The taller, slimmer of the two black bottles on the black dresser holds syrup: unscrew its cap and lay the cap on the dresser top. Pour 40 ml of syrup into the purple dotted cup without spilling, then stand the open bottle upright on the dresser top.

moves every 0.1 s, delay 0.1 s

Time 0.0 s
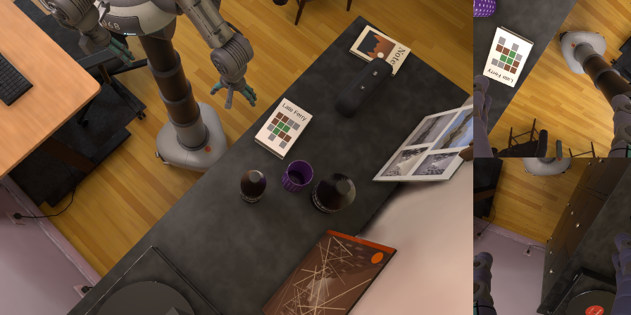C574 R433659353500600500597500477083t500450596i508549597m492549597e387608384 L500679338500600500403500523083t500550596i508451597m492451597e468605372

hold
R500500500500501500500t500504500i500496500m500496500 L500502500500501499500
R500500499500503500500t500507500i500493500m500493500 L501504499501503498500
R501500498500507499500t500510500i500490500m500490500 L502509498503506497500
R502500497500511498500t500510500i500490500m500490500 L503514497504509495500
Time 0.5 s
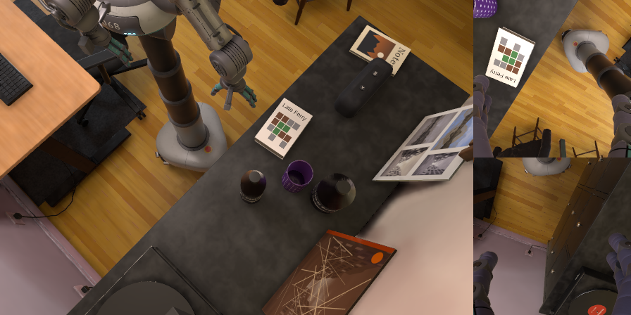C574 R433659352500600500596500473077t500455596i508544597m492544597e387608384 L500680338502600501404502527083t500550596i508451597m492451597e468605371

R503500496500514498500t500509500i500489500m500489500 L503519497504511494500
R503500496500517498500t500507500i500496500m500496500 L503523496505514494500
R503500495500518498500t500506500i500496500m500496500 L502527496505516495500
R502500494499518498500t500501500i500500499m500500499 L501529496503517496500
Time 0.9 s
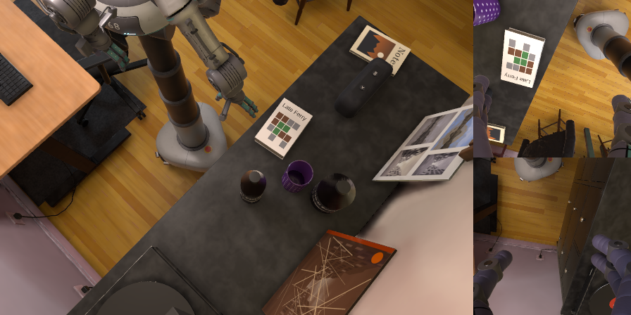C574 R434659351503600500588497452057t500466597i508534597m492534597e389607384 L502689336512599507411507545083t500550596i508451597m492451597e468609364

R502500495500518498500t500508500i500489499m500489499 L499531496502517498500
R503500495500517498500t500497500i500499500m500499500 L496532497501517501500
R503500495500517498500t500499499i500499500m500499500 L494533498499516504500
R503500495501518498500t500504499i500497500m500497500 L492534500497515506500
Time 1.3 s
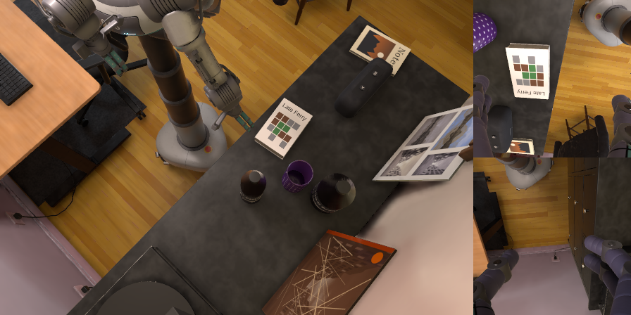C574 R435659348506600498572494430049t500468597i508529597m492529597e391607385 L501704334514599506425507566083t500550596i508451597m492451597e473614355

R503501495501518497500t500502500i500501500m500501500 L490534501496513509500
R502501495500518497500t500501500i500501500m500501500 L488532501495511512500
R502500495501518498500 L486530501494508513500
R503500495501518498500 L485528502493506514500
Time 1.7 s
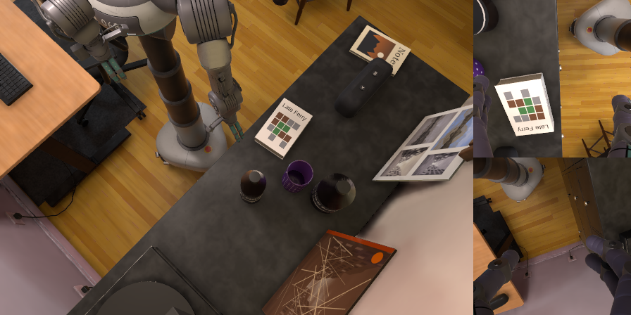C574 R436659346509600497549493413049t500470596i508529597m492529597e394606386 L496718335500600498438501579083t500550596i508451597m492451597e489620348

R503500495501517497500 L485526502493503515500
R502500495501517497500 L486523502493500516500
R502501495501518497500 L487520501492498516500
R502501495502518497500 L487518500492496515500
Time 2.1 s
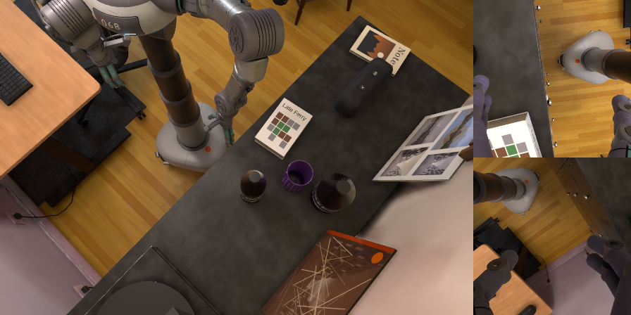C574 R437659343512599496524493403049t500469596i508530597m492530597e396606386 L489729335477596488441496581083t500550596i508451597m492451597e511633347

R502500495502518498500 L488516499492494514500
R502500494502518498500 L489514498492492514500
R502501494502517497500 L490512498492491513500
R502501495501517497500e502501498 L492511497492490512500
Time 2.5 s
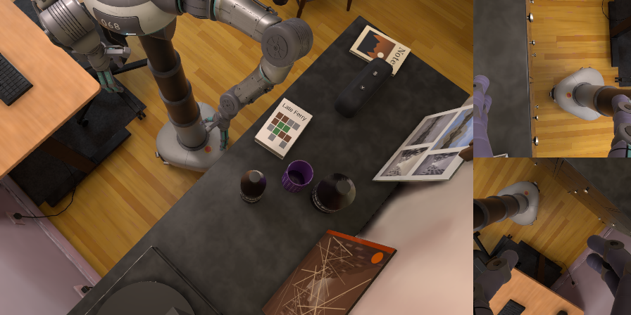C574 R439660340515599495496496400049t500469596i508530597m492530597e399607386 L483736334459587473435493575083t500550596i508451597m492451597e528650355

R501500495501518497500e500502497 L495510495492489511500
R501500495502518497500e499502496 L498509494492488510500
R502501495503517497500e500502496 L499509494492487509500
R502501494503517497500e503502497 L499508494492487508500
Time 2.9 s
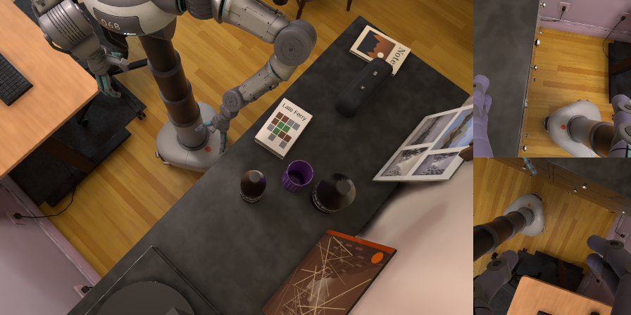C574 R439660338518598494469499405049t500469596i508530597m492530597e399607385 L482741331453576455424490564083t500550596i508451597m492451597e535665364

R501500494502518497500e504501499 L500507493491487508500
R502500495502518497500e503501499 L501507493491486507500
R502501495503517497500e500502496 L502507494491486506500
R501501495503517497500e500503496 L504507493491486505500
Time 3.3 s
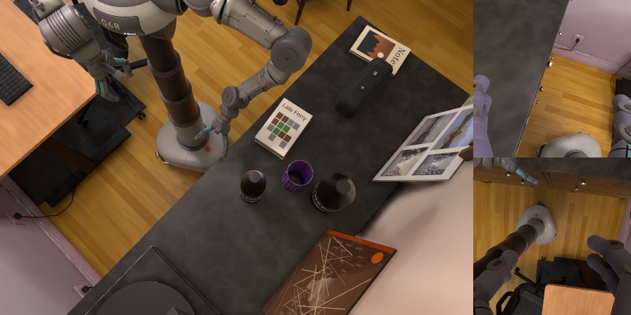C574 R440660336520598492445505417049t500469596i508530597m492530597e400608384 L482744328456563436413489548083t500550596i508451597m492451597e534672364

R501501494503518497500e502502498 L506506493491486504500
R502501495503518497500e502502498 L508506494491485504500
R502500495503517496500e500502496 L510506494490485503500
R501500495503517496500e500502496 L511506494490485501500
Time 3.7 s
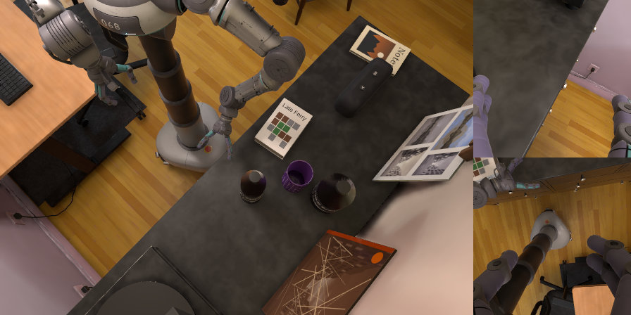C574 R441661333523597491425512435049t500469596i508530597m492530597e401609383 L485746325469550419405488529083t500550596i508451597m492451597e531678362

R501501495503518497500e502502498 L511506494490485500500
R501501495504518497500e503502497 L512505494489485500500
R502501495504517497500e500503495 L514504496489485499500
R502501494503517496500e500503496 L514504497490485498500
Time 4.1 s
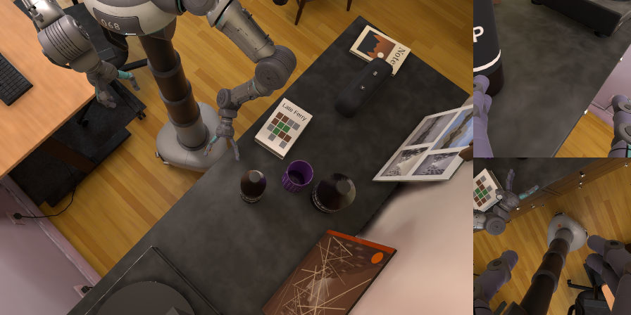C574 R442661331525596490411519458049t500469596i508530597m492530597e401610381 L491749322488536407401491509083t500550596i508451597m492451597e526685361

R501501494503517496500e502502498 L514504497490486497500
R501501495504517496500 L515503498489487496500
R501501495504517496500 L515502499488487496500
R501501495504518497500e499503496 L515501499488487495500
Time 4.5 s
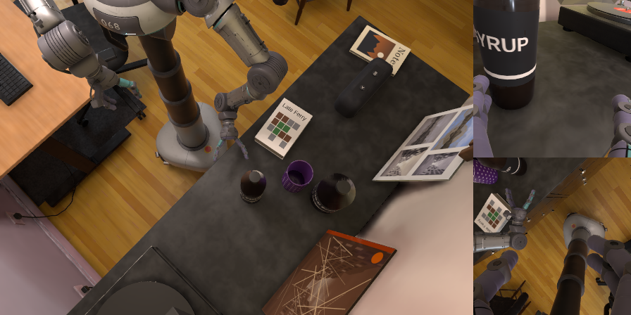C574 R443662328528595488405526484049t500469596i508530597m492530597e402611380 L498750321510520403401495489083t500550596i508451597m492451597e522692361

R501501495504518497500 L514501500489489495500
R501501495504517496500 L513500501491490495500
R501501495504516496500 L510500501493492496500
R501500496504514497500e499502496 L506500501495495498500
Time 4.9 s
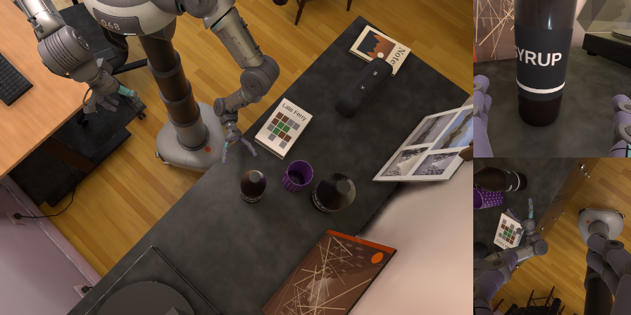C574 R443663326530594486406531511049t500469596i508530597m492530597e402612379 L504750321527504404404500473083t500550596i508451597m492451597e517698362

R501500497503511497500e496502496 L504500500497497499500
R500501498502507498500 L501500500
R500501499501504499500
hold
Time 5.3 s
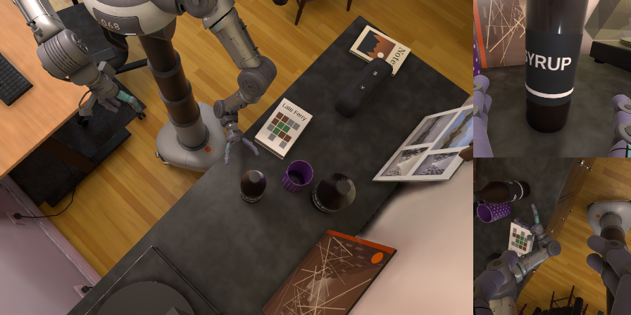C574 R443663324531594486410534526049t500469596i508530597m492530597e402613378 L505750321531500405405500469083t500550596i508451597m492451597e515700363

hold
hold
L500500499
L501500496
R500499500 L503499491
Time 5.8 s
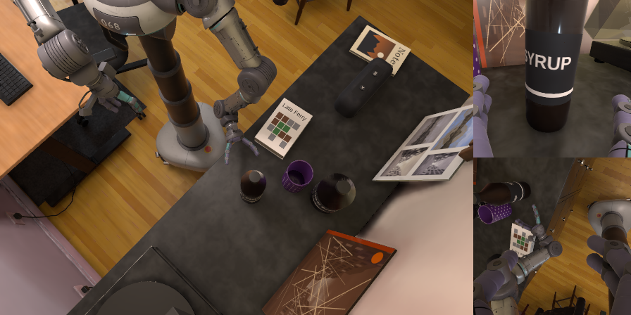C574 R443663324531594486410534527049t500469596i508530597m492530597e402613378 L506750321530500405405500470083t500550596i508451597m492451597e515700363

L505499484
L507500477
L509500470
L511500466
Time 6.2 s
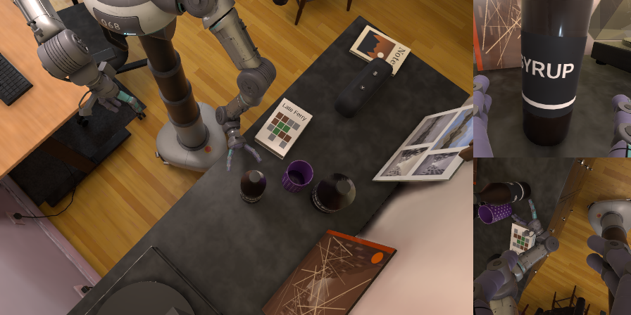C574 R443663324531594486410534527049t500469596i508530597m492530597e402613378 L508750314530500405405500470083t500550596i508451597m492451597e515699361

L510500467
L509500471
L507499477
L505499483
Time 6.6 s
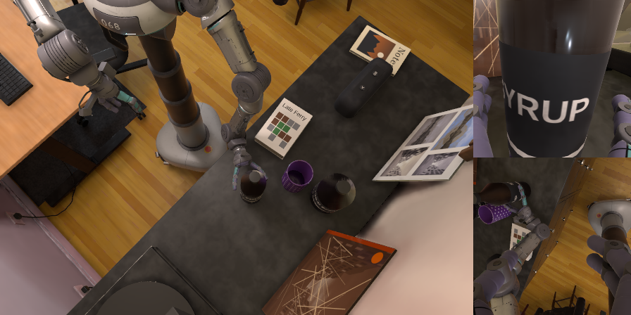C574 R443663324531594486410534527049t500469596i508530597m492530597e402613378 L512750299530500405405500470083t500550596i508451597m492451597e511699358

L503500489
L502500494
hold
hold
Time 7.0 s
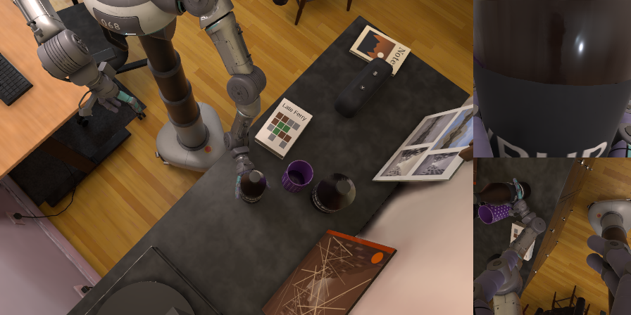C574 R443663324531594486410534527049t500469596i508530597m492530597e402613378 L514750294530500405405500470083t500550596i508451597m492451597e508700356

hold
Lt500496500i500504500m500504500
Lt500495500i500505500m500505500
Lt500495500i500505500m500505500
Lt500496500i500504500m500504500
Lt500496500i500505500m500504500
Lm500504500
Lt500497500i500504500m500504500
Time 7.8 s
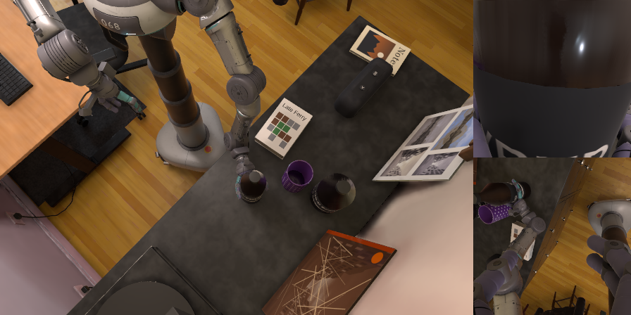C574 R443663324531594486410534527049t500469596i508530597m492530597e402613378 L514750294530500405405500470072t500542596i508459597m492459597e508700356

Lt500497500i500504500m500504500
Li500504500m500504500
Lt500497500i500499500m500501500
Lt500497500i500499500m500499500
hold
Lt500493501i500507501m500508501
Lt500475497i500523499m500524499
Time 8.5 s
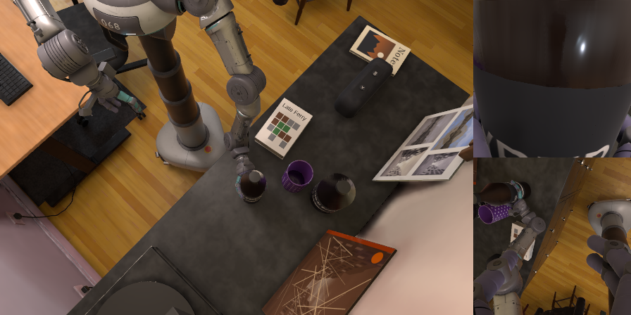C574 R443663324531594486410534527049t500469596i508530597m492530597e402613378 L514750294530500405405500470065t500537596i508461597m492461597e508700356

Lt500459487i500536494m500537493
Lt500456483i500538492m500538491
Lt500456481i500537491m500538490
Li500537491
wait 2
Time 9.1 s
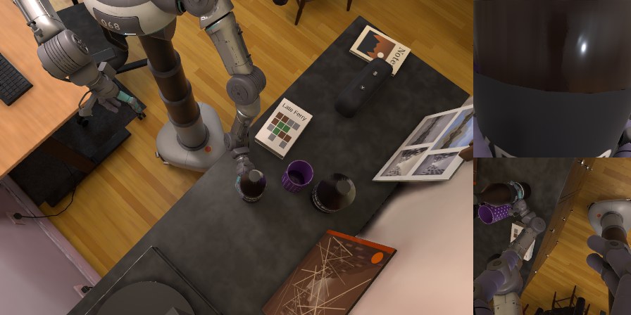C574 R443663324531594486410534527049t500469596i508530597m492530597e402613378 L514750294530500405405500470057t500534596i508465596m492466596e508700356

L500498501
L500494501
L500488501
L498481502500501500500
L493475504500503499500
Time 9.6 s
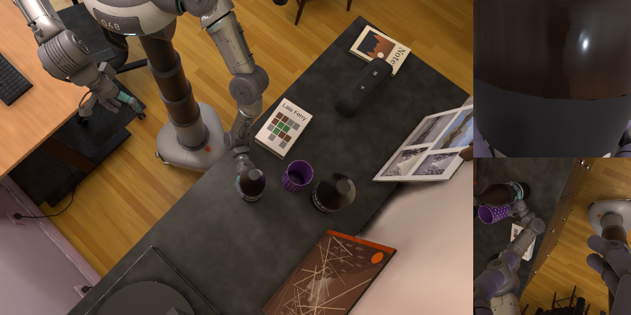C574 R444663324531594486410534527049t500469596i508530597m492530597e402613378 L514748294530500405405500470054t500533595i508468596m492468596e511697356

L487473506500505497500i500532493m500534492
L479475509500508496500e516485502
L471478511500511494500e512489503
L466480513500514493500
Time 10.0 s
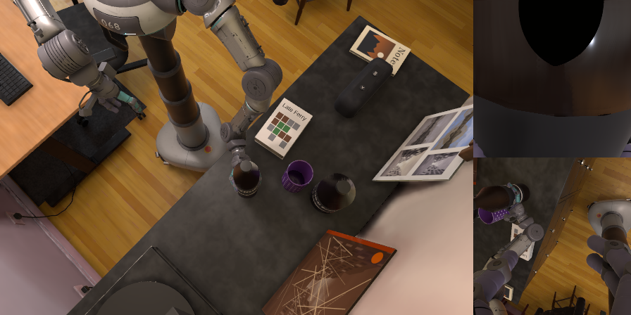C574 R444663324531594486410534527049t500469596i508530597m492530597e402613378 L508738297523499403403504477054t500533595i508468596m492468596e519689356

L463481513499515493500
L463482513499515493500
L463482513500515493500
L463482513500515492500
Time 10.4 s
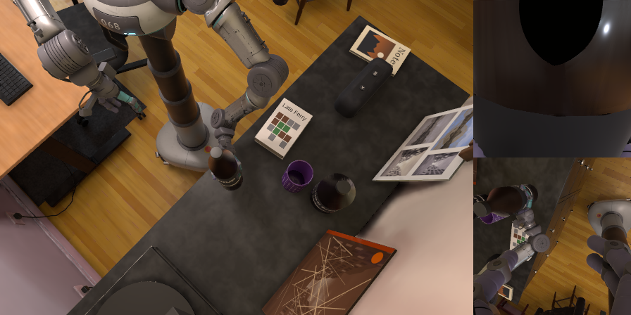C574 R444663324531594486410534527049t500469596i508530597m492530597e402613377 L492730302502497400401514498054t500533595i508468596m492468596e521685355

L462482513500515492500
L462481513500515493500
L463481513500515493500
L465483512500514493500e500494496
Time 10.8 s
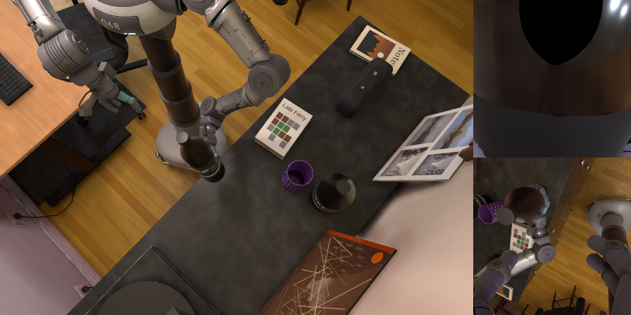C574 R444663324531594486410534527049t500469596i508530597m492530597e402613378 L475722308479498402405525520054t500533595i508468596m492468596e522682353

L468484511500513493500e498496496
L475487509500510495500e498496496
L483491506500507497500
L491495503500504498500
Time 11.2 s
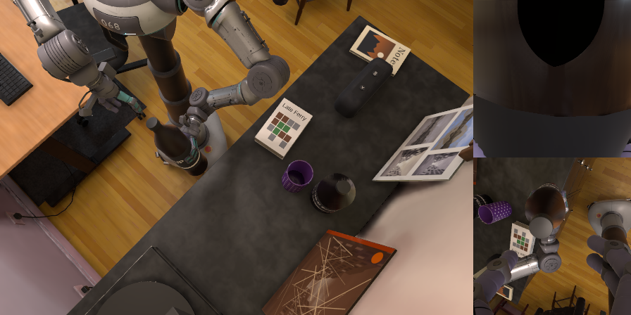C574 R443663324531594486410534527049t500469596i508530597m492530597e402613378 L461716313461500408413534537054t500533595i508468596m492468596e521680351

hold
hold
L500499501
hold
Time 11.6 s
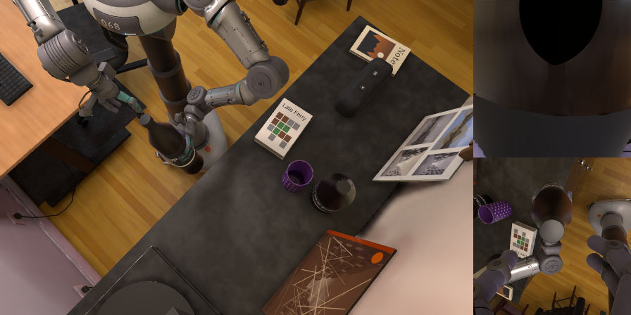C574 R444663324531594486410534527049t500469596i508530597m492530597e402613378 L459715313458501409415535540054t500533595i508468596m492468596e520679351

R500501501500501500500
R501503501501503500500
R502506501502506499500
R504509500503509499500
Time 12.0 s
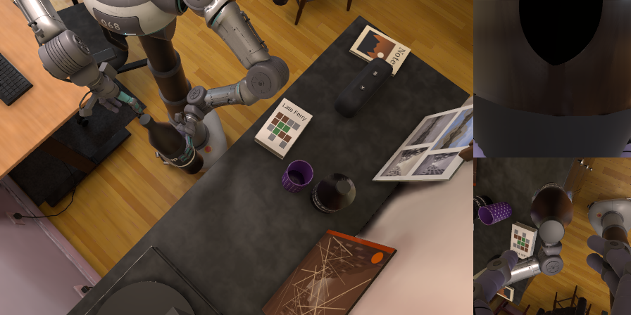C574 R444663324531594486410534529049t500469596i508530597m492530597e403613378 L459715313458501409415535540054t500533595i508468596m492468596e520679351

R506512500503512498500
R507515500504515498500
R507516500504515498500
R507517500503512498500
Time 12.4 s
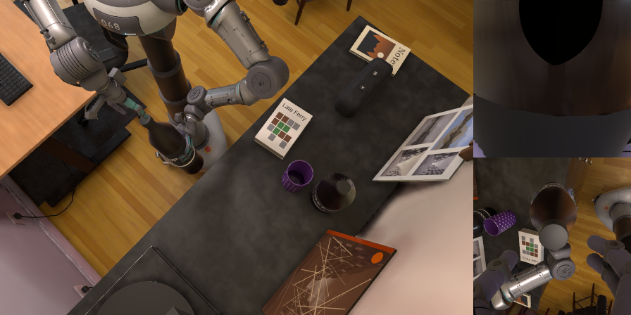C574 R446669324531594485418534546049t500469596i508530597m492530597e406614377 L459715313458501409415535540054t500533595i508468596m492468596e520679351

R506516500502508499500
R505514499502504499500
R503511499
R502507499500501500500
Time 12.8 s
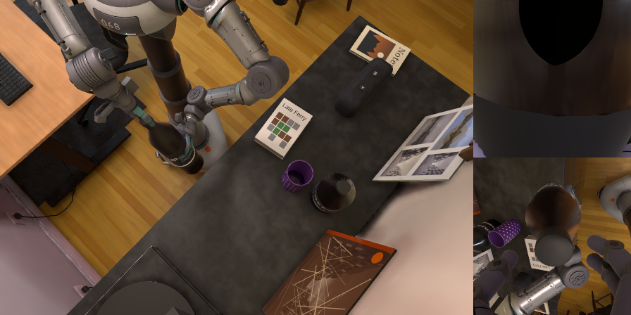C574 R449676323531594485425534557049t500469596i508530597m492530597e409617375 L459715313458501409415535540054t500533595i508468596m492468596e520679351

hold
hold
R500500501
hold
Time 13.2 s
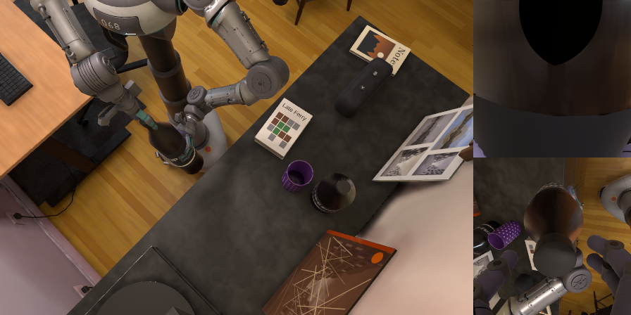C574 R450678323530594484426534558049t500469596i508530597m492530597e410618375 L459715313458501409415535540054t500533595i508468596m492468596e520679351

hold
Rt500503500i500496500m500496500
Rt500504500i500495500m500495500
Rt500504500i500495500m500495500
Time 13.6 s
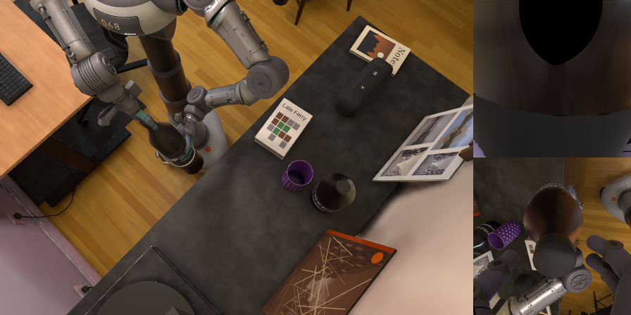C574 R450678323530594484426534558047t500470596i508529597m492529597e410618375 L459715313458501409415535540054t500533595i508468596m492468596e520679351

Rt500504500i500495500m500495500
Rt500505500i500495500m500495500
Rt500505500i500495500m500495500
Rt500505500i500495500m500495500
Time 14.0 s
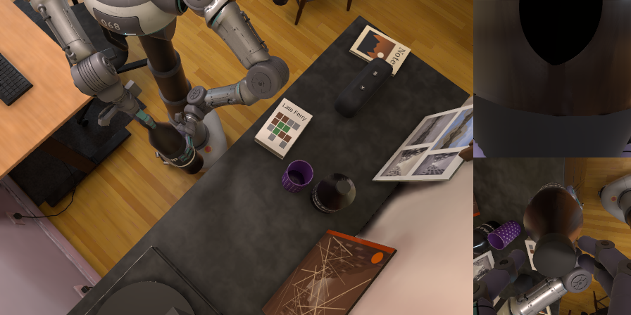C574 R450678323530594484426534558036t500476596i508523597m492523597e410618375 L459715313458501409415535540054t500533595i508468596m492468596e520679351

Rt500505500i500495500m500495500
Rt500505500i500495500m500495500
Rt500505500i500495500m500499500 L500498500500500499500
Rt500509497i500493498m500493498
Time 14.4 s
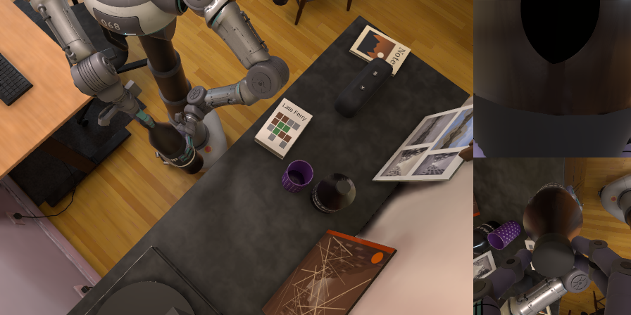C574 R450678323530594484426534558028t500480596i508519597m492519597e410618375 L459715313458501409415535540054t500533595i508468596m492468596e520679351

Rt500525488i500481492m500480492 L499499501
Rt500535475i500470484m500469484
Rt500536472i500468482m500468482 L500499501
R500499501499496500500t500535472i500468482m500467482
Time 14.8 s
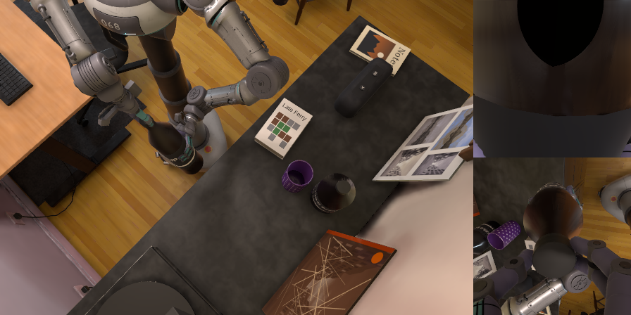C574 R450678323530594485426534558024t500483595i508517596m492518596e410618375 L459714313458501409415535540054t500533595i508468596m492468596e520679351

R500499501496489502500i500468481
R499499501493480503500m500467481e492501496
R499499501490471505500e485503492
R499499500488462506500
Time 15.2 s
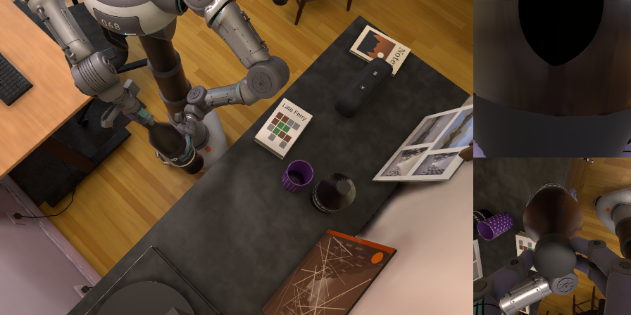C574 R450678323531594485414534537023t500483595i508518596m492518596e409618374 L459714314458501409415535540054t500533595i508468596m492468596e521679351

R500498500486456507500
R500498501484454507500
R500499501484453507500
R499499501484452508500
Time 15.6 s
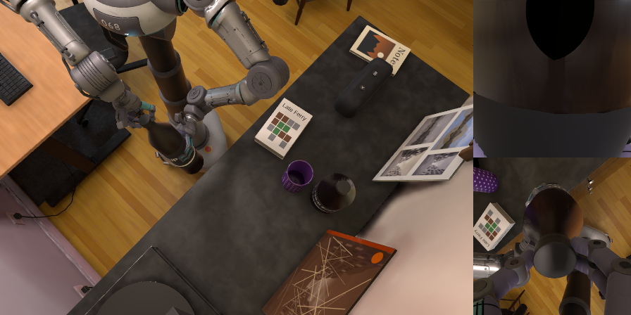C574 R450678323531594484408525469023t500483595i508518596m492518596e403620371 L459714313458501409415535540054t500533595i508468596m492468596e521679351

R499499501484452508500
R500499501485452508500
R500498500485452508500e488509491
R500499500484452508500
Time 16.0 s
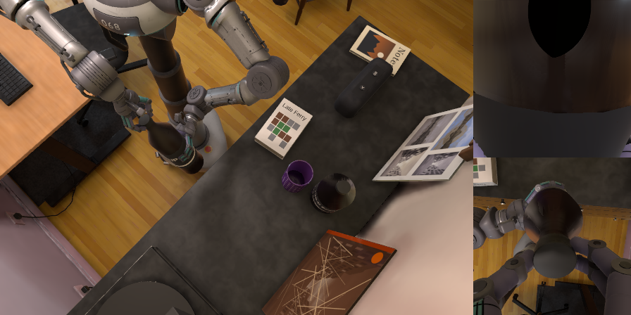C574 R449678323530594484445504416023t500483595i508518596m492518596e399622368 L459714313458501409415535540054t500533595i508468596m492468596e521679351

R499499501484452508500
R499499501485452508500
R500499501485453508500
R500498501485453507500
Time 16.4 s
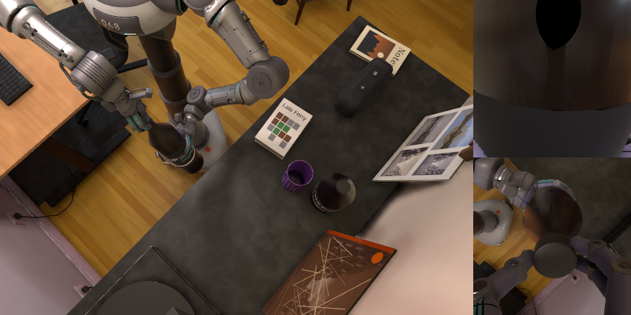C574 R449678323530594484525477406023t500483595i508518596m492518596e395625365 L459714313458501409415535540054t500533595i508468596m492468596e521679351

R500498501484452508500
R500499500484452508500
R500499501485452508500
R500499501485452508500
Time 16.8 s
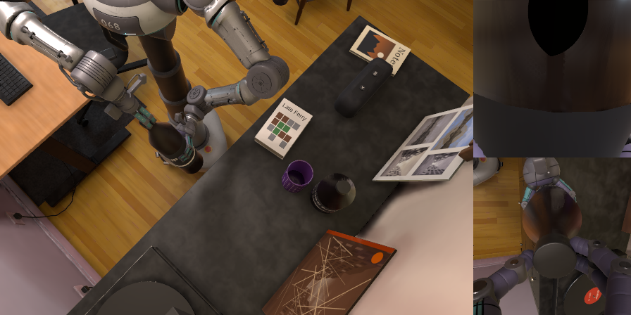C574 R449678323531594484582466454023t500483595i508518596m492518596e392628363 L459714313458501409415534540054t500533595i508468596m492468596e521679351

R500499501484452508500
R500499501484452508500e495510495
R500499501484452508500
R499498501484452508500
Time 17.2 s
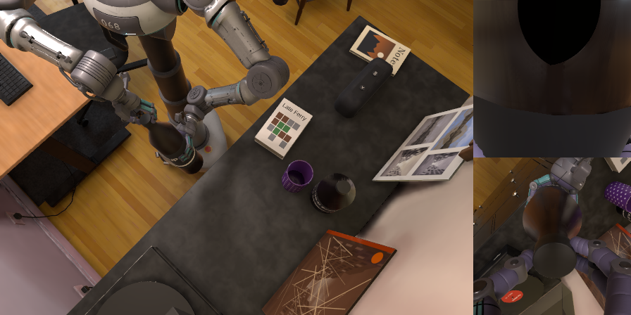C574 R449678323531594484592475528023t500483595i508518596m492518596e390632361 L459714313458501409415534540054t500533595i508468596m492468596e521679351

R500498501485452508500
R500499501485452508500
R500499501484452508500e497509496
R500499501485456507500
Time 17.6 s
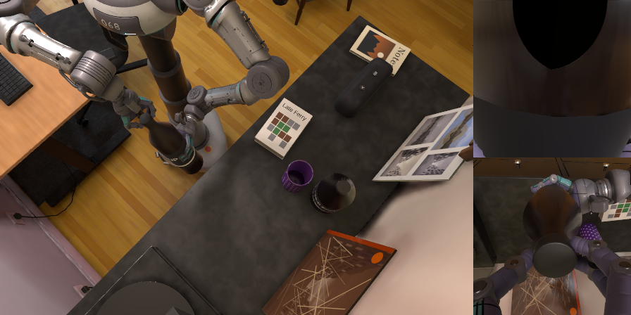C574 R449677323531594485550498587023t500483595i508518596m492518596e389635360 L459714313458501409415535540054t500533595i508468596m492468596e521679351

R500499501488463506500t500534474i500467481
R499498501491475505500
R499496501496488502500
R499496501
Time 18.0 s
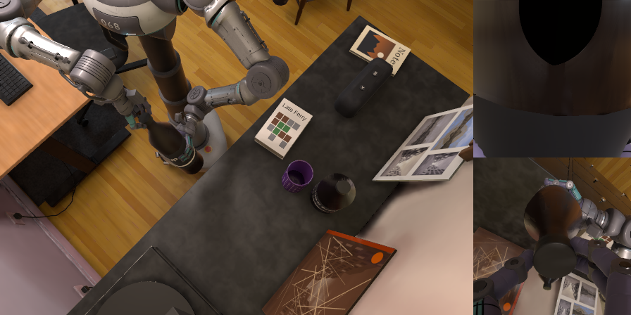C574 R449677323530594484505515599023t500483595i508518596m492518596e388637359 L459715313458501409415535540054t500533595i508468596m492468596e520679351

R499498501
hold
hold
hold
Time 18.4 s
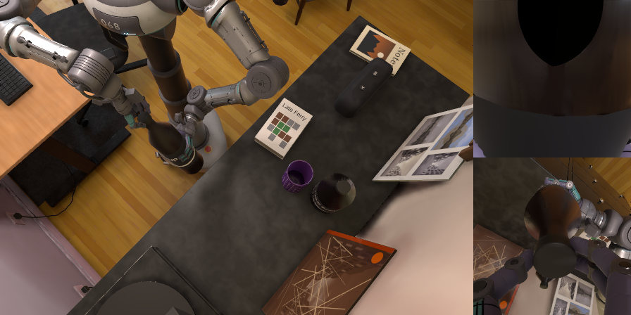C574 R449676323531594485503515599023t500483595i508518596m492518596e388637359 L459714313458501409415535540054t500533595i508468596m492468596e520679351

hold
R500499501
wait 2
R500502501
R501504501
R502505500
R502505500
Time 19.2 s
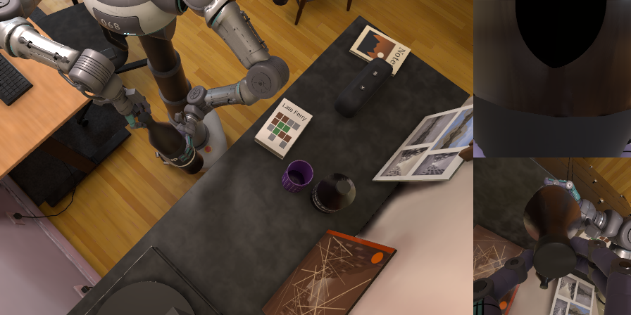C574 R449677323531594485504515599023t500484595i508518596m492518596e388637359 L459715313458501409415535540054t500533595i508468596m492468596e520679351

hold
hold
hold
R500501500t500521491i500481493m500481493
Rt500499500i500499500m500499500
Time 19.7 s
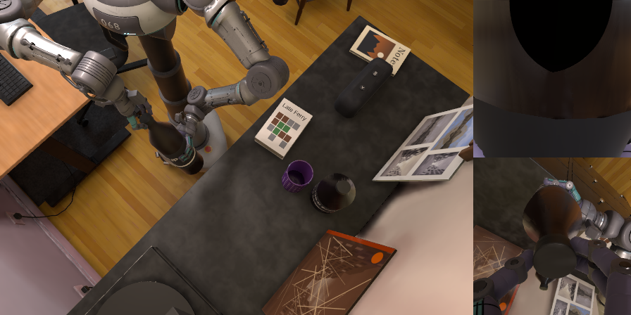C574 R450678323531594485503515599023t500484595i508518596m492518596e389638359 L459715313458501409415535540054t500533595i508468596m492468596e520679351

Ri500501500m500501500
hold
Rt500501500m500501500
Rt500499500i500501500
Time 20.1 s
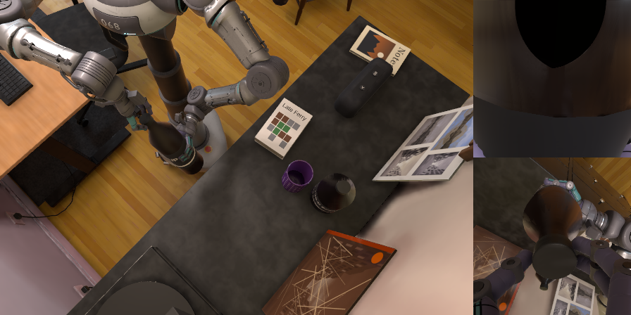C574 R449678323531594485504515599028t500481595i508520597m492520596e389638359 L459715313458501409415535540054t500533595i508468596m492468596e520679351

Rt500496500i500504500m500504500
Rt500490500i500509500m500508500
Ri500509500
Rt500494501i500505500
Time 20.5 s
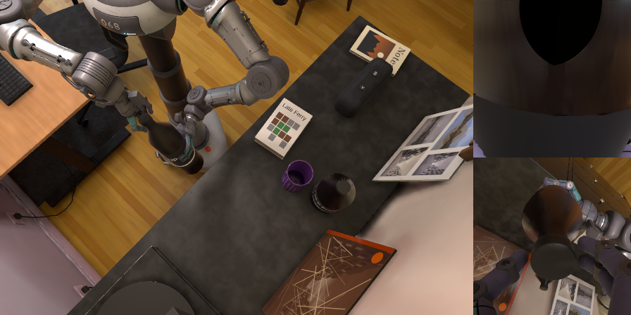C574 R450678323531594485503515599039t500475595i508525597m492525597e389638358 L459714313458501409415535540054t500533595i508468596m492468596e520679351

Rm500502500
hold
R499498501
R499495501
R497491502
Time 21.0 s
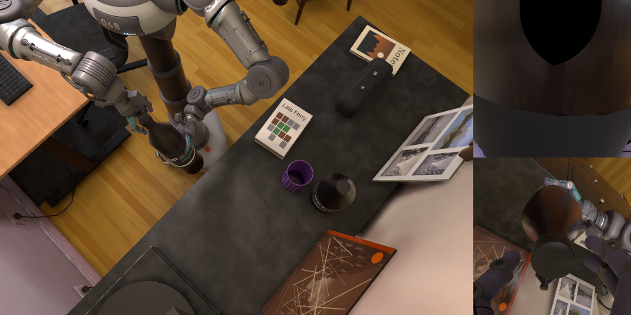C574 R449678323531594485504515599046t500471596i508528597m492528597e389638359 L459715313458501409415535540054t500533595i508468596m492468596e520679351

R495486503
R494483504
R494482504
R495484503
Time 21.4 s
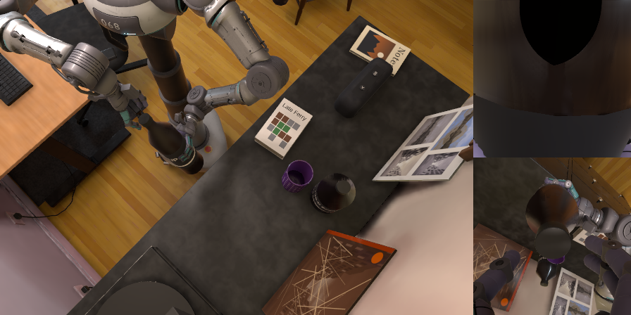C574 R447672324531594485504515599046t500471596i508528597m492528597e387635360 L459715313458501409415535540054t500533595i508468596m492468596e520679351

R497489503e498498501
R498494502
hold
hold
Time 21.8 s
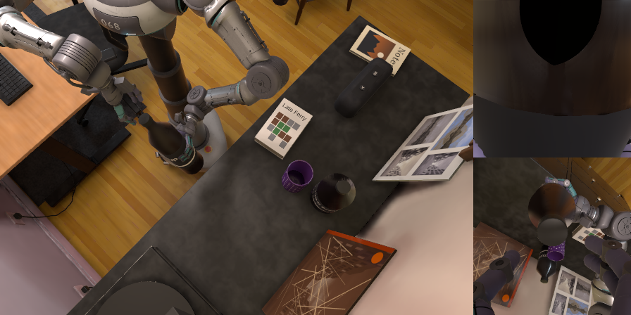C574 R446668325531594485504515599046t500471596i508528597m492528597e386633361 L459715313458501409415535540054t500533595i508468596m492468596e520679351

hold
L502502498501500501500
L505505494501499502500
L510510489502497503500
R500499501500501500500 L514516484502496505500
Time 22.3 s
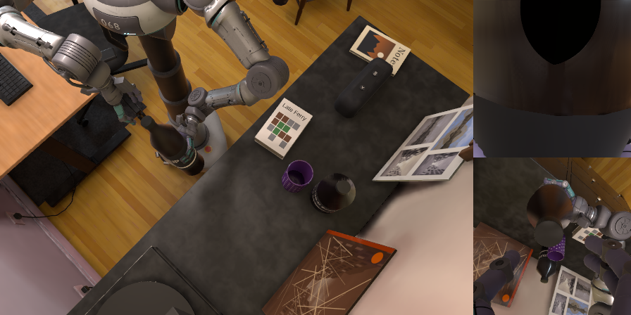C574 R446668325531594485504515599046t500471596i508528597m492528597e386633361 L460716312459501409414533539054t500533595i508468596m492468596e520679351

R500499501502508499500 L517520480503496507500
R500500500505516498500 L519522477503495508500
R500500500508525496500 L520523476503495508500
R500500501511533494500 L520524476504495508500
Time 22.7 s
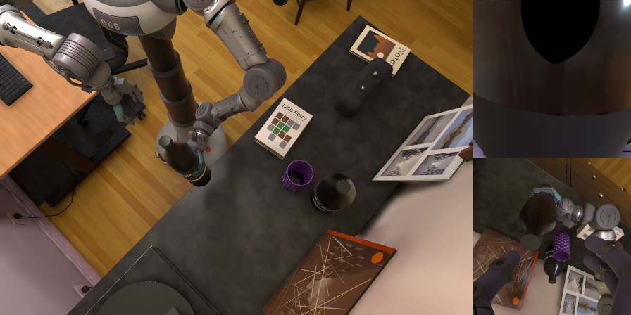C574 R446668325530594485516511598046t500471596i508528597m492528597e386632361 L467725303464501407409523535054t500533595i508468596m492468596e518682351

R499499501513541493500e500496502 L521524477504494508500
R499499501515546492500 L521524477503494508500
R500500501516548492500 L518523479503495507500
R500500501516549492500 L515523482503496506500
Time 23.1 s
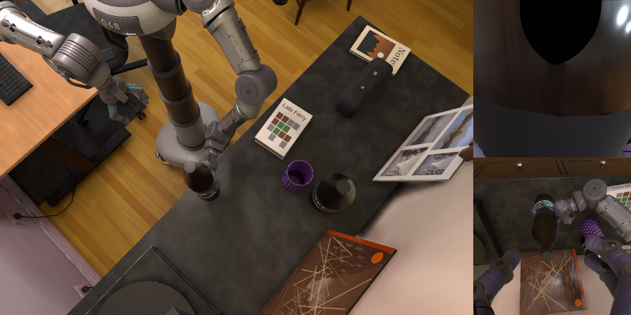C574 R446668325531594484568490572046t500471596i508528597m492528597e386630362 L477736292472501404404509528054t500533595i508468596m492468596e513688350

R500499501516549492500 L511522487502497504500
R500499501516549492500e503494504 L507520493501498502500
R500500501516549492500 L503516497501499501500
R500500501516548492500 L501511499
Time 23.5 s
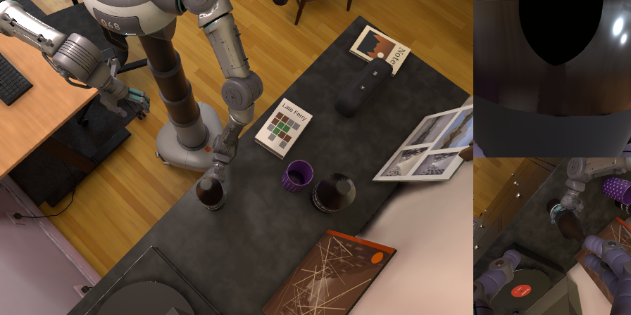C574 R446668325530594485595470503046t500471596i508528597m492528597e388626364 L482746286476502403403502524054t500533595i508468596m492468596e504696351

R499499501515548492500 L501506501
R499499501515549492500 L500503501
R500500501516549491500
R500500501516549491500e505494505
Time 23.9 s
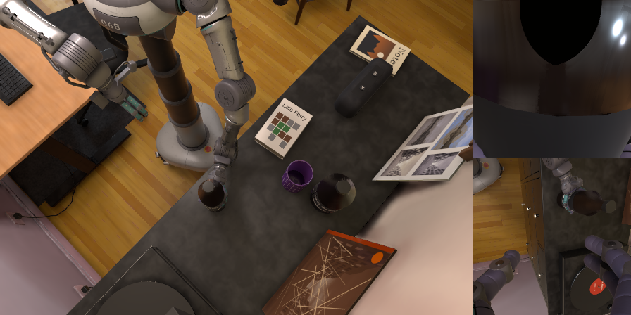C574 R446668325530594484566468432046t500471596i508528597m492528597e390622367 L482750286476502403403501524054t500533595i508468596m492468596e500699352

R500499501516548492500
R500499501516548492500
R500500501516549492500
R499500501515548492500
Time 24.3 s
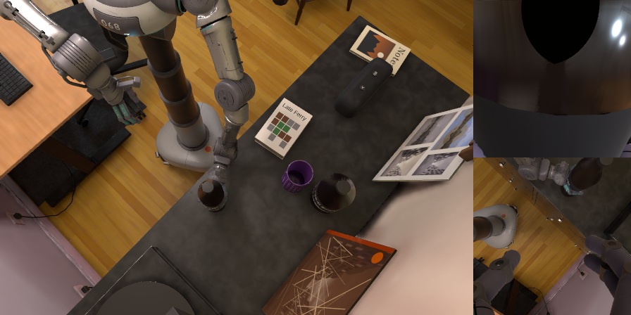C574 R446668325531594485498485401046t500471596i508528597m492528597e393619370 L482750286476502403403501524054t500533595i508468596m492468596e501699352

R499499500513541493500
R500499500511532495500e505497503 Lt500457483i500533492m500533491
R500500501506518497500
hold
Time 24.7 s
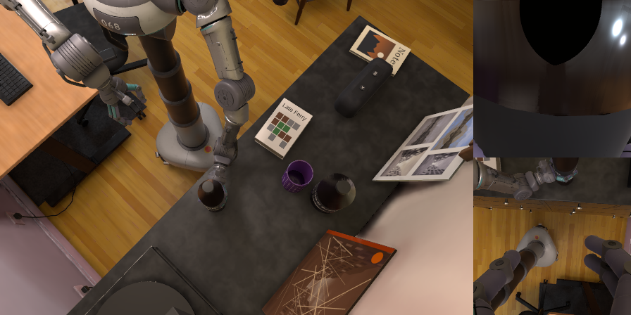C574 R446668325531594485440507421046t500471596i508528597m492528597e397616373 L482750286476502403403501524054t500533595i508468596m492468596e500699352

hold
R500499501500500500500
hold
L500500500t500465490i500526496m500526495
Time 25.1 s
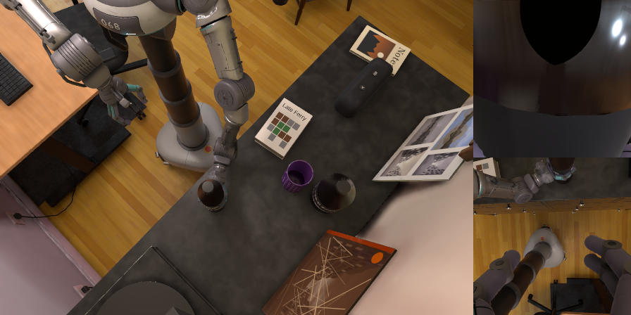C574 R446668325531594484436508424046t500471596i508528597m492528597e397616373 L482750286476502403403501524054t500533595i508468596m492468596e500699352

Lt500487500i500509500m500509500
Lt500501500i500500501m500500501
hold
Li500501500m500501500
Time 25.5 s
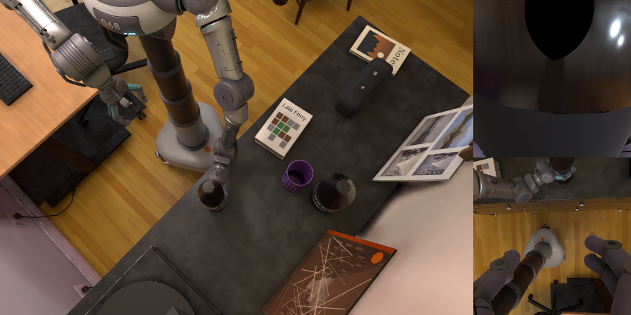C574 R446668325531594484436508424046t500471596i508528597m492528597e397616373 L482750286476502403403501524058t500535595i508466596m492466596e500700352

Lt500499500i500501500m500501500
Lt500501500i500499500m500499500
Lt500505500i500495500m500495500
Lt500509500i500491500m500491500
Lt500510501i500487500m500487500
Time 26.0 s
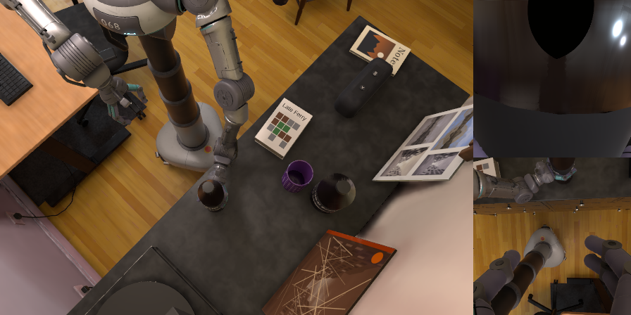C574 R446668325531594484436508424046t500471596i508528597m492528597e397616373 L482750286476502403403501524063t500538595i508463596m492464596e500700352

Lt500510501i500485499m500489500
Lt500505501i500488498m500494500
Lt500502500
hold
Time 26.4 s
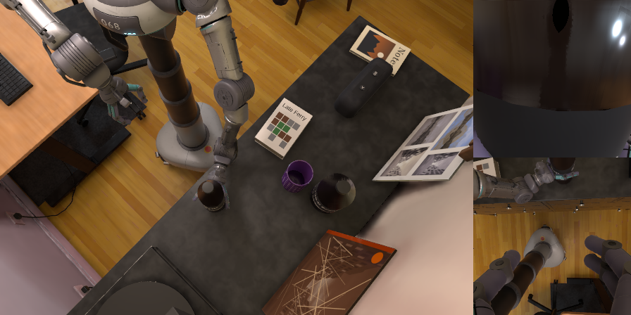C574 R446668325531594484436508424046t500471596i508528597m492528597e397616373 L482750286476502403403501524083t500551596i508445594m492450596e500700352

L500499500i500504502
L501497503i500506503
L502494507i500507503
L503490512i500505502
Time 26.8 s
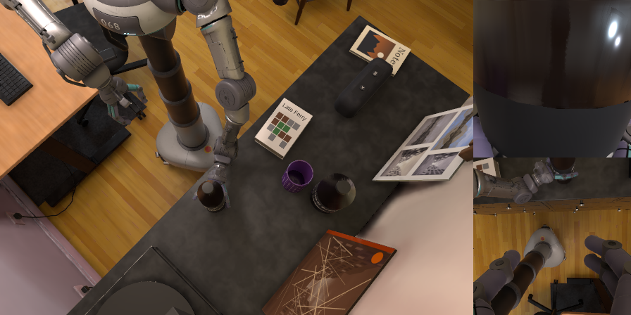C574 R446668325531594484436508424046t500471596i508528597m492528597e397616373 L482749287476502403403501524083t500550596i508447595m492450596e501699352

L504485516
L504480517503500500500e531480503
L504477516506500499500
L503477511510500498500
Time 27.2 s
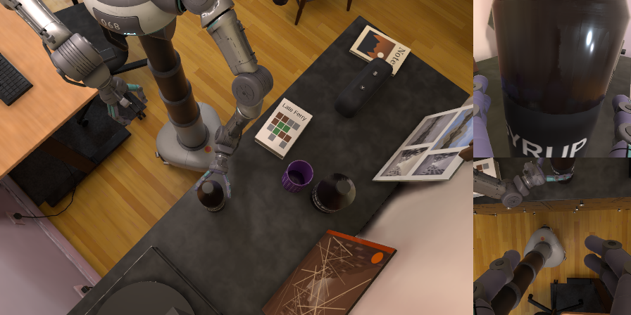C574 R446668325531594484436508424046t500471596i508528597m492528597e397616373 L484742293477506403403501523083t500550596i508450597m492450596e512692352

L501477506513500497500
L499477502515500496500
L499477500517500496500
L500477499518500496500
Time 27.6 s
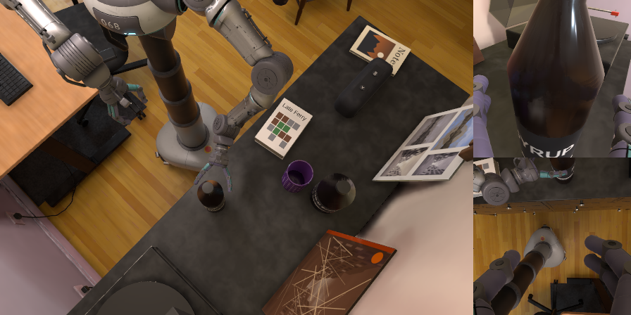C574 R446668325531594484436508424046t500471596i508528597m492528597e397616373 L485732296478527406403501523083t500550596i508450597m492450596e523679354

L500477499518500496500
L499477499518501496500
L499478499517500496500
L499478499517500496500
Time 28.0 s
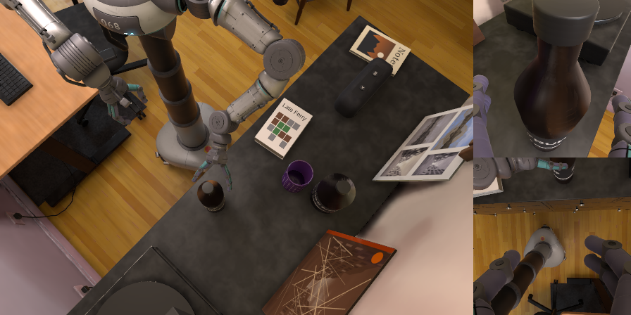C574 R446668325531594484436508424046t500471596i508528597m492528597e397616373 L485724295480549415403501524083t500550596i508450597m492450596e529667356

L500477499518500496500
L500477498518500495500
L499478498518500495500
L500478499518500496500
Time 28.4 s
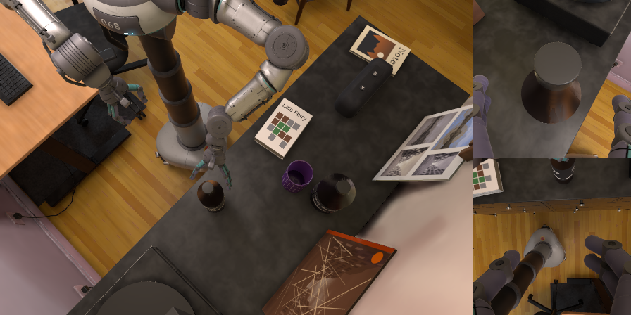C574 R446668325531594484436508424046t500471596i508528597m492528597e397616373 L485713295484573434403501524083t500550596i508450597m492450596e529657355

L500478499518500496500
L500478499518500496500e489483492
L499478499518500496500
L499480499516500496500
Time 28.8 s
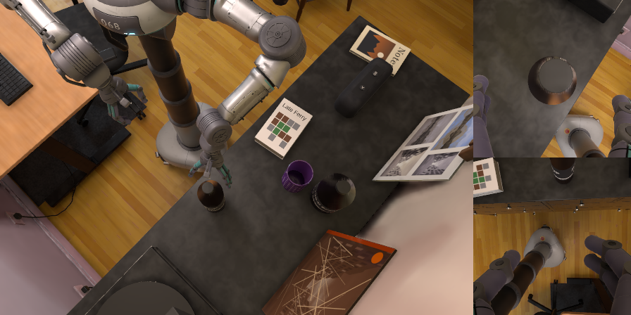C574 R446668325531594484436508424046t500471596i508528597m492528597e397616373 L485704294489589455403500524083t500550596i508450597m492450596e526648353

L499483499514500497500
L499488500510500498500
L499492500506500499500
L500496500
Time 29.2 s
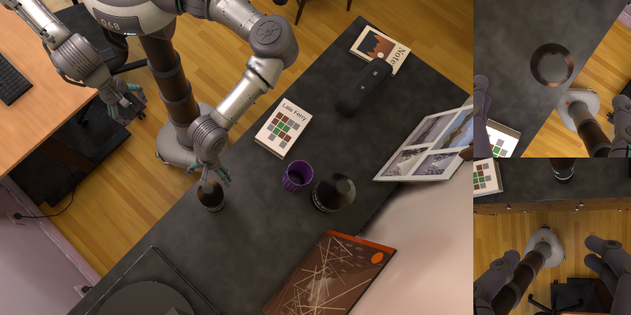C574 R446668325531594484436508424046t500471596i508528597m492528597e397616373 L485697294493596472403500524083t500550596i508450597m492450596e521643349

hold
hold
L500502500t500496500i500504500m500504500
L499504499t500493500i500508500m500508500
L499507498t500490500i500510500m500510500
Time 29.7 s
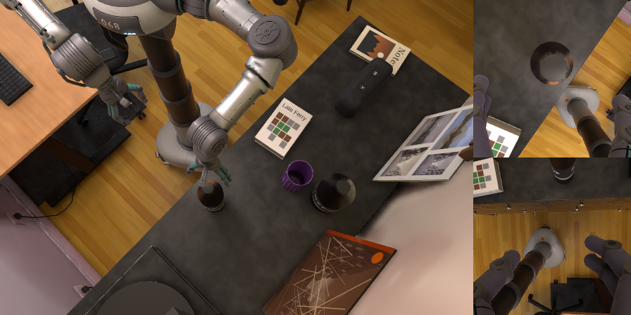C574 R446668325531594484436508424046t500471596i508528597m492528597e397616373 L485697294493596474403500524083t500549596i508451597m492451597e520643349

L498511497t500489500i500510500m500511500
L498513496t500491500i500510500m500511500
L498514495t500493500i500511500m500511500
L498514496t500495500i500510500m500505500
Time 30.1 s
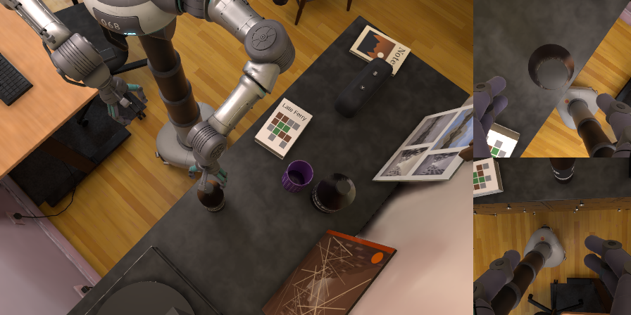C574 R446668325531594484436508424046t500471596i508528597m492528597e397616373 L484702292493596474403500524062t500537596i508464597m492464597e518645347

L499513496t500495500i500504500m500505500
L499511497t500494500i500504500m500504500
L499509498t500499500i500504499m500505500
L499508498t500484498i500517497m500516498
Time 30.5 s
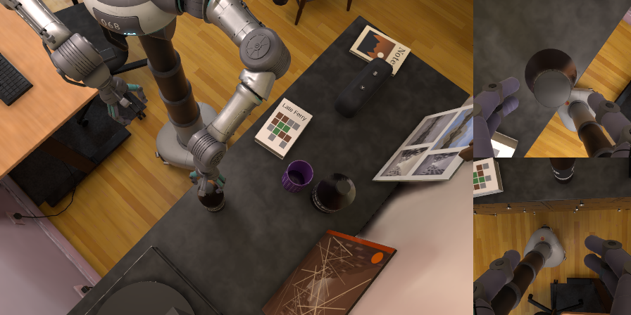C574 R446668325531594484436508424046t500471596i508528597m492528597e397616373 L483707291493596473403500524048t500531596i508472597m492471597e516647345

L499506498t500501500i500501500m500501500
L500504499t500500499
L500503500t500501500i500496501m500497501
Lt500501500i500496500m500497500
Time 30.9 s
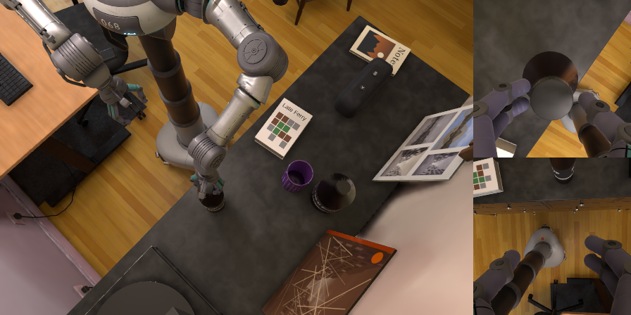C574 R446668325531594484436508424046t500471596i508528597m492528597e397616373 L483710290493596474403500524038t500526596i508478597m492477597e515648344

hold
Lt500501500
hold
Lt500498500i500502500m500502500
Lt500495500i500505500m500505500
hold
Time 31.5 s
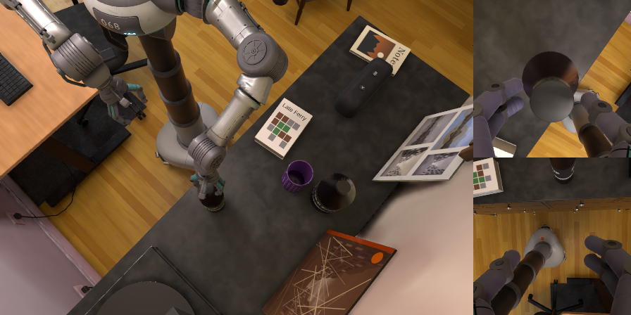C574 R446668325531594484436508424046t500471596i508528597m492528597e397616373 L483711290493596474403500524040t500526596i508475597m492475597e515648344

Lt500495500i500505500m500505500
Lt500495500i500505500m500505500
Lt500495500i500505500m500505500
Lt500497500i500505500m500505500
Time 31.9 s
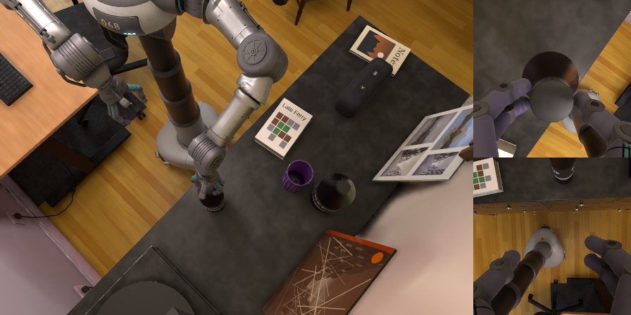C574 R446668325531594484436508424046t500471596i508528597m492528597e397616373 L483711290493596473403500524029t500521596i508480597m492480597e515648344

Lt500501500i500502500m500500499
Lt500494498i500503499m500504499
Lt500489497i500507498m500507498
Lt500485495i500509497m500510497
hold
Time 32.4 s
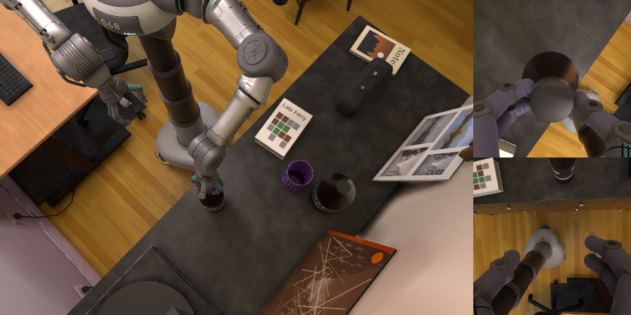C574 R446668325531594484436508424046t500471596i508528597m492528597e397616373 L483711290493596474403500524026t500519596i508482597m492481597e515648344

L500499500t500487496i500510498m500511498
L500496500
L501493501
L504490503
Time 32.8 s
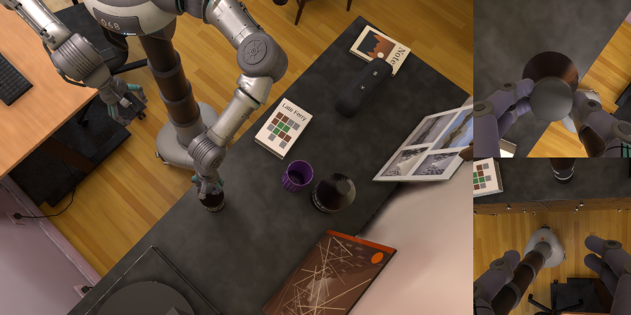C574 R446668325531594484436508424046t500471596i508528597m492528597e397616373 L483710290493596474403500524026t500519596i508482597m492482597e515648344

L509488507
L519490513
L528498518
L531508519501500500500
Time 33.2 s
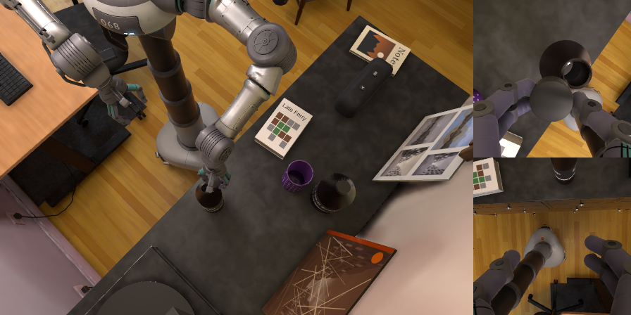C574 R446668325531594484436508424046t500471596i508528597m492528597e397616373 L489706294493596473403500524025t500519596i508482597m492482597e520647348

L530518519
L524530516
L517539511
L512545508
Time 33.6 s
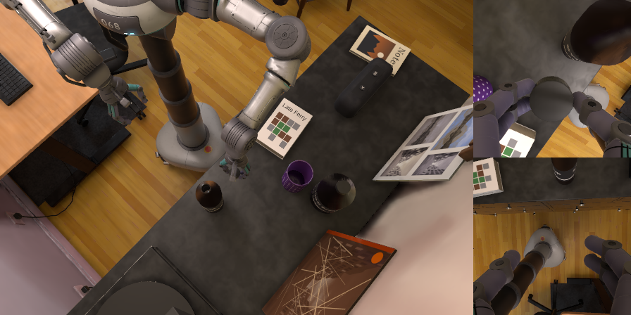C574 R446668325531594484436508424046t500471596i508528597m492528597e397616373 L501717301493596474403499524025t500519596i508482597m492482597e529651356

L509549506
L507550504
L506549504
L505548504
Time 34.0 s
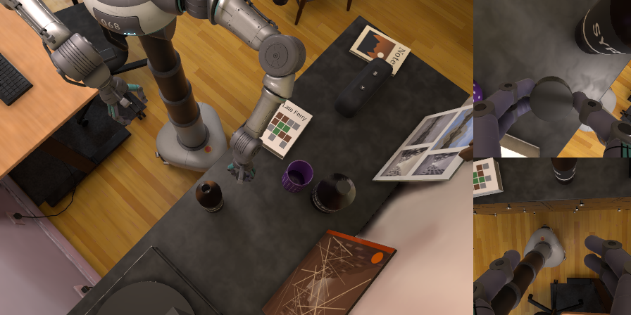C574 R446668325531594484436508424046t500471596i508528597m492528597e397616373 L505738303493596474403500524025t500519596i508482597m492482597e527658352

L503548503
L502547501
L501544500
L500539500
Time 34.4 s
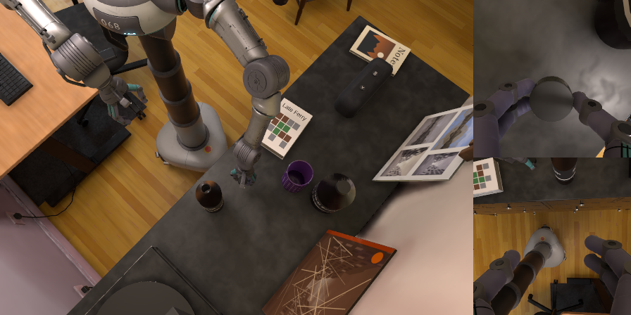C574 R446668325531594484436508424046t500471596i508528597m492528597e397616373 L506759304493596474403500524025t500519596i508482597m492482597e519670346

L500533500
L500524500
L500515501
L500508501
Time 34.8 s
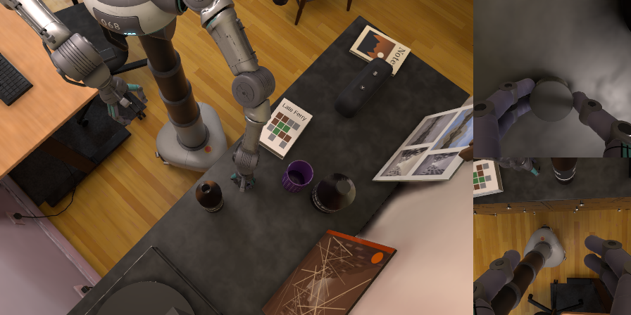C574 R446668325531594484436508424046t500471596i508528597m492528597e397616373 L506772304493596474403499524025t500519596i508482597m492482597e512685347

L500504501
hold
L500502501500500500500
hold
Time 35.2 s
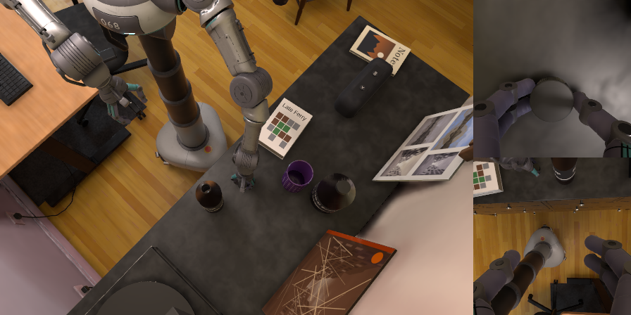C574 R446668325531594484436508424046t500471596i508528597m492528597e397616373 L506773304494596474403500524025t500519596i508483597m492482596e511687348

hold
R501499500 L499501501t500490497i500507497m500506499
R503497500499500500500 Lt500497499i500502499m500502500
R505495501498499499500 Lt500501500i500499500m500500501
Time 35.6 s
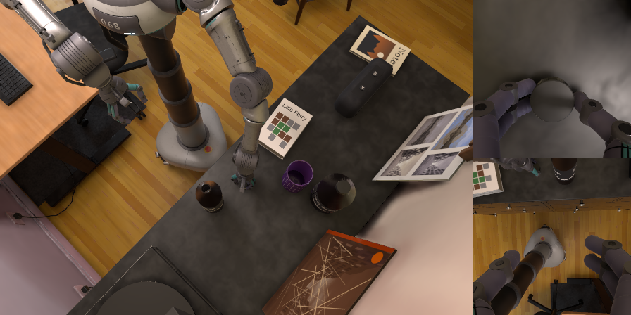C574 R446667325531594484436508424046t500471596i508528597m492528597e397616373 L506773304494596474403500524026t500520596i508483597m492482596e511687348

R507493502497499498500 Lm500499500
R509490503496499498500 Li500499501
R511488504495499497500 L500499501t500500499i500498501m500498501
R513486504495498496500 L500496501t500502500i500497500m500496501
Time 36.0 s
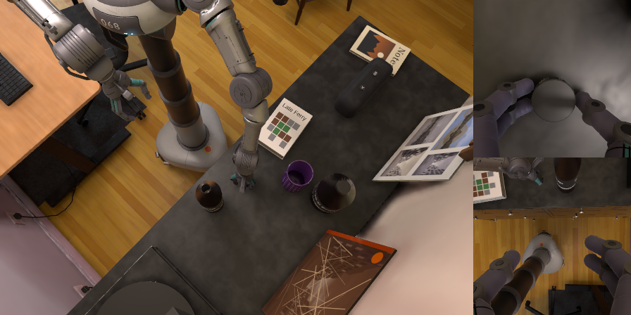C574 R450664326534592480437506423046t500471596i508528597m492528597e398615374 L506774304494596474403500524029t500522596i508481597m492482595e511688348

R515484505494498496500 L500491501t500507500i500492499m500492501
R516482506493498496500 L499485502498500500500t500509500i500490499m500490500
R516482506493498495500 L499482502496500500500t500511500i500488499m500488500
R514484505494498495500 L498484502494500501500t500511500i500488500m500488500e506478494
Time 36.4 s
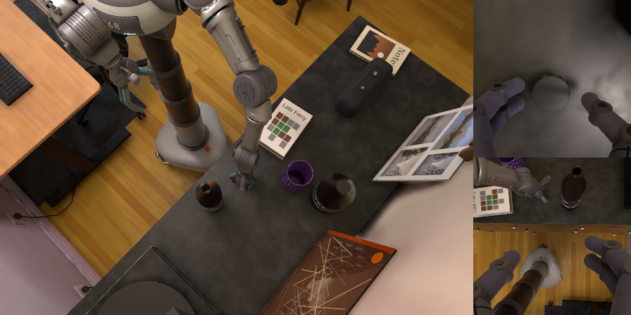C574 R456656328540587472440502420046t500471596i508528597m492528597e400612378 L506769304494596472403501524044t500528596i508474597m492474597e513683347

R512486504495498496500 L495489505494500503500t500511500i500488500m500488500e511487503
R512487504496498496500 L493492506493500504500t500511500i500488500m500488500
R514485505495498495500 L494492504489500503500t500512500i500488500m500488500
R516482506494498494500 L495492501484500503500t500510500i500490500m500490500
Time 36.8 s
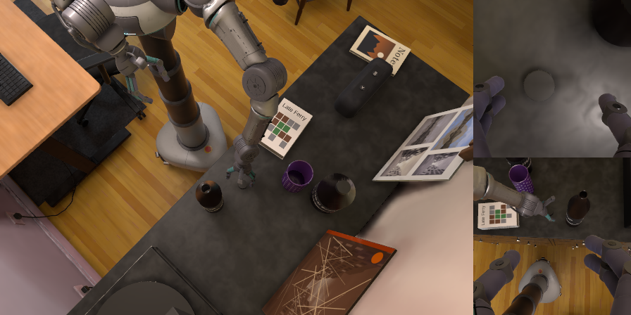C574 R462650330547582467442500418046t500471596i508528597m492528597e401610380 L504764306490592462403499524072t500542596i508459597m492459597e518677348

R517481506494498494500 L494492501483500503500
R517481505494498493500 L492491501483500504500
R517481505494498493500 L492492500482500504500
R517482505495498493500 L492493501482500504500
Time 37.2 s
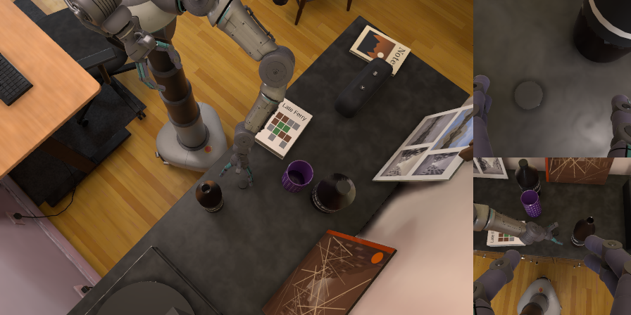C574 R470642332556574461444498417046t500471596i508528597m492528597e403609383 L501761306485579441403500524083t500550596i508451597m492451597e527684361

R517481506495498493500 L492493502483500504500
R517481505495498493500 L491493502483500504500
R517481505495498492500 L491493502483500504500
R517482505496498492500 L492493502483500504500
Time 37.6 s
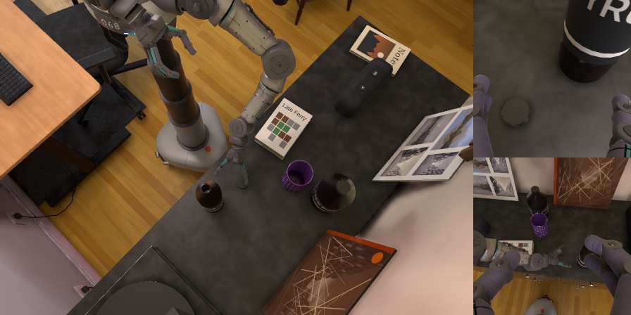C574 R478633334564564458447498415046t500471596i508528597m492528597e405608385 L497758307481560422403500524083t500550596i508451597m492451597e528691370

R516482506496498492500 L492494502483500504500e495512509
R516481506496498492500 L492494502483500504500e494509503
R516482505496498493500 L491493502483501504500e493509501
R515483504497498493500 L491494502484501504500
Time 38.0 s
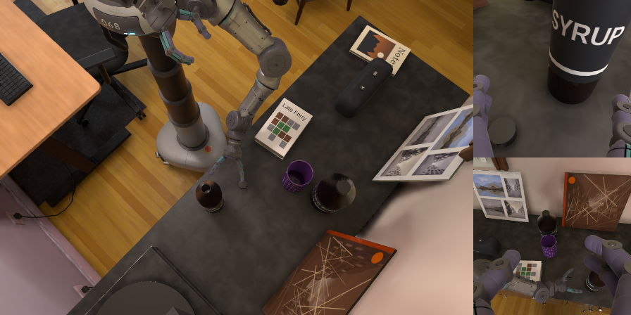C574 R485625336573553456449499414046t500471596i508528597m492528597e408608386 L494755308478537410403500523083t500550596i508451597m492451597e526696375

R513486504497498494500 L491494502484500504500
R512488503497498494500 L491494502483500504500
R509489503498498495500 L492494502485500503500
R507492502499499497500 L493495501488500503500
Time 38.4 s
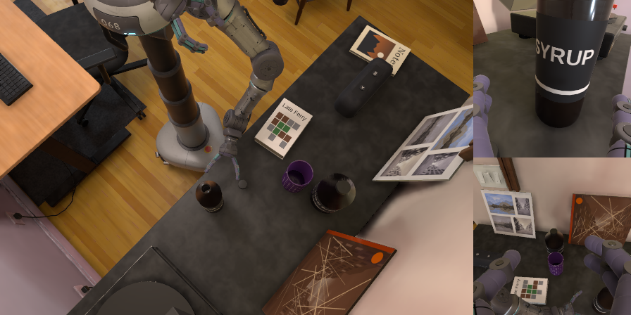C574 R491619338578544456452499412046t500471596i508528597m492528597e411609386 L490752308476512404403500524083t500550596i508451597m492451597e522701376

R505495502499500498500 L495497501491500502500
R503497501500500498500 L497498501494500501500
R501498501 L499499501497500501500
hold
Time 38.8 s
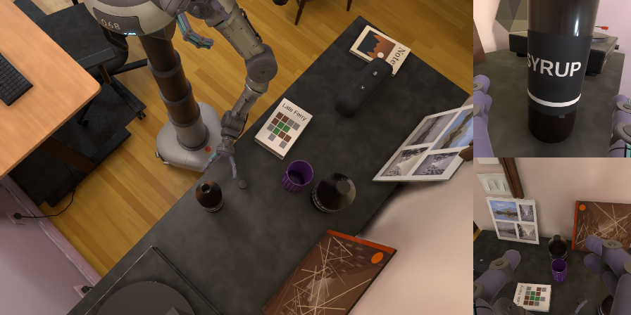C574 R493617339580541457452500412046t500471596i508528597m492528597e413610386 L488750309476500403403500524083t500550596i508451597m492451597e518704375

hold
hold
L498500496
L495500490
L491499481
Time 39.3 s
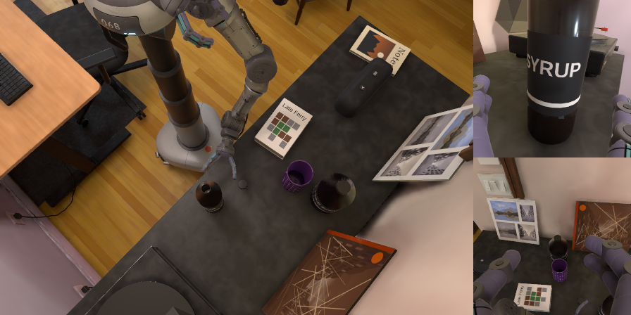C574 R493617339580542457452500412046t500471596i508528597m492528597e413610386 L488750308476500403403500524083t500550596i508451597m492451597e517705375

L489499473
L489500468
L491500467
L493499472
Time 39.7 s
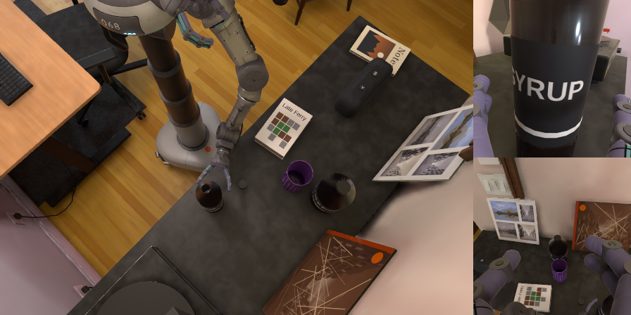C574 R493617339580542457452500412046t500471596i508528597m492528597e413610386 L484750299476500403403500524083t500550596i508451597m492451597e511706368

L494499479
L496500487
L498500493
L500500497
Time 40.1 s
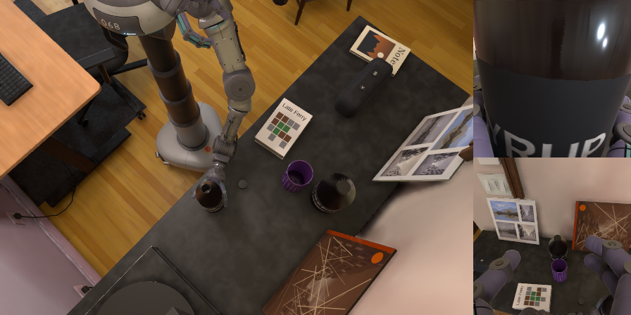C574 R493617339580542457452500412046t500471596i508528597m492528597e413610386 L481750287476500403403500524083t500550596i508451597m492451597e502707362

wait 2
Li500502500m500502500
Li500505500m500505500
hold
Li500504500m500504500
Li500504500m500504500
Li500504500m500504500
Li500504500m500504500
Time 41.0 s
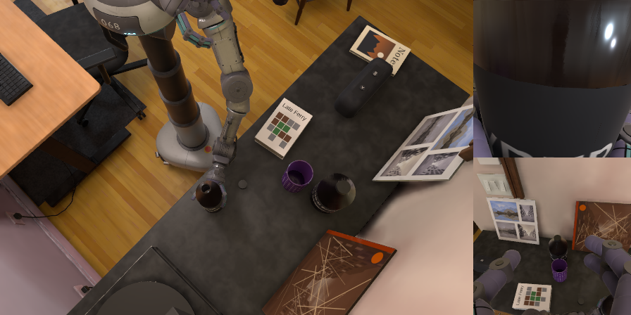C574 R493617339580542457452500412046t500471596i508528597m492528597e413610386 L481750287476500403403500524080t500550596i508459597m492459597e501707361

Li500503500m500504500
Li500503500m500504500
Li500504500m500504500
Lm500504500
Li500500499m500499500
Lt500480504i500512500m500513500
Lt500460502i500527497m500527497
Lt500448494i500538492m500539491
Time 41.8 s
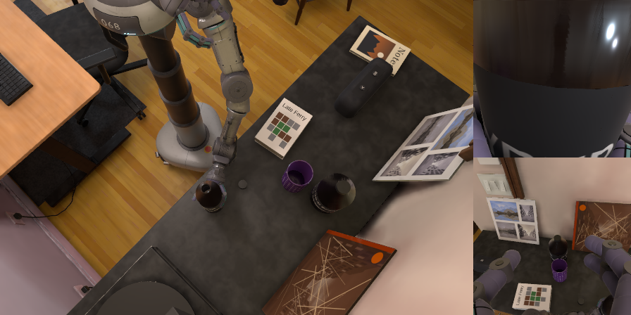C574 R493617339580542457452500412046t500471596i508528597m492528597e413610386 L481750287476500403403500524067t500543598i508465597m492465597e501707361

Li500539490m500540489
Lt500460488i500542487m500543486
Lm500542486
Lt500461488
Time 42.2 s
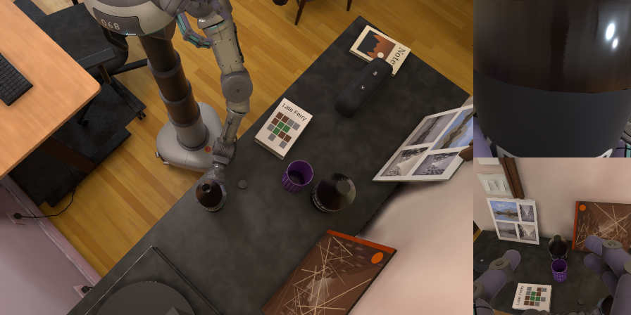C574 R493617339580542457452500412046t500471596i508528597m492528597e413610386 L481750286476500403403500524057t500535599i508466597m492466597e501707361

L500496501
L500492501i500537489m500538488e511499506
L500484499
L501479499500499501500
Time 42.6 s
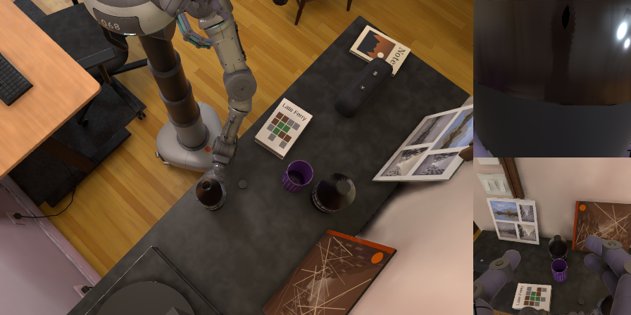C574 R493617338580542457452500412046t500471596i508528597m492528597e413610386 L481748287476500403403500524054t500535597i508470596m492470596e504707362

L504478499499496504500
L506481497498494507500
L509487495498492510500
L511493495498491512500
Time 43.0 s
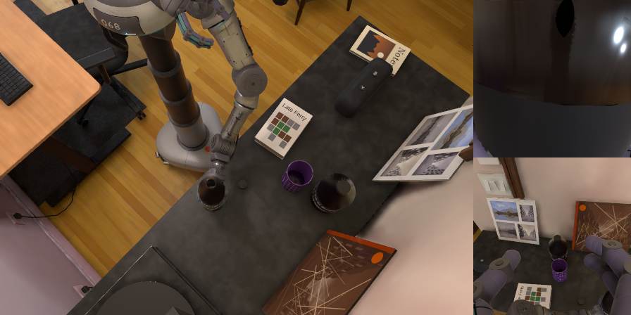C574 R493617338580542457452500412046t500471596i508528597m492528597e413610386 L483740285483496402402493517054t500535596i508470596m492470596e510704364

L512495494498490513500
L512495494497489514500
L512495494497488514500
L512496494498489514500e492500493
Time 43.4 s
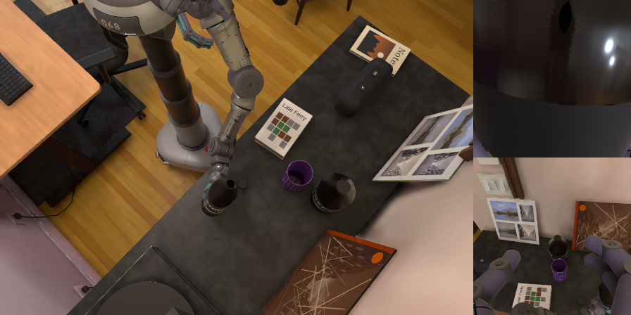C574 R493617338580542457452500412046t500471596i508528597m492528597e413610386 L489738283500490400404473502054t500535596i508470596m492470596e508706364

L512496493498489514500e493498491
L512495493497489514500
L512495494497489514500
L512495494498489513500e493498493
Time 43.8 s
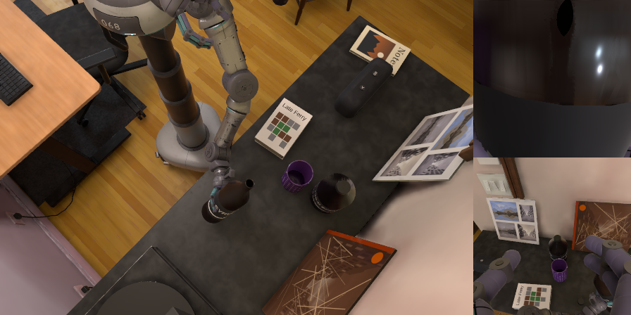C574 R493617338580542457452500412046t500471596i508528597m492528597e413610386 L495736280519489403412453488054t500535596i508470596m492470596e504705361

L511495494498489513500e493497492
L512495493497489514500e493497491
L513494493497489514500e493496491
L512494494497489514500e493496492
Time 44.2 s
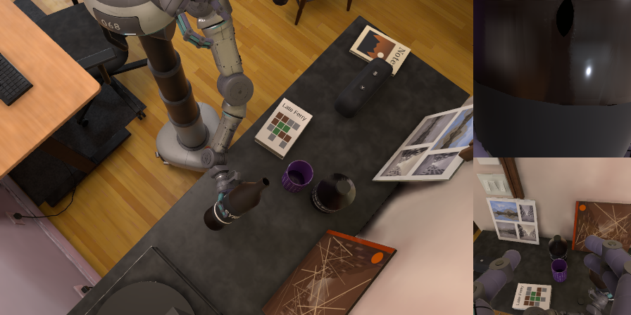C574 R493617338580542457452500412046t500471596i508528597m492528597e413610386 L501735277537490408427436477054t500535596i508470596m492470596e500705358

L512495494498489514500e493495491
L512495493498489514500e493494490
L511495494497490513500
L509495495498492511500
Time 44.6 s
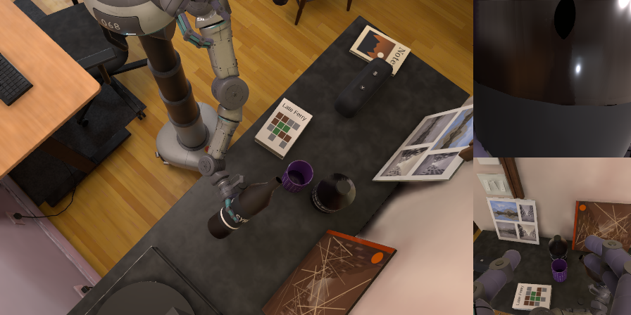C574 R493617338580542457452500412046t500471596i508528597m492528597e413610386 L507733274554496416446422469054t500535596i508470596m492470596e497702354

L506496497499494508500
L504497498499496505500
L502498499499498503500
hold
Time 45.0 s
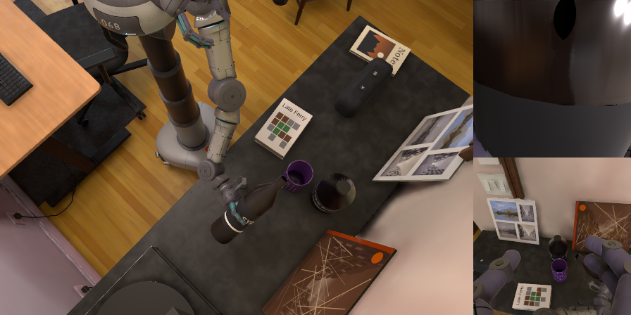C574 R493617338580542457452500412046t500471596i508528597m492528597e413610386 L509732272560500420457416467054t500535596i508470596m492470596e495701352

hold
L503501503499500502500
L507505507498500503500
L513510511496500505500
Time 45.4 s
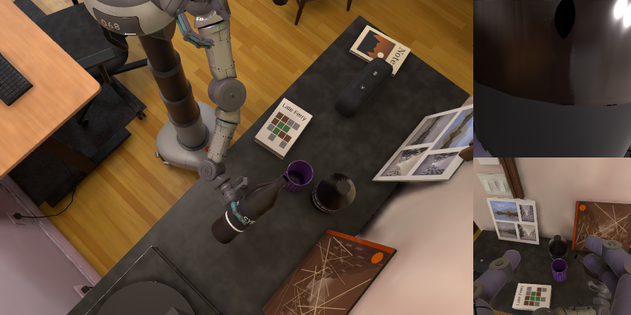C574 R493617338580542457452500412046t500471596i508528597m492528597e413610386 L510733273561501420459415468054t500535596i508470596m492470596e495701352

L518513515494500508500
L519514516493500510500
L516511514492500511500
L511506510492500511500
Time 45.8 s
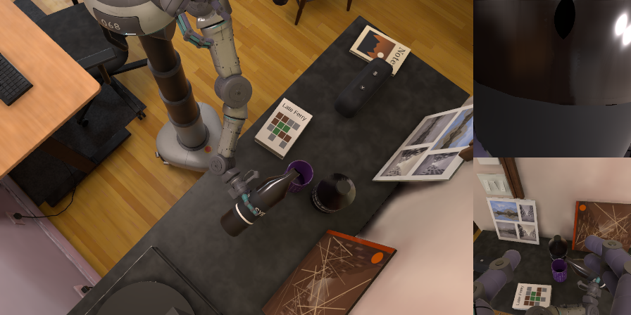C574 R493617338580542457452500412046t500471596i508528597m492528597e413610386 L518739279560500420469408476054t500535596i508470596m492470596e499703355

L507501506491500512500
L504497504491500512500
L503494502492500510500
L501492501494500509500
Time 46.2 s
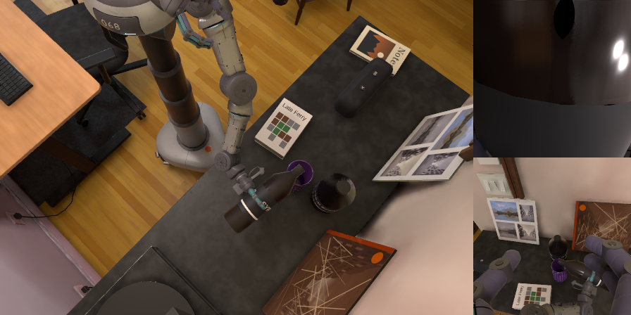C574 R493617338580542457452500412046t500471596i508528597m492528597e413610386 L521739282560500420485402489054t500535596i508470596m492470596e503704358

L500492501495500508500t500462490i500536490m500537489e510496499
L500492500495500506500e508494498
L500493500496500505500e506496498
L499494501497500505500e506499500
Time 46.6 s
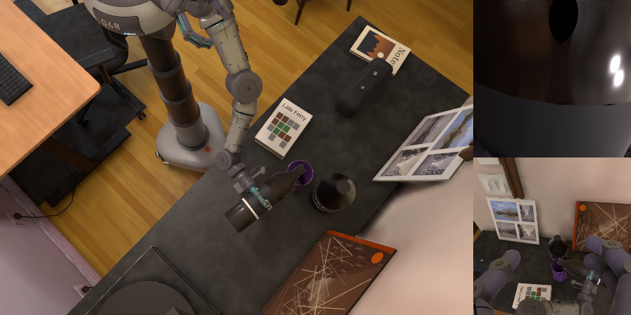C574 R493617338580542457452500412046t500471596i508528597m492528597e413610386 L521737282560500420494400496054t500535596i508470596m492470596e506702358

L500495501497500504500t500457485i500539486m500539486e505499501
L500496501497500504500t500455481
L500496500498500503500
L500497500499500502500
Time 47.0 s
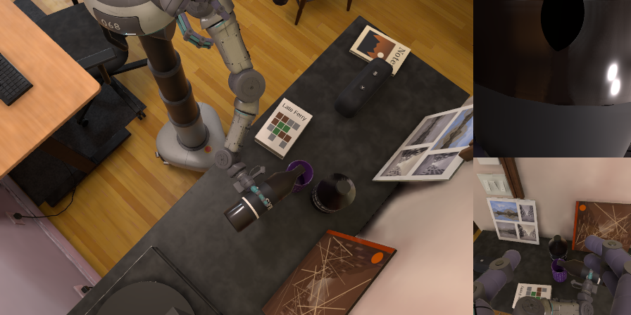C574 R493617338580542457452500412046t500471596i508528597m492528597e413610386 L521735282560500420502400501053t500534596i508470596m492470596e508701358

L500497501499500502500
L500497501499500502500
hold
Lm500540485
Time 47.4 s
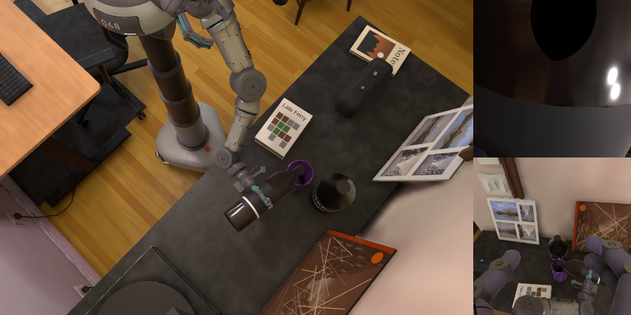C574 R493617338580542457452500412046t500471596i508528597m492528597e413610386 L521734282560500420504400503053t500534595i508470596m492470596e509701359

hold
hold
hold
hold
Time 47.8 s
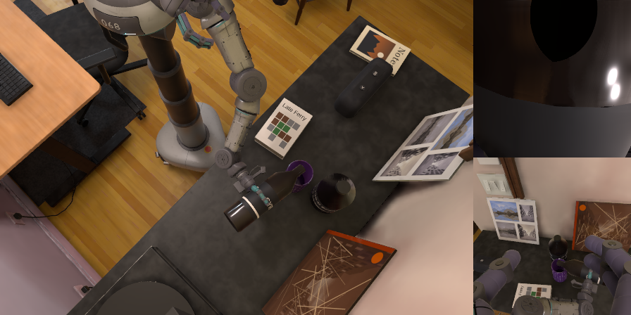C574 R493617338580542457452500412046t500471596i508528597m492528597e413610386 L521734282560500420504400503053t500535595i508470596m492470596e509701359

hold
hold
hold
hold
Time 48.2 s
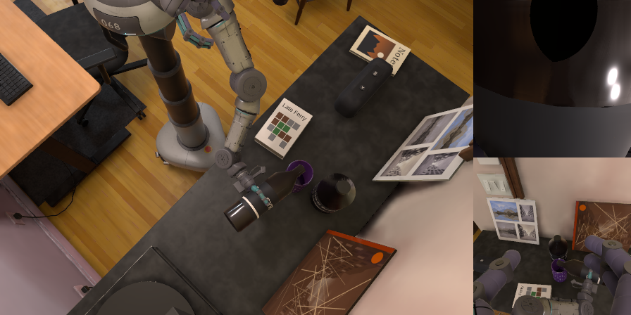C574 R493617338580542457452500412046t500471596i508528597m492528597e413610386 L521734282560500420504400503053t500535595i508470596m492470596e509701359

hold
hold
hold
hold
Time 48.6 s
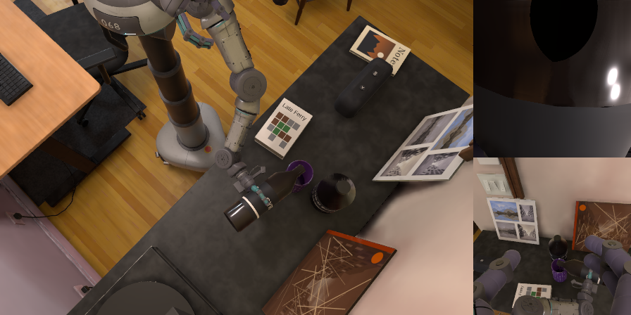C574 R493617338580542457452500412046t500471596i508528597m492528597e413610386 L521734282560500420504400503053t500535595i508470596m492470596e509701359

hold
L500498501
L500498501500500501500
hold
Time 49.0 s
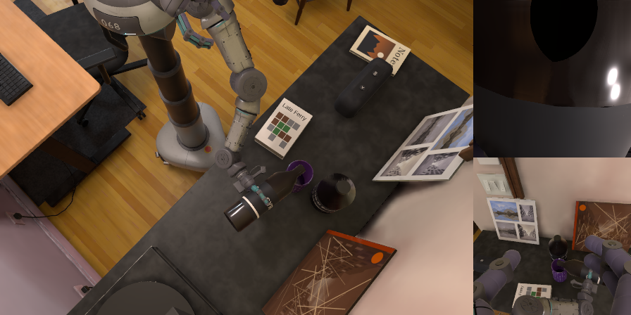C574 R493617338580542457452500412046t500471596i508528597m492528597e413610386 L521734282560500420504400503053t500535595i508470596m492470596e509701359

hold
hold
hold
hold
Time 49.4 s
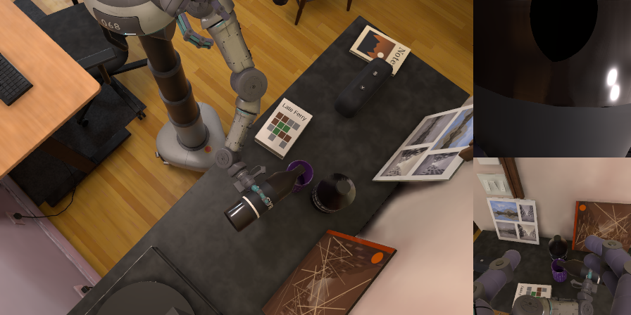C574 R493617338580542457452500412046t500471596i508528597m492528597e413610386 L521734282560500420505400503053t500535595i508470596m492470596e509701359

L499498501
hold
hold
hold
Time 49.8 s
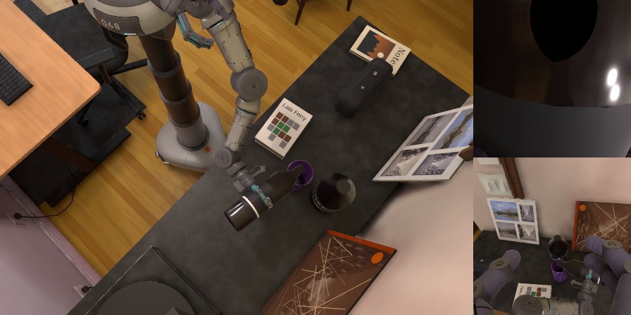C574 R493617338580542457452500412046t500471596i508528597m492528597e413610386 L521734282560500420505400503053t500535595i508470596m492470596e510701359

hold
L500498500
hold
hold
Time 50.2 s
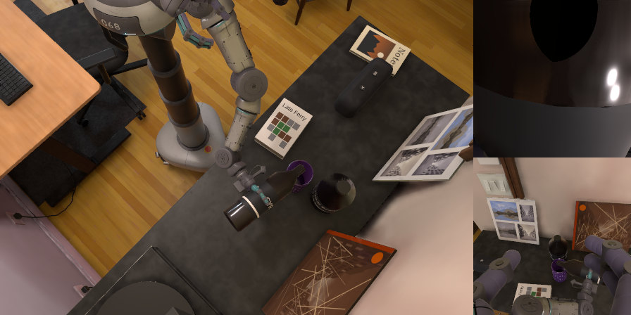C574 R493617338580542457452500412046t500471596i508528597m492528597e413610386 L521734282560500420505400503053t500535595i508470596m492470596e510701359

hold
L499502500502500498500
L499505500504500495500
L498505500505500494500
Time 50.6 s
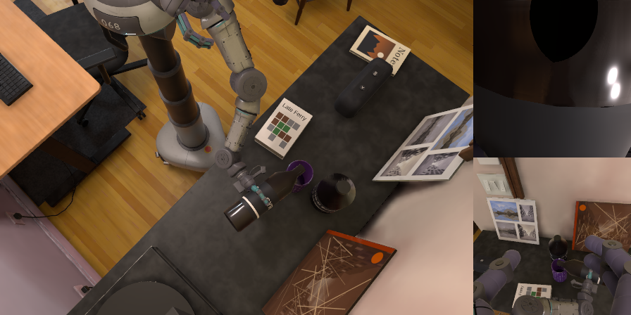C574 R493617338580542457452500412046t500471596i508528597m492528597e413610386 L521734282560501420504400502053t500535595i508470596m492470596e509701359

L499503500504500494500
hold
L500498501500500500500
L500496501499500503500
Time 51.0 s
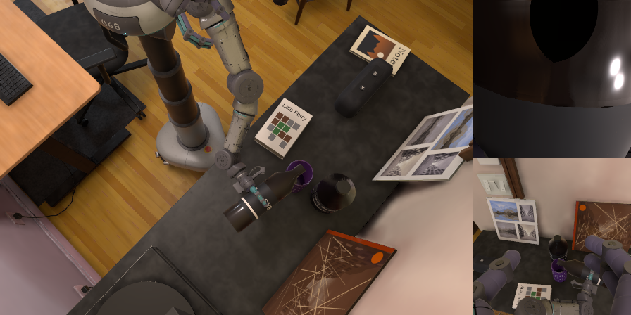C574 R493617338580542457452500412046t500471596i508528597m492528597e413610386 L521736282560500420496400497053t500535595i508470596m492470596e507702358

L500496501497500505500
L500495501497500505500
L500494501497500504500
L501495501497500503500
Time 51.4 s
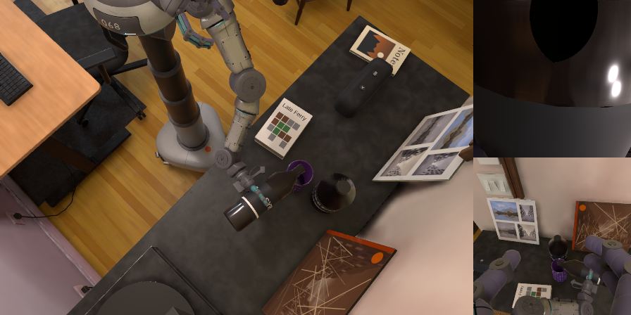C574 R493617338580542457452500412046t500471596i508528597m492528597e413610386 L521735282560500420503400502053t500535595i508470596m492470596e509701359

L501496501498500503500
L500497500
hold
hold
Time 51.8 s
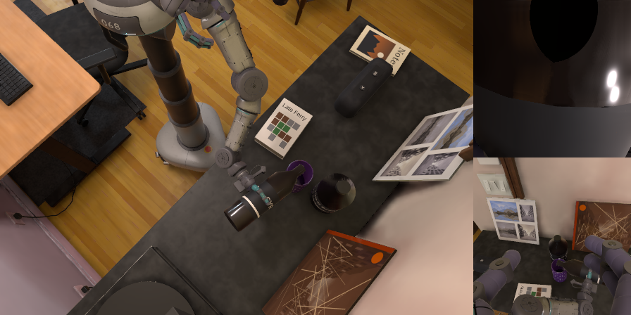C574 R493617338580542457452500412046t500471596i508528597m492528597e413610386 L521734282560500420506400504053t500535595i508470596m492470596e510701359

hold
L499498501
L499498501500500501500
hold
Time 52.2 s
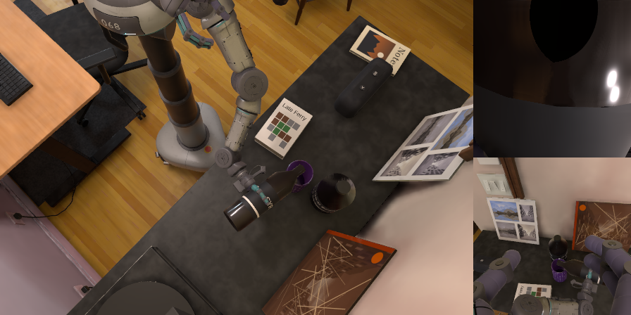C574 R493617338580542457452500412046t500471596i508528597m492528597e413610386 L521734282560500420506400504053t500535595i508470596m492470596e510701359

hold
L500501500502500497500
L499504499504500494500
L498505499505500494500
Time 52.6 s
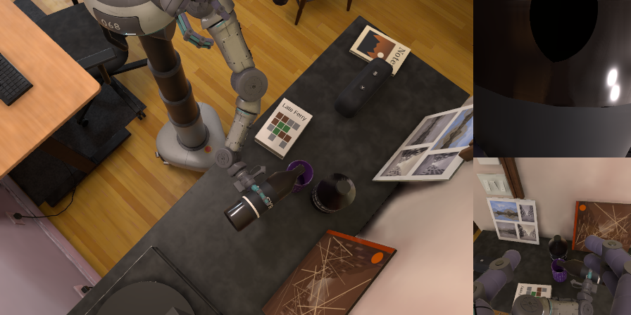C574 R493617338580542457452500412046t500471596i508528597m492528597e413610386 L521734282560500420504400503053t500535595i508470596m492470596e510701359

L498504500505500495500
hold
L500498501500500500500
L500496501498500503500
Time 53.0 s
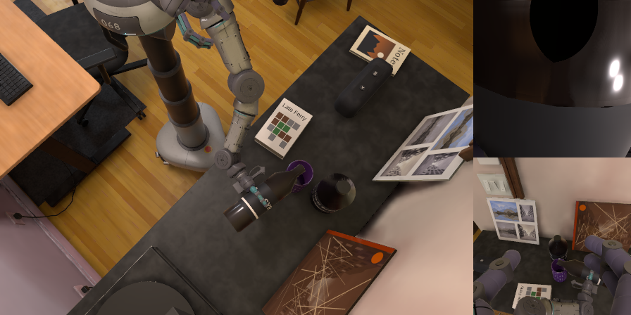C574 R493617338580542457452500412046t500471596i508528597m492528597e413610386 L521736282560500420498400498053t500535595i508470596m492470596e508701358

L500495501497500504500
L501495501497500504500
L501494501497500504500
L500495501497500504500
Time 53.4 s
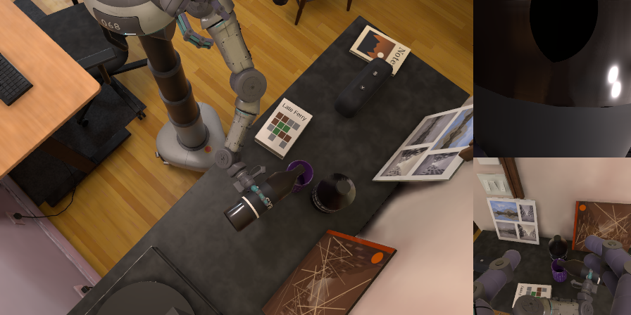C574 R493617338580542457452500412046t500471596i508528597m492528597e413610386 L521734282560500420503400503053t500535595i508470596m492470596e509701359

L500496501498500503500
L500497501499500502500
hold
hold
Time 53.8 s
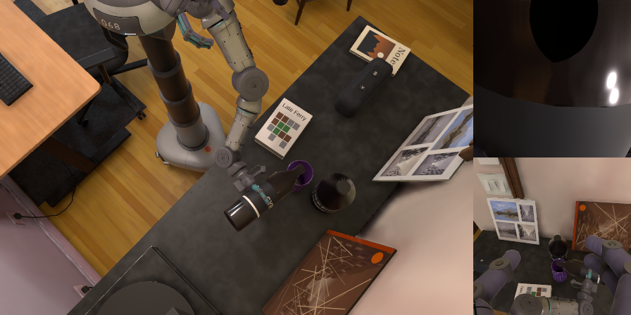C574 R493617338580542457452500412046t500471596i508528597m492528597e413610386 L521733282560500420507400506053t500535595i508470596m492470596e510700359

L500498500
hold
hold
hold
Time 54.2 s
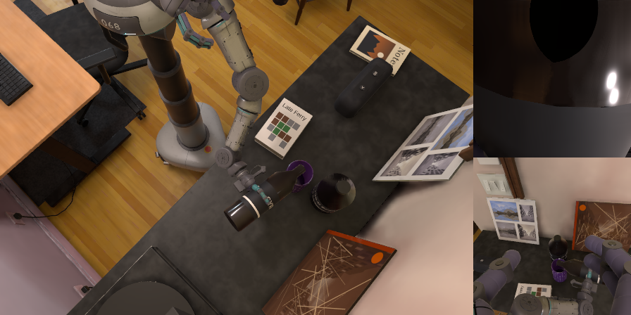C574 R493617338580542457452500412046t500471596i508528597m492528597e413610386 L521733282560500420507400506053t500535595i508470596m492470596e510700359

L499502500502500498500
L498505500504500495500
L498505500505500494500
L499503500505500494500
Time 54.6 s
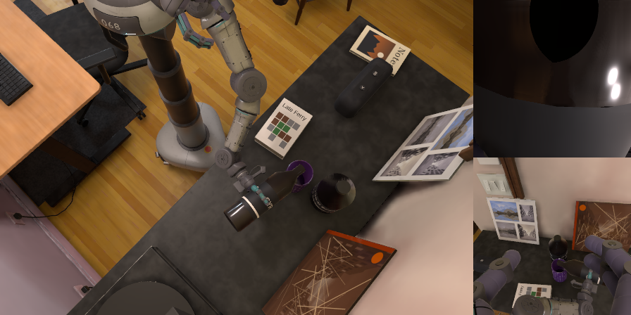C574 R493617338580542457452500412046t500471596i508528597m492528597e413610386 L521734282560500420504400503053t500535595i508470596m492470596e509701359

L499501500
L500500500500500500500
L500497500498500503500
L500494501497500505500
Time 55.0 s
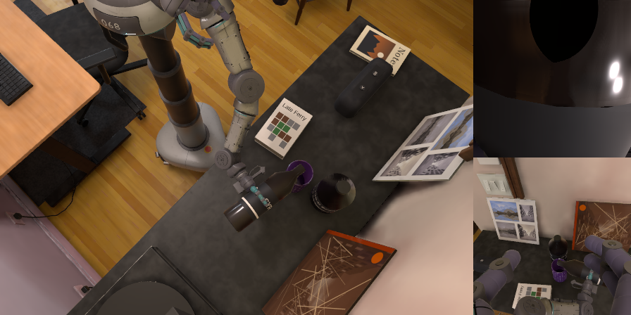C574 R493617338580542457452500412046t500471596i508528597m492528597e413610386 L521736282560500420500400500053t500535595i508470596m492470596e508701358

L501493502497500505500
L501494501497500504500
L500494501497500504500
L500495501498500503500
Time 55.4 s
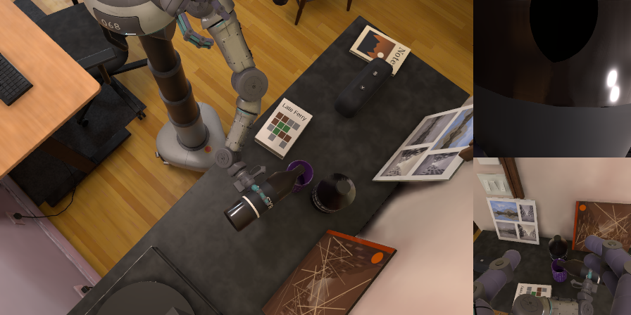C574 R493617338580542457452500412046t500471596i508528597m492528597e413610386 L521733282560500420506400505053t500535595i508470596m492470596e510700359

L501497501
L500498501
hold
hold
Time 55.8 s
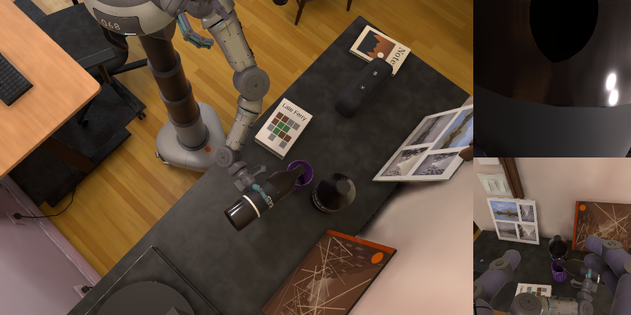C574 R493617338580542457452500412046t500471596i508528597m492528597e413610386 L521733282560500420508401506053t500535595i508470596m492470596e511700359

hold
L500498500500500501500
hold
hold
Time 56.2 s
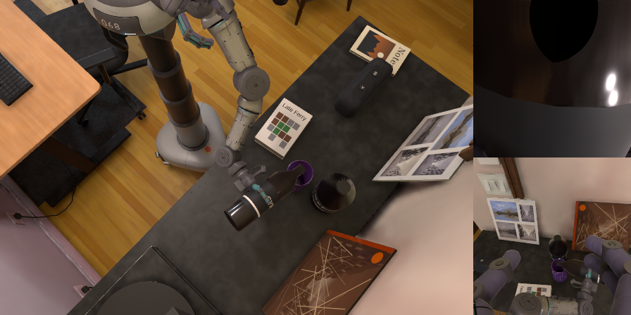C574 R493617338580542457452500412046t500471596i508528597m492528597e413610386 L522732282560500420509401506053t500535595i508470596m492470596e511700359

hold
L499502500502500497500
L498505500504500494500
L498505500505500494500
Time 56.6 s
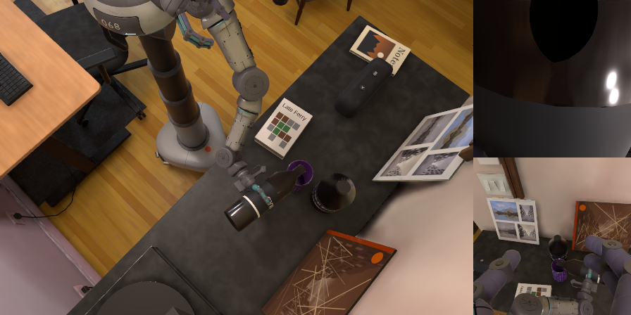C574 R493617338580542457452500412046t500471596i508528597m492528597e413610386 L521733282560500420506400505053t500535595i508470596m492470596e511700359

L499504500505499495500
L499502500
L499500500500500500500
L500497501498500503500
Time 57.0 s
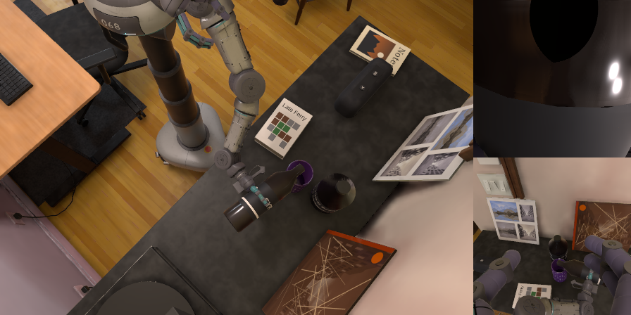C574 R493617338580542457452500412046t500471596i508528597m492528597e413610386 L521735282561500421500400500053t500535595i508470596m492470596e508701358

L501494501497500504500
L501493501497500505500
L500493501497500505500
L501494501497500503500
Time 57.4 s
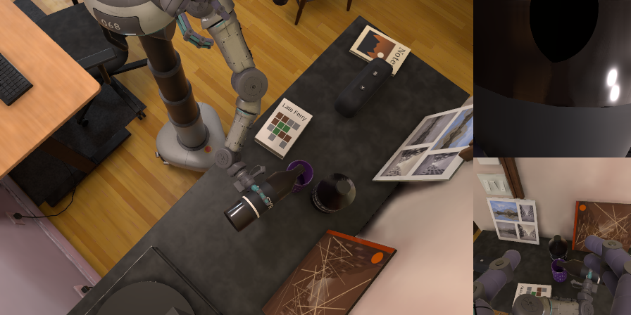C574 R493617338580542457452500412046t500471596i508528597m492528597e413610386 L521733282561501420507400504053t500535595i508470596m492470596e510700358

L501494501498500502500
L500496501499500502500
hold
hold
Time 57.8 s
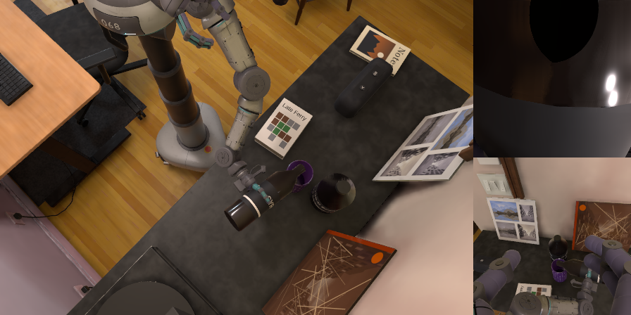C574 R493617338580542457452500412046t500471596i508528597m492528597e413610386 L522732282561500420510401508053t500535595i508470596m492470596e511700359

hold
hold
L500498501
hold
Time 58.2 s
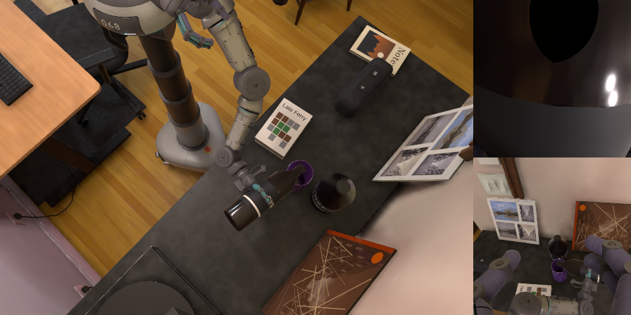C574 R493617338580542457452500412046t500471596i508528597m492528597e413610386 L522732282561500420510401507053t500535595i508470596m492470596e511700359

hold
hold
L499502499502500498500
L498506499504500495500
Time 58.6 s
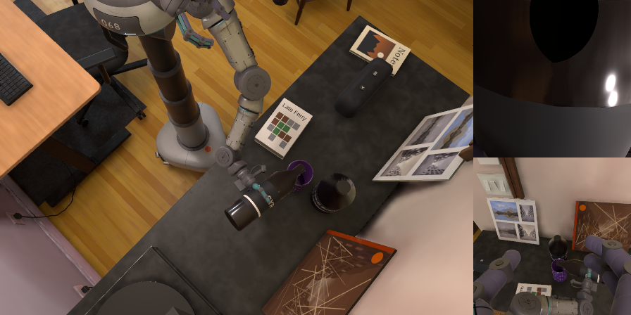C574 R493617338580542457452500412046t500471596i508528597m492528597e413610386 L522732282561500420509401507053t500535595i508470596m492470596e512699359

L497507500505500494500
L498505500505500494500
hold
L500499500500500501500
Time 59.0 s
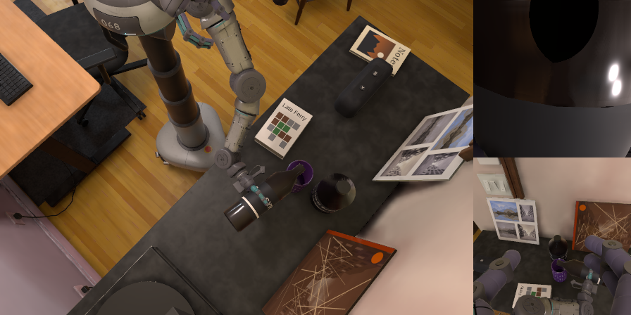C574 R493617338580542457452500412046t500471596i508528597m492528597e413610386 L521735282561500420501400501053t500535595i508470596m492470596e509701358

L500496501498500503500
L500494501497500504500
L501493501496500505500
L501492501496500505500
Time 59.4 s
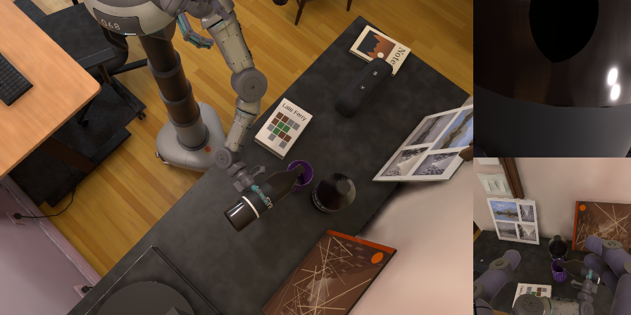C574 R493617338580542457452500412046t500471596i508528597m492528597e413610386 L521734282561500420506400504053t500535595i508470596m492470596e510700358

L501493501497500504500
L500494501
L500496501500500501500
L500498501500500501500
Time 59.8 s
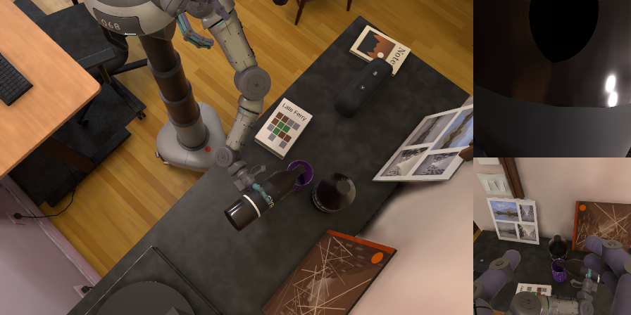C574 R493617338580542457452500412046t500471596i508528597m492528597e413610386 L522731282560500420510401508053t500535595i508470596m492470596e512699359

hold
hold
hold
hold
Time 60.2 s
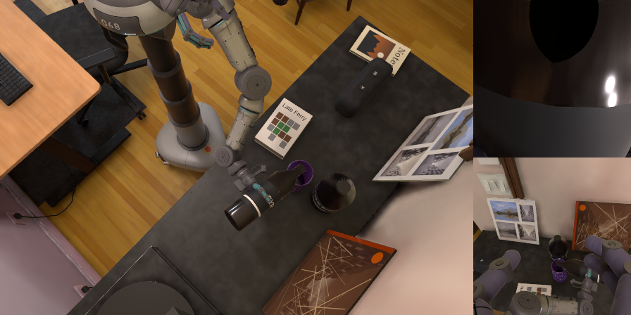C574 R493617338580542457452500412046t500471596i508528597m492528597e413610386 L522731282561500420511401508053t500535595i508470596m492470596e512699359

hold
L499502500502500498500
L498506499504500495500
L498507499505500494500
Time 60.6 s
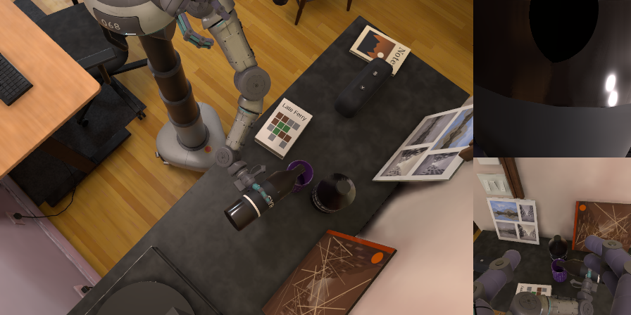C574 R493617338580542457452500412046t500471596i508528597m492528597e413610386 L522732282561500420509401507053t500535595i508470596m492470596e512699359

L498506500505500494500
L499502500502500497500
L500498500500500501500
L500496501498500503500
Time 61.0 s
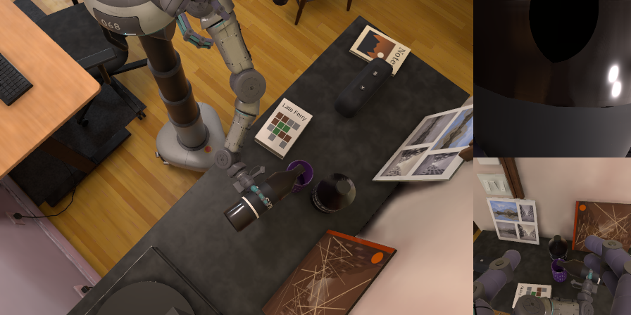C574 R493617338580542457452500412046t500471596i508528597m492528597e413610386 L521735282560500420503400502053t500535595i508470596m492470596e509700358

L501494502497500504500
L501492501497500505500
L501492501497500505500
L501493501497500504500
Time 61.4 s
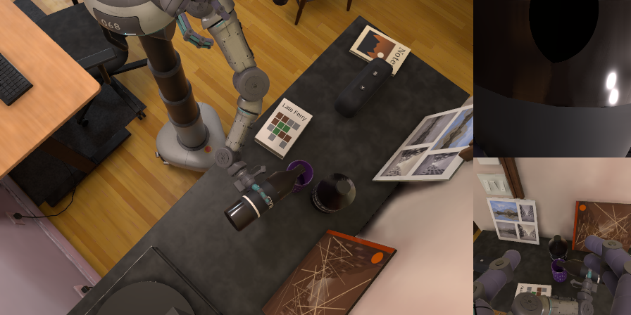C574 R493617338580542457452500412046t500471596i508528597m492528597e413610386 L521732282560500420509401507053t500535595i508470596m492470596e511700359

L501494501498500502500
L500496501499500501500
hold
hold
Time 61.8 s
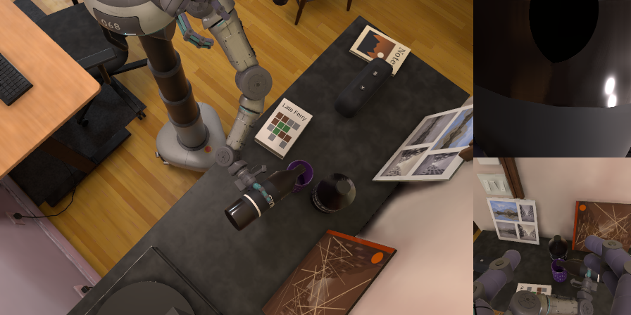C574 R493617338580542457452500412046t500471596i508528597m492528597e413610386 L522731282560500420512401510053t500535595i508470596m492470596e513699359

hold
hold
hold
hold
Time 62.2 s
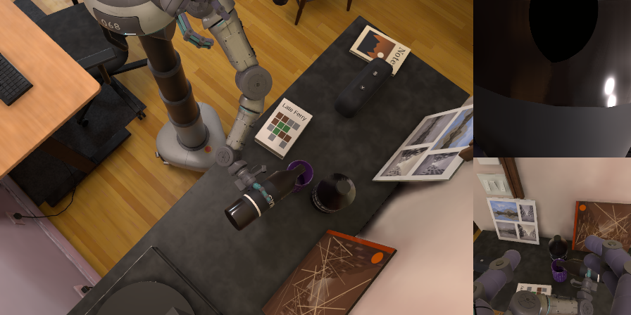C574 R493617338580542457452500412046t500471596i508528597m492528597e413610386 L522731282560500420512401510053t500535595i508470596m492470596e513699359

hold
hold
hold
hold
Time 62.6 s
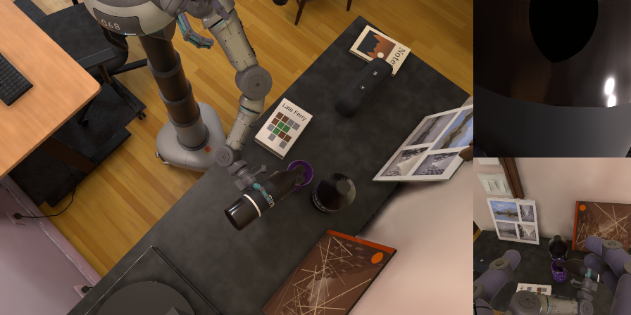C574 R493617338580542457452500412046t500471596i508528597m492528597e413610386 L522731282560500420512401510053t500535595i508470596m492470596e513699359

hold
hold
L500498501500500501500
L500497501
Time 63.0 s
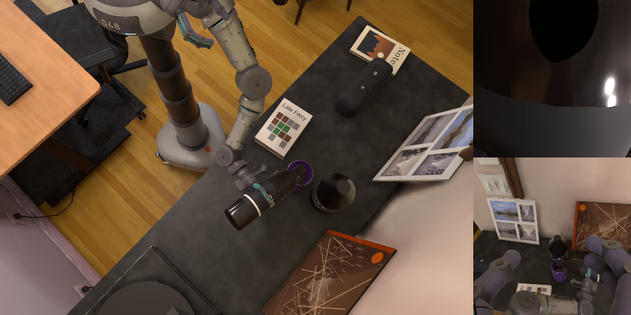C574 R493617338580542457452500412046t500471596i508528597m492528597e413610386 L522731282560500420512401510053t500535595i508470596m492470596e513699359

hold
L500498500500500500500
hold
hold
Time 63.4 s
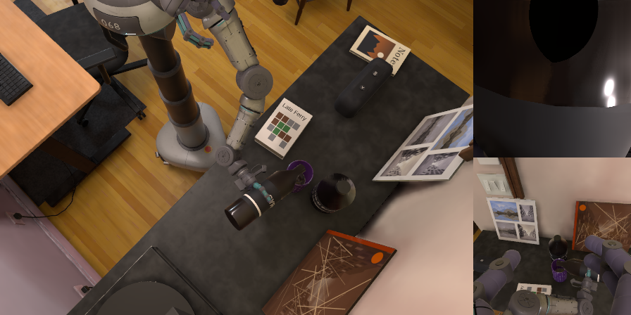C574 R493617338580542457452500412046t500471596i508528597m492528597e413610386 L522730282560500420513401510053t500535595i508470596m492470596e513699359

L500499501
hold
hold
hold
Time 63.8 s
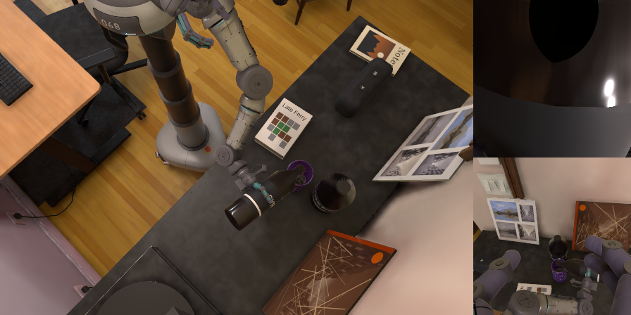C574 R493617338580542457452500412046t500471596i508528597m492528597e413610386 L522730283560500420513401510053t500535595i508470596m492470596e513699359

hold
hold
hold
hold
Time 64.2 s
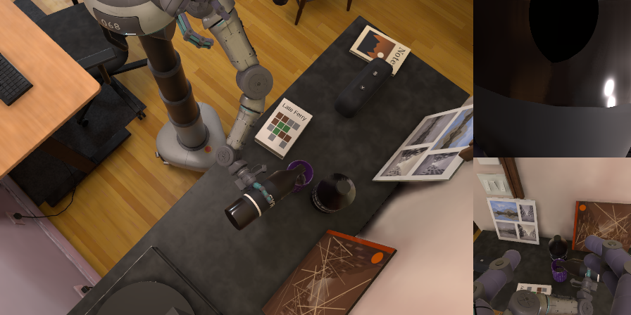C574 R493617338580542457452500412046t500471596i508528597m492528597e413610386 L522730283560500420513401510053t500535595i508470596m492470596e513699359

hold
hold
L498506499505500494500
L497514498509500489500
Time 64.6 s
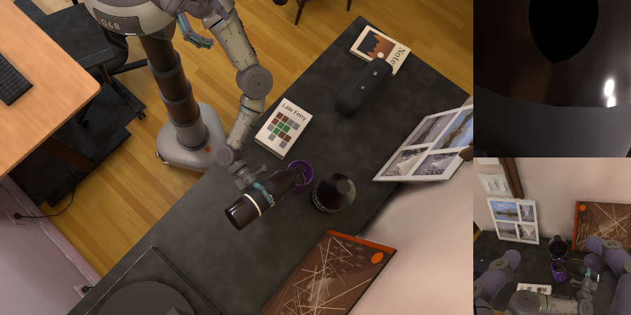C574 R493617338580542457452500412046t500471596i508528597m492528597e413610386 L522731283560500420512401509053t500535595i508470596m492470596e513698359

L496515498510500488500
L497512499510500488500
L499512501510500487500
L500511501509500488500
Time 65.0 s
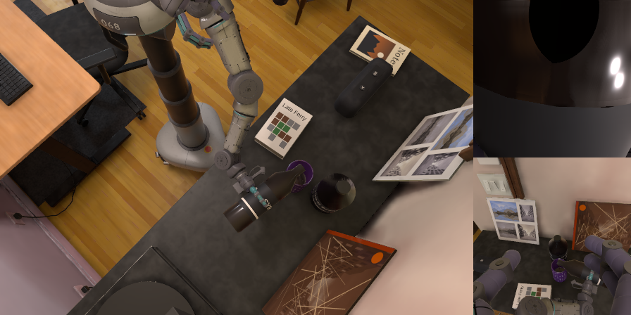C574 R493617338580542457452500412046t500471596i508528597m492528597e413610386 L521736282560500420496400496053t500535595i508470596m492470596e507701357

L500506500506500493500
L500502500
hold
hold
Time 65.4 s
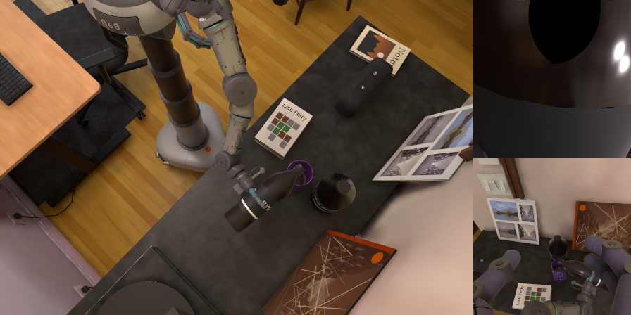C574 R493617338580542457452500412046t500471596i508528597m492528597e413610386 L521740282560500420484402488053t500535595i508470596m492470596e503702356

hold
hold
hold
hold
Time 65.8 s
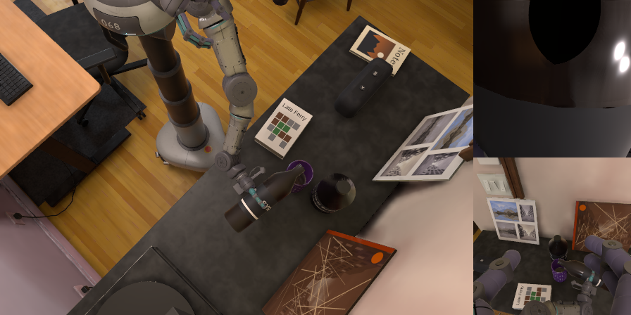C574 R493617338580542457452500412046t500471596i508528597m492528597e413610386 L521740282560500420484402488053t500535595i508470596m492470596e503702356

hold
hold
hold
hold
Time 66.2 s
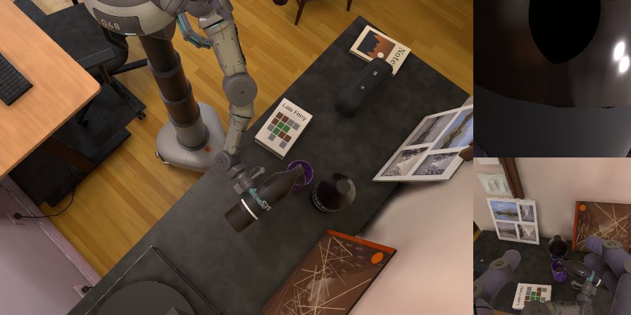C574 R493617338580542457452500412046t500471596i508528597m492528597e413610386 L521740282560500420484402488053t500535595i508470596m492470596e503702356

hold
hold
hold
hold
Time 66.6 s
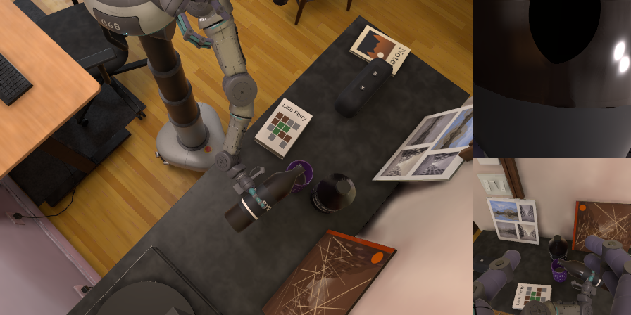C574 R493617338580542457452500412046t500471596i508528597m492528597e413610386 L521740282560500420484402488053t500535595i508470596m492470596e503702356

hold
hold
L499499500500500500500
L499500500501500498500
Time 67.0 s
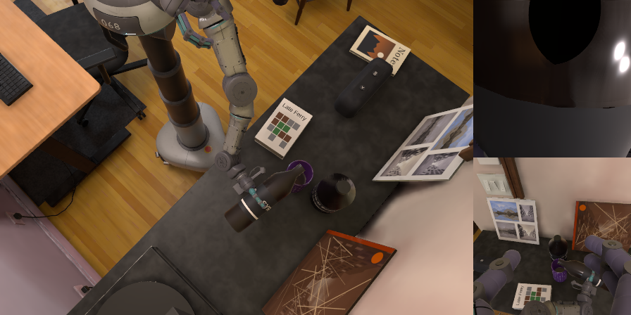C574 R493617338580542457452500412046t500471596i508528597m492528597e413610386 L521740282560500420484402488053t500535595i508470596m492470596e503702356

L498500499503500496500
L497500498505500495500
L497499498506500493500
L497499498506500492500
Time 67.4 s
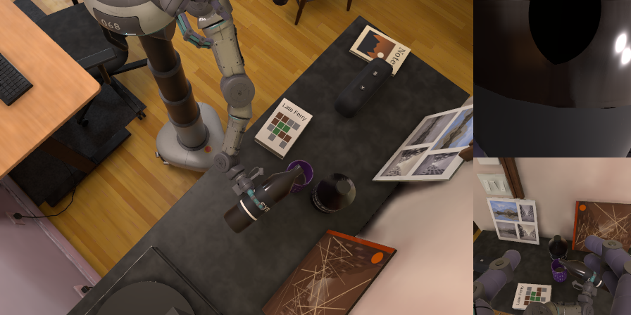C574 R493617338580542457452500412046t500471596i508528597m492528597e413610386 L520740281561501420478404482053t500535595i508470596m492470596e502702355

L497498498506500492500
L496497499507500492500
L495498499507501491500
L494499500506501491500
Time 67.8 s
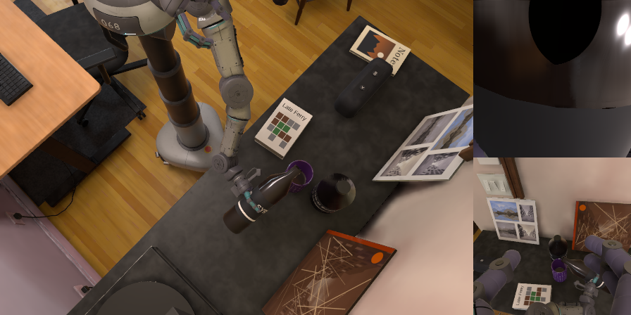C574 R493617338580542457452500412046t500471596i508528597m492528597e413610386 L519740280560501420465410473053t500535595i508470596m492470596e501702355

L491499502507502489500
L488499504508503488500
L486500506508503487500e502504506
L484501507507504486500e501505506
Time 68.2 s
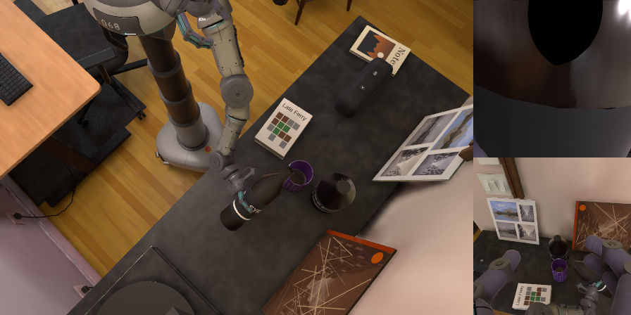C574 R493617338580542457452500412046t500471596i508528597m492528597e413610386 L514740281557499418449422465053t500535595i508470596m492470596e501702355

L483501507508505486500
L483501507508505486500
L483501507508504486500
L484500507508504485500
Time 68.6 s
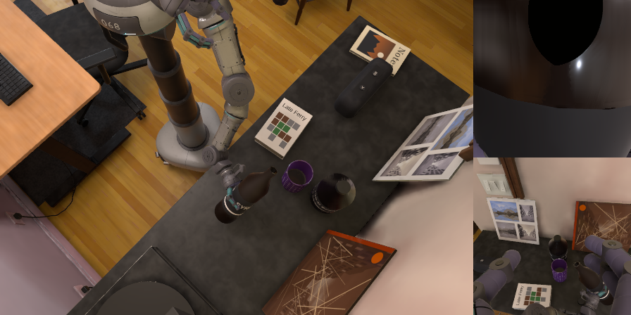C574 R493617338580542457452500412046t500471596i508528597m492528597e413610386 L507741284551497414431440461053t500535595i508470596m492470596e502703357

L484500507508504485500
L483501507508504486500
L483501507508505486500
L484500506508505486500
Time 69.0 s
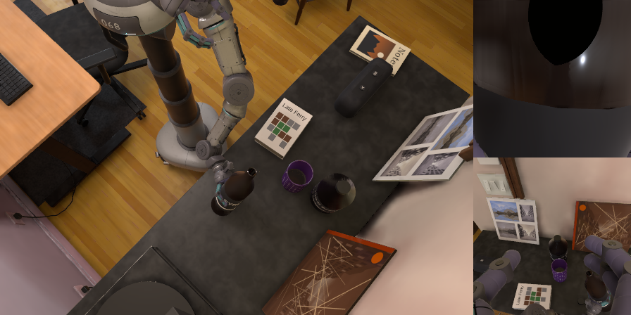C574 R493617338580542457452500412046t500471596i508528597m492528597e413610386 L499742287545497411417462459053t500535595i508471596m492470596e503704358

L484500506508504486500
L483501507508504486500
L484503506508504487500
L486505505507504488500
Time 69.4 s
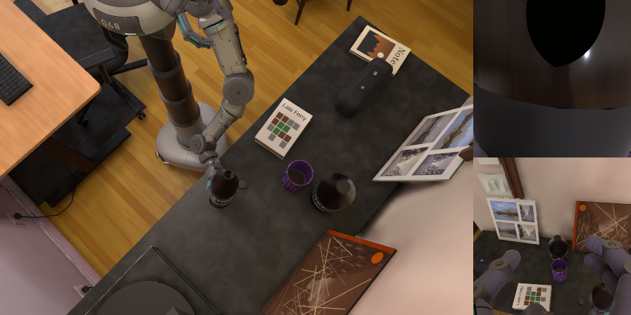C574 R493617338580542457452500412046t500471596i508528597m492528597e413610386 L492742290539499408408487462053t500535595i508471596m492471596e503703358

L490509504505503491500
L494512503503502495500
L497513502502501498500
L499511501
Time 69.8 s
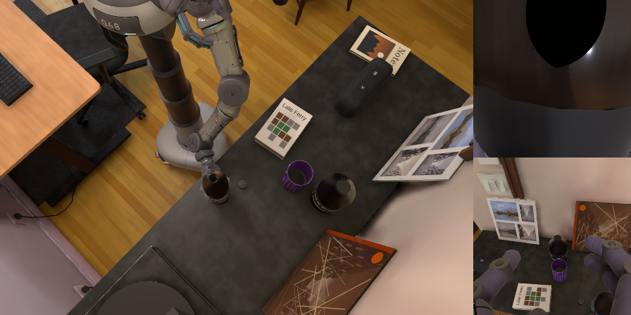C574 R493617338580542457452500412046t500471596i508528597m492528597e413610386 L488747291535501406406500465053t500535595i508471596m492471596e500705358

L500507500
L500504500
hold
hold
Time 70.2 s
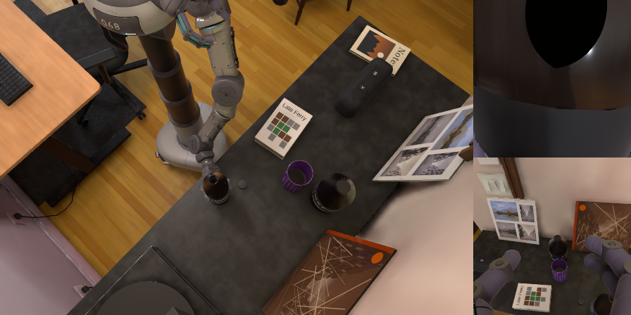C574 R493617338580542457452500412046t500471596i508528597m492528597e413610386 L488750291535501406406500465053t500535595i508471596m492471596e496707358

hold
hold
hold
hold
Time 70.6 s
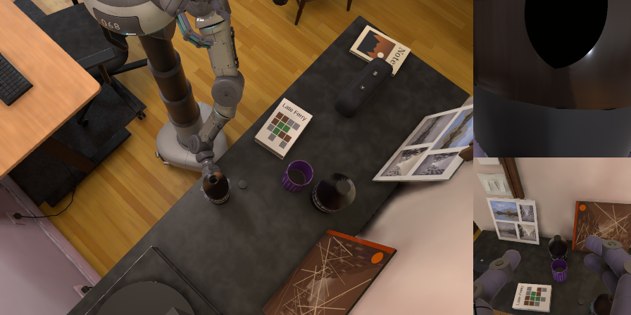C574 R493617339580542457452500412046t500471596i508528597m492528597e413610386 L488750291535501406406500465053t500535595i508471596m492471596e496707358

hold
hold
hold
hold
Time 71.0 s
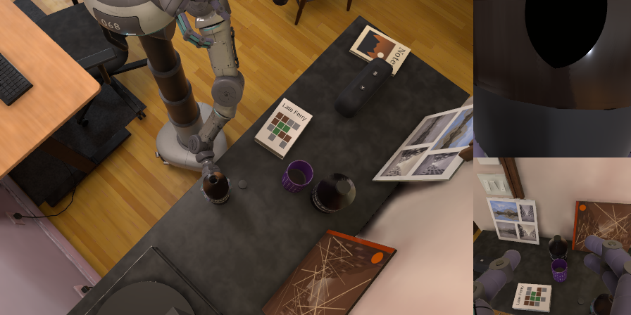C574 R493617339580542457452500412046t500471596i508528597m492528597e413610386 L488750291535501406406500465053t500535595i508471596m492471596e496707358

hold
L499500500t500465492i500529493m500529493
Lt500489500i500509500m500509500
Lt500501500i500500501m500500501
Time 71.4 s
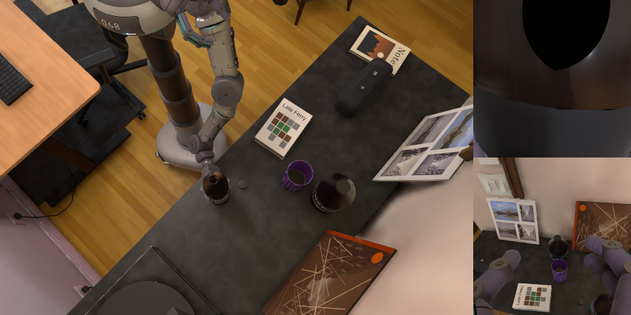C574 R493617339580542457452500412046t500471596i508528597m492528597e413610386 L488750291535501406406500465054t500536595i508470596m492470596e496707358

hold
Lt500499500i500501500m500501500
Lt500499501i500501500m500501500
Lt500501501i500498500m500498500
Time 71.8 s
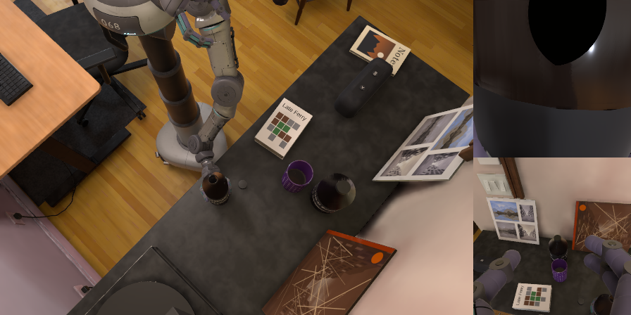C574 R493617339580542457452500412046t500471596i508528597m492528597e413610386 L488750291535501406406500465060t500539594i508468596m492468596e496707358

Lt500504501i500493500m500493500
Lt500507501i500488500m500488500
Lt500509500i500485499m500485499
Lt500510500i500483498m500488500
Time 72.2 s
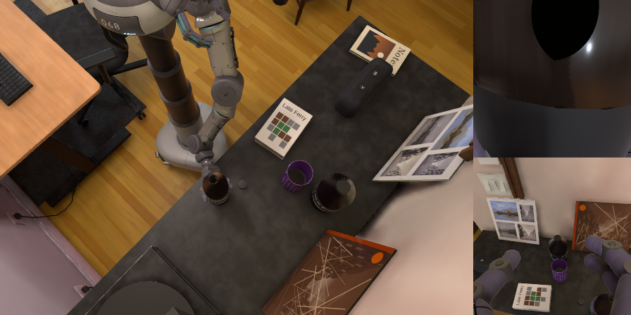C574 R493617339580542457452500412046t500471596i508528597m492528597e413610386 L488750291535501406406500465074t500545595i508459597m492459597e496707358

Lt500504500i500486497m500494500
Lt500499501
Lt500496502
L500500501t500496502i500503502
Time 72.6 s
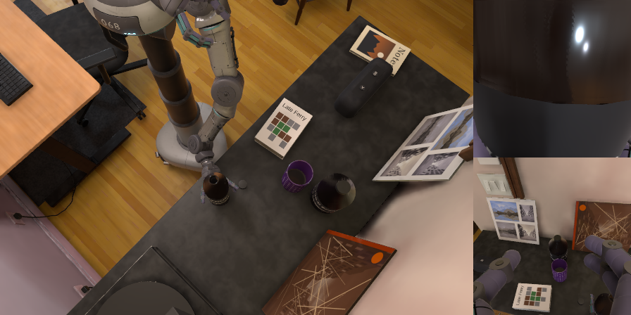C574 R493617339580542457452500412046t500471596i508528597m492528597e413610386 L488750291535501406406500465083t500551595i508442593m492450596e496707358

L499499505i500505503
L497498511i500507503
L493496519i500507503e511503509
L490495525t500501500e512503511
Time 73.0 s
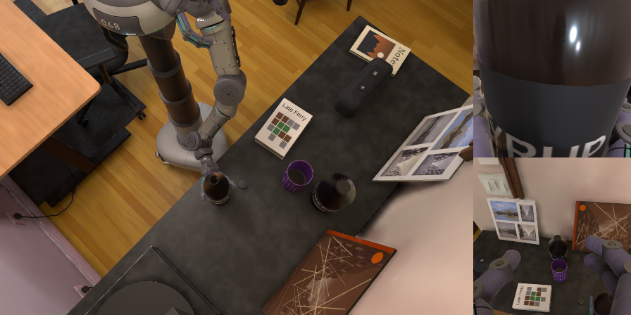C574 R493617339580542457452500412046t500471596i508528597m492528597e413610386 L487750295535501406406500465083t500548597i508447596m492450596e498707359

L489495528t500502499e511503509
L490495527i500501500
L493496520
L496498512
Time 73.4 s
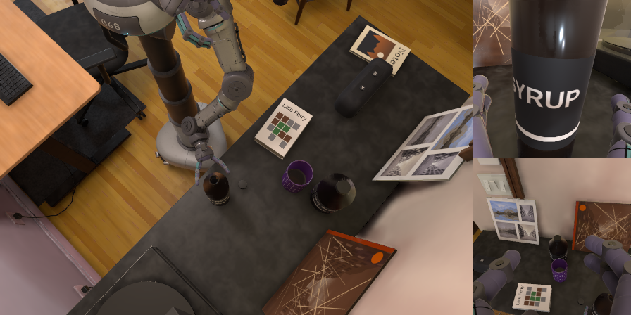C574 R493617339580541457452500412046t500471596i508528597m492528597e413610386 L483748306535501406406500465083t500549596i508450597m492450596e503708363

L498499505
L499499501
hold
hold
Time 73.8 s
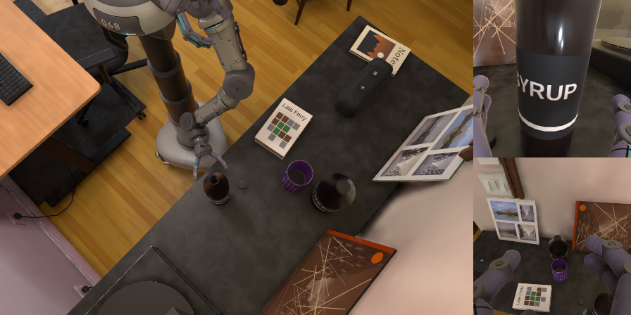C574 R493617339580542457452500412046t500471596i508528597m492528597e413610386 L482747308535501406406500465083t500550596i508451596m492450596e503708364

hold
R500500500 L500500501
R498505498499501499500t500496500i500504500m500504500 L500499505500498499500
R495511495498502497500t500493500i500507500m500507500 L501499510500497499500
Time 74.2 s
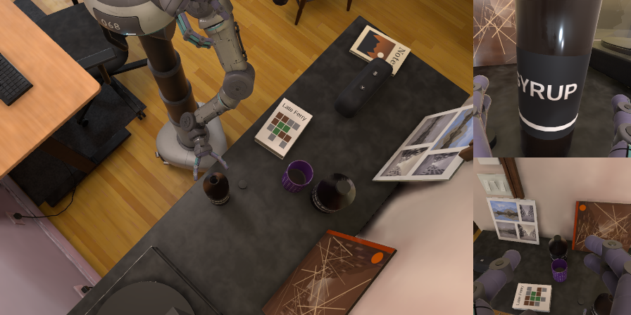C574 R493617338580541456452500412046t500471596i508528597m492528597e413610386 L482747309535501406406501465083t500550596i508451596m492450596e503708364

R490520491496503495500t500490500i500510500m500510500 L503498519500495500500
R486530487495505494500t500489500i500511500m500512500 L506497527499492500500
R482537484494505493500t500488500i500512500m500512500 L511496533499488500500
R481541483494505493500t500488500i500512500m500512500 L516496535500486500500e508505519
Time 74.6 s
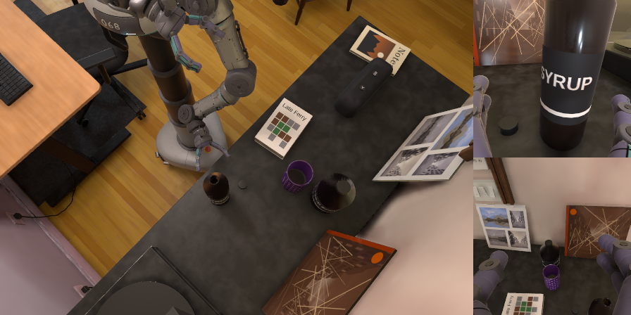C574 R488628334580532450447499415069t500460596i508539597m492540597e409609387 L484746318545500410410501455083t500550596i508451596m492450596e505709367

R481543482494504493500i500508500e499506489 L522495530500485500500e511505523
R481543481493502493500e497512480 L529495522499485500500e513501519
R481542481494501493500e492519470 L535495512499486500500e515496510
R480542480494500493500 L539495502500486500500e516492503
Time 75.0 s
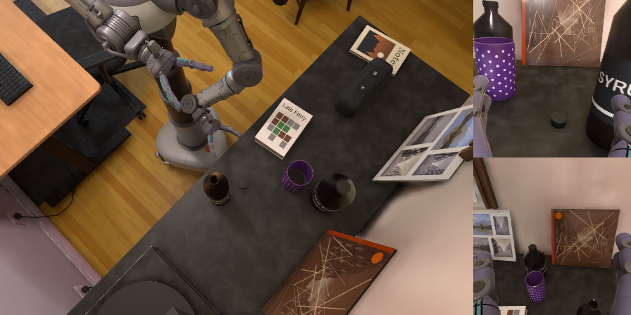C574 R481644326580520444443497418083t500450596i508550597m492550597e407611381 L494745329561500421421500439083t500550596i508451596m492450596e509710375

R480542480495498493500 L542496493500487500500e516490499
R481542481495497493500 L543496488500488500500e515489497
R481542481496496493500 L544496484500489500500
R481541481497494492500 L542497482500490500500
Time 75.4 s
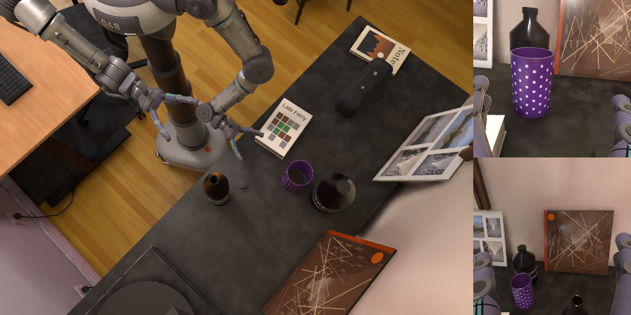C574 R471665317584505445445496416083t500450596i508550597m492550597e401625366 L514743327577500436436500423083t500550596i508451596m492450596e516706376

R482539482498494492500 L537497482500492500500
R484535484498494493500 L531498484500494500500
R489525489499495495500 L522498489499495500500
R493515494499497497500 L513499494500497500500
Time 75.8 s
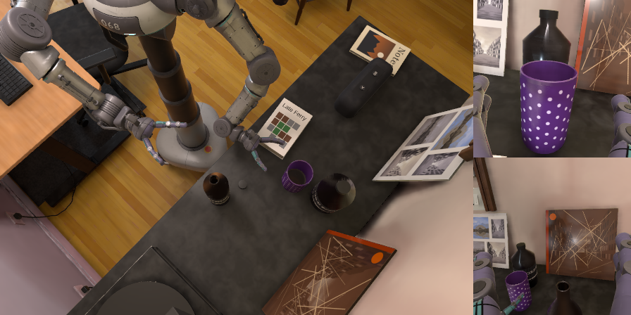C574 R464681309588494453453500412083t500450596i508550597m492550597e394645356 L530742319584500446446500416083t500550596i508451596m492450596e520702372

R497506498 L506499498
R499501500
hold
hold
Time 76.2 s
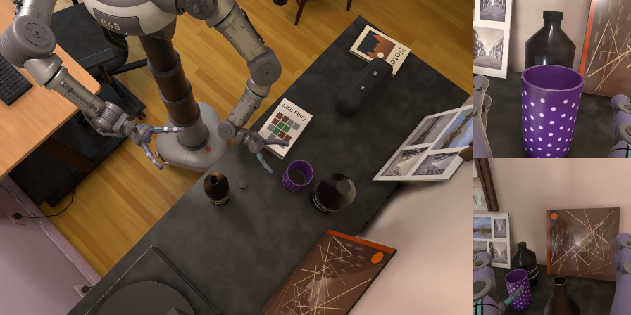C574 R463684308589492455454500411083t500450596i508550597m492550597e393650355 L532741318585500447447500415083t500550596i508451596m492450596e520701371

R500502500 L499502500
R500509500e502507500 L500509500e499511502
R500517501e502515500 L500517500e500519502
R500521501e501521500 L500522500e499522500
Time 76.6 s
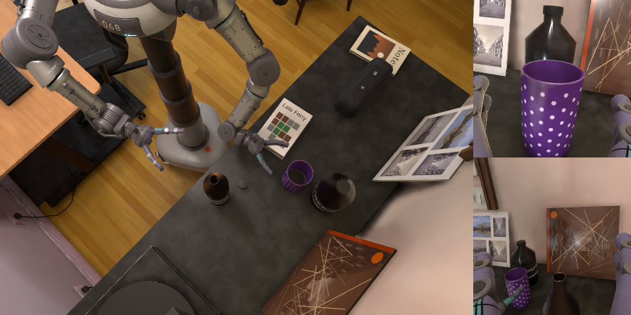C574 R463687308589492455454500411083t500450596i508550597m492550597e394652355 L532744318585500447447500415083t500550596i508451596m492450596e519703372

R500521500e500522500 L500522500e498522500
R500519500e500520500 L500519500e500520500
R500512500e500514500 L500512501e503514500
R500504500
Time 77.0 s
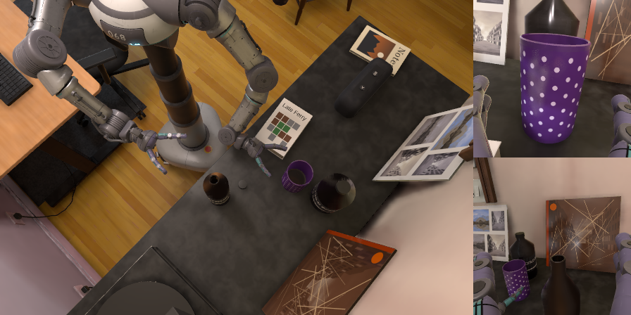C574 R463696308589492455454500411083t500450596i508550597m492550597e394661355 L532753318585500447447500415083t500550596i508451596m492450596e519713372

hold
hold
hold
hold
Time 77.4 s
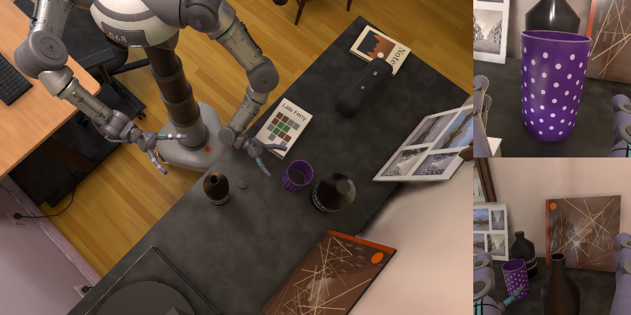C574 R463696308589492455454500411083t500450596i508550597m492550597e394662355 L532754318585500447447500415083t500550596i508451596m492450596e520714372

L503500498
L507500495
L512500491
L517500487
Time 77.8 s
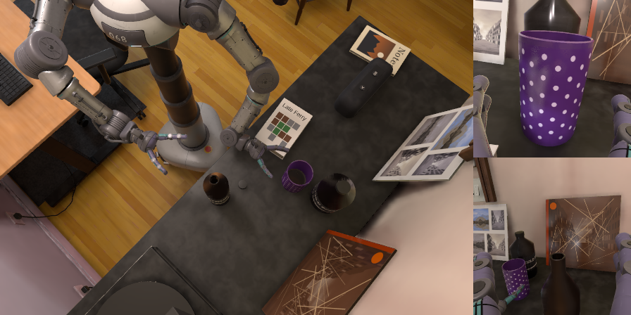C574 R463696308589492455454500411083t500450596i508550597m492550597e394662355 L535754317585500447447500415083t500550596i508451596m492450596e520714372

L520500486
L521500486
L519499488
L516499490
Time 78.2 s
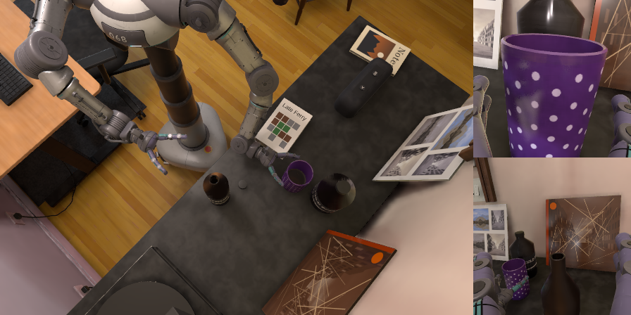C574 R463696308589492455454500411083t500450596i508550597m492550597e394662355 L543754311585500447447500415083t500550596i508451596m492450596e519713369

L513500492
L509500494
L506500497
L503500498
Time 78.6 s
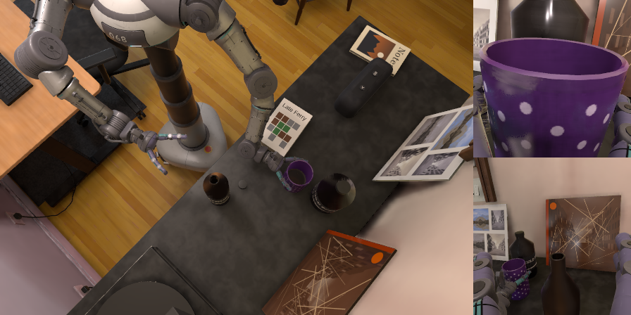C574 R463696308589492455454500411083t500450596i508550597m492550597e394662355 L548754307585500447447500415083t500550596i508451596m492450596e518712367

hold
hold
hold
Lt500496500i500504500m500504500
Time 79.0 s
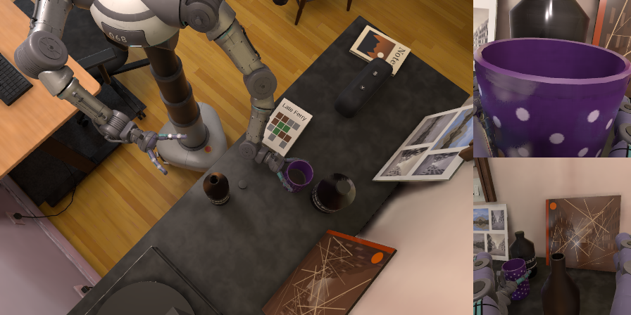C574 R463696308589492455454500411083t500450596i508550597m492550597e394662355 L549754307585500447447500415083t500550596i508451596m492450596e518712366

Lt500495500i500506500m500506500
Lt500495500
Lt500496500i500505500m500505500
Lt500496500i500505500m500506500
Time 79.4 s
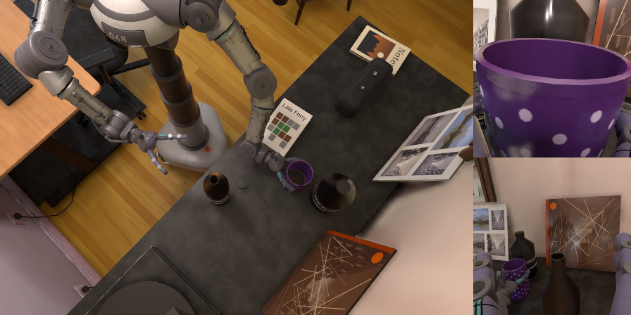C574 R463696308589492455454500411083t500450596i508550597m492550597e394662355 L549754307585500447447500415078t500545596i508456597m492456597e518712366

Li500506500m500506500
Lt500497501i500504501m500504501
Lt500486503i500510502m500510502
Lt500476502i500517502m500517502
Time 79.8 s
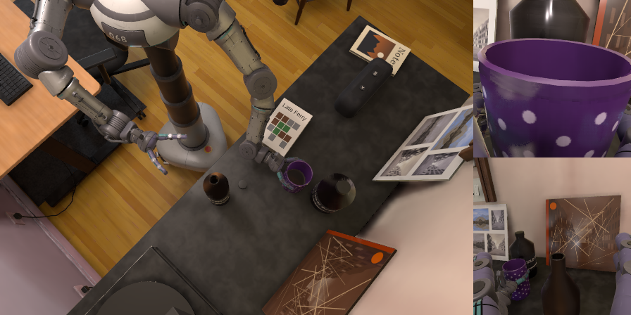C574 R463696308589492455454500411083t500450596i508550597m492550597e394662355 L549754307585500447447500415074t500544596i508458596m492458596e518712366

Lt500474501i500520502m500520502
Lt500475500i500522501m500522501
hold
hold
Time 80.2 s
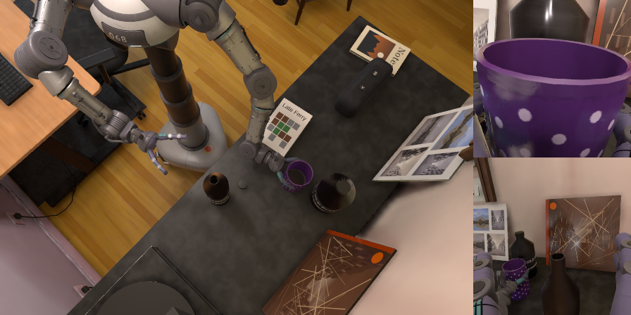C574 R463696308589492455454500411083t500450596i508550597m492550597e394662355 L549754307585500447447500415071t500541597i508458597m492458597e518712366

Li500523500m500523500
hold
hold
hold
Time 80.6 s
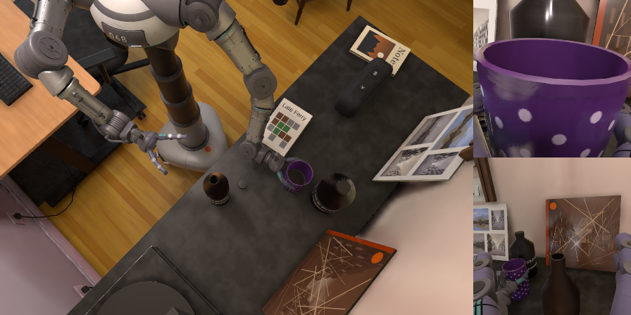C574 R463696308589492455454500411083t500450596i508550597m492550597e394662355 L549754307585500447447500415071t500541597i508459597m492459597e518712366

hold
L500496501
L500492501
L499485501
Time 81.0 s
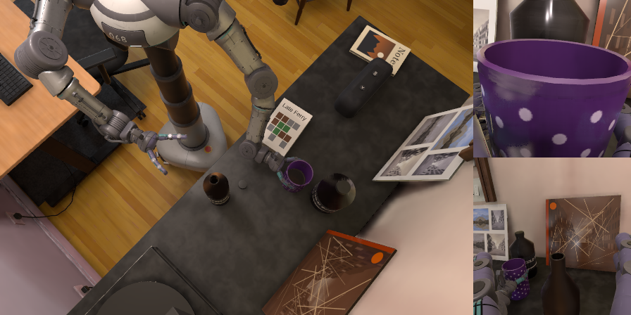C574 R463696308589492455454500411083t500450596i508550597m492550597e394662355 L549753307585500447447500415071t500541597i508459597m492459597e519712367

L497479502
L494475501500501499500e516487507
L492473500501503497500
L489472499503506494500
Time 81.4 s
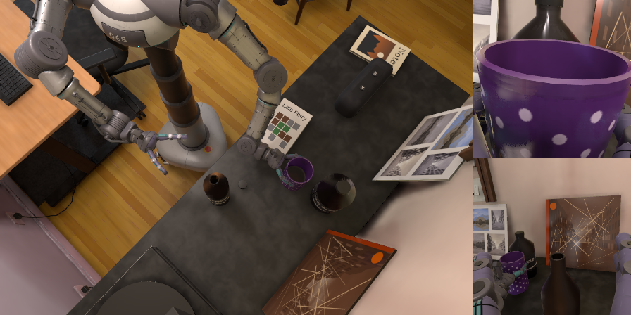C574 R463696308589492455454500411083t500450596i508550597m492550597e394662355 L547744307584499446446501416071t500541597i508459597m492459597e525707368

L487473497504508492500
L485475496505510491500
L484476496505511490500
L483476496505510490500
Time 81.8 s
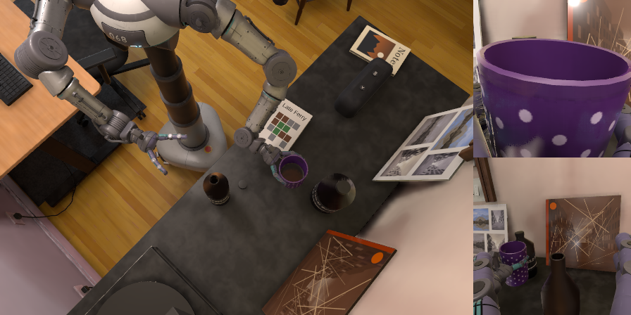C574 R463696308589492455454500411083t500450596i508550597m492550597e394662355 L541733306576494435436514424071t500541597i508459597m492459597e530700370

L483477495505510491500
L484478495505511491500
L484479496505511490500
L484480496505510490500
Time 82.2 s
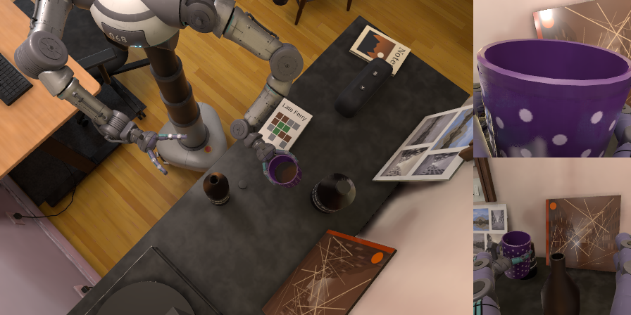C574 R463696308589492455454500411083t500450596i508550597m492550597e394662355 L534723303563489423428529437071t500541597i508459597m492459597e534694370

L484481496505510490500
L483482496505511490500
L483483495505511491500
L484485495505510490500
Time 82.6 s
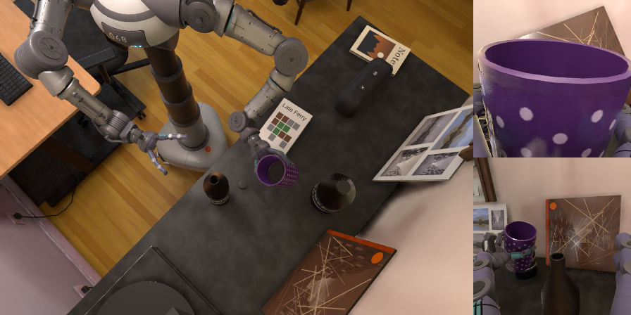C574 R463696308589492455454500411083t500450596i508550597m492550597e394662355 L526715301548487413424544452071t500542597i508459597m492459597e536688371

L484486496505510490500
L483487495505511491500
L483489495505511490500
L484490496505510490500
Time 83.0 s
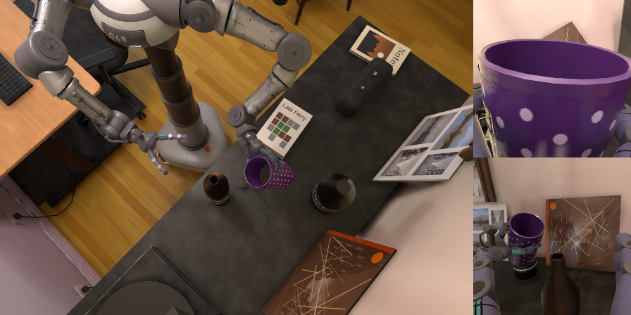C574 R463696308589492455454500411083t500450596i508550597m492550597e394662355 L518710299532489406425558468071t500542596i508459597m492459597e537683371

L484490496505510490500t500475500i500521501m500521501
L484491495505511490500
L484492495505511491500
L485494496504510491500
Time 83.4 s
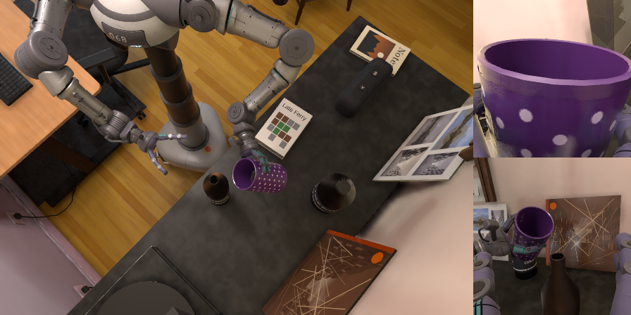C574 R463696308589492455454500411083t500450596i508550597m492550597e394662355 L511706296515493401431571485071t500542596i508459597m492459597e538680372

L486494496504509491500
L487495496504508492500
L489495497504507493500
L492496498503505495500
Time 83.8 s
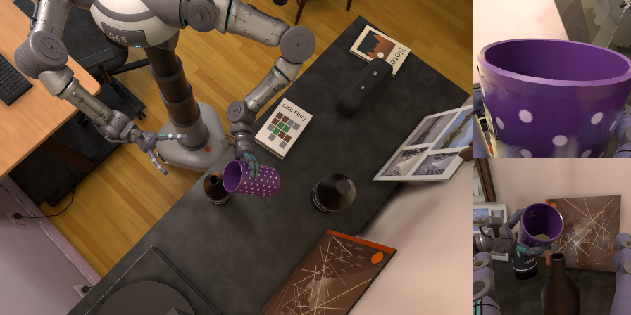C574 R463696308589492455454500411083t500450596i508550597m492550597e394662355 L505704294501498400439580498071t500542596i508459597m492459597e539678372

L495498499501503497500
hold
hold
hold
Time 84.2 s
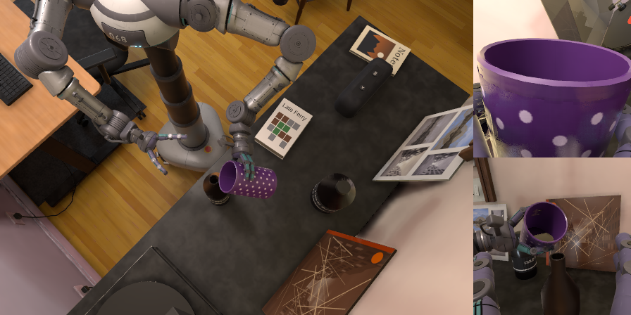C574 R463696308589492455454500411083t500450596i508550597m492550597e394662355 L503704294497500400442582502071t500542596i508459597m492459597e539678372

hold
L498499502500500498500
L496499503500500496500
L495499502500500493500
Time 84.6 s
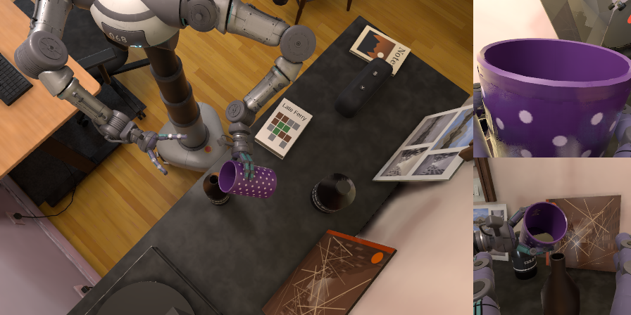C574 R463696308589492455454500411083t500450596i508550597m492550597e394662355 L503704294497500400444583502071t500542596i508459597m492459597e539678372

L494499501500500492500
L494500501500500491500
L495500501500500491500
L496499500500500491500
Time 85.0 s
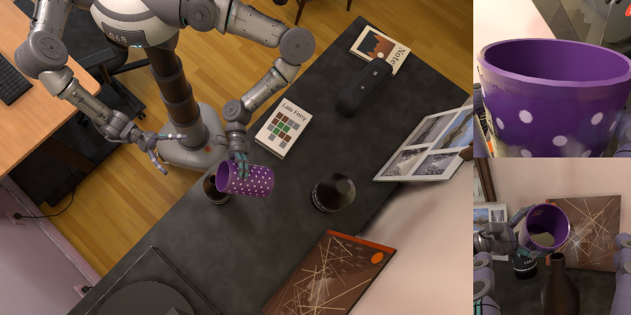C574 R463696308589492455454500411083t500450596i508550597m492550597e394662355 L500704295497500400454589502071t500542596i508459597m492459597e538679372

L497498500500500491500
L498498501499500492500
L498498501499500492500
L498498501500500493500
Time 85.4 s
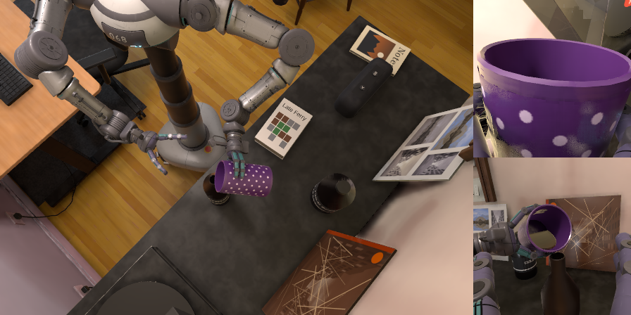C574 R463696308589492455454500411083t500450596i508550597m492550597e394662355 L499704295497500400465594501071t500542596i508459597m492460597e538679371

L498498500500500495500t500474499i500522500m500522500
L499498500500500496500
L499498501500500496500
L499498501500500497500
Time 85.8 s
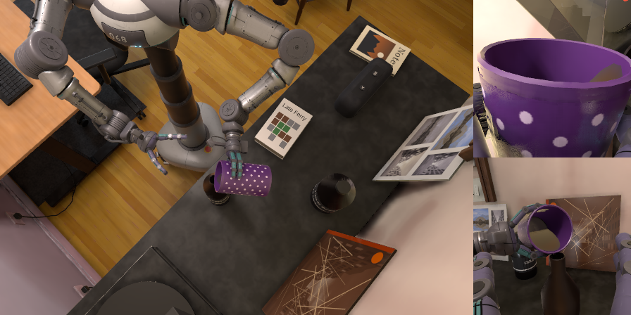C574 R463696308589492455454500411083t500450596i508550597m492550597e394662355 L499703295497500400472596501071t500542596i508460597m492460597e538680371

L500498500500500498500
hold
hold
hold
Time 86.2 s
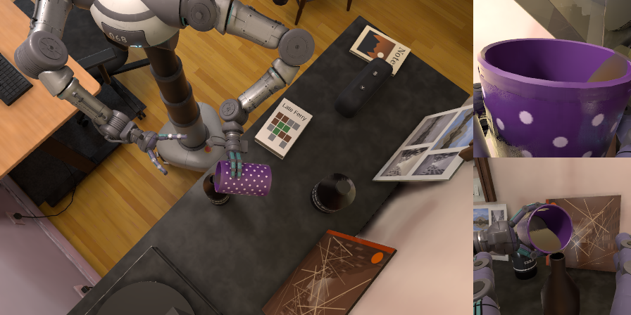C574 R463696308589492455454500411083t500450596i508550597m492550597e394662355 L499703295497500400474597501071t500542596i508460597m492460597e538679371

L500500501500500502500
L501501501500500505500
L502501501500500507500
L502501500500500508500
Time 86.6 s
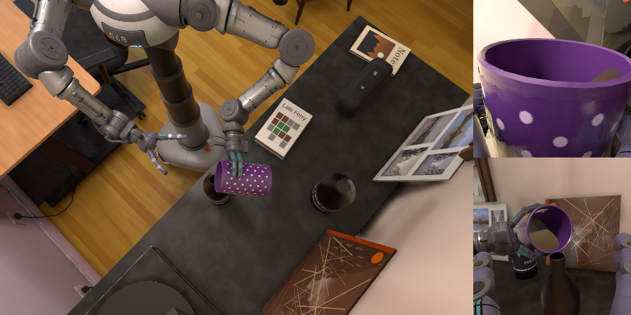C574 R463696308589492455454500411083t500450596i508550597m492550597e394662355 L499703295497500400469595501071t500542596i508460597m492460597e538679371

L502501500500500508500
L501500501500500507500
L501500501500500505500
L500500501500500503500
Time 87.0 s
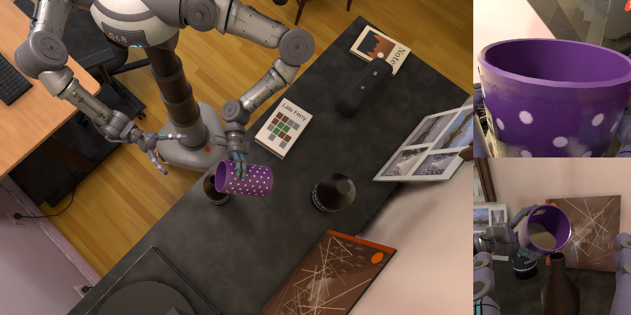C574 R463696308589492455454500411083t500450596i508550597m492550597e394662355 L500704295497500400458591501071t500542596i508460597m492460597e538679371

L500500501500500502500
L501500500500500503500
hold
L500499501
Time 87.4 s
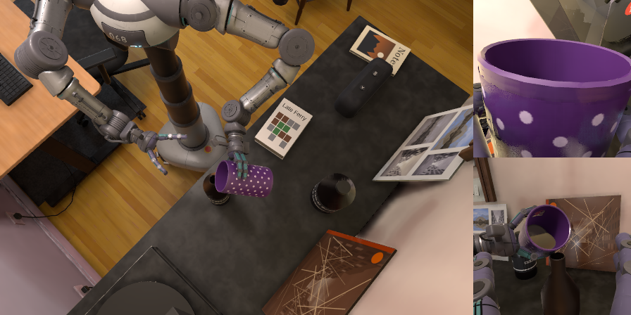C574 R463696308589492455454500411083t500450596i508550597m492550597e394662355 L500704294497500400454589501071t500542596i508460597m492460597e538679371

hold
hold
L499498500500500498500
L498498500500500497500
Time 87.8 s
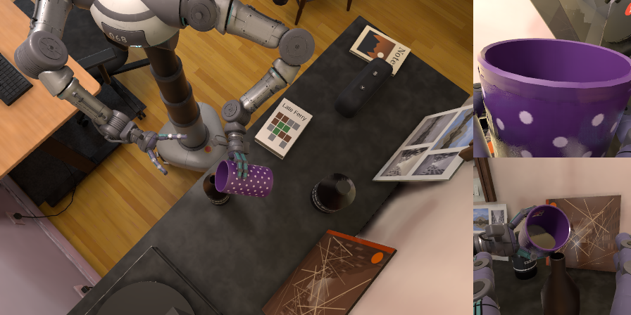C574 R463696308589492455454500411083t500450596i508550597m492550597e394662355 L500704295497500400454589501071t500542596i508460597m492460597e538679371

L497498500500500495500
L497498500500500493500
L497497501500500493500
L497497501500500493500
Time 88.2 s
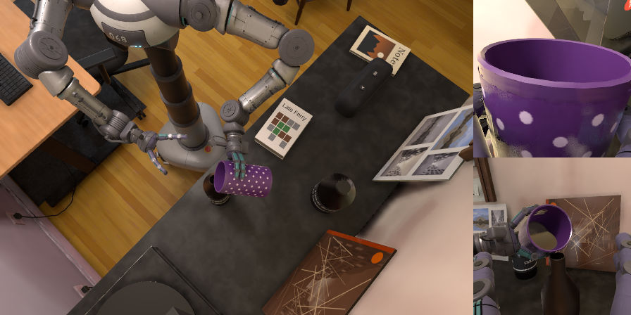C574 R463696308589492455454500411083t500450596i508550597m492550597e394662355 L499704294497500400461592501071t500542596i508460597m492460597e538680371

L498498501500500493500
L498498501499500493500
L498497500499500494500
L498498500500500495500
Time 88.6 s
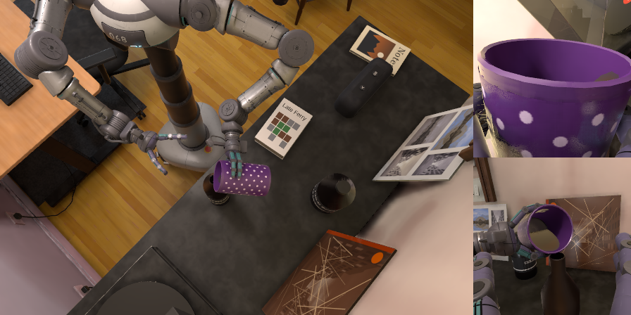C574 R463696308589492455454500411083t500450596i508550597m492550597e394662355 L498703295497500400470595501071t500542596i508460597m492460597e538680371

L499498501500500496500
L499498501500500497500
L499498500500500497500
hold
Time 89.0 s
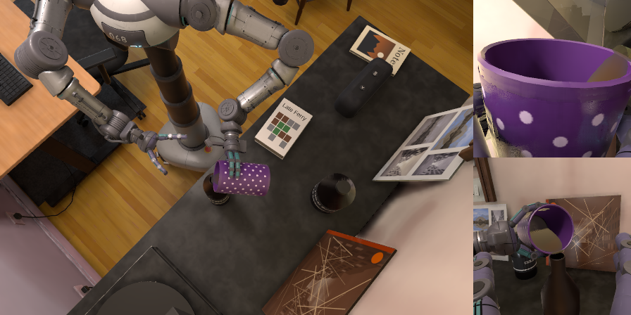C574 R463696308589492455454500411083t500450596i508550597m492550597e394662355 L498703295497500400475597501071t500542596i508460597m492460597e538680370

L500499501
hold
hold
hold
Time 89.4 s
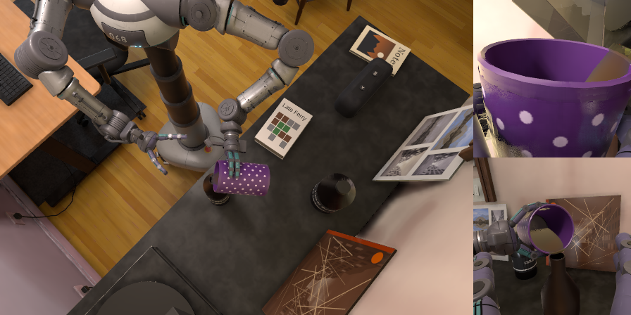C574 R463696308589492455454500411083t500450596i508550597m492550597e394662355 L498703295497500400476597501071t500542596i508460597m492460597e538680370

L500499500500500499500
L499499500500500498500
hold
L500499501
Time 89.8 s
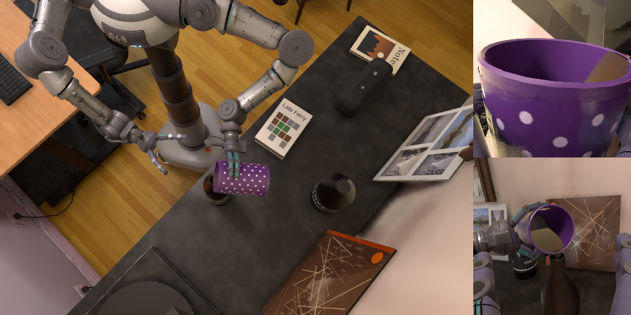C574 R463696308589492455454500411083t500450596i508550597m492550597e394662355 L498702294497500400477597501071t500542596i508460597m492460597e538680370

hold
hold
hold
hold
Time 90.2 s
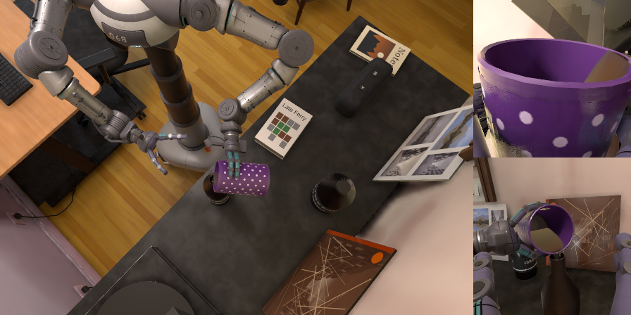C574 R463696308589492455454500411083t500450596i508550597m492550597e394662355 L498702295497500400477597501071t500542596i508460597m492460597e538680370

hold
hold
hold
hold
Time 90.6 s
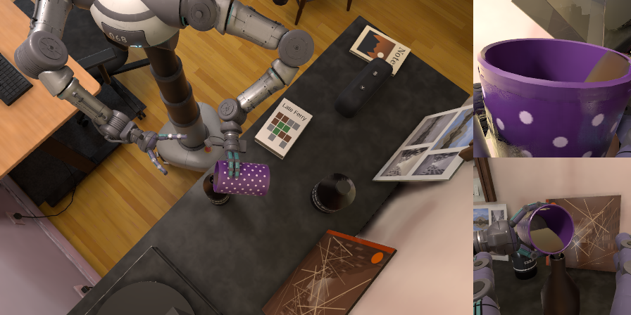C574 R463696308589492455454500411083t500450596i508550597m492550597e394662355 L498702295497500400477597501071t500542596i508460597m492460597e538680370

hold
hold
hold
hold
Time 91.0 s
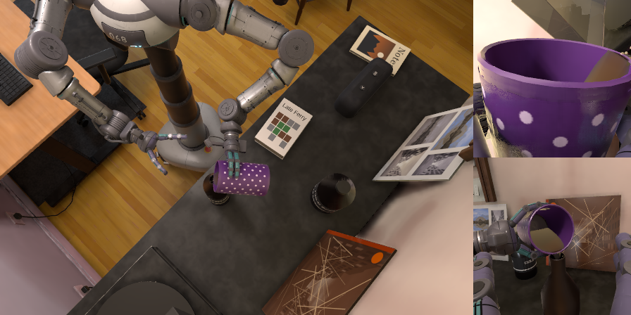C574 R463696308589492455454500411083t500450596i508550597m492550597e394662355 L498702295497500400477597501071t500542596i508460597m492460597e538680370

hold
hold
hold
hold
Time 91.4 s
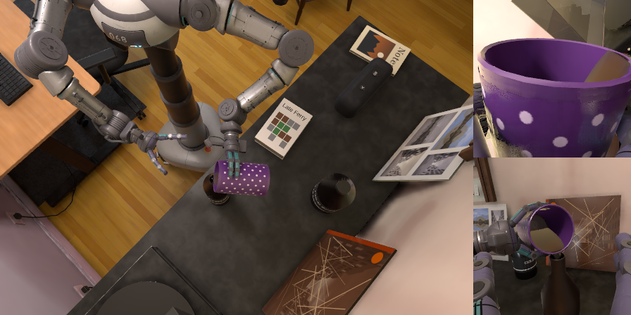C574 R463696308589492455454500411083t500450596i508550597m492550597e394662355 L498702295497500400477597501071t500542596i508460597m492460597e538680370

hold
hold
hold
hold
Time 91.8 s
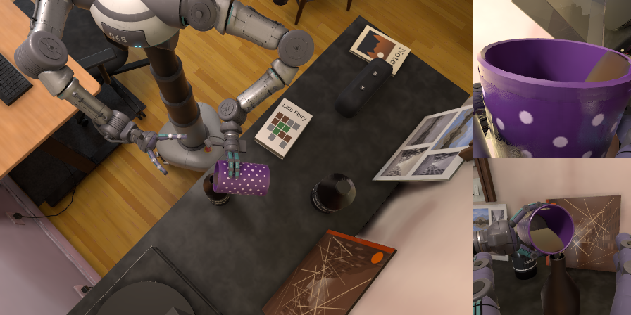C574 R463696308589492455454500411083t500450596i508550597m492550597e394662355 L498702295497500400477597501071t500542596i508460597m492460597e538680370

hold
hold
hold
hold
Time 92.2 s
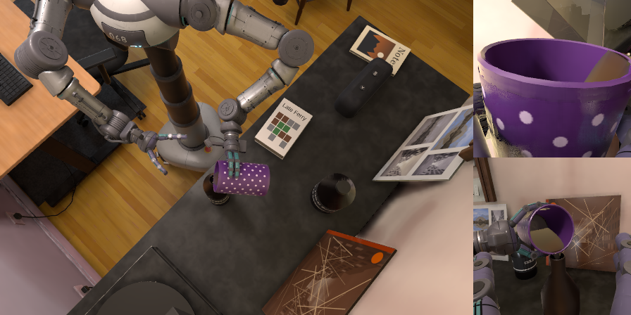C574 R463696308589492455454500411083t500450596i508550597m492550597e394662355 L498702295497500400477597501071t500542596i508460597m492460597e538680370

L500500501500500503500
L501500501500500506500
L502501500500500507500
L502501500500500507500
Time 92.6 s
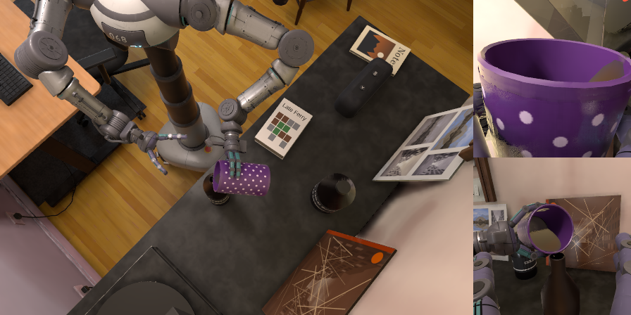C574 R463696308589492455454500411083t500450596i508550597m492550597e394662355 L498703295497500400471596501071t500542596i508460597m492460597e538680370

L502501500500500506500
L503500501500500506500
L502500501500500506500
L502500500500500505500
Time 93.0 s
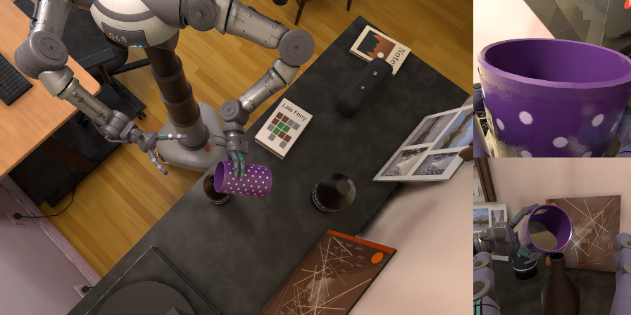C574 R463696308589492455454500411083t500450596i508550597m492550597e394662355 L499703295497500400461592501071t500542596i508460597m492460597e538679371

L501500500500500504500
L501500501500500503500
L500500501500500502500
hold
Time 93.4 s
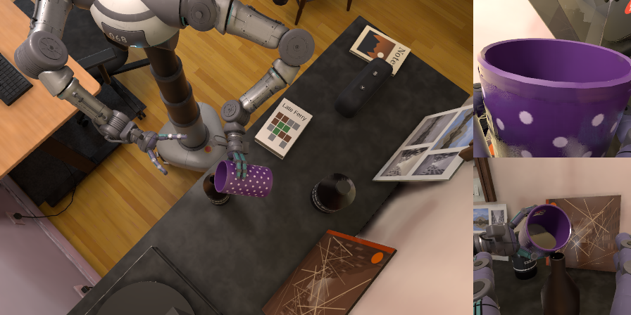C574 R463696308589492455454500411083t500450596i508550597m492550597e394662355 L500704294497500400455590501071t500542596i508460597m492460597e538679371

hold
hold
hold
hold
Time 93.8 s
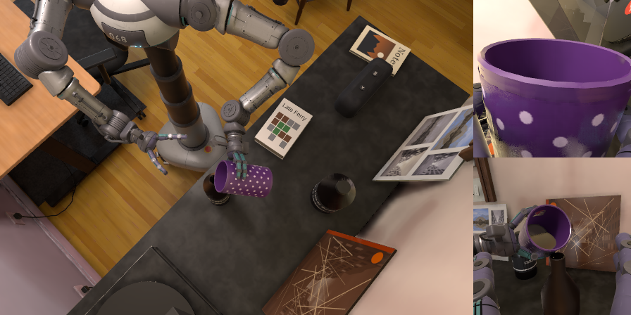C574 R463696308589492455454500411083t500450596i508550597m492550597e394662355 L500704294497500400455589501071t500542596i508460597m492460597e538679371

hold
hold
hold
hold
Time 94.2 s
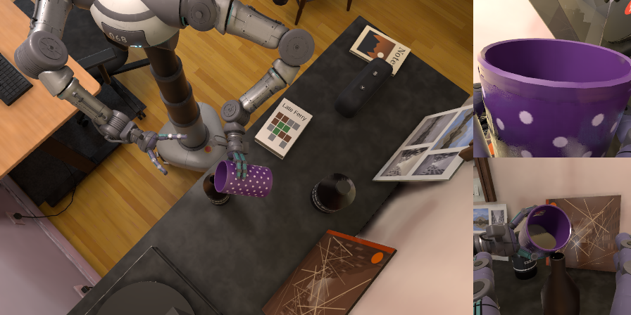C574 R463696308589492455454500411083t500450596i508550597m492550597e394662355 L500704294497500400455589501071t500542596i508460597m492460597e538679371

hold
L501499500500500498500
L501499500500500496500
L500499501500500495500
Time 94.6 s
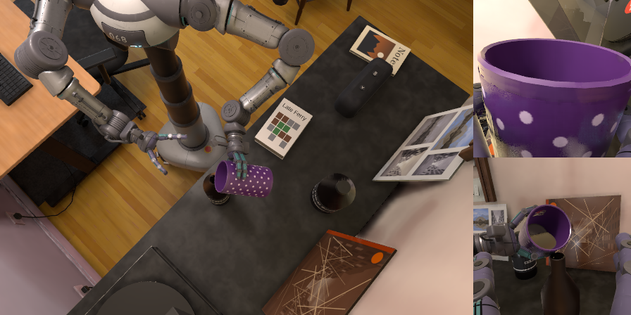C574 R463696308589492455454500411083t500450596i508550597m492550597e394662355 L500704294497500400457590501071t500542596i508460597m492460597e538679371

L499498501500500494500
L498497501500500493500
L498497501499500492500
L498498500499500492500
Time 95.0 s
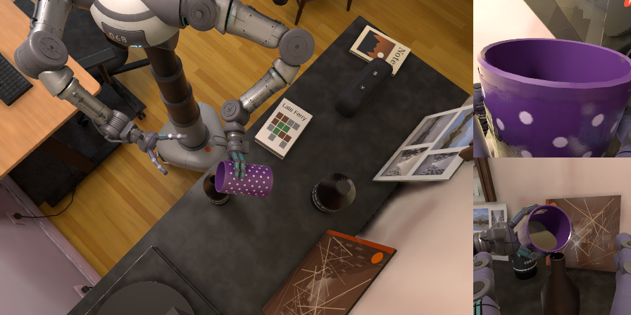C574 R463696308589492455454500411083t500450596i508550597m492550597e394662355 L499704295497500400465594501071t500542596i508460597m492460597e538679371

L498498500500500493500
L499498501500500494500
L499498501500500495500
L499498501500500496500
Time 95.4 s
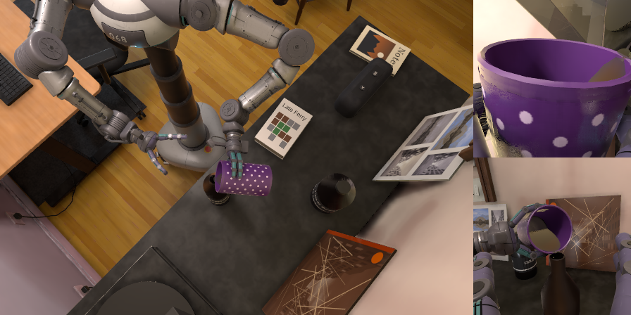C574 R463696308589492455454500411083t500450596i508550597m492550597e394662355 L499703295497500400474597501071t500542596i508460597m492460597e538679371

L499498500500500496500
L499498500
L499498501500500498500
hold
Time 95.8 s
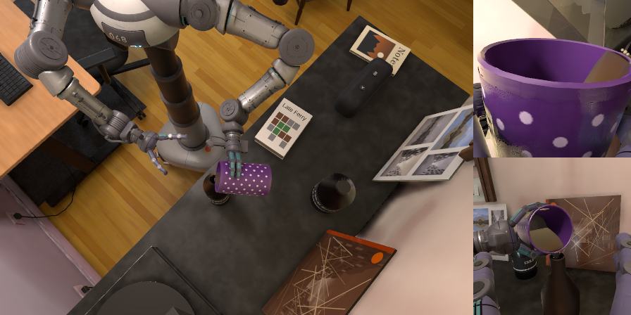C574 R463696308589492455454500411083t500450596i508550597m492550597e394662355 L499703294497500400478598501071t500542596i508460597m492460597e538679371

hold
hold
hold
hold
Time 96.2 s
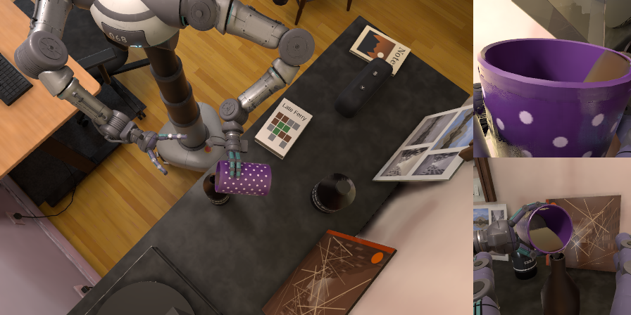C574 R463696308589492455454500411083t500450596i508550597m492550597e394662355 L499703295497500400479598501071t500542596i508460597m492460597e538679371

hold
hold
hold
hold
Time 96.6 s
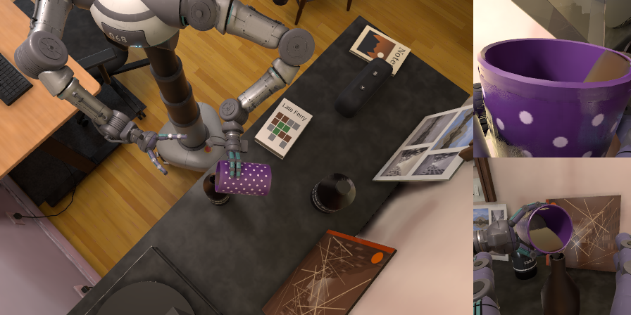C574 R463696308589492455454500411083t500450596i508550597m492550597e394662355 L499703295497500400479598501071t500542596i508460597m492460597e538679371

hold
hold
hold
hold
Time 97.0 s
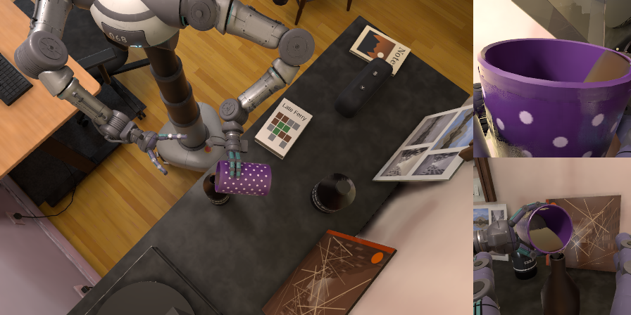C574 R463696308589492455454500411083t500450596i508550597m492550597e394662355 L499703295497500400479598501071t500542596i508460597m492460597e538679371

hold
hold
hold
hold
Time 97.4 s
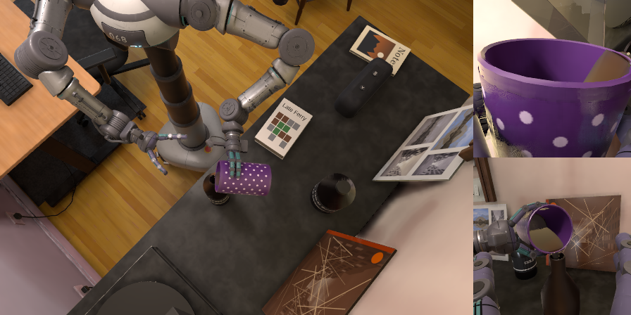C574 R463696308589492455454500411083t500450596i508550597m492550597e394662355 L499703295497500400479598501071t500542596i508460597m492460597e538679371

hold
hold
hold
hold
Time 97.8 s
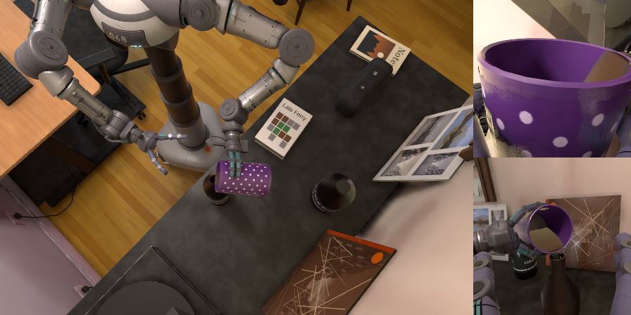C574 R463696308589492455454500411083t500450596i508550597m492550597e394662355 L499703295497500400479598501071t500542596i508460597m492460597e538679371

hold
hold
L500500500500500502500
L501501500500500505500
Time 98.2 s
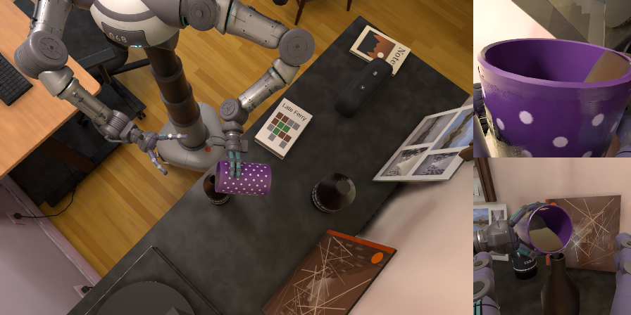C574 R463696308589492455454500411083t500450596i508550597m492550597e394662355 L499703295497500400478598501071t500542596i508460597m492460597e538679371

L502501500500500506500
L502501501500500507500
L502501501500500507500
L501501501500500507500
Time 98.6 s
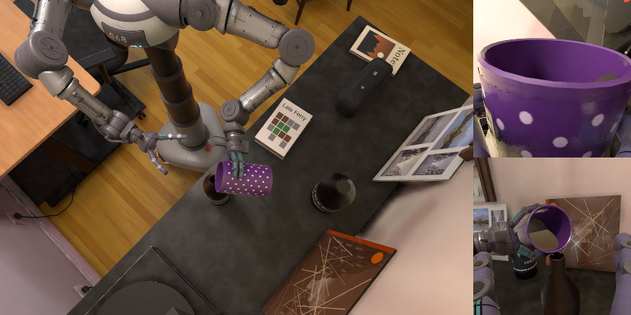C574 R463696308589492455454500411083t500450596i508550597m492550597e394662355 L499703294497500400468595501071t500542596i508460597m492460597e538679371

L501500500500500507500
L502500500500500507500
L502500501500500505500
L501500501500500504500
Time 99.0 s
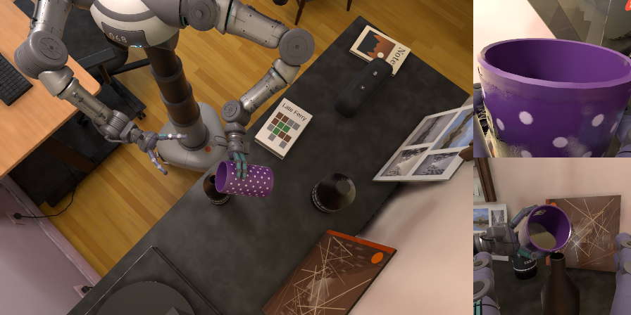C574 R463696308589492455454500411083t500450596i508550597m492550597e394662355 L500704294497500400458591501071t500542596i508460597m492460597e538679371

hold
hold
hold
hold
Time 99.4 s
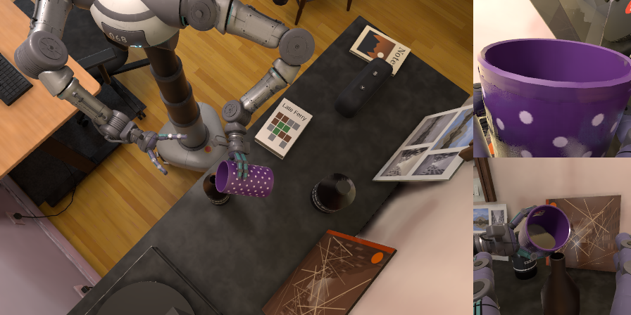C574 R463696308589492455454500411083t500450596i508550597m492550597e394662355 L500704294497500400455589501071t500542596i508460597m492460597e538679371

hold
hold
hold
hold
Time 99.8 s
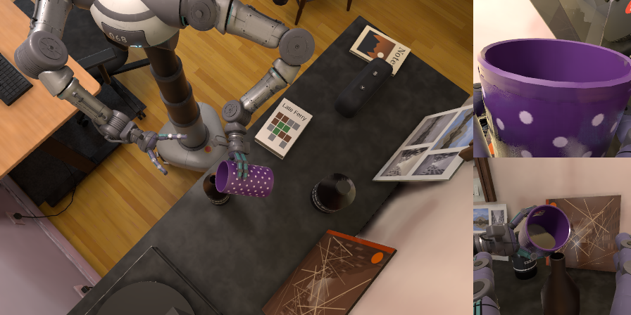C574 R463696308589492455454500411083t500450596i508550597m492550597e394662355 L500704294497500400455589501071t500542596i508460597m492460597e538679371

hold
L499499500500500498500
L499499500500500497500
L499498500500500495500
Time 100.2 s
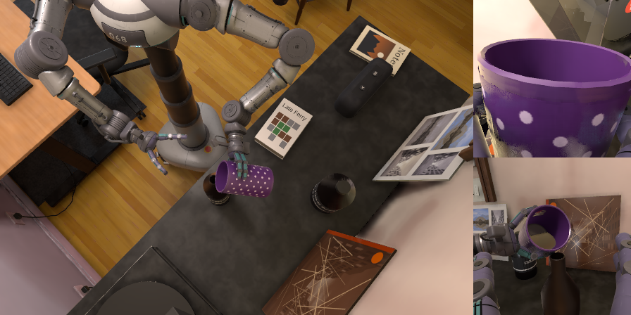C574 R463696308589492455454500411083t500450596i508550597m492550597e394662355 L500704294497500400456590501071t500542596i508460597m492460597e538679371

L498498501500500493500
L498497501500500493500
L498497501500500493500
L498498500500500492500
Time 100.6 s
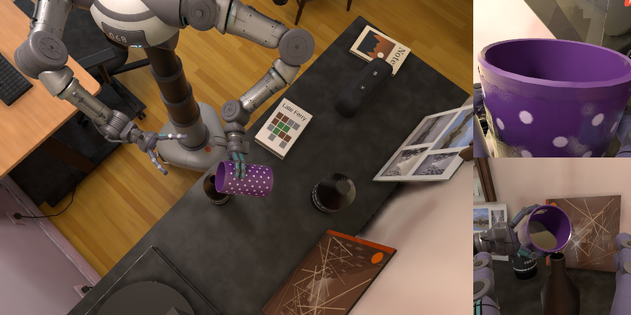C574 R463696308589492455454500411083t500450596i508550597m492550597e394662355 L500703294497500400465594501071t500542596i508460597m492460597e538679371

L498498500500500493500
L498497501499500494500
L498497501499500494500
L499498501500500495500
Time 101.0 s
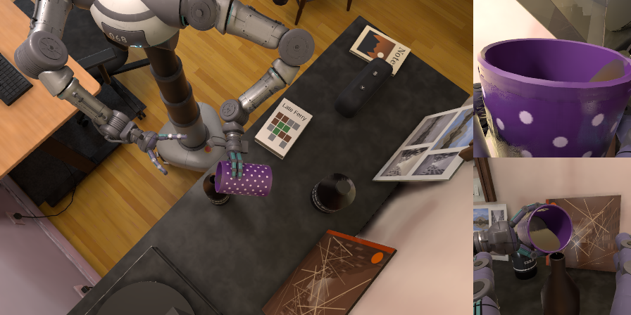C574 R463696308589492455454500411083t500450596i508550597m492550597e394662355 L499703294497500400474597501071t500542596i508460597m492460597e538679371

L499498501500500496500
L499498500500500497500
L499499500500500498500
hold
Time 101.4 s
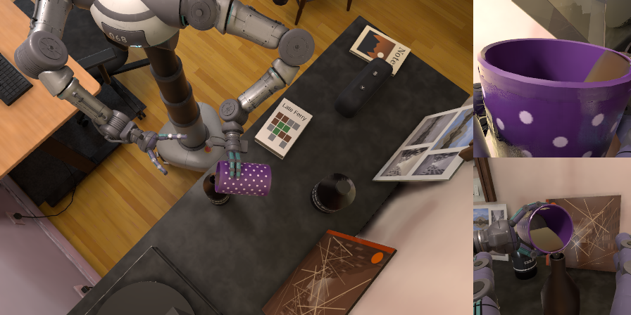C574 R463696308589492455454500411083t500450596i508550597m492550597e394662355 L498702294497500400479598501071t500542596i508460597m492460597e538679371

L500499501500500499500
hold
hold
hold
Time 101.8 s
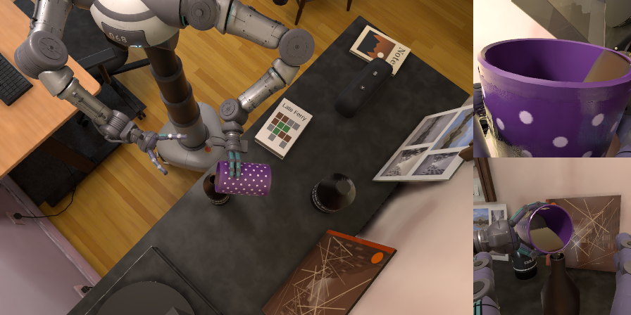C574 R463696308589492455454500411083t500450596i508550597m492550597e394662355 L498702294497500400480598501071t500542596i508460597m492460597e538679371

hold
hold
hold
hold
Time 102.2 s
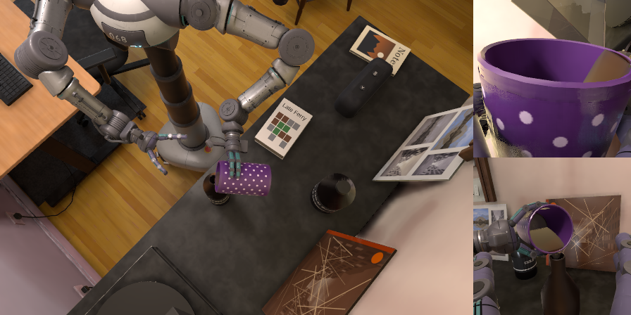C574 R463696308589492455454500411083t500450596i508550597m492550597e394662355 L498702294497500400480598501071t500542596i508460597m492460597e538679371

L499499500500500499500
hold
L500499501
L500499501
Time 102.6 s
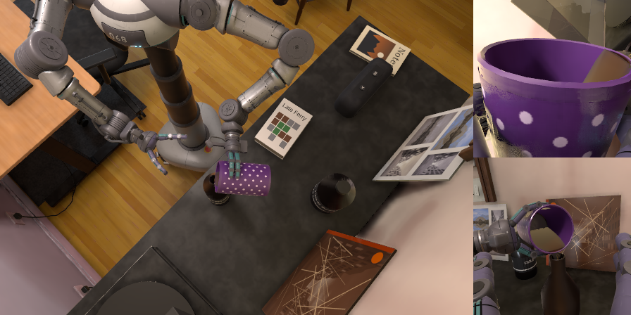C574 R463696308589492455454500411083t500450596i508550597m492550597e394662355 L498702294497500400480598501071t500542596i508460597m492460597e538679370

hold
hold
hold
hold
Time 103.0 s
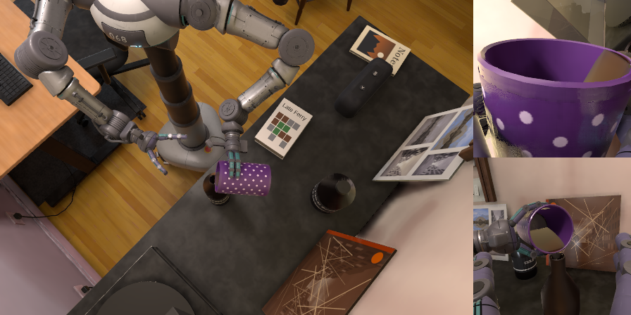C574 R463696308589492455454500411083t500450596i508550597m492550597e394662355 L498702294497500400480598501071t500542596i508460597m492460597e538679370

hold
hold
hold
hold
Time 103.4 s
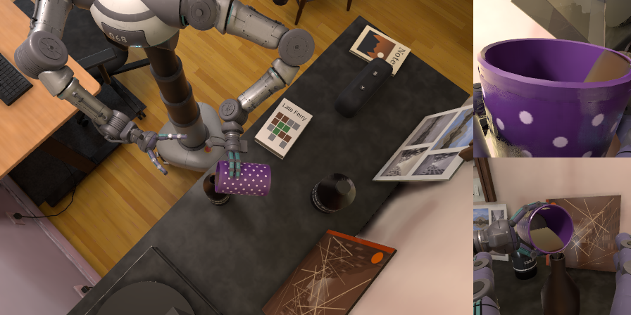C574 R463696308589492455454500411083t500450596i508550597m492550597e394662355 L498702294497500400480598501071t500542596i508460597m492460597e538679370

hold
L500499501500500499500
hold
hold
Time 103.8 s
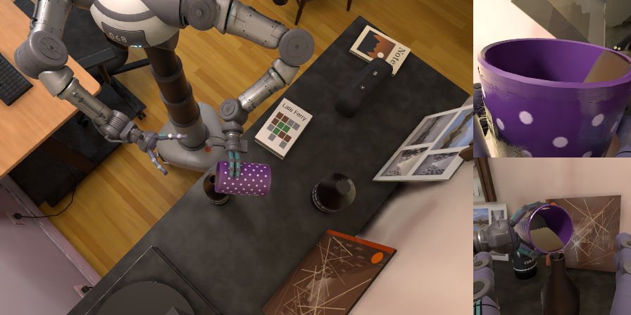C574 R463696308589492455454500411083t500450596i508550597m492550597e394662355 L498702294497500400481598501071t500542596i508460597m492460597e538679371

hold
hold
hold
hold
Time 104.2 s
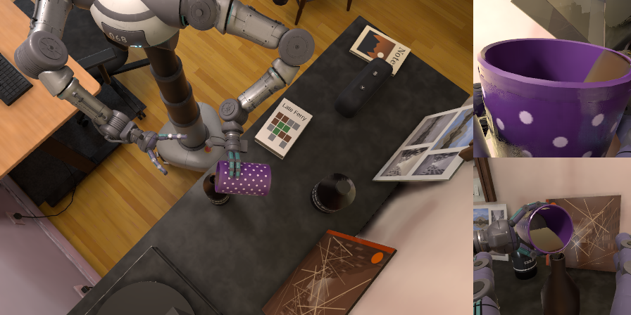C574 R463696308589492455454500411083t500450596i508550597m492550597e394662355 L498702294497500400481598501071t500542596i508460597m492460597e538679371

hold
hold
hold
hold
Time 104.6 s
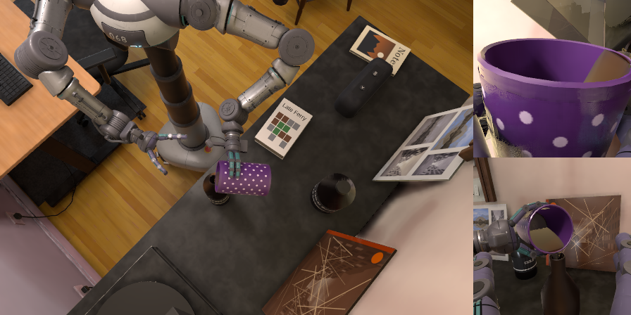C574 R463696308589492455454500411083t500450596i508550597m492550597e394662355 L498702294497500400481598501071t500542596i508460597m492460597e538679371

hold
hold
L499499500500500499500
hold
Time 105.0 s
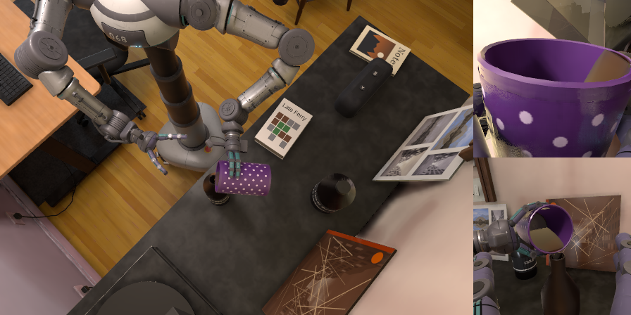C574 R463696308589492455454500411083t500450596i508550597m492550597e394662355 L498702294497500400481598501071t500542596i508460597m492460597e538679371

hold
hold
hold
hold
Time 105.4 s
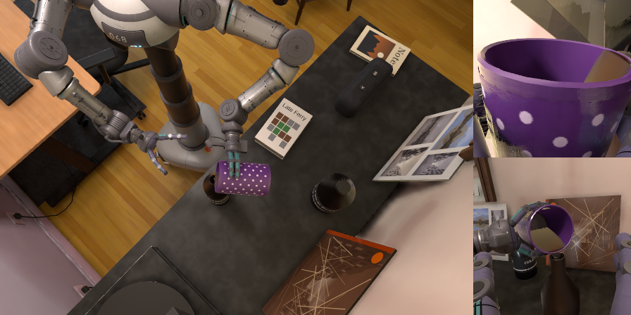C574 R463696308589492455454500411083t500450596i508550597m492550597e394662355 L498702294497500400481598501071t500542596i508460597m492460597e538679370

hold
hold
hold
hold
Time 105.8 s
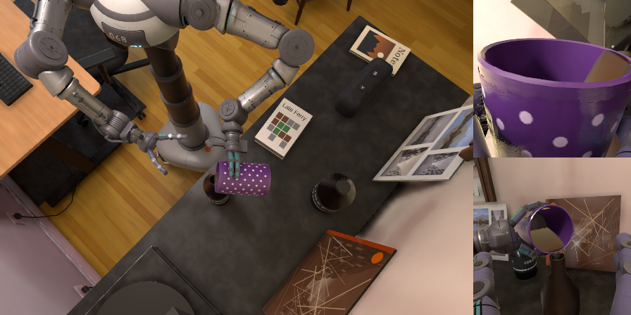C574 R463696308589492455454500411083t500450596i508550597m492550597e394662355 L498702294497500400481598501071t500542596i508460597m492460597e538679370

hold
hold
hold
hold
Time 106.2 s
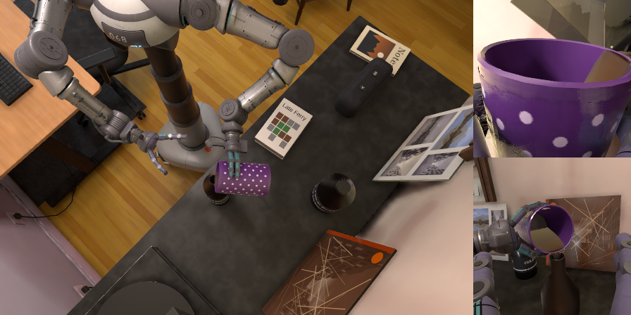C574 R463696308589492455454500411083t500450596i508550597m492550597e394662355 L498702294497500400481598501071t500542596i508460597m492460597e538679370

hold
hold
hold
hold
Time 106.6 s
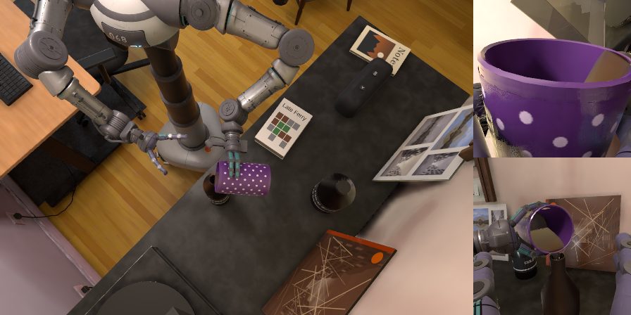C574 R463696308589492455454500411083t500450596i508550597m492550597e394662355 L498702294497500400481598501071t500542596i508460597m492460597e538679370

hold
L500499501499500499500
hold
L500499501500500499500
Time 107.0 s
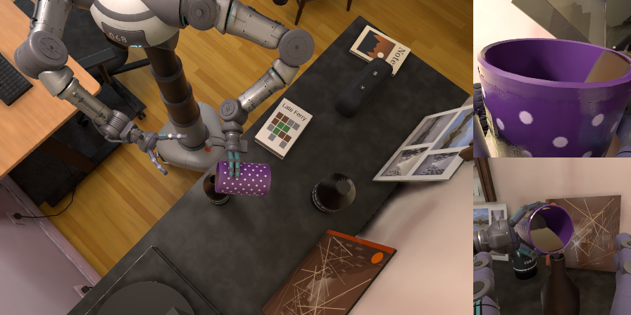C574 R463696308589492455454500411083t500450596i508550597m492550597e394662355 L498702294497500400482598500071t500542596i508460597m492460597e538679370

hold
hold
hold
hold
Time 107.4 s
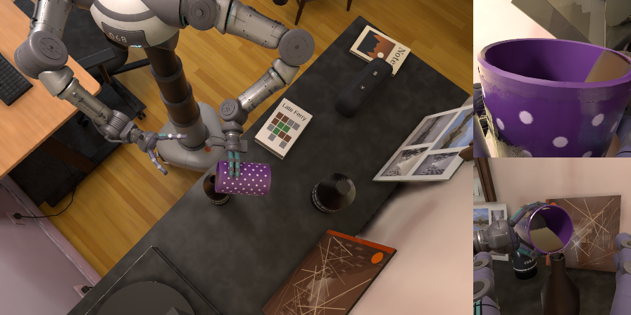C574 R463696308589492455454500411083t500450596i508550597m492550597e394662355 L498702295497500400482598501071t500542596i508460597m492460597e538679370

hold
L499499500
hold
L500499500500500499500
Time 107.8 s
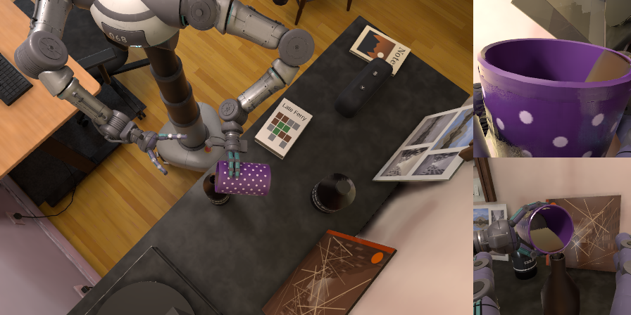C574 R463696308589492455454500411083t500450596i508550597m492550597e394662355 L498702294497500400482598500071t500542596i508460597m492460597e538679370

hold
L500499501
hold
hold
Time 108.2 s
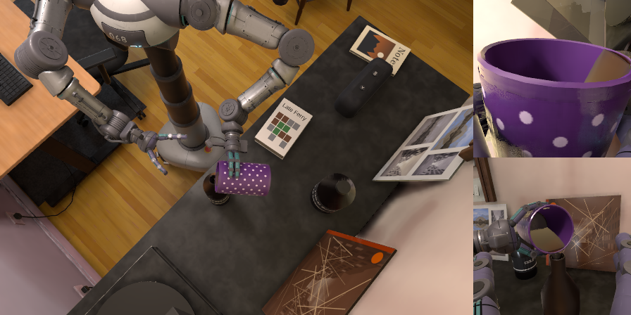C574 R463696308589492455454500411083t500450596i508550597m492550597e394662355 L498702294497500400483598501071t500542596i508460597m492460597e538679370

hold
hold
hold
hold
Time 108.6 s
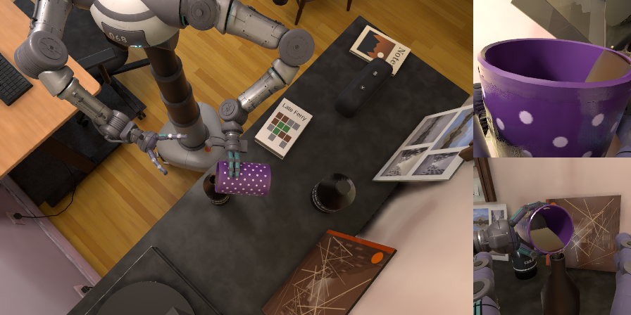C574 R463696308589492455454500411083t500450596i508550597m492550597e394662355 L498702294497500400483598501071t500542596i508460597m492460597e538679370

hold
hold
hold
hold
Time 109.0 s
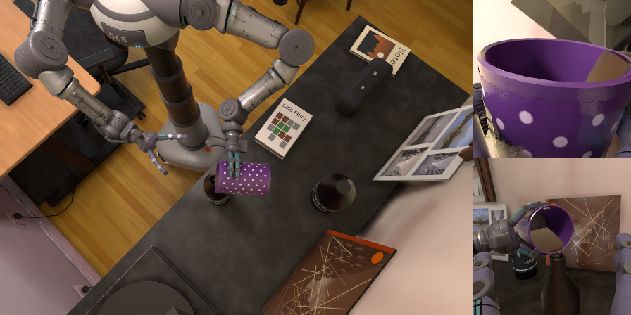C574 R463696308589492455454500411083t500450596i508550597m492550597e394662355 L498702294497500400483598501071t500542596i508460597m492460597e538679370

L499498500500500499500
hold
L500499501
hold
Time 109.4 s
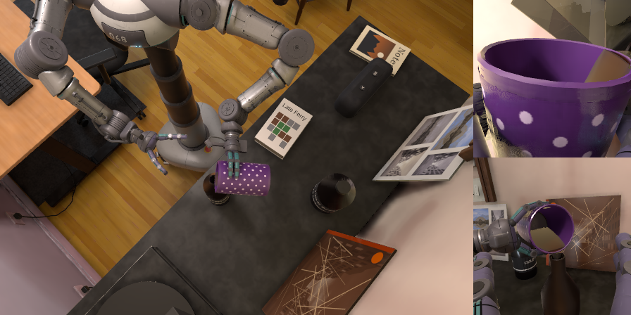C574 R463696308589492455454500411083t500450596i508550597m492550597e394662355 L498702294497500400483599501071t500542596i508460597m492460597e538679370

hold
hold
hold
hold
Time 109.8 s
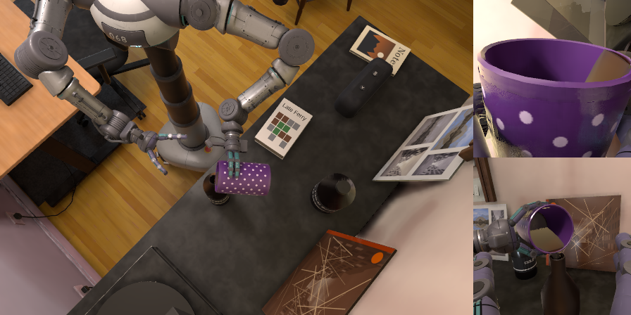C574 R463696308589492455454500411083t500450596i508550597m492550597e394662355 L498702294497500400483599501071t500542596i508460597m492460597e538679370

hold
hold
hold
hold
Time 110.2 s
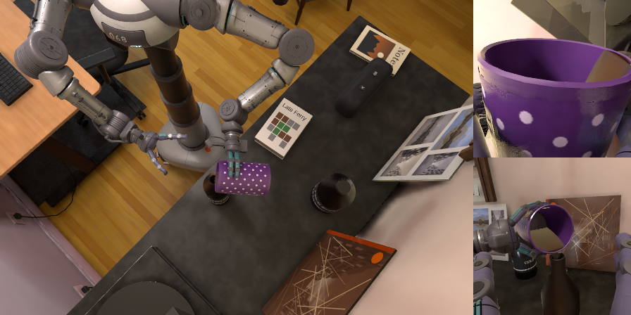C574 R463696308589492455454500411083t500450596i508550597m492550597e394662355 L498702294497500400483599501071t500542596i508460597m492460597e538679370

L499499500500500499500
hold
hold
L500499501
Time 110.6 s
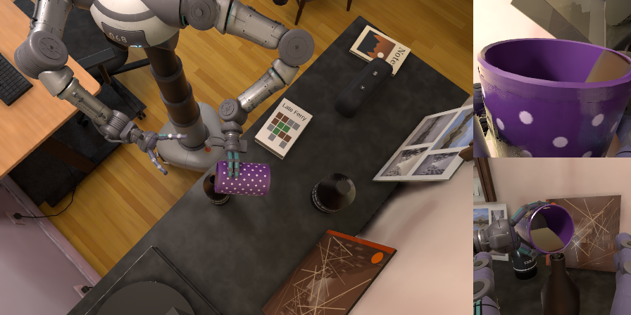C574 R463696308589492455454500411083t500450596i508550597m492550597e394662355 L498702294497500400484599501071t500542596i508460597m492460597e538679370

hold
hold
hold
hold
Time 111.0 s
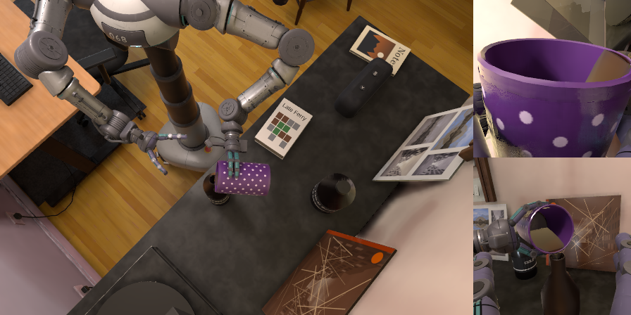C574 R463696308589492455454500411083t500450596i508550597m492550597e394662355 L498702294497500400484599501071t500542596i508460597m492460597e538679370

hold
hold
hold
hold
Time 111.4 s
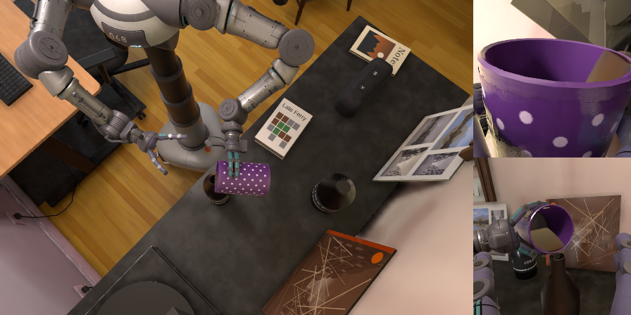C574 R463696308589492455454500411083t500450596i508550597m492550597e394662355 L498702294497500400484599501071t500542596i508460597m492460597e538679370

hold
hold
hold
hold
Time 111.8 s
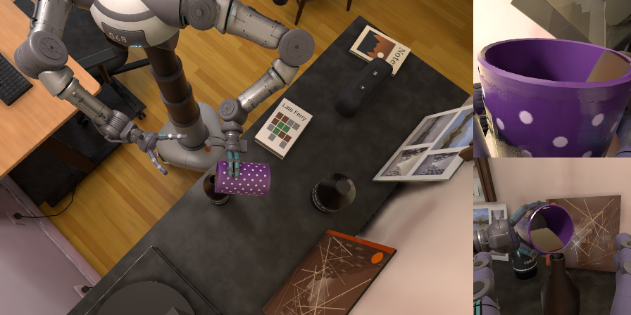C574 R463696308589492455454500411083t500450596i508550597m492550597e394662355 L498702294497500400484599501071t500542596i508460597m492460597e538679370

hold
hold
hold
hold
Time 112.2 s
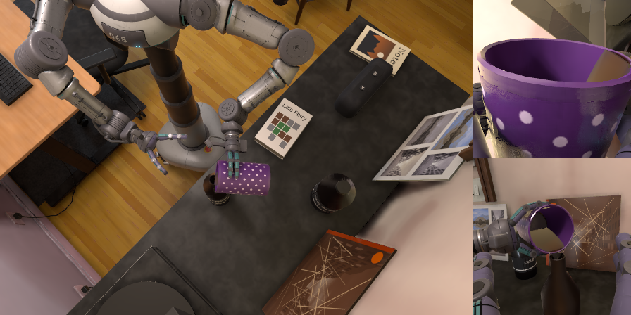C574 R463696308589492455454500411083t500450596i508550597m492550597e394662355 L498702294497500400484599501071t500542596i508460597m492460597e538679370

hold
hold
hold
hold
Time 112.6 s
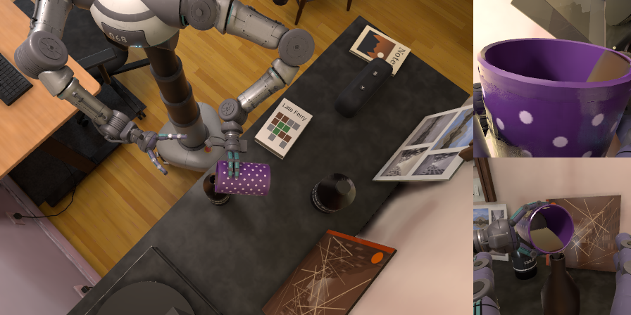C574 R463696308589492455454500411083t500450596i508550597m492550597e394662355 L498702294497500400484599501071t500542596i508460597m492460597e538679370

hold
hold
hold
hold
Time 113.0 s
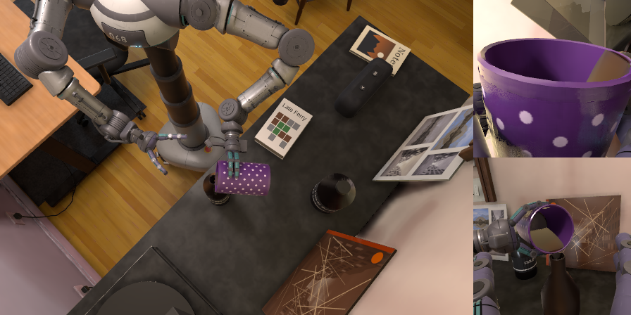C574 R463696308589492455454500411083t500450596i508550597m492550597e394662355 L498702294497500400484599501071t500542596i508460597m492460597e538679370

hold
hold
hold
hold
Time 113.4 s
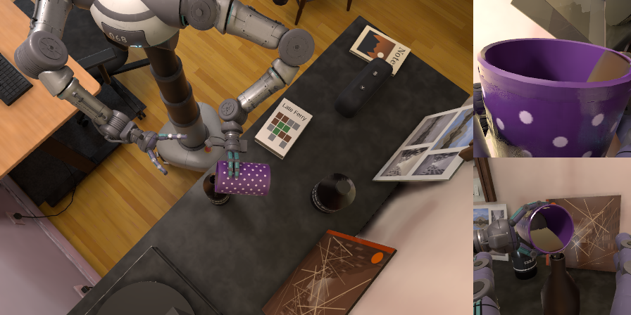C574 R463696308589492455454500411083t500450596i508550597m492550597e394662355 L498702294497500400484599501071t500542596i508460597m492460597e538679370

hold
hold
hold
L500499501500500499500
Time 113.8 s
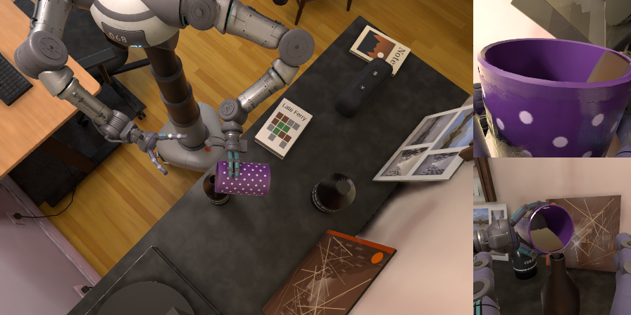C574 R463696308589492455454500411083t500450596i508550597m492550597e394662355 L498702294497500400484599501071t500542596i508460597m492460597e538679370

hold
hold
L500499500500500499500
hold
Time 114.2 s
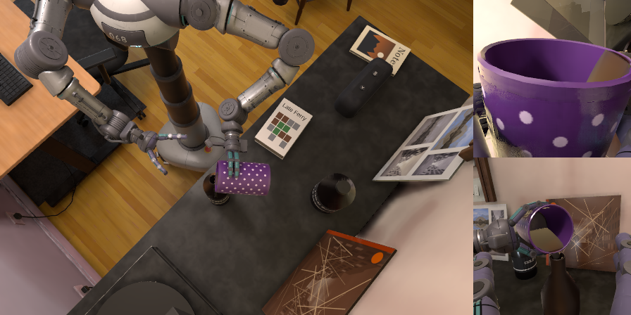C574 R463696308589492455454500411083t500450596i508550597m492550597e394662355 L498702294497500400484599501071t500542596i508460597m492460597e538679370

hold
hold
hold
L499499501
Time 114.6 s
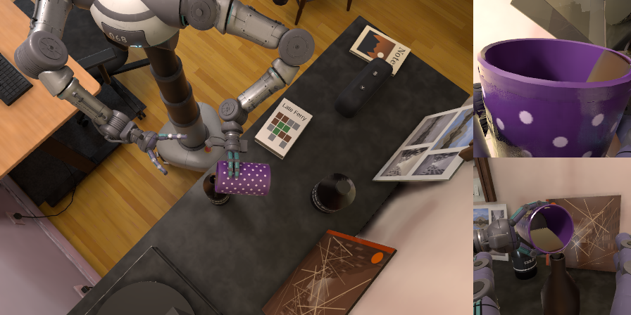C574 R463696308589492455454500411083t500450596i508550597m492550597e394662355 L498702294497500400485599501071t500542596i508460597m492460597e538679370

hold
hold
hold
hold
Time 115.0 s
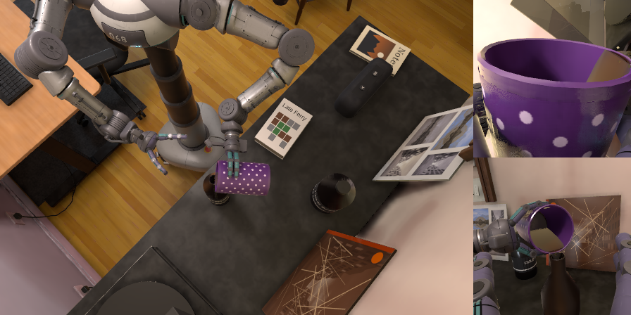C574 R463696308589492455454500411083t500450596i508550597m492550597e394662355 L498702294497500400485599501071t500542596i508460597m492460597e538679370

hold
hold
hold
L500499501500500499500
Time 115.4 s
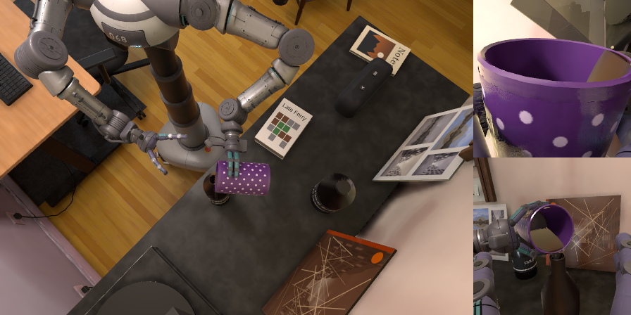C574 R463696308589492455454500411083t500450596i508550597m492550597e394662355 L498702294497500400485599501071t500542596i508460597m492460597e538679370

hold
hold
hold
hold
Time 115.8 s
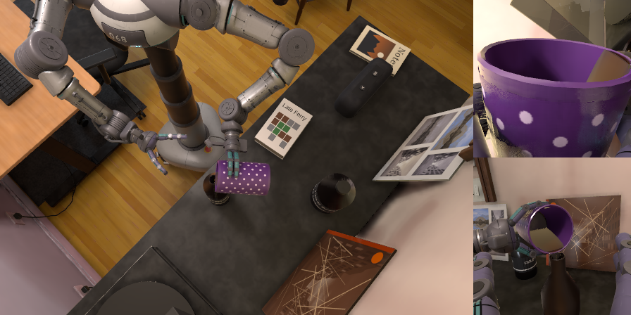C574 R463696308589492455454500411083t500450596i508550597m492550597e394662355 L498702295497500400485599501071t500542596i508460597m492460597e538679370

hold
hold
hold
hold
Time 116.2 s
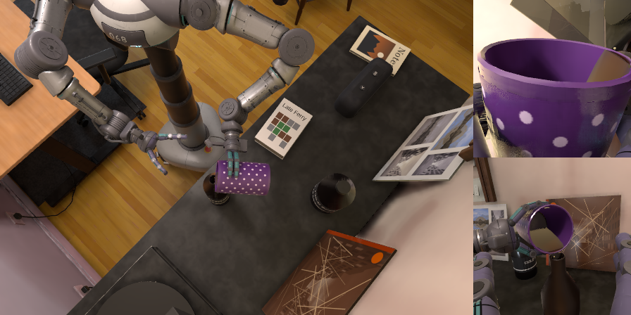C574 R463696308589492455454500411083t500450596i508550597m492550597e394662355 L498702295497500400485599501071t500542596i508460597m492460597e538679370

hold
hold
hold
hold
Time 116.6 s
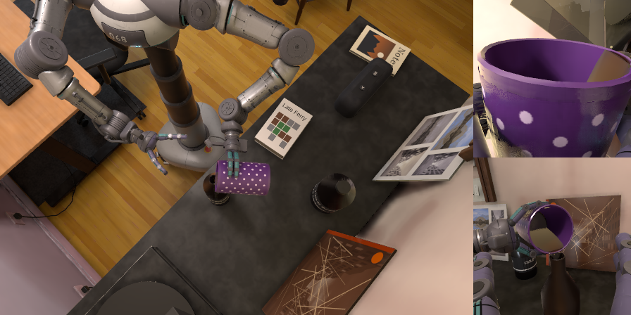C574 R463696308589492455454500411083t500450596i508550597m492550597e394662355 L498702295497500400485599501071t500542596i508460597m492460597e538679370

hold
L500499500499500499500
hold
hold
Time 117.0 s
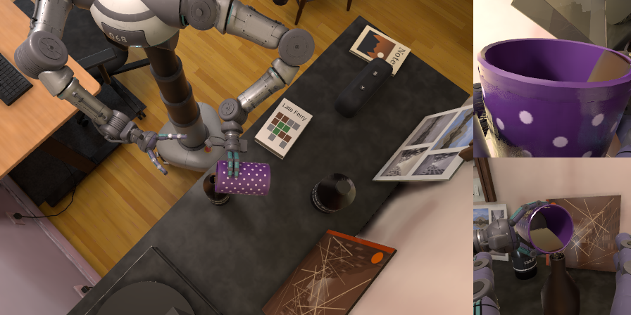C574 R463696308589492455454500411083t500450596i508550597m492550597e394662355 L498702294497500400486599500071t500542596i508460597m492460597e538679370

hold
hold
hold
hold
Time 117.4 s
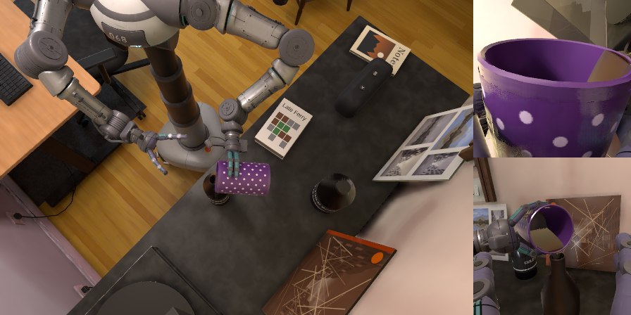C574 R463696308589492455454500411083t500450596i508550597m492550597e394662355 L498702294497500400486599500071t500542596i508460597m492460597e538679370

hold
hold
hold
L499499501500500499500
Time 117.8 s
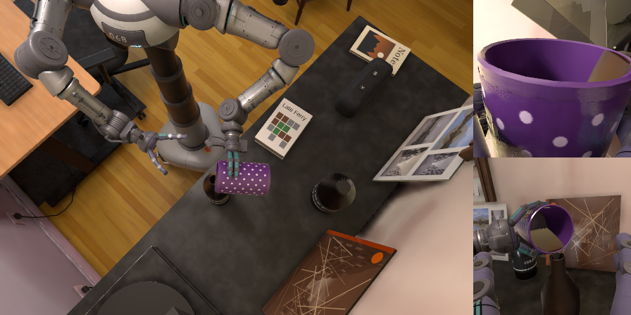C574 R463696308589492455454500411083t500450596i508550597m492550597e394662355 L498702294497500400486599500071t500542596i508460597m492460597e538679370

hold
hold
hold
hold
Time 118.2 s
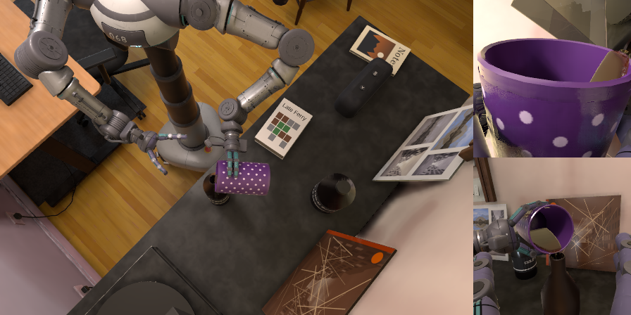C574 R463696308589492455454500411083t500450596i508550597m492550597e394662355 L498702295497500400486599500071t500542596i508460597m492460597e538679370

hold
hold
hold
hold
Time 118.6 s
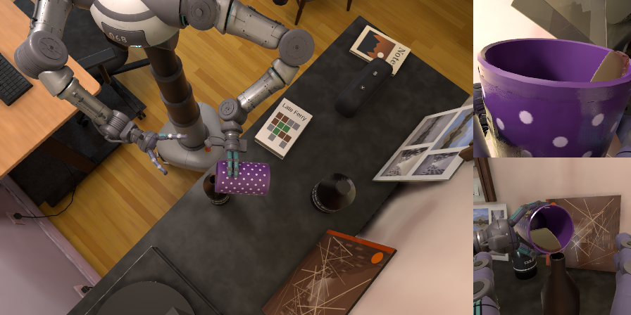C574 R463696308589492455454500411083t500450596i508550597m492550597e394662355 L498702295497500400486599500071t500542596i508460597m492460597e538679370

hold
hold
hold
hold
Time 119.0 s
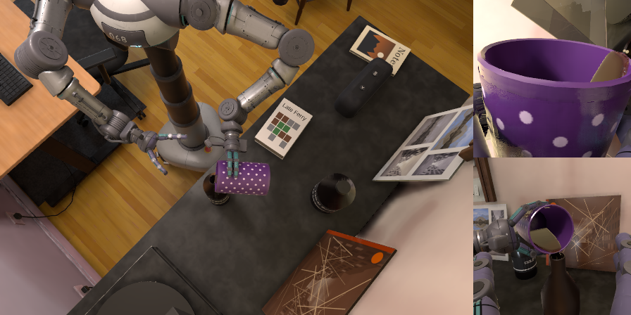C574 R463696308589492455454500411083t500450596i508550597m492550597e394662355 L498702295497500400486599500071t500542596i508460597m492460597e538679370

hold
hold
hold
hold
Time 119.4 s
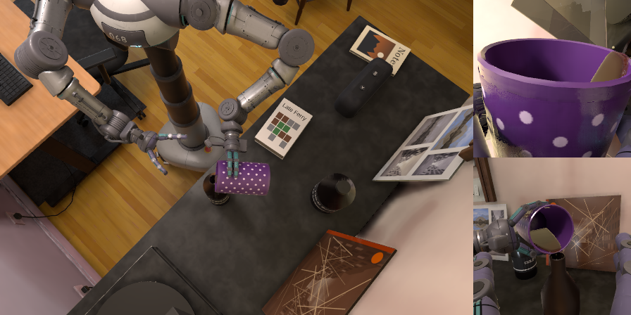C574 R463696308589492455454500411083t500450596i508550597m492550597e394662355 L498702295497500400486599500071t500542596i508460597m492460597e538679370

hold
L500499500500500499500
hold
hold
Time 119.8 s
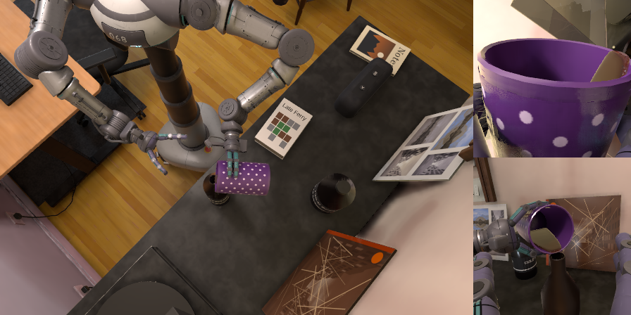C574 R463696308589492455454500411083t500450596i508550597m492550597e394662355 L498702294497500400487599500071t500542596i508460597m492460597e538679370

hold
hold
L499499501500500499500
hold
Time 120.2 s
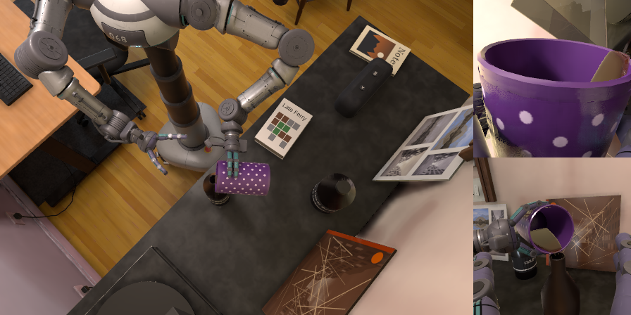C574 R463696308589492455454500411083t500450596i508550597m492550597e394662355 L498702294497500400487599500071t500542596i508460597m492460597e538679370

hold
hold
hold
hold
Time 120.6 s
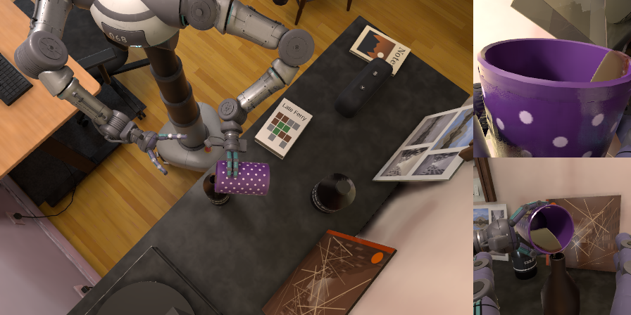C574 R463696308589492455454500411083t500450596i508550597m492550597e394662355 L498702295497500400487599500071t500542596i508460597m492460597e538679370

hold
hold
hold
hold
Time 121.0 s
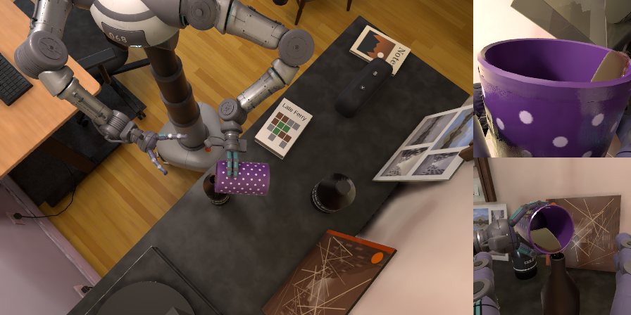C574 R463696308589492455454500411083t500450596i508550597m492550597e394662355 L498702295497500400487599500071t500542596i508460597m492460597e538679370

hold
hold
hold
L500499500500500499500
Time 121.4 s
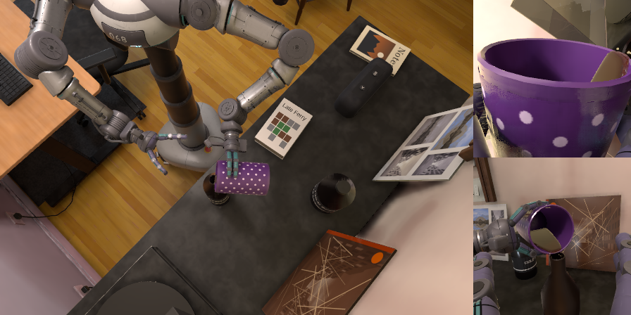C574 R463696308589492455454500411083t500450596i508550597m492550597e394662355 L498702295497500400487599500071t500542596i508460597m492460597e538679370

hold
hold
hold
hold
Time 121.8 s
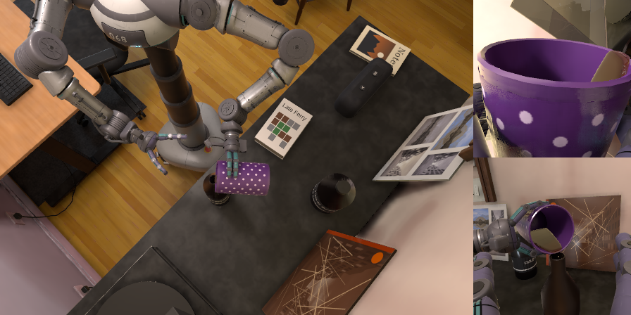C574 R463696308589492455454500411083t500450596i508550597m492550597e394662355 L498702294497500400488599500071t500542596i508460597m492460597e538679370

hold
L500499501
hold
hold
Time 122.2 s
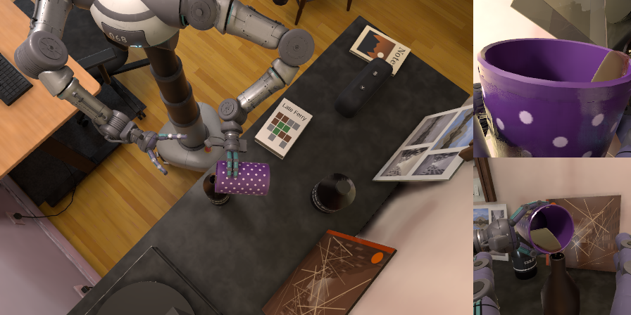C574 R463696308589492455454500411083t500450596i508550597m492550597e394662355 L498702294497500400488599500071t500542596i508460597m492460597e538679370

hold
hold
hold
L499499501500500499500
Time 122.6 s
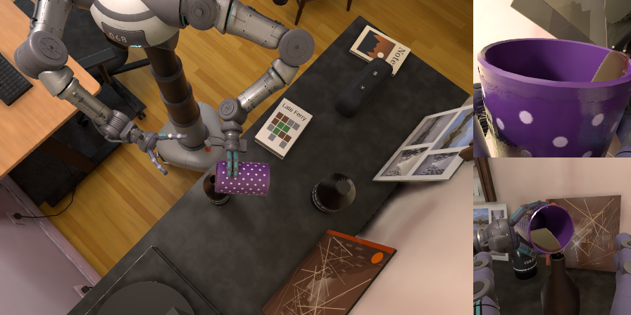C574 R463696308589492455454500411083t500450596i508550597m492550597e394662355 L498702295497500400488599500071t500542596i508460597m492460597e538679370

hold
L500499500
L500499500
hold
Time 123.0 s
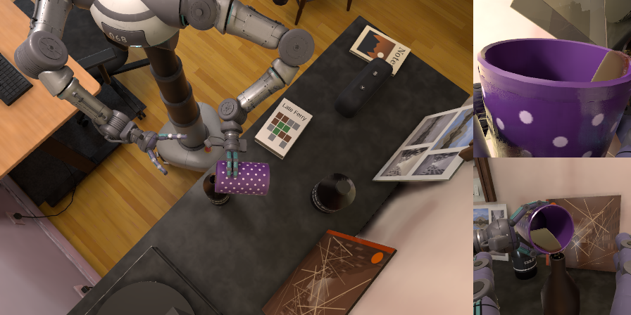C574 R463696308589492455454500411083t500450596i508550597m492550597e394662355 L498702294497500400488599500071t500542596i508460597m492460597e538679370

hold
hold
hold
hold
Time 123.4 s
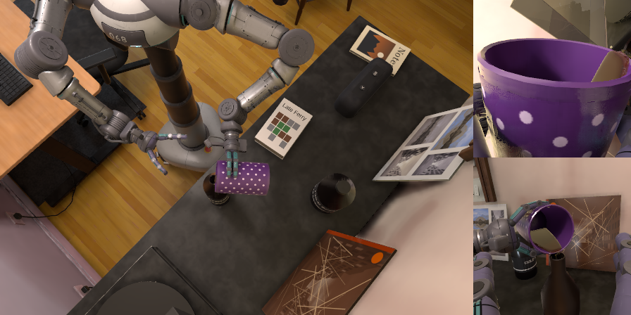C574 R463696308589492455454500411083t500450596i508550597m492550597e394662355 L498702294497500400488599500071t500542596i508460597m492460597e538679370

hold
hold
hold
hold
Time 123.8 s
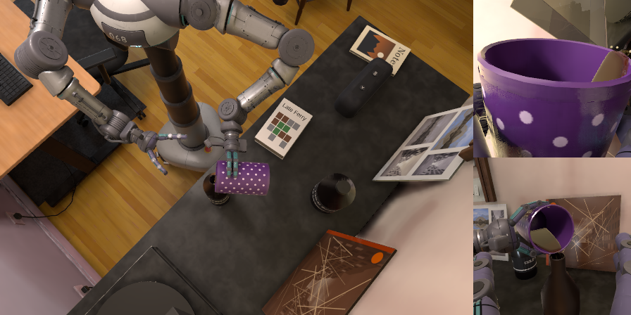C574 R463696308589492455454500411083t500450596i508550597m492550597e394662355 L498702294497500400488599500071t500542596i508460597m492460597e538679370

hold
hold
hold
hold
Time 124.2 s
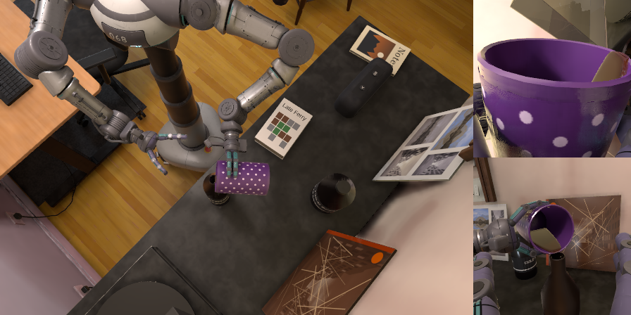C574 R463696308589492455454500411083t500450596i508550597m492550597e394662355 L498702294497500400488599500071t500542596i508460597m492460597e538679370

hold
hold
hold
hold
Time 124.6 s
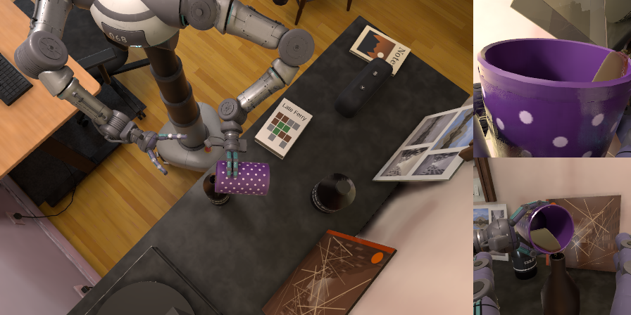C574 R463696308589492455454500411083t500450596i508550597m492550597e394662355 L498702294497500400488599500071t500542596i508460597m492460597e538679370

hold
hold
hold
hold
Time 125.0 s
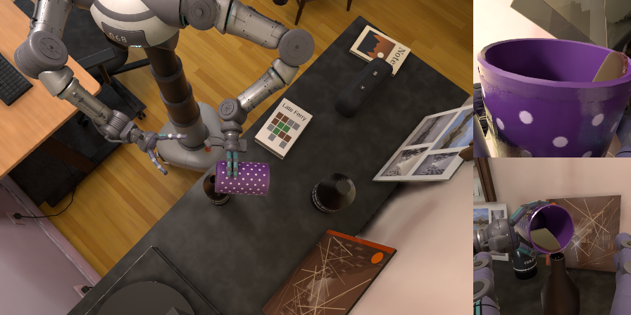C574 R463696308589492455454500411083t500450596i508550597m492550597e394662355 L498702294497500400488599500071t500542596i508460597m492460597e538679370

hold
hold
hold
hold
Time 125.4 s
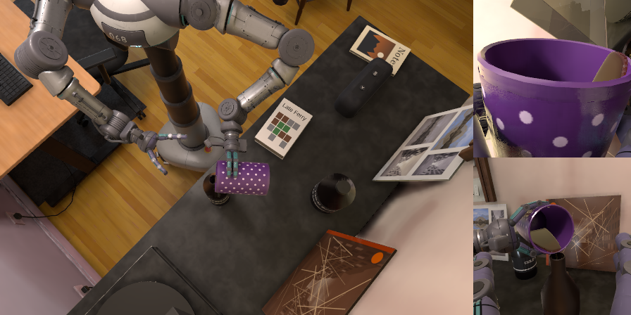C574 R463696308589492455454500411083t500450596i508550597m492550597e394662355 L498702294497500400488599500071t500542596i508460597m492460597e538679370

hold
hold
hold
hold
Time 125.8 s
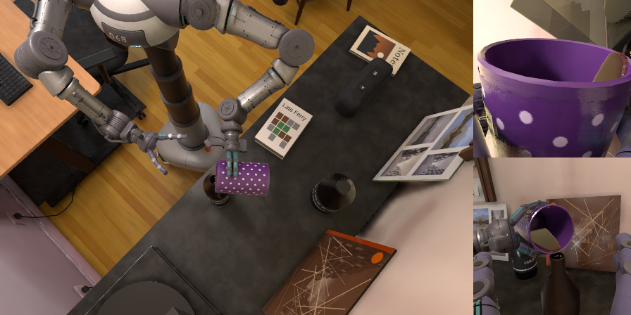C574 R463696308589492455454500411083t500450596i508550597m492550597e394662355 L498702294497500400488599500071t500542596i508460597m492460597e538679370

hold
hold
hold
hold
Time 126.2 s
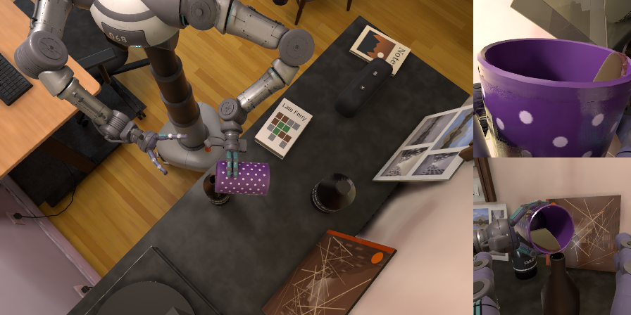C574 R463696308589492455454500411083t500450596i508550597m492550597e394662355 L498702294497500400488599500071t500542596i508460597m492460597e538679370

hold
hold
hold
L500499501500500499500
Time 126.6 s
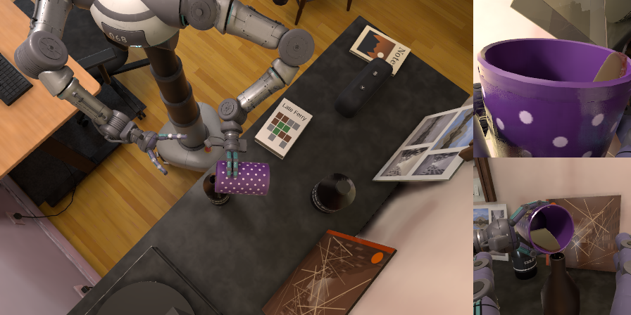C574 R463696308589492455454500411083t500450596i508550597m492550597e394662355 L498702294497500400488599500071t500542596i508460597m492460597e538679370

hold
L499499500500500499500
hold
L500499500500500499500
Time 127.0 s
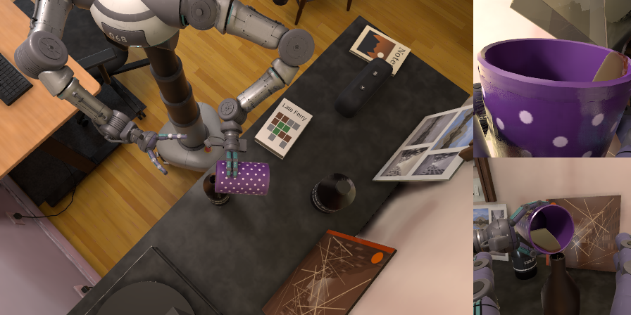C574 R463696308589492455454500411083t500450596i508550597m492550597e394662355 L498702294497500400489599500071t500542596i508460597m492460597e538679370

L500499501
hold
hold
hold
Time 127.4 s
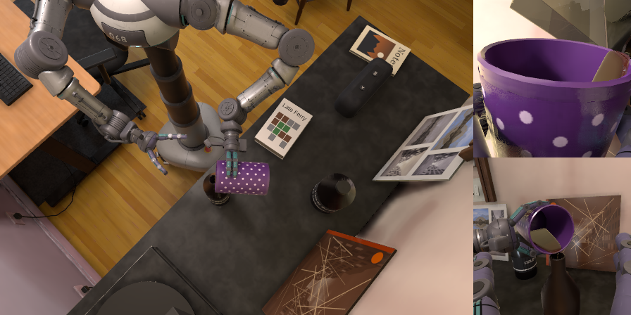C574 R463696308589492455454500411083t500450596i508550597m492550597e394662355 L498702295497500400490599500071t500542596i508460597m492460597e538679370

hold
hold
hold
hold
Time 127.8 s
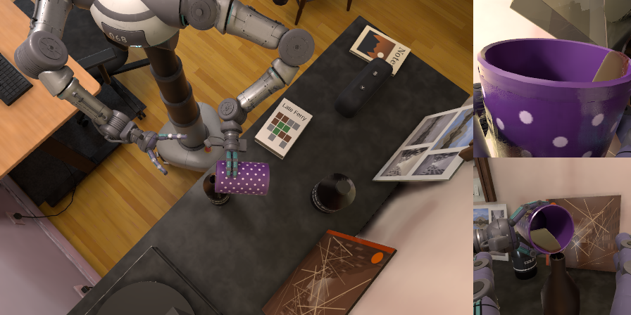C574 R463696308589492455454500411083t500450596i508550597m492550597e394662355 L498702295497500400490599500071t500542596i508460597m492460597e538679370

hold
L499499500500500499500
hold
hold
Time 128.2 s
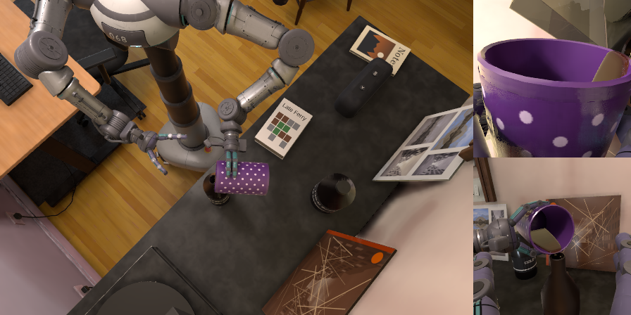C574 R463696308589492455454500411083t500450596i508550597m492550597e394662355 L498702294497500400490600501071t500542596i508460597m492460597e538679370

L500499501
hold
hold
hold
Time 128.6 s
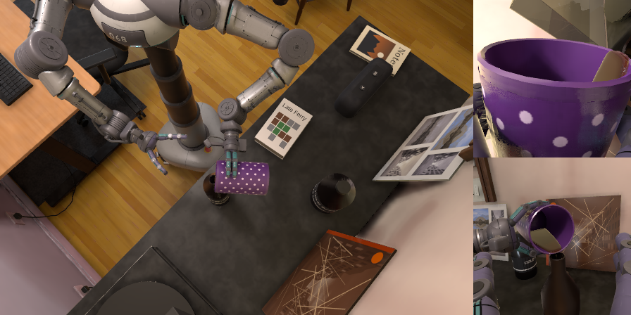C574 R463696308589492455454500411083t500450596i508550597m492550597e394662355 L498702295497500400490600500071t500542596i508460597m492460597e538679370

hold
hold
hold
hold
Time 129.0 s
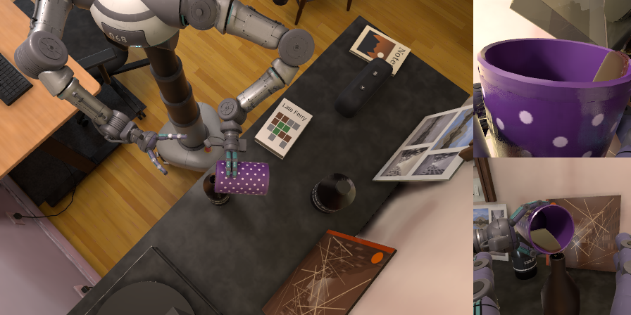C574 R463696308589492455454500411083t500450596i508550597m492550597e394662355 L498702295497500400490600500071t500542596i508460597m492460597e538679370

hold
hold
L500499500500500499500
hold
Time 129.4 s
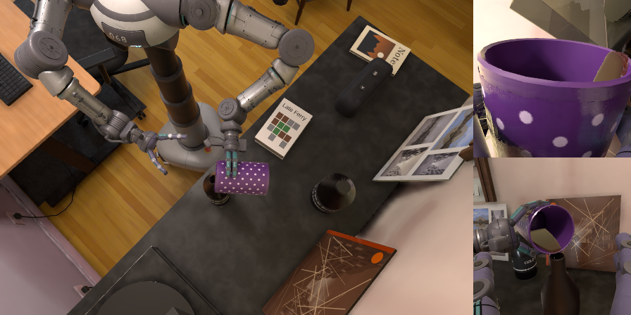C574 R463696308589492455454500411083t500450596i508550597m492550597e394662355 L498702295497500400490600500071t500542596i508460597m492460597e538679370

hold
hold
hold
L499499501
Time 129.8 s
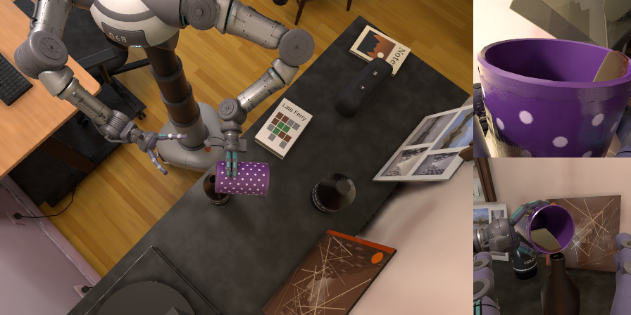C574 R463696308589492455454500411083t500450596i508550597m492550597e394662355 L498702294497500400491600501071t500542596i508460597m492460597e538679370

hold
hold
hold
hold
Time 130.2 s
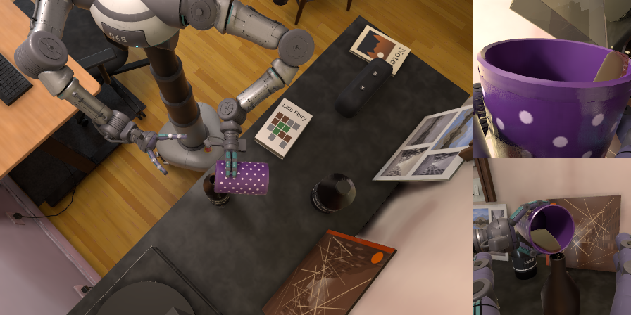C574 R463696308589492455454500411083t500450596i508550597m492550597e394662355 L497702295497500400491600501071t500542596i508460597m492460597e538679370

hold
hold
hold
L500499501500500499500
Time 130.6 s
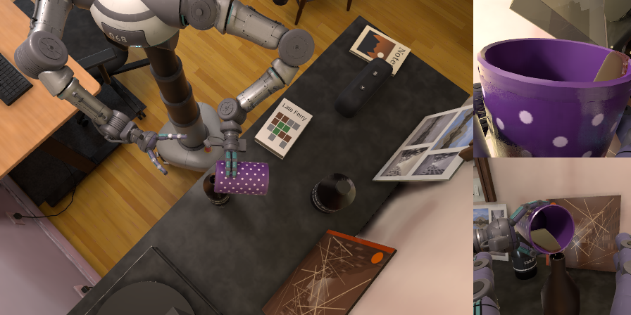C574 R463696308589492455454500411083t500450596i508550597m492550597e394662355 L497702295497500400491600501071t500542596i508460597m492460597e538679370

hold
L500499500
hold
hold
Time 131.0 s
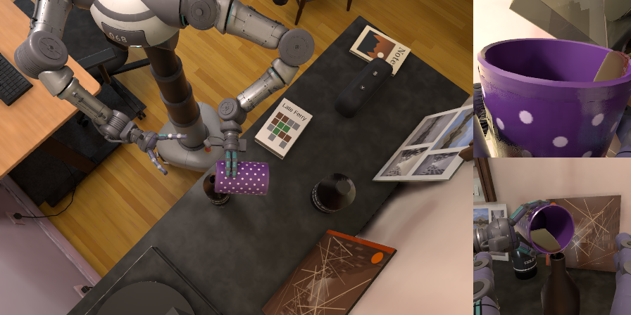C574 R463696308589492455454500411083t500450596i508550597m492550597e394662355 L498702294497500400491600501071t500542596i508460597m492460597e538679370

hold
hold
hold
hold
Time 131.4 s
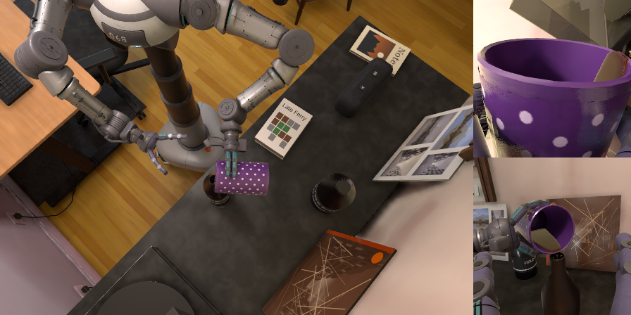C574 R463696308589492455454500411083t500450596i508550597m492550597e394662355 L498702294497500400491600501071t500542596i508460597m492460597e538679370

hold
hold
hold
hold
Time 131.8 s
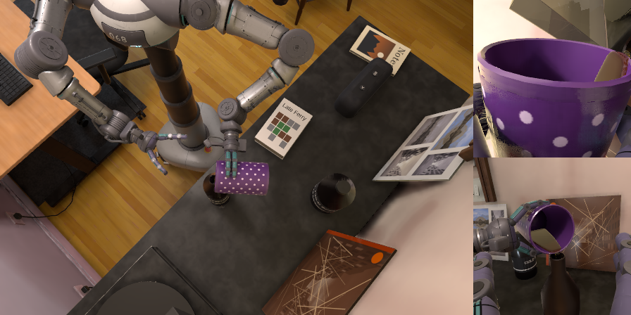C574 R463696308589492455454500411083t500450596i508550597m492550597e394662355 L498702294497500400491600501071t500542596i508460597m492460597e538679370

L500499501499500499500
hold
hold
L499499500
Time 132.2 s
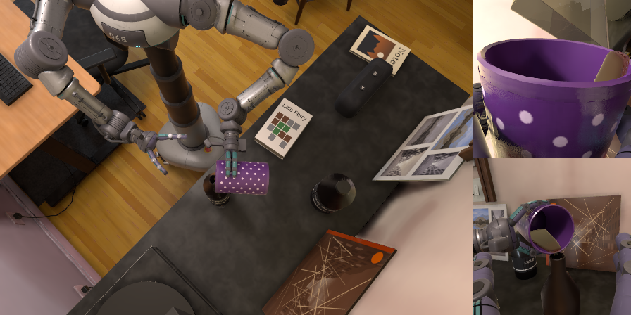C574 R463696308589492455454500411083t500450596i508550597m492550597e394662355 L498701295497499400492600500071t500542596i508460597m492460597e538679370

hold
hold
hold
hold
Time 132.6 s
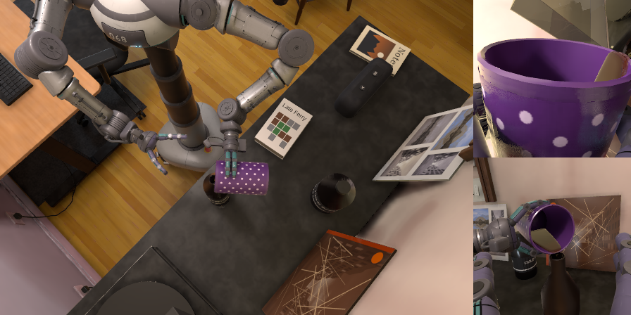C574 R463696308589492455454500411083t500450596i508550597m492550597e394662355 L497701294497500400492600500071t500542596i508460597m492460597e538679370

hold
hold
L500499501500500499500
hold
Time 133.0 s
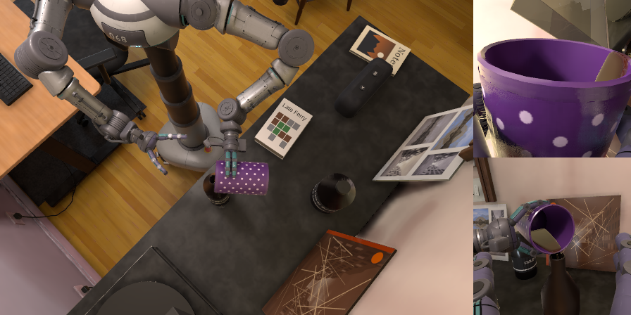C574 R463696308589492455454500411083t500450596i508550597m492550597e394662355 L497701294497500400492600500071t500542596i508460597m492460597e538679370

hold
L500500500500500502500
L501501500501500505500
L502501501501500507500
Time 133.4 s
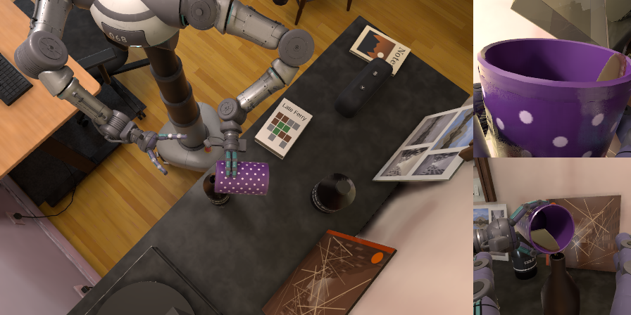C574 R463696308589492455454500411083t500450596i508550597m492550597e394662355 L498702294497500400490599500071t500542596i508460597m492460597e538679370

L503501501500500509500
L503502500500500510500
L503503500500500511500
L503503500500500511500
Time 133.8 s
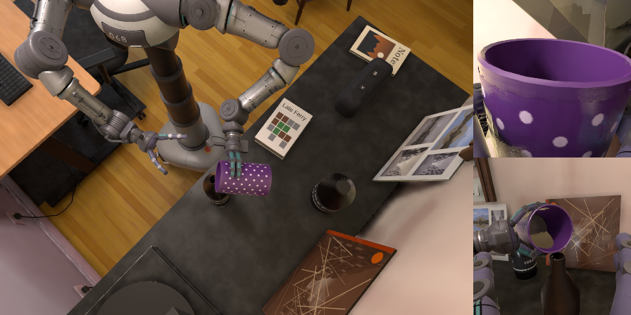C574 R463696308589492455454500411083t500450596i508550597m492550597e394662355 L499703294497500400476597501071t500542596i508460597m492460597e538679371

L502502501501500510500
L502501501501500508500
L502501500500500507500
L502501500500500507500
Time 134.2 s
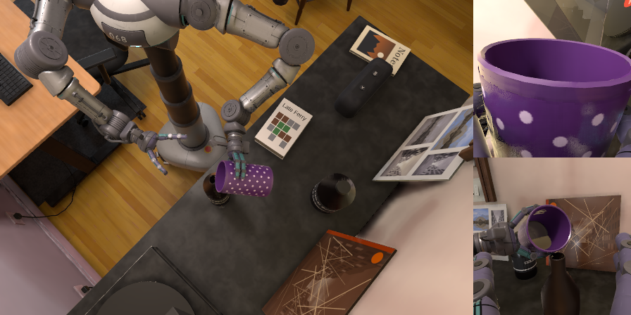C574 R463696308589492455454500411083t500450596i508550597m492550597e394662355 L500704294497500400461592502071t500542596i508460597m492460597e538679371

L501500501500500506500
hold
hold
L500500500
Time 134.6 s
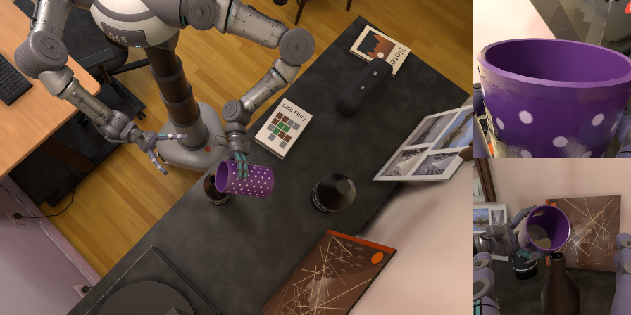C574 R463696308589492455454500411083t500450596i508550597m492550597e394662355 L500704295497500400455589501071t500542596i508460597m492460597e538679371

hold
hold
hold
hold
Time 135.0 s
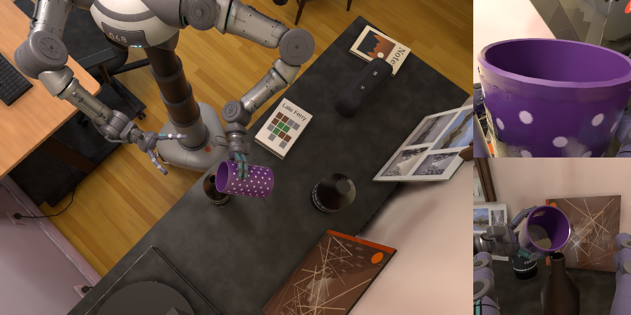C574 R463696308589492455454500411083t500450596i508550597m492550597e394662355 L500704294497500400455589501071t500542596i508460597m492460597e538679371

hold
hold
hold
hold
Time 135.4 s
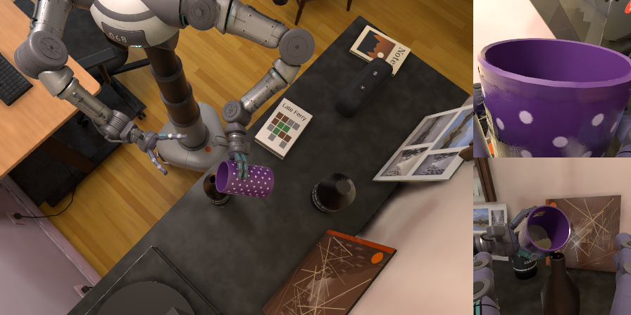C574 R463696308589492455454500411083t500450596i508550597m492550597e394662355 L500704294497500400455589501071t500542596i508460597m492460597e538679371

hold
hold
hold
hold
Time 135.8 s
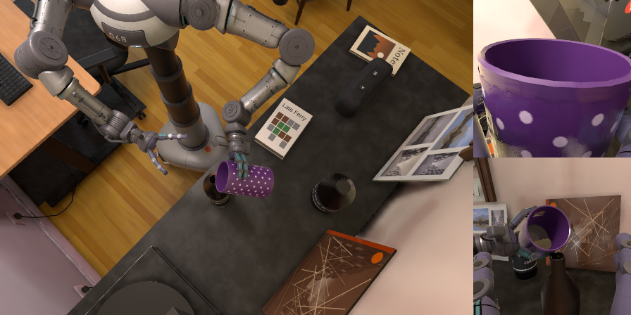C574 R463696308589492455454500411083t500450596i508550597m492550597e394662355 L500704294497500400455589501071t500542596i508460597m492460597e538679371

hold
hold
hold
hold
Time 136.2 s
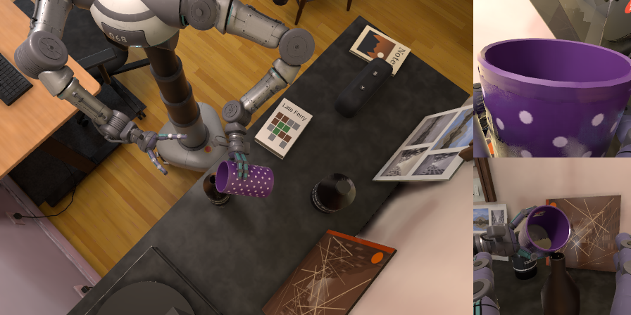C574 R463696308589492455454500411083t500450596i508550597m492550597e394662355 L500704294497500400455589501071t500542596i508460597m492460597e538679371

hold
hold
hold
hold
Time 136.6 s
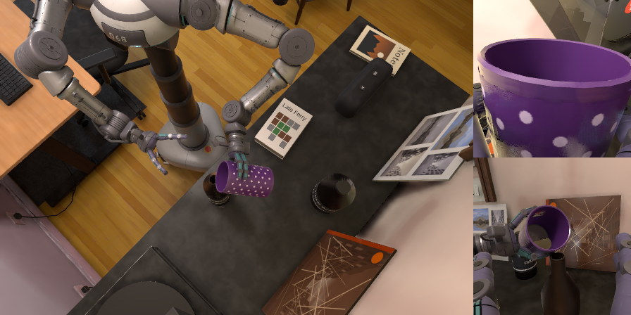C574 R463696308589492455454500411083t500450596i508550597m492550597e394662355 L500704294497500400455589501071t500542596i508460597m492460597e538679371

hold
hold
hold
hold
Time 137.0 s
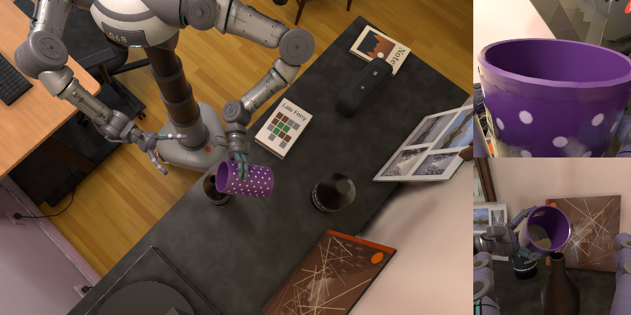C574 R463696308589492455454500411083t500450596i508550597m492550597e394662355 L500704294497500400455589501071t500542596i508460597m492460597e538679371

hold
hold
hold
hold
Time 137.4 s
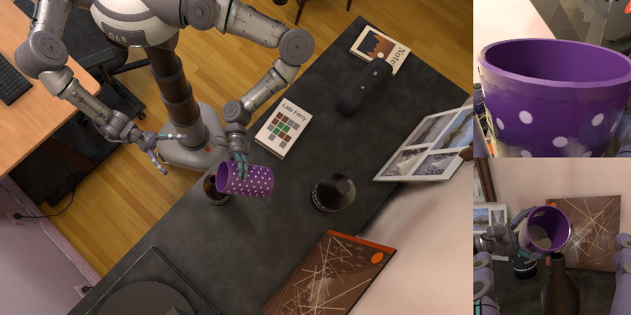C574 R463696308589492455454500411083t500450596i508550597m492550597e394662355 L500704294497500400455589501071t500542596i508460597m492460597e538679371

hold
hold
hold
hold
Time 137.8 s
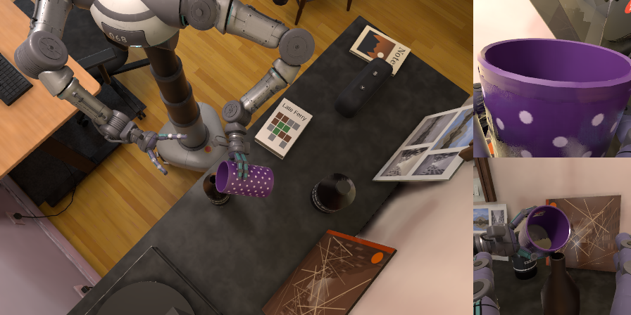C574 R463696308589492455454500411083t500450596i508550597m492550597e394662355 L500704294497500400455589501071t500542596i508460597m492460597e538679371

hold
hold
hold
hold
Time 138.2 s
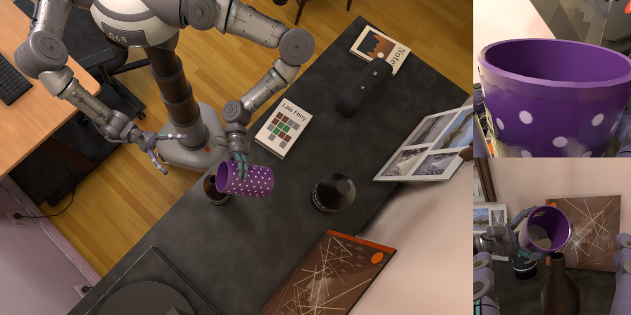C574 R463696308589492455454500411083t500450596i508550597m492550597e394662355 L500704294497500400455589501071t500542596i508460597m492460597e538679371

hold
hold
hold
hold
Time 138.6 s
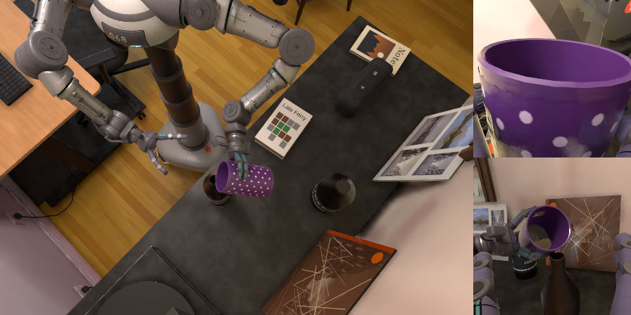C574 R463696308589492455454500411083t500450596i508550597m492550597e394662355 L500704294497500400455589501071t500542596i508460597m492460597e538679371

hold
hold
hold
hold
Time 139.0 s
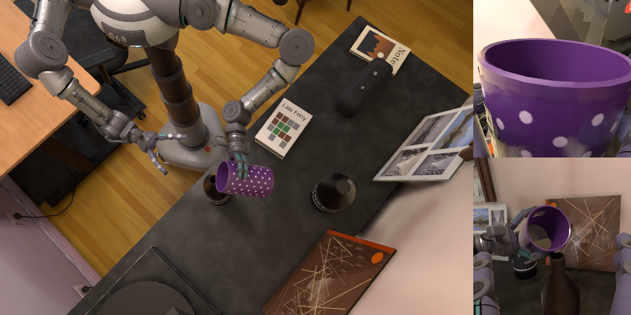C574 R463696308589492455454500411083t500450596i508550597m492550597e394662355 L500704294497500400455589501071t500542596i508460597m492460597e538679371

L501498501500500501500
L502498501500500503500
L505498501500499506500
L508499501500499508500
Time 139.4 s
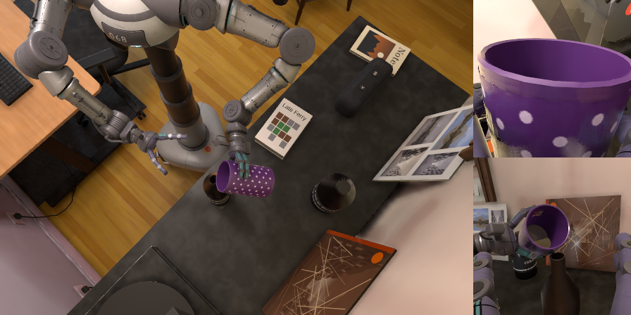C574 R463696308589492455454500411083t500450596i508550597m492550597e394662355 L501704295497500400452588501071t500542596i508460597m492460597e538678371

L510500502498497510500
L513501503497494511500
L515504504496492511500
L516506505495490510500
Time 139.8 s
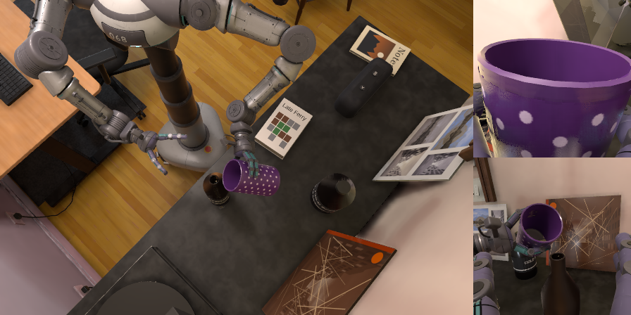C574 R463696308589492455454500411083t500450596i508550597m492550597e394662355 L507705295504497400439579495071t500542596i508460597m492460597e539678372

L516507506494489510500
L516508506495489510500
L517509506495489509500
L517509505494489509500
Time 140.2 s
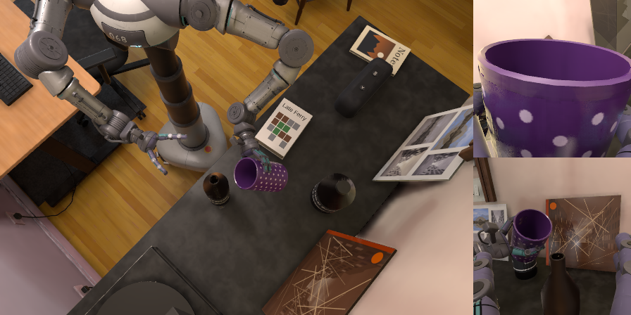C574 R463696308589492455454500411083t500450596i508550597m492550597e394662355 L514708298521491403429567479071t500542596i508460597m492460597e538680371

L516511505494489510500
L517512505495489510500
L517513506495489510500
L516514506494489510500
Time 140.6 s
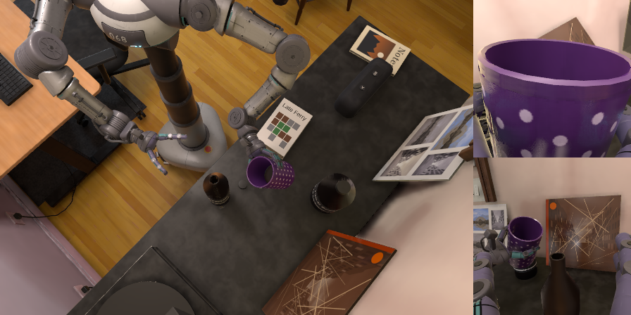C574 R463696308589492455454500411083t500450596i508550597m492550597e394662355 L522713300539487409425553461071t500542596i508460597m492460597e537683370

L517515505494489510500
L517516505495489510500
L517517505495489510500
L517518505495489510500
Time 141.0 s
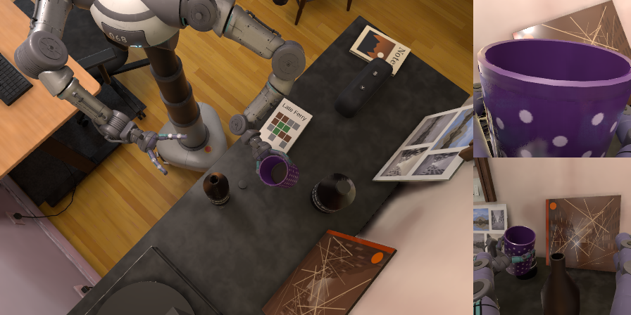C574 R463696308589492455454500411083t500450596i508550597m492550597e394662355 L530721302555487418426538444071t500542596i508460597m492460597e535688368

L516519505495489510500
L516521505494489510500e493515499
L517522505494489510500
L517522506495489510500
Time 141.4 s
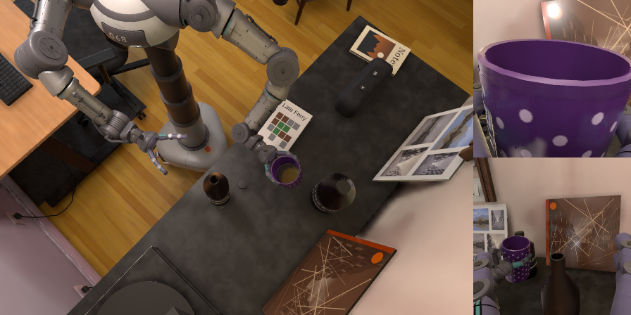C574 R463696308589492455454500411083t500450596i508550597m492550597e394662355 L538730305570490429432521430071t500542596i508460597m492460597e532694367

L517522505495489510500
L516523505495489510500
L514524504496491508500
L512524502497493506500
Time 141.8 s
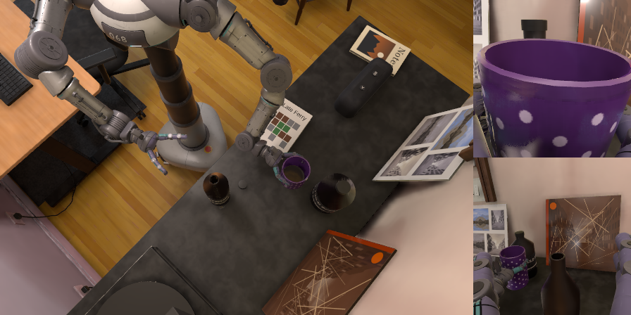C574 R463696308589492455454500411083t500450596i508550597m492550597e394662355 L545741307582497442443506418071t500542596i508460597m492460597e528700365

L508523501497496504500
L505522500499498503500
L503518500500499501500
L501513500
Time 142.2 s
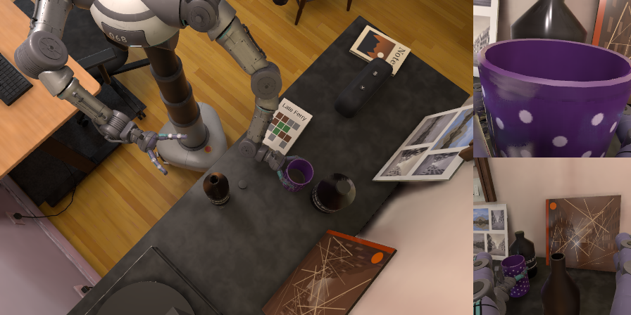C574 R463696308589492455454500411083t500450596i508550597m492550597e394662355 L549750307585500447447500415071t500542596i508460597m492460597e522707364

L500507500
L500503500
hold
hold
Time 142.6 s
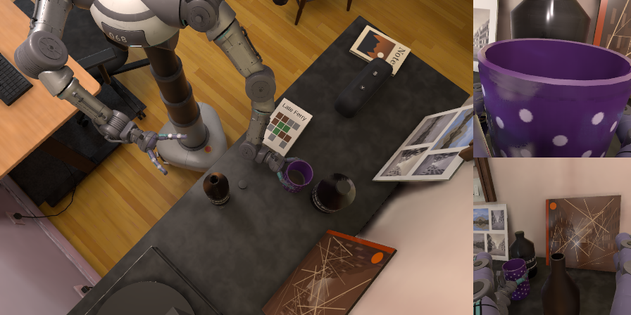C574 R463696308589492455454500411083t500450596i508550597m492550597e394662355 L549754307585500447447500415071t500542596i508460597m492460597e518710363

hold
R499499501 L500500500t500486501i500511501m500511501
R497499502 Lt500499500i500500501m500500501
R495498503 Lt500501500i500499500m500499500
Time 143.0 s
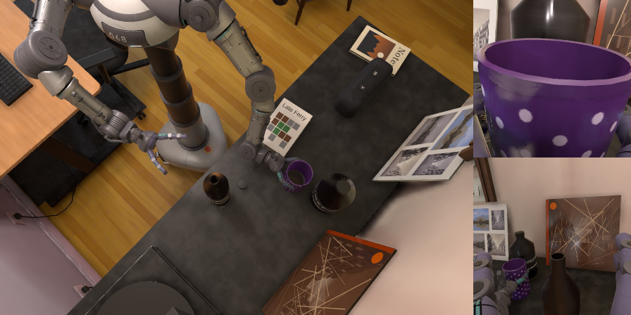C574 R463696308589492455454500411083t500450596i508550597m492550597e394662355 L549754307585500447447500415072t500542595i508459597m492459597e518710363

R493498504
R490497506 L498500502t500501500i500501500m500501500
R488496506 L495500504i500499500m500499500
R487496507 L490498507t500505500i500495500m500495500
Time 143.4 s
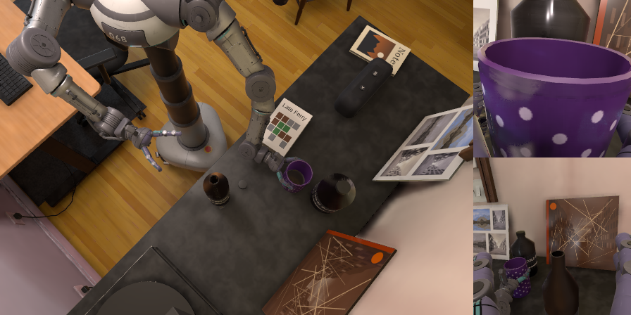C574 R459695310589492454454500411083t500450596i508550597m492550597e391660356 L549754307585500447447500415075t500544595i508458597m492458597e518710363

R486496507 L484497509t500507500i500493500m500493500
R487496507 L479496513t500505500e506500507
R488496507 L475495516t500502501
R489496506 L474494516
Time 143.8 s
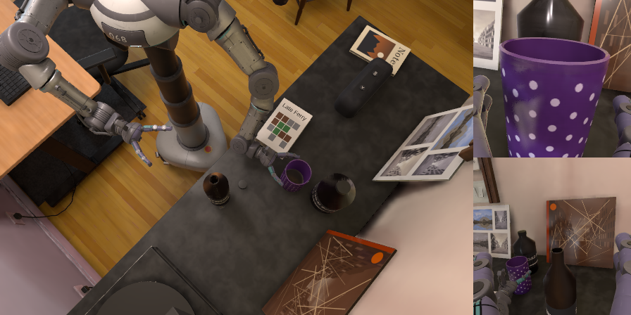C574 R454694313589492454454500411083t500450596i508550597m492550597e386657357 L542753311585500447447500415083t500550595i508451596m492451596e520709365

R492498505 L476494515
R494498503 L483496511t500499500
R496498502 L490497507
L495498504
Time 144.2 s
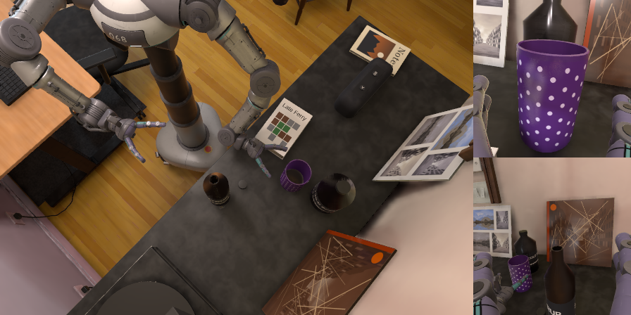C574 R450692315589492455454500411083t500450596i508550597m492550597e383655358 L532751318585500447447500415083t500550596i508450597m492450597e521709367

hold
L500500500
hold
hold
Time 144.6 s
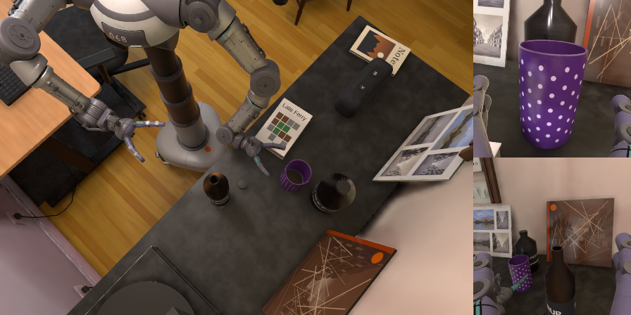C574 R450692315589492455454500411083t500450596i508550597m492550597e382655358 L531751318585500447447500415083t500550596i508450597m492450597e522709367

hold
hold
hold
hold
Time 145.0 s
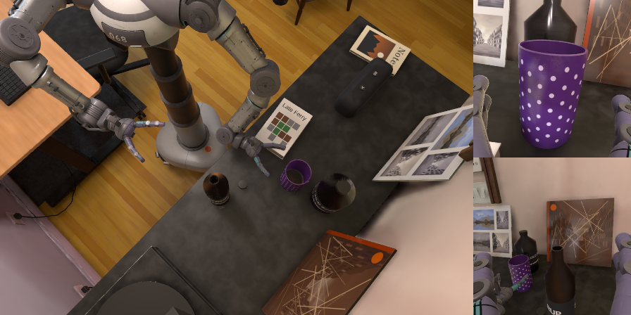C574 R450692315589492455454500411083t500450596i508550597m492550597e382655358 L531751318585500447447500415083t500550596i508450597m492450597e521709367

hold
hold
hold
hold
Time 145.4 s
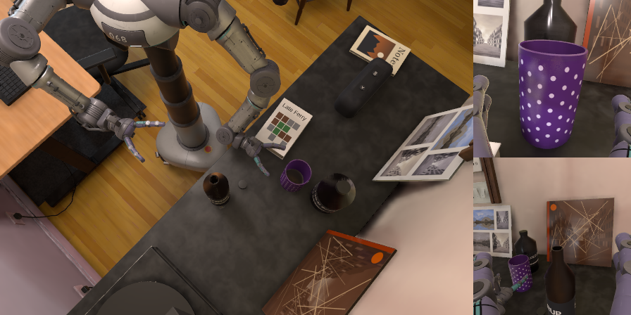C574 R450692315589492455454500411083t500450596i508550597m492550597e382655358 L531751318585500447447500415083t500550596i508450597m492450597e521709367

hold
hold
hold
hold
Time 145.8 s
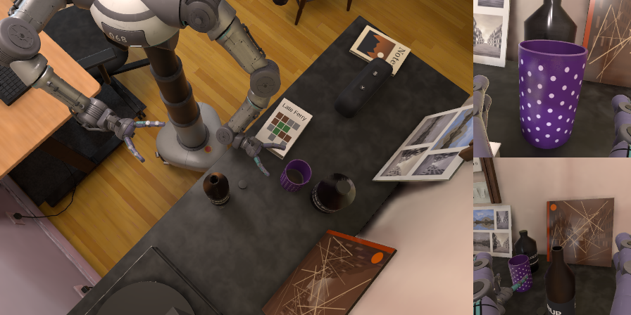C574 R450692315589492455454500411083t500450596i508550597m492550597e382655358 L531751318585500447447500415083t500550596i508450597m492450597e521709367

hold
hold
hold
hold
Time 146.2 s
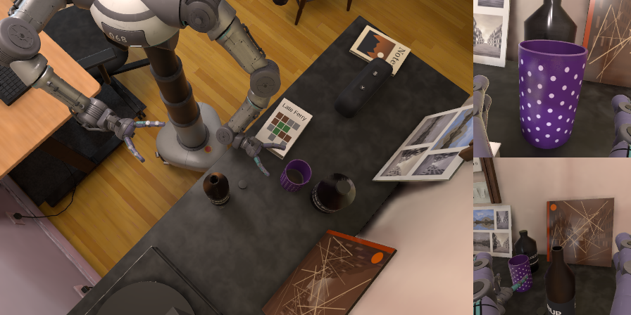C574 R450692315589492455454500411083t500450596i508550597m492550597e382655358 L531751318585500447447500415083t500550596i508450597m492450597e521709367

done
